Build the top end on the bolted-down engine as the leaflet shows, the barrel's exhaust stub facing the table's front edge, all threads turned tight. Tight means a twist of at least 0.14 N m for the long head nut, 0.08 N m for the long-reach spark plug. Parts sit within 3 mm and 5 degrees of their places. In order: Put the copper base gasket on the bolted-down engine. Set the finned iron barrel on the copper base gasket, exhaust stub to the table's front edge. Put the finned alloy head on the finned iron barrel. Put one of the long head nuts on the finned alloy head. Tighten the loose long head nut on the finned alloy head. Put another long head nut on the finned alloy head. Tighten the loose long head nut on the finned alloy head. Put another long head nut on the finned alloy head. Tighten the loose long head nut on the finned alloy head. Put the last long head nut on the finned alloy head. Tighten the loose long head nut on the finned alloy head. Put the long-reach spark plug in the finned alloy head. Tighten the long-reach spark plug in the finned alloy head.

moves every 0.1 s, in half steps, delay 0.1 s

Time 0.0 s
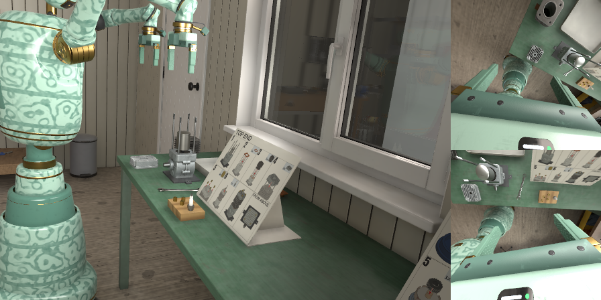C514 R461522606500600500567500426110e404457562 L411525717500600500568500427110e344479742

hold
B501499498
B503497494
L500500500 B505494488
R502500498 B508490482
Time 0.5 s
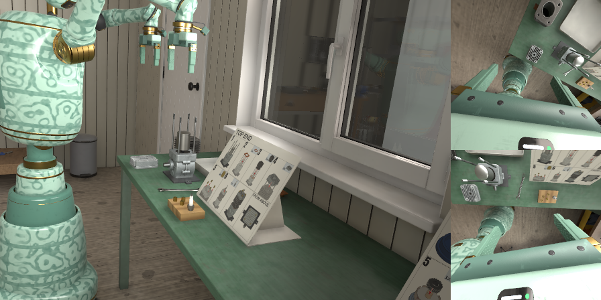C514 R461521605500600500566500425110e405457561 L413524716500600500567500426110e346479742

B511487475
B513484469
R500500500 B515481464
B518478459
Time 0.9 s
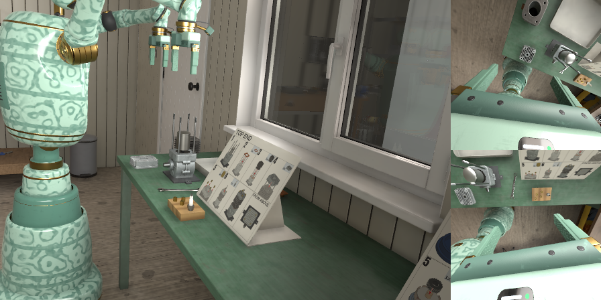C514 R465522592500600500560500420110e405457554 L426525707500600500561500421110e359479739

B520475454
B521472449
B523470445
L499498496 B525469441
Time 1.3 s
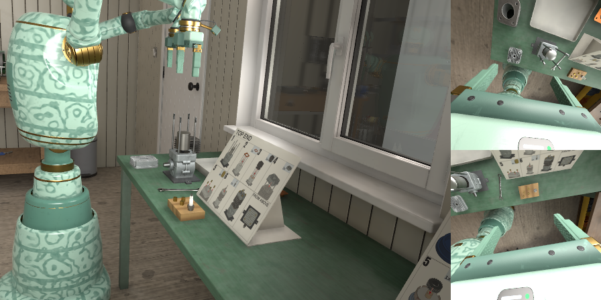C514 R471522569500600500548500413110e406457540 L448525688499600500549500413110e385479730

B526467438
B526465436
B527464434
B528463432
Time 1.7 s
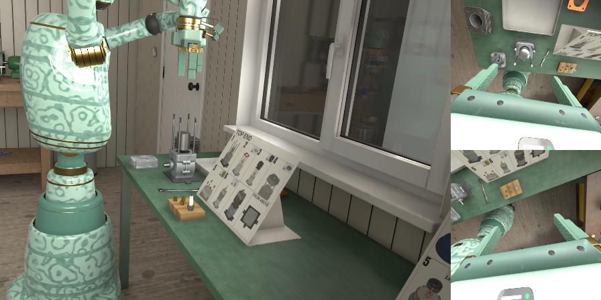C514 R472522539500600500531500405110e403457523 L472525659499600500532500405110e417479712

B528463431
B528463432
B529463432
B528464434
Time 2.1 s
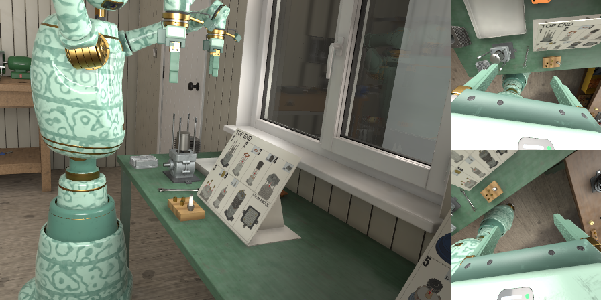C514 R466522501500600500509500400110e394457499 L493525619499600500510500400110e455479679

B527464435
B526465436
B525467439
B524469443
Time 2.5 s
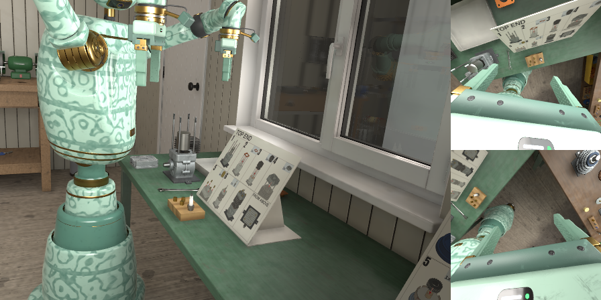C514 R457522475500600500492500400110e387457487 L503525586499600500493500400110e473479656

B522472447
B521474450
B519476456
B517479461
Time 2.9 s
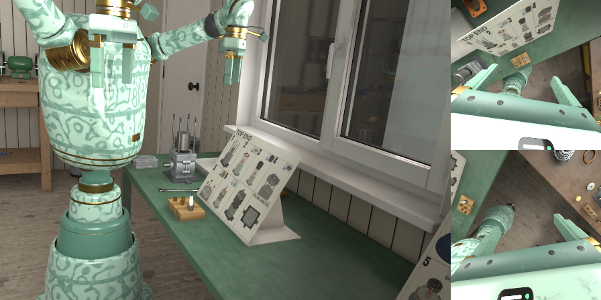C514 R444522452500600500477500403110e376457475 L507525555499600500478500403110e489479628

B515482466
B512485472
B509488478
B507492484
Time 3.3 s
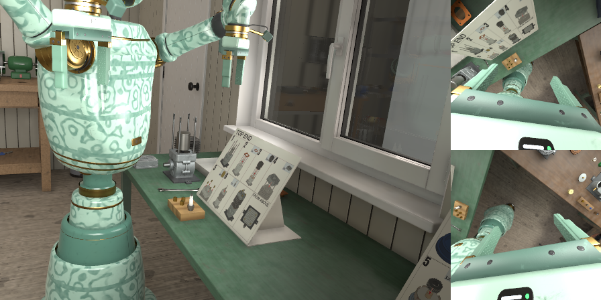C514 R435522439500600501468500405110e369457468 L507525536499600500469500405110e496479609

B505495490
hold
hold
hold
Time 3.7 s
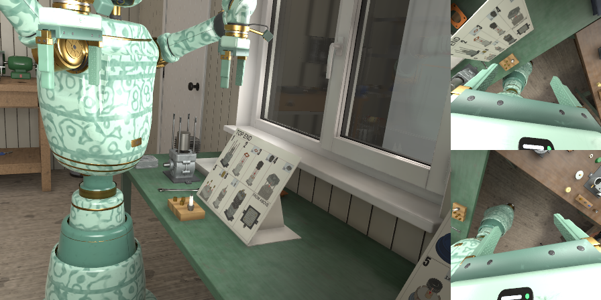C514 R432522436500600501465500406110e366457466 L507525531500600500466500406110e498479602

hold
hold
hold
hold
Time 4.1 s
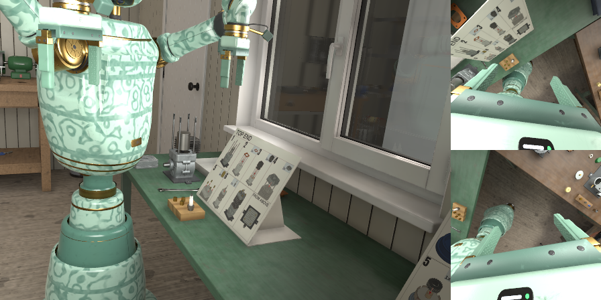C514 R432522436500600500466500406110e366457466 L507525531500600500466500406110e498479602

L500500504
L507508517
L516518535
L528532559
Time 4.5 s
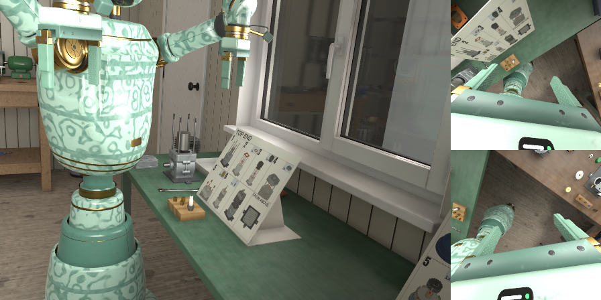C514 R432522436500600500466500406110e366457466 L508526534500600500466500406110e499479604

L538542580
L547552598
L550558609
L553560612
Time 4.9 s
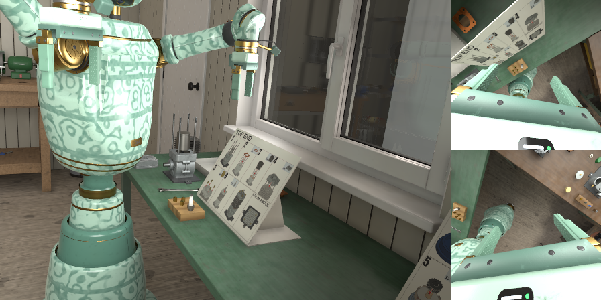C514 R432522437500600500466500406110e366457466 L516536551500600500466500406110e506485620

L553560612e513558603
L553562612e504556598
L553562612e494550596
L553560612500498500500e487546588
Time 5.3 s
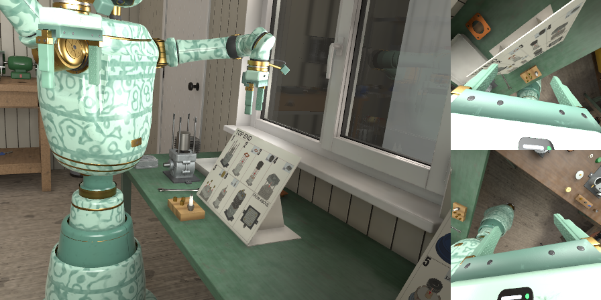C514 R432522437500600501466500406110e366457466 L528549575499600500466500406110e509496642

L553560612501492498500e480550588
L555562613500480496500e474544581
L555562609498472495500
L555562609497466492500
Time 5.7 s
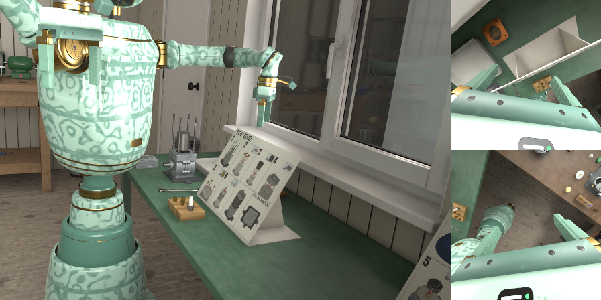C514 R432521437500600500466500406110e366457466 L539563600501600499476500403110e505507661

L552570605500464491500
L551582598500462491500
L545596588500462491500
L536610570500462491500
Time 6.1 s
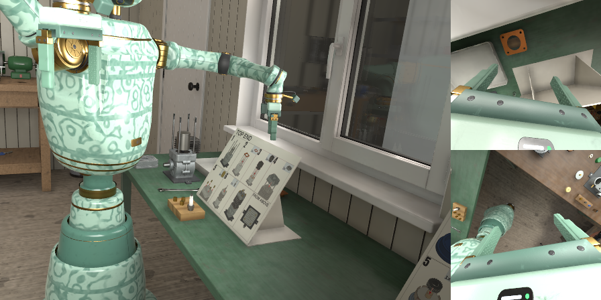C514 R432522437500600500466500406110e366456466 L550579622507600500502500400110e498514673

L527620549500464491500
L517630529502464492500
L508634511502464492500
L503622499502470492500
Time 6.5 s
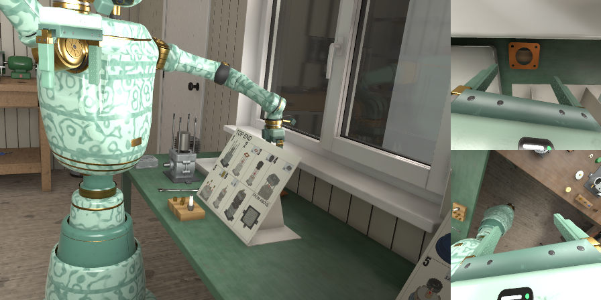C514 R432522437500600500466500406110e366456466 L555606632511599504528501404110e497524674

L502602496501478494500e506544465
L500576496500486496500
L500552496
L500524496
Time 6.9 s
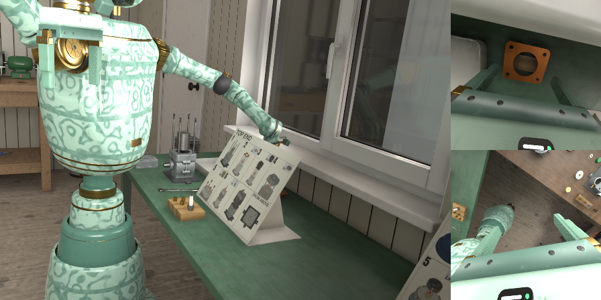C514 R432522437500600500466500406110e366457466 L555625632514599507542501409110e498534667

L499506497
L499500497
hold
L498502499500498500500
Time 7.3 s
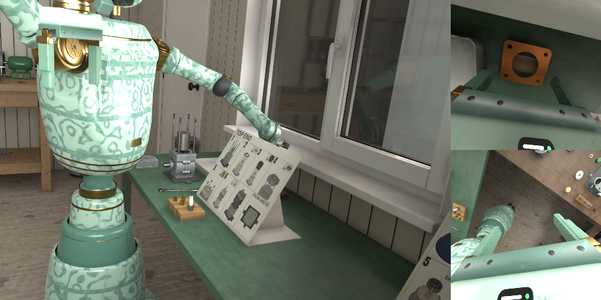C514 R432522437500600500466500406110e366457466 L555627632514599507542500409110e498536665

L494510499498496499500
L488520501
L491522500
L496520500500498500500
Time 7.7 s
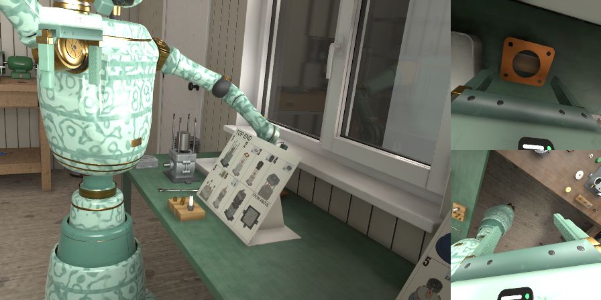C514 R432522437500600500466500406110e366457466 L554630632514599506543500410110e497537665

L498518499
L500518500
L500518500
L500516500
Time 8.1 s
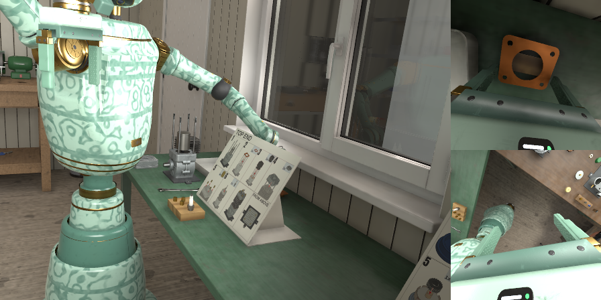C514 R432522437500600500466500406110e366457466 L554635632514599507544500410110e497539663

hold
L499502502
hold
L500500500500500500460
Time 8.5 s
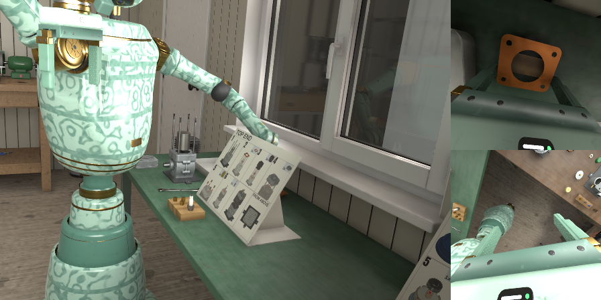C514 R432522437500600500466500406110e366457466 L554636632514599506544500410110e497541662

L500498500500500500460
L498498499500500500490
L500498500500500500490
L500498500500500500490
hold
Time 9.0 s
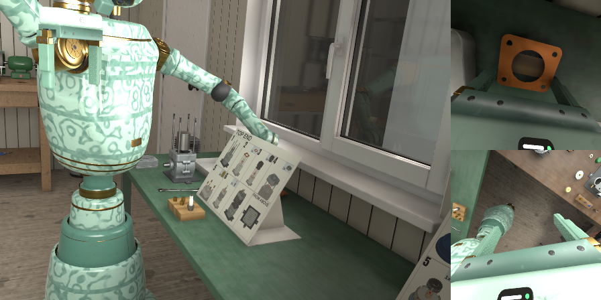C514 R432522437500600500466500406110e366457466 L554636632514599506544500410105e497541662

hold
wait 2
L498486504501502498500
L497476505501508498500
L496480504500520500500
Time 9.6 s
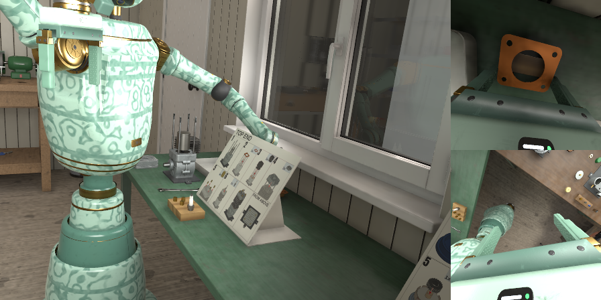C514 R432522437500600500466500406110e366457466 L554634632515599507543500410105e497540663

L496492503500530500500
L496498503500534500500
L494500504500536500500
L496498504500538500500
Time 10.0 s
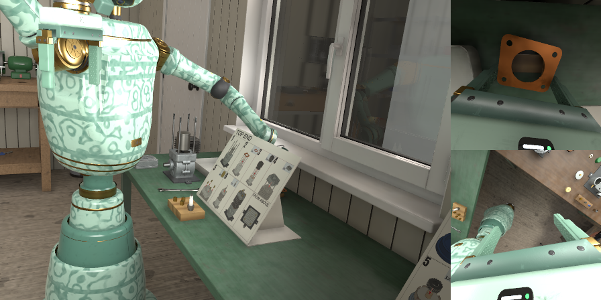C514 R432522437500600500466500406110e366457466 L553633633516599503522500402105e496539666

L497498505500538500500
L496498503500536500500
L496498504501536498500e498492508
L497498505501538498500
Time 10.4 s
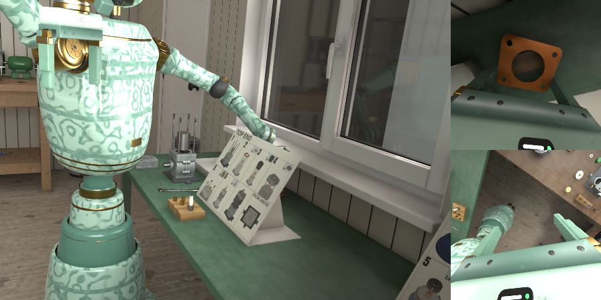C514 R432522437500600500466500406110e366457466 L552633633516599499494500400105e495538669

L499500506500536500500
L498506504500526500500
L499508502501518498500
L500512500
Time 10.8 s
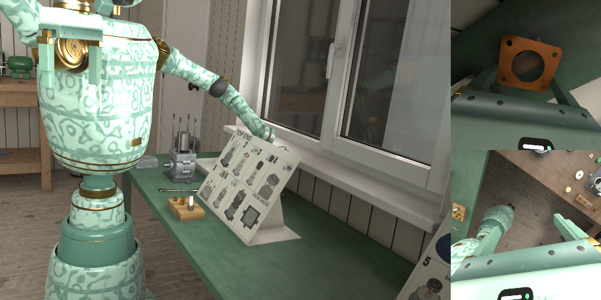C514 R432522437500600500466500406110e366456466 L552634634515599496471500404105e494538670

L500514500500502500500
L500510500
L500504500500502500510
hold
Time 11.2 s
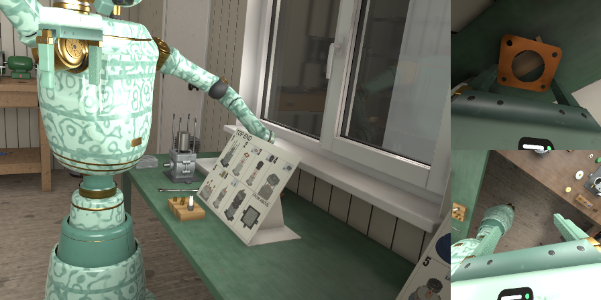C514 R432522437500600500466500406110e366456466 L552636635515599495469500405107e494540669

L497498501499500497500
L500498500496498489500
L502498501494498481500
L500498500491500478500
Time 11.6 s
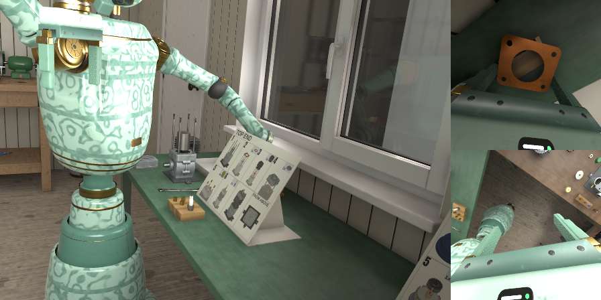C514 R432522437500600500466500406110e366456466 L552636634520598494469500405110e493539670

L500498500490500475500
L500498500491500473500
L500498500490500475500
L500498500490500475500
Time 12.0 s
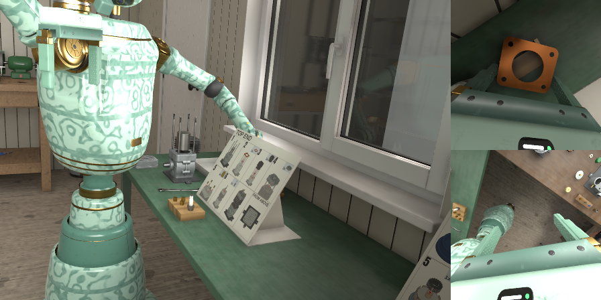C514 R432522437500600500466500406110e366456466 L552636634538592488469500405110e489539676

L500498500491500473500
L500498500491500473500
L500496500491500473500
L500496500492500476500
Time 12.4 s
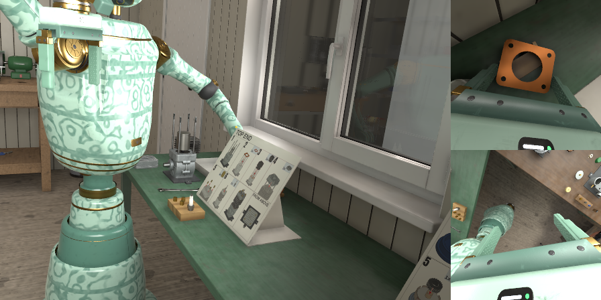C514 R432522437500600500466500406110e366456466 L552636634554582482469500405110e483543681

L501498498493500478500
L502498501496500487500
hold
hold
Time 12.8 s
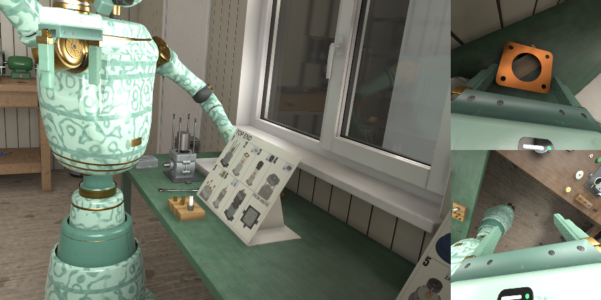C514 R432522437500600500466500406110e366456466 L552635634564574479469500405110e477548683

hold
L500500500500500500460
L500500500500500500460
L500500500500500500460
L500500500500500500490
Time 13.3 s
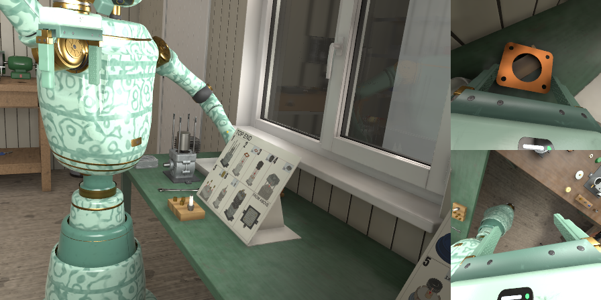C514 R432522437500600500466500406110e366456466 L552635634564574479469500405105e477548683

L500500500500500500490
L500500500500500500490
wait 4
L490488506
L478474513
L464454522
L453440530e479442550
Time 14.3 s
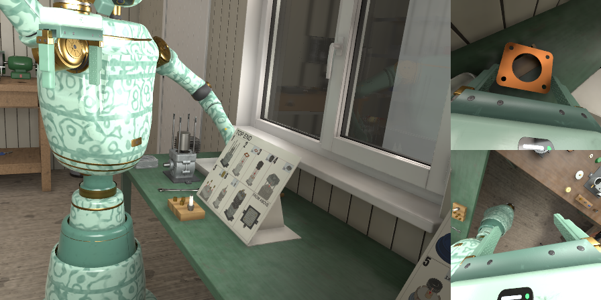C514 R432522437500600500466500406110e366456466 L549632636564574479469500405105e476545686

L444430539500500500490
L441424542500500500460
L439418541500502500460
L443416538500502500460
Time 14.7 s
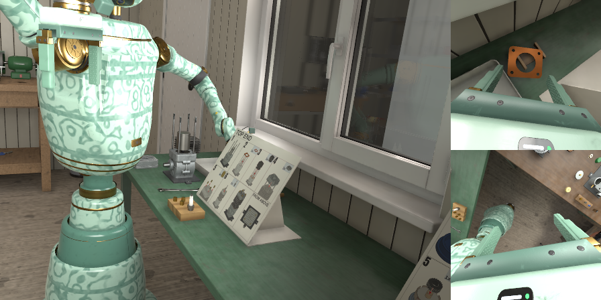C514 R432522437500600500466500406110e366457466 L538616644564574479469500405075e469531697

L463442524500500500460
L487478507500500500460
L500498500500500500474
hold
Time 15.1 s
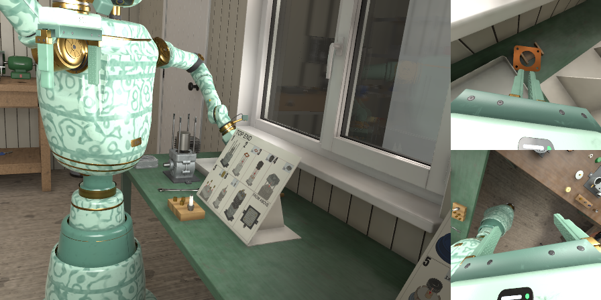C514 R432522437500600500466500406110e366457466 L531607648564574479469500405000e465517703

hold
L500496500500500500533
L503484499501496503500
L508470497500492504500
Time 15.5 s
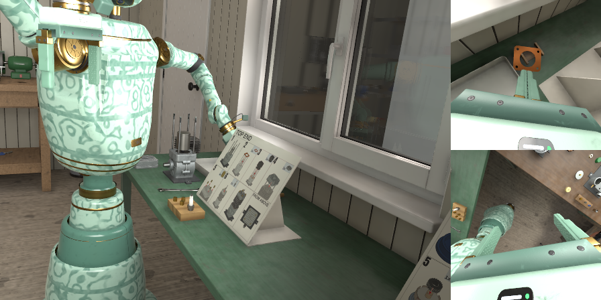C514 R432522437500600500466500406110e366457466 L531606648564574480469501405016e465517703

L520468492500484509500
L533478488500476513500
L547498479500468518500
L556518474500462522500
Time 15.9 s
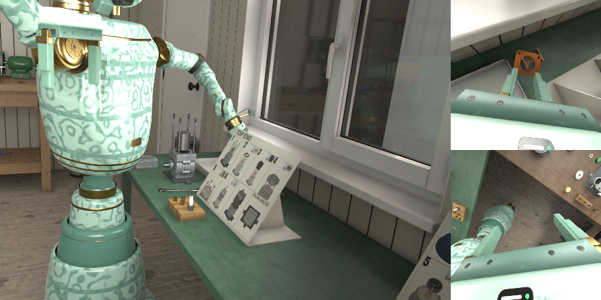C514 R432522437500600500466500406110e366457466 L537601646560579489483499401033e466518702

L554534473497460523500
L545544478495460522500
L536556482495460522500
L525566486494460521500
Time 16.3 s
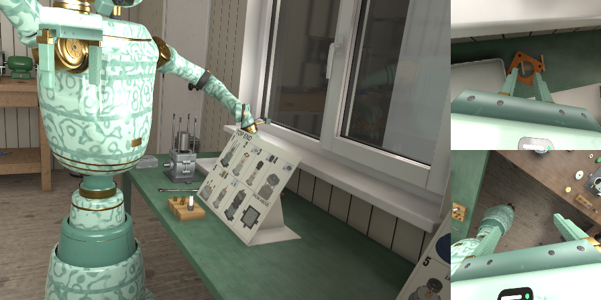C514 R432522437500600500466500406110e366457466 L548611641545589504517496401033e478536689

L517574488492460521500
L510576494491462518500
L504560497492472512500
L500542500495486506500
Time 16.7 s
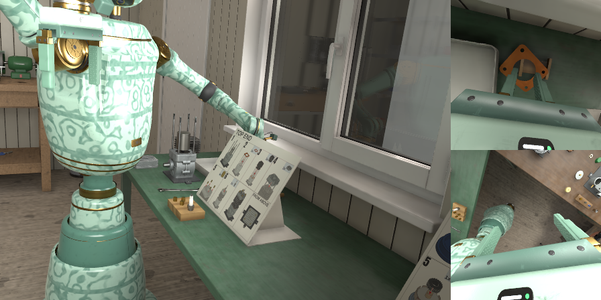C514 R432522437500600500466500406110e366457466 L551625639532594508541494409033e483545680

L500520500499496502500
hold
hold
hold
hold
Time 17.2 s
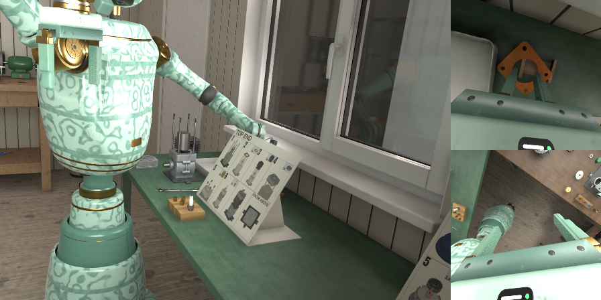C514 R432522437500600500466500406110e366457466 L551629639530595508544494410033e483548677

L498510499
L500520500
L500522500
L502518501500498500500
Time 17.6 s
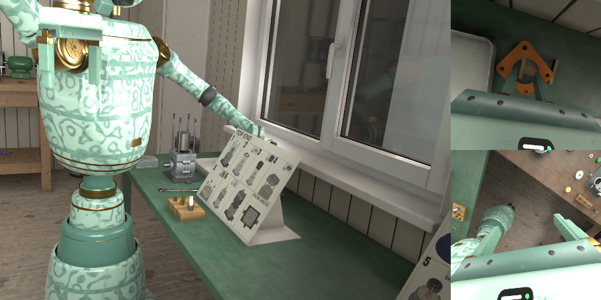C514 R432522437500600500466500406110e366457466 L551631639530595508544494410033e483549676

L502516501
L502516501
L503516499
L504512502
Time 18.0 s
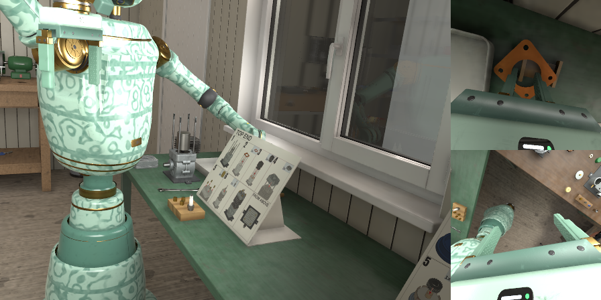C514 R432522437500600500466500406110e366457466 L551635639530595508545494411033e483551674

L502506501
L500502500500500500540
L498500499500500500540
L500498500500500500540
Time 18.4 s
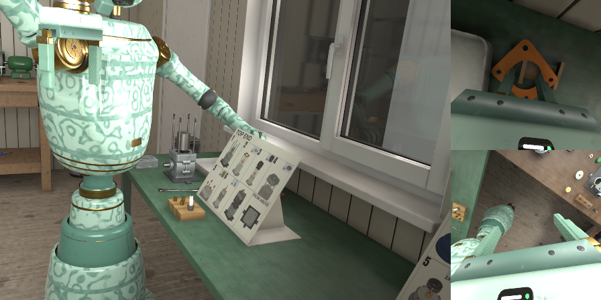C514 R432522437500600500466500406110e366457466 L552637639530595509545494411043e483552673

L500498500500500500540
L500500500500500500540
L498500499500500500540
L498498499500500500540
L500498500500500500540
L500500500500500500540
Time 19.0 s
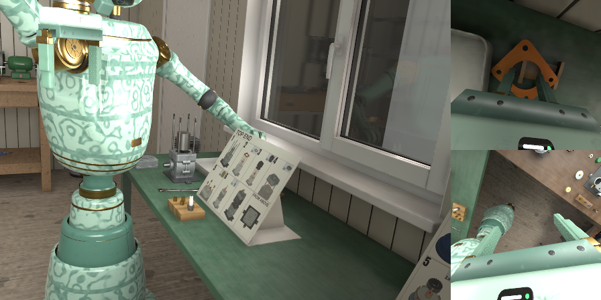C514 R432522437500600500466500406110e366457466 L552637639530595509545494411043e483552673

L500500500500500500540
L500498500500500500540
L500498500500500500540
L500498500500500500540
L499500502500500500540
L499500502500500500540
L498498499500500500540
L498498499500500500540
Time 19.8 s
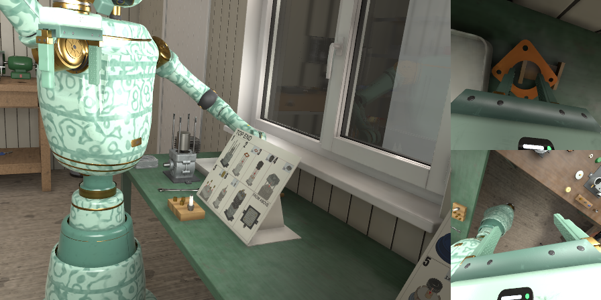C514 R432522437500600500466500406110e366457466 L552637639530595509545494411043e483552673

L500500500500500500540
L500500500500500500540
L500498500498500499540
L500498500498500499540
L499500502500500500540
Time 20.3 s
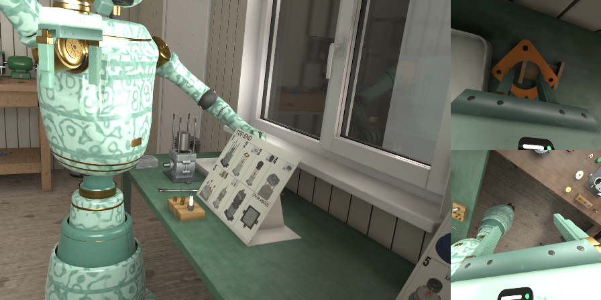C514 R432522437500600500466500406110e366457466 L552637639530595508545494411043e483552673

L500500500500500500540
L500498500500500500540
L500498500500500500540
L500498500500500500540
L500500500500500500540
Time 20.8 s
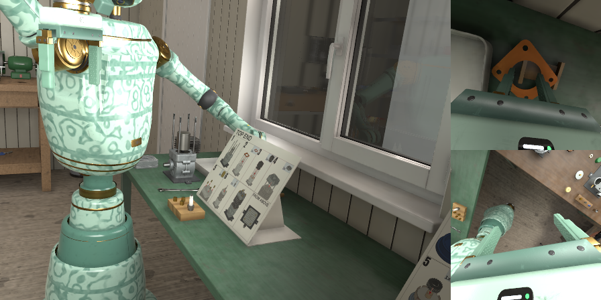C514 R432522437500600500466500406110e366457466 L552637639530595508545494411044e483552673

L498500499500500500540
L498498499500500500540
L500498500500500500540
L499500502500500500540
L500500500500500500540
L500498500500500500540
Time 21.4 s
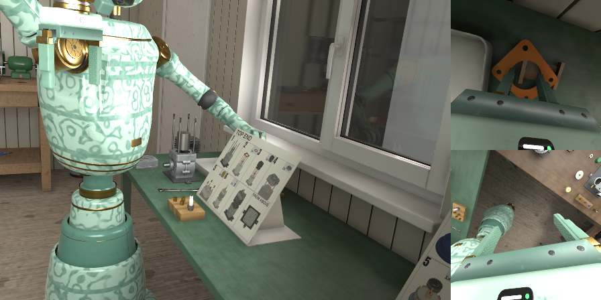C514 R432522437500600500466500406110e366457466 L552637639530595509545494411044e483552673

L500498500500500500540
L500498500500500500540
L500500500500500500540
L500500500500500500540
L498498499500500500540
L498498499500502500540
L499500502500500500540
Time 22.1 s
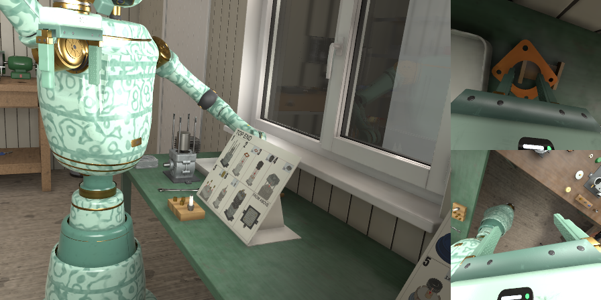C514 R432522437500600500466500406110e366457466 L552637639530595509545494411044e483552673

L499500502500500500540
L500498500500500500540
L500498500500500500540
L500498500500500500540
L500500500500500500540
L500500500500500500540
L498498499500500500540
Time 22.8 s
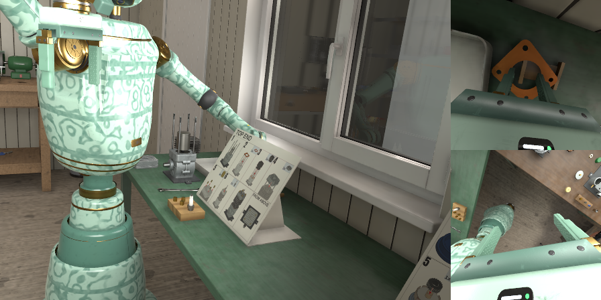C514 R432522437500600500466500406110e366457466 L552637639530595509545494411044e483552673

L498498499500500500540
L499500502500500500540
L499500502498500499540
L500498500498500499540
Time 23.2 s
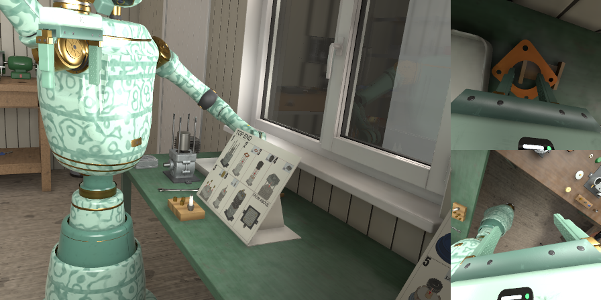C514 R432522437500600500466500406110e366457466 L552637639530595509545494411044e483552673

L500498500500500500540
L500498500500500500540
L500500500500500500540
L500500500500500500540
L498498499500500500540
L498498499500500500540
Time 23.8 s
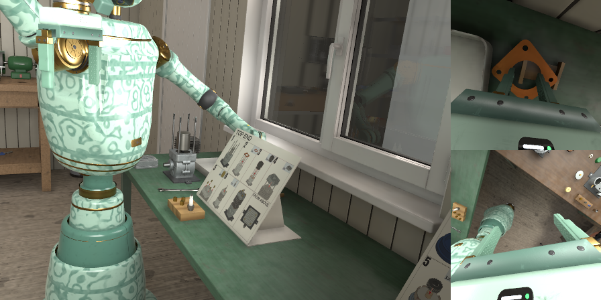C514 R432522437500600500466500406110e366457466 L552637639530595508545494411044e483552673

L500500500500500500540
L500500500500500500540e504494500
L500498500500500500540
L500498500500500500540
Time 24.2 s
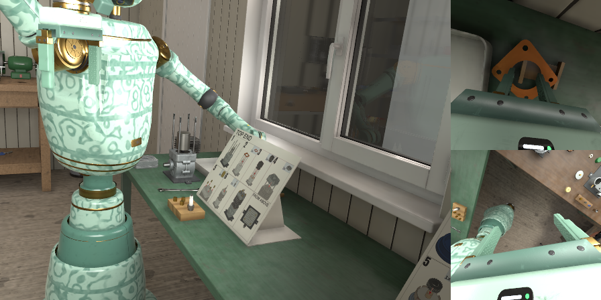C514 R432522437500600500466500406110e366457466 L552637639530595508545494411044e484551673

L499500502500500500540
L499500502500500500540
L499498502500500500540
L498498499500500500540
L498500499500500500540
L500500500500500500540
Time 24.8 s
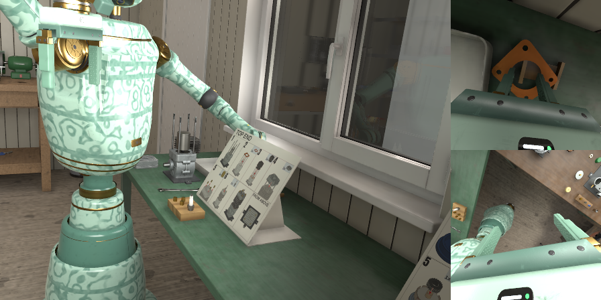C514 R432522437500600500466500406110e366457466 L552637639530595508545494411044e484551673

L500498500500500500540
L500498500500500500540
L500498500500500500540
L500498500500500500540
L500500500500500500540
L500500500500500500540
L500498500500500500540
L498498499500500500540
L497500501500500500540
L499500502500500500540
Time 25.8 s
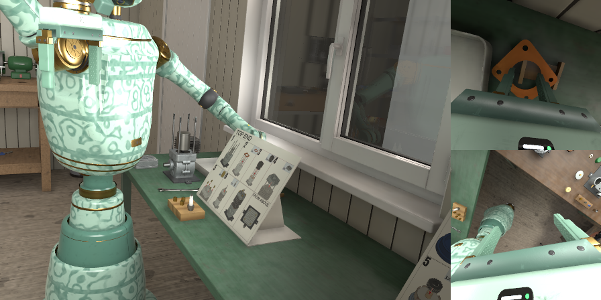C514 R432522437500600500466500406110e366457466 L552637639530595509545494411044e484551673

L500498500500500500540
L500498500500500500540
L500498500500500500540
L500500500501500498540
L500500500501500498540
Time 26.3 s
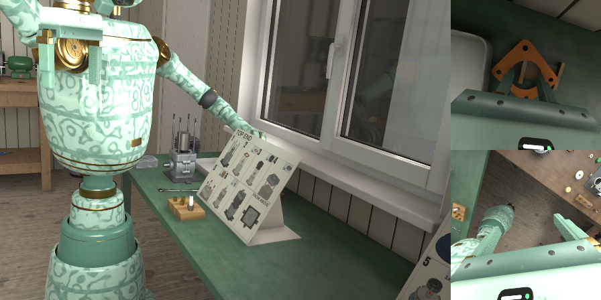C514 R432522437500600500466500406110e366457466 L552637639530595509545494411044e484551673

L498500499500500500540
L499500502500500500540
L500496500500500500540
L499488502500502500540
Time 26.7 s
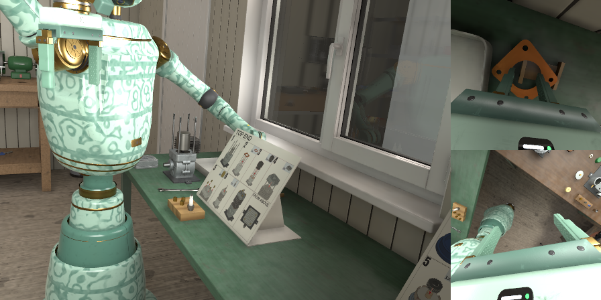C514 R432522437500600500466500406110e366457466 L552637639530595509545494411044e484551673

L500480500499504502540
L500478500500508509540
L504482496500510513540
L512490486499512515540
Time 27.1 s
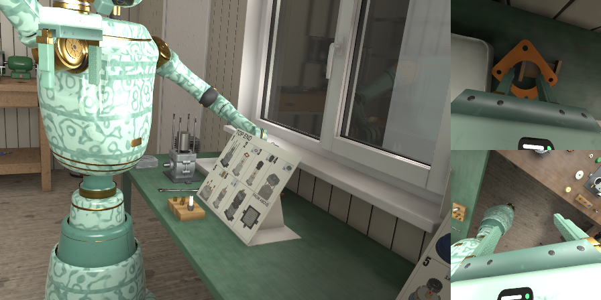C514 R432522437500600500466500406110e366457466 L552633639527596507541496409044e484550674

L517498480499514515540
L521498477499514515540
L519500480501510512540
L513506488501506507540
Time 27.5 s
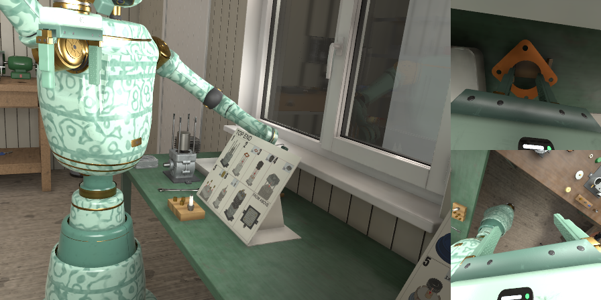C514 R432522437500600500466500406110e366457466 L555633635516599504533499405044e489550667

L505512494500504504540
L504512497500502500540
L500510500500500500540
L500510500500500500540
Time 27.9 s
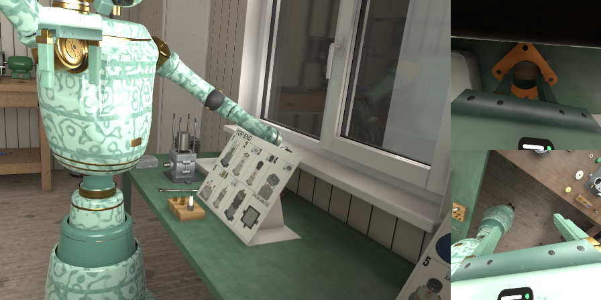C514 R432522437500600500466500406110e366456466 L557634634514599505530500405044e491551662

L500510500498500499540
L500510500498500499540
L500510500498500499540
L500510500498500499540
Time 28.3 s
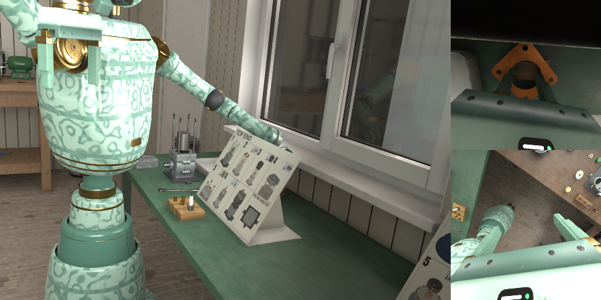C514 R432522437500600500466500406110e366457466 L557634634513599505530501405044e491551662

L500510500498500499540
L500510500496500498540
L500510500496500498540
L500510500496500498540
L500510500498500499540
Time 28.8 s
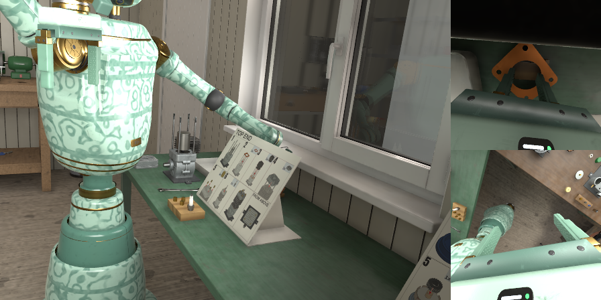C514 R432522437500600500466500406110e366457466 L557634634513599505530501405044e491551661

L500510500498500499540
L500510500498500499540
L500510500496500498540
L500510500496500498540
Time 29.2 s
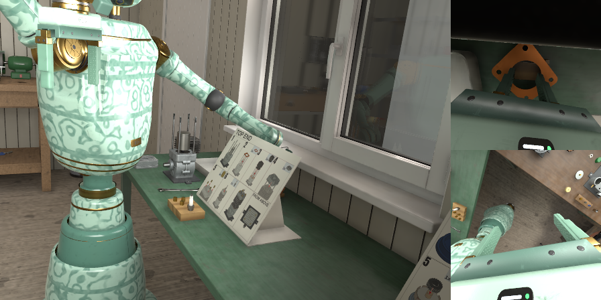C514 R432522437500600500466500406110e366457466 L557634634513599506531502405044e492551661

L500510500496500498540
L500510500498500499540
L500510500498500499540
L500510500496500498540
L500510500496500498540
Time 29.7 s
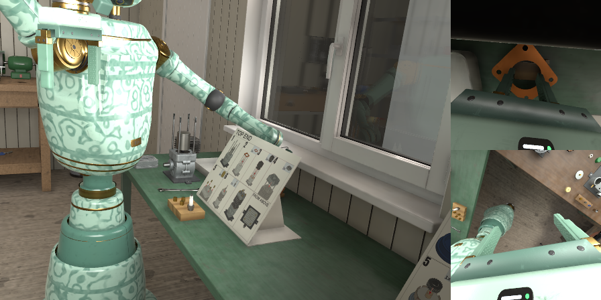C514 R432522437500600500466500406110e366457466 L557634634513599506531502405044e492551661

L500510500498500499540
L500510500498500499540
L500510500496500498540
L500510500497500496540
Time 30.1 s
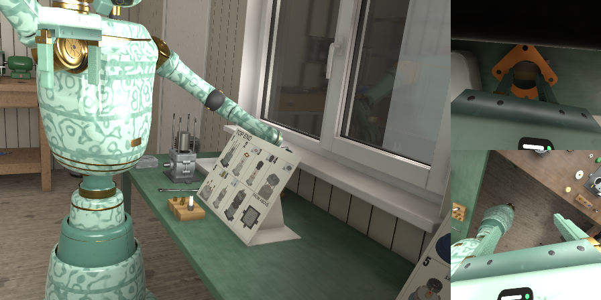C514 R432522437500600500466500406110e366457466 L557634634513599506531502405044e492551661

L500510500499500497540
L500510500498500499540
L500510500496500500540
L500510500496500498540
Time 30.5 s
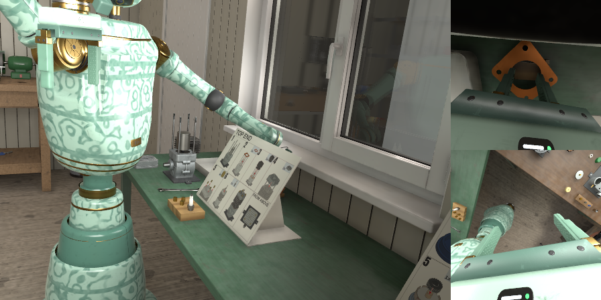C514 R432522437500600500466500406110e366457466 L557634634513599506531502405044e491551661

L500510500496500498540
L500510500498500499540
L500510500498500499540
L500510500496502498540
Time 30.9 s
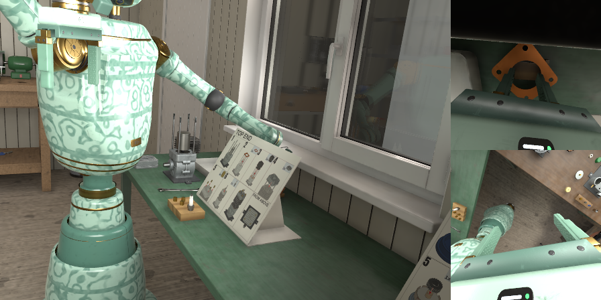C514 R432522437500600500466500406110e366457466 L557634634513599506531501405044e491551661

L500510500496502498490
hold
hold
hold
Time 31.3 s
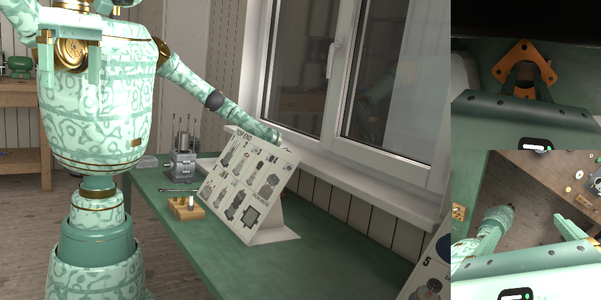C514 R432522437500600500466500406110e366457466 L557636633513599505530500405034e491552661

hold
hold
L497496501501500498540
L496484500500502496540
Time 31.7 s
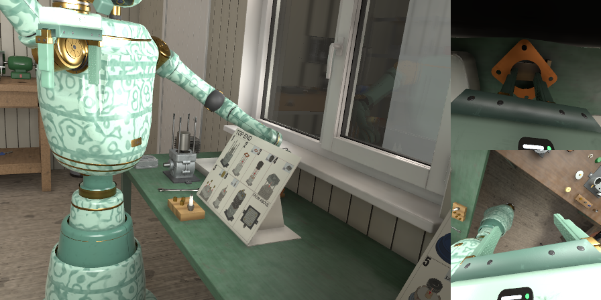C514 R432522437500600500466500406110e366456466 L557636633514599504530500405034e491552662

L493476501500508491540
L492480503502516483540
L490488502504522475540
L490492502504524471540
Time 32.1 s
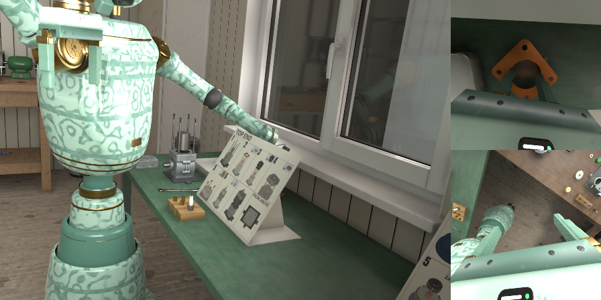C514 R432522437500600500466500406110e366457466 L556632634521598504524499403043e489550668

L488492501503526472540
L489494499503528472540
L493496501500528473540
L496498503497528474540
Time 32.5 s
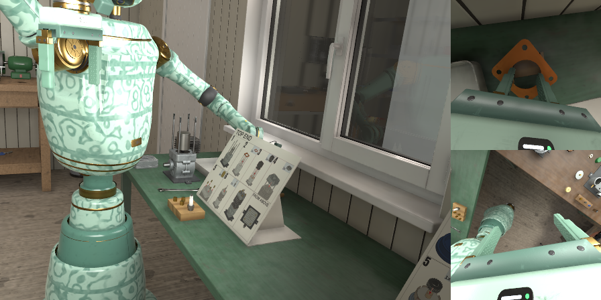C514 R432522437500600500466500406110e366457466 L554630634542591501504499400044e483549677

L498498504497528474540
L496498503497530474540
L498498504497530476540
L498498504496526478540
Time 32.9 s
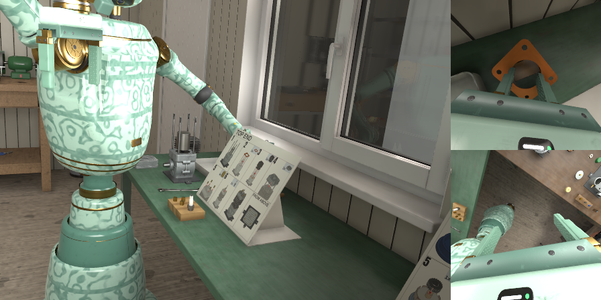C514 R432522437500600500466500406110e366457466 L553630634557581489483498402044e477548683

L499500502496520482540
L499500502498510490540
L499500502501502498540
L499502502500500500540
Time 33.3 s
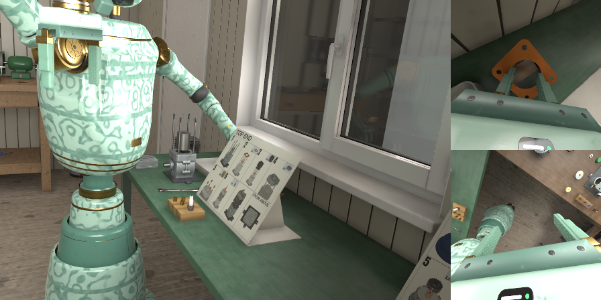C514 R432522437500600500466500406110e366457466 L553630634564574477468499405044e474548686

L499502502500500500540
L499502502500500500540
L499502502503498499540
L499502502501498498540
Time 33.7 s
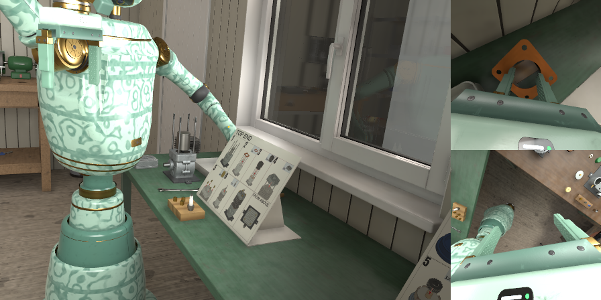C514 R432522437500600500466500406110e366457466 L553630634564574477468499405044e474548686

L500502500500500500540
L500502500500500500540
L500502500500500500540
L500502500500500500540
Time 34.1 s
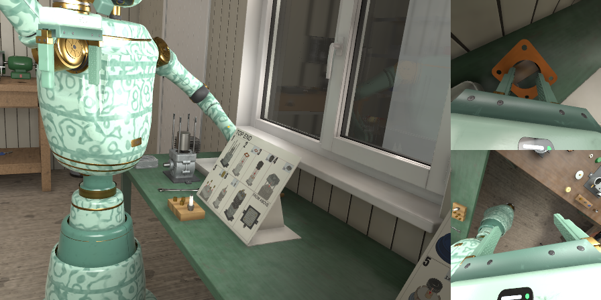C514 R432522437500600500466500406110e366457466 L553630635564574478468499405043e474548686

L500502500500500500540
L499502502500500500540
L499502502500500500540
L499502502500498500540
L500502500501498498540
L500502500501500498540
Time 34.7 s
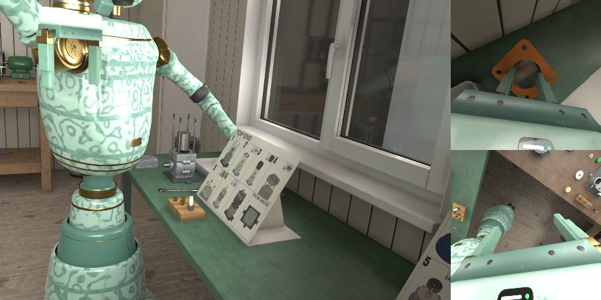C514 R432522437500600500466500406110e366457466 L553630635564574478468499405043e474548686

L500502500500500500540
L502502501500500500540
L500502500500500500540
L500502500500500500540
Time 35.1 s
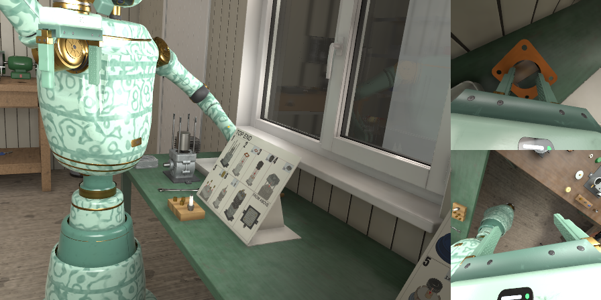C514 R432522437500600500466500406110e366457466 L553630635564574478468499405043e474548686

L500502500500500500540
L500502500501500498540
L499502502501500498540
L501502503500498500540
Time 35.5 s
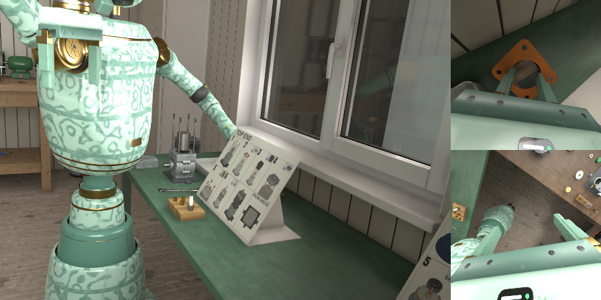C514 R432522437500600500466500406110e366457466 L553630634564574478468499405043e474548686

L502502501500498500540e504496500
L500502500500500500540
L500502500500500500540
L500500500501500498540
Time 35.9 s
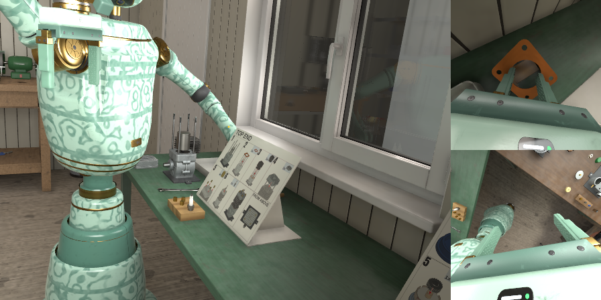C514 R432522437500600500466500406110e366457466 L553630635563574478468499405043e474547686

L500500500501500498540
L500502500500500500540
L500502500500500500540
L502500501500496504540
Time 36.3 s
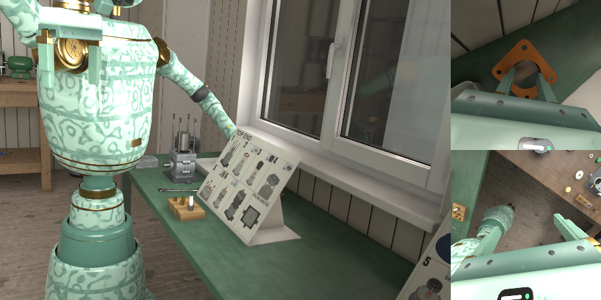C514 R432522437500600500466500406110e366457466 L553630635563574478468499405043e474547686

L504500500499488511540
L507496499500480518540
L507494499500478522540
L505494498501476525540
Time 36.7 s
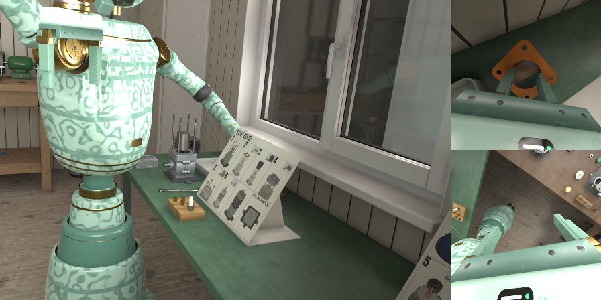C514 R432522437500600500466500406110e366457466 L554630635558580484478496402043e477547684

L505496498501476525540
L504498497499478524540
L505500498499476524540
L505502498502476523540
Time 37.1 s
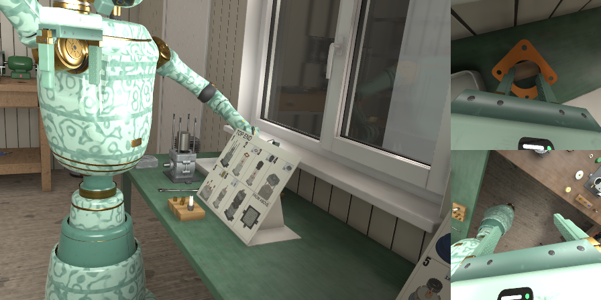C514 R432522437500600500466500406110e366457466 L555630634545589493496494400043e482546680

L505504498502476523540
L504506497501476525540
L504506496499476524540
L504508497500478522540
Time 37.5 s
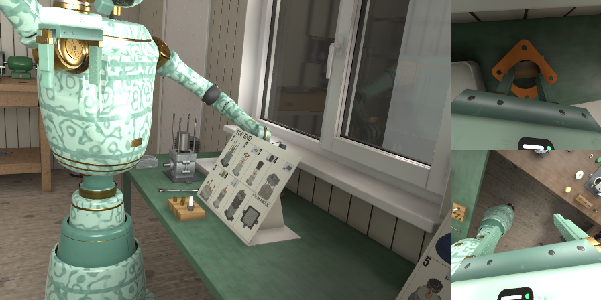C514 R432522437500600500466500406110e366457466 L556631634528596500516495401043e487547673

L504508497501480521540
L504508497501486516540
L501510498500492509540
L500512500501496503540
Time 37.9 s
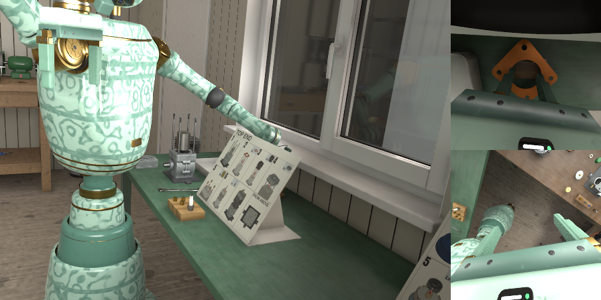C514 R432522437500600500466500406110e366457466 L557633633515599503529498404043e491549665

L499512502500500500540
L499510502500500500540
L500504500500500500540
L500502500500500500540
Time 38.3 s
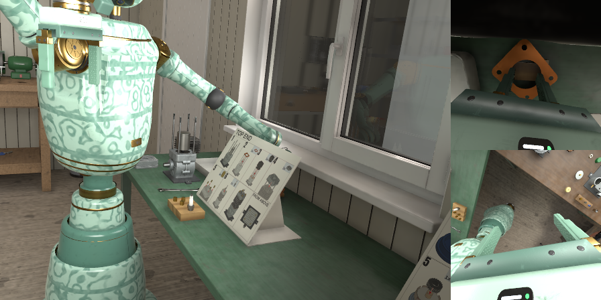C514 R432522437500600500466500406110e366457466 L557635633514599503530499404043e492550663

L500502500498500499540
L500502500498500499540
L500502500498500499540
L500502500500500500490
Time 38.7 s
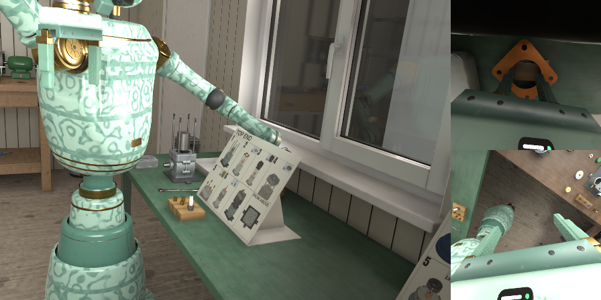C514 R432522437500600500466500406110e366457466 L557635633515599503530499404043e492550663

L500502500499500502490
hold
L498498499498500499500
hold
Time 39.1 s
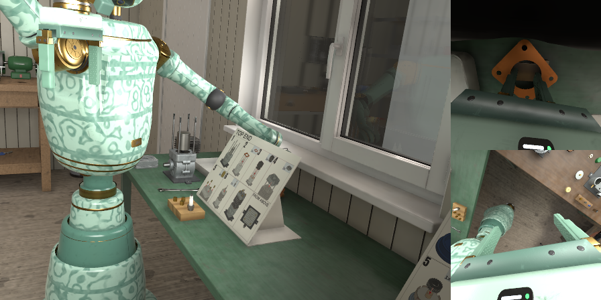C514 R432522437500600500466500406110e366457466 L557636633514599503530499405033e492550662

hold
hold
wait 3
L500488500
L499476502501502498500
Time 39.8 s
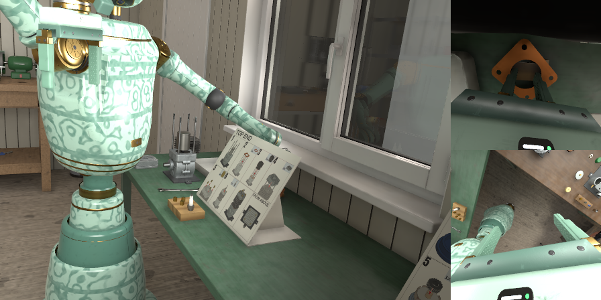C514 R432522437500600500466500406110e366457466 L557636633514599503530498405033e492550663

L497474501502506492500
L495480502505510487500
L494488504505516480500
L492492503506520476540
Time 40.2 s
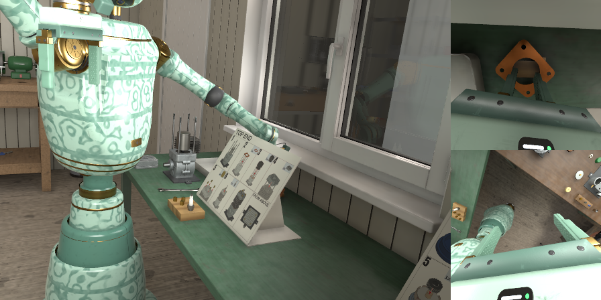C514 R432522437500600500466500406110e366457466 L556631633522598504524499403033e490548668

L490494502505522473540
L491494500505524473540
L493496501502524474537
L495496502501524476500
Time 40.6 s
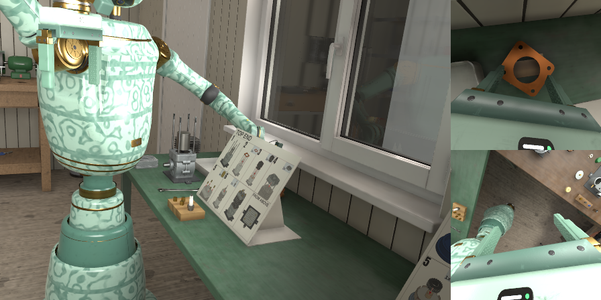C514 R432522437500600500466500406110e366457466 L555629634541591502507499400100e485547675

L496498503499526475500
L496500503498526477500
L496500503498526477500
L497498501496526478500
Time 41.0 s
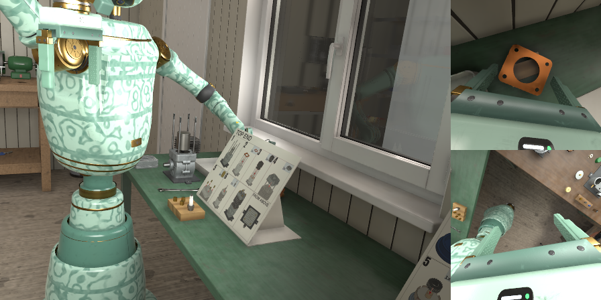C514 R432522437500600500466500406110e366457466 L554629634555583493488499401110e480546681

L497498501497526480500
L497500501497522483500
L499500502498512490500
L499500502
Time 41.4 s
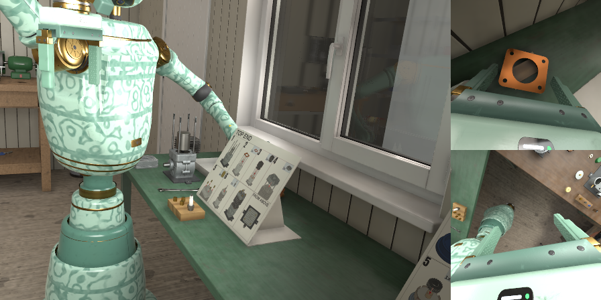C514 R432522437500600500466500406110e366457466 L553629634563575481471500404110e476546685

hold
hold
L501508498e505502494
L503518499e504508488
L503520499e501514489
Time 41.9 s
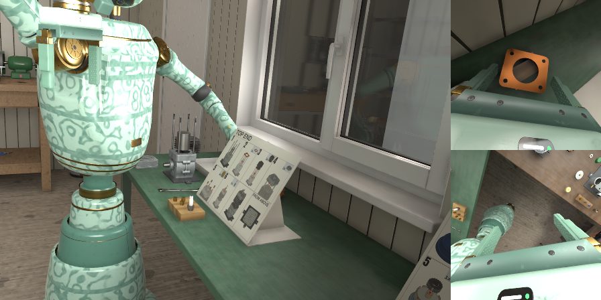C514 R432522437500600500466500406110e366457466 L554630634564574480471500404110e476546685

L499520502e500514491
L498518499e499512493
L500514500e499510493
L499508502e500506496
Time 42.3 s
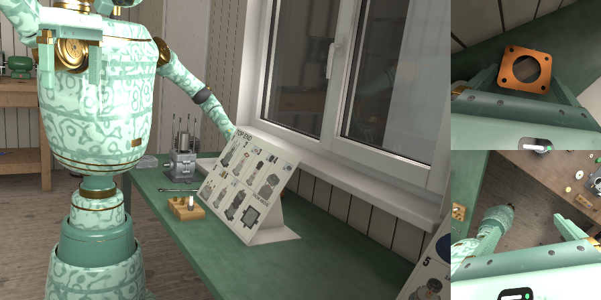C514 R432522437500600500466500406110e366457466 L554634634564574480470500404110e476549683

Le499502497
L498500499
hold
hold
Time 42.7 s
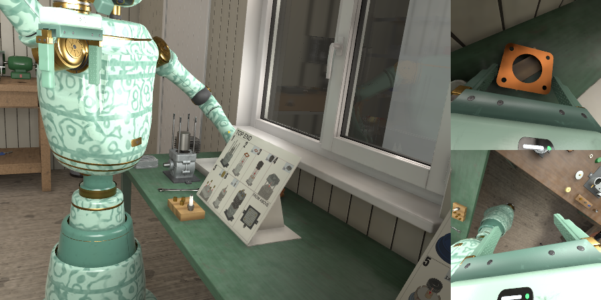C514 R432522437500600500466500406110e366456466 L554635634564574480471500404110e476550682

L500500500501500498460
L500500500501500498460
L500500500500500500460
L500500500500500500490
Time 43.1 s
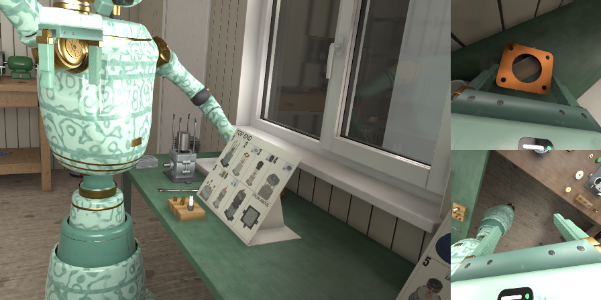C514 R432522437500600500466500406110e366456466 L554636634564574481471500404105e476550682

L499500502500500500490
L499500502500500500490
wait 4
L500484500
L500468500
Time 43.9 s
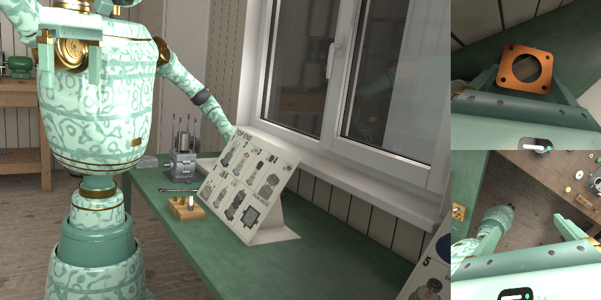C514 R432522437500600500466500406110e366456466 L554636634564574480470500404105e476550682

L500458500
L497456501
L494456504
L486456511
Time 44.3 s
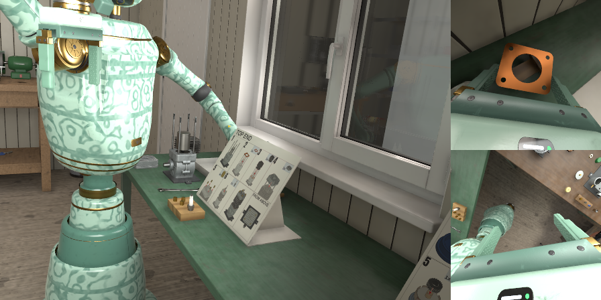C514 R432522437500600500466500406110e366456466 L554628634564574481471500404105e476545686

L469460520
L452462529
L443466534
L443466536
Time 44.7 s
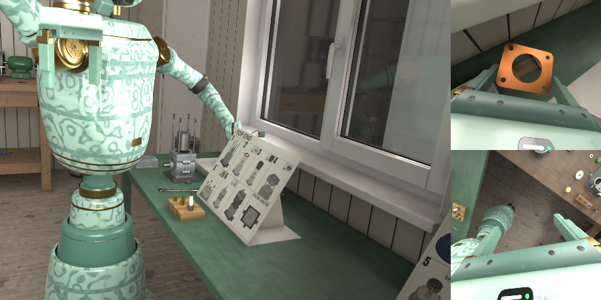C514 R432522437500600500466500406110e366456466 L547619638564574481471500404105e472538693

L444466535
L448460532
L459442524
L474422516
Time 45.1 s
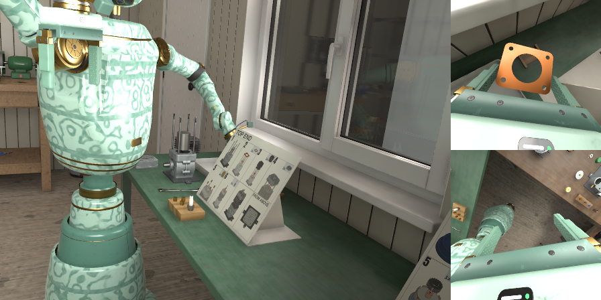C514 R432522437500600500466500406110e366456466 L536611646564574481471500404105e466525701

L487408509
L496400504
L499394502e473424509
L500396500e470428505
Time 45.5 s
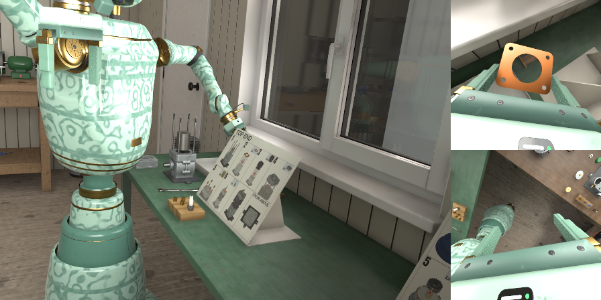C514 R432522437500600500466500406110e366456466 L532593648564574481471500404105e462508704

L500400500
L500412500
L502432501
L502454501
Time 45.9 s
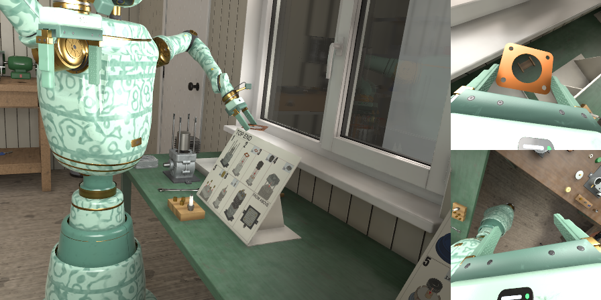C514 R432522437500600500466500406110e366457466 L532572648564574481471500404105e456492704

L500478500
L500492500
hold
hold
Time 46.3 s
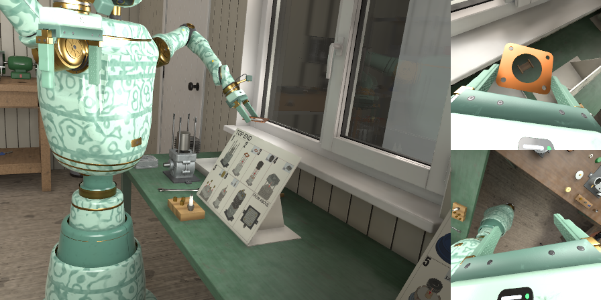C514 R432522437500600500466500406110e366457466 L532566648564574480471500404105e454487704

B498501503
B493503512
L499498502 B485505526
B477508540
B470511551
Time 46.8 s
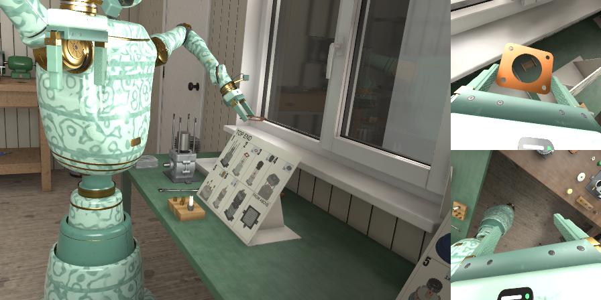C514 R435522440500600501469501405110e368457467 L527566655565574483474500403105e447488708

B464512561
B460513569
B457514574
B455515576
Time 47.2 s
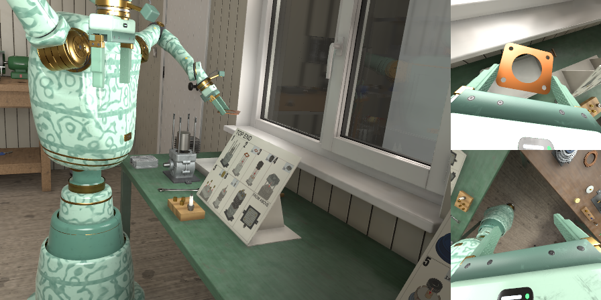C514 R446522458500600500486500401110e376457473 L500566686567574494491500400105e412487724

B456515575
B458514572
B462512565
B466511558
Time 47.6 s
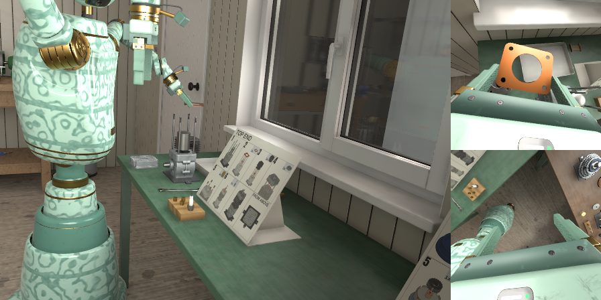C514 R456521483500600500508500400110e384456482 L458566717567574509513500401105e364487735

B473510546
B480508534
B488504520
hold
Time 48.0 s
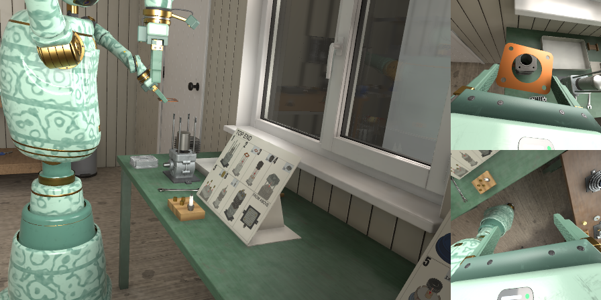C514 R458521500500600500522500403110e388456489 L427566732565574518527500404105e332487736

hold
hold
hold
hold
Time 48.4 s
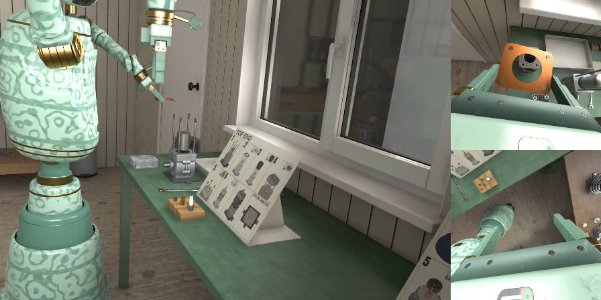C514 R459522501500600500524500403110e388457489 L425566732564574520529500404105e329488736

hold
hold
hold
hold
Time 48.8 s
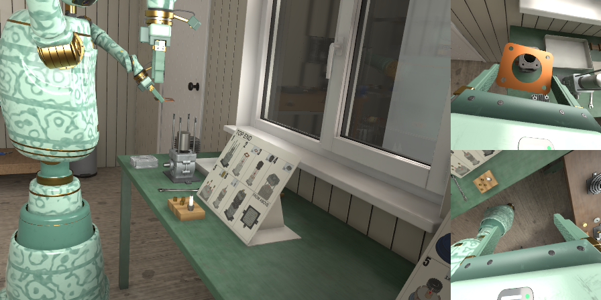C514 R459522501500600500524500403110e388457489 L425566732564574519529500404105e330488736

L511496491
L528494480500498500500
L548492466500496500500
L562490456500494500500
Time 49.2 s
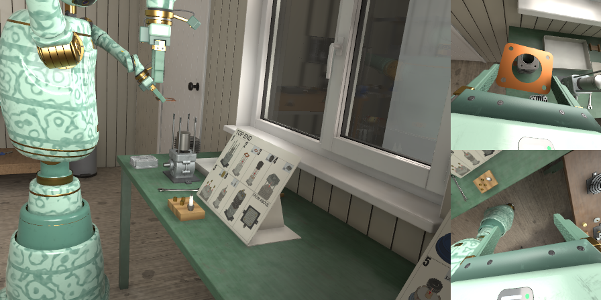C514 R459522501500600500523500403110e388457489 L428566731564574520529500404105e331491737

L575488449499490498500
L581486443499488498500
L579484437502488499500e615678476
L576482427502488499500
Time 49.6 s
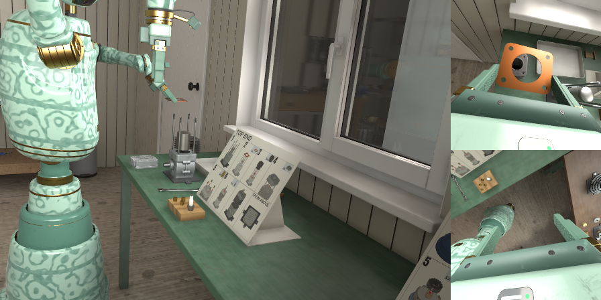C514 R459522501500600500524500403110e388457489 L443564720563574523536499407105e344522741

L569482418502488499500
L555482410500490500500
L540482404502494499500
L526482398
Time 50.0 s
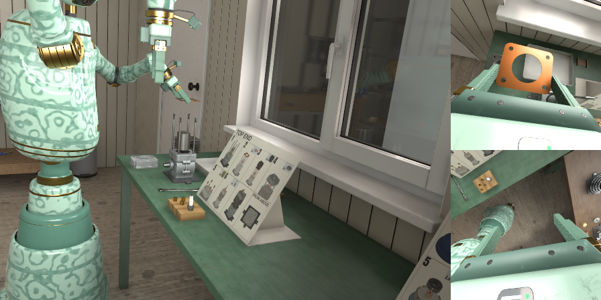C514 R459522501500600500524500403110e388456489 L457561703560575529544500410105e372544731

L510484396
L498486394
L493492394e579488449
L493500398e578458463
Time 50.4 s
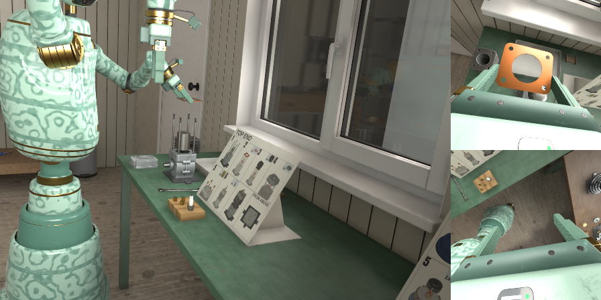C514 R459522501500600500523500403110e388456489 L460558681560574530544500410105e391548719

L494516416498500501500e561450475
L493530439e541464479
L494536464e517492486
L497532483e501512490
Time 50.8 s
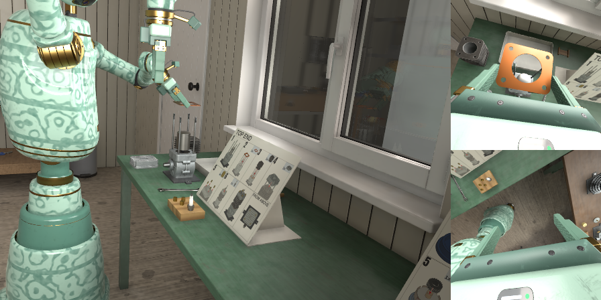C514 R459522501500600500523500403110e388456489 L459561663560574530544500410105e405540712

L500518496e495514496
hold
hold
hold
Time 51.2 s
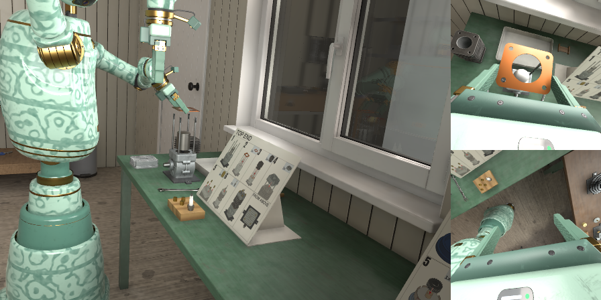C514 R459522501500600500523500403110e388457489 L459565660560574529544500410105e405542711

L497512502502498499500
L496524500
L497524499
L497516499500498500500
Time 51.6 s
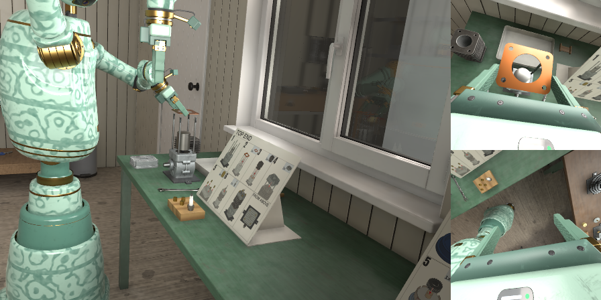C514 R459522501500600500523500403110e388457489 L459568660560574531545500411105e404543710

L498512501
L500510500
L500510500
L498508501
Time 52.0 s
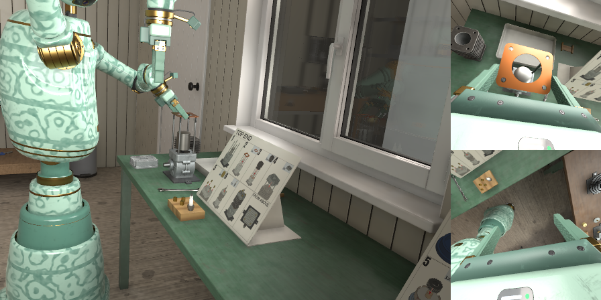C514 R459522501500600500523500403110e388457489 L459571660560574531546500411105e403545710

L498504501
hold
L500500500
hold
L500502500
L498514501
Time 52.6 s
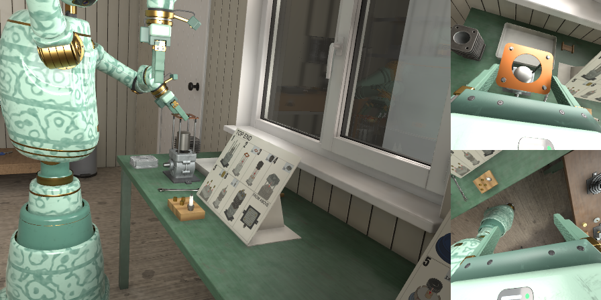C514 R459522501500600500523500403110e388457489 L459572660560574531546500411105e403546710

L498532501
L500548500
L500556500
L498552501
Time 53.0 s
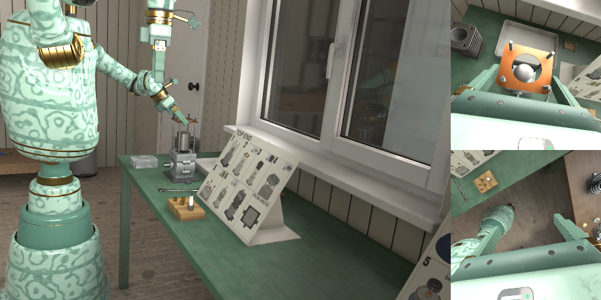C514 R459522501500600500523500403110e388457489 L459579660560574531546500411105e401549710

L498546501
L498538501
L498536501e494504501
L500542500e495504498
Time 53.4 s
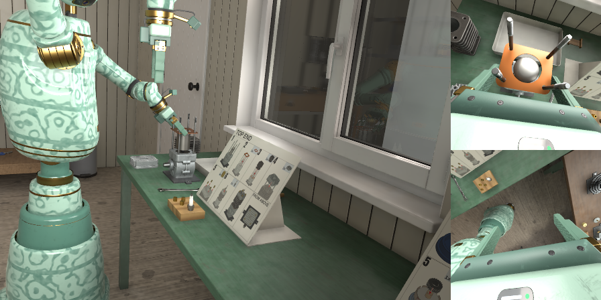C514 R459522501500600500523500403110e388457489 L459589661560574531546501411105e398552710

L500550500e494510497
L498554501e491514496
L498548501e494512497
L498538501497500504500
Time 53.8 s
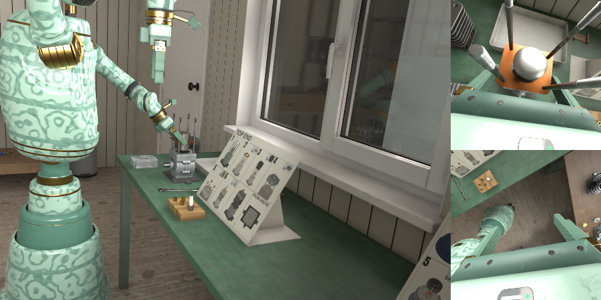C514 R459522501500600500523500403110e388457489 L459599661560574531545501411105e396554709

L498530501495498507500
L500524500492498511500
L500520500493500513500
L500512500
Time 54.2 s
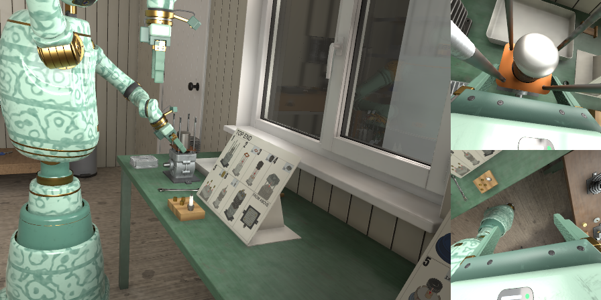C514 R459522501500600500523500403110e388457489 L458607661556578529546500411105e396555709

hold
hold
L499500503500498500510
hold
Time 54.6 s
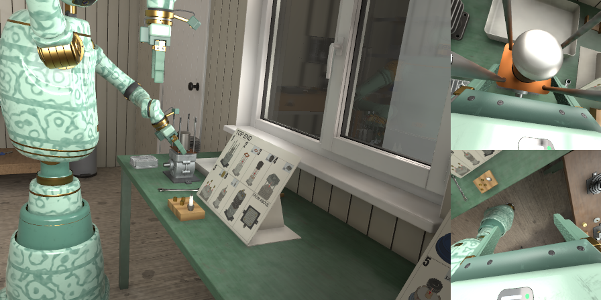C514 R459522501500600500523500403110e388457489 L458608661553580527546500411105e396555709

hold
hold
hold
hold
L490486494
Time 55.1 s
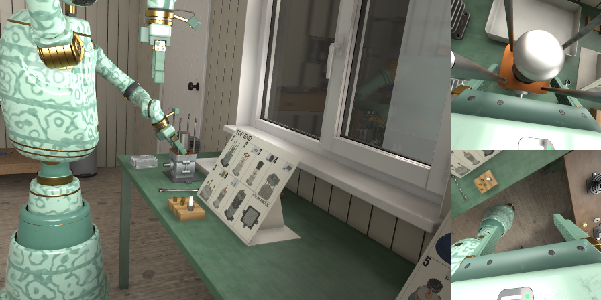C514 R459522501500600500523500403110e388457489 L458608661553580528546500411110e396555709

L478468489
L462446482e501496502
L453432478501504502500e504494503
L453426483499514503500e499484514
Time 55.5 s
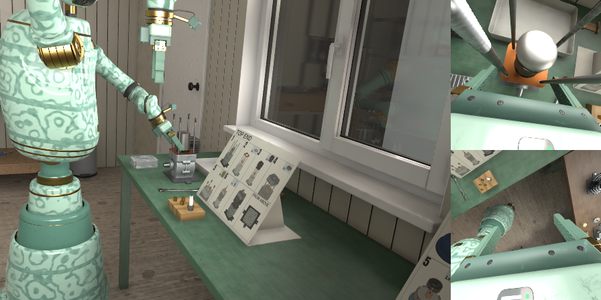C514 R459522501500600500523500403110e388457489 L454602659553580527546500411110e396555709

L459432496498528505500
L472452520499544510500
L486470540498558513500
L498486554500572516500
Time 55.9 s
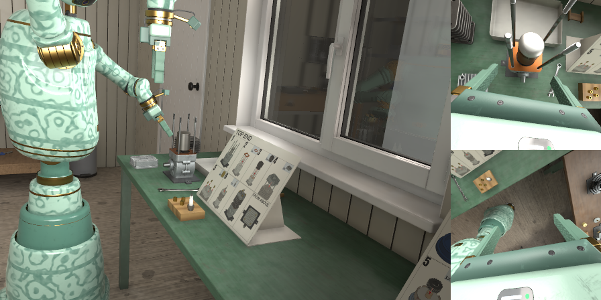C514 R459522501500600500523500403110e388457489 L446588658554583516528500404110e393549717

L508496562501580518500
L512504567502584515500
L514508570503584514500
L515508572505584513500
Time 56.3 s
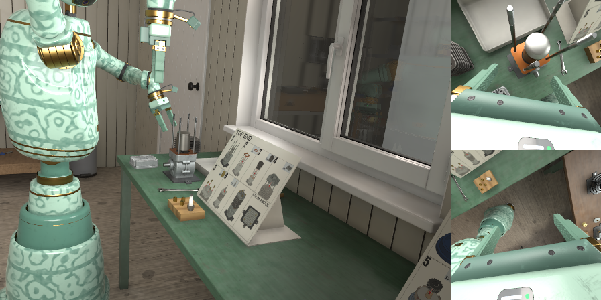C514 R459522501500600500523500403110e388457489 L447588670544589488472501404110e377535733

L517508575510586513500
L515510576513586511500
L513512580515588510500
L513512580516588507500
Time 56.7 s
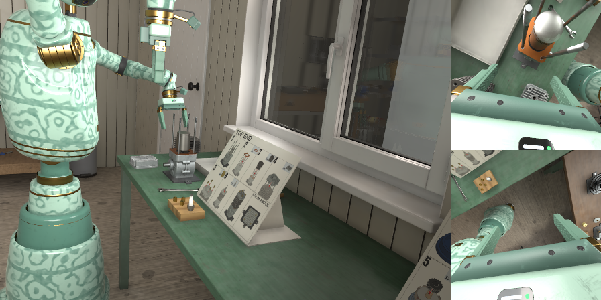C514 R459522501500600500523500403110e388457489 L450590686522594473421500438110e375529736

L514514582519588505500
L516514581520586503500
L517512582520586498500
L518512584520586495500
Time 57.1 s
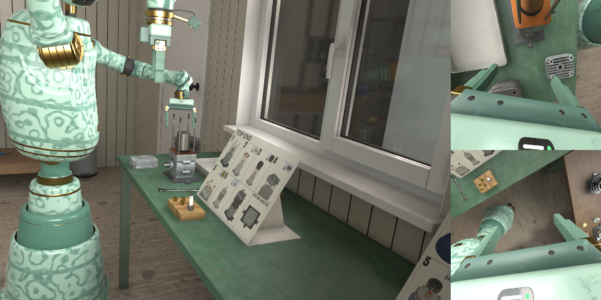C514 R459522501500600500524500403110e388456489 L453593703500597477400499498110e383529732

L518514586521586493500
L522518584519586489500
L523524581516586488500
L521534573514576488500
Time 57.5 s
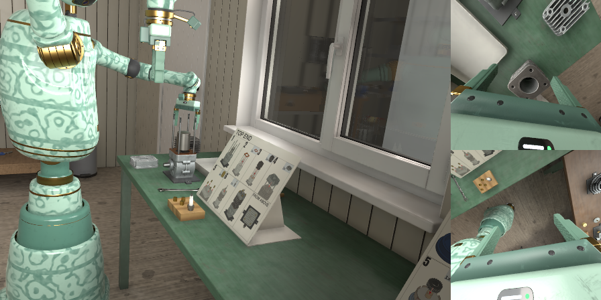C514 R459522501500600500523500403110e388456489 L457596721494599491419500558110e389531729

L518544565512564489500
L513546543508542491500
L507540521506520494500
L502524508
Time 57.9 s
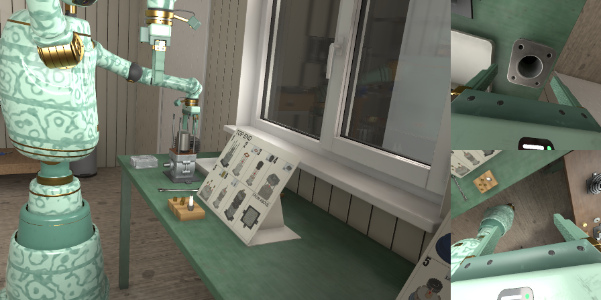C514 R459522501500600500523500403110e388456489 L460604734498600498453501588110e391536726

L501510502503502498500
hold
hold
L492510502499498498500
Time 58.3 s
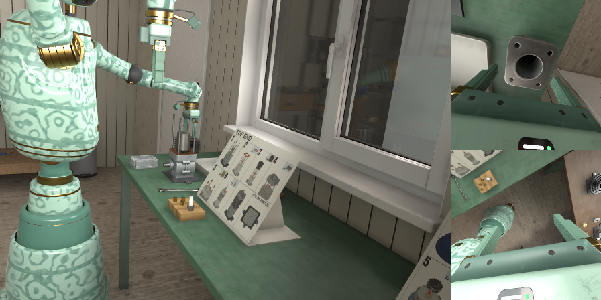C514 R459522501500600500523500403110e388456489 L461608735499600500456499590110e391537725

L486520503
L487526501
L493528499
L497528499
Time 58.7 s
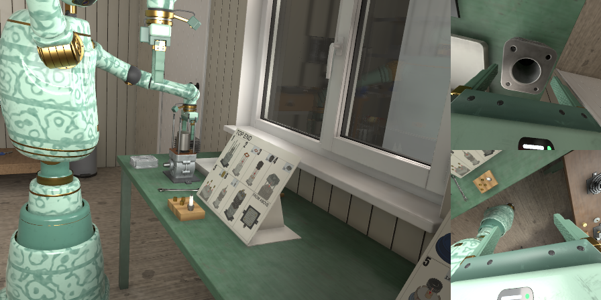C514 R459522501500600500523500403110e388456489 L459611736500600500456500590110e389539725

L500528500
L500526500
L500522500
L499514498
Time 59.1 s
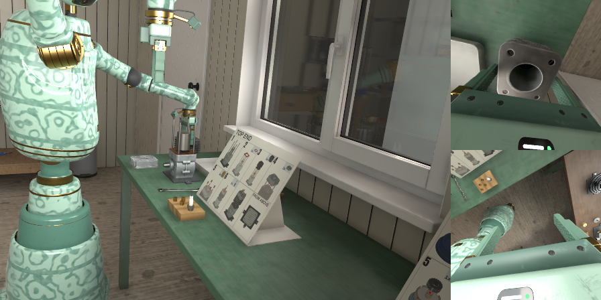C514 R459522501500600500523500403110e388456489 L458617736500600500456500590110e391541723

hold
hold
hold
L500498500500498500460
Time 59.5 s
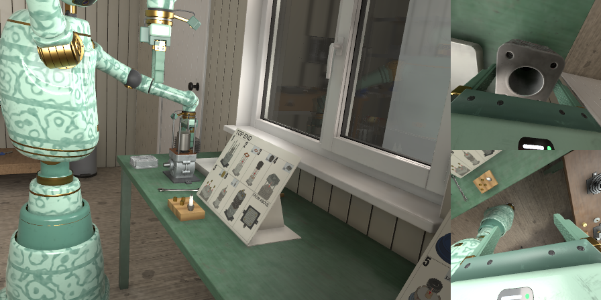C514 R459522501500600500523500403110e388456489 L458619735500600500456500590110e391542723

L500498500500498500460
L500498500500500500460
L500500500500500500490
L500500500500500500490
L500500500500500500490
hold
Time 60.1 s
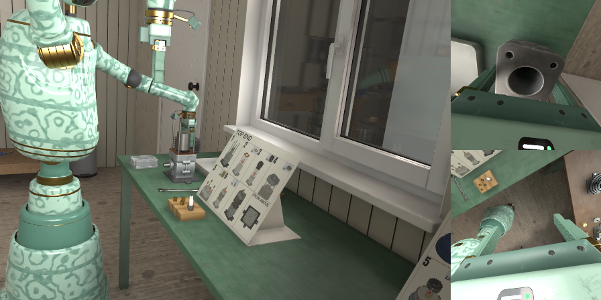C514 R459522501500600500524500403110e388456489 L458619735500600500455500589102e391542723

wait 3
L500482500e494484510
L500462500
L502432495499496498500
L502404483501492497500
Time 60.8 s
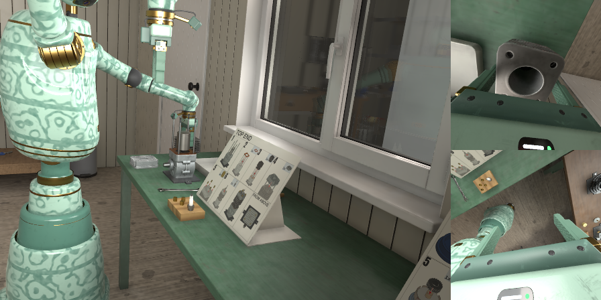C514 R460522502500600500523500403110e388457489 L458618736499600500455500589102e390541724

L502374467501480497500
L507368455499468498500
L508376449498460497500
L505384444501456497500
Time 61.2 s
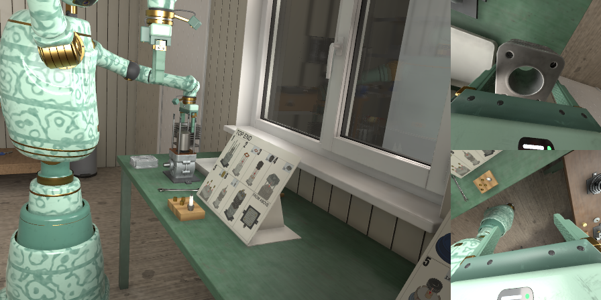C514 R459521502500600500523500403110e388456489 L458597730499600500442499581102e387532729

L505382444501456497500
L506380441498458497500
L506382441498456497500
L507382439501456497500
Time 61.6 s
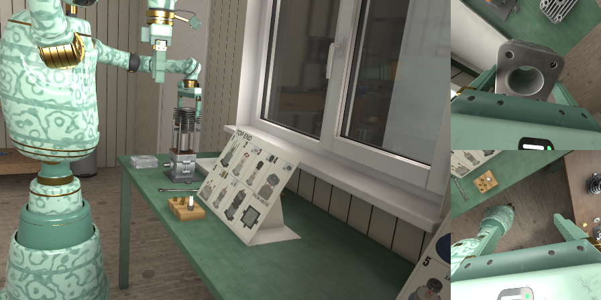C514 R459522502500600500523500403110e388457489 L459577718499600500418499558102e389523731

L508382436501456497500
L506386433500456496500
L505390428500456496500
L506396421499458498500
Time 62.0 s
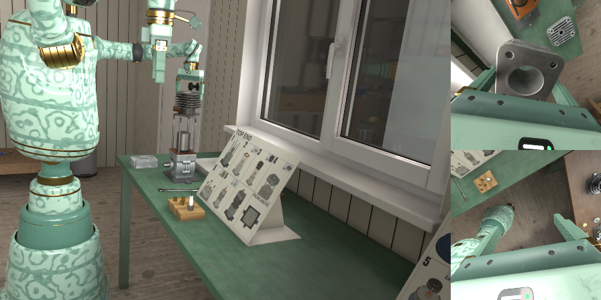C514 R460522502500600500523500403110e388456489 L461556705499600500404499527102e394510730

L508402413499456498500
L508412404501456497500
L507430398501456497500
L506448393498458497500
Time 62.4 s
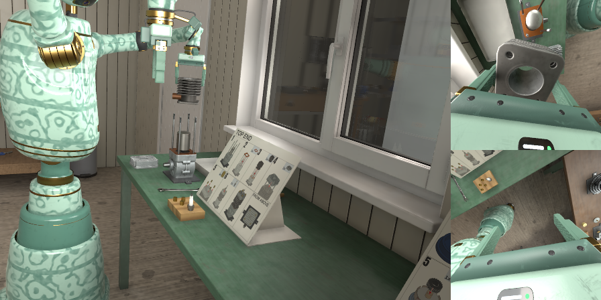C514 R460522502500600500523500403110e388456489 L462540688499600501400499493102e401497723

L507470390498458497500
L506486393499462498500
L504504408500472500500
L503514432500482500500
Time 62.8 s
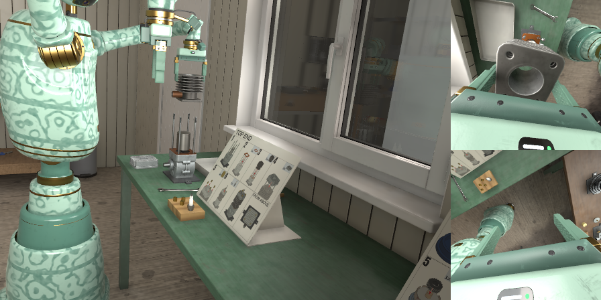C514 R459522502500600500523500403110e388456489 L464536666500600500407500463102e409489712

L499520462
L498514485499496498500
L498502497
L497488499500500500500
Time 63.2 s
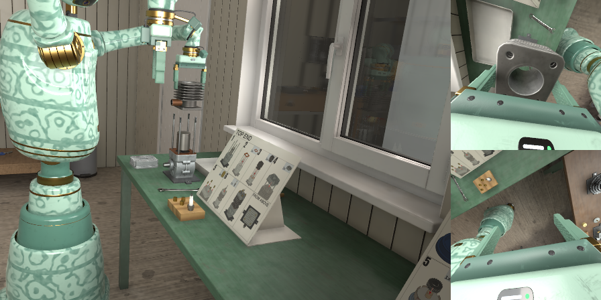C514 R460522501500600500524500403110e388457489 L465543656500600500411500454102e414491707

hold
hold
hold
L497486499
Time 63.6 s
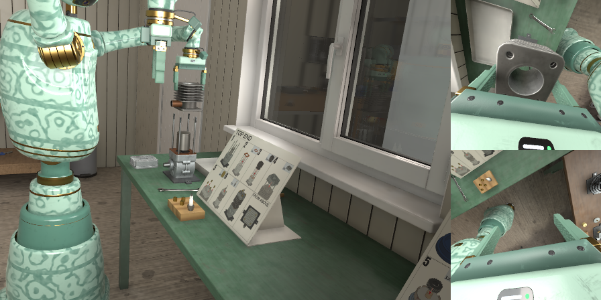C514 R460522501500600500523500403110e388457489 L465544656500600500411500454102e414491707

hold
L495484498
hold
L495484498
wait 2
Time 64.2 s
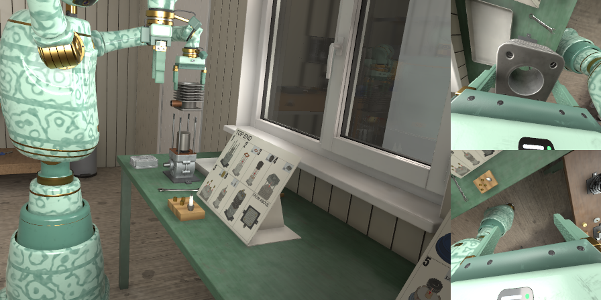C514 R460522501500600500523500403110e388457489 L465543656500600500411500455102e414491707

L491496509
L487506519
L484512525
L483510523
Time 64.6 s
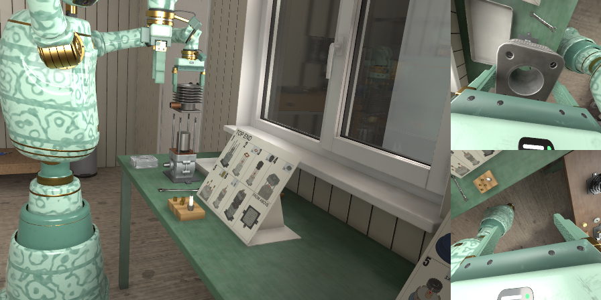C514 R460522501500600500523500403110e388457489 L464546658501600500411501454102e413492709

L487506514499502503500
L492500507
L495498503500500500500
L497498502
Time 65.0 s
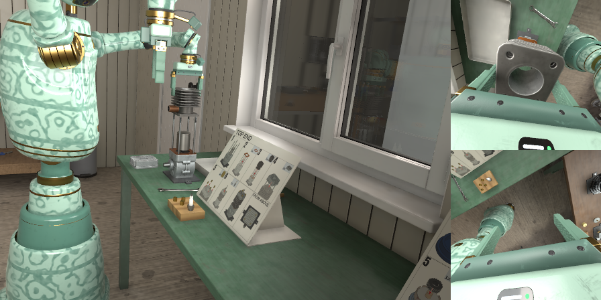C514 R460522501500600500523500403110e388457489 L462550662499600500411499455102e411495712

L496498500
L496498497
hold
L496488497
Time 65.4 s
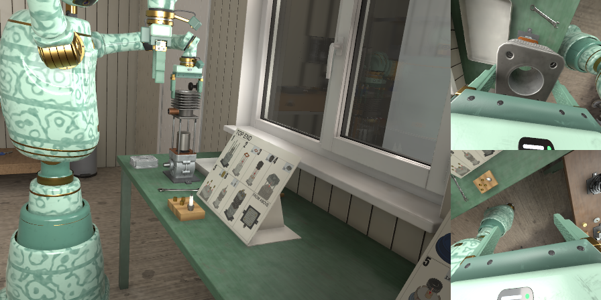C514 R460522502500600500523500403110e388457489 L462553662500600500411500455102e411497713

hold
hold
L497500499
L497512499
L497516499
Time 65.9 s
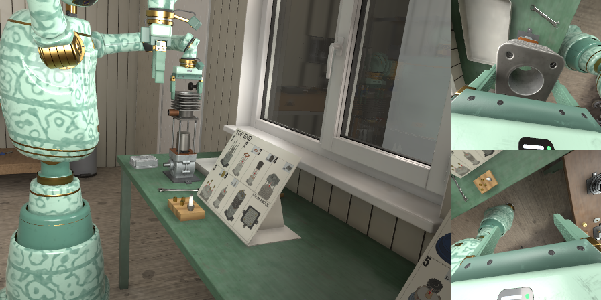C514 R459522501500600500523500403110e388457489 L462555662500600500411500455102e411498713

L497510499
L496510497
L496512497
L497520499
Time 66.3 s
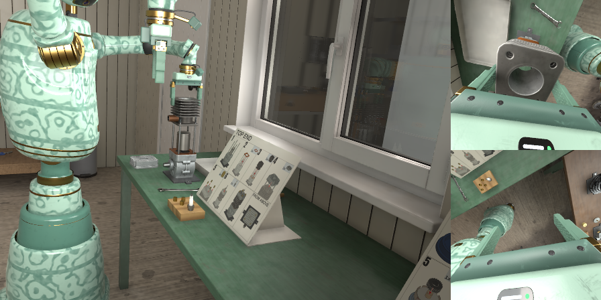C514 R459522502500600500524500403110e388457489 L462561662500600500411500455102e411501713

L497526499
L496522497
L496514497
L496510497
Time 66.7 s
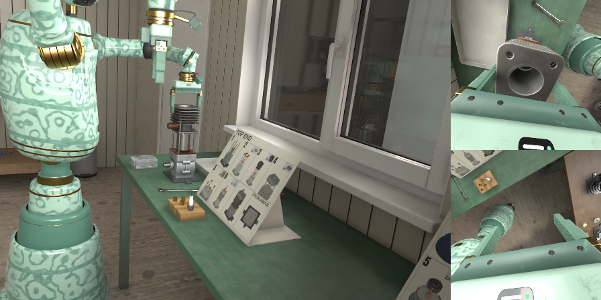C514 R460522502500600500523500403110e388457489 L462569662500600500411500455102e412506713

L497514499
L499526498
L499536498
L499538498
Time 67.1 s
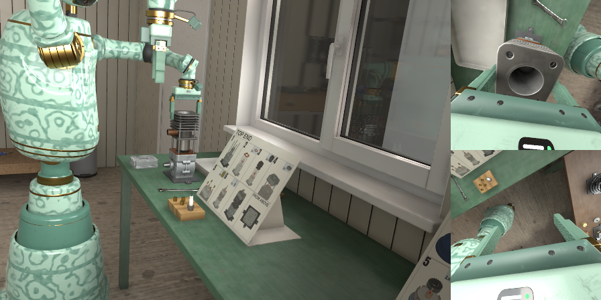C514 R459522502500600500524500403110e388457489 L462576662500600500411500455102e412510713

L496536497
L496526497
L496516497
L499508498
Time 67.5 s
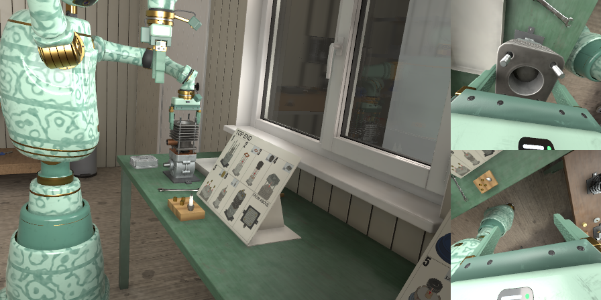C514 R460522502500600500524500403110e388457489 L462586662500600500411500455102e412517712

L499506498
L498504497
L498502497
L498496497
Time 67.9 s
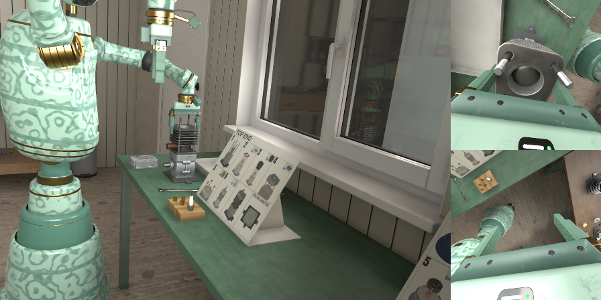C514 R459522502500600500524500403110e388456489 L462590662500600500411500455102e412520712

hold
hold
L498508497500500500510
hold
hold
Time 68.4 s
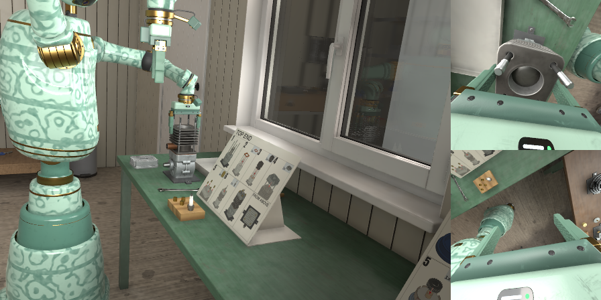C514 R459522501500600500523500403110e388457489 L462590661500600500411500455110e412520711

hold
hold
L497500502
hold
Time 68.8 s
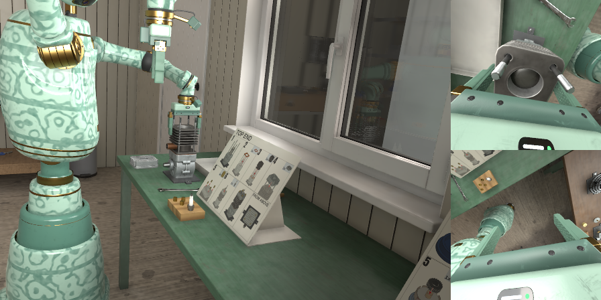C514 R459522501500600500523500403110e388457489 L462591661500600500411500455110e412520711

hold
hold
L501500502
hold
hold
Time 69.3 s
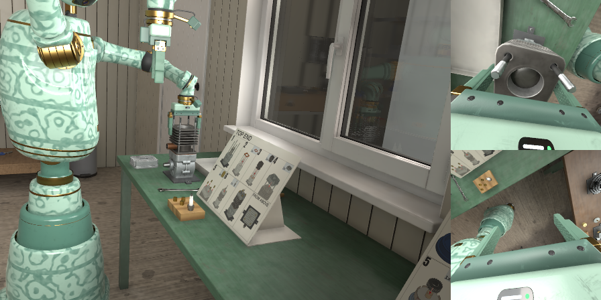C514 R459522501500600500523500403110e388457489 L462591662499600500411500455110e412521711

hold
L498480501
L498456501
L500428500
L497408499
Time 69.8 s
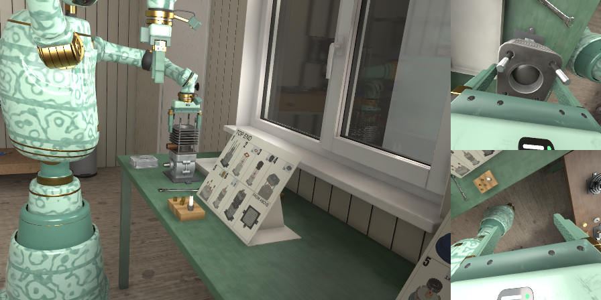C514 R459522501500600500523500403110e388457489 L462587662500600500411500455110e412518712

L491396505500492500500
L481398511500482500500
L463420523501472502500
L444454536501462502500
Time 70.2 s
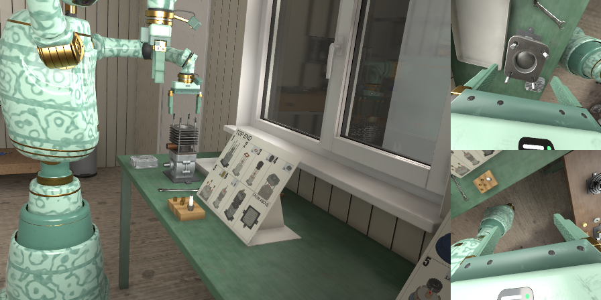C514 R459522501500600500523500403110e388457489 L460566663500600500414500450110e410505715

L425494551500450500500
L411526562498442501500
L407556564498436501500
L412578559499432503500
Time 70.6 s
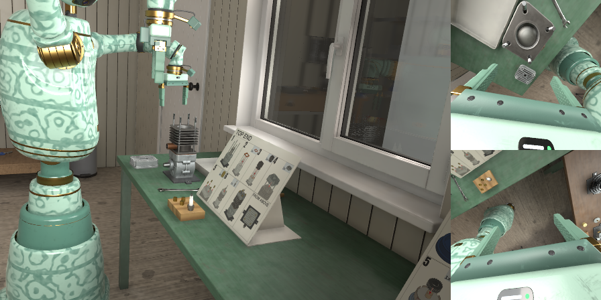C514 R459522501500600500523500403110e388457489 L446563672501600500435501424110e398500726

L419596552499430503500
L430604546498432501500
L437610542500434500500
L444614539500434500500
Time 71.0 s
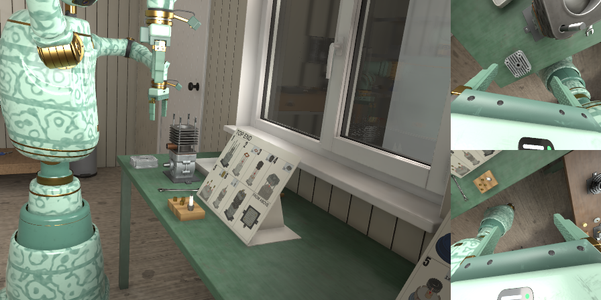C514 R459522501500600500523500403110e388457489 L429583684500600500481500402110e382509736

L451618532500432500500
L462618526500436500500
L473612517500446500500
L484596512499460498500
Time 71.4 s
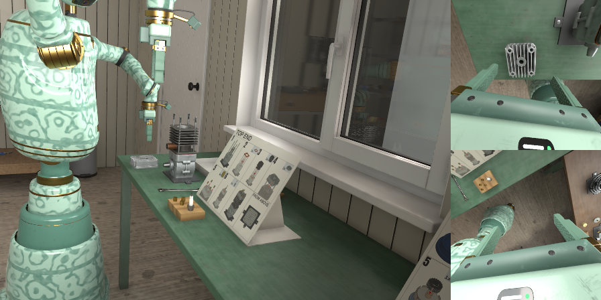C514 R459522501500600500523500403110e388457489 L417611692499600501535501406110e374523737

L492570507499478498500
L498546501499492498500e511518491
L502522499
hold
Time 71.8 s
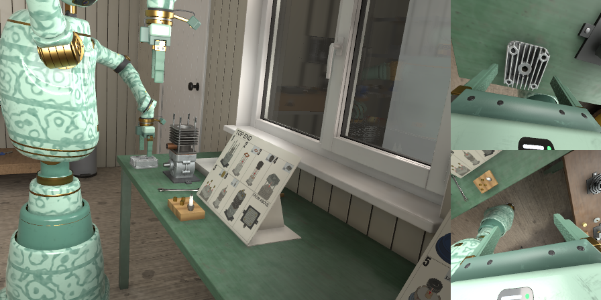C514 R459522501500600500523500403110e388456489 L415624693500600500548500412110e375528736

L500500500500500500500
hold
L499502498
L495512498
L491522500
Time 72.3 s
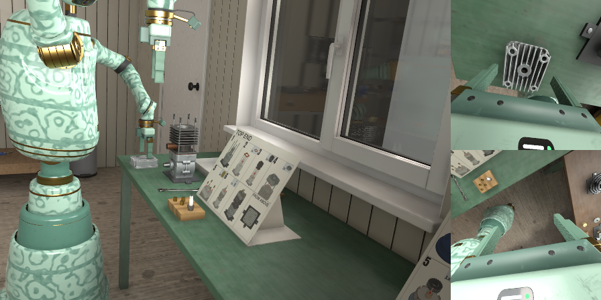C514 R459522501500600500524500403110e388456489 L415626693500600500548500412110e376528736

L494528501500498500500
L496530500
L499528498
L499524498
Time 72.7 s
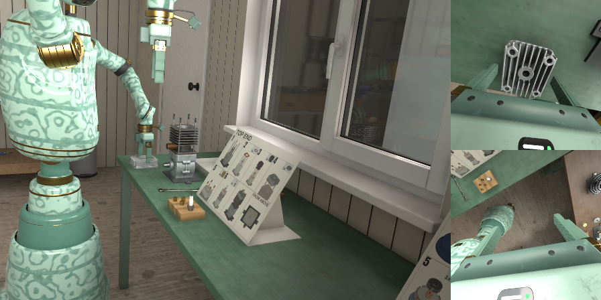C514 R459522501500600500523500403110e388456489 L414632693500600500548500413110e377531735

L500514500
hold
hold
L500498500500500500460
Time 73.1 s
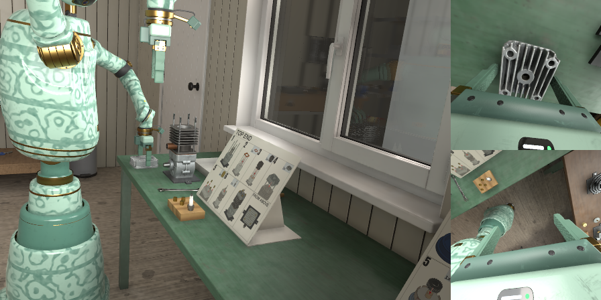C514 R459522501500600500523500403110e388456489 L414635693500600500548500412110e377533734

L500500500500500500460
L500500500500500500460
L500500500500500500490
L500500500500500500490
L500500500500500500490
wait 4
L500482500
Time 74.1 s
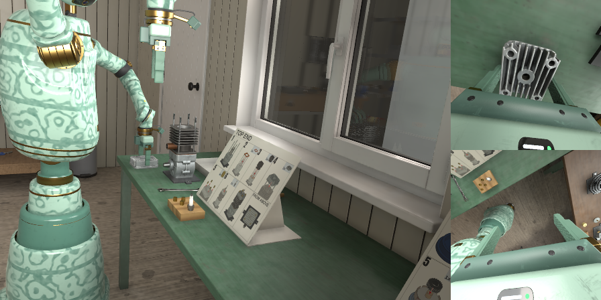C514 R459522501500600500523500403110e388456489 L414634693500600500548500412091e377533734

L500460500500502500500
L500430500499506498500
L500406500500512500500
L501388497500526500500
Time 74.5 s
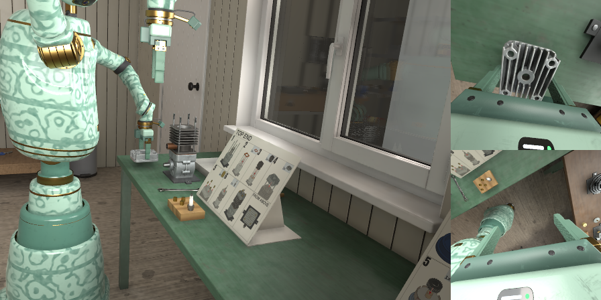C514 R459522501500600500523500403110e388456489 L414624693500600500546500411091e375529736

L504380495500542500500e479442516
L509378492500550500500e485442513
L516376488500552500500
L522378483502552499500
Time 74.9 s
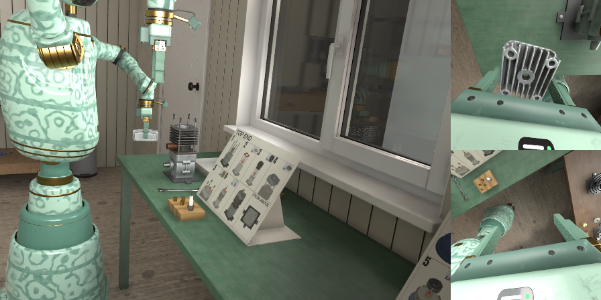C514 R459522501500600500523500403110e388457489 L416599692500600500517500401091e370517739

L529382479503552501500
L537384472503552501500
L544386468500552500500
L548390464500552500500
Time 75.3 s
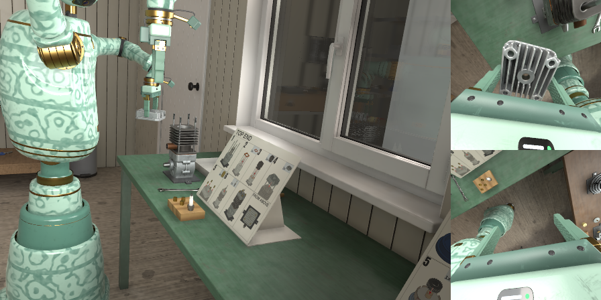C514 R459522501500600500523500403110e388457489 L423575687500600500479500402091e373507739

L554394461500554500500
L562402456502552499500
L570414449502550499500
L574440444499548498500
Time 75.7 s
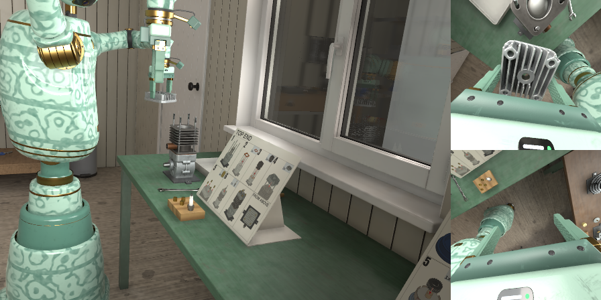C514 R459522501500600500524500403110e388457489 L435554678500600500444500417091e385497733

L576470443499544498500
L577506445499542498500
L577532445499542498500
L573546450501536497500
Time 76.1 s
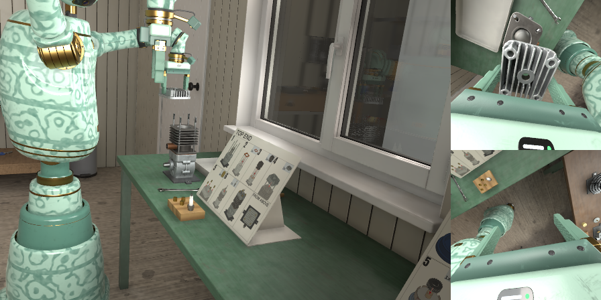C514 R459522501500600500523500403110e388457489 L451551666499600500420499440091e402494722

L561544457501526497500
L544534468499514498500
L529522479
L515510489
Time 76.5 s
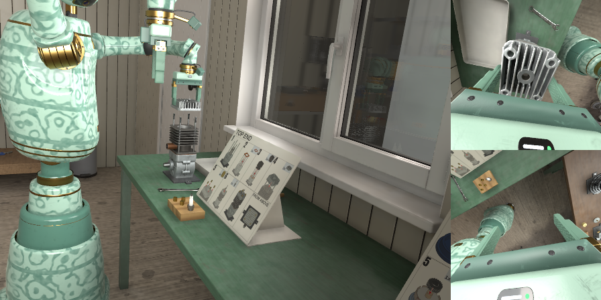C514 R459522501500600500524500403110e388457489 L463560658499600500411499455091e413502711

hold
hold
hold
L491506512
L485518522
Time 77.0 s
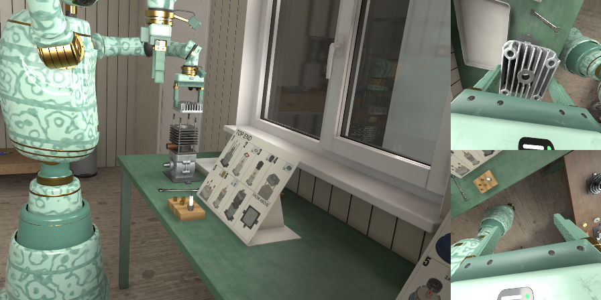C514 R459522501500600500523500403110e388457489 L465561657500600500411500454091e415504709

L485520522
L490514515
L493512508
L497512504
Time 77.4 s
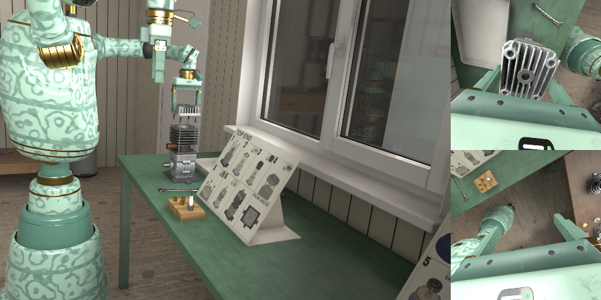C514 R459522502500600500523500403110e388457489 L462565661500600500411500454091e412506713

L498512501
L498510501
hold
hold
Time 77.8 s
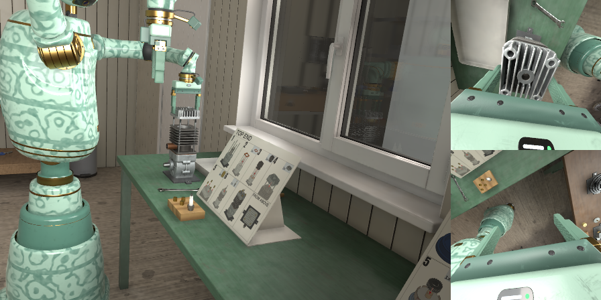C514 R459522501500600500523500403110e388457489 L462569662500600500411500454091e412508714

hold
L499512498
L500528500
L498532501
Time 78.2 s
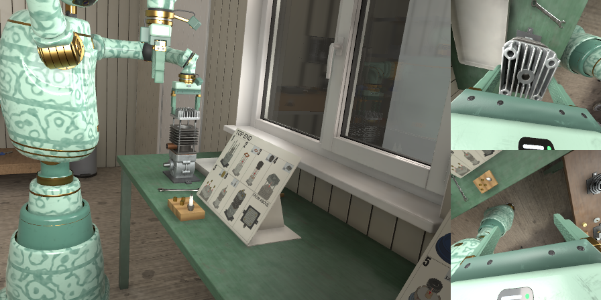C514 R459522501500600500523500403110e388457489 L462570662500600500411500454091e412509714

L500526500
L499520498
L497516499
L498514501
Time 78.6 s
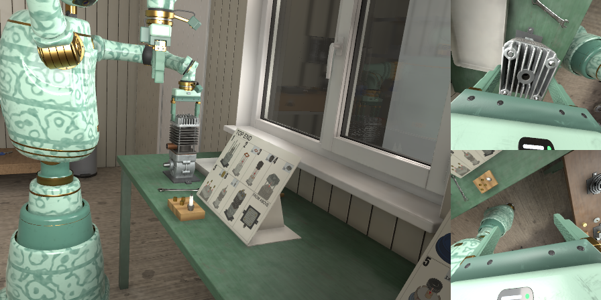C514 R459522501500600500523500403110e388457489 L462577662500600500411500454091e412514713

L500512500
hold
hold
hold
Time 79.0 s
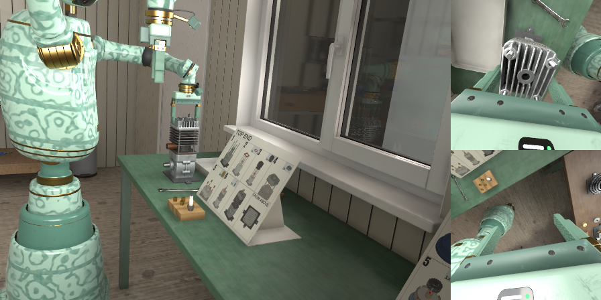C514 R459522501500600500524500403110e388457489 L462579662499600500411499454091e412515713

L497506499501500497519
hold
hold
hold
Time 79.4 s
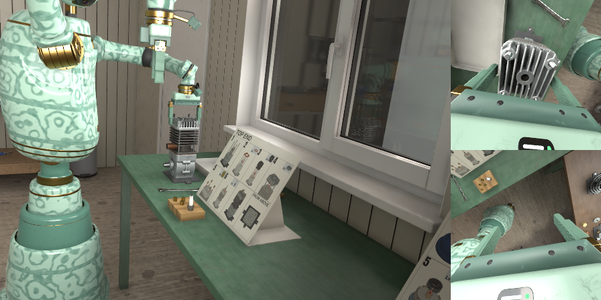C514 R459522501500600500523500403110e388457489 L462580662500600500411500454110e412516713

hold
hold
L500482500
L500462500
L500438500
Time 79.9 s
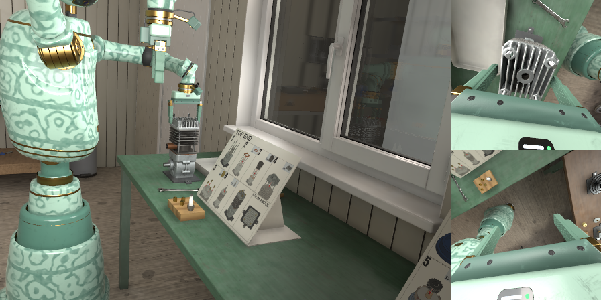C514 R459522501500600500523500403110e388457489 L462578662500600500411500454110e412515713

L498422501
L498414501
L498420501
L498438501
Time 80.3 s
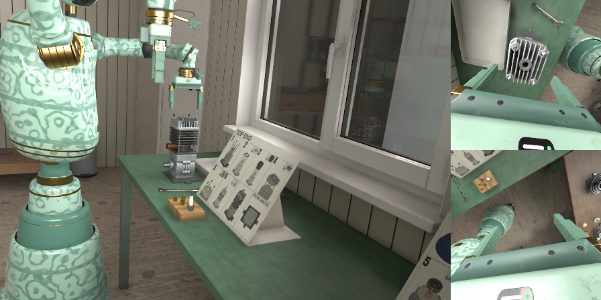C514 R459522501500600500523500403110e388457489 L462562662501600500411501454110e411505714

L499458498501500502500
L499478498
hold
hold
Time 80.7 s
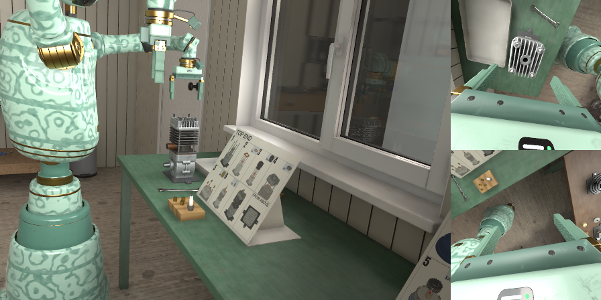C514 R459522501500600500523500403110e388457489 L462554662500600500411500454110e411499713

hold
B500498500
B502491500
B504482501
B506473501
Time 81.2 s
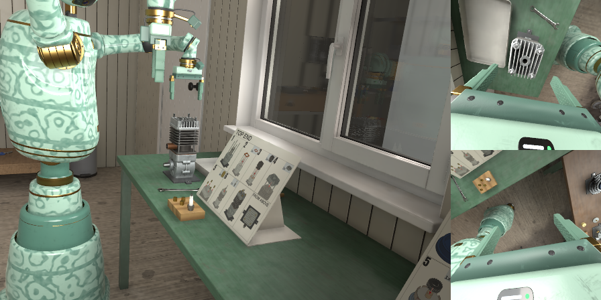C514 R460521500500600500524500403110e389457488 L462554660500600500411500454110e412499712

B508464501
B510456502
B511450502
B512446502
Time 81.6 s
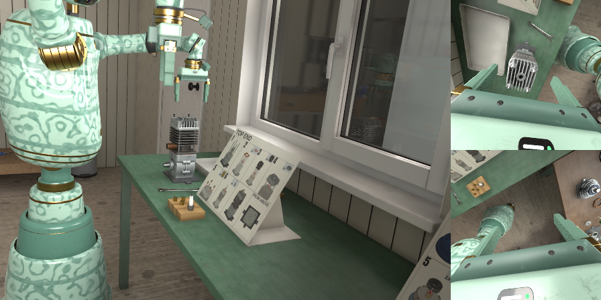C514 R468522485500600500524500403110e396457474 L470554645500600500411500454110e418499699

B513442502
B513441502
B513441502
B513443502
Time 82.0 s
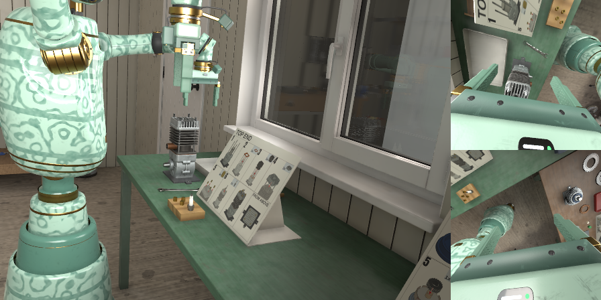C514 R480522463500600500525500403110e408457453 L481554623500600500411500453110e428499677

B512446502
B511451501
B509459501
B507468501
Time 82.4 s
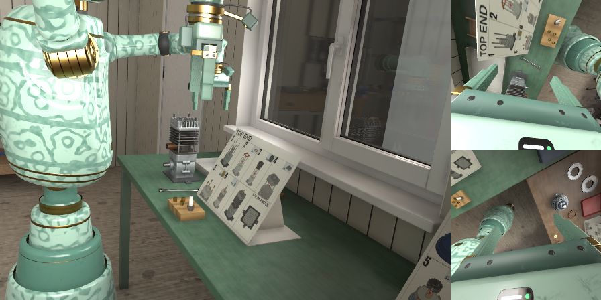C514 R491522443500600501525501403110e419457432 L491554603500600500412500453110e438499656

B505475501
B503485501
hold
hold
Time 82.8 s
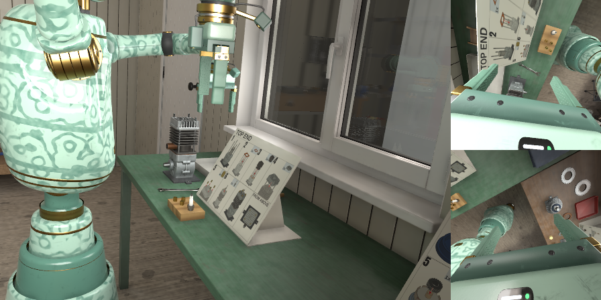C514 R495522435500600501525501403110e424457422 L495554595500600500412500453110e443499646

hold
hold
hold
L494514494500498500460
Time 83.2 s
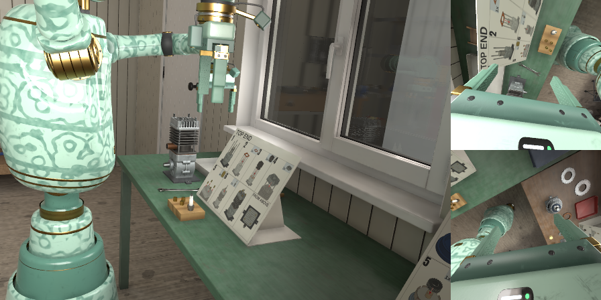C514 R495522435500600500525500403110e424457422 L495554596500600500412500453110e443499646

L490534490500492500460
L483556482500480500460
L478574471500466500460
L474594464500450500474
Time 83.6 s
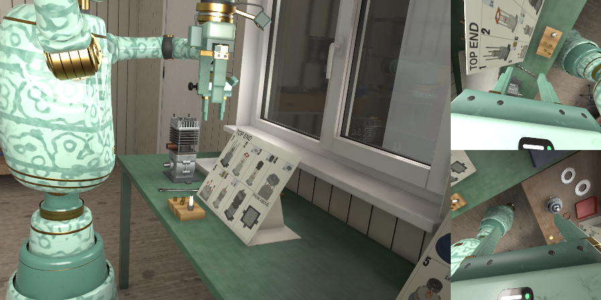C514 R495522436500600500525500403110e424457422 L491565592500600501420500441030e444504646

L470608462499442498500
L469612460497438499500
L468612458497438499500
L468612458500438500500
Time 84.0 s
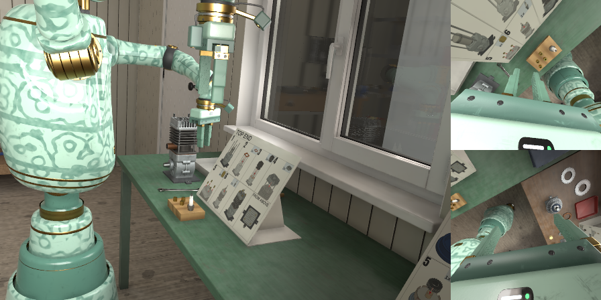C514 R495522436500600500525500403110e424457422 L486586585500600500448500415026e446512643

L468610461500438500500
L472598465497448499500
L477580469497460499500
L484558479499476498500
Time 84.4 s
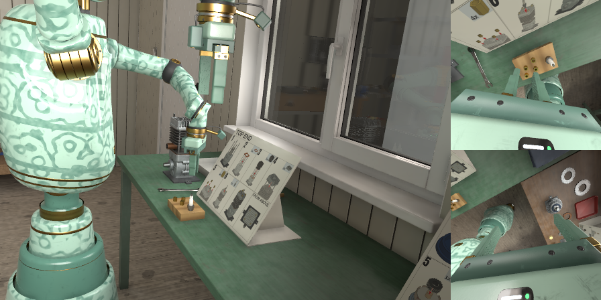C514 R495522435500600500525500403110e424457422 L480608577499600500486500401026e449524637

L491538487499488498500
L494518494
L496506497
hold
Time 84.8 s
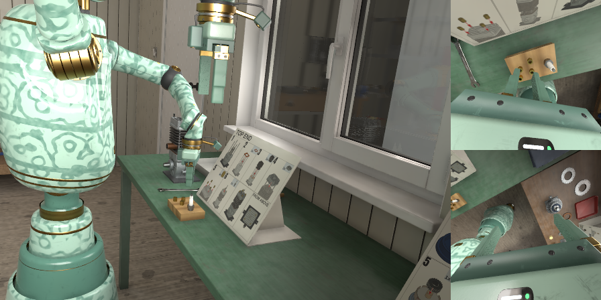C514 R495522435500600500525500403110e424457422 L478615574500600500495500400026e449530634

hold
hold
hold
L500498500
L502498499
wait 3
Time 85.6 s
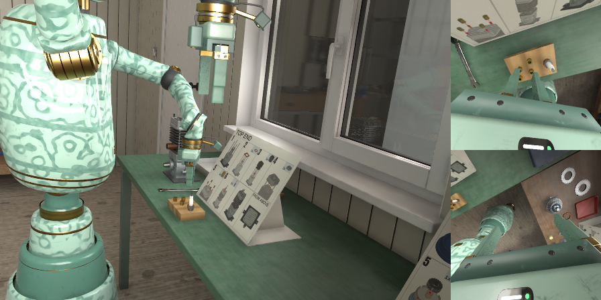C514 R495522435500600500525500403110e424457422 L478615574500600500494500400026e449530634

L484514504500506500500
L470528507500514500500
L456542510500520500500
L451548510502522499500
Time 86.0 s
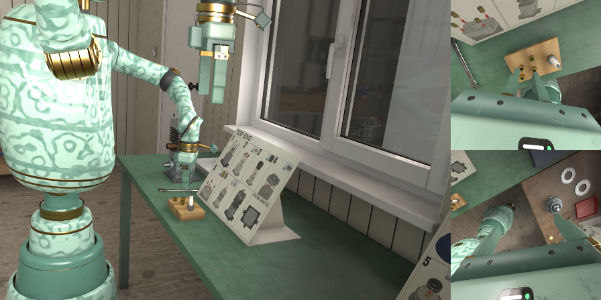C514 R495522435500600500525500403110e424457422 L474619575500600500488500401026e448532635

L459546508502518499500
L475536504500512500500
L488532502
L494528501
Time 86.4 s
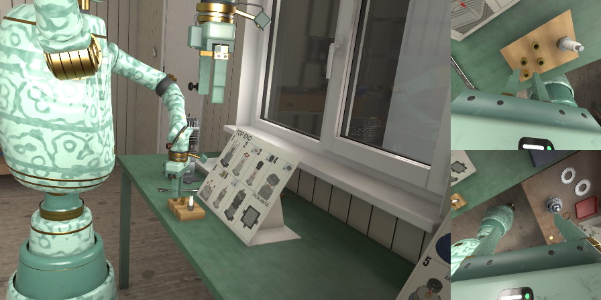C514 R495522435500600500525500403110e424457422 L467628576500600500476500403026e445538636

L497516499
hold
hold
L500498500500500500474
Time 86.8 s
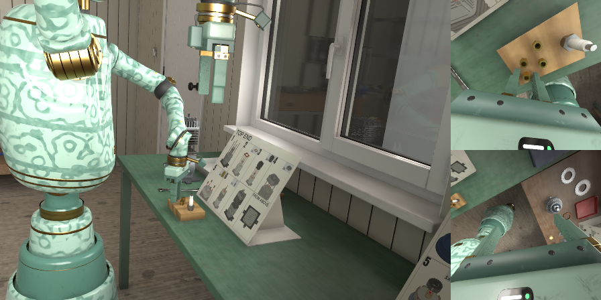C514 R495522435500600500525500403110e424457422 L466631576500600500476500403026e444541635

hold
hold
hold
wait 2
L500480500
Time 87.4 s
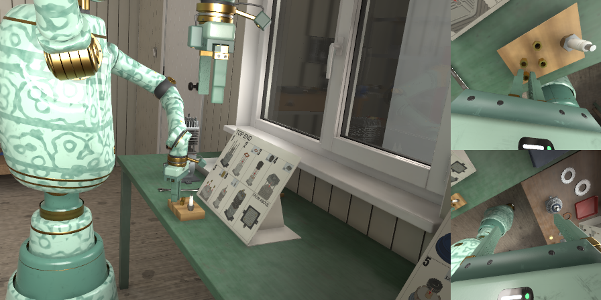C514 R495522435500600500525500403110e424457422 L466631576500600500476500403012e444541635

L499456503
L500432516500492500500
L501418536500478500500
L506410565500452500500
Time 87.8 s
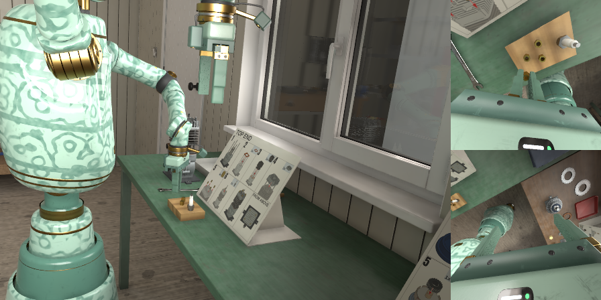C514 R495522435500600500525500403110e424457422 L466621578501600500480500402012e444536638

L508410591501428502500
L509412606499416503500
L510412611499412503500
L510412611501410502500
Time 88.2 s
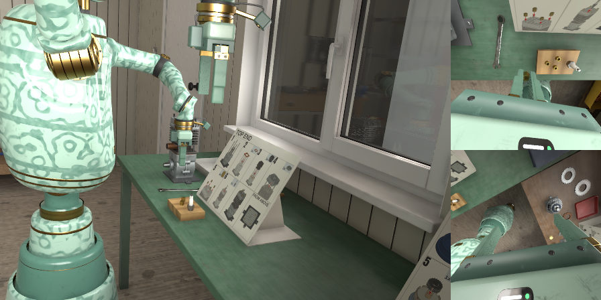C514 R495522436500600500525500403110e424457422 L468602598501600500532500405012e436521653

L509412609501410502500
L510412611500410500500
L511412612500410500500
L510412611501412502500
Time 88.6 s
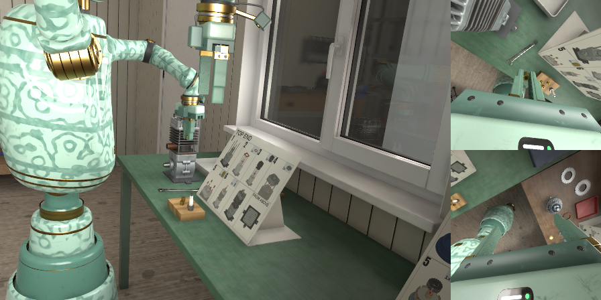C514 R495522435500600500525500403110e424457422 L471583621501600500583499445012e420508666

L510412611501412502500
L510416608500414500500
L509428602500422500500
L508454587501442502500
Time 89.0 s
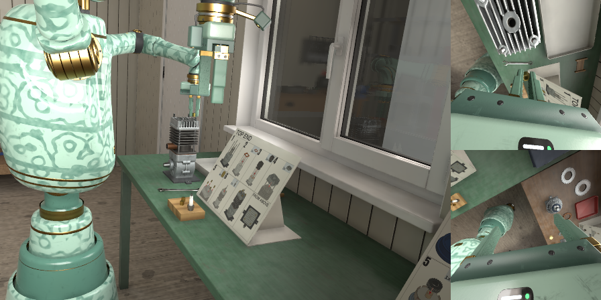C514 R495522435500600500525500403110e424457422 L473565644501600500600499504012e407500670

L507482569501464502500
L506508545500482500500
L501524522502492499500
L499518510
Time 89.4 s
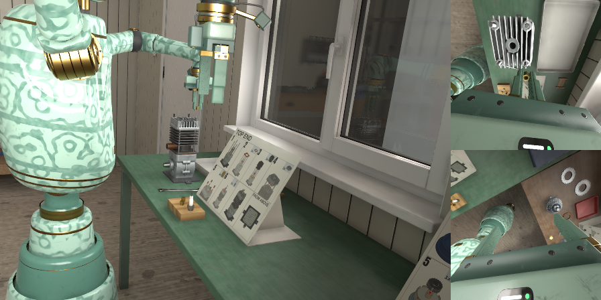C514 R495522436500600500525500403110e424457422 L474563656500600500596500527012e404499671

L499506503
hold
hold
L498508496
L498516496498500501500
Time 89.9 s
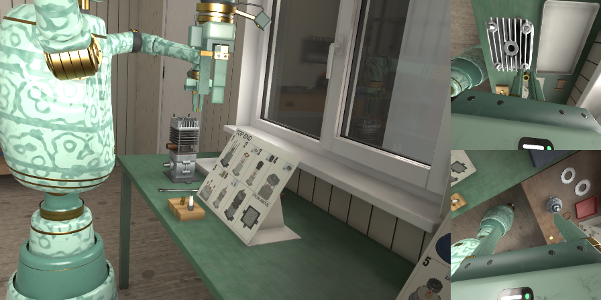C514 R495522436500600500525500403110e424457422 L474565657500600501596500528012e404500671

L498520496
L498518496
L497514499
L496510502
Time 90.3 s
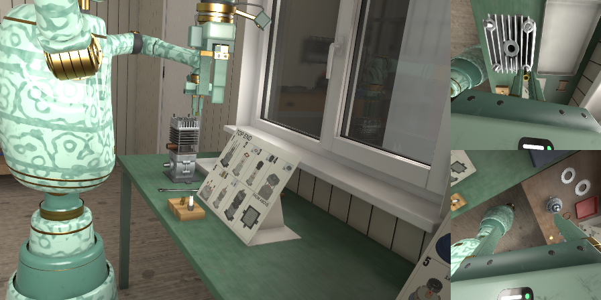C514 R495522436500600500525500403110e424457422 L474569656500600500596500528012e404501671

L497508504
L497508504
L499508503501500502500
L500508500
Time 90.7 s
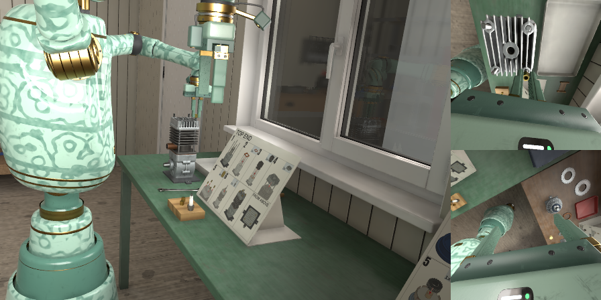C514 R495522436500600500525500403110e424457422 L473571657500600500596500528012e404502671

hold
hold
hold
L499502498
L501506497
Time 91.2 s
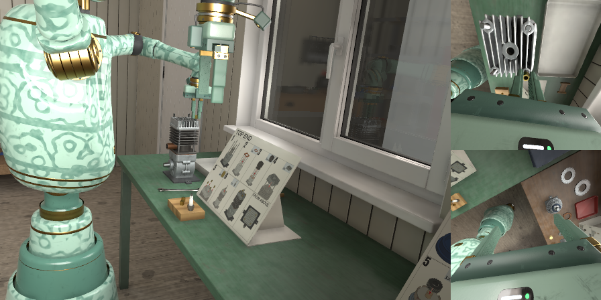C514 R495522436500600500525500403110e424457422 L473572657499600500596501528012e405502671

L499510498
L499508498499508498500
L501506497500550500500
L501506497500594500500
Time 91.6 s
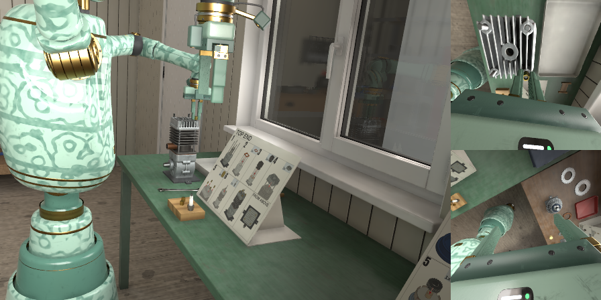C514 R495522436500600500525500403110e424457422 L473573657499600501598501522012e405503671

L501506497498616501500e498508501
L501506497498622501500
L501506497498624501500
L501506497498622501500
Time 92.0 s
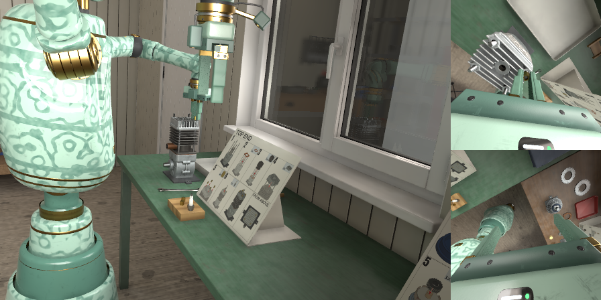C514 R495522436500600500525500403110e424457422 L473573657499600501581501441012e404504671

L501506497498622501500
L499506498500622500500
L499506498500622500500
L499506498498622501500e500510500
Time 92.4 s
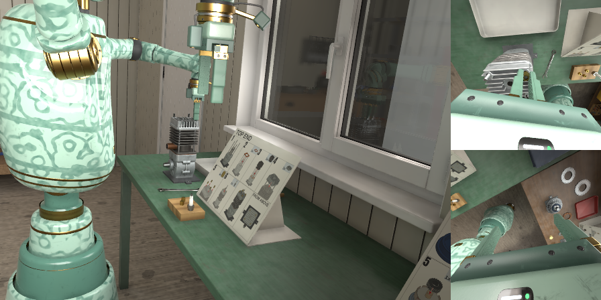C514 R495522436500600500525500403110e424457422 L473573657499600501505501400012e404507672

L499506498500622500500
L499506498500624500500
L499506498500624500500
L499506498500622500500
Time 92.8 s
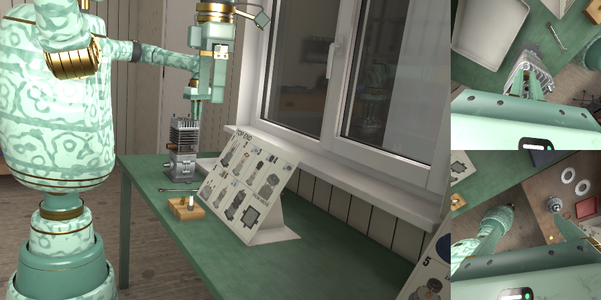C514 R495522435500600500525500403110e424457422 L473573657499600500425500434012e403510672

L499506498500622500500e500506500
L499506498500622500500
L499506498500622500500
L499506498500624500500
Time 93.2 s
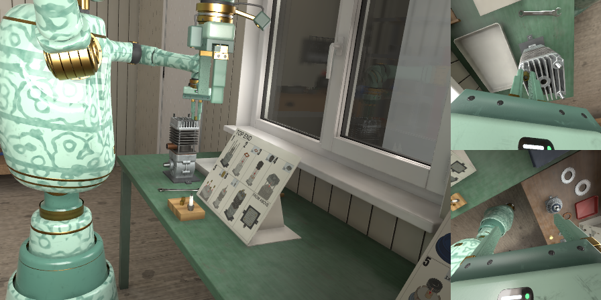C514 R495522435500600500525500403110e424457422 L473573657499600500401499517012e403511672

L499506498500624500500
L500506500500622500500
L500506500500624500500
L502506499500622500500
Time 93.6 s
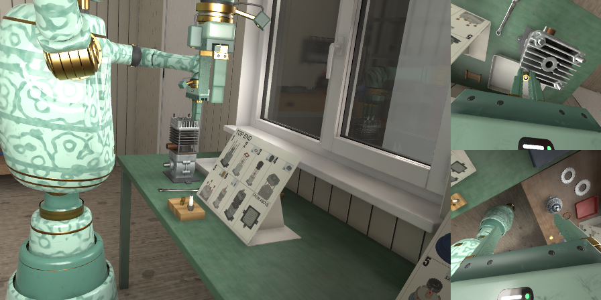C514 R495522435500600500525500403110e424457422 L473573657499600500452499588012e403514672

L502506499500622500500e500506500
L502506499500614500500
L502506499500574500500
hold
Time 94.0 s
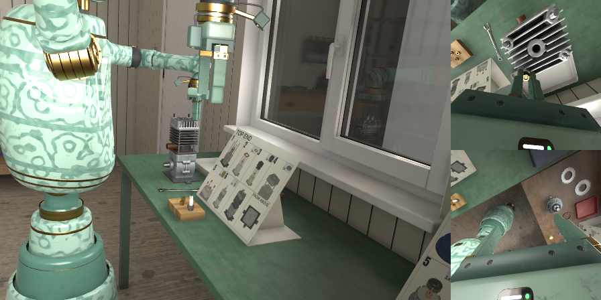C514 R495522435500600500525500403110e424457422 L473573657499600500532500595012e403516672

hold
hold
L499504498500452500511
L499500498500404500500
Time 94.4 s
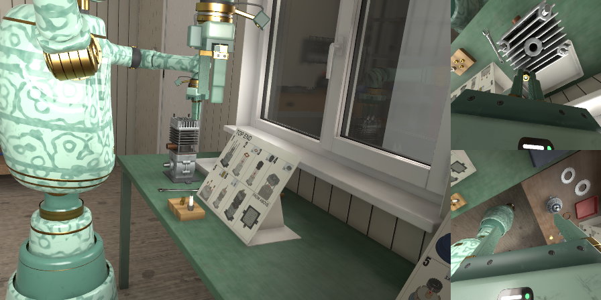C514 R495522435500600500525500403110e424457422 L473573657499600500534500594012e403516672

L500500500500384500500
L500496500499382498500
L497498499500382500500
L497498499500382500500
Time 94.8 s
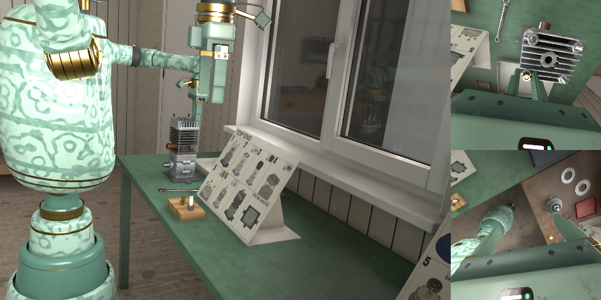C514 R495522435500600500525500403110e424457422 L473573656499600500451500587023e403515672

L500500500500382500500e498484501
L500500500500382500500
L500500500500382500500
L499500498500384500500
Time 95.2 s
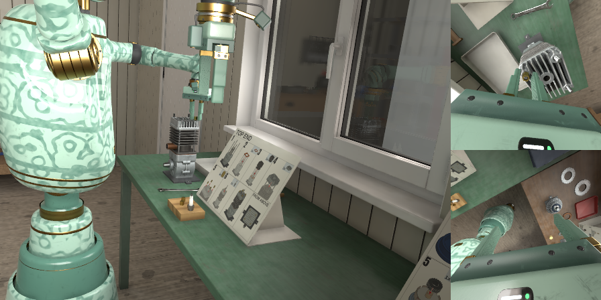C514 R495522435500600500525500403110e424457422 L473573656499600500402499519023e403512672

L499498498500382500500
L499498498498382501500
L498500501498382501500
L498500501500382500500e502484499
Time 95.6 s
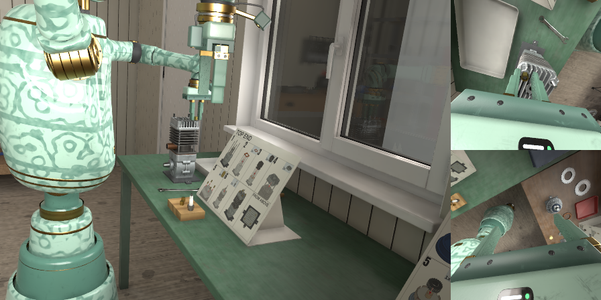C514 R495522436500600500525500403110e424457422 L473573656499600500422500437023e403510672

L500500500500382500500
L500498500500382500500
L500500500498382501500
L500500500498382501500
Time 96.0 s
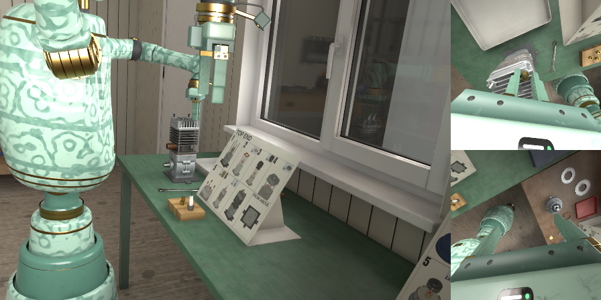C514 R495522435500600500525500403110e425456422 L473573656499600500498500400023e404508672

L500498500500382500500
L499498498500382500500
L499498498500382500500e502482499
L500500500500380500500
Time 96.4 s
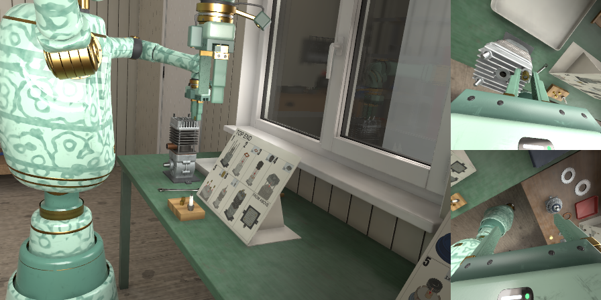C514 R495522436500600500525500403110e425456422 L473573656499600500575501434023e404506672

L500500500500382500500
L500500500500398500477
L498500501500478500500
L500498500500566500500
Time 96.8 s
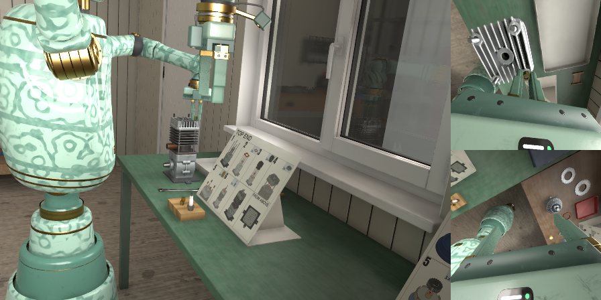C514 R495522436500600500525500403110e424457422 L473573656499600500600501503013e405503671

L500498500500610500500
L500498500500620500500
L500498500500618500500
L502498499500618500500e498508501
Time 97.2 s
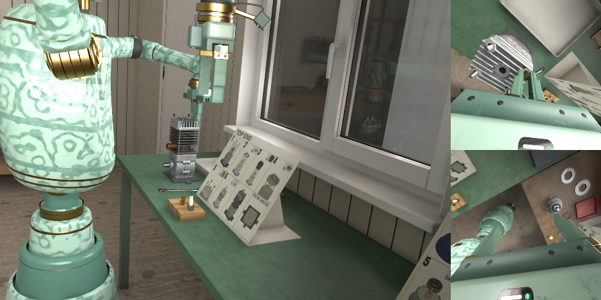C514 R495522436500600500525500403110e424457422 L473573656499600500573501432012e404505672

L502498499500620500500
L502498499500618500500
L501498497500618500500
L501498497500618500500
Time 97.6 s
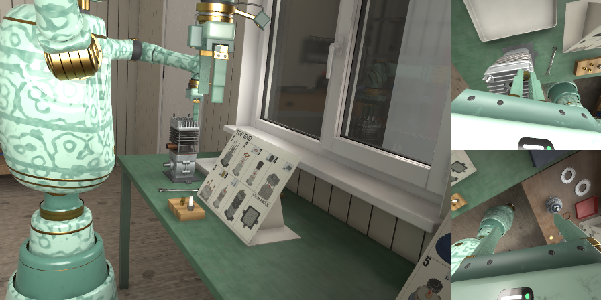C514 R495521436500600500525500403110e424457422 L473573657499600500495500400012e404508672

L501498497500618500500e500504500
L501498497500620500500
L500498496500618500500
L500498496500618500500
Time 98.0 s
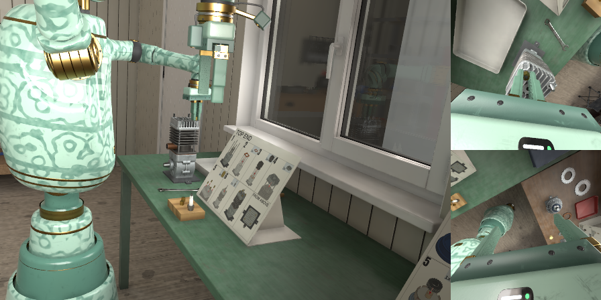C514 R495522436500600500525500403110e424457422 L473573657499600501420500440012e403509672

L500498496498618501500
L500498496500620500500
L499498494500618500500
L499498494498620501500e500504500
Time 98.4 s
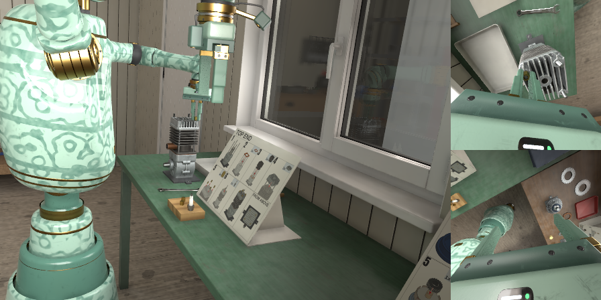C514 R495522436500600500525500403110e424457422 L473574657499600501402499522012e403512672

L497498495498620501500
L497498495500618500500
L497498495498618501500
L497498495498618501500
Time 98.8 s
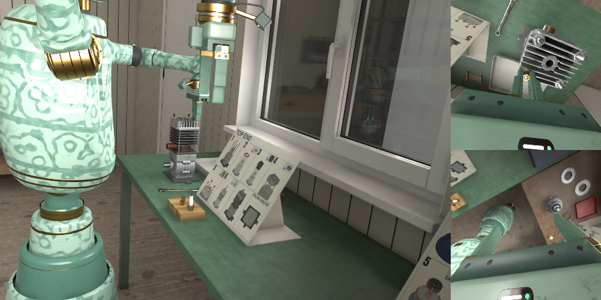C514 R495522436500600500525500403110e424457422 L473574657499600501454499589012e403514672

L496498497500618500500
L496498497500610500500
L496498497498570501500
hold
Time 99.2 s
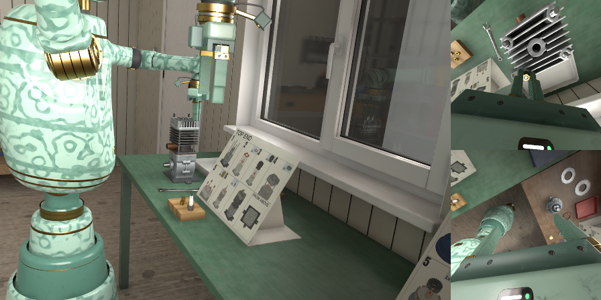C514 R495522436500600500525500403110e424457422 L473574656499600500533500594012e403517672

L496498497500504500500
hold
hold
L497498499500450500511e498490501
L497498499500402500500
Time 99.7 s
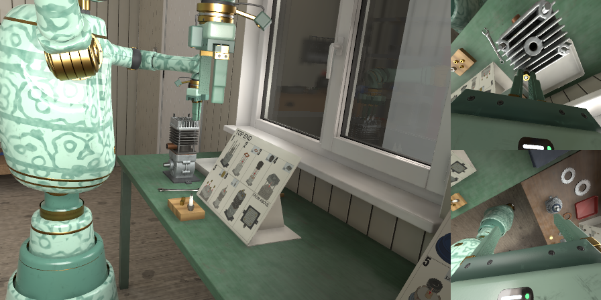C514 R495522436500600500525500403110e424457422 L473574656499600500538500593012e403517672

L497498499500382500500
L499500498498382501500
L500500500498382501500
L500500500500380500500
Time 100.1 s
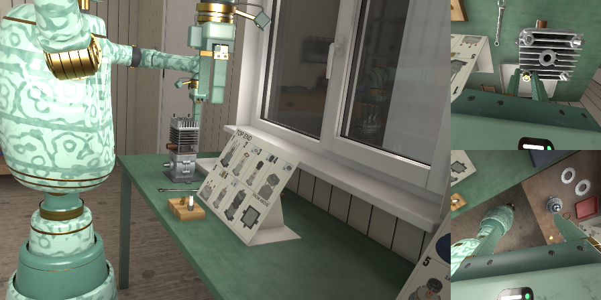C514 R495522436500600500525500403110e424457422 L473573656499600500452500588023e403514672

L497498499500382500500e498484501
L497498499500382500500
L500498500500382500500
L500500500501382502500
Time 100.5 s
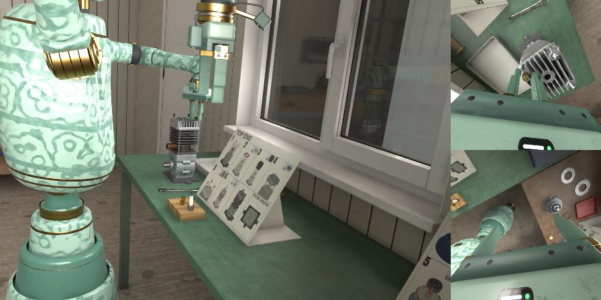C514 R495522435500600500525500403110e424456422 L473573656500600500402500519023e403512672

L500500500498382501500
L500498500500384500500
L498498501500384500500
L499500498500382500500e500484500
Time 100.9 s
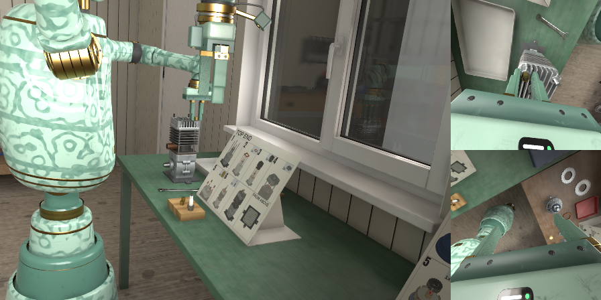C514 R495522436500600500525500403110e425456422 L473573656499600500416499446023e403511672

L499500498500382500500
L500498500500382500500
L500498500498382501500
L500500500498382501500
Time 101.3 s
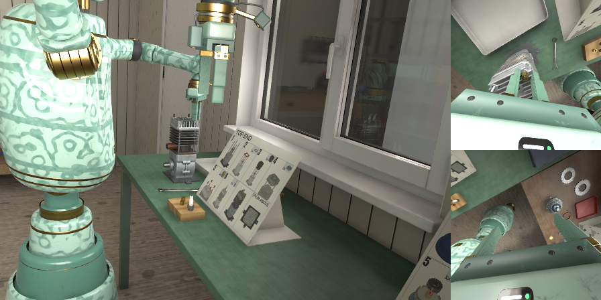C514 R495522435500600500525500403110e424456422 L473573656500600501487501401023e404508672

L500498500500382500500
L498500501500382500500
L500498500500382500500e502482499
L500500500500382500500
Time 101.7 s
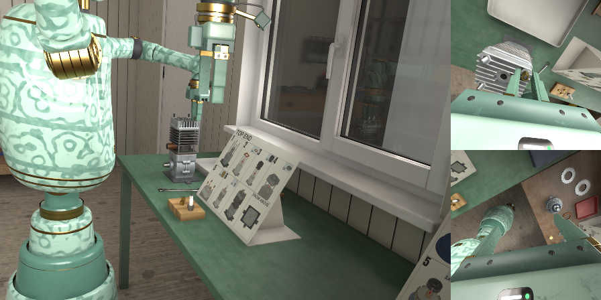C514 R495522436500600500525500403110e424456422 L473573656499600500568501426023e404506672

L500498500500382500500
L498498501500398500477
L497500499500480500500
L500500500500566500500
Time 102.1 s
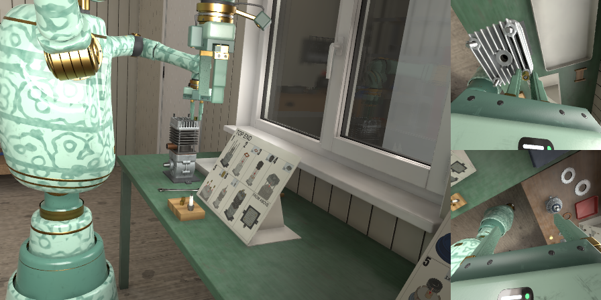C514 R495522436500600500525500403110e424457422 L473573656499600500600501501013e405503671

L499500498500610500500
L499500498500618500500
L499500498500618500500
L501500497500618500500e500504500
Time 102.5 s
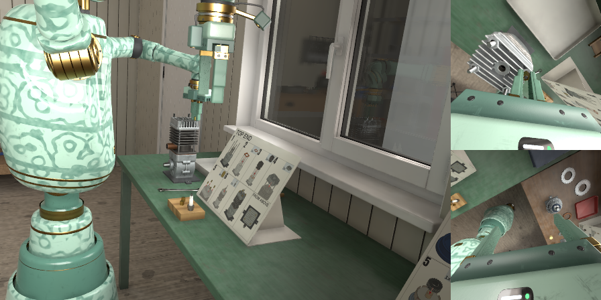C514 R495522436500600500525500403110e424457422 L473573656499600500580501440012e404506672

L501500497500618500500
L501500497500620500500
L501500497498618501500
L501500497500618500500
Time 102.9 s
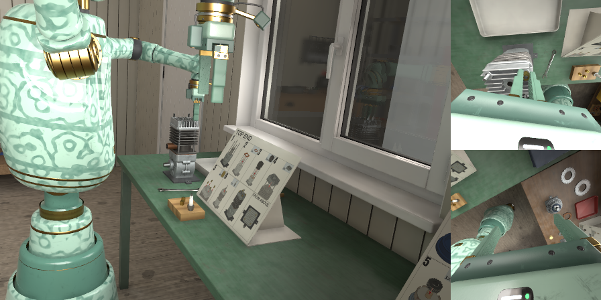C514 R495522436500600500525500403110e425456422 L473574657499600501506501400012e404507672

L500500496500618500500
L500500496500618500500
L500500496500618500500
L500500496498618501500e500506500
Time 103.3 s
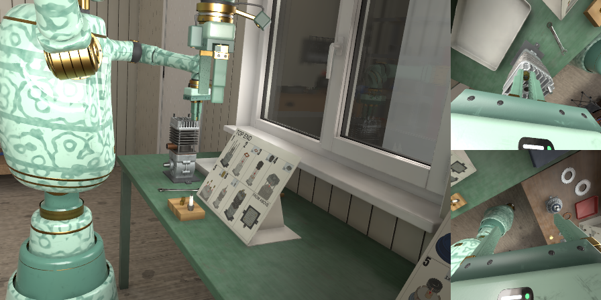C514 R495522436500600500525500403110e424457422 L473574657499600501427500432012e403510672

L500500496498618501500
L500500496500618500500
L500500496500618500500
L500500496500620500500
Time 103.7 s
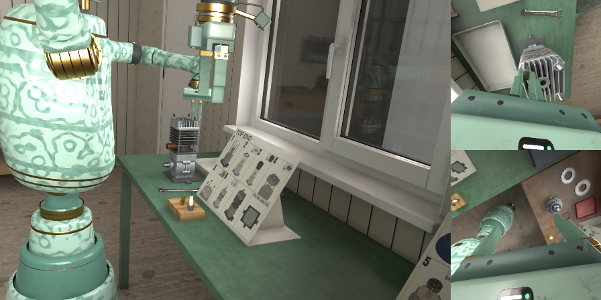C514 R495522436500600500525500403110e424457422 L473574657499600501401499511012e403512672

L500500496498618501500
L500500496498618501500e500504500
L500500496498618501500
L498500496500618500500
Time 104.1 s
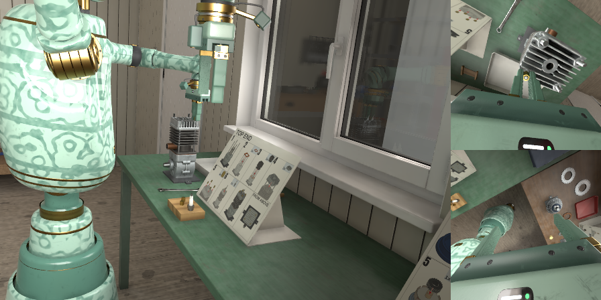C514 R495522436500600500525500403110e424457422 L473574657499600501445499584012e403514672

L498500496500618500500
L498500496500610500500
L500500496500570500500
L500500496500526500500
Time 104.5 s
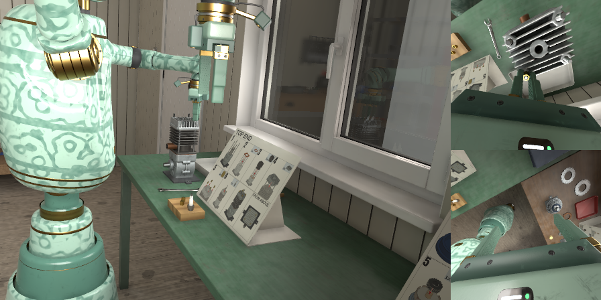C514 R495522436500600500525500403110e424457422 L473574657499600501526500596012e403516672

hold
hold
L498500496498452501511
L498500496498402501500
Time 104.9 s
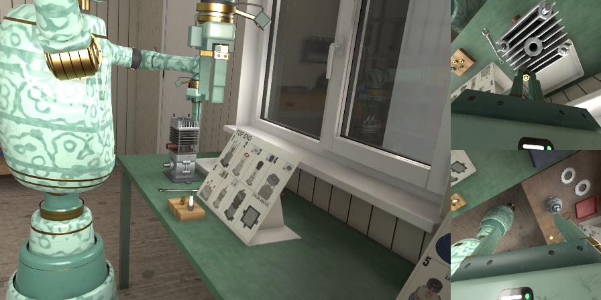C514 R495522436500600500525500403110e424457422 L473574657499600501538500593012e403517672

L498498501500382500500
L498498501500380500500e496484502
L498500501500382500500
L500500500500382500500
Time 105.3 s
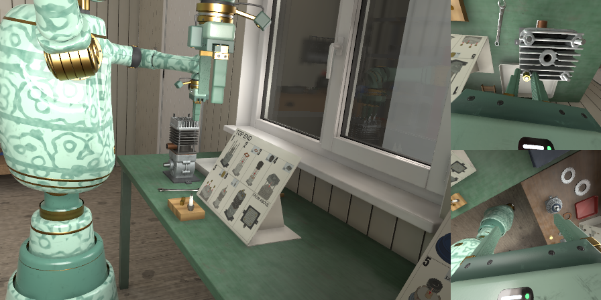C514 R495522435500600500525500403110e424457422 L473574656499600500462500592023e403515672

L500500500501382502500
L499498498500382500500
L497500499500382500500
L498498501500382500500
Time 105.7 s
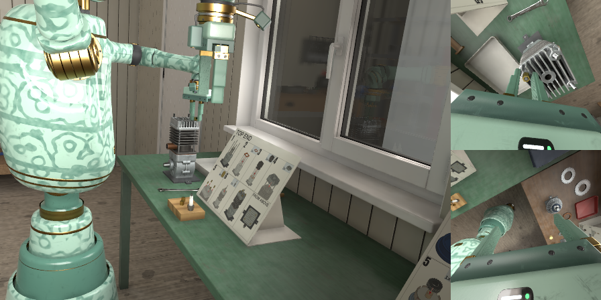C514 R495522436500600500525500403110e424457422 L473574656499600500404499530023e403513672

L500498500500382500500e506484499
L500500500500382500500
L500500500498382501500
L499498498498382501500
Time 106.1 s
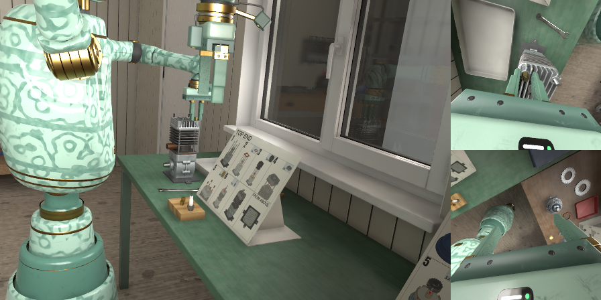C514 R495522436500600500525500403110e424457422 L473574656500600500416500446023e403510672

L499498498500382500500
L500500500500382500500
L500500500500382500500
L500498500500382500500e502482499
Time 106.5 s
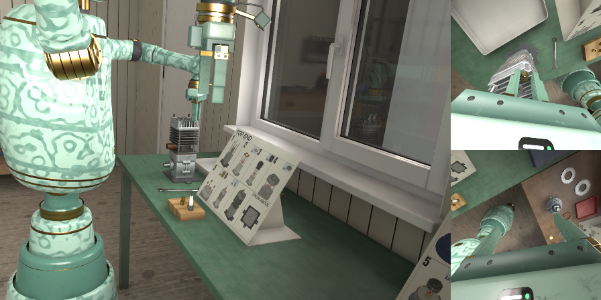C514 R495522436500600500525500403110e424457422 L473574656500600500487500401023e404508672

L498498501500382500500
L498498501498382501500
L500500500498382501500
L500500500500382500500
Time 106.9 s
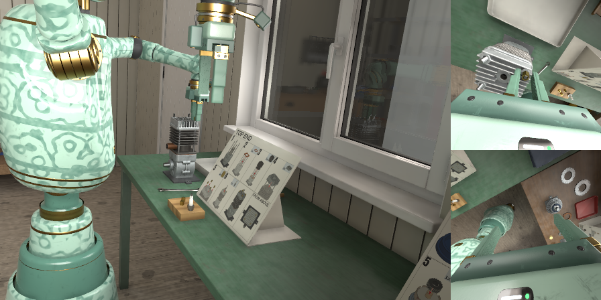C514 R495522435500600500525500403110e424457422 L473574656499600500568501426023e404506672

L500500500500382500500
L500498500500398500477
L500498500500478500500
L499500498500566500500
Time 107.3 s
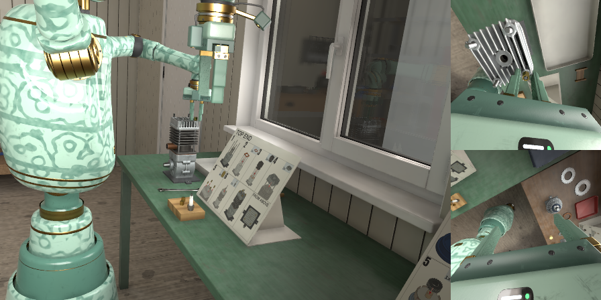C514 R495522436500600500525500403110e424457422 L473574656499600500600501500014e405504671

L499500498500610500500e498506501
L499500498500618500500
L499500498500618500500
L499500498499618498500
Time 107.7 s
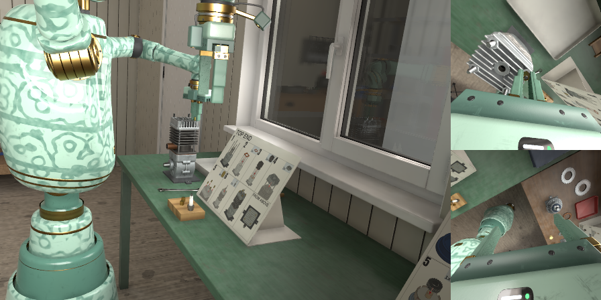C514 R495522436500600500525500403110e424457422 L473574656499600500580501440012e404505671

L501500497499618498500
L501500497500618500500
L501500497500618500500e500506500
L501500497500618500500
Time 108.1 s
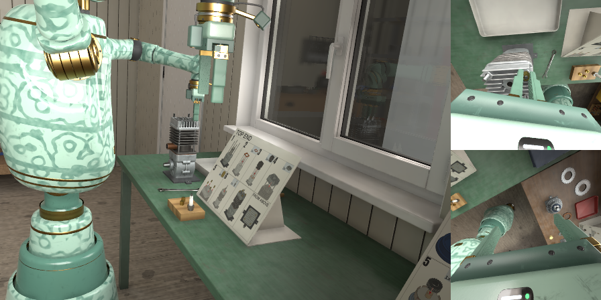C514 R495521436500600500525500403110e424457422 L473574657499600500506500400012e404508672

L501500497500618500500
L500500496500618500500
L500500496500618500500
L500500496500620500500
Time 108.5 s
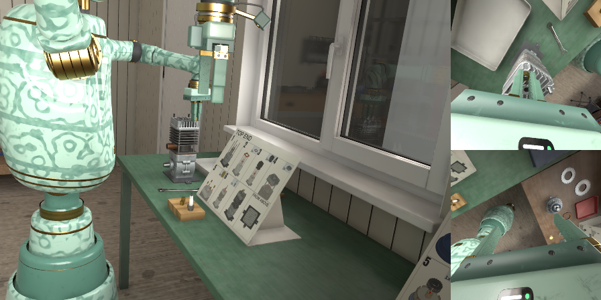C514 R495522436500600500525500403110e424457422 L473574657499600500428500431012e403510672

L500500496500618500500
L500500496500618500500e500504500
L500498496500618500500
L498498496500618500500
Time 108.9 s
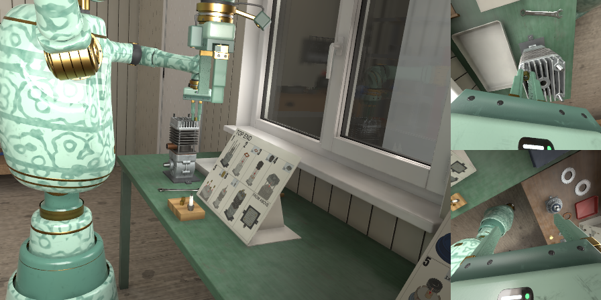C514 R495522436500600500525500403110e424457422 L473574657499600500401499511012e403512672

L498498496500618500500
L498498496500618500500
L498498496500618500500
L498498496500618500500
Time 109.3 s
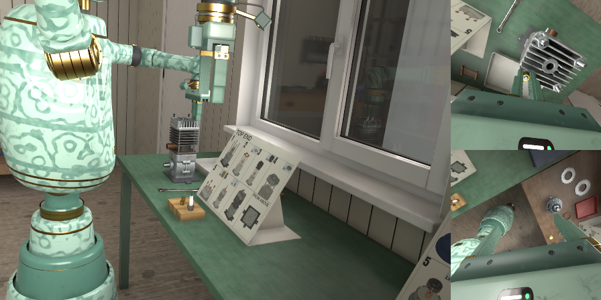C514 R495522436500600500525500403110e424457422 L473574657499600500445499584012e403514672

L498498496500618500500e500504500
L498498496500610500500
L498498496500568500500
L498498496500526500500
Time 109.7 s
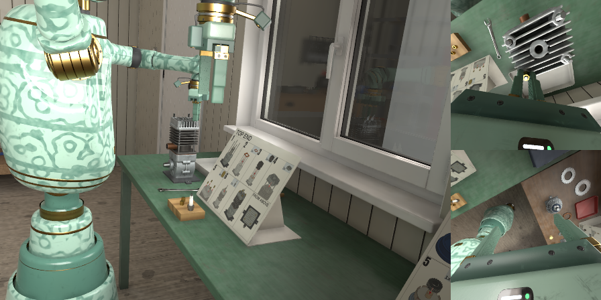C514 R495522436500600500525500403110e424457422 L473574657499600500527500596012e403516672

hold
hold
L499498498498450501511
L499498498498402501500
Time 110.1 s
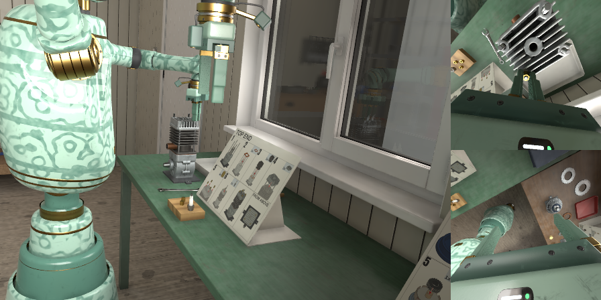C514 R495522436500600500525500403110e424457422 L473574656499600500538500593012e403516672

L497498499500382500500
L498500501500382500500
L498500501500382500500
L498500501501382502500
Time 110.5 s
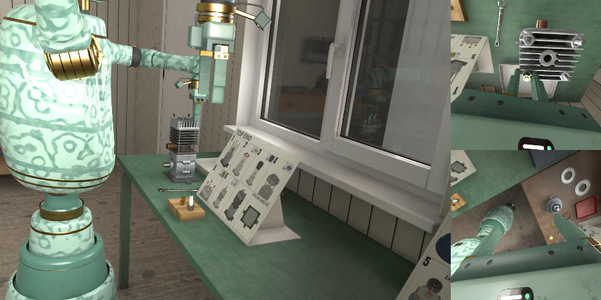C514 R495522435500600500525500403110e424457422 L473574656499600500462500592023e403515672

L500498500501382502500e500486500
L499498498500380500500
L499498498500382500500
L498500501500382500500
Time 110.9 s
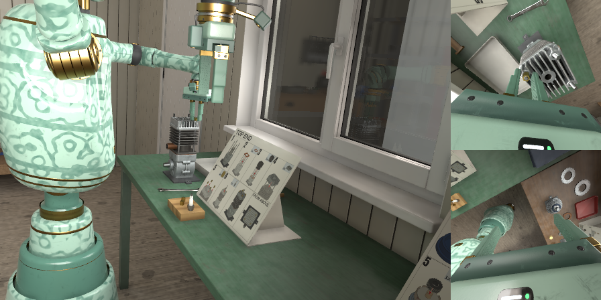C514 R495522436500600500525500403110e424456422 L473574656499600500405499530023e403512672

L500500500500382500500
L500500500500382500500e504484500
L500498500500382500500
L499498498500384500500
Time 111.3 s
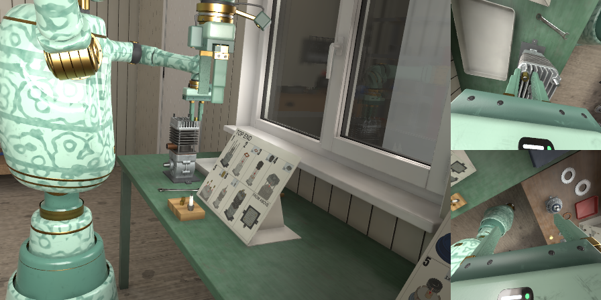C514 R495522436500600500525500403110e424457422 L473574656499600500416500446023e403510672

L497498499498384501500
L500500500498382501500
L500500500500380500500
L500498500500382500500
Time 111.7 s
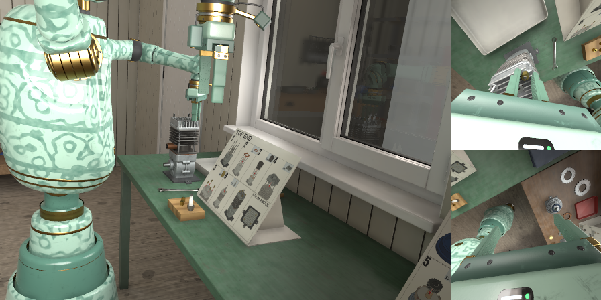C514 R495522436500600500525500403110e424457422 L473574656499600500487500401023e404508672

L498498501500382500500
L500498500500382500500e504482498
L499500498500382500500
L500498500500384500500
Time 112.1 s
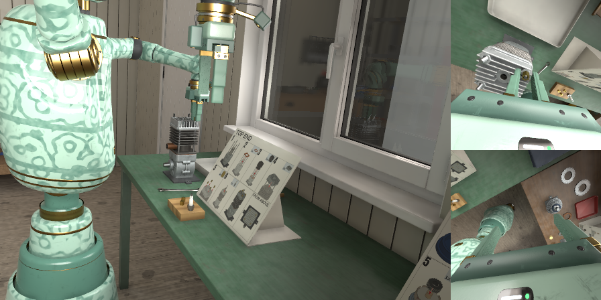C514 R495522436500600500525500403110e424457422 L473574656499600500568501427023e404506672

L500500500500384500500
L500500500500390500477
L500498500500430500500
L500498500500474500500
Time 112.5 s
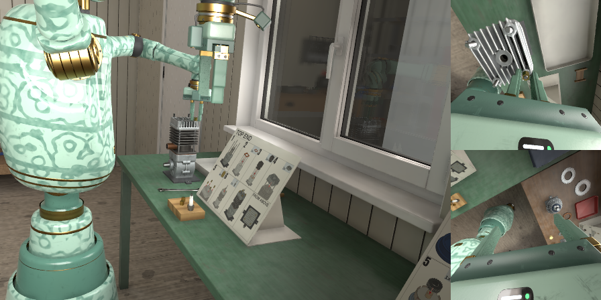C514 R495522436500600500525500403110e424457422 L473574656499600500600501509012e405503671

hold
L500498500500508500500
L500498500500548500500
L500498500499592498500
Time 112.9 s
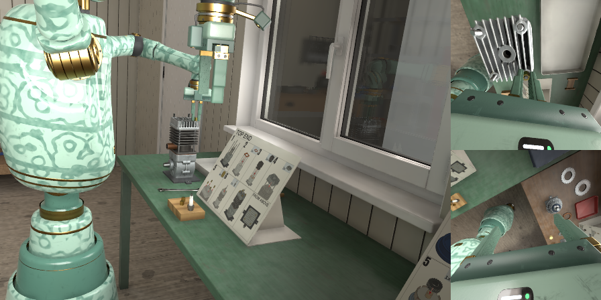C514 R495522436500600500525500403110e424457422 L473574656499600500599501512012e405503671

L500498500499614498500
L500498500500616500500e498506501
L500498500500616500500
L502498499500616500500
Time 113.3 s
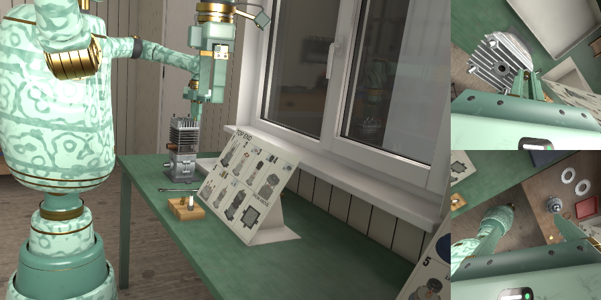C514 R495522436500600500525500403110e424457422 L473574656499600500581501441012e404505672

L501498497500616500500
L501498497500618500500
L501498497500618500500
L501498497500618500500e500506500
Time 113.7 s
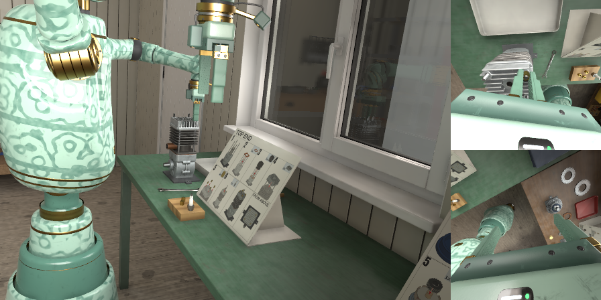C514 R495521436500600500525500403110e424457422 L473574657499600500507500400012e404508672

L501498497500616500500
L500498496500616500500
L500498496500616500500
L500498496500618500500
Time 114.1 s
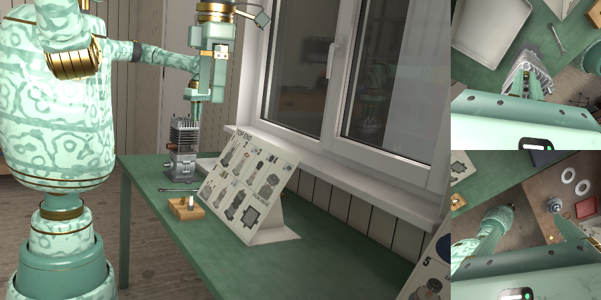C514 R495522436500600500525500403110e424457422 L473574657499600500429500430012e403510672

L500498496500618500500
L500498496498618501500e500504500
L499498494498616501500
L499498494500618500500
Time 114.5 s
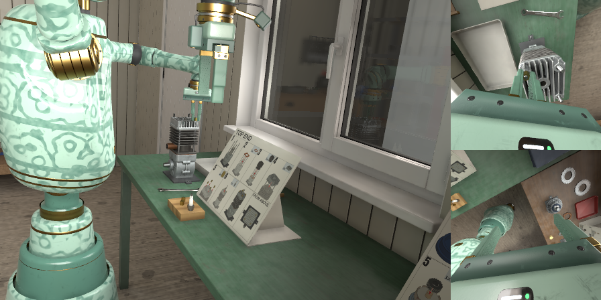C514 R495522436500600500525500403110e424457422 L473574657499600501402499519012e403512672

L499498494500618500500
L497498495498618501500
L497498495498618501500
L498498496498610501500
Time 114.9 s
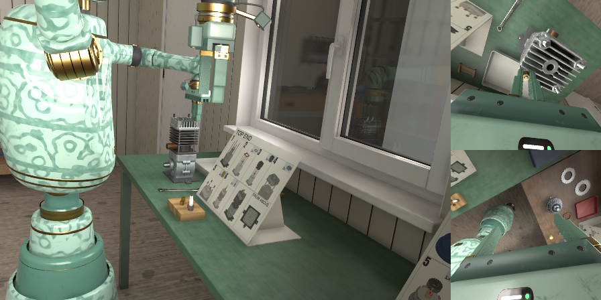C514 R495522436500600500525500403110e424457422 L473574657499600501441499581012e403514672

L498498496500572500500
hold
hold
hold
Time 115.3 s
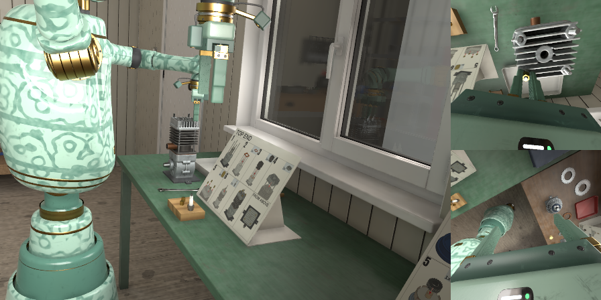C514 R495522436500600500525500403110e424457422 L473574657499600501490499599013e403516672

L499498498500502500513
hold
L499498498
hold
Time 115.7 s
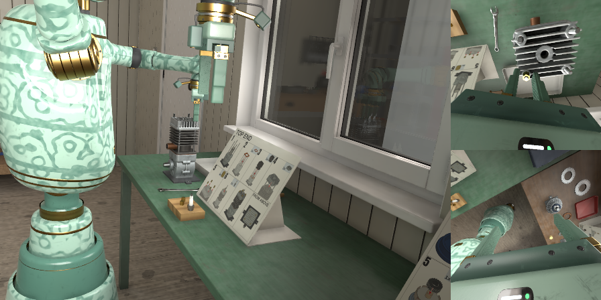C514 R495522435500600500525500403110e424457422 L473574656499600501491499600026e403516672

hold
hold
L500480500
L499460498e496480502
L499454485500498500500e504478500
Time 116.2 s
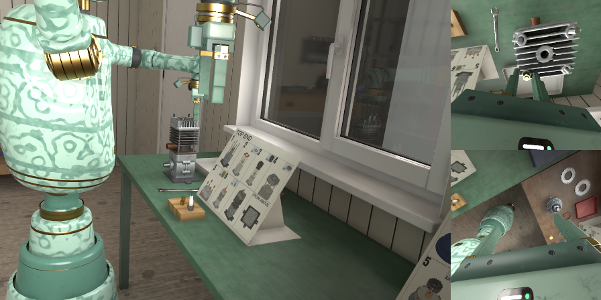C514 R495522436500600500525500403110e424457422 L473573656499600501491499600026e403515672

L497460465498494501500e506480499
L498482433498488501500
L501504404500480500500
L500522382500474500500
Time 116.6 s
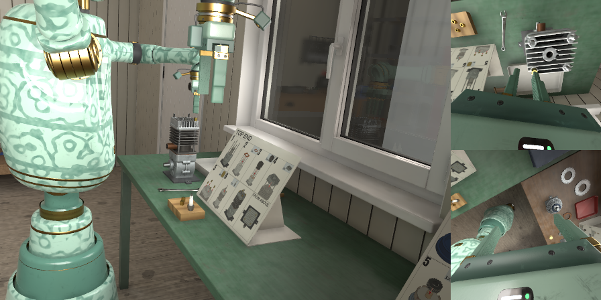C514 R495522436500600500525500403110e424456422 L473565648499600500486500599026e405511671

L499530371498468501500
L498544369498466501500
L498556374498466501500
L499568380497466499500
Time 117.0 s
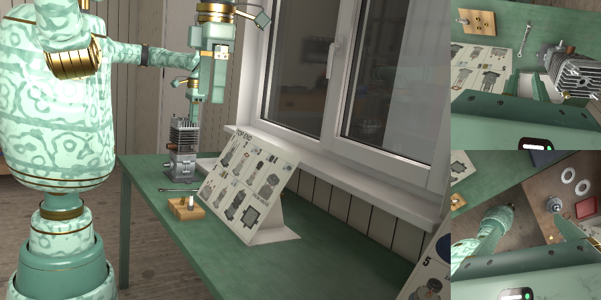C514 R495522435500600500525500403110e424456422 L473571622499600500465500594026e417513667

L499576385499466498500
L500584391499466498500
L500590395497466499500
L501596400497464499500
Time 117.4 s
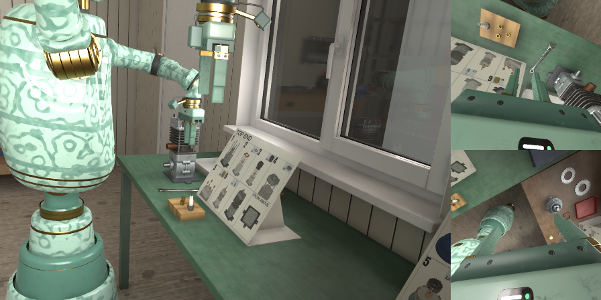C514 R495522436500600500525500403110e424456422 L473587598499600500442500582026e433521656

L501596404499466498500
L501588413499472498500
L500574425499480498500
L500554445499488498500
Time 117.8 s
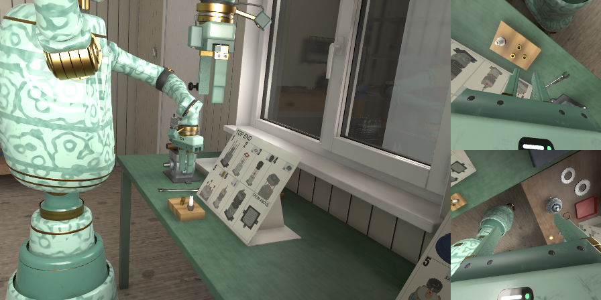C514 R495522435500600500525500403110e424456422 L473609575499600500424500565026e444537637

L502536465
L500518484
hold
hold
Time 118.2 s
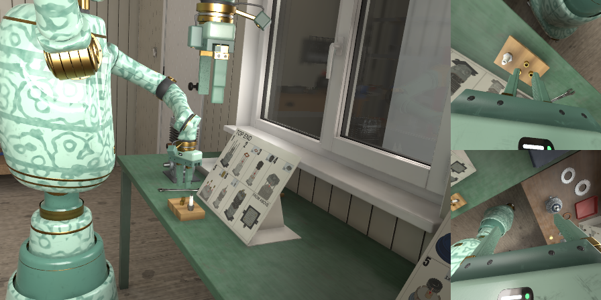C514 R495522435500600500525500403110e424456422 L473616569500600500421500562026e445541633

hold
L500516500500498500500
L500532500500496500500
L498544501500494500500
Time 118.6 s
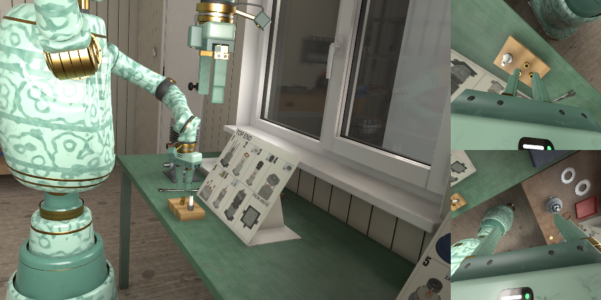C514 R495522435500600500525500403110e424456422 L473618569500600499421500561026e445542633

L498546501500494500500
L498542501
L499534498500498500500
L500526500
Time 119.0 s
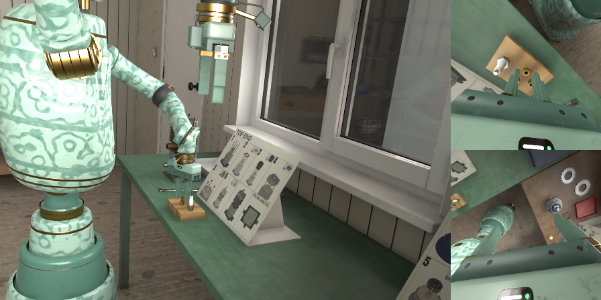C514 R495522435500600500525500403110e424457422 L473627569500600500419500559026e443547630

L500522500
L500514500
hold
hold
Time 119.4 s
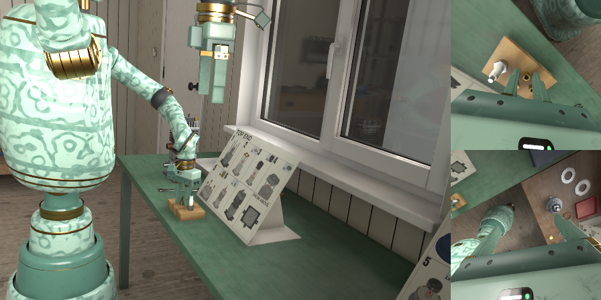C514 R495522436500600500525500403110e424456422 L473632569500600500419500558026e442550629

L500498500500500500474
hold
hold
hold
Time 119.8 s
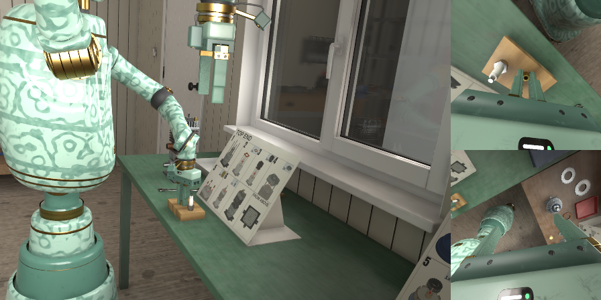C514 R495522435500600500525500403110e424456422 L473631569500600500419500558012e442550629

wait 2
L498478501
L498454501500498500500
L498426508500486500500
L494408519500470500500
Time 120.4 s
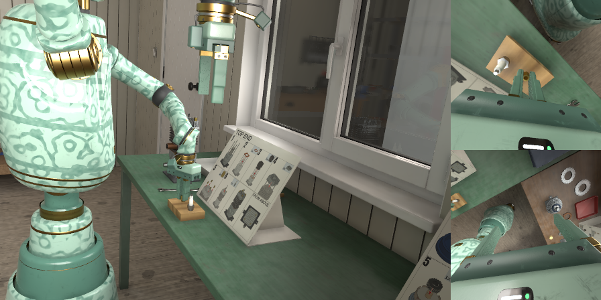C514 R495522435500600500525500403110e424457422 L473625569500600500418500557012e443547630

L489402535501444502500e506432549
L486410551501422502500e495430555
L484422563499410503500
L482434571499406503500
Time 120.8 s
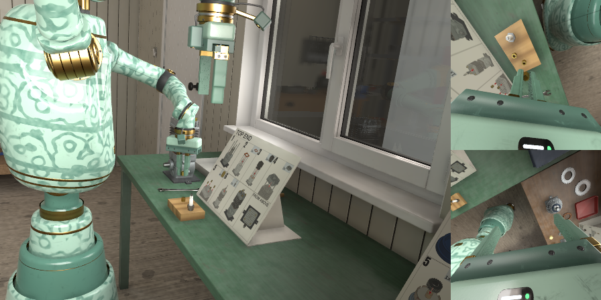C514 R495522435500600500525500403110e424457422 L471605577501600500401501515012e444534640

L480442577499404503500
L479446579499404503500
L478448582499404503500
L477448580499404503500
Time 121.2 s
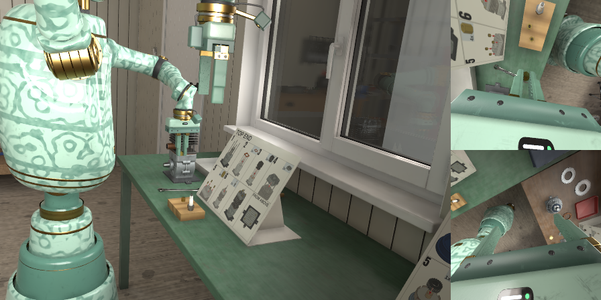C514 R495522435500600500525500403110e424457422 L467593593501600499415500448012e435523654

L479448579501404502500
L480448581501404502500
L480448581499404503500
L481448583499404503500
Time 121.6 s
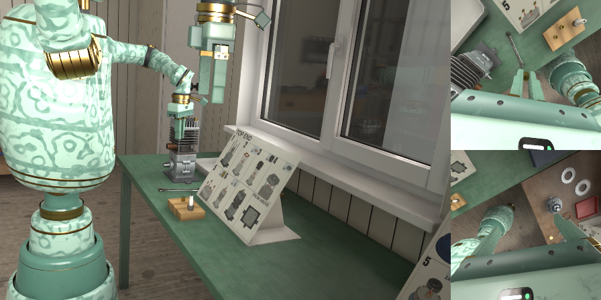C514 R495522435500600500525500403110e424457422 L463582610501600500468500405012e421513665

L478448582499406503500
L478448582501404502500
L480448581501404502500
L480448581501404502500
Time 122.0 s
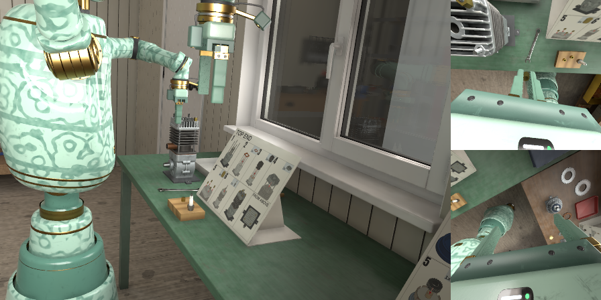C514 R495522436500600500525500403110e424457422 L458571627500600500537500407012e404506672

L481448583500404500500
L481450583500404500500
L479452584499404503500
L480456586499406503500
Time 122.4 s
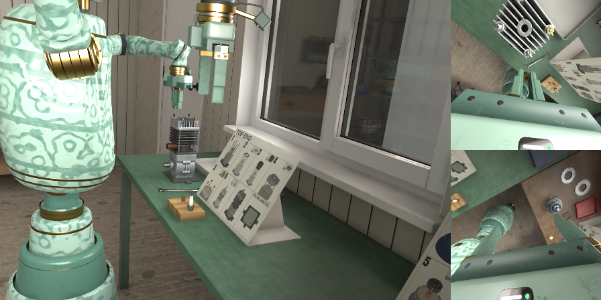C514 R495522436500600500525500403110e424457422 L454560645501600500588499453012e389504674

L480470586500410500500
L479488584500418500500
L482518569501434502500
L489542551501452502500
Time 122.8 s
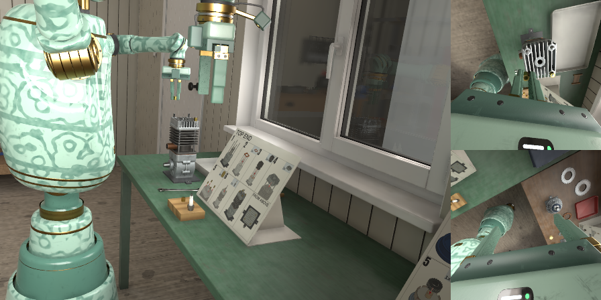C514 R495522436500600500525500403110e424457422 L450555662500600499599500513012e380505674

L494548531502474499500
L498542513502488499500
L498524501
hold
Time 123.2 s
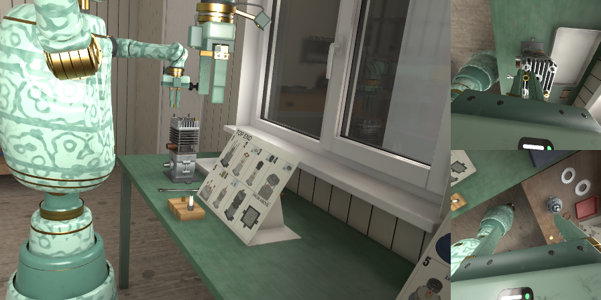C514 R495522436500600500525500403110e424457422 L449565667500600500595500531012e377507674

hold
L501506497
L503514496
L504518495
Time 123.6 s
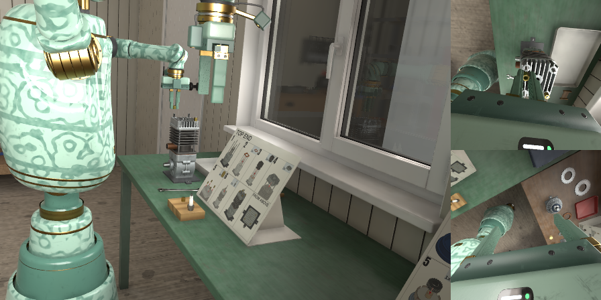C514 R495522436500600500525500403110e424457422 L449566667500600500595500531012e377508674

L504516495
L502512499
L498510501
L496508505
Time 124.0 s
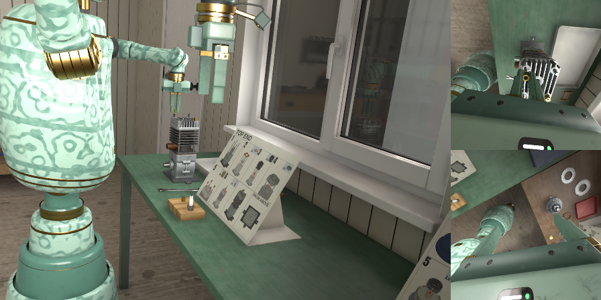C514 R495522436500600500525500403110e424457422 L450569667500600500595500531012e378508674

L496508505
L498508501
L499508498
L500506500
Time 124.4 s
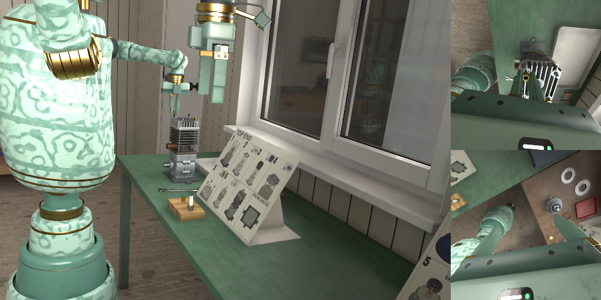C514 R495522435500600500525500403110e424457422 L449571667500600500595500531012e378508674

L500502500
hold
hold
L500502500
L500506500
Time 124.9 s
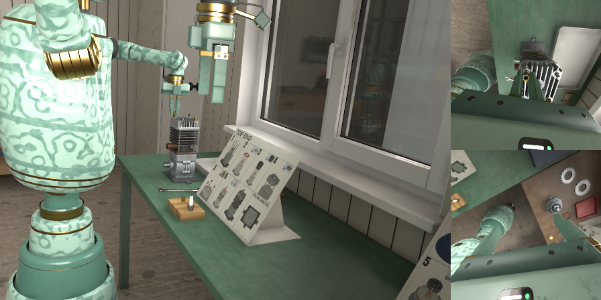C514 R495522436500600500525500403110e424457422 L449572667500600500595500531012e378508674

L500508500
L498508501500508500500
L498504501500550500500
L498504501501594502500
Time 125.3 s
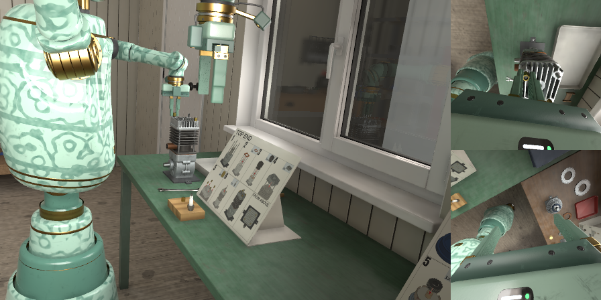C514 R495522435500600500525500403110e424457422 L449573667500600500597500525012e378509674

L497504499501618502500
L497504499500622500500
L497504499500622500500
L497504499500622500500
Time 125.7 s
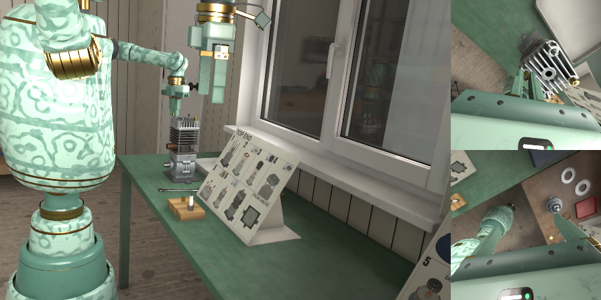C514 R495522436500600500525500403110e424457422 L449573667500600500583500444012e378509674

L498504501502624499500
L496504502502624499500e498496501
L496504502500622500500
L496504502501620502500
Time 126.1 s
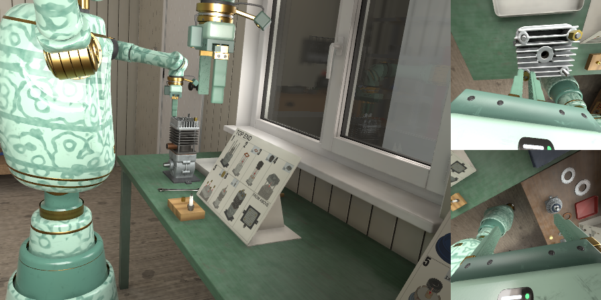C514 R495522435500600500525500403110e425456422 L449573667500600500496500400012e378509674

L496504502503622501500
L496504502502624499500
L496504502501622502500
L496504502503622501500
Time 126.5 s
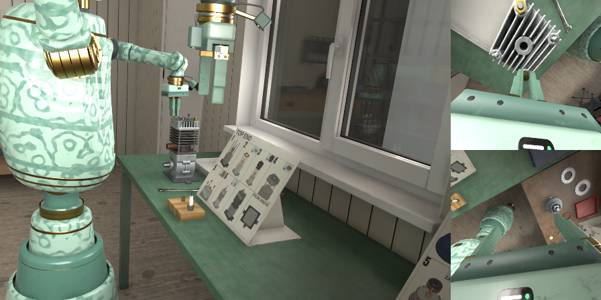C514 R495522435500600500525500403110e425456422 L449573667500600500427500432012e378509674

L497504504502624499500
L499504503500624500500
L499504503503622501500
L499504503502622499500
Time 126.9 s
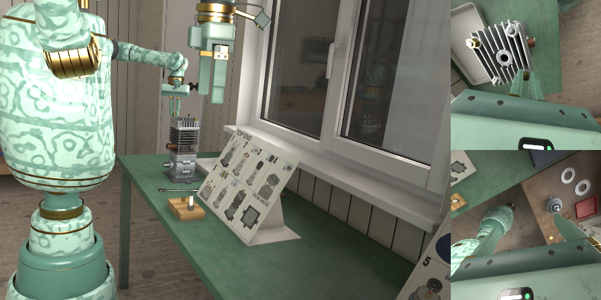C514 R495522435500600500525500403110e425456422 L449573667500600500401500514012e378510674

L499504503502624499500
L499504503502622499500e499498503
L499504503502622499500
L499504503502622499500
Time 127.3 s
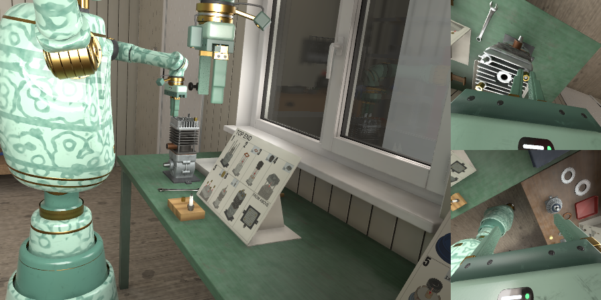C514 R495522435500600500525500403110e425456422 L449573667500600500449500586012e378510674

L498504501500622500500
L498504501500616500500
L498504501500574500500
L498504501500528500500
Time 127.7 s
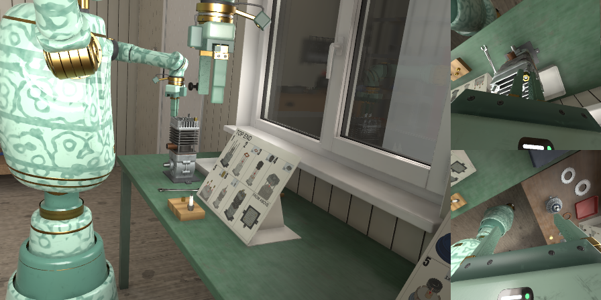C514 R495522435500600500525500403110e425456422 L449573667499600500530500595012e378510674

hold
hold
L500502500500452500511
L500500500500404500500
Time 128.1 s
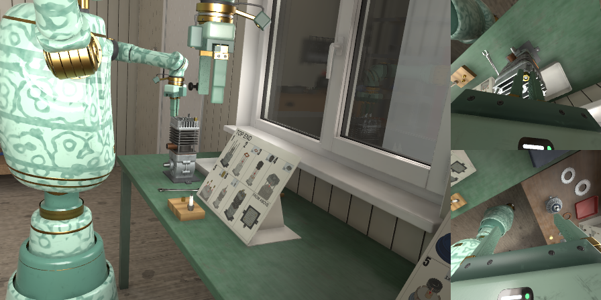C514 R495522435500600500525500403110e425456422 L449573667499600500532500595013e378510674

L500498500500382500500
L498498501500380500500
L498500501500382500500
L498500501500382500500
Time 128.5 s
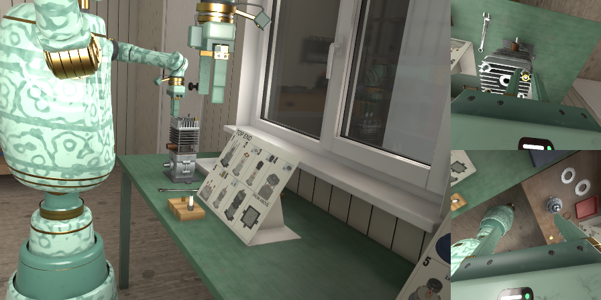C514 R495522436500600500525500403110e425456422 L449573667500600500449500586023e378510674

L500498500500382500500
L500498500500382500500
L500500500500382500500
L497500499500382500500
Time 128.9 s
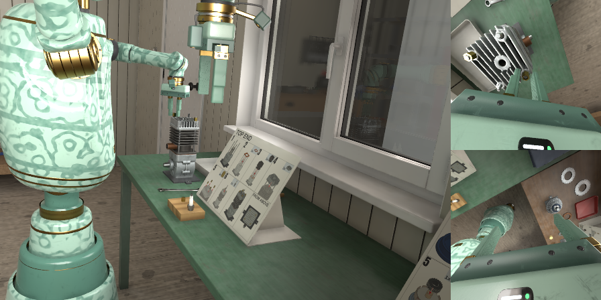C514 R495522436500600500525500403110e424456422 L449573667500600501400500505023e378510674

L497500499498382501500
L498500501498382501500
L500500500500382500500
L499498498500382500500
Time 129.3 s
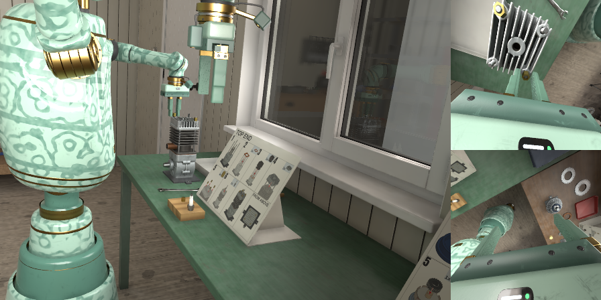C514 R495522436500600500525500403110e424456422 L449573667499600500424499435023e378510674

L499498498500380500500e501494502
L500498500500380500500
L500500500500382500500
L499500498499382498500
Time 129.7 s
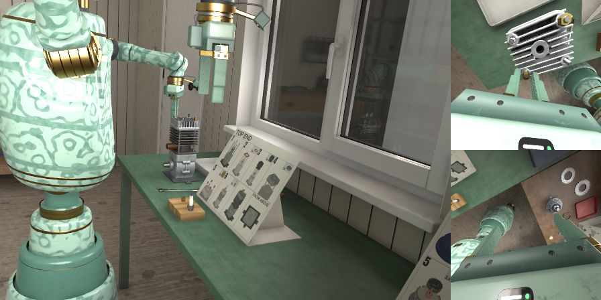C514 R495522435500600500525500403110e425456422 L449573667499600501502501400023e378510674

L500500500499384498500
L500500500498384501500
L500500500498382501500
L500498500500382500500
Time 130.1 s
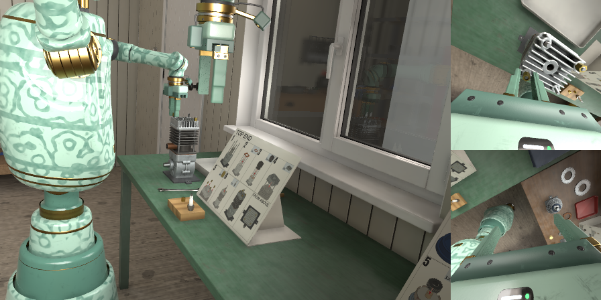C514 R495522436500600500525500403110e425456422 L449573667499600500577501436023e378510674

L500498500500382500500
L500500500500398500477
L500500500500478500500
L499500498500566500500
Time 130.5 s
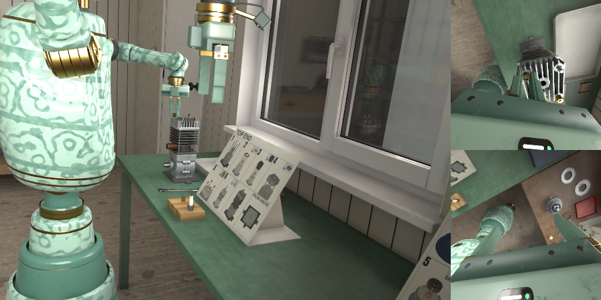C514 R495522436500600500525500403110e425456422 L449573667499600500600501506013e378510674

L499498498500610500500
L497500499500618500500e498494501
L497500499500620500500
L497500499500618500500
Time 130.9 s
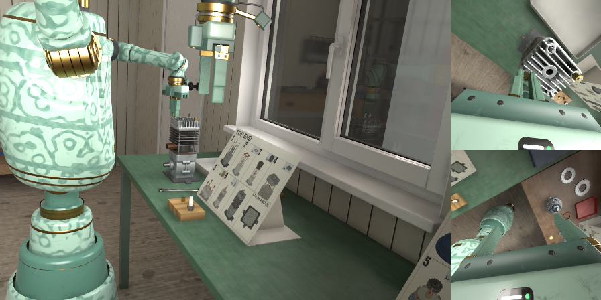C514 R495521436500600500525500403110e425456422 L449573667499600500575501434012e378510674

L497500499500618500500
L497500499500620500500
L497500499500618500500
L497500499500618500500
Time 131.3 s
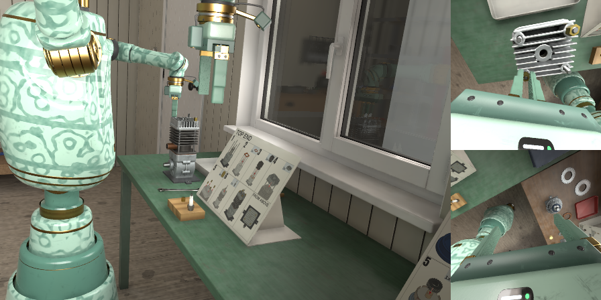C514 R495522436500600500525500403110e425456421 L449573667499600500498500400012e378510674

L496500502502618499500
L496500502502616499500
L496500502502618499500
L498500501502618499500
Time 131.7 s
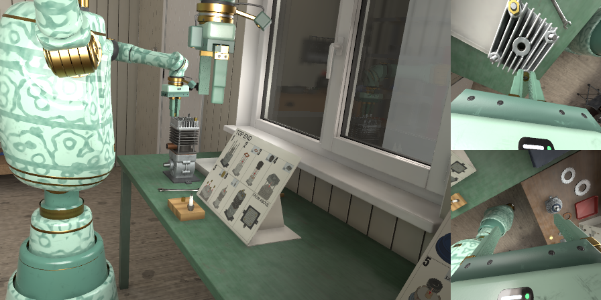C514 R495522435500600500525500403110e425456421 L449573667499600500422500437012e378510674

L498500501502618499500
L499500503502618499500
L499500503502618499500
L499500503502618499500e499498503
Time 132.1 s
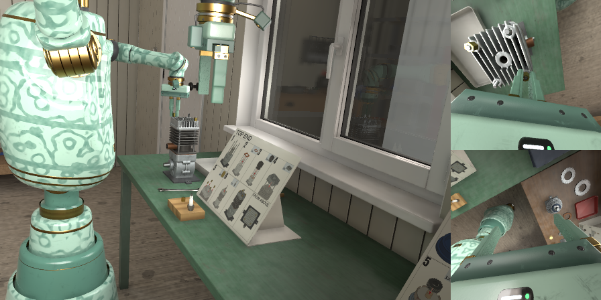C514 R495522435500600500525500403110e425456421 L449573667499600500402499519012e378511674

L499500503502618499500
L501500502502618499500
L501500502502618499500
L501500502500616500500
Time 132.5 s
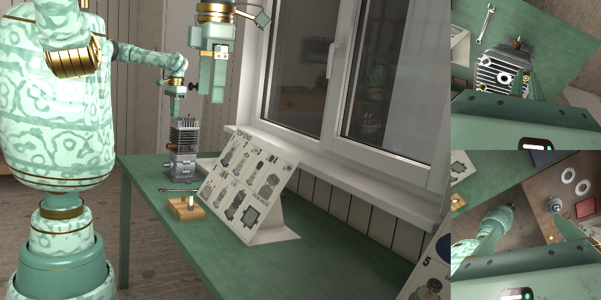C514 R495522435500600500525500403110e425456422 L449573667499600500452499588012e378511674

L501500502500616500500
Re500502500 L500500500499612498500e500494500
L502500499499570498500
L502500499500526500500
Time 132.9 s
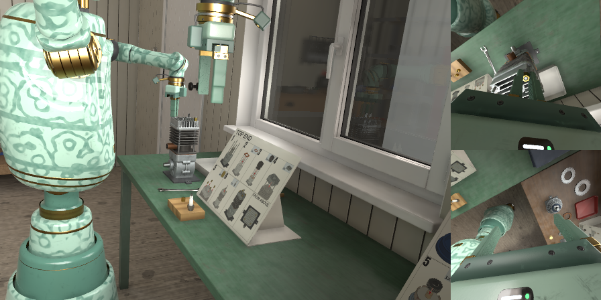C514 R495522435500600500525500403110e425456422 L449573667499600500531500595012e378510674

hold
hold
L500500500499450498511
L500500500499402498500
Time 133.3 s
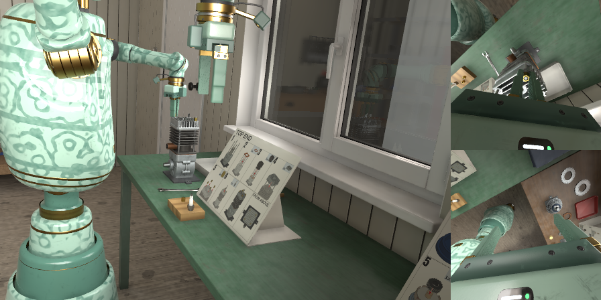C514 R495522436500600500525500403110e425456422 L449573667499600500532500595013e379510674

L500500500500382500500
L500498500500382500500
L500498500500382500500
L498500501500380500500
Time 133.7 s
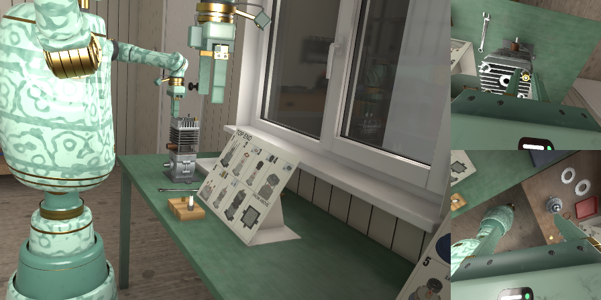C514 R495522436500600500525500403110e425456422 L449573667500600500450500586023e378510674

L498500501500380500500
L500500500500382500500
L499498498500384500500
L499498498500382500500
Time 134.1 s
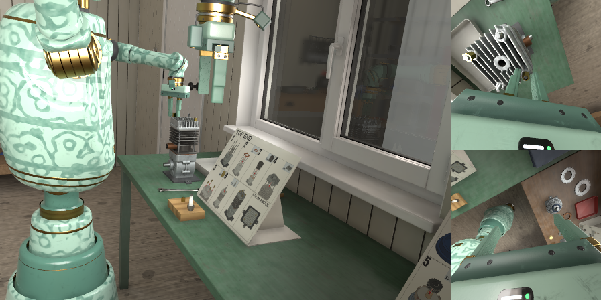C514 R495522436500600500525500403110e425456422 L449574667500600500401499517023e378510674

L498500501498382501500
L498500501498382501500
L499500498500382500500
L499500498500382500500
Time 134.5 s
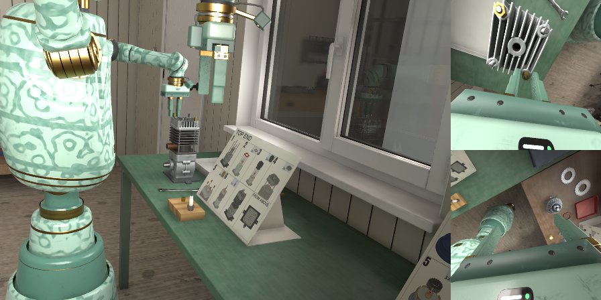C514 R495522436500600500525500403110e425456422 L449573667499600500432500427023e378510674

L500498500500382500500e501494502
L500498500500382500500
L500498500500382500500
L499500498499380498500
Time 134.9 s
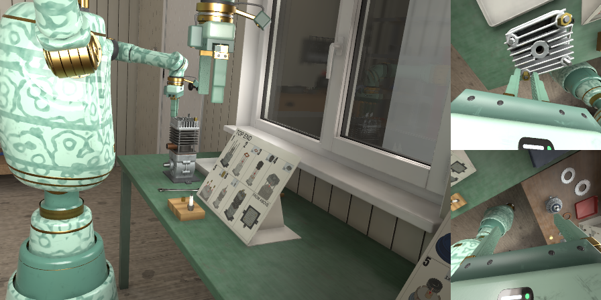C514 R495522436500600500525500403110e425456422 L449573667499600501500501400023e378510674

L500500500499382498500
L500500500498382501500
L500500500498382501500
L500500500500382500500
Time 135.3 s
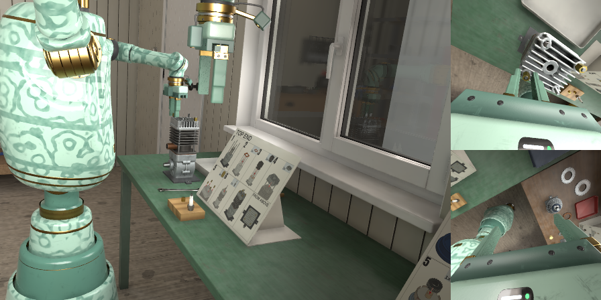C514 R495522436500600500525500403110e425456422 L449573667499600500577501436023e378510674

L500498500500382500500
L499498498500398500477
L499500498500478500500
L500500500500566500500
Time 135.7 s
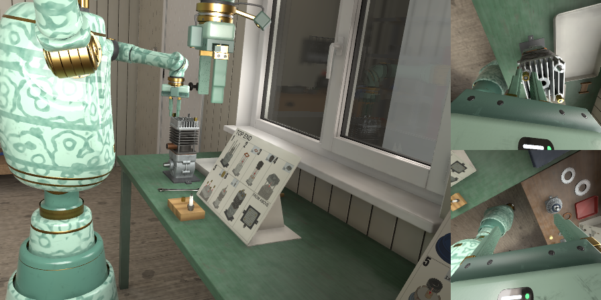C514 R495522436500600500525500403110e425456422 L449573667499600500600501506013e379510674

L498500501500610500500
L498500501500618500500e496496502
L498500501500618500500
L500500500500618500500
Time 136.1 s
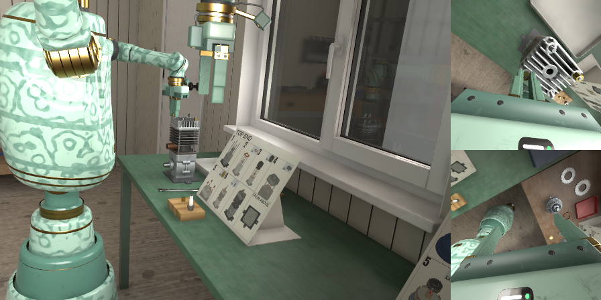C514 R495522435500600500525500403110e425456422 L449573667499600500575501434012e378510674

L500500500500618500500
L500500500500618500500
L498500501502618499500
L498500501500618500500
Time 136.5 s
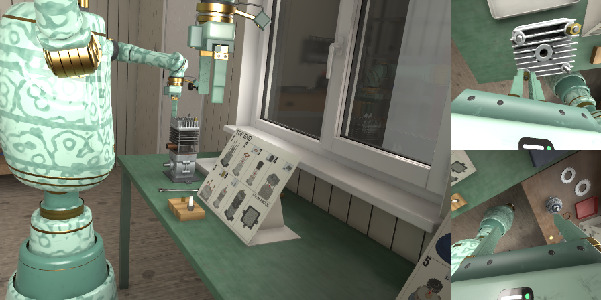C514 R495522436500600500525500403110e425456422 L449573667499600500486500401012e378510674

L500500500500616500500
L500500500500618500500
L500500500500618500500
Re500502500 L500500500500616500500e498494501
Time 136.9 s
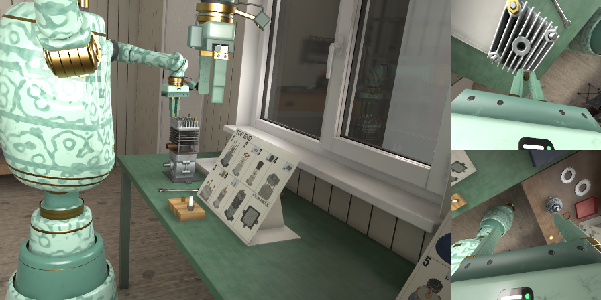C514 R495522436500600500525500403110e425456422 L449573667499600500422499438012e378510674

L500500500500618500500
L500500500500618500500
L500500500500618500500
L500500500500618500500
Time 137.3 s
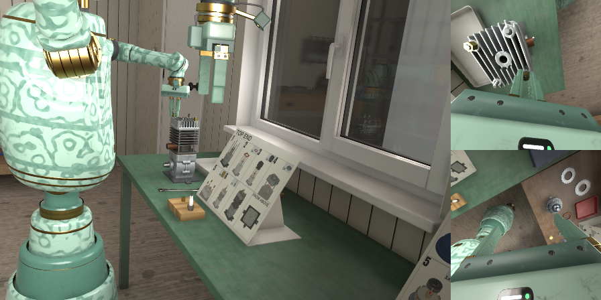C514 R495522436500600500525500403110e425456421 L449574667499600500402499520012e379510674

L500500500500618500500
L500500500502618499500
L500500500502618499500
L500500500500618500500
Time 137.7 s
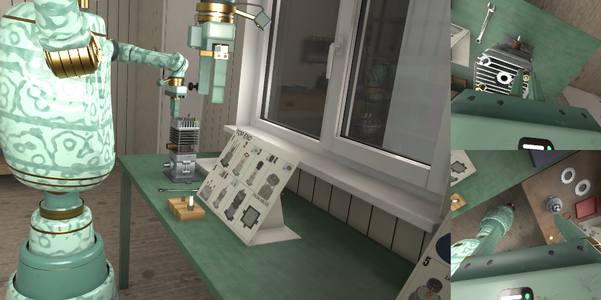C514 R495522436500600500525500403110e425456421 L449574667499600500452499588012e379510674

L500500500500618500500
L500500500500610500500
L500500500500568500500
L500500500500526500500
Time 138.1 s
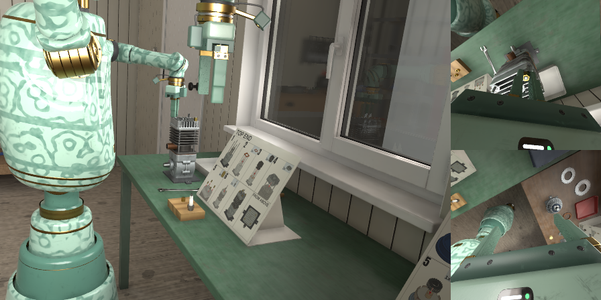C514 R495522436500600500525500403110e425456421 L449574667499600500530500595012e378511674

hold
hold
L500500500500450500511
L500500500500402500500
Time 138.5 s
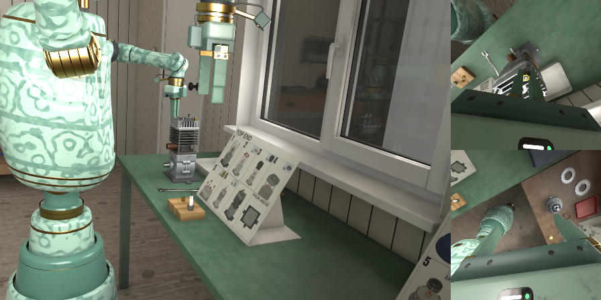C514 R495522435500600500525500403110e425456421 L449574667499600500532500595012e378511674

L500500500500384500500
L500498500500382500500
L498498501500382500500
L498500501499382498500
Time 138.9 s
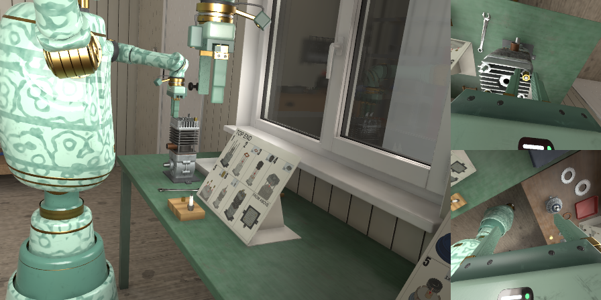C514 R495522436500600500525500403110e425456421 L450574667499600500450499586023e379511674

L498500501499380498500
L500498500500380500500
L499498498500382500500
L499500498500384500500
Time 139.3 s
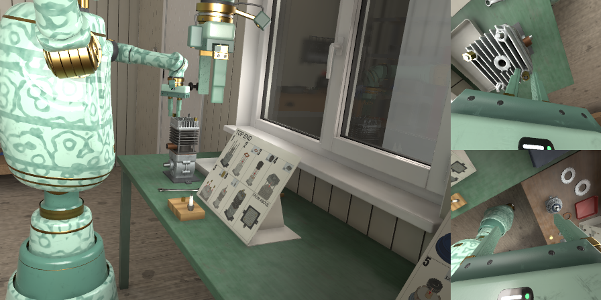C514 R495522436500600500525500403110e425456421 L449574667500600500401500516023e378511674

L498500501498382501500
L498500501498382501500
L499500498500382500500
L499500498500382500500
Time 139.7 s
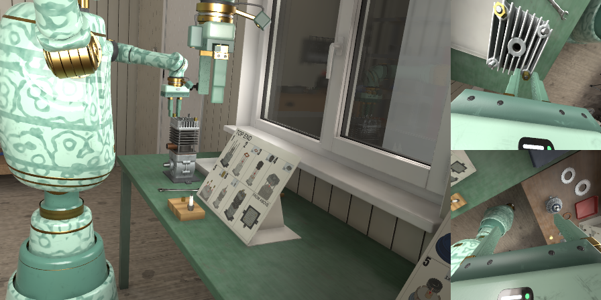C514 R495522436500600500525500403110e425456421 L449574667499600500424500435023e378511674

L500498500500382500500
L500498500498382501500
L499500498498382501500
L499500498500382500500e499492503
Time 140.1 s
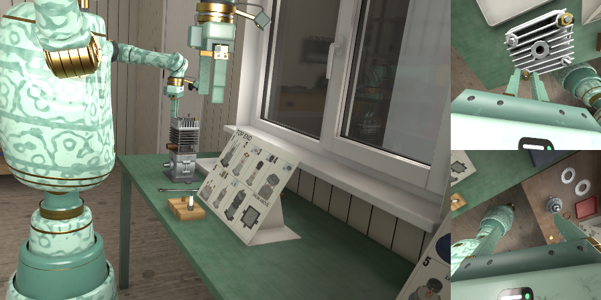C514 R495522436500600500525500403110e425456421 L449574667499600500501500400023e378511674

L500498500500382500500
L500498500499382498500
L500500500500382500500
L500500500500382500500
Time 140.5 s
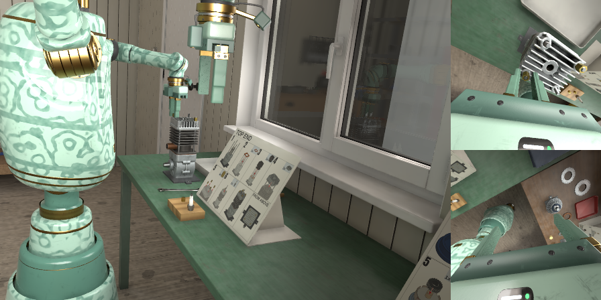C514 R495522435500600500525500403110e425456421 L449574667499600500577501436023e378510674

L500500500500382500500
L498500501500398500477
L500498500500478500500
L500498500499566498500
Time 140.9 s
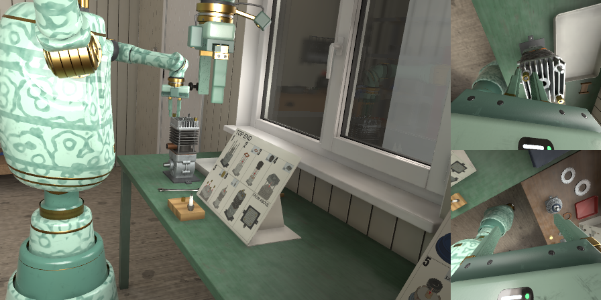C514 R495522436500600500525500403110e425456421 L449574667499600500600501506013e379510674

L499498498499610498500
L499498498500618500500
L499498498500618500500
L497498499502618499500
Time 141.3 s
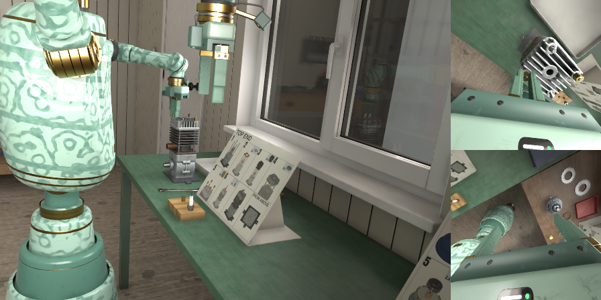C514 R495522436500600500525500403110e425456421 L449574667499600500576501435012e378511674

L497498499502620499500
L497498499500620500500
L498498501500618500500
L498498501500618500500
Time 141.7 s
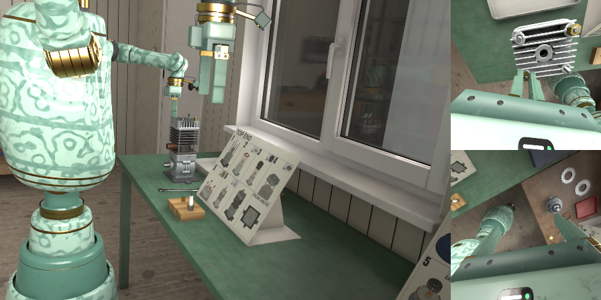C514 R495522436500600500525500403110e425456421 L449574667499600500486500401012e378511674

L498498501502616499500e499494503
L498498501502618499500
L498498501502620499500
L498498501502620499500
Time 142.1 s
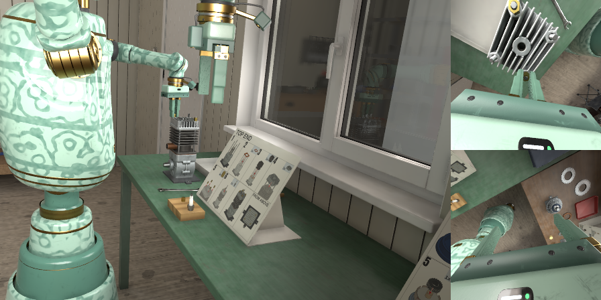C514 R495522436500600500525500403110e425456421 L449574667500600500422500437012e378511674

L498498501502618499500
L500498500502618499500
L500498500502618499500
L500498500502618499500
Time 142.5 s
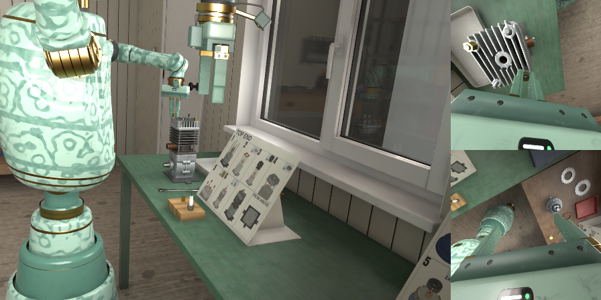C514 R495522436500600500525500403110e425456421 L449574667499600500402499519012e378511674

L500498500502618499500
L500498500502618499500
L500498500502620499500
L500496500502618499500
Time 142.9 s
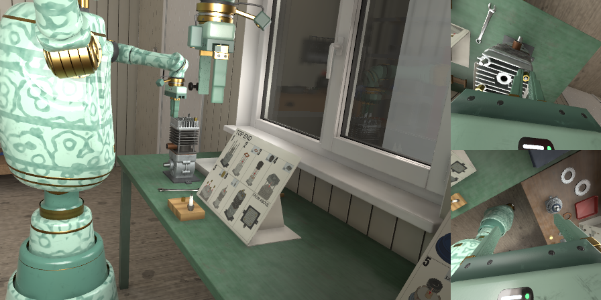C514 R495522436500600500525500403110e425456421 L449574667499600500452499588012e378512674

L500496500501618497500
L502496499501610497500
L502496499500568500500e499492503
L502496499500526500500
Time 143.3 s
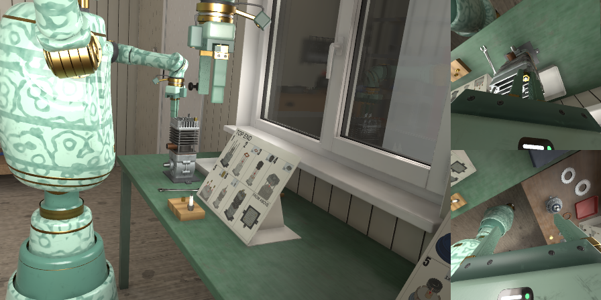C514 R495522436500600500525500403110e425456421 L449574667499600500530500595012e378512674

hold
hold
L500496500500450500511
L500496500500402500500
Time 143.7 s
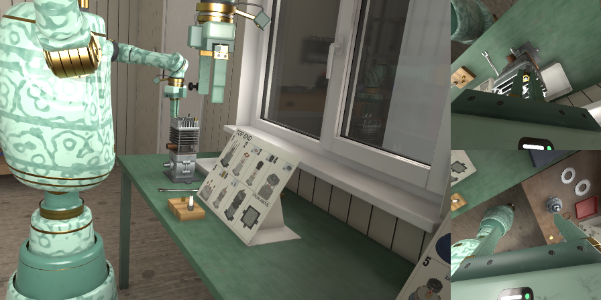C514 R495522436500600500525500403110e425456421 L449574667499600500532500595012e378511674

L500498500500382500500
L498500501500380500500
L498500501500382500500
L498500501500382500500
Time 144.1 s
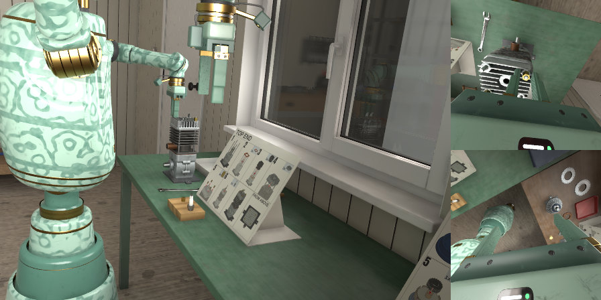C514 R495522435500600500525500403110e425456421 L449574667499600500449499586023e378511674

L500500500500382500500
L498498501500382500500
L497498499500382500500
L497500499500382500500
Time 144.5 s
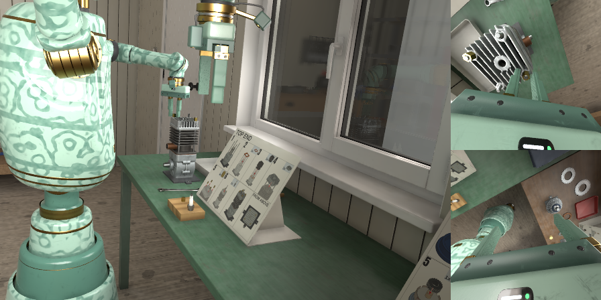C514 R495522436500600500525500403110e425456421 L449574667499600500401499516023e378511674

L499500498500382500500
L500500500500382500500
L500500500500382500500
L500500500499382498500
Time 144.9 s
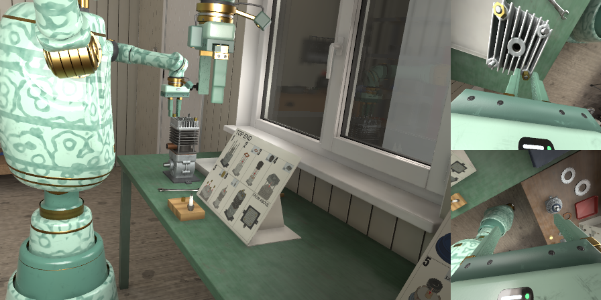C514 R495522436500600500525500403110e425456421 L449574667499600501424500435023e378511674

L499498498499382498500
L499498498498382501500
L499500498498382501500
L500500500500384500500
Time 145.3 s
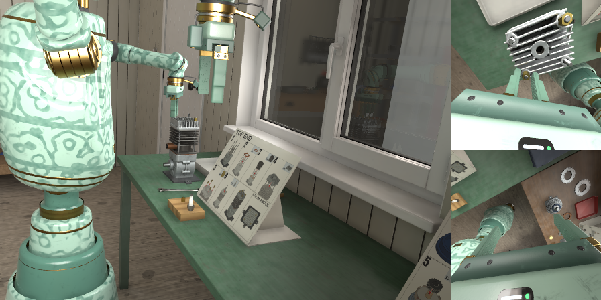C514 R495522436500600500525500403110e425456421 L449574667499600500512500401023e378511674

L500498500500382500500e499492503
L500498500500382500500
L500498500499382498500
L500500500500382500500
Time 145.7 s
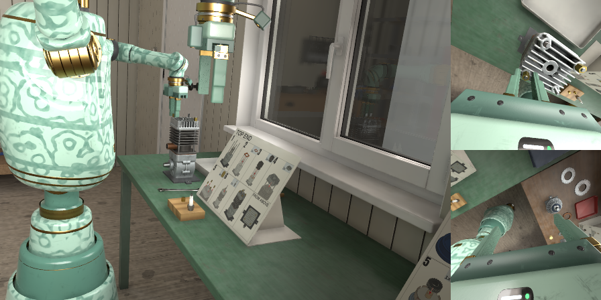C514 R495522435500600500525500403110e425456421 L449574667499600500584501445023e378510674

L500500500500382500500
L500500500500390500477
L498500501499432498500
L500498500499474498500
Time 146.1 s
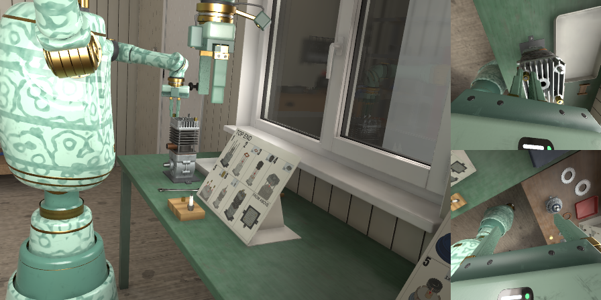C514 R495522436500600500525500403110e425456421 L449574667499600501599501512013e379510674

hold
L500498500500508500500
L500498500500550500500
L499498498500592500500
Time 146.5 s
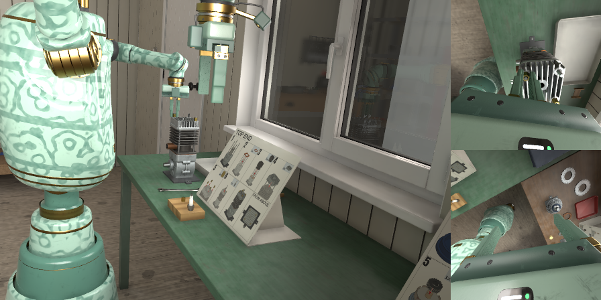C514 R495522436500600500525500403110e425456421 L449574667499600500599501511012e378510674

L499498498500612500500
L499498498500616500500
L499498498500618500500
L497498499500618500500
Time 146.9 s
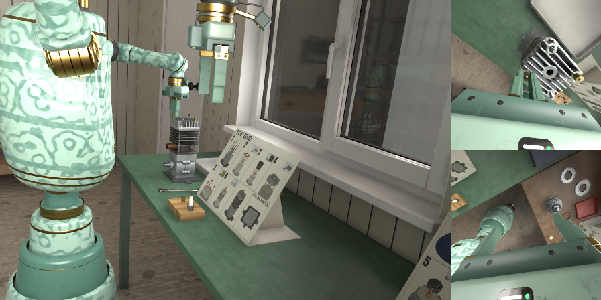C514 R495522436500600500525500403110e425456421 L449574667499600500576501435012e378511674

L497498499500618500500
L497498499502616499500
L498498501502616499500
L498498501500616500500
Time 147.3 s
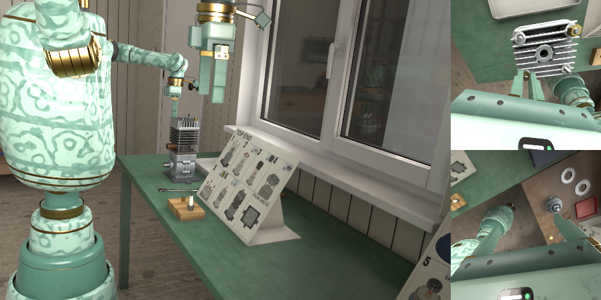C514 R495522436500600500525500403110e425456421 L449574667500600500499500400012e378511674

L498498501500616500500e499494503
L498498501500616500500
L498498501502618499500
L498498501502618499500
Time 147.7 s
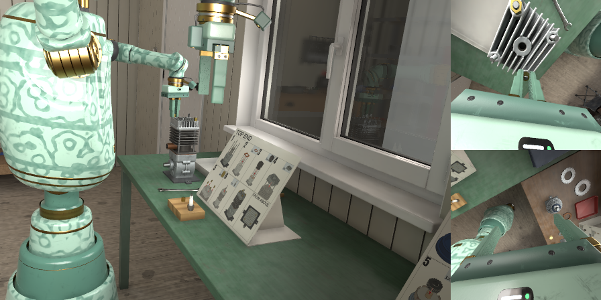C514 R495522435500600500525500403110e425456421 L449574667499600500424500436012e378511674

L498498501502616499500
L498498501502616499500
L500498500502616499500
L500498500502616499500
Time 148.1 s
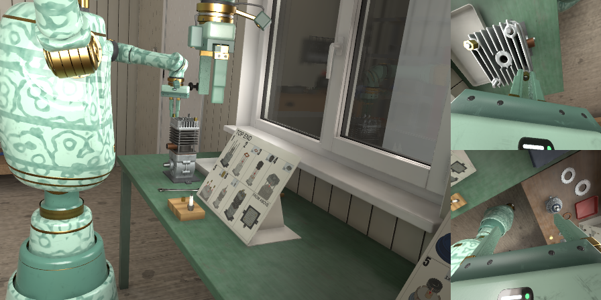C514 R495522436500600500525500403110e425456421 L449574667499600500401500516012e378511674

L500498500502616499500
L500498500502618499500
L500498500502618499500
L500498500502612499500
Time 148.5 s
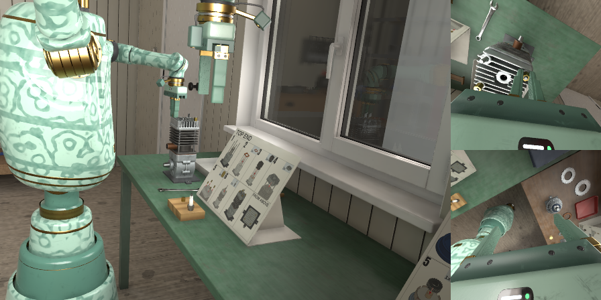C514 R495522436500600500525500403110e425456421 L449574667499600500448500585012e378511674

L500498500500570500500
L500498500500528500500
hold
L500498500500502500500
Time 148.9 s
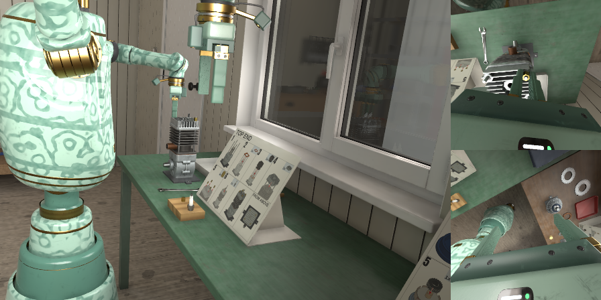C514 R495522436500600500525500403110e425456421 L449574667499600500487500599013e378512674

L500498500500502500512
hold
hold
hold
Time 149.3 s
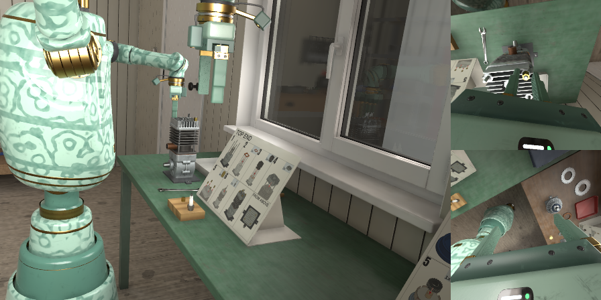C514 R495522436500600500525500403110e425456421 L450574667499600500488500599025e378512674

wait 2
L497480499
L498460496
L502446483500494500500
L509444461500484500500
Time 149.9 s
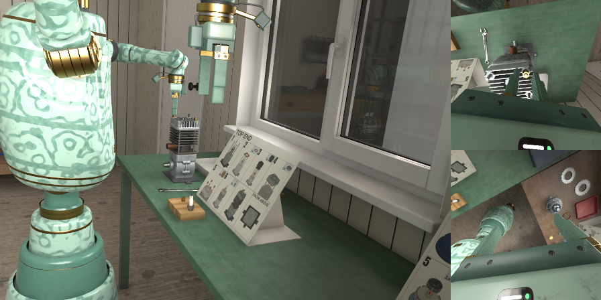C514 R495522436500600500525500403110e425456421 L449570667500600500488500599025e378511674

L517454427500464500500
L527466399498442501500
L531478381498426501500
L531488376498420501500
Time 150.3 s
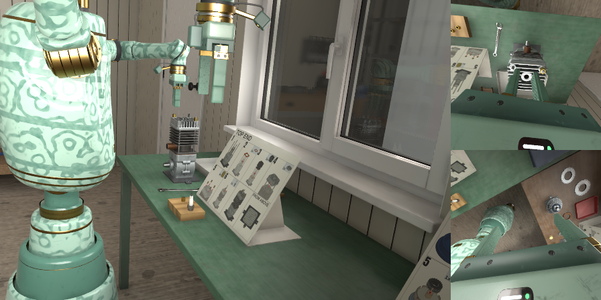C514 R495522436500600500525500403110e425456421 L454559650500600500457500590025e389511674

L530508375498416501500
L529530377498416501500e600502478
L529554385498414501500
L528570392498414501500
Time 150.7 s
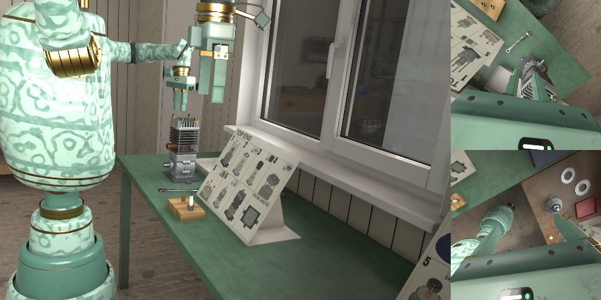C514 R495522436500600500525500403110e425456421 L460562626500600500417499555025e404512671

L525586398497412499500
L523596408499412498500
L522604413499412498500
L521608416497412499500
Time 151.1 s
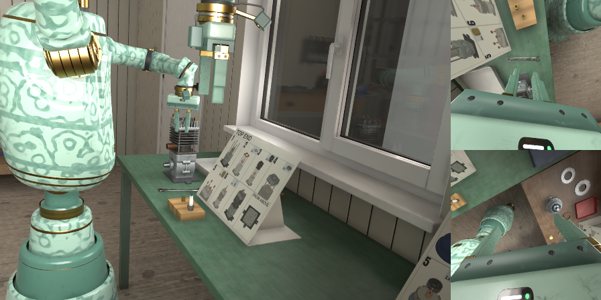C514 R495522436500600500525500403110e425456421 L466579605499600501400499495025e424518663

L521608421497414499500
L520606423499416498500
L519596431499432498500
L515582440499452498500
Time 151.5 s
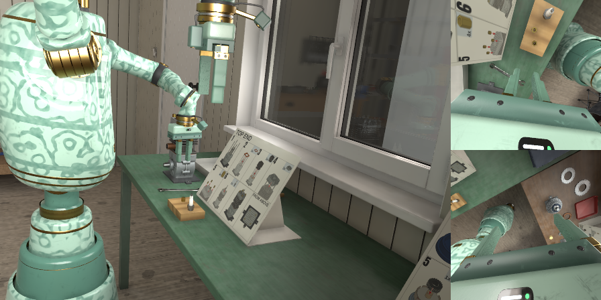C514 R495522436500600500525500403110e425456421 L470602588499600501422500437025e437531649

L511562458499472498500
L507542471
L502522487499496498500
hold
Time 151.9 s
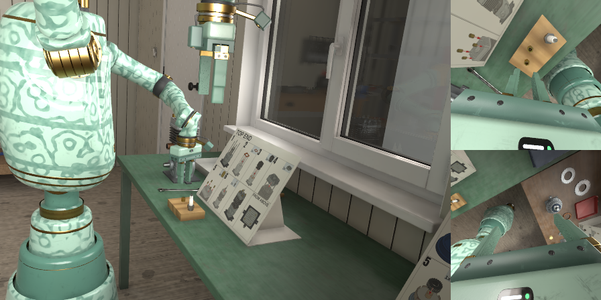C514 R495522435500600500525500403110e425456421 L473615577499600501439500421025e441540639

hold
hold
L500514500
L503530501
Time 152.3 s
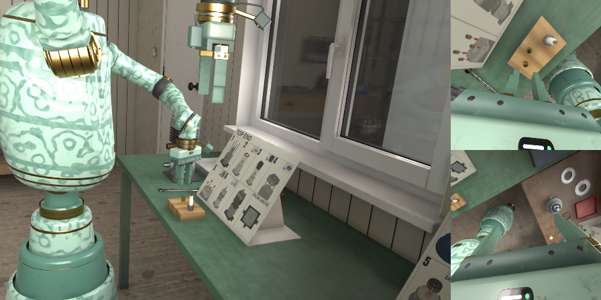C514 R495522435500600500525500403110e425456421 L473616577500600500440500420025e441541638

L503542501
L503546501497498499500
L501542502
L500532500
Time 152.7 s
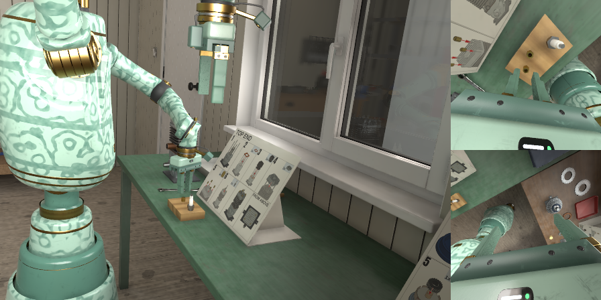C514 R495522435500600500525500403110e425456421 L473625577500600500440500420025e439545636

L500526500
L500522500
L500512500
hold
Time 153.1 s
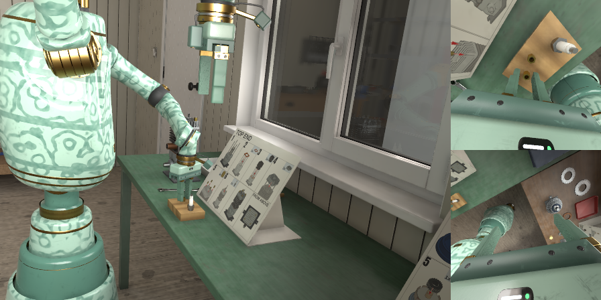C514 R495522435500600500525500403110e425456421 L473631577500600499440499420025e438549635

hold
L498500501500500500475
hold
hold
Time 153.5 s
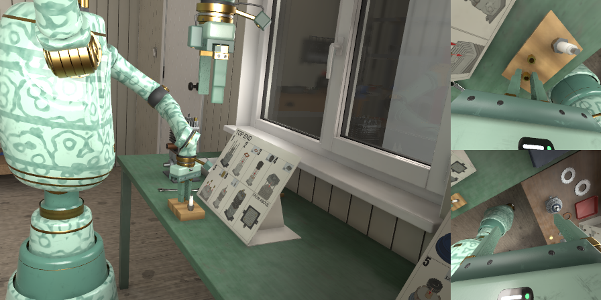C514 R495522435500600500525500403110e425456421 L473631577500600499440499420011e438549635

hold
L500498500
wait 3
L500482500
L498460501
L498432505500494500500
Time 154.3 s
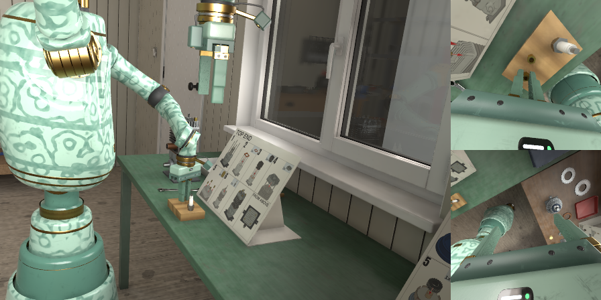C514 R495522435500600500525500403110e425456421 L473630577500600499440499420012e438548635

L498412513500484500500
L496396531501460502500
L493390549501438502500
L491394568499424503500
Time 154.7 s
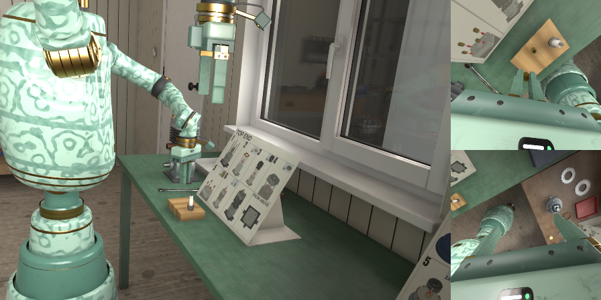C514 R495522435500600500525500403110e425456421 L473609582501600499458500409012e438535645

L491400584499416503500
L490408592499414503500
L489410597499414503500
L489414601499414503500
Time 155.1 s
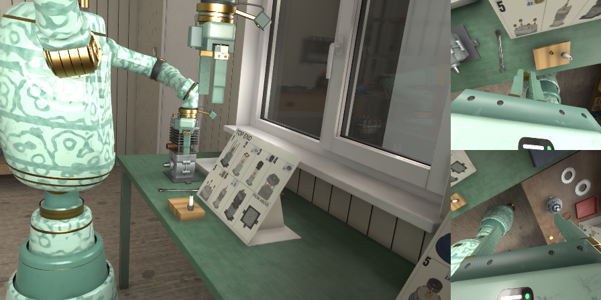C514 R495522436500600500525500403110e425456421 L471589600501600499518499402012e428519660

L490418603499414503500
L489424606499414503500
L489430610501414502500
L490436617501412502500
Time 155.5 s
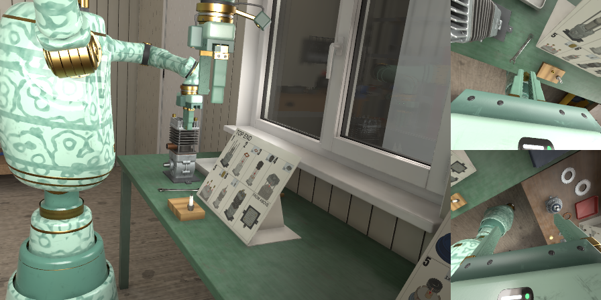C514 R495522435500600500525500403110e425456421 L469574619501600499566499425012e416510667

L489444619499414503500
L488456625499414503500
L487466627501414502500
L489474627500416500500
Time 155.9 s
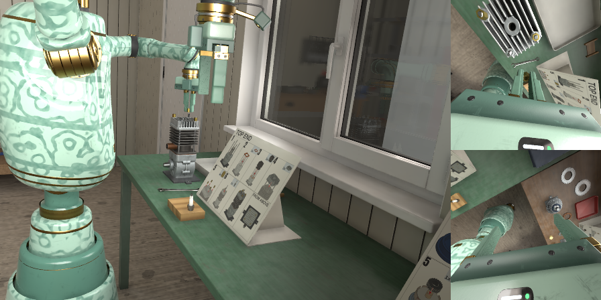C514 R495522436500600500525500403110e425456421 L466561647500600499599500486012e397504673

L489484624500422500500
L491506605501442502500
L493524581503462501500
L496532548502480499500
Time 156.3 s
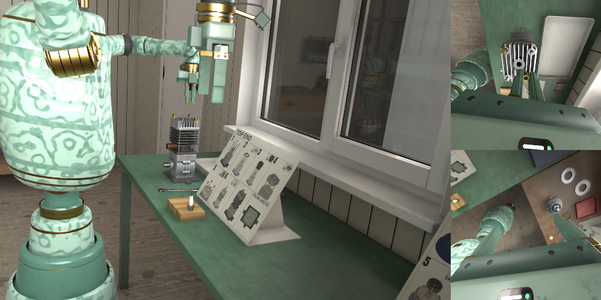C514 R495522436500600500525500403110e425456421 L465559669500600498595501532012e393504674

L498532522502490499500
L498522508
hold
hold
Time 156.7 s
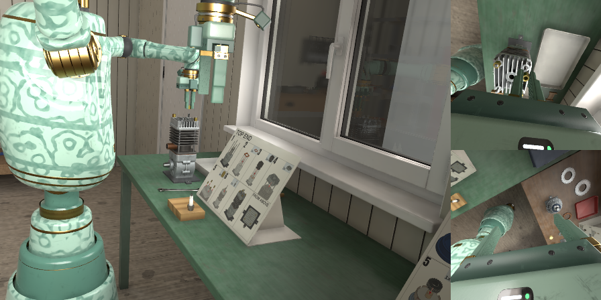C514 R495522436500600500525500403110e425456421 L464565675500600500591500541012e392506674

L500498500
L500500500
L501506497
L502512495
L502514495501500502500
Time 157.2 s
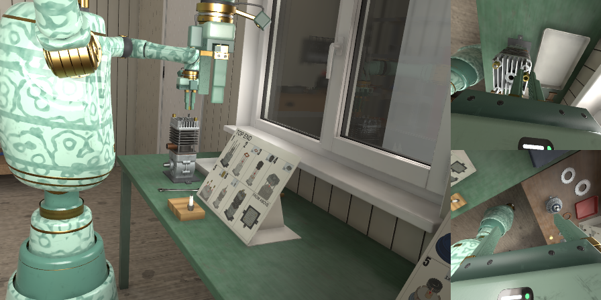C514 R495522436500600500525500403110e425456421 L464566675500600500591500541012e392506674

L502512495
L502510499
L499508503
L496508505
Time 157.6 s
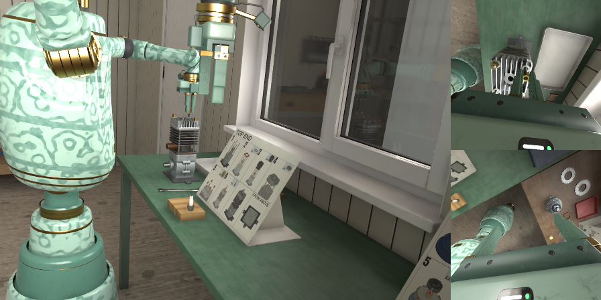C514 R495522436500600500525500403110e425456421 L465569674499600500591501541012e393507674

L495508503
L498508501
L499508498
hold
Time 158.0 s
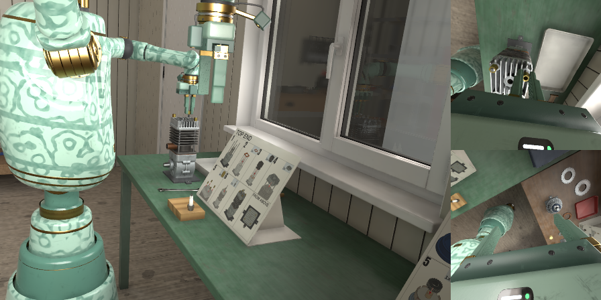C514 R495522436500600500525500403110e425456421 L464571675499600500591501541012e393507674

L500502500
hold
hold
L500502500
L500506500
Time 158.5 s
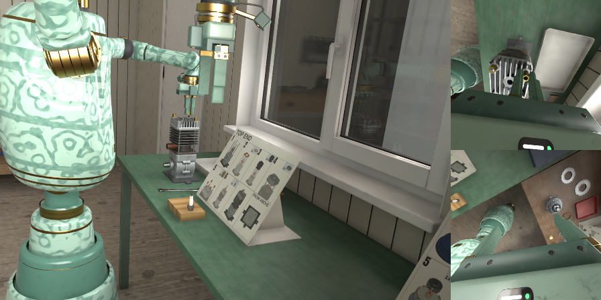C514 R495522436500600500525500403110e425456421 L464572675499600500591501541012e393507674

L500508500
L500508500500508500500
L502504499500550500500
L502504499500594500500
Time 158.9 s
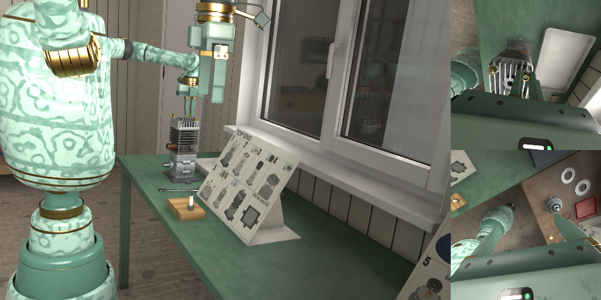C514 R495522435500600500525500403110e425456421 L464573675499600500594501535012e393508674

L502504499500618500500
L502504499500622500500
L502504499500622500500
L501504497500622500500e500502500
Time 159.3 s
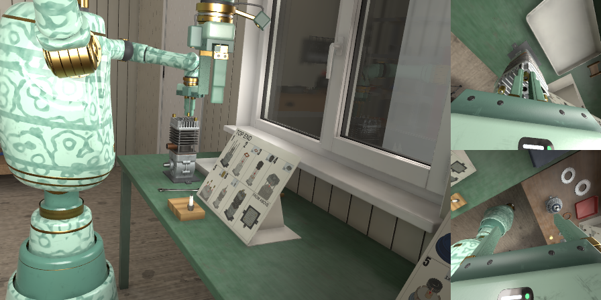C514 R495522435500600500525500403110e425456421 L464573675499600500589501454012e393509674

L501504497500624500500
L501506497500624500500
L499506498500624500500
L499506498500622500500
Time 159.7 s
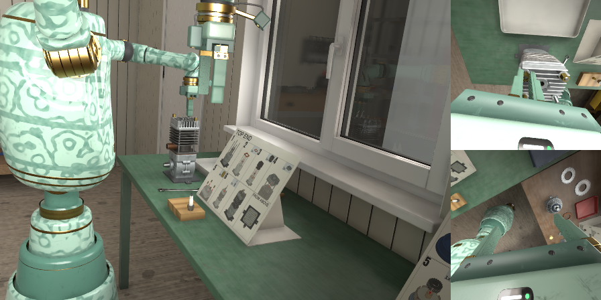C514 R495522435500600500525500403110e425456421 L464573674499600500519500402012e393510674

L499506498500622500500
L499506498500622500500
L497506499500624500500e500500500
L498506501500624500500
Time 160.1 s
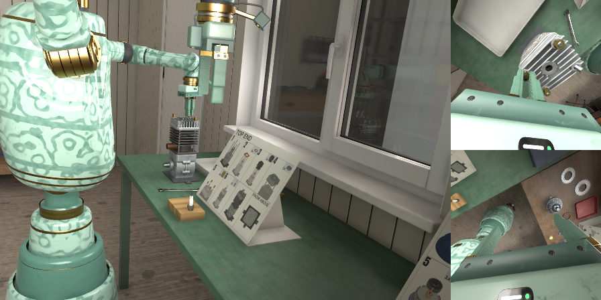C514 R495522435500600500525500403110e425456421 L464573674499600500426499432012e393512674

L498506501500622500500
L498506501502622499500
L498506501502622499500
L499506503500624500500
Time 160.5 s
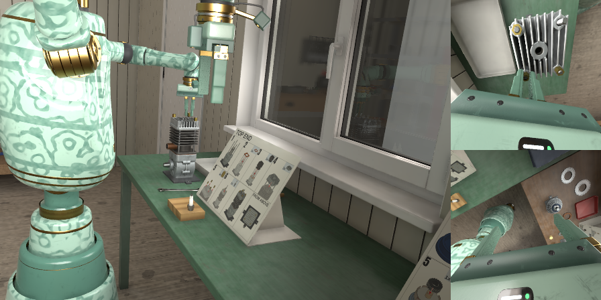C514 R495522435500600500525500403110e425456421 L464573674499600500400499503012e392512674

L499506503500624500500
L499506503502622499500
L501506502502622499500
L501506502500622500500e500500500
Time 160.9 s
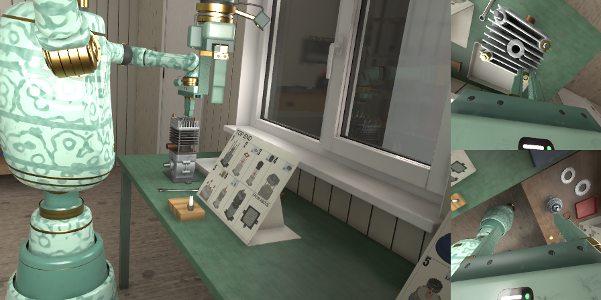C514 R495522435500600500525500403110e425456421 L464573674499600500440499580012e392514674

L501506502500624500500
L501506502499616498500
L501506502499572498500
L503506501500526500500
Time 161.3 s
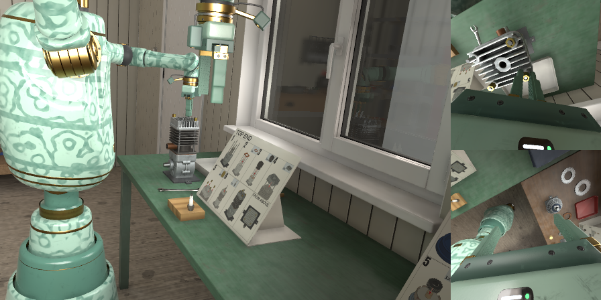C514 R495522435500600500525500403110e425456421 L464573674499600500519500598012e392514674

L503504501500506500500
hold
hold
L500502500500452500511
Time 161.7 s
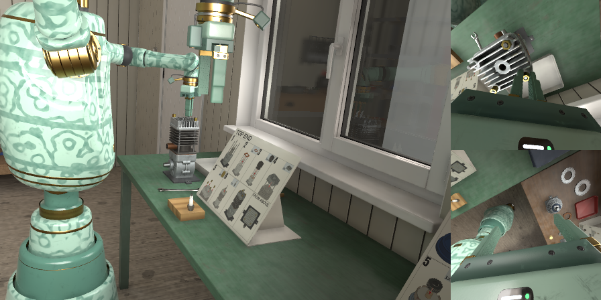C514 R495522435500600500525500403110e425456421 L464573674499600500525500597012e392515673

L500500500500402500500
L500500500500382500500
L499498498500382500500
L499498498500382500500
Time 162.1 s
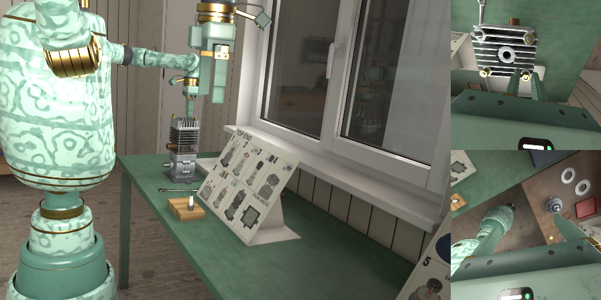C514 R495522436500600500525500403110e425456421 L464573674499600500459500591023e392514674

L499498498500382500500
L500500500500382500500
L500500500500382500500e503488501
L500500500498382501500
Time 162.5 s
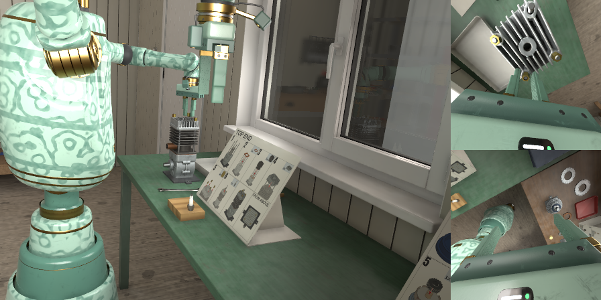C514 R495522436500600500525500403110e425456421 L464573674499600500404499527023e392514674

L501498497498382501500
L500500500500382500500
L500498500500382500500
L500500500498380501500
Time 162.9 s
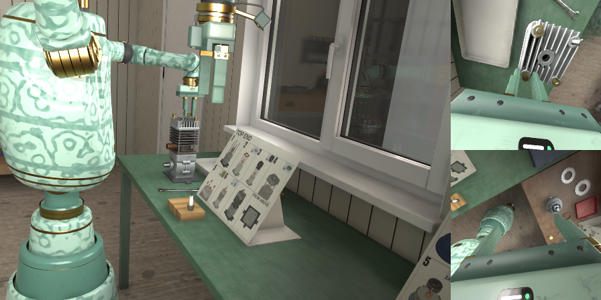C514 R495522436500600500525500403110e425456421 L464573674500600500417500444023e392512674

L500500500498382501500
L500500500500382500500
L500498500500382500500
L500498500498382501500e504488500
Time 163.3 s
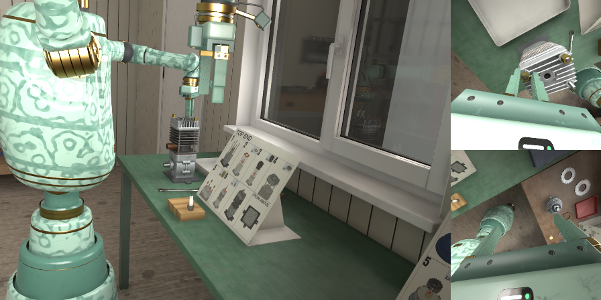C514 R495522436500600500525500403110e425456421 L464573674500600500490500400023e392511674

L500500500498382501500
L501500502500384500500
L498500501500382500500
L498498501500382500500
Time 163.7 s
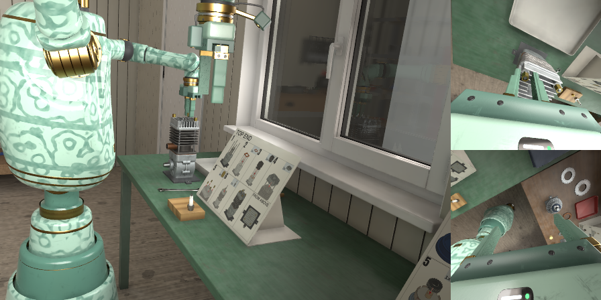C514 R495522436500600500525500403110e425456421 L464573674499600500570500428023e393509674

L498498501498382501500
L500500500498382501500
L500500500500398500477
L500500500500480500500
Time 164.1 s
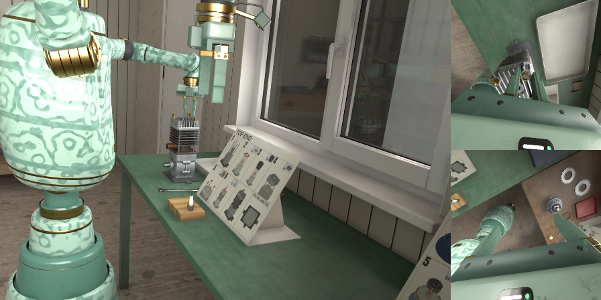C514 R495522436500600500525500403110e425456421 L464573675499600500600501507022e393509674

L502498499499566498500
L502498499500610500500e500498500
L502498499502620499500
L502498499499620498500
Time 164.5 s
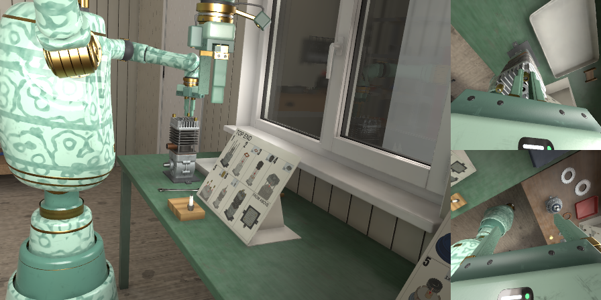C514 R495522436500600500525500403110e425456421 L464573675499600500592501462012e393509674

L501498497500618500500
L501498497502618499500
L501498497499620498500
L501498497499620498500
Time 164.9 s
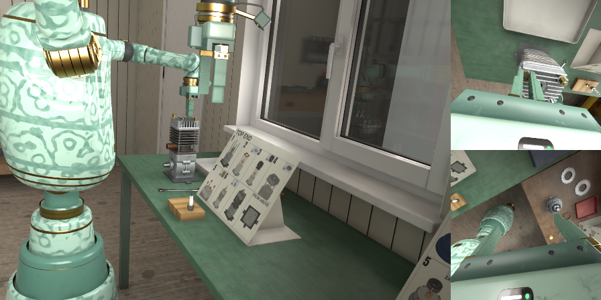C514 R495522436500600500525500403110e425456421 L464573674499600500530500405012e393510674

L499498498500618500500
L499498498500618500500
L499498498499618498500e498496501
L499498498499618498500
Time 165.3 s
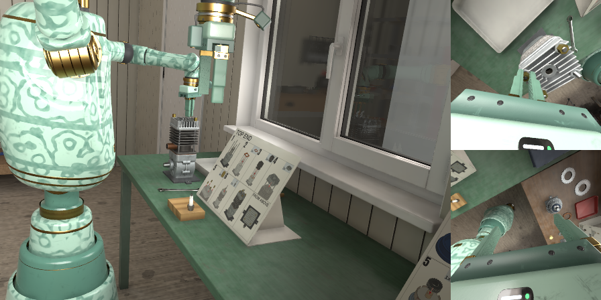C514 R495522436500600500525500403110e425456421 L464573674499600500446499416012e393512674

L499498498500618500500
L499498498500618500500
L497498499499618498500
L497498499499618498500
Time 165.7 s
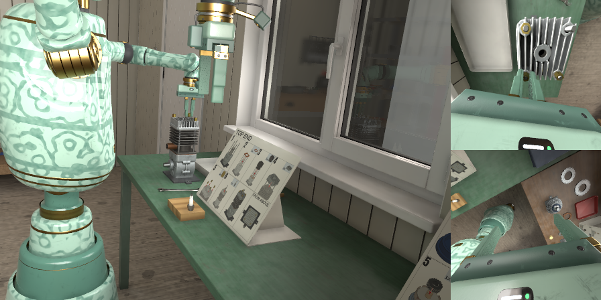C514 R495521436500600500525500403110e425456422 L464573674499600500401499487012e393512674

L498498501502618499500
L498498501502618499500
L500498500500618500500
L500498500500618500500
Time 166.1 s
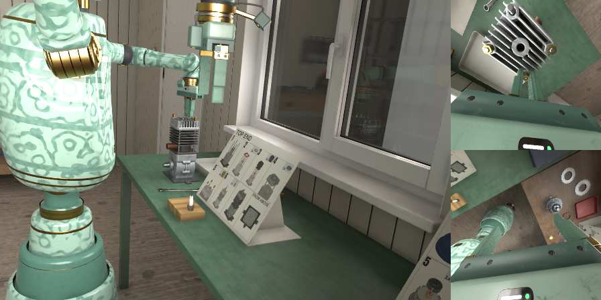C514 R495522436500600500525500403110e425456422 L464573674499600500426499568012e392514674

L500498500499618498500e496498500
L500498500499618498500
L500498500499610498500
L500498500499570498500
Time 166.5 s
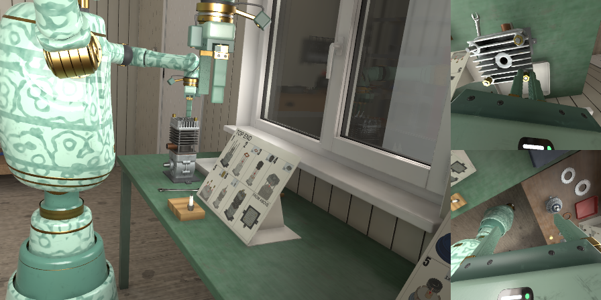C514 R495522436500600500525500403110e425456422 L464573674499600500504500600012e392514674

L500498500499526498500
hold
hold
L500498500500452500511
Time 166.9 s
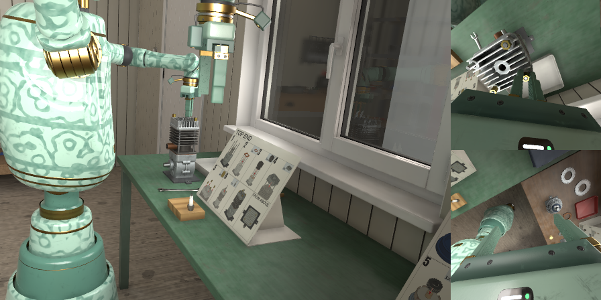C514 R495522436500600500525500403110e425456422 L464573674499600500525500597012e392515674

L500498500500402500500
L499498498500382500500
L499500498500382500500
L499500498500382500500
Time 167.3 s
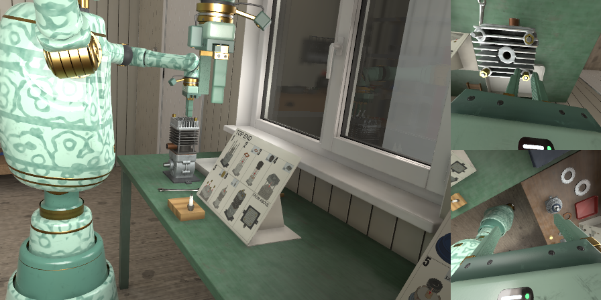C514 R495522436500600500525500403110e425456422 L464573674499600500459500591023e392514674

L500500500500382500500
L500500500500382500500
L500500500500382500500e504490500
L499498498498382501500
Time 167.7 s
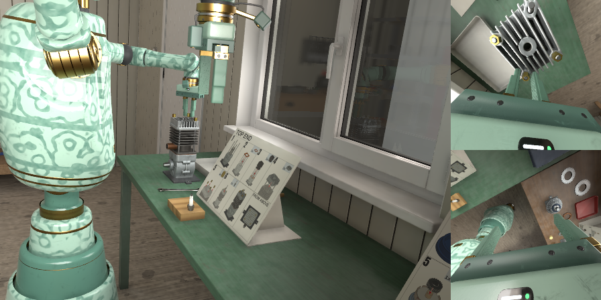C514 R495522436500600500525500403110e425456422 L464573674499600500404499527023e392514674

L501498497500382500500
L500500500500382500500
L500500500500382500500
L500498500498382501500
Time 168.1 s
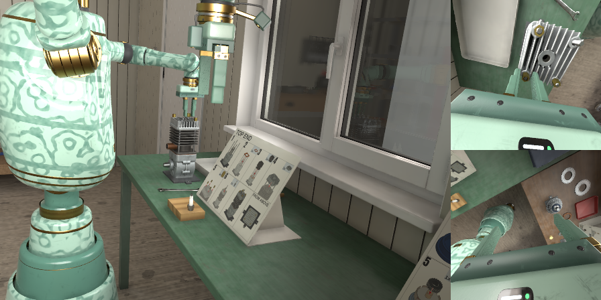C514 R495522436500600500525500403110e425456421 L464573674500600500417500444023e392512674

L500498500498382501500
L500500500500382500500
L500500500500382500500e503488501
L500498500500382500500
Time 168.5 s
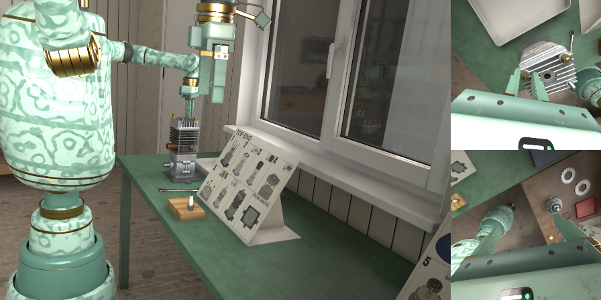C514 R495522436500600500525500403110e425456421 L464573674499600500490500401023e393511674

L501498502500382500500
L498500501498382501500
L498500501498382501500
L500498500500382500500
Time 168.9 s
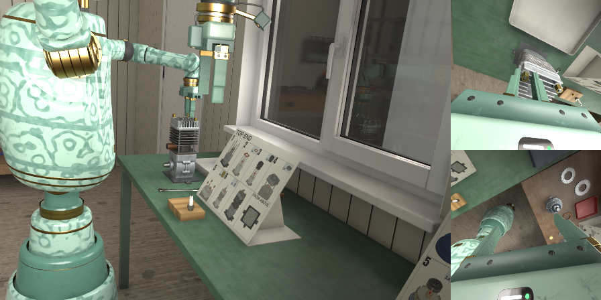C514 R495522436500600500525500403110e425456422 L464573674499600500569501428023e393510674

L500498500500380500500
L500498500500382500500
L498500501500398500477
L498500501500480500500
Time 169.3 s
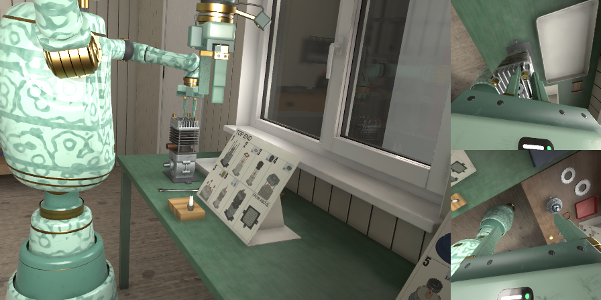C514 R495522436500600500525500403110e425456421 L464573675499600500600501506023e393509674

L500500500499566498500e500496500
L502500499500610500500
L502500499502618499500
L502500499499618498500
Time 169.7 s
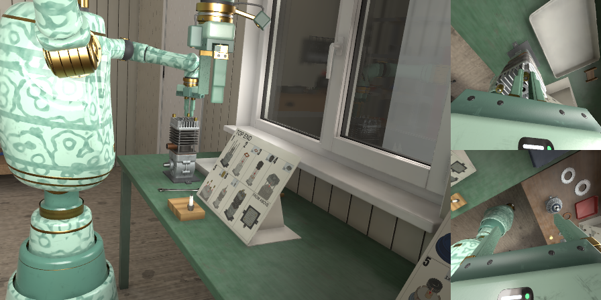C514 R495522436500600500525500403110e425456421 L464573675499600500593501462012e393508674

L502500499500620500500
L501500497500620500500
L501500497499618498500
L501500497499618498500
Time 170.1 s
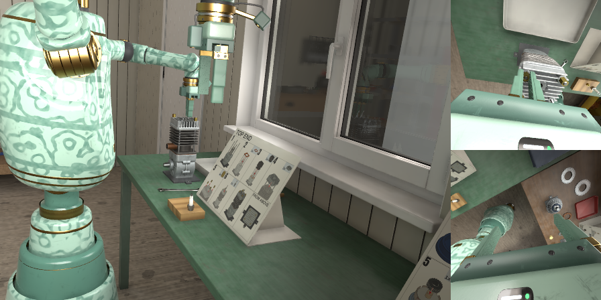C514 R495522436500600500525500403110e425456421 L464573674499600500530500405012e393510674

L501500497500618500500
L501500497500618500500
L499500498499618498500e498496501
L499500498499620498500
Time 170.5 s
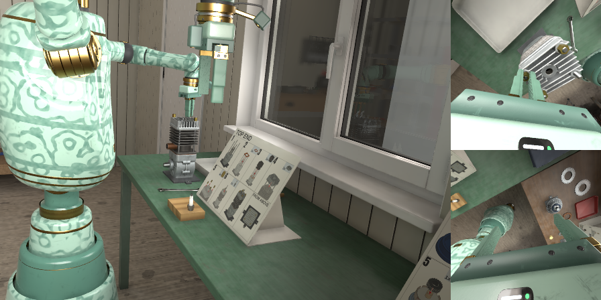C514 R495522436500600500525500403110e425456421 L464573674499600500446499416012e393512674

L499500498500618500500
L499500498500618500500
L499500498500618500500
L499500498499616498500
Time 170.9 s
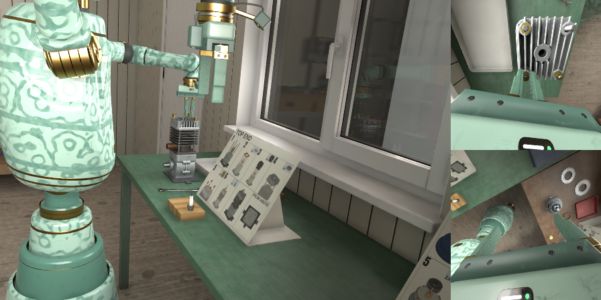C514 R495522436500600500525500403110e425456422 L464574674499600500401499487012e393512674

L499500498499618498500
L500500500499618498500
L500500500499618498500
L500500500501618497500
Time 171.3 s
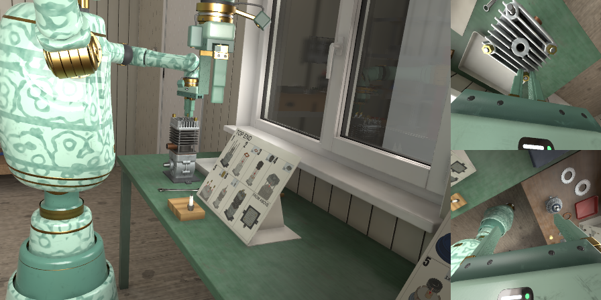C514 R495522436500600500525500403110e425456422 L464574674499600500426499568012e393514674

L500500500501618497500
L500500500500618500500e500498500
L500500500500610500500
L500500500500570500500
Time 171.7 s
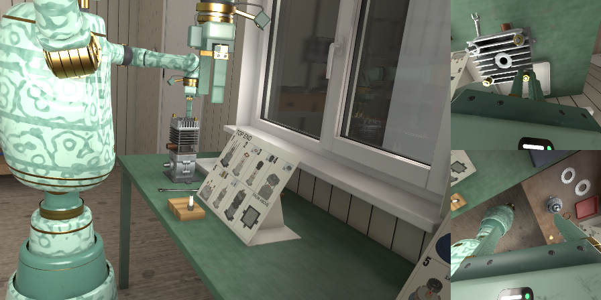C514 R495522436500600500525500403110e425456422 L464574674499600500504500600012e392515674

hold
L500500500500504500500
hold
hold
L500500500500452500511
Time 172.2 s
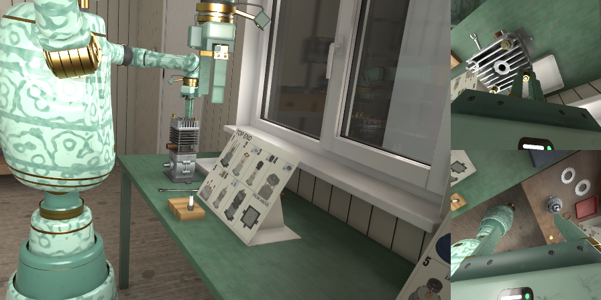C514 R495522435500600500525500403110e425456422 L464574674499600500525500597012e392515674

L500500500500402500500
L500500500500384500500
L499498498500382500500
L499498498500380500500
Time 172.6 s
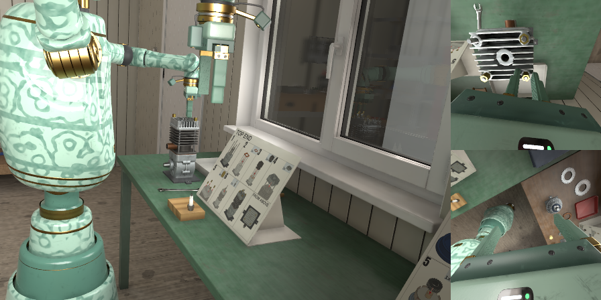C514 R495522436500600500525500403110e425456422 L464574674499600500470500595023e392514674

L499498498500382500500
L500500500500382500500
L500500500500382500500
L500500500500382500500e504490500
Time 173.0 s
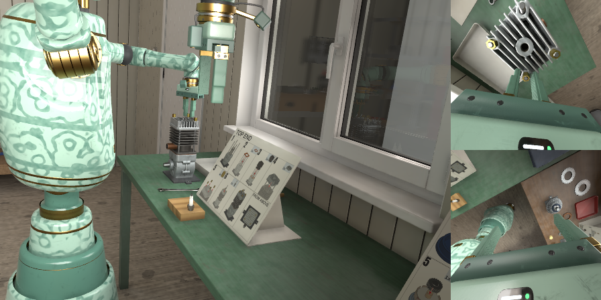C514 R495522436500600500525500403110e425456422 L464574674499600500407499538023e392514674

L500498500500384500500
L500498500498382501500
L500500500498382501500
L502500499500380500500
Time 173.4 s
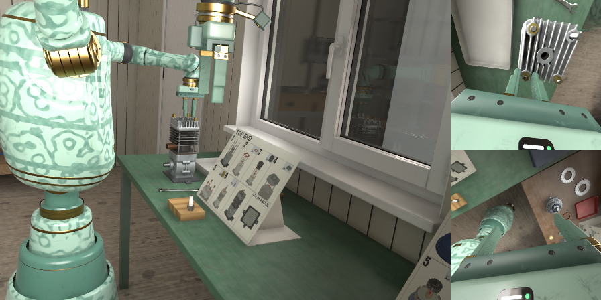C514 R495522435500600500525500403110e425456421 L464574674499600500412499453023e393512674

L500500500500382500500
L500498500500384500500
L500498500500382500500
L500500500498382501500e503488501
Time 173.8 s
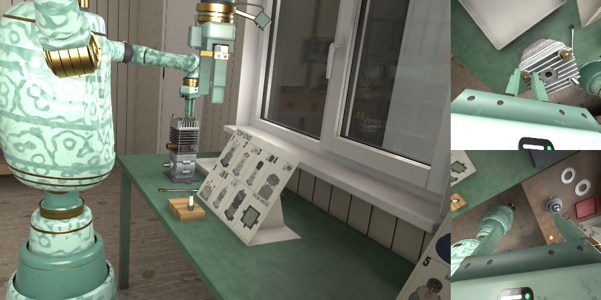C514 R495522436500600500525500403110e425456421 L464574674499600500490500401023e393511674

L500500500498382501500
L499498503500382500500
L498498501500382500500
L498500501500382500500
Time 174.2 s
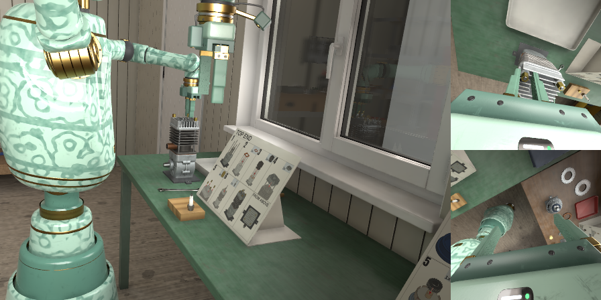C514 R495522436500600500525500403110e424456422 L465574674499600500562501421023e393510674

L500500500500380500500
L500498500500382500500
L498498501500398500477
L498500501500480500500
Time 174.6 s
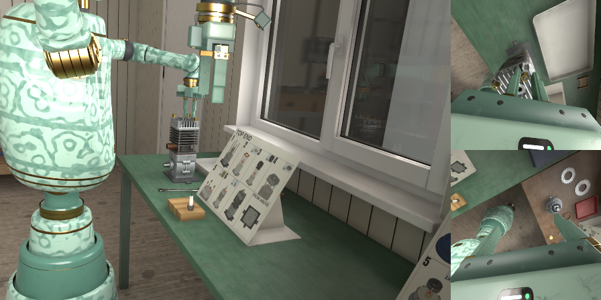C514 R495522436500600500525500403110e425456422 L464574675499600500600501506023e393509674

L499500498500566500500
L502500499499610498500e500498500
L502500499499620498500
L501500497500620500500
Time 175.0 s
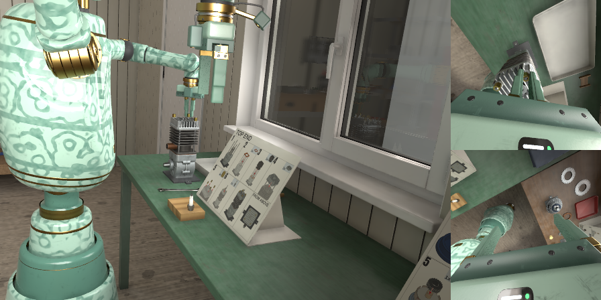C514 R495522436500600500525500403110e425456422 L464574675499600500596501472012e393509674

L501500497500618500500
L501500497500616500500
L501500497500618500500
L499500498500620500500
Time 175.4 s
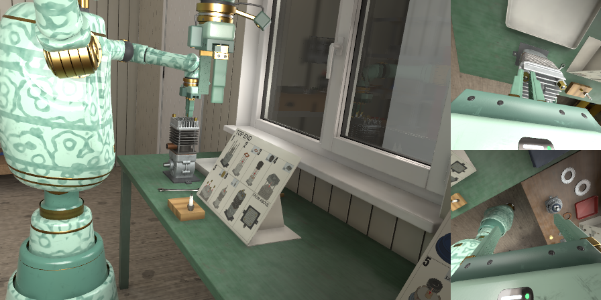C514 R495522436500600500525500403110e425456421 L464574675499600500541500409012e393510674

L499500498500618500500
L499500498500618500500
L499500498499618498500
L499500498499618498500e496500500
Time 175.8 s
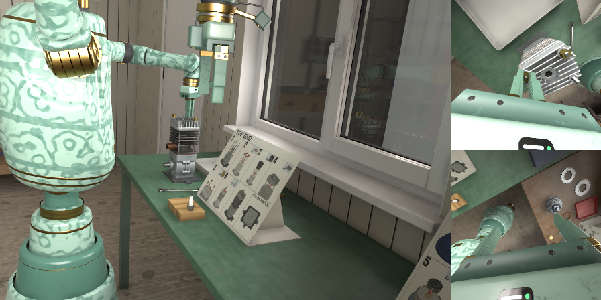C514 R495522436500600500525500403110e425456421 L464574674499600500455499410012e393512674

L499500498500618500500
L497500499500618500500
L498500501500616500500
L498500501500618500500
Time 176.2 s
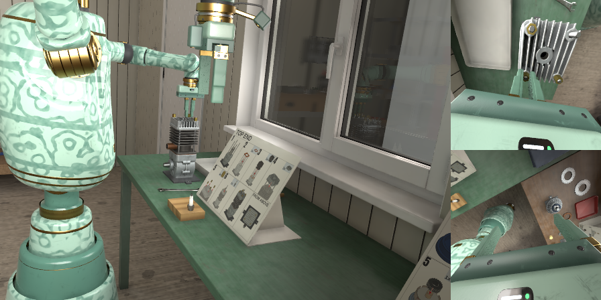C514 R495522436500600500525500403110e425456421 L464574674499600500403499476012e393512674

L498500501499618498500
L500500500499618498500
L500500500501618497500e498496501
L501500502501618497500
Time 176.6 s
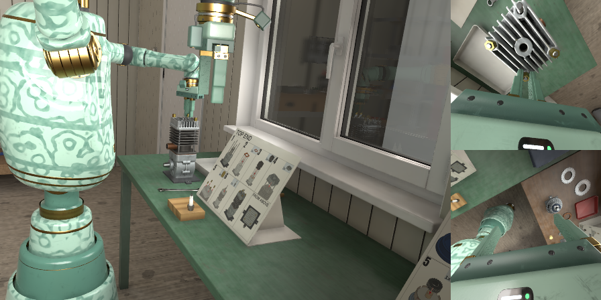C514 R495522435500600500525500403110e425456421 L464574674499600500419499559012e392514674

L501500502500618500500
L501500502500618500500
L503500501499610498500
L503500501499570498500
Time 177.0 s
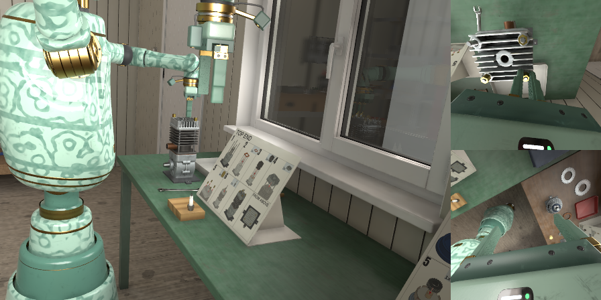C514 R495522436500600500525500403110e425456422 L464574674499600500493500600012e392514674

L502500499499526498500
hold
hold
L502500499500452500511
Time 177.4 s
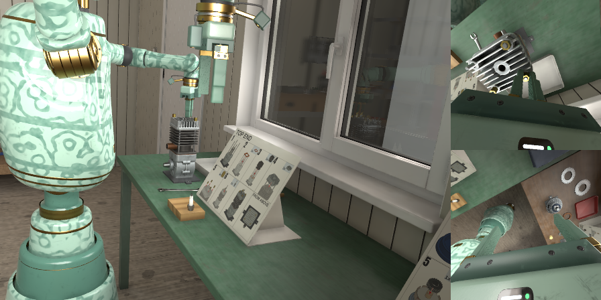C514 R495522436500600500525500403110e425456422 L464574675499600500525500597012e392515674

L502500499500402500500
L500500500500382500500
L497498499499380498500
L499498498500382500500
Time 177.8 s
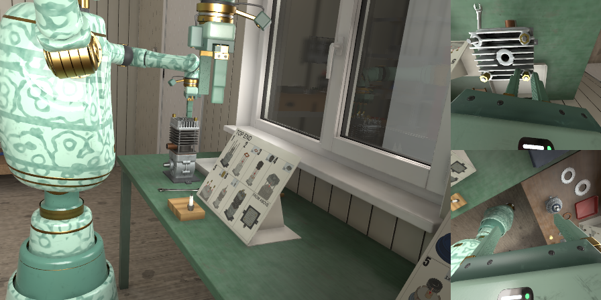C514 R495522435500600500525500403110e425456422 L464574674499600500469500595023e393515674

L499498498500384500500
L500500500500382500500
L500500500500380500500e498486501
L500500500498380501500
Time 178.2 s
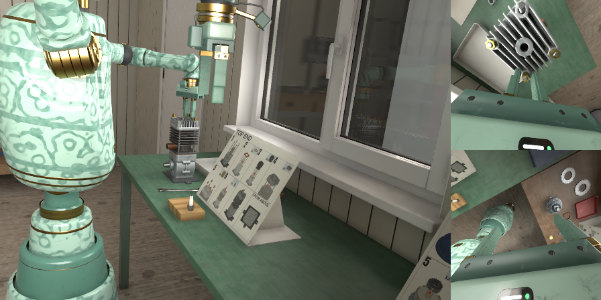C514 R495522436500600500525500403110e425456422 L464574674500600500407500538023e392514674

L500498500498382501500
L502498499500382500500
L502498499500382500500
L500500500500382500500
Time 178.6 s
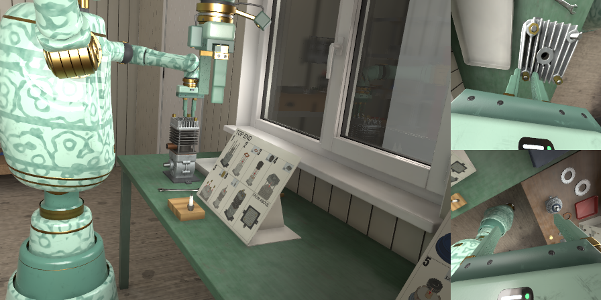C514 R495522436500600500525500403110e425456422 L464574674500600500412500453023e392512674

L500500500498382501500
L500498500498382501500
L500498500498382501500
L498500501501384502500
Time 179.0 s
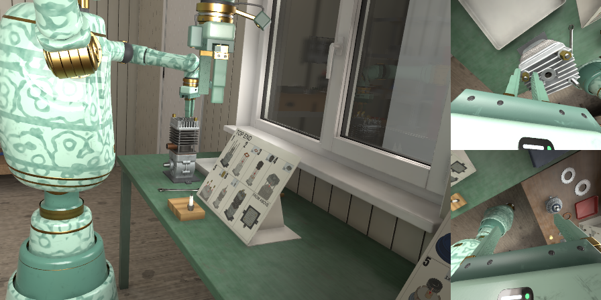C514 R495522436500600500525500403110e425456422 L464574674500600500480500402023e393511674

L498500501500382500500e504490500
L500498500500382500500
L500498500500382500500
L498500501500382500500
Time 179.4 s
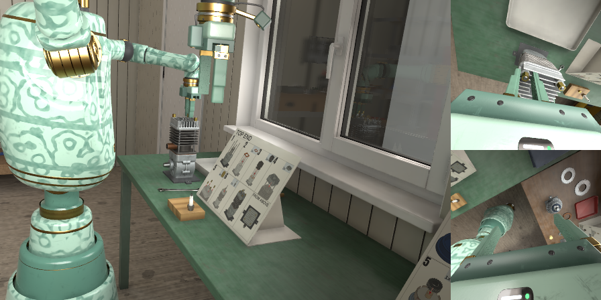C514 R495521436500600500525500403110e425456421 L464574674499600500562501421023e393510674

L499500503500382500500
L498500501500382500500
L500498500499390498477
L498498501499432498500
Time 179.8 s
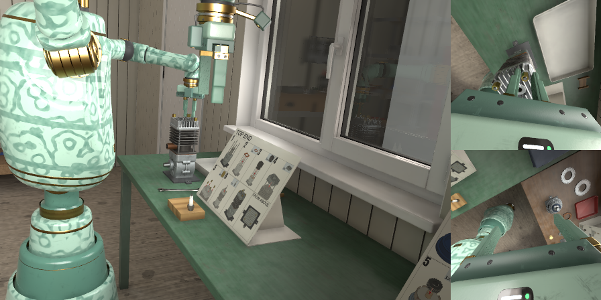C514 R495522436500600500525500403110e425456421 L464574675499600500600501497023e393509674

L498500501500474500500
hold
L502500499500508500500
L502500499500550500500
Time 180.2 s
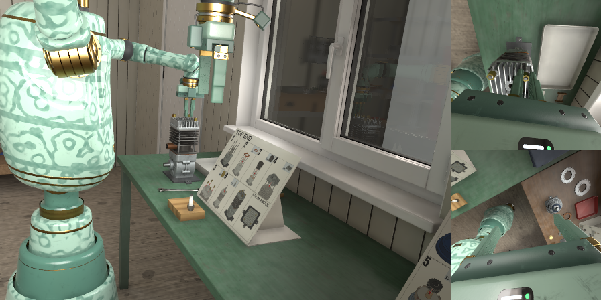C514 R495522435500600500525500403110e425456421 L464574675499600500596501528012e393509674

L502500499500592500500e500498500
L502500499500614500500
L502500499500618500500
L501500497500618500500
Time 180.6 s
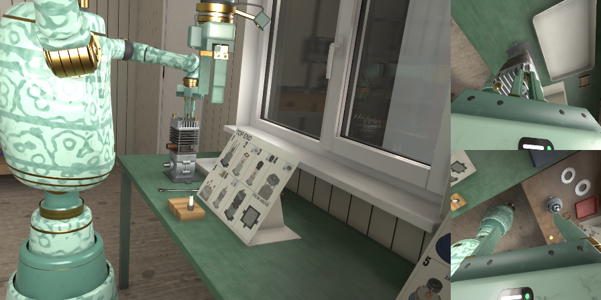C514 R495522436500600500525500403110e425456421 L464574675499600500596501473012e393509674

L501500497500616500500
L501500497500616500500
L501500497500618500500
L499498498500616500500
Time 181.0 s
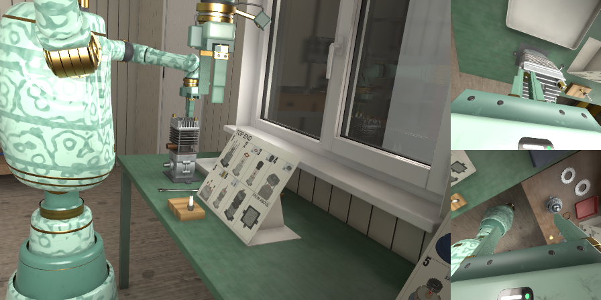C514 R495522436500600500525500403110e425456421 L464574675499600500541501409012e393510674

L499498498500618500500e500502500
L499498498500618500500
L499498498500616500500
L499498498500618500500
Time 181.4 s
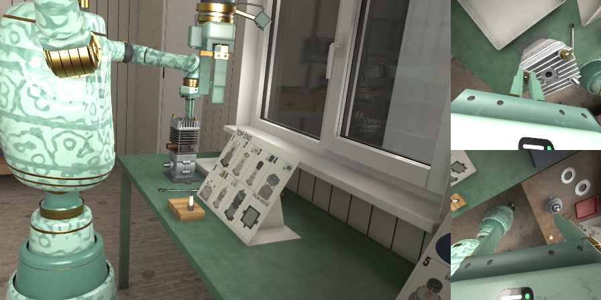C514 R495522436500600500525500403110e425456421 L464574674499600500458500409012e393511674

L497498499500616500500
L497498499500616500500
L498498501500616500500e500500500
L498498501500616500500
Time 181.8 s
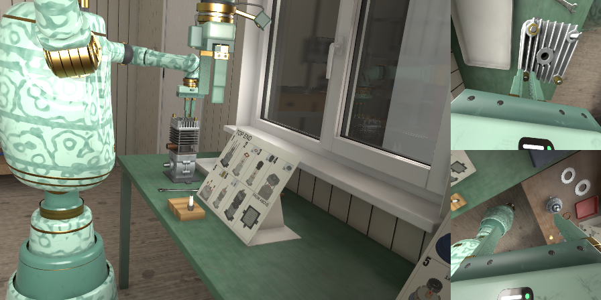C514 R495522436500600500525500403110e425456421 L464574674499600500404499474012e393513674

L498498501500616500500
L500498500499618498500
L500498500499618498500
L501498502499618498500
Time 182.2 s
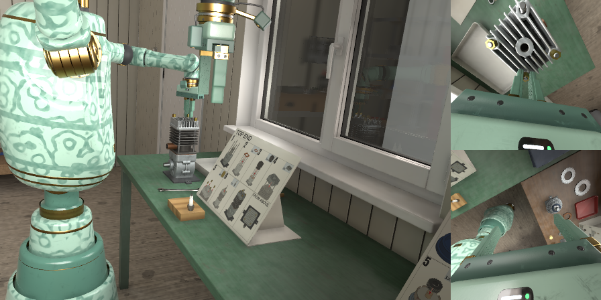C514 R495522436500600500525500403110e425456421 L464574674499600500417499556012e392514674

L501498502499610498500e500500500
L500498500502570499500
L500498500502528499500
hold
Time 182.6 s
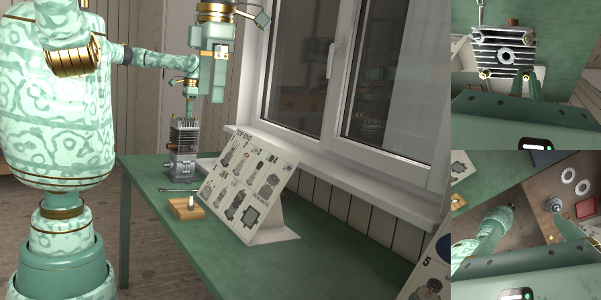C514 R495522436500600500525500403110e425456421 L464574674499600500474500596013e392514673

hold
L500498500500502500513
hold
hold
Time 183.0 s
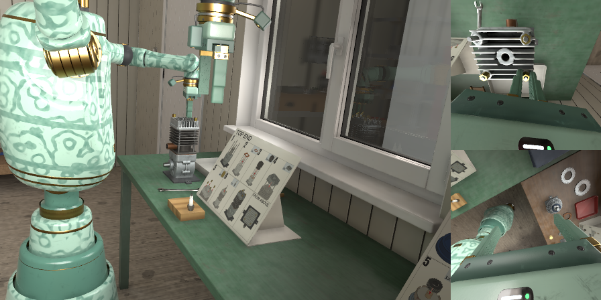C514 R495522436500600500525500403110e425456421 L464574674499600500476499597026e392514673

hold
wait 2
L497482499
L498462496
L501448486500496500500
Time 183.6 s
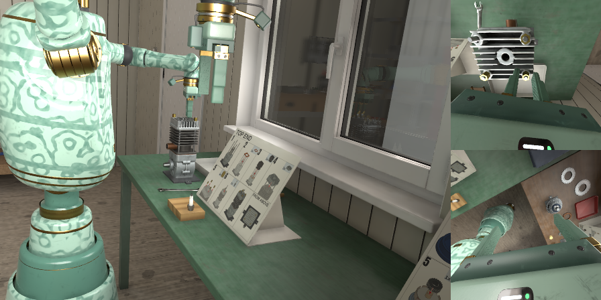C514 R495522436500600500525500403110e425456421 L464573674499600500477500597026e392514674

L504446466500488500500
L510456433498472501500
L514468404498454501500
L517476384498440501500
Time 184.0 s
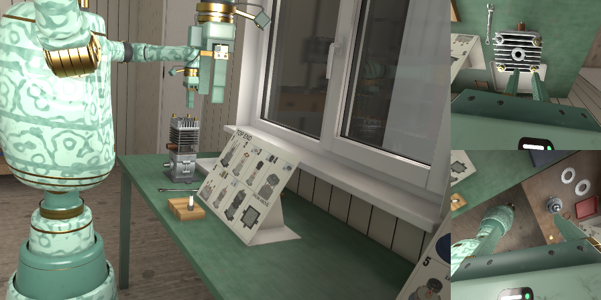C514 R495522436500600500525500403110e425456421 L465562667500600500467500594026e394511674

L517480375498430501500
L518494372498426501500e565482486
L518510372498426501500e571484480
L519530374498424501500e575494475
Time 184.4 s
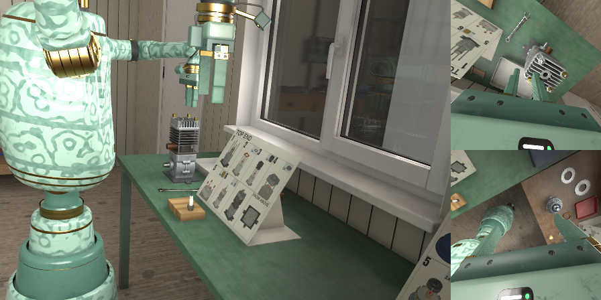C514 R495522435500600500525500403110e425456422 L469558641500600500427500568026e404508672

L520546380498424501500
L516566387498424501500
L516576394497424499500
L514586399497424499500
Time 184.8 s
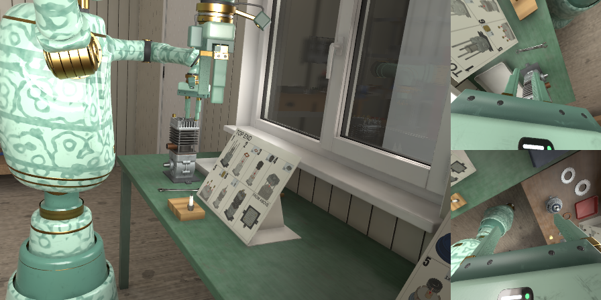C514 R495522435500600500525500403110e425456422 L473568616499600500402499519026e421508665

L515592406497424499500
L515598410499424498500
L515600415499424498500
L514600415497426499500
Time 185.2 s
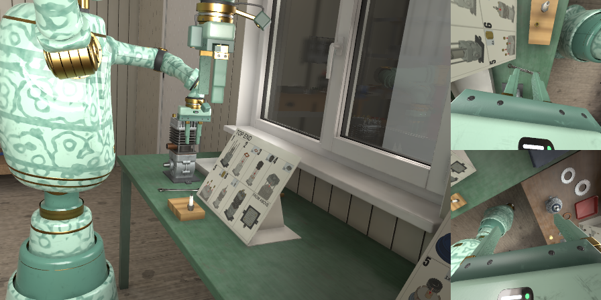C514 R495522436500600500525500403110e425456422 L476587596500600500407500463026e436516654

L512598416497428499500
L509590425499444498500
L510574438499462498500
L508554455499480498500
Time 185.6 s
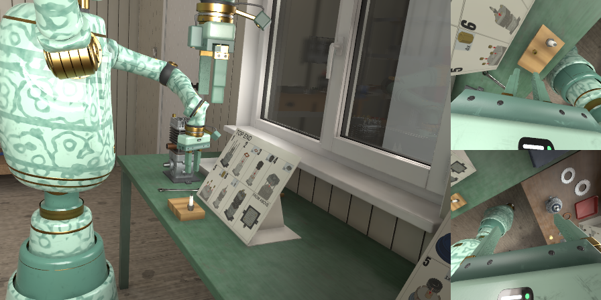C514 R495522435500600500525500403110e425456422 L479607579499600500436500424026e447528638

L504536470499492498500
L500518484
L502506495
hold
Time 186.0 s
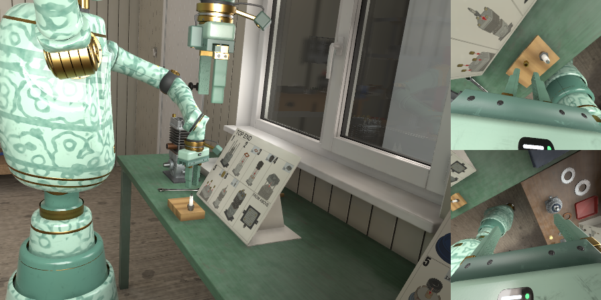C514 R495522435500600500525500403110e425456422 L480616572500600500443500418026e449534631

hold
L498514501
L500530500
L501544502
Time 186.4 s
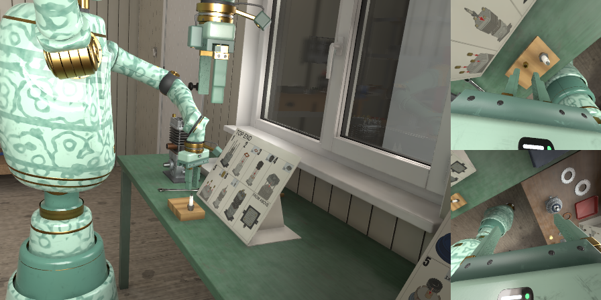C514 R495522435500600500525500403110e425456422 L480618572500600500443500418026e449535631

L501548502497498499500
L501542502
L500532500
L500526500
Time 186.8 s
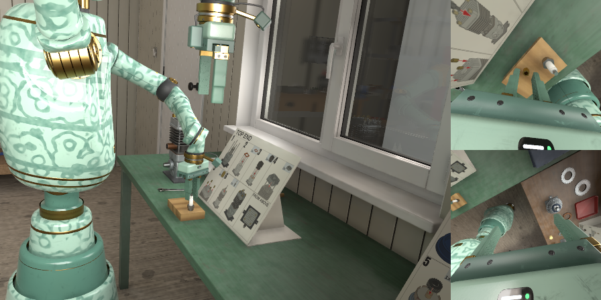C514 R495522436500600500525500403110e425456422 L480627572500600499444499417026e447541629

L499524498
L500514500
hold
hold
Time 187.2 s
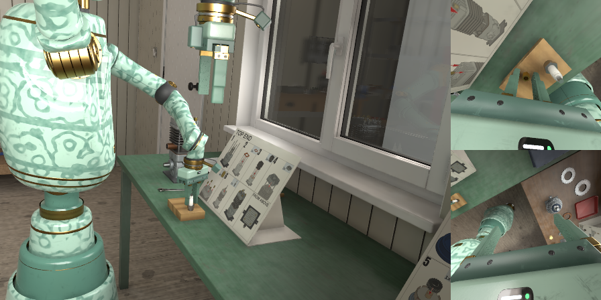C514 R495522435500600500525500403110e425456422 L480631572500600499444499417026e446544627

L498498501500500500474
hold
hold
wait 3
L500482500
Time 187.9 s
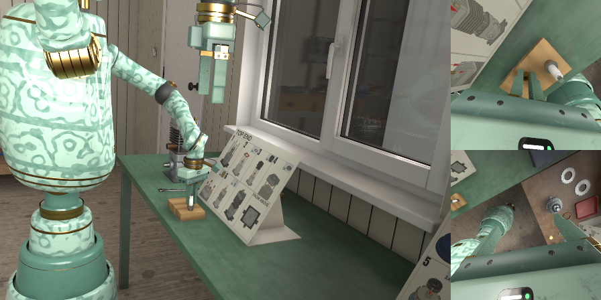C514 R495522435500600500525500403110e425456422 L480631572500600499444499417012e446544628

L498462501
L497440511500494500500
L493426524501484502500
L485418551501460502500
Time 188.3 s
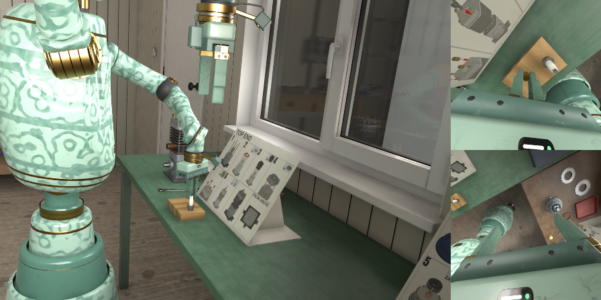C514 R495522435500600500525500403110e425456422 L480624573501600499445499417012e447540631

L477416576501436502500
L473418589499420503500
L472422595499416503500
L472422595499414503500
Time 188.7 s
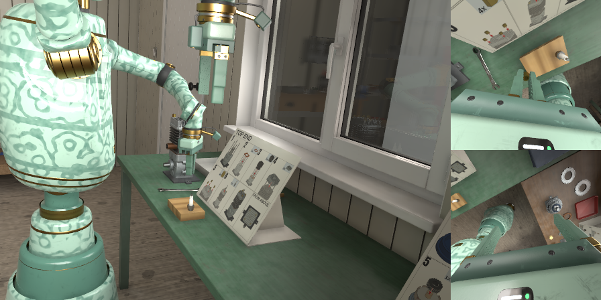C514 R495522436500600500525500403110e425456422 L476607587501600499484499401012e441527646

L471422598499412503500
L471422598499412503500
L471422598500414504500
L472422597502414504500
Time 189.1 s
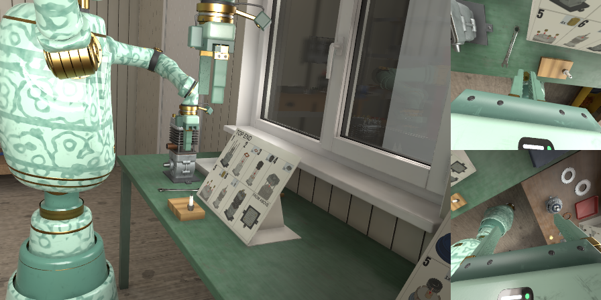C514 R495522435500600500525500403110e425456422 L470590607501600499545498411012e426514662

L472422597501412502500
L472422595501412502500
L472424595499414503500
L472430592499420503500
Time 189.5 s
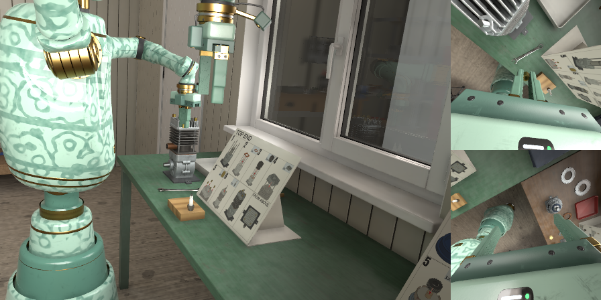C514 R495522435500600500525500403110e425456422 L464573627501600499589499455012e408505670

L476444586501430502500
L480466572501450502500
L484492554501472502500
L489514535501484502500
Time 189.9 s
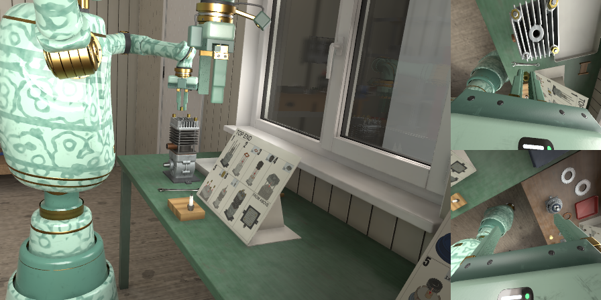C514 R495522436500600500525500403110e425456422 L459562645500600499600500503012e393502673

L496524518
L499516507
hold
hold
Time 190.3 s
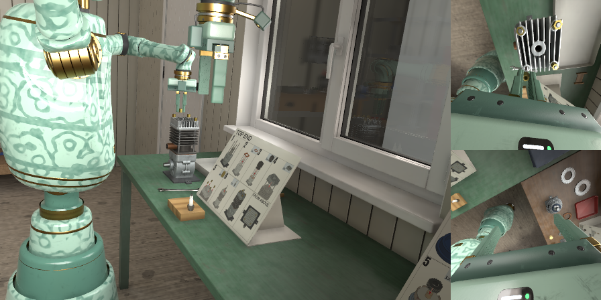C514 R495522436500600500525500403110e425456422 L458565650499600500600501510012e390504674

L500506496
L502514495
L503516494502500499500
L504512495
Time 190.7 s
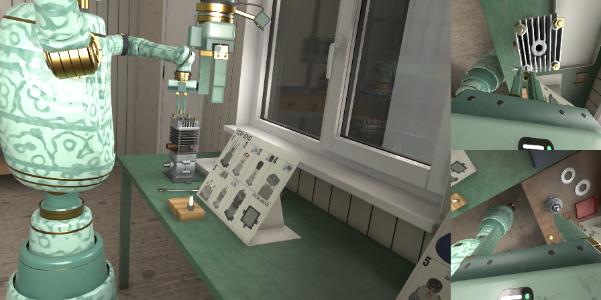C514 R495522436500600500525500403110e425456422 L458567649499600500600501510012e391504674

L501510497
L497510504
L496510505
L497508504
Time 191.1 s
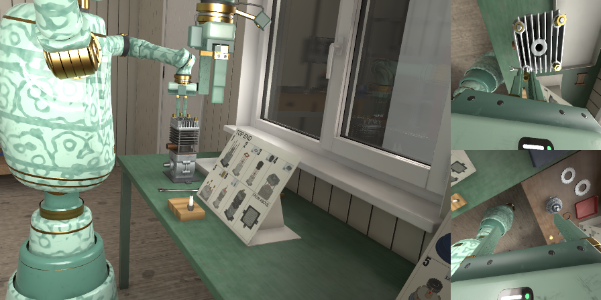C514 R495522435500600500525500403110e425456422 L459569649500600500600500510012e392505674

L498508501
L500508500
hold
hold
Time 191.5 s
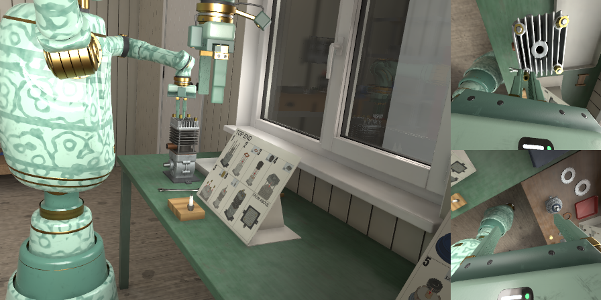C514 R495522436500600500525500403110e425456422 L458571649500600500600500510012e391505674

hold
L499504498
L499506498
L500508500
L499508498500508500500
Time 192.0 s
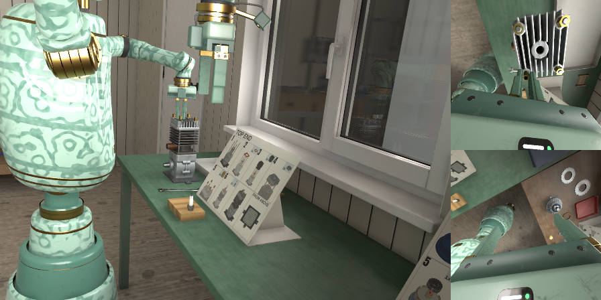C514 R495522436500600500525500403110e425456422 L458572649500600500600500510012e392505674

L499506498500550500500e500498500
L499506498500594500500
L499506498500616500500
L497506499501620502500
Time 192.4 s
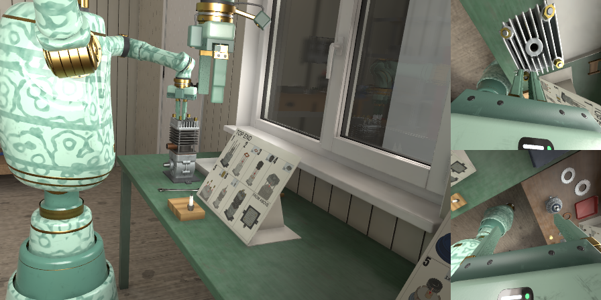C514 R495521435500600500525500403110e425456421 L459573649500600500597500475012e392505674

L496506497501624502500
L496506497500624500500
L496506497500622500500
L496506497500622500500e500502500
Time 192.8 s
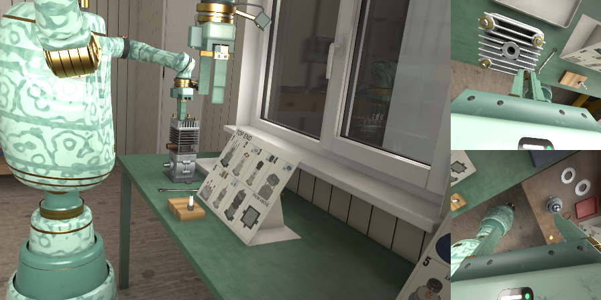C514 R495522436500600500525500403110e425456421 L459573649500600500541500409012e392507674

L496506497500624500500
L496506497503622501500
L496506500503622501500
L496506500501624502500
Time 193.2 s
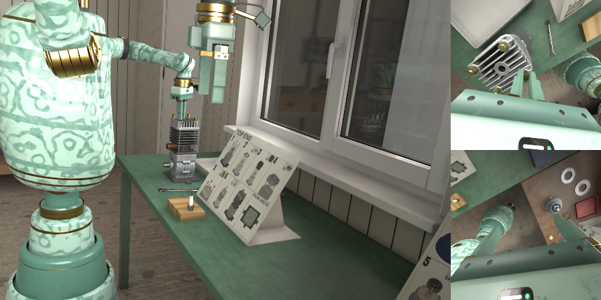C514 R495522435500600500525500403110e425456421 L459573649500600500455500411012e391508674

L496506500501622502500
L496506500502622499500
L496506500502622499500e502498499
L496506500503622501500
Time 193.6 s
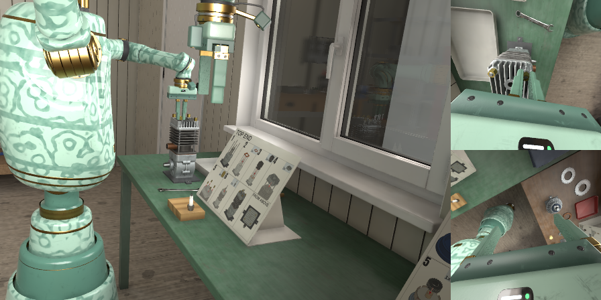C514 R495522435500600500525500403110e425456421 L458573649500600500402500480012e391509674

L496506502503622501500
L496506502503622501500
L498506501500622500500
L498506501500622500500
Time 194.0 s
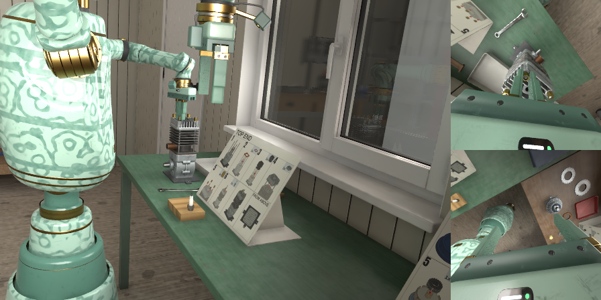C514 R495522435500600500525500403110e425456421 L458573649500600500423500564012e391510674

L498506501502624499500
L498506501502622499500
L498506501501622502500
L498506501501614502500
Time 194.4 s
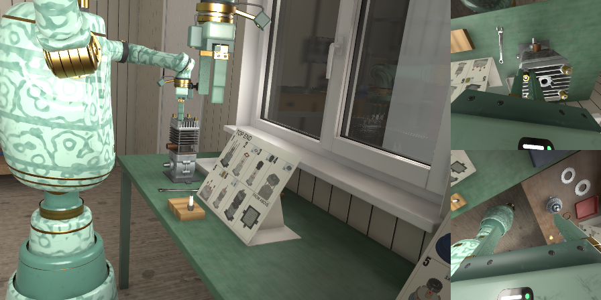C514 R495522435500600500525500403110e425456422 L458573649500600500501500600012e391511674

L500506500500572500500e500498500
L500506500500530500500
hold
hold
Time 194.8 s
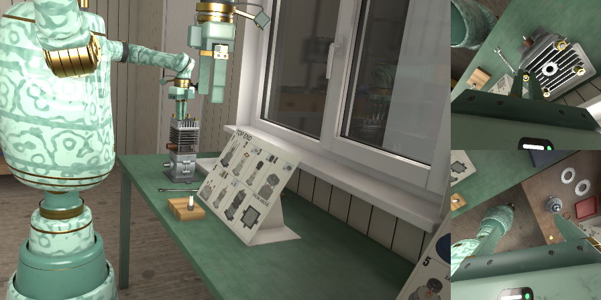C514 R495522435500600500525500403110e425456421 L458573649500600500553500585012e391511674

L497504499500452500511
L497502499500404500500
L500498500500384500500
L500496500500380500500
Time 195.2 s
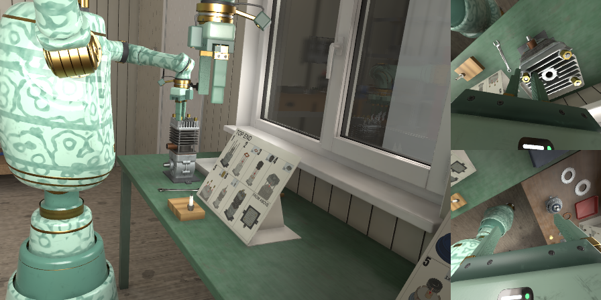C514 R495522436500600500525500403110e425456421 L458573649500600500523500597023e391511674

L500498500500380500500
L500500500500382500500
L500500500499382498500
L499500498499382498500e498490501
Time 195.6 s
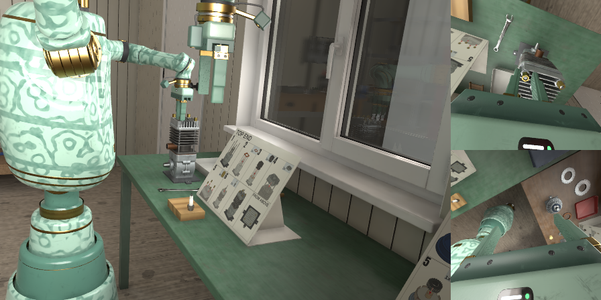C514 R495522435500600500525500403110e425456421 L458573649500600501439499579023e391511674

L497498499498382501500
L500498500498382501500
L500500500498382501500
L500500500500384500500
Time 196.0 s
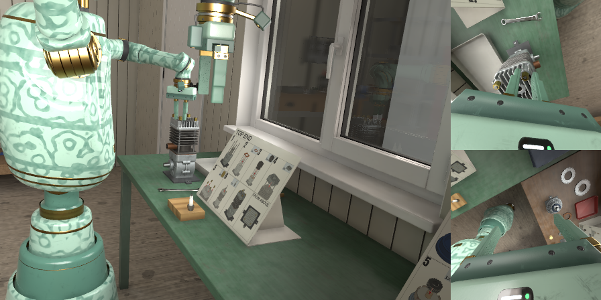C514 R495522435500600500525500403110e425456421 L458573649500600500400500504023e391509674

L500500500500384500500
L500498500500382500500
L500498500498382501500e504490500
L499500498498382501500
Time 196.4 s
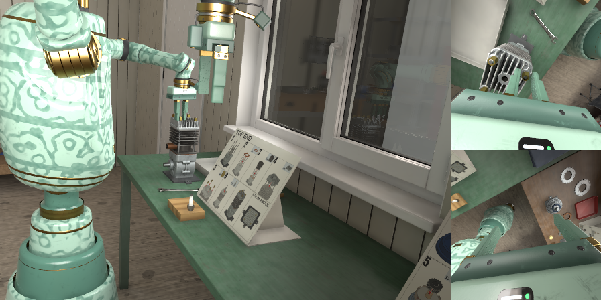C514 R495522436500600500525500403110e425456421 L458573649500600501432500427023e391509674

L500500500500382500500
L498500501500382500500
L498500501499382498500
L500498500499382498500
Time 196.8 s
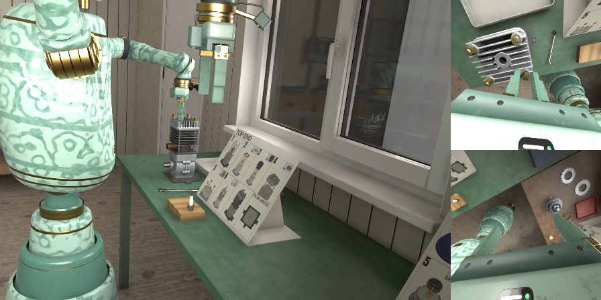C514 R495522436500600500525500403110e424456422 L458573649500600500513501401023e392507674

L500498500498380501500
L500500500498382501500e500490500
L500500500500384500500
L500498500500398500477
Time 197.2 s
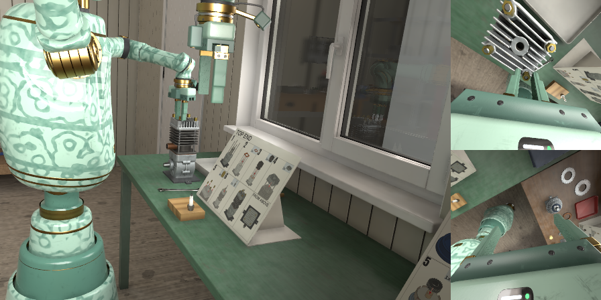C514 R495522436500600500525500403110e425456421 L458573649499600500584501446023e392506674

L497500499500480500500
L500500500500566500500
L499500498500610500500
L497500499500620500500
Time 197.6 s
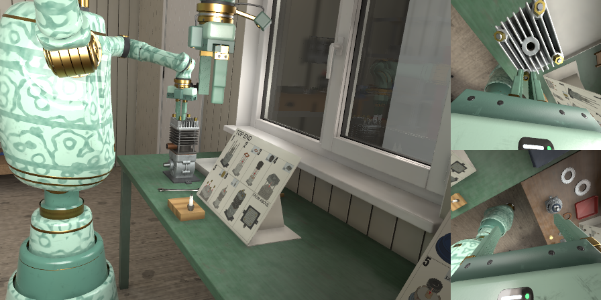C514 R495522436500600500525500403110e425456421 L458573649499600500593501463012e392506674

L497500499500620500500e498500501
L497500499500618500500
L497500499502618499500
L497500499502618499500
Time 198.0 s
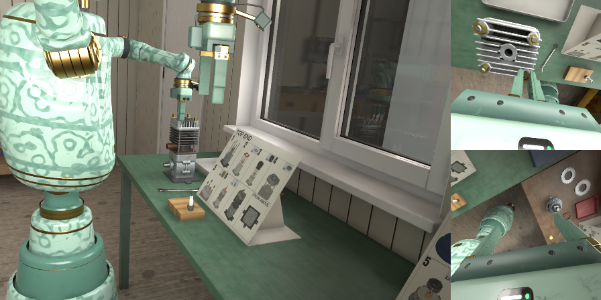C514 R495522436500600500525500403110e425456422 L459573649500600500531500405012e392507674

L497500499502618499500
L497500499501618502500
L497500499503620501500
L497500499502618499500e502498499
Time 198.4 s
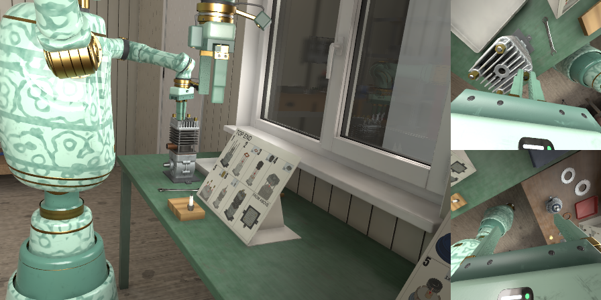C514 R495522436500600500525500403110e425456422 L459573649500600500447500415012e391508674

L497500499500618500500
L497500499502618499500
L497500499502618499500
L497500499502618499500
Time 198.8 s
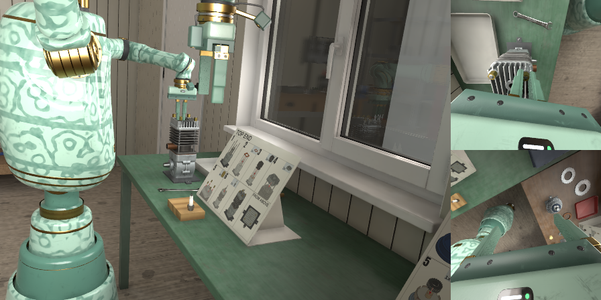C514 R495522436500600500525500403110e425456421 L458573649500600500401500486012e391509674

L497500499502618499500
L497500499502618499500
L497500499502618499500
L497500499502618499500
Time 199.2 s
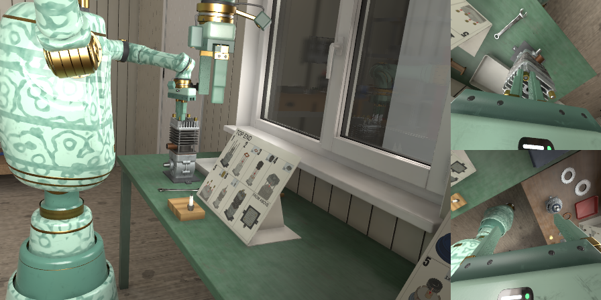C514 R495522436500600500525500403110e425456421 L458573649500600500426500567012e391510674

L497500499502618499500e502500499
L497500499500618500500
L497500499500618500500
L497500499502610499500
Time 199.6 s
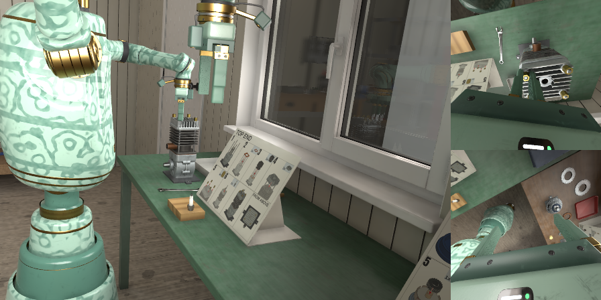C514 R495522436500600500525500403110e425456421 L458573649500600500504500600012e391511674

L497500499502570499500
L497500499500526500500
hold
hold
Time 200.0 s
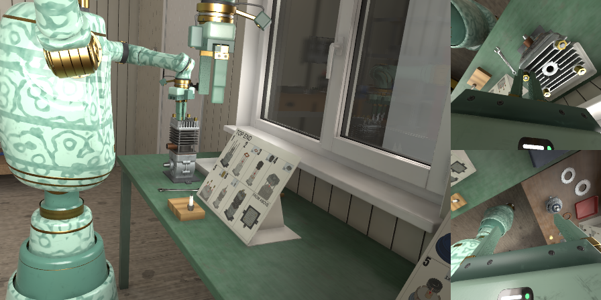C514 R495522436500600500525500403110e425456421 L458573649500600500554500584012e391512674

L497500499500450500511
L497500499500402500500
L500500500498382501500
L500500500498382501500e504490500
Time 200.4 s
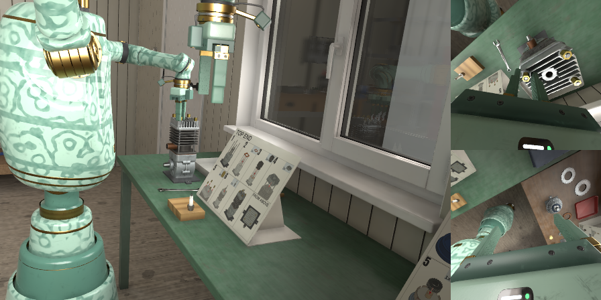C514 R495522436500600500525500403110e425456421 L458573649500600500522499598023e391512674

L500498500500382500500
L500498500500382500500
L497500499498382501500
L500500500498382501500
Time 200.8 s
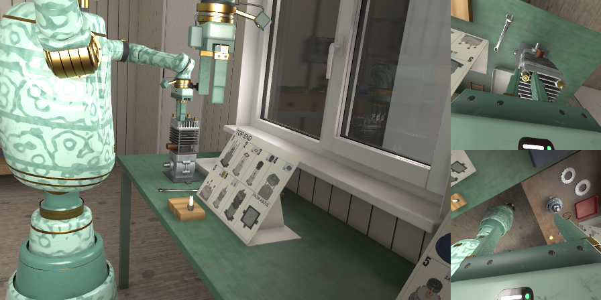C514 R495522436500600500525500403110e425456422 L458573649500600500439500580023e391510674

L500498500500382500500
L500498500500382500500
L499500498500382500500e504490500
L500500500500382500500
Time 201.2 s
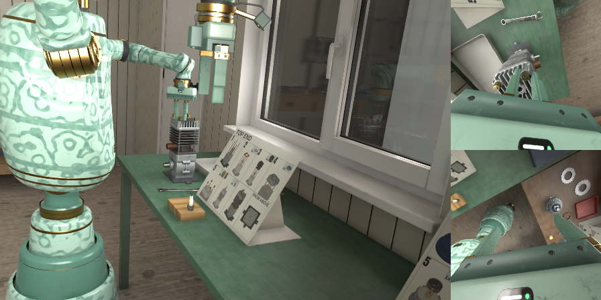C514 R495522436500600500525500403110e425456421 L458573649500600500400500505023e391510674

L500498500500382500500
L498500501498382501500
L500500500497382499500
L500498500499382498500
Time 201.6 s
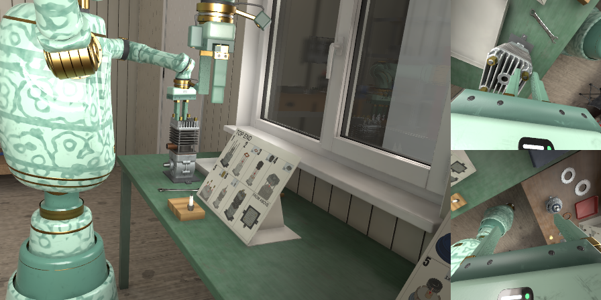C514 R495522436500600500525500403110e424456422 L458573649500600501432500427023e391508674

L500498500500382500500
L500500500498382501500e500492500
L500500500498382501500
L498498501500382500500
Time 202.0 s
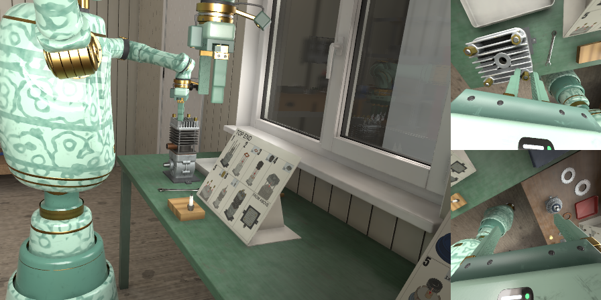C514 R495522436500600500525500403110e425456422 L458573649500600500512500401023e392507674

L497500499500382500500
L500500500499382498500
L500500500497382499500e498490501
L500498500497398499477
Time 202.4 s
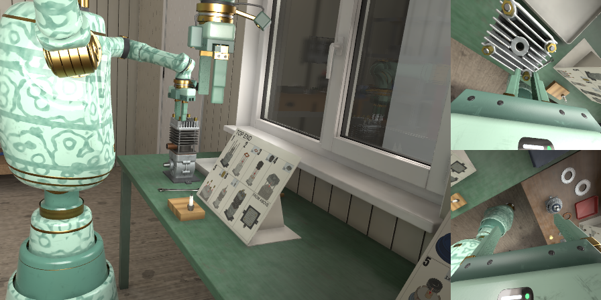C514 R495522436500600500525500403110e425456421 L458573649500600501584501446023e392506674

L500498500500478500500
L499500498501566502500
L499500498500610500500
L497500499502620499500
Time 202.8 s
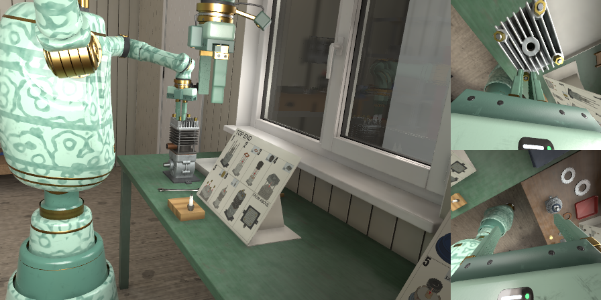C514 R495522436500600500525500403110e425456421 L459573649500600500593500463012e392506674

L497500499502618499500
L497500499500618500500
L497500499501618502500e498502501
L497500499503618501500
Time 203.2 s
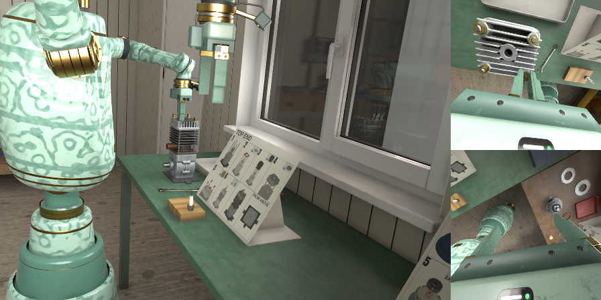C514 R495522436500600500525500403110e425456421 L459573649500600500531500405012e391507674

L497500499503618501500
L497500499501618502500
L497500499500620500500
L497500499502618499500e500498500
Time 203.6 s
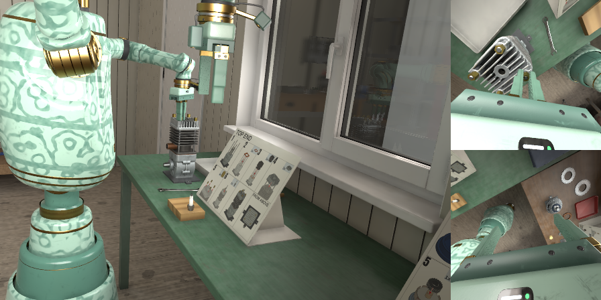C514 R495522436500600500525500403110e425456421 L459573649500600500447500415012e391508674

L497500499503618501500
L497500499502618499500
L497500499502618499500
L497500499502618499500
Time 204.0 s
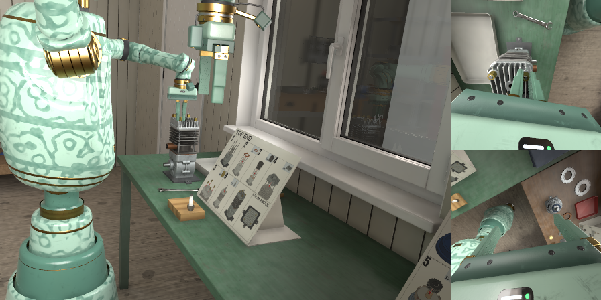C514 R495522436500600500525500403110e425456421 L458574649500600500401500486012e391509674

L497500499502618499500
L497500499502618499500
L498500501502618499500
L498500501502618499500
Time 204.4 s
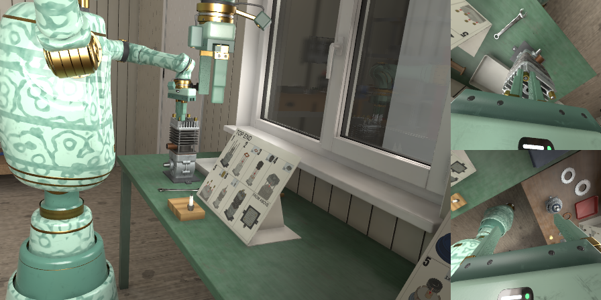C514 R495522436500600500525500403110e425456421 L458574649500600500426500567012e391510674

L498500501502618499500e500498500
L498500501502618499500
L500500500500618500500
L499500498500610500500
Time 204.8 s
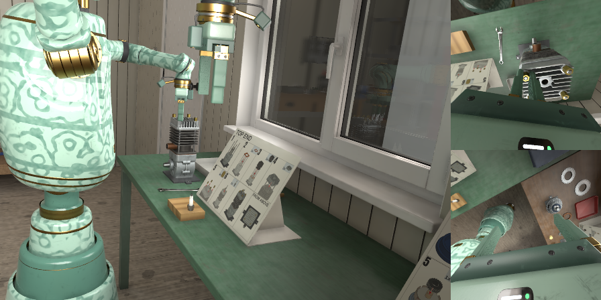C514 R495522436500600500525500403110e425456422 L458574649500600500503500600012e391511674

L499500498500570500500
L499500498500526500500
hold
hold
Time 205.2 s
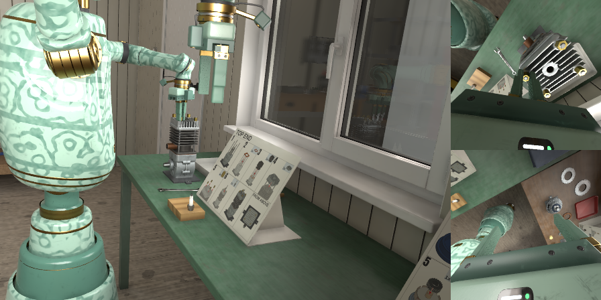C514 R495522436500600500525500403110e425456422 L458574649500600500554500584012e391512674

L499500498500452500511
L499500498500402500500
L499500498500382500500
L500498500500382500500
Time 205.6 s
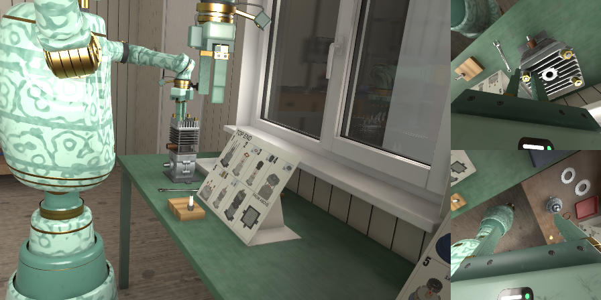C514 R495522436500600500525500403110e425456422 L458574649500600500522500597023e391512674

L498498501500382500500e498488501
L498500501500382500500
L500500500500382500500
L500500500497382499500
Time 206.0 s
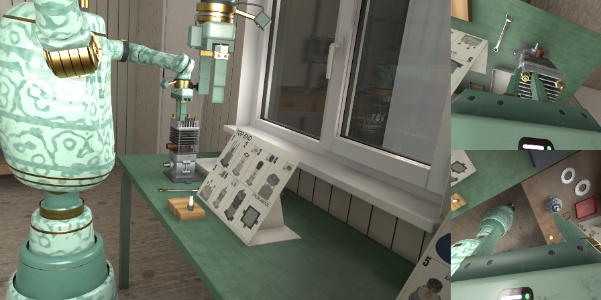C514 R495522436500600500525500403110e425456421 L458574649500600501439499580023e391510674

L500498500497382499500
L498498501500382500500
L499500498500382500500
L499500498500382500500
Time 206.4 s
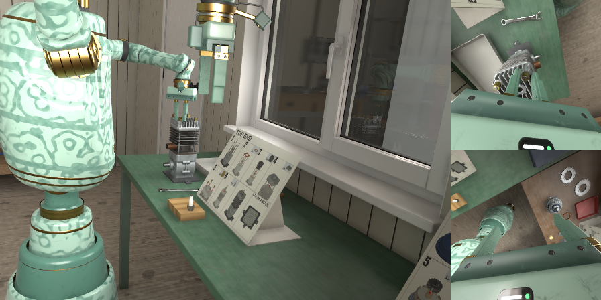C514 R495522436500600500525500403110e425456421 L458574649500600500400500505023e391509674

L500498500498382501500e504488500
L500498500498382501500
L500498500500380500500
L500500500500382500500
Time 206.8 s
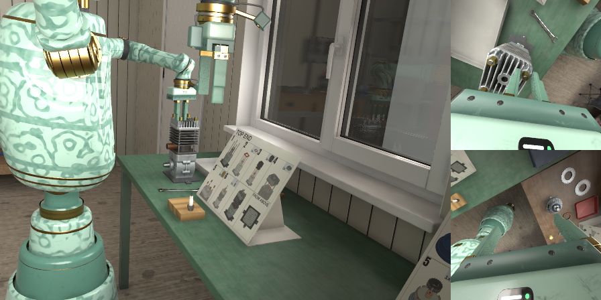C514 R495522436500600500525500403110e425456422 L458574649500600500432500427023e391508674

L500500500498382501500
L500500500497382499500
L500500500499382498500
L498498501500382500500
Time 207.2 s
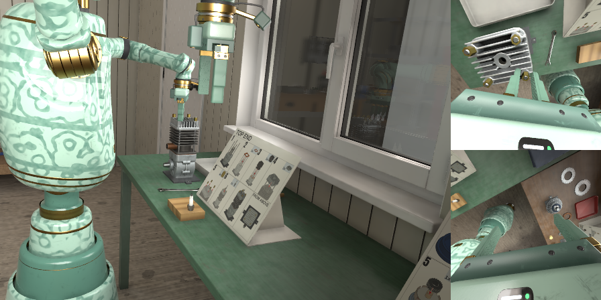C514 R495522436500600500525500403110e425456422 L458574649500600500513500401023e392507674

L498498501498382501500
L500500500498380501500e504488500
L500500500500382500500
L500498500500398500477
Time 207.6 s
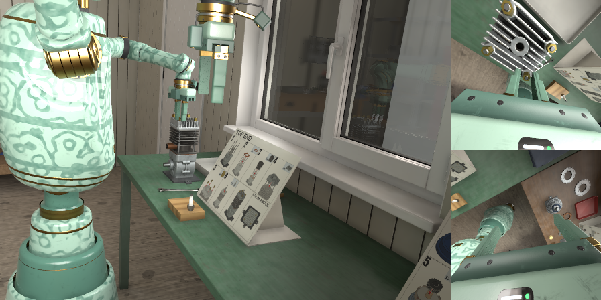C514 R495522436500600500525500403110e425456422 L458574649499600500584500446023e392506674

L499498498500480500500
L499500498500566500500
L500500500500610500500
L498500501500618500500
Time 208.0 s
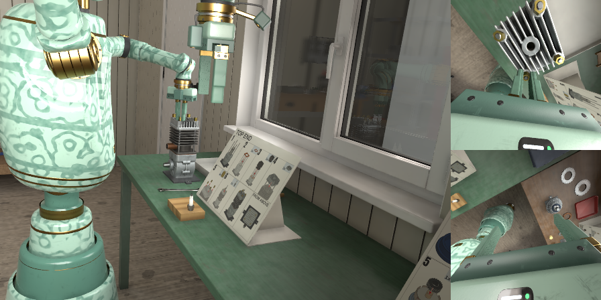C514 R495522436500600500525500403110e425456422 L458574649499600500593501462012e392506674

L498500501502618499500
L500500500502618499500e500500500
L499500498500618500500
L499500498500618500500
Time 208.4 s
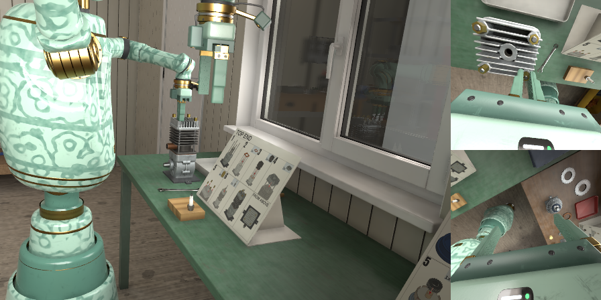C514 R495522436500600500525500403110e425456422 L458574649500600500531500405012e392507674

L499500498500618500500
L499500498502618499500
L499500498502618499500
L499500498500618500500
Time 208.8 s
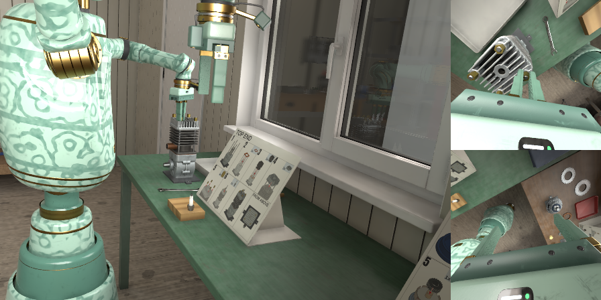C514 R495522436500600500525500403110e425456422 L458574649500600500447500415012e392508674

L499500498500618500500e502502499
L499500498502618499500
L497500499502618499500
L497500499502618499500
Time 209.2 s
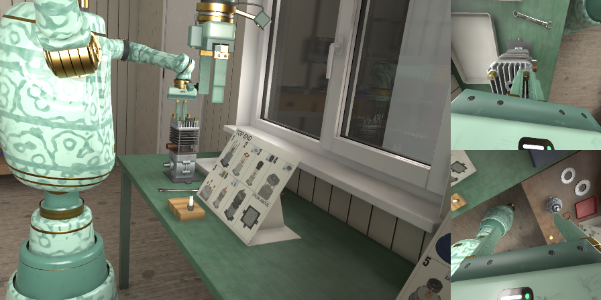C514 R495521436500600500525500403110e425456421 L458574649500600500401500486012e391509674

L497500499502618499500
L497500499502618499500
L497500499502618499500e500498500
L497500499502616499500
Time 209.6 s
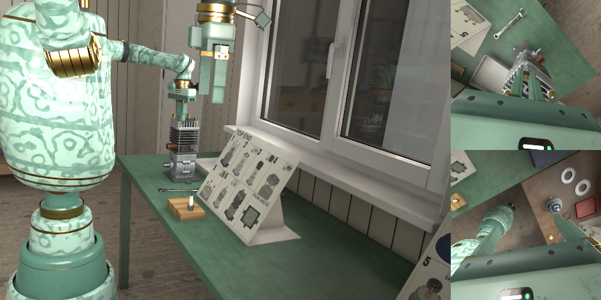C514 R495522436500600500525500403110e425456421 L459574649500600500426500567012e391511674

L497500499500618500500
L497500499500620500500
L497500499500618500500
L497500499502610499500
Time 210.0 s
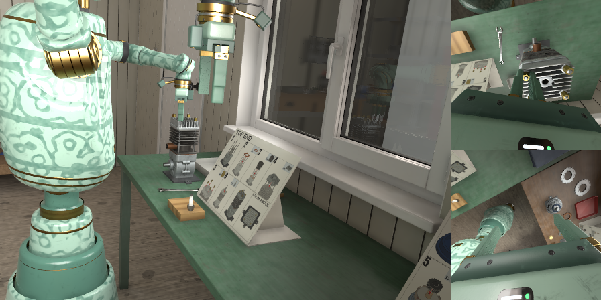C514 R495522436500600500525500403110e425456422 L459574649500600500504500600012e391511674

L497500499502570499500
hold
hold
L497500499500500500500
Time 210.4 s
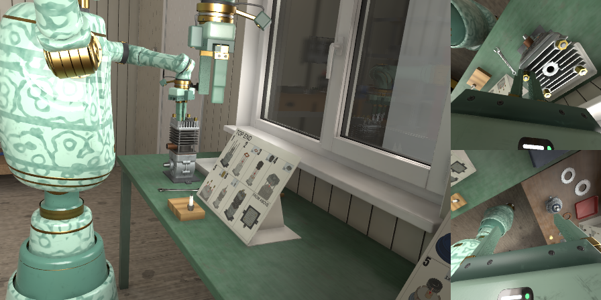C514 R495522436500600500525500403110e425456422 L459574649500600500554500584012e391512674

hold
hold
L497500499500450500511
L497500499500402500500
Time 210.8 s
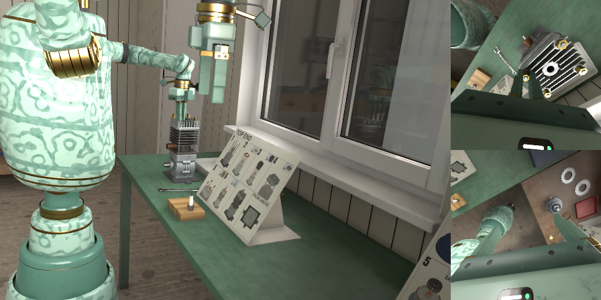C514 R495522436500600500525500403110e425456422 L459574649500600500551500586012e391512674

L500500500500382500500e504488500
L500500500498380501500
L500500500498380501500
L497500499500382500500
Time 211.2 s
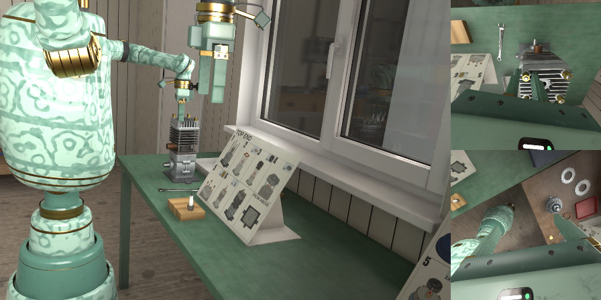C514 R495522436500600500525500403110e425456421 L458574649500600500469500595023e391510674

L497498499500382500500
L500498500500382500500
L500500500500382500500
L500500500500382500500
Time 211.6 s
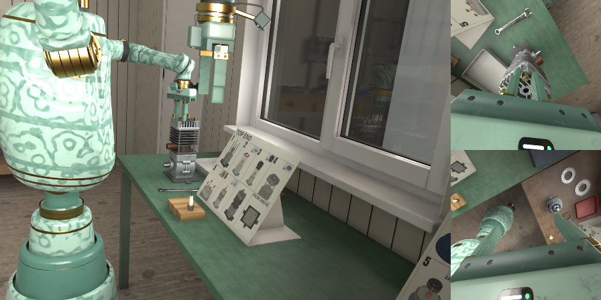C514 R495522436500600500525500403110e425456421 L458574649500600501407500537023e391510674

L500500500499380498500
L500498500499382498500e500490500
L497498499498382501500
L499500498498382501500
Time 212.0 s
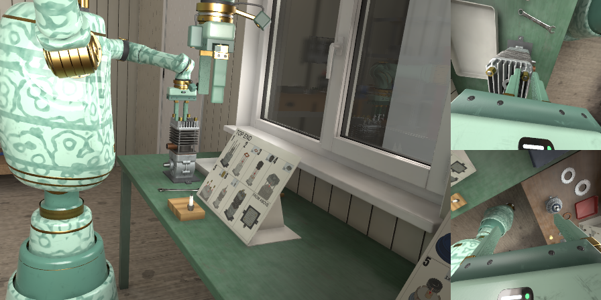C514 R495522436500600500525500403110e425456421 L458574649500600500418500443023e391508674

L500500500498382501500
L500498500500382500500
L500500500500380500500
L500500500500382500500
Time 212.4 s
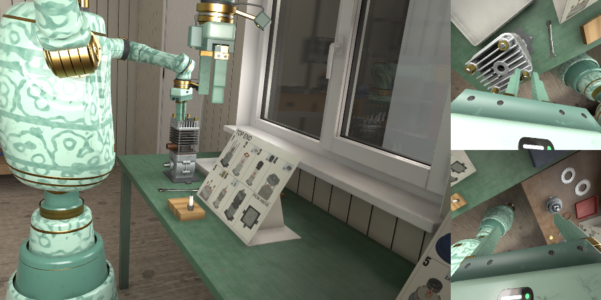C514 R495522436500600500525500403110e425456421 L458574649500600501480501402023e392508674

L500500500497382499500e500490500
L498498501497382499500
L498498501500382500500
L498500501500382500500
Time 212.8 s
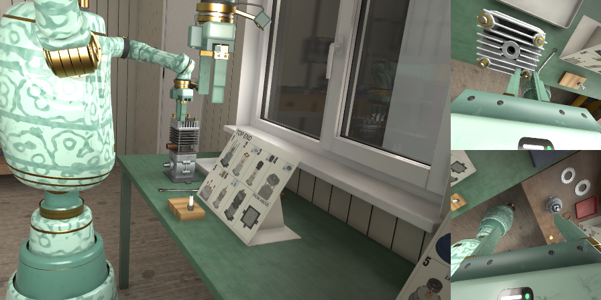C514 R495522436500600500525500403110e425456421 L458574649500600500562500422023e392507674

L500500500500382500500
L500498500500390500477
L500498500500430500500
L498500501500474500500
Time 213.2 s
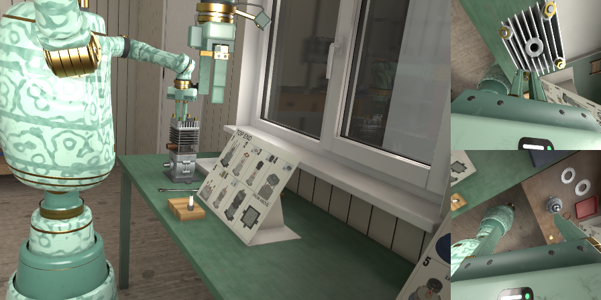C514 R495522436500600500525500403110e425456421 L458574649499600501600501491012e392506674

hold
L497500499499508498500
L499500498500548500500
L499500498500592500500e498500501
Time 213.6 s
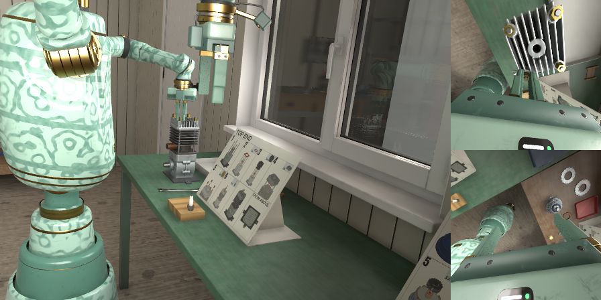C514 R495522435500600500525500403110e425456421 L458574649500600501600500490012e392506674

L499500498500614500500
L499500498500618500500
L497500499500618500500
L497500499500616500500
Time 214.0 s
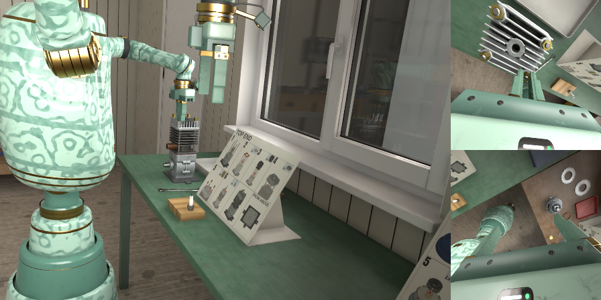C514 R495522436500600500525500403110e425456421 L459574649500600500560500420012e392507674

L497500499502616499500
L497500499502618499500e500498500
L497500499502616499500
L497498499503616501500
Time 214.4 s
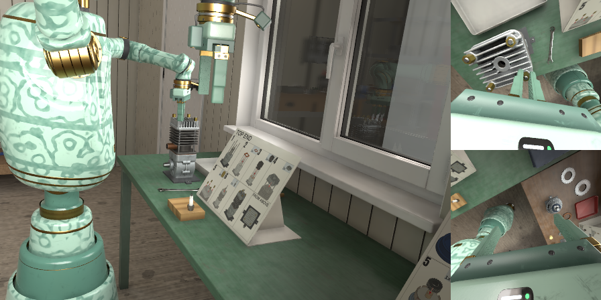C514 R495522436500600500525500403110e425456421 L459574649500600500478500402012e391508674

L497498499503616501500
L497498499502618499500
L497498499502616499500
L497498499502618499500
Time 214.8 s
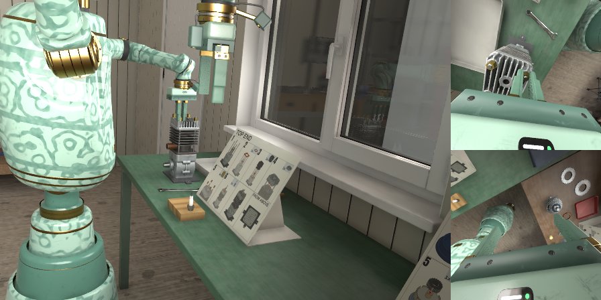C514 R495522436500600500525500403110e425456421 L458574649500600500412500453012e391509674

L497498499502616499500
L497498499502618499500
L497498499502618499500e500498500
L497498499502618499500
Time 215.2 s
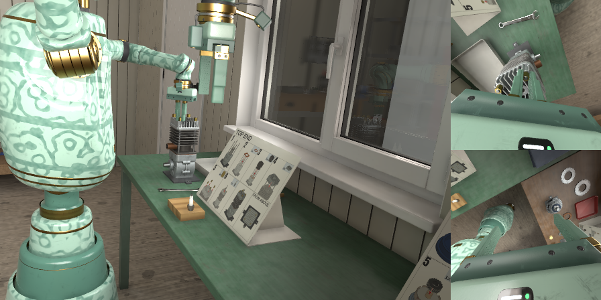C514 R495522436500600500525500403110e425456421 L458574649500600500407500537012e391510674

L497498499502616499500
L499498498502616499500
L500498500502616499500
L500498500500610500500
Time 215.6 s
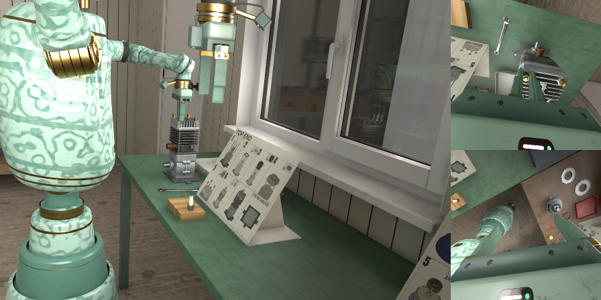C514 R495522436500600500525500403110e425456422 L458574649500600500467500594012e391511674

L500498500500570500500
L499498498500530500500
hold
hold
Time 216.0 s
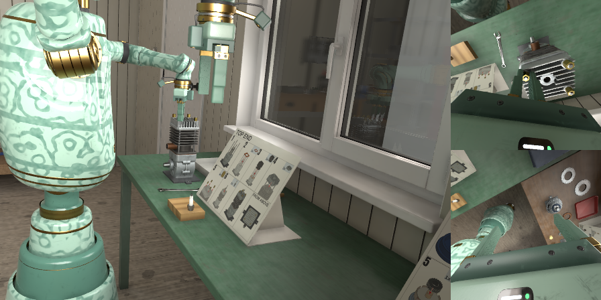C514 R495522436500600500525500403110e425456422 L458574649500600500508500600013e391512674

L499498498500502500513
hold
hold
hold
L498482501
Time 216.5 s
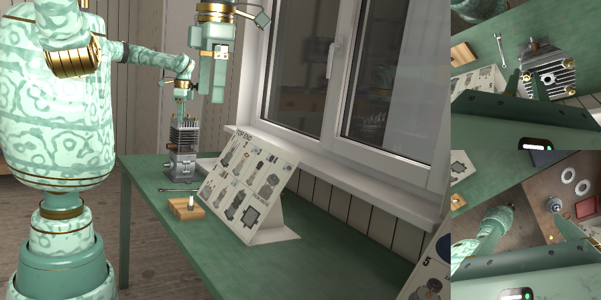C514 R495522435500600500525500403110e425456422 L458574649500600500509500600026e391511674

L499464498
L502456487500496500500
L506464474500492500510
L513486448500478500500e532488496
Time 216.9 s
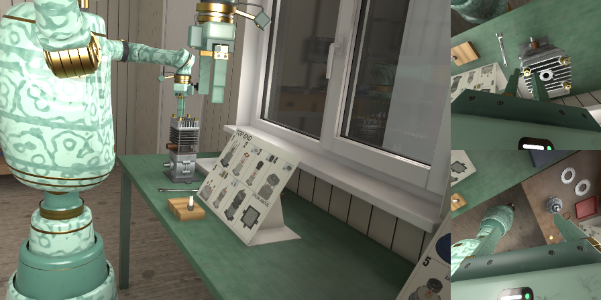C514 R495522436500600500525500403110e425456422 L459568648500600500508500600026e391510674

L520508423500462500500
L527526402500442500500
L529536385498428501500
L530540379498420501500
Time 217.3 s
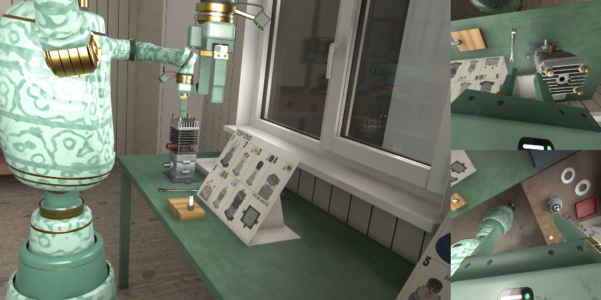C514 R495522436500600500525500403110e425456421 L463569633500600501481499598036e403509672

L530542379497418499500
L530542379499416498500e605502446
L529540377499416498500
L531540376499418498500
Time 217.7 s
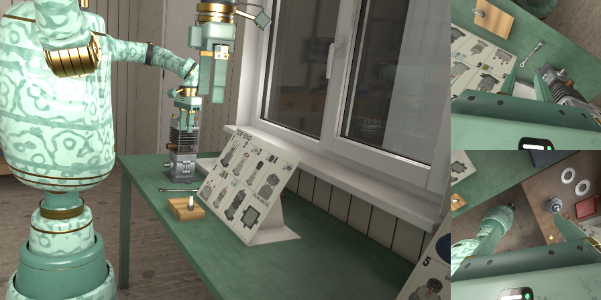C514 R495522436500600500525500403110e425456421 L469578607500600500429500570036e425510662

L531542376497418499500
L530548382497418499500
L530556386497418499500
L527568399497420499500
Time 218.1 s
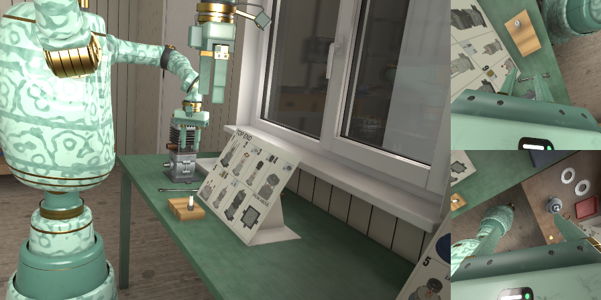C514 R495522435500600500525500403110e425456422 L476587581500600500401500517036e446513644

L523578413499424498500
L518584436499438498500
L512582459499456498500
L506566481497474499500
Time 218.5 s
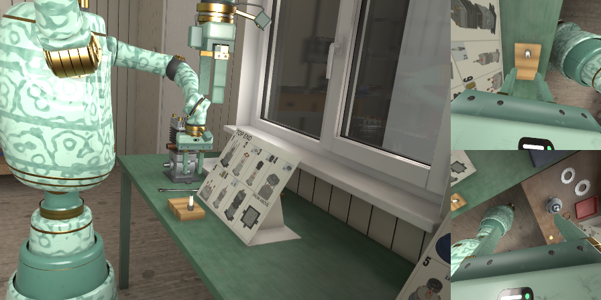C514 R495522435500600500525500403110e425456422 L481603563500600501406500465036e455522625

L502546495
L502524499499498498500
hold
hold
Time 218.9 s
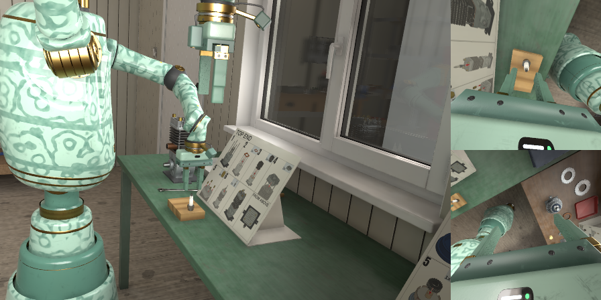C514 R495522436500600500525500403110e425456421 L482614560500600500411500454036e455529620

hold
L499512503
L498528501
L499542498
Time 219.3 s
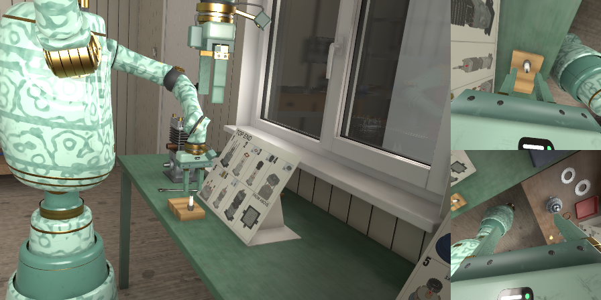C514 R495522435500600500525500403110e425456421 L482616560500600500411500454036e455530620

L499548498
L498544501
L500534500
L500526500
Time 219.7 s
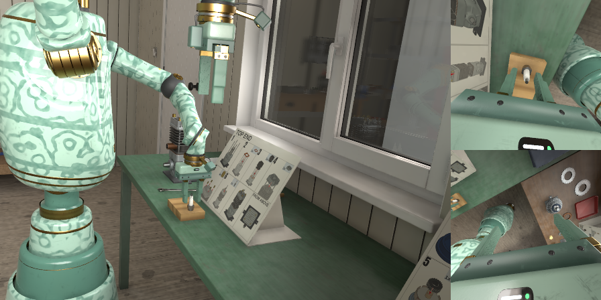C514 R495522435500600500525500403110e425456421 L481625560500600500411500454036e453536618

L499522498
L497514499
hold
hold
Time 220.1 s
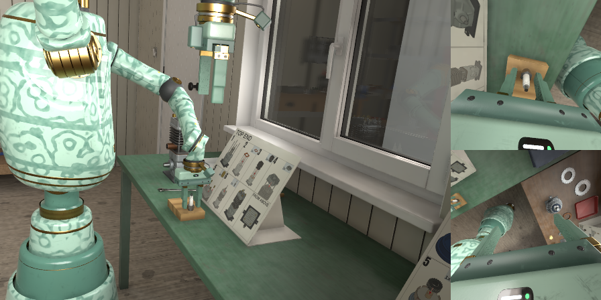C514 R495522435500600500525500403110e425456421 L481629560500600500411500454036e453539616

L500498500
L500498500498500501464
hold
hold
hold
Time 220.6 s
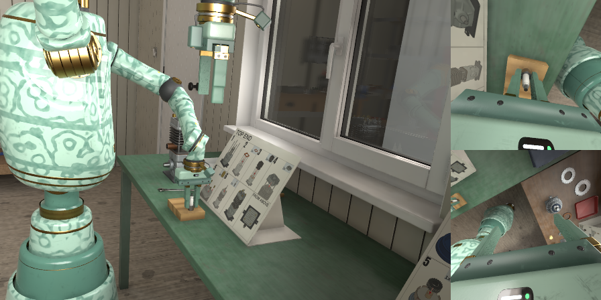C514 R495522435500600500525500403110e425456421 L481629560500600499411500454020e452540617

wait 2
L500482500
L499460503
L499438510502496499500
L495426521500488500500
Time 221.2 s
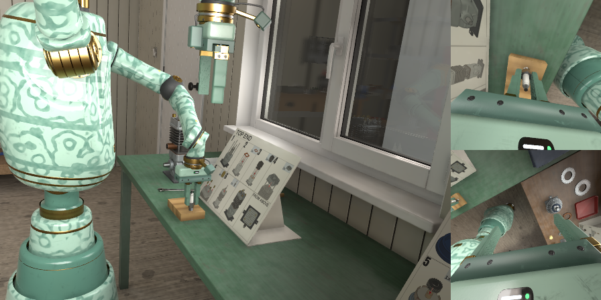C514 R495522435500600500525500403110e425456421 L481625560500600499411500454019e453537618

L489420547500468500500
L483422575501444502500
L480426593499426503500
L479430600499416503500
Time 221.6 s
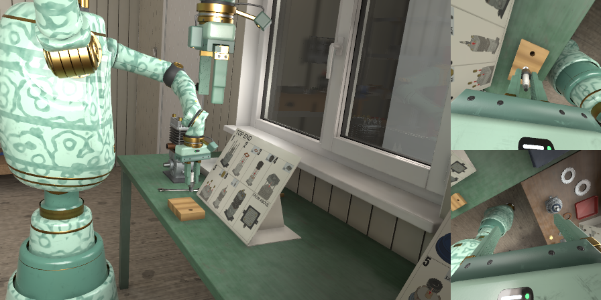C514 R495522435500600500525500403110e425456421 L480609569501600500424501435019e452525630

L477430601499412503500
L479432600499410503500
L479432600499410503500e438434570
L479432600499410503500
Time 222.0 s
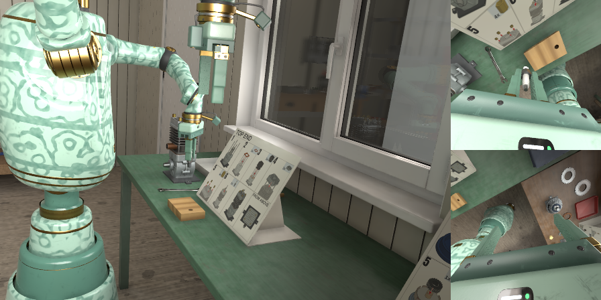C514 R495522435500600500525500403110e425456421 L475594590501600499477499403019e441512649

L479430600501412502500
L479430600501412502500
L478432598499410503500
L479432600499410503500
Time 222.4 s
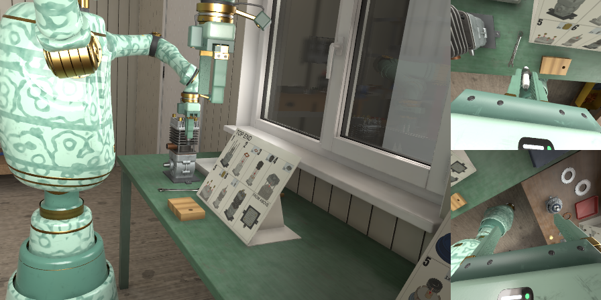C514 R495522436500600500525500403110e425456421 L471580611501600500541499409019e425500662

L479432600499410503500
L479432600501412502500
L479432600501412502500
L481432599501412502500
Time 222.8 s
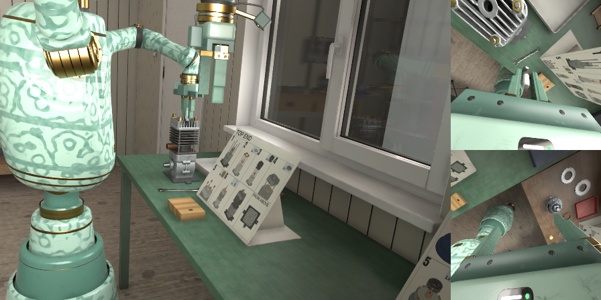C514 R495522436500600500525500403110e425456421 L467565632501600499588499453019e406494670

L481438599501414502500
L480450595499422503500
L485476581499440503500
L488506563501460502500
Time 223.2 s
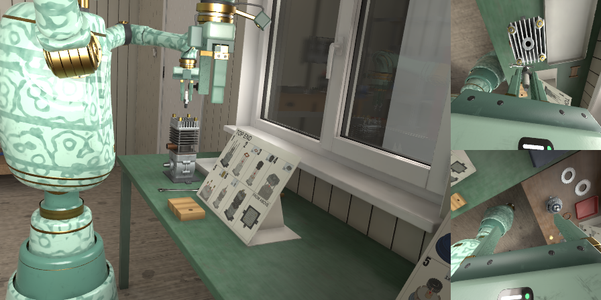C514 R495522436500600500525500403110e425456421 L462553653501600499599500512019e392493672

L492540540503476501500
L496560522502486499500
L499556510
L499540503
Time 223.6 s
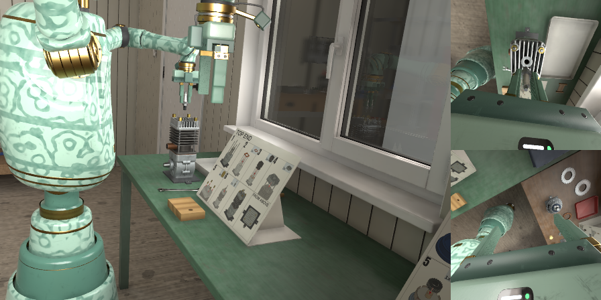C514 R495522436500600500525500403110e425456421 L461559662500600500595500532019e390496673

L500520500
hold
L500500500
hold
L499500498
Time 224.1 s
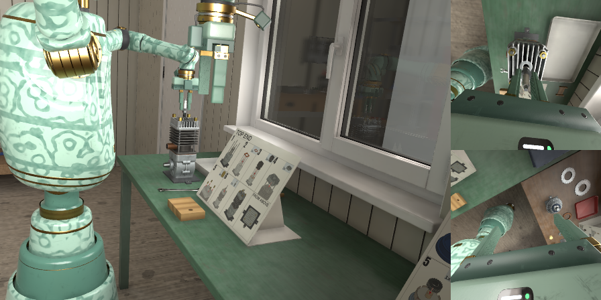C514 R495522436500600500525500403110e425456422 L461565663500600500595500533019e390498673

L501506497
L503514496499500503500
L504516495
L504514495
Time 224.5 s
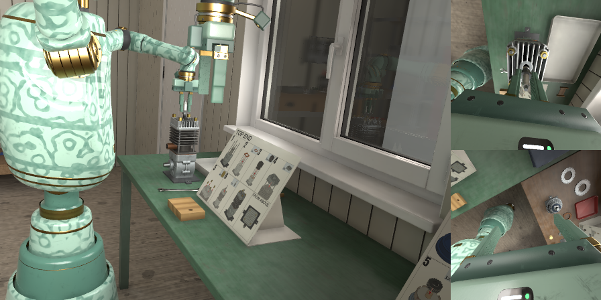C514 R495522436500600500525500403110e425456422 L461567662499600500595501533019e391498673

L502512499
L496510502
L497508504
L497508504
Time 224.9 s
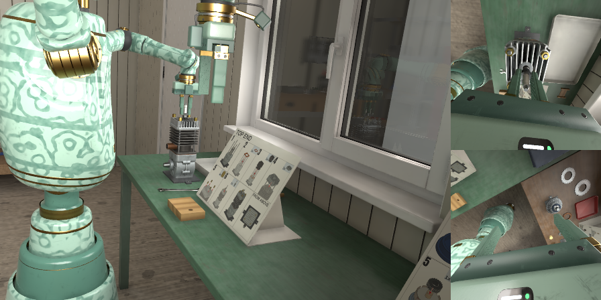C514 R495522436500600500525500403110e425456422 L461570662499600500595501533019e392499673

L498508501
L499508498
hold
hold
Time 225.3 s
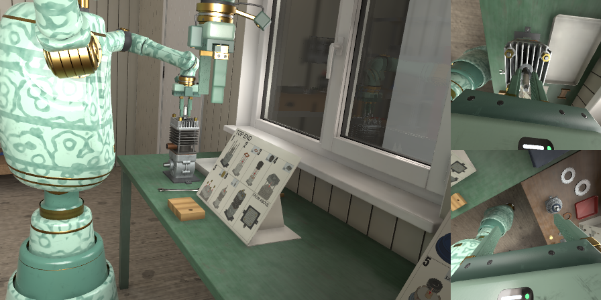C514 R495522436500600500525500403110e425456422 L461572662499600500595501533019e392499673

hold
L500504500
L499510498
L499512498
L499508498500508500500
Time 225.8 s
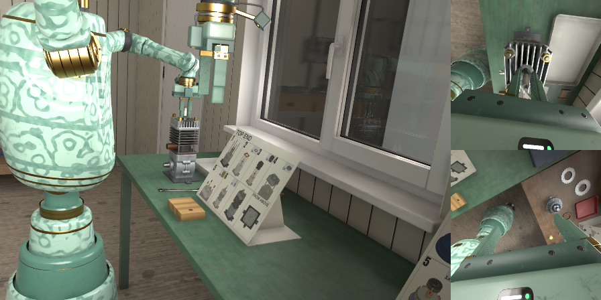C514 R495522436500600500525500403110e425456421 L461573662499600500595501533019e393500673

L499508498500550500500
L499508498500594500500
L499508498500616500500
L499508498500622500500
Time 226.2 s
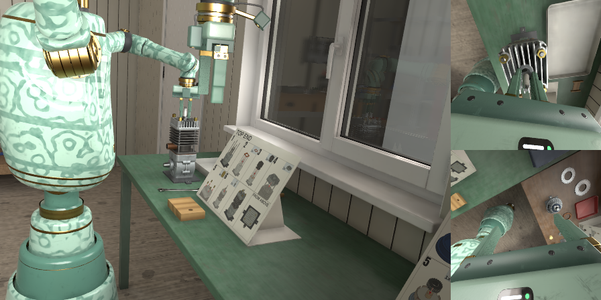C514 R495522435500600500525500403110e425456421 L461573662499600500600501498019e393500673

L499508498500624500500
L499508498498624501500
L498508496498624501500
L498508496500622500500e498504501
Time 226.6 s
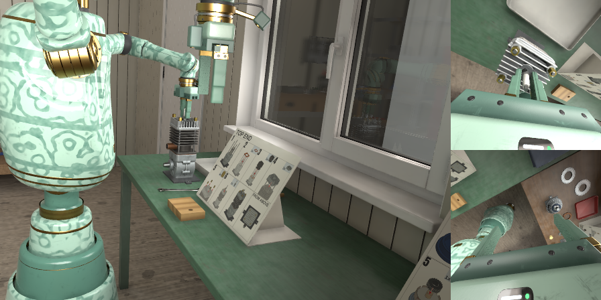C514 R495522435500600500525500403110e425456421 L461573662499600500561501421019e392503674

L498508496500622500500e500502500
L498508496498624501500e500506500
L498508496498622501500e500508500
L498508496500622500500e500508500
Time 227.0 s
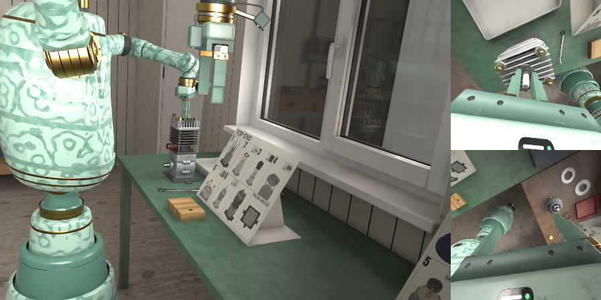C514 R495522435500600500525500403110e425456421 L461573662499600500466500406019e392504674

L498508496500624500500e500510500
L498508496498622501500e498508501
L496508497498624501500e500508500
L496508497500622500500e500508500
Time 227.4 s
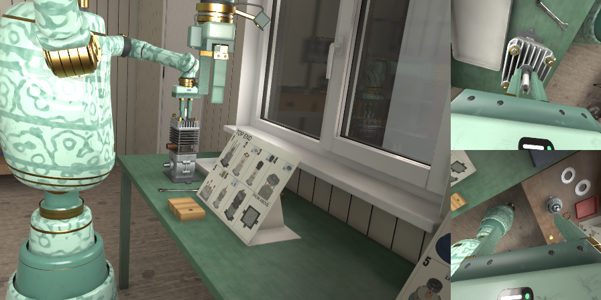C514 R495522436500600500525500403110e425456421 L461573662499600500409499458019e392505674

L496508497500622500500e500506500
L496508497500622500500
L496508497498622501500
L496508497498624501500
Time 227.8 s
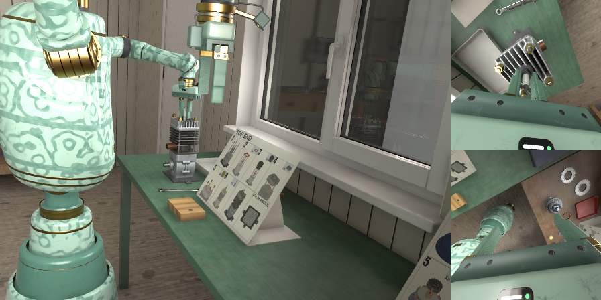C514 R495522435500600500525500403110e425456421 L461573662499600500410499544019e391506674

L497508499500622500500
L497508499500624500500
L497508499500622500500
L497508499498614501500e500500500
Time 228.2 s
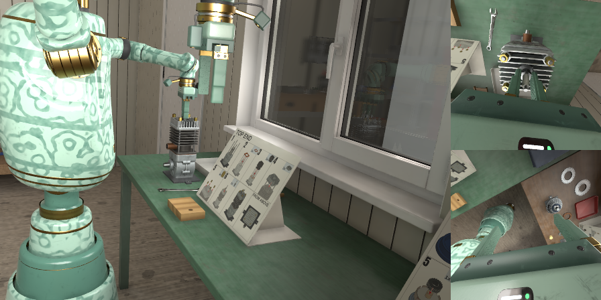C514 R495522435500600500525500403110e425456421 L461573662500600500489500599019e391508674

L497508499498574501500
hold
L497508499500506500500
hold
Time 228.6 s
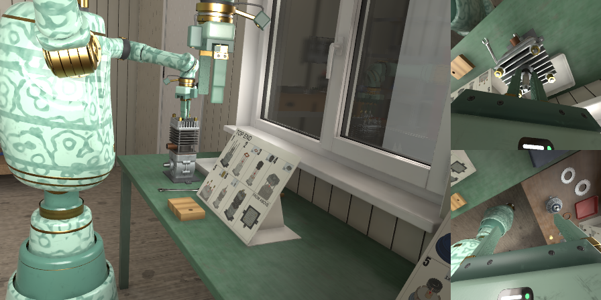C514 R495522435500600500525500403110e425456421 L461573662500600500532500595019e391508674

hold
L499504498499452503512
L498502496499402503500
L498500496500382500500
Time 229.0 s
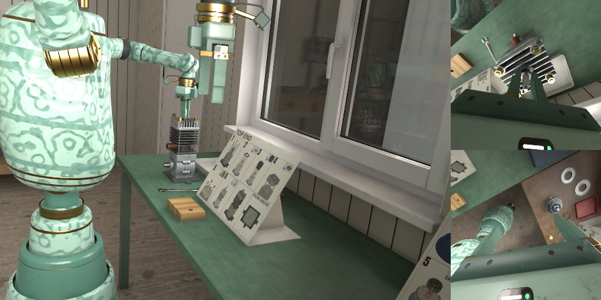C514 R495522435500600500525500403110e425456421 L461573662499600500521500598019e391508674

L499498498500382500500
L499498498500382500500
L500498500500382500500e498488501
L500500500500382500500
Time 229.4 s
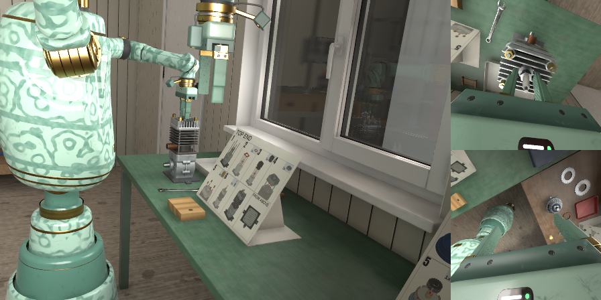C514 R495522435500600500525500403110e425456421 L461573661499600500439499579031e391508674

L500500500500382500500
L499500498500382500500
L500498500501382502500
L500498500501382502500
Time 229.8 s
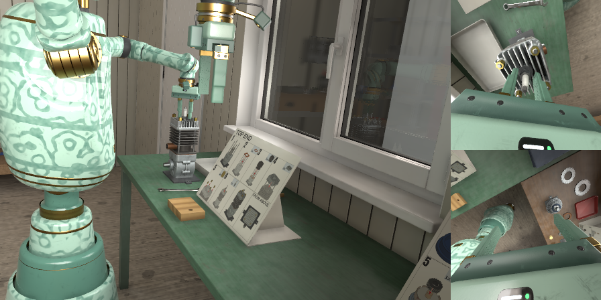C514 R495522436500600500525500403110e425456422 L461573661500600500400500503031e391506674

L500500500500382500500e504488500
L500500500500382500500
L500498500500382500500
L500500500500382500500
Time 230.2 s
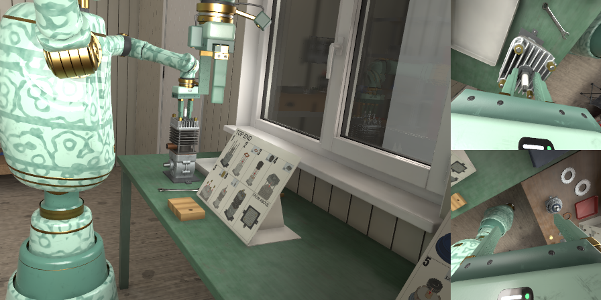C514 R495522436500600500525500403110e425456422 L461573661499600500433500426031e392504674

L500500500500382500500
L500500500500382500500
L500500500500382500500
L501498502500382500500e504488500
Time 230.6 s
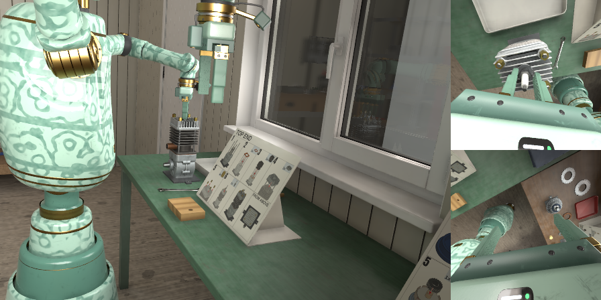C514 R495522436500600500525500403110e425456422 L461573661499600500514500401031e392504674

L499498503498382501500
L498498501500380500500
L498500501500382500500
L498500501500384500500
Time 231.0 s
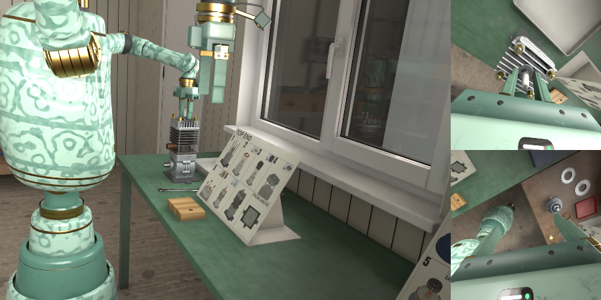C514 R495522435500600500525500403110e425456421 L461573662499600500585501448031e393502673

L498500501500398500468
L499500498500480500500
L499500498500566500500
L499500498500610500500
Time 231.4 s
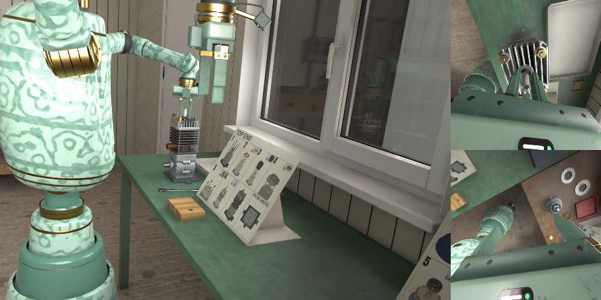C514 R495522436500600500525500403110e425456421 L461573662499600500600501503020e393501673

L499500498500620500500
L501500497500618500500
L501500497500618500500
L501500497499618498500
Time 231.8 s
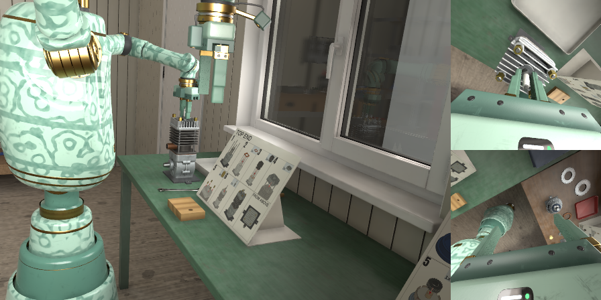C514 R495522436500600500525500403110e425456421 L461573662499600500569501428019e392504674

L501500497499618498500
L500500496500618500500
L500500496500618500500e504500500
L500500496498618501500
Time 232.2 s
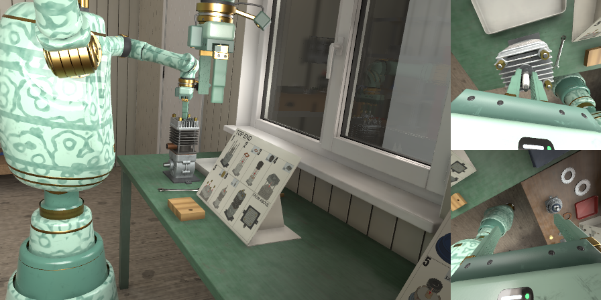C514 R495522436500600500525500403110e425456421 L461573662499600500489500401019e392506674

L500500496498618501500
L500500496499618498500
L500500496499618498500
L500500496498618501500
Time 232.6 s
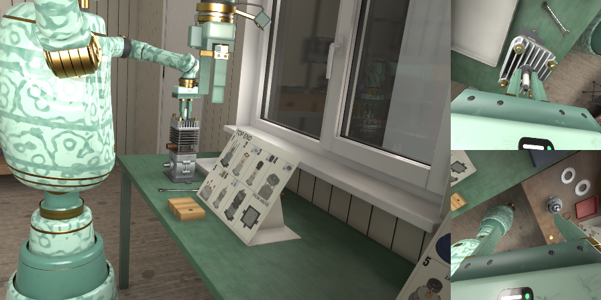C514 R495522436500600500525500403110e425456422 L461573662499600500412499453019e392507674

L497500495498620501500e500500500
L498500496500618500500
L498500496500618500500
L498500496498618501500
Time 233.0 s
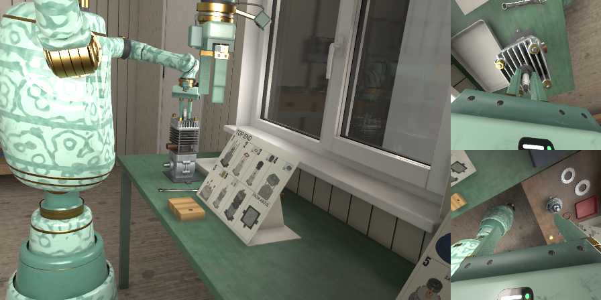C514 R495522436500600500525500403110e425456421 L461574662499600500404499528019e391507674

L498500496498618501500
L498500496499618498500
L498500496497618499500
L499500498498618501500e500502500
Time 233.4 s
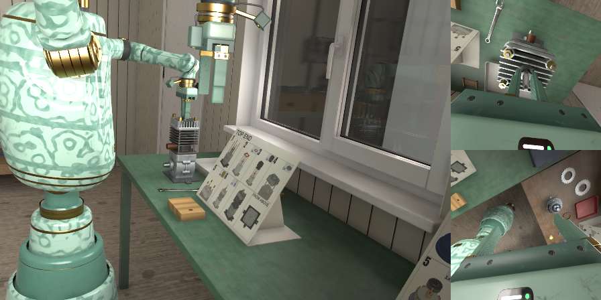C514 R495522436500600500525500403110e425456421 L461574662499600500460499591019e391509674

L499500498500612500500
L499500498500570500500
L499500498498526501500
hold
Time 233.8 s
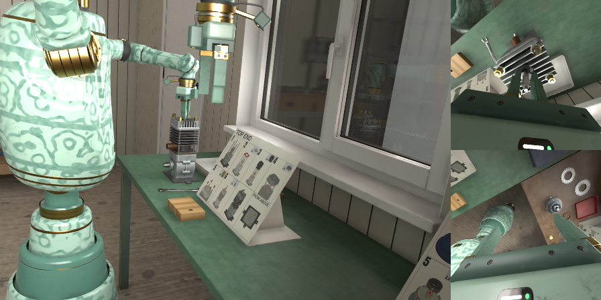C514 R495522436500600500525500403110e425456421 L461574662499600500531500595019e391509674

hold
L499500498500450500512
L498500496500402500500
L498500496498382501500e498490501
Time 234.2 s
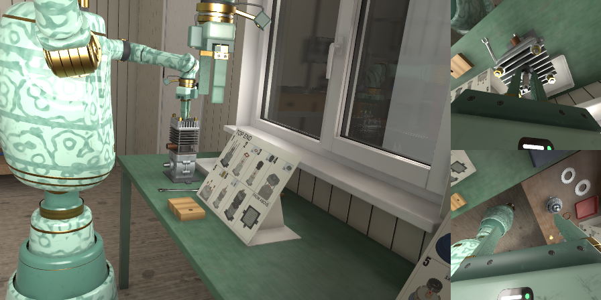C514 R495522436500600500525500403110e425456421 L461574662499600500520500598019e391509674

L497498499498382501500
L500498500500382500500
L500500500500384500500
L500500500501382502500
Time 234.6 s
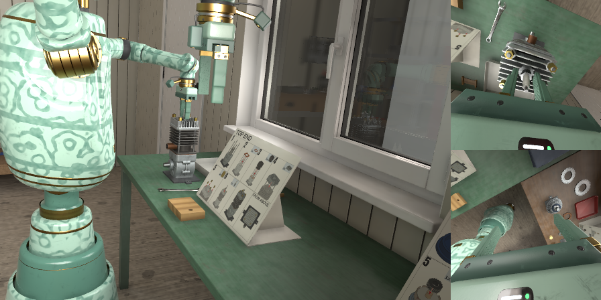C514 R495522436500600500525500403110e425456421 L461574661499600500439500579031e391508674

L500498500501382502500
L501498497500382500500e504490500
L499500498500382500500
L500500500500382500500
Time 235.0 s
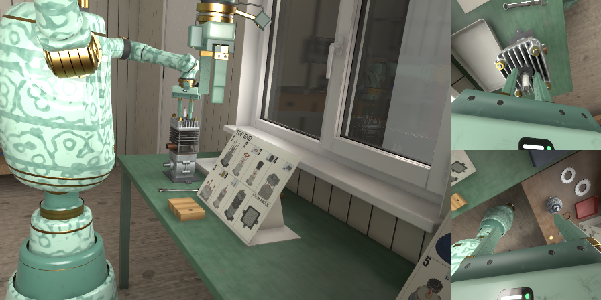C514 R495522436500600500525500403110e425456422 L461574661499600500400499503031e392507674

L500500500500382500500
L500498500500382500500
L500498500498382501500
L500500500498382501500e504486500
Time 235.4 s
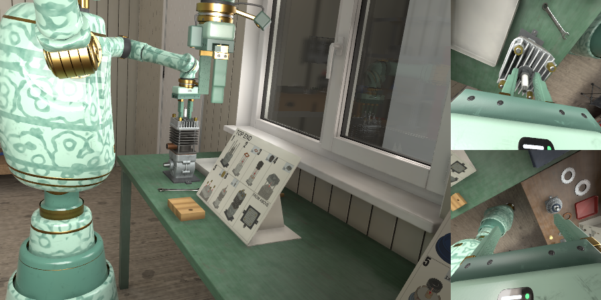C514 R495522436500600500525500403110e425456422 L461574661499600500433500426031e392506674

L501500502501382502500
L501498502501382502500
L498500501500382500500
L498498501500382500500
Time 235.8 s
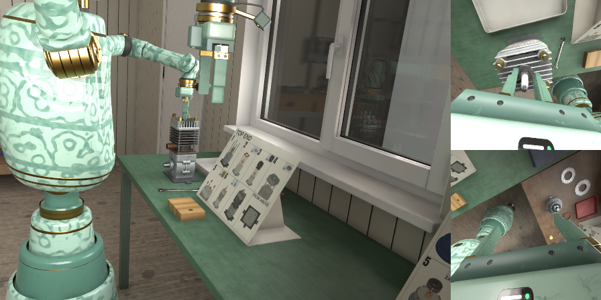C514 R495522435500600500525500403110e425456422 L462574661499600500514500401031e393504674

L498498501500382500500
L498500501500384500500
L498500501500382500500
L498498501500382500500e504488500
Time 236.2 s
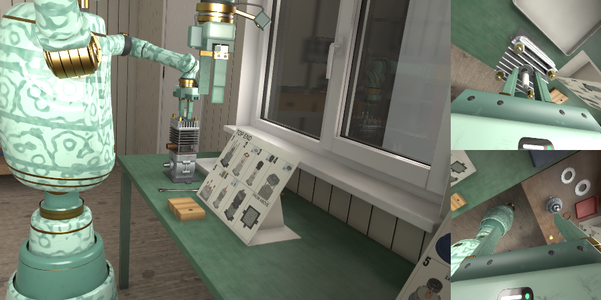C514 R495522436500600500525500403110e425456422 L461574662499600500590501457031e392503674

L500498500500398500468
L500500500500478500500
L500502500500566500500
L500502500500610500500
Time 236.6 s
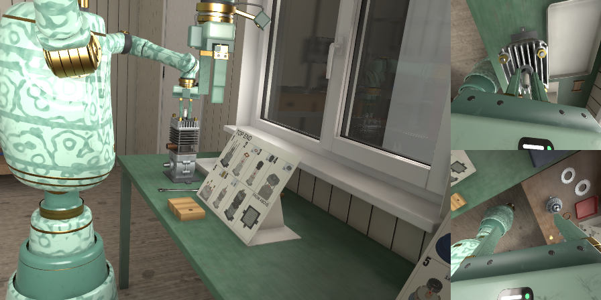C514 R495522435500600500525500403110e425456421 L461573662499600500600501503022e393502673

L499502498500620500500
L501502497500622500500
L501502497500622500500
L501502497500620500500e498500501
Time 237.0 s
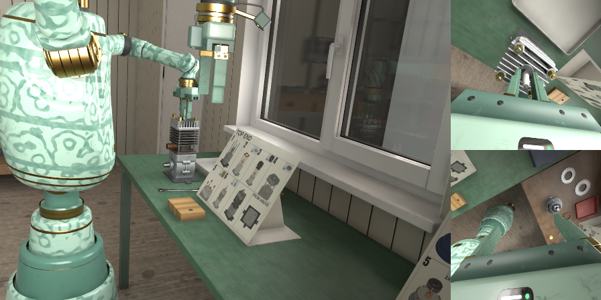C514 R495522436500600500525500403110e425456421 L461573662499600500570501428022e392504674

L501502497498622501500
L500502496498620501500
L500502496500620500500
L500502496499620498500
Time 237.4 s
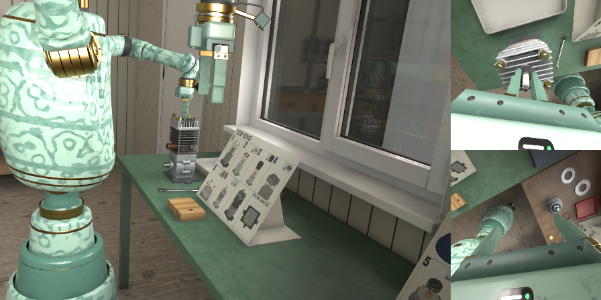C514 R495522436500600500525500403110e425456421 L461574662499600500490500401020e392505674

L498502496497620499500
L498502496498620501500
L498502496500622500500e500500500
L498502496500622500500
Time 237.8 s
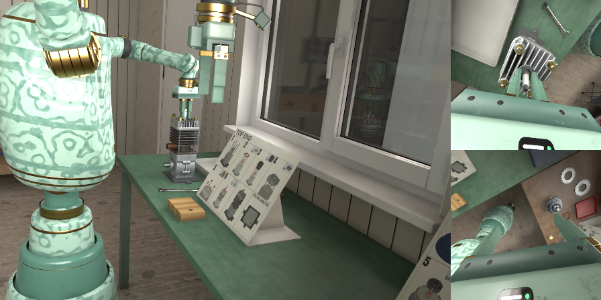C514 R495522436500600500525500403110e425456421 L461574662499600500418499443019e392507674

L498502496500620500500
L498502496498620501500
L498502496498620501500
L498502496499620498500
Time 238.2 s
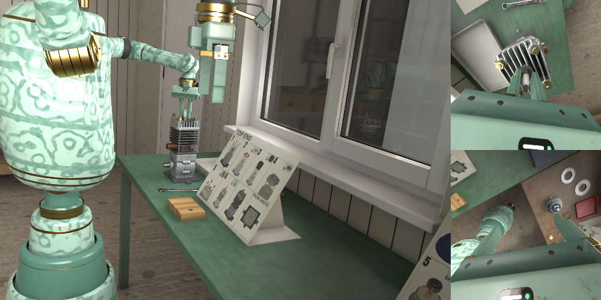C514 R495522436500600500525500403110e425456421 L461574662499600500404499527019e392507674

L499502498499620498500
L499502498498620501500e498498501
L499502498498620501500
L499502498500620500500
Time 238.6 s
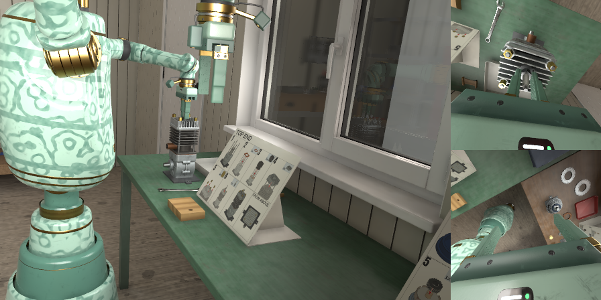C514 R495522436500600500525500403110e425456421 L461574662499600500459499591019e391508674

L499502498500612500500
L499500498498572501500
L501500497498528501500
hold
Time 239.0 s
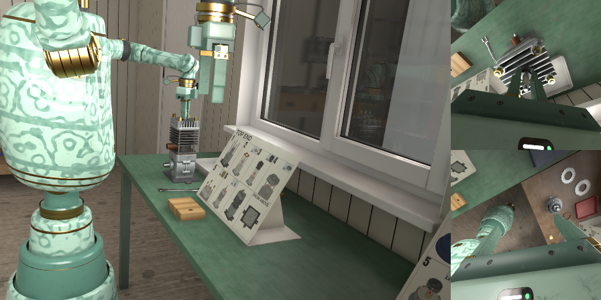C514 R495522436500600500525500403110e425456422 L461574662499600500530500595019e391509674

hold
L499500498500454500512
L499500498500404500500
L498500496500382500500
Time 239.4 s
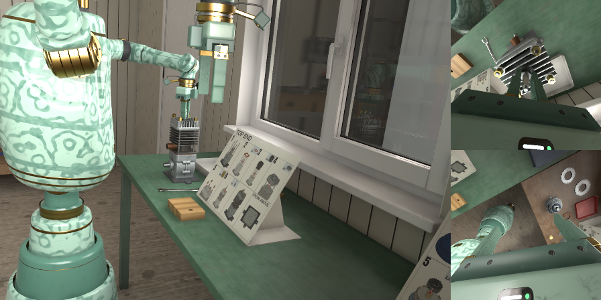C514 R495522436500600500525500403110e425456422 L461574662499600500520500598022e391509674

L499500498500382500500
L499500498500382500500e500492500
L500500500500382500500
L499498498500382500500
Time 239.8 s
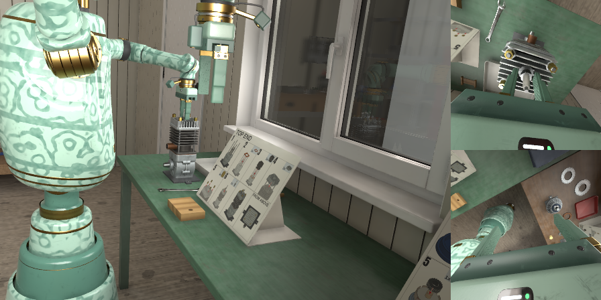C514 R495522436500600500525500403110e425456421 L461574661499600500438499579031e391508674

L499500498500382500500
L500500500500382500500e504490500
L500500500500382500500
L500498500500382500500
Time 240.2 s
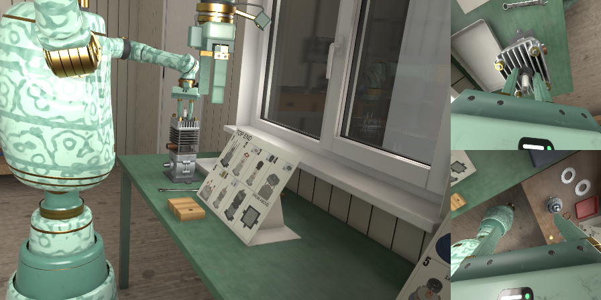C514 R495522436500600500525500403110e425456421 L461574661499600500400499504031e391507674

L500498500498382501500
L500498500498382501500
L500500500500382500500
L500500500501382502500e504490500
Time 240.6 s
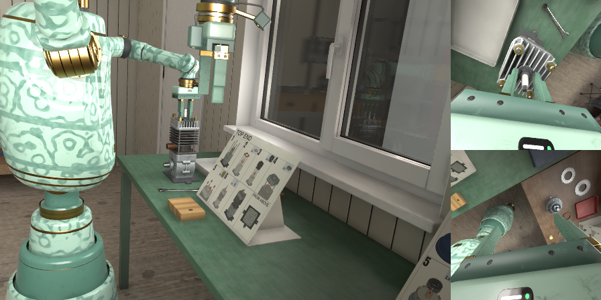C514 R495522436500600500525500403110e425456421 L461574661499600500433499426031e392506674

L500500500501382502500
L501498502500382500500
L498500501500382500500
L498498501500382500500
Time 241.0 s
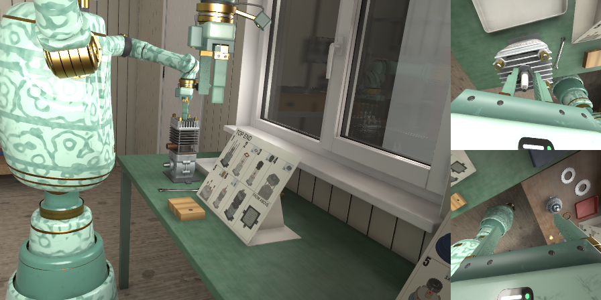C514 R495522435500600500525500403110e425456422 L462574661499600500514500401031e392505674

L500498500500382500500
L500500500500384500500e504488500
L498500501500384500500
L498498501500382500500
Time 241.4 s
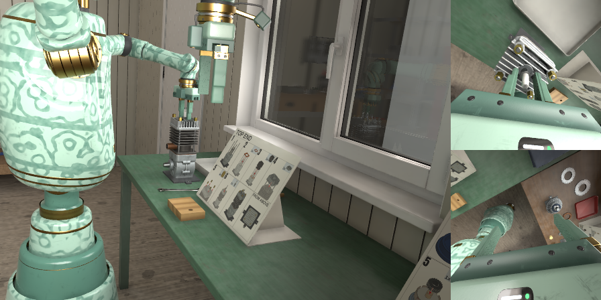C514 R495522436500600500525500403110e425456422 L461574662499600500585501447031e392503674

L496500502500396500468
L498500501500478500500
L500498500500566500500
L500498500500610500500
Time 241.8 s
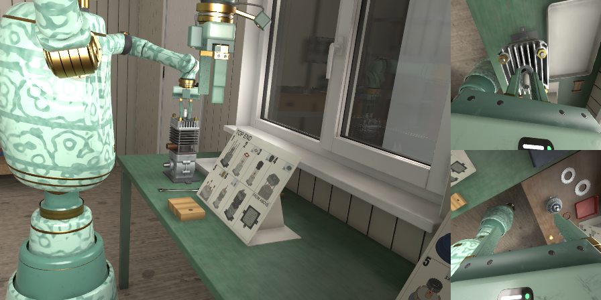C514 R495522435500600500525500403110e425456421 L461574662499600500600501503020e392503674

L500498500500618500500e498500501
L501498497499618498500
L501498497499620498500
L501498497500618500500
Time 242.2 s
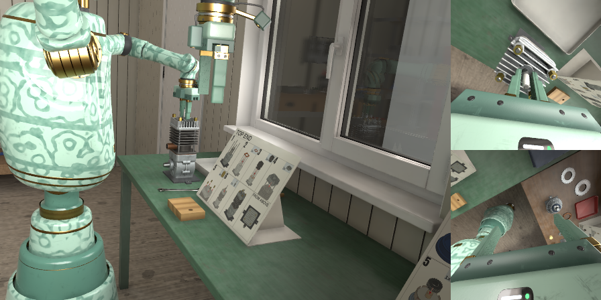C514 R495522436500600500525500403110e425456422 L461574662499600500569501428019e392504674

L501498497500620500500
L501498497499618498500
L500498496499618498500
L500498496500618500500e500502500
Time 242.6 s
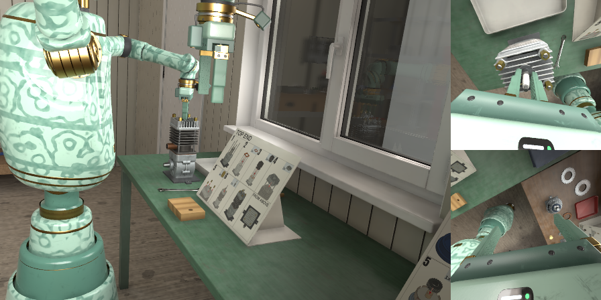C514 R495522436500600500525500403110e425456422 L461574662499600500489500401019e392506674

L500498496500618500500
L500498496499620498500
L500498496498620501500
L499498494498618501500
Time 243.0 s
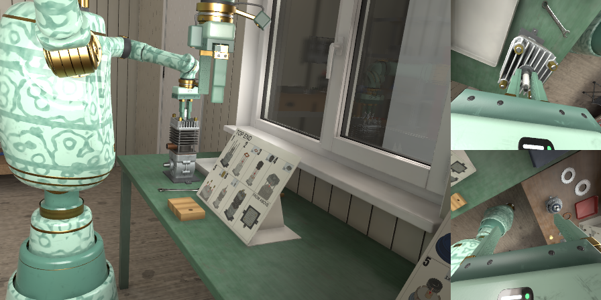C514 R495522436500600500525500403110e425456421 L461574662499600500417499444019e392507674

L499498494499618498500e500502500
L497498495497618499500
L497498495498620501500
L498498496500620500500
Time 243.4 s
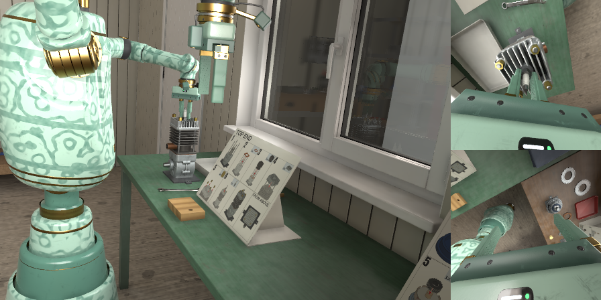C514 R495522436500600500525500403110e425456421 L461574662499600500404499528019e392508674

L498498496497618499500
L498498496498618501500e498496501
L498498496500616500500
L498498496500616500500
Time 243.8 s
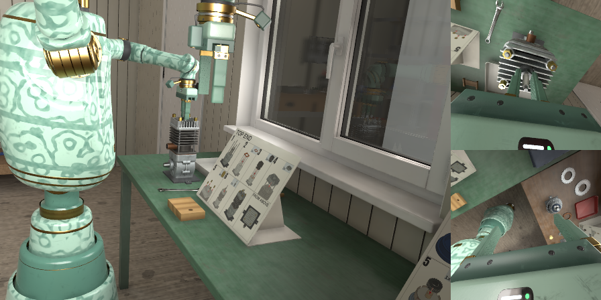C514 R495522436500600500525500403110e425456421 L461574662499600500460499592019e391508674

L497498499498612501500
L497498499498570501500
L497498499500526500500
hold
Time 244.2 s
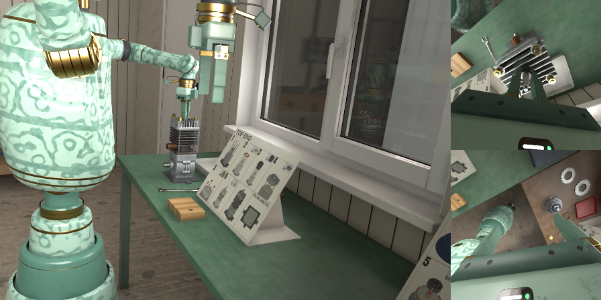C514 R495522435500600500525500403110e425456422 L461574662499600500531500595019e391509674

hold
L499498498500450500512
L498498496500402500500
L496498497500382500500
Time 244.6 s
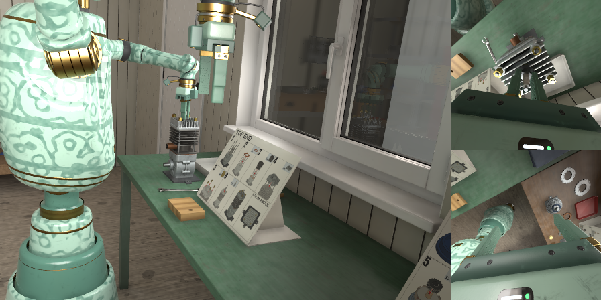C514 R495522436500600500525500403110e425456422 L461574662499600500521500598028e391509674

L497498499500382500500
L500498500498382501500e500490500
L502500499498382501500
L501500497501382502500
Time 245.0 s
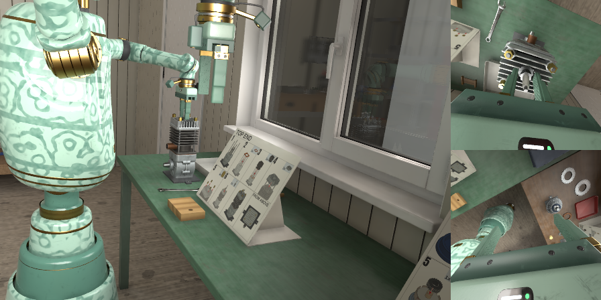C514 R495522436500600500525500403110e425456422 L461574662499600500438500579031e391508674

L499500498501382502500
L500498500500382500500
L498498501500382500500
L500500500500380500500e504490500
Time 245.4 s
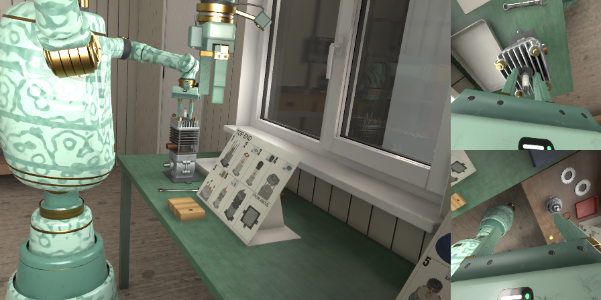C514 R495522436500600500525500403110e425456421 L461574661499600500400499504031e391507674

L500500500500382500500
L500498500500382500500
L500500500499382503500
L500500500498384501500
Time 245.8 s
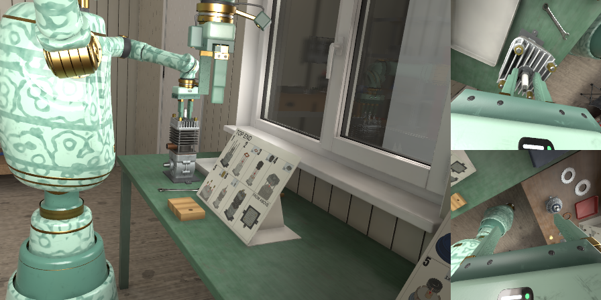C514 R495522436500600500525500403110e425456422 L461574661499600500442500419031e392506674

L500498500500382500500
L500498500500382500500e500490500
L500500500500382500500
L499498503500382500500
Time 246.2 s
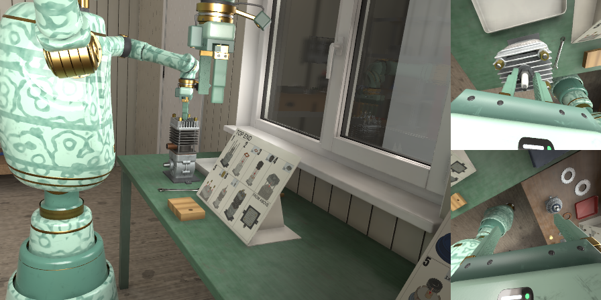C514 R495522436500600500525500403110e425456421 L461574661499600500514500401031e392505674

L498500501500382500500
L498500501500382500500
L498500501500382500500e503486501
L498498501498382501500
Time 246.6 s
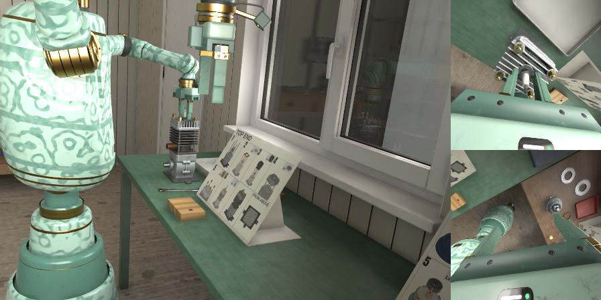C514 R495522436500600500525500403110e425456421 L461574662499600500585501447031e392504674

L498498501498390501468
L498500501500430500500
hold
L498500501500496500500
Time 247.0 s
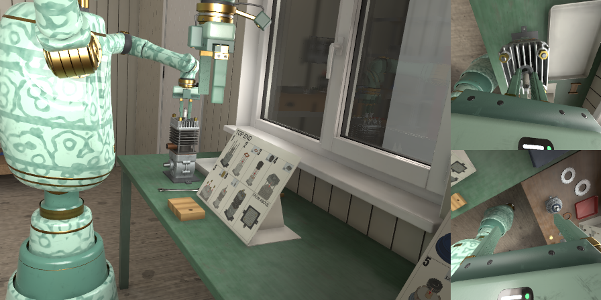C514 R495522435500600500525500403110e425456421 L461574662499600500599501517020e392502674

L498500501500508500500
L500500500500548500500
L500500500500590500500
L499500498500612500500
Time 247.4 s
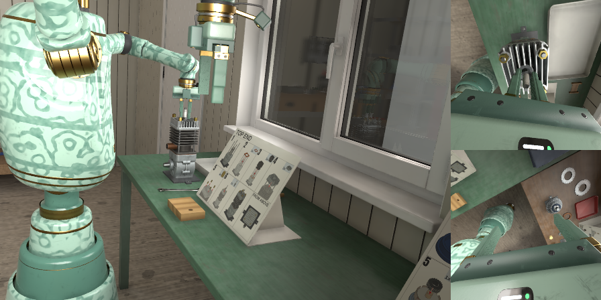C514 R495522435500600500525500403110e425456421 L461574662499600500600501505019e392502674

L499500498500616500500
L499500498500616500500
L501500497500614500500e498498501
L501500497500614500500
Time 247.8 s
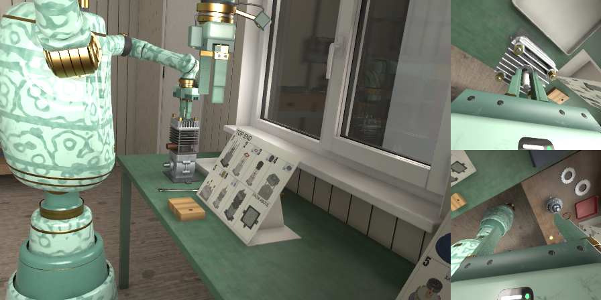C514 R495522436500600500525500403110e425456422 L461574662499600500571501429019e392504674

L501500497499614498500
L501500497499616498500
L500498496500616500500
L500498496500616500500
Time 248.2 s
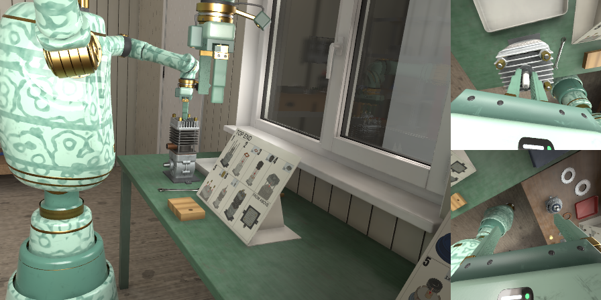C514 R495522436500600500525500403110e425456421 L461574662499600500494500400019e392505674

L500498496499614498500
L500498496499616498500
L500498496500616500500e500502500
L500498496500616500500
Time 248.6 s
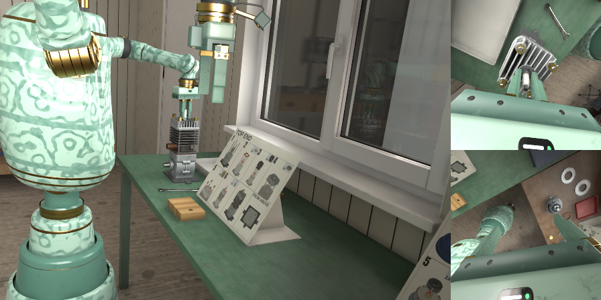C514 R495522436500600500525500403110e425456421 L461574662499600500421499439019e392507674

L498498496498616501500
L498498496498614501500
L498498496499616498500e500502500
L498498496499616498500
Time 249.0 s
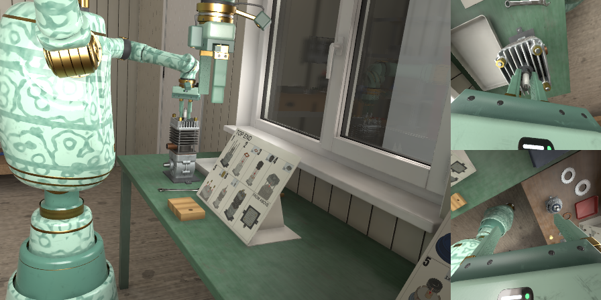C514 R495522436500600500525500403110e425456421 L461574662499600500402499520019e391508674

L498498496498608501500
L498498496498568501500
L499498498500528500500
hold
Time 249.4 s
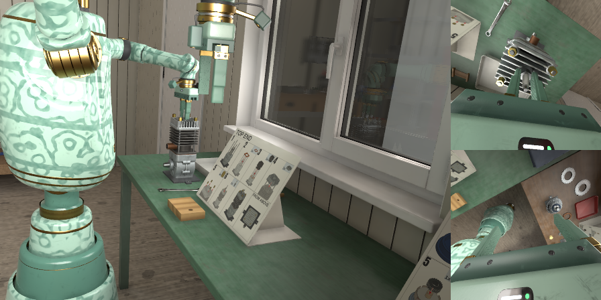C514 R495522436500600500525500403110e425456421 L461574662499600500437499578021e391508674

hold
L499498498499502498519
hold
hold
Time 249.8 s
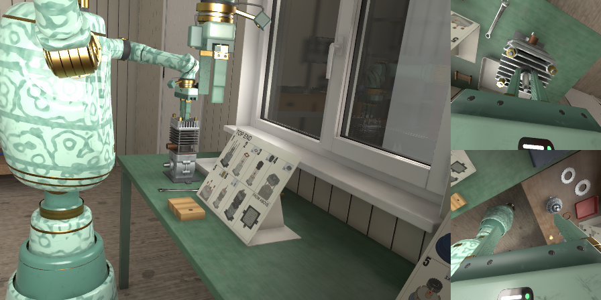C514 R495522436500600500525500403110e425456421 L461574662499600500439500580038e391508674

L500500500500502500500
hold
hold
hold
L500482500
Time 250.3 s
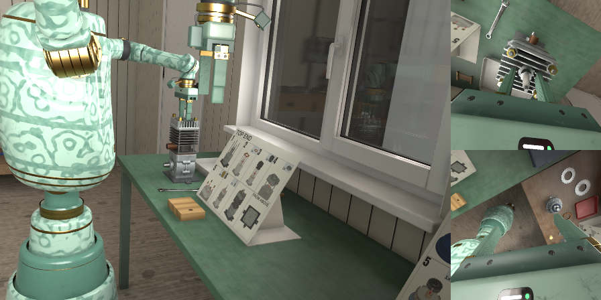C514 R495522436500600500525500403110e425456421 L461574662499600500440500580040e391508674

L500462500
L498442501
L496430502
L493432508
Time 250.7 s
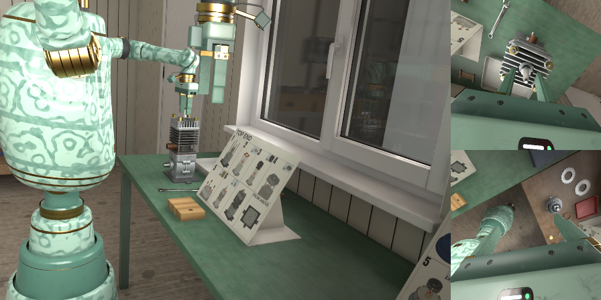C514 R495522436500600500525500403110e425456421 L461567662499600500440500580040e390507674

L487442518
L474456541
L463468566
L450476584
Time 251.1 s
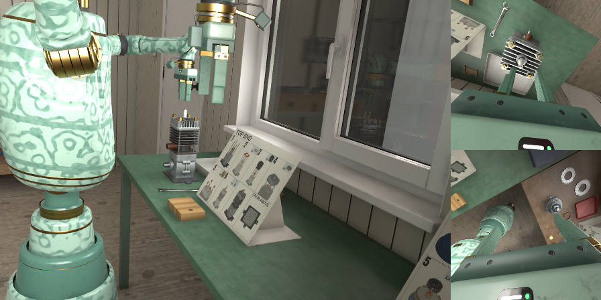C514 R495522435500600500525500403110e425456421 L458554666500600500440500580040e387505674

L444482594
L447486587
L456488574
L469492553
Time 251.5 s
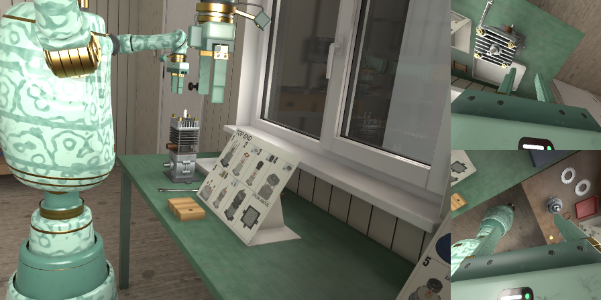C514 R495522436500600500525500403110e425456421 L447550684500600499440501580040e377506674

L480494535
L491496516
L496498505
hold
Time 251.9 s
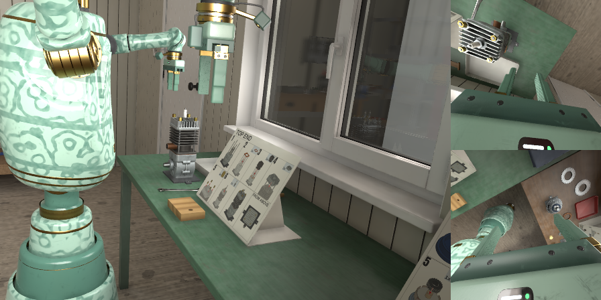C514 R495522436500600500525500403110e425456421 L443549693499600499440500580040e375506674

L500500500
hold
hold
hold
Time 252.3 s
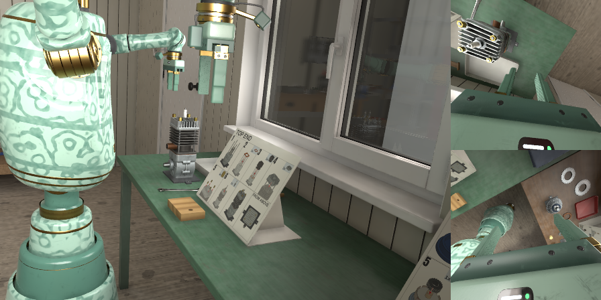C514 R495522436500600500525500403110e425456421 L442549693499600499440500580040e374506674

hold
hold
hold
hold
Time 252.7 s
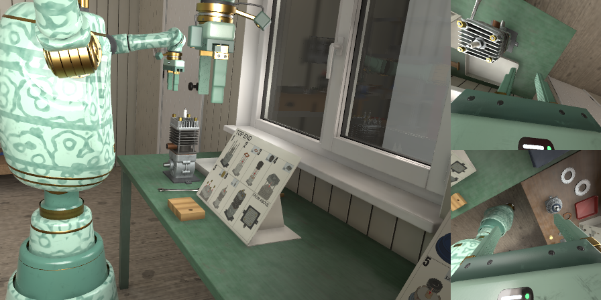C514 R495522436500600500525500403110e425456421 L442549693499600500440500580040e374506674

done
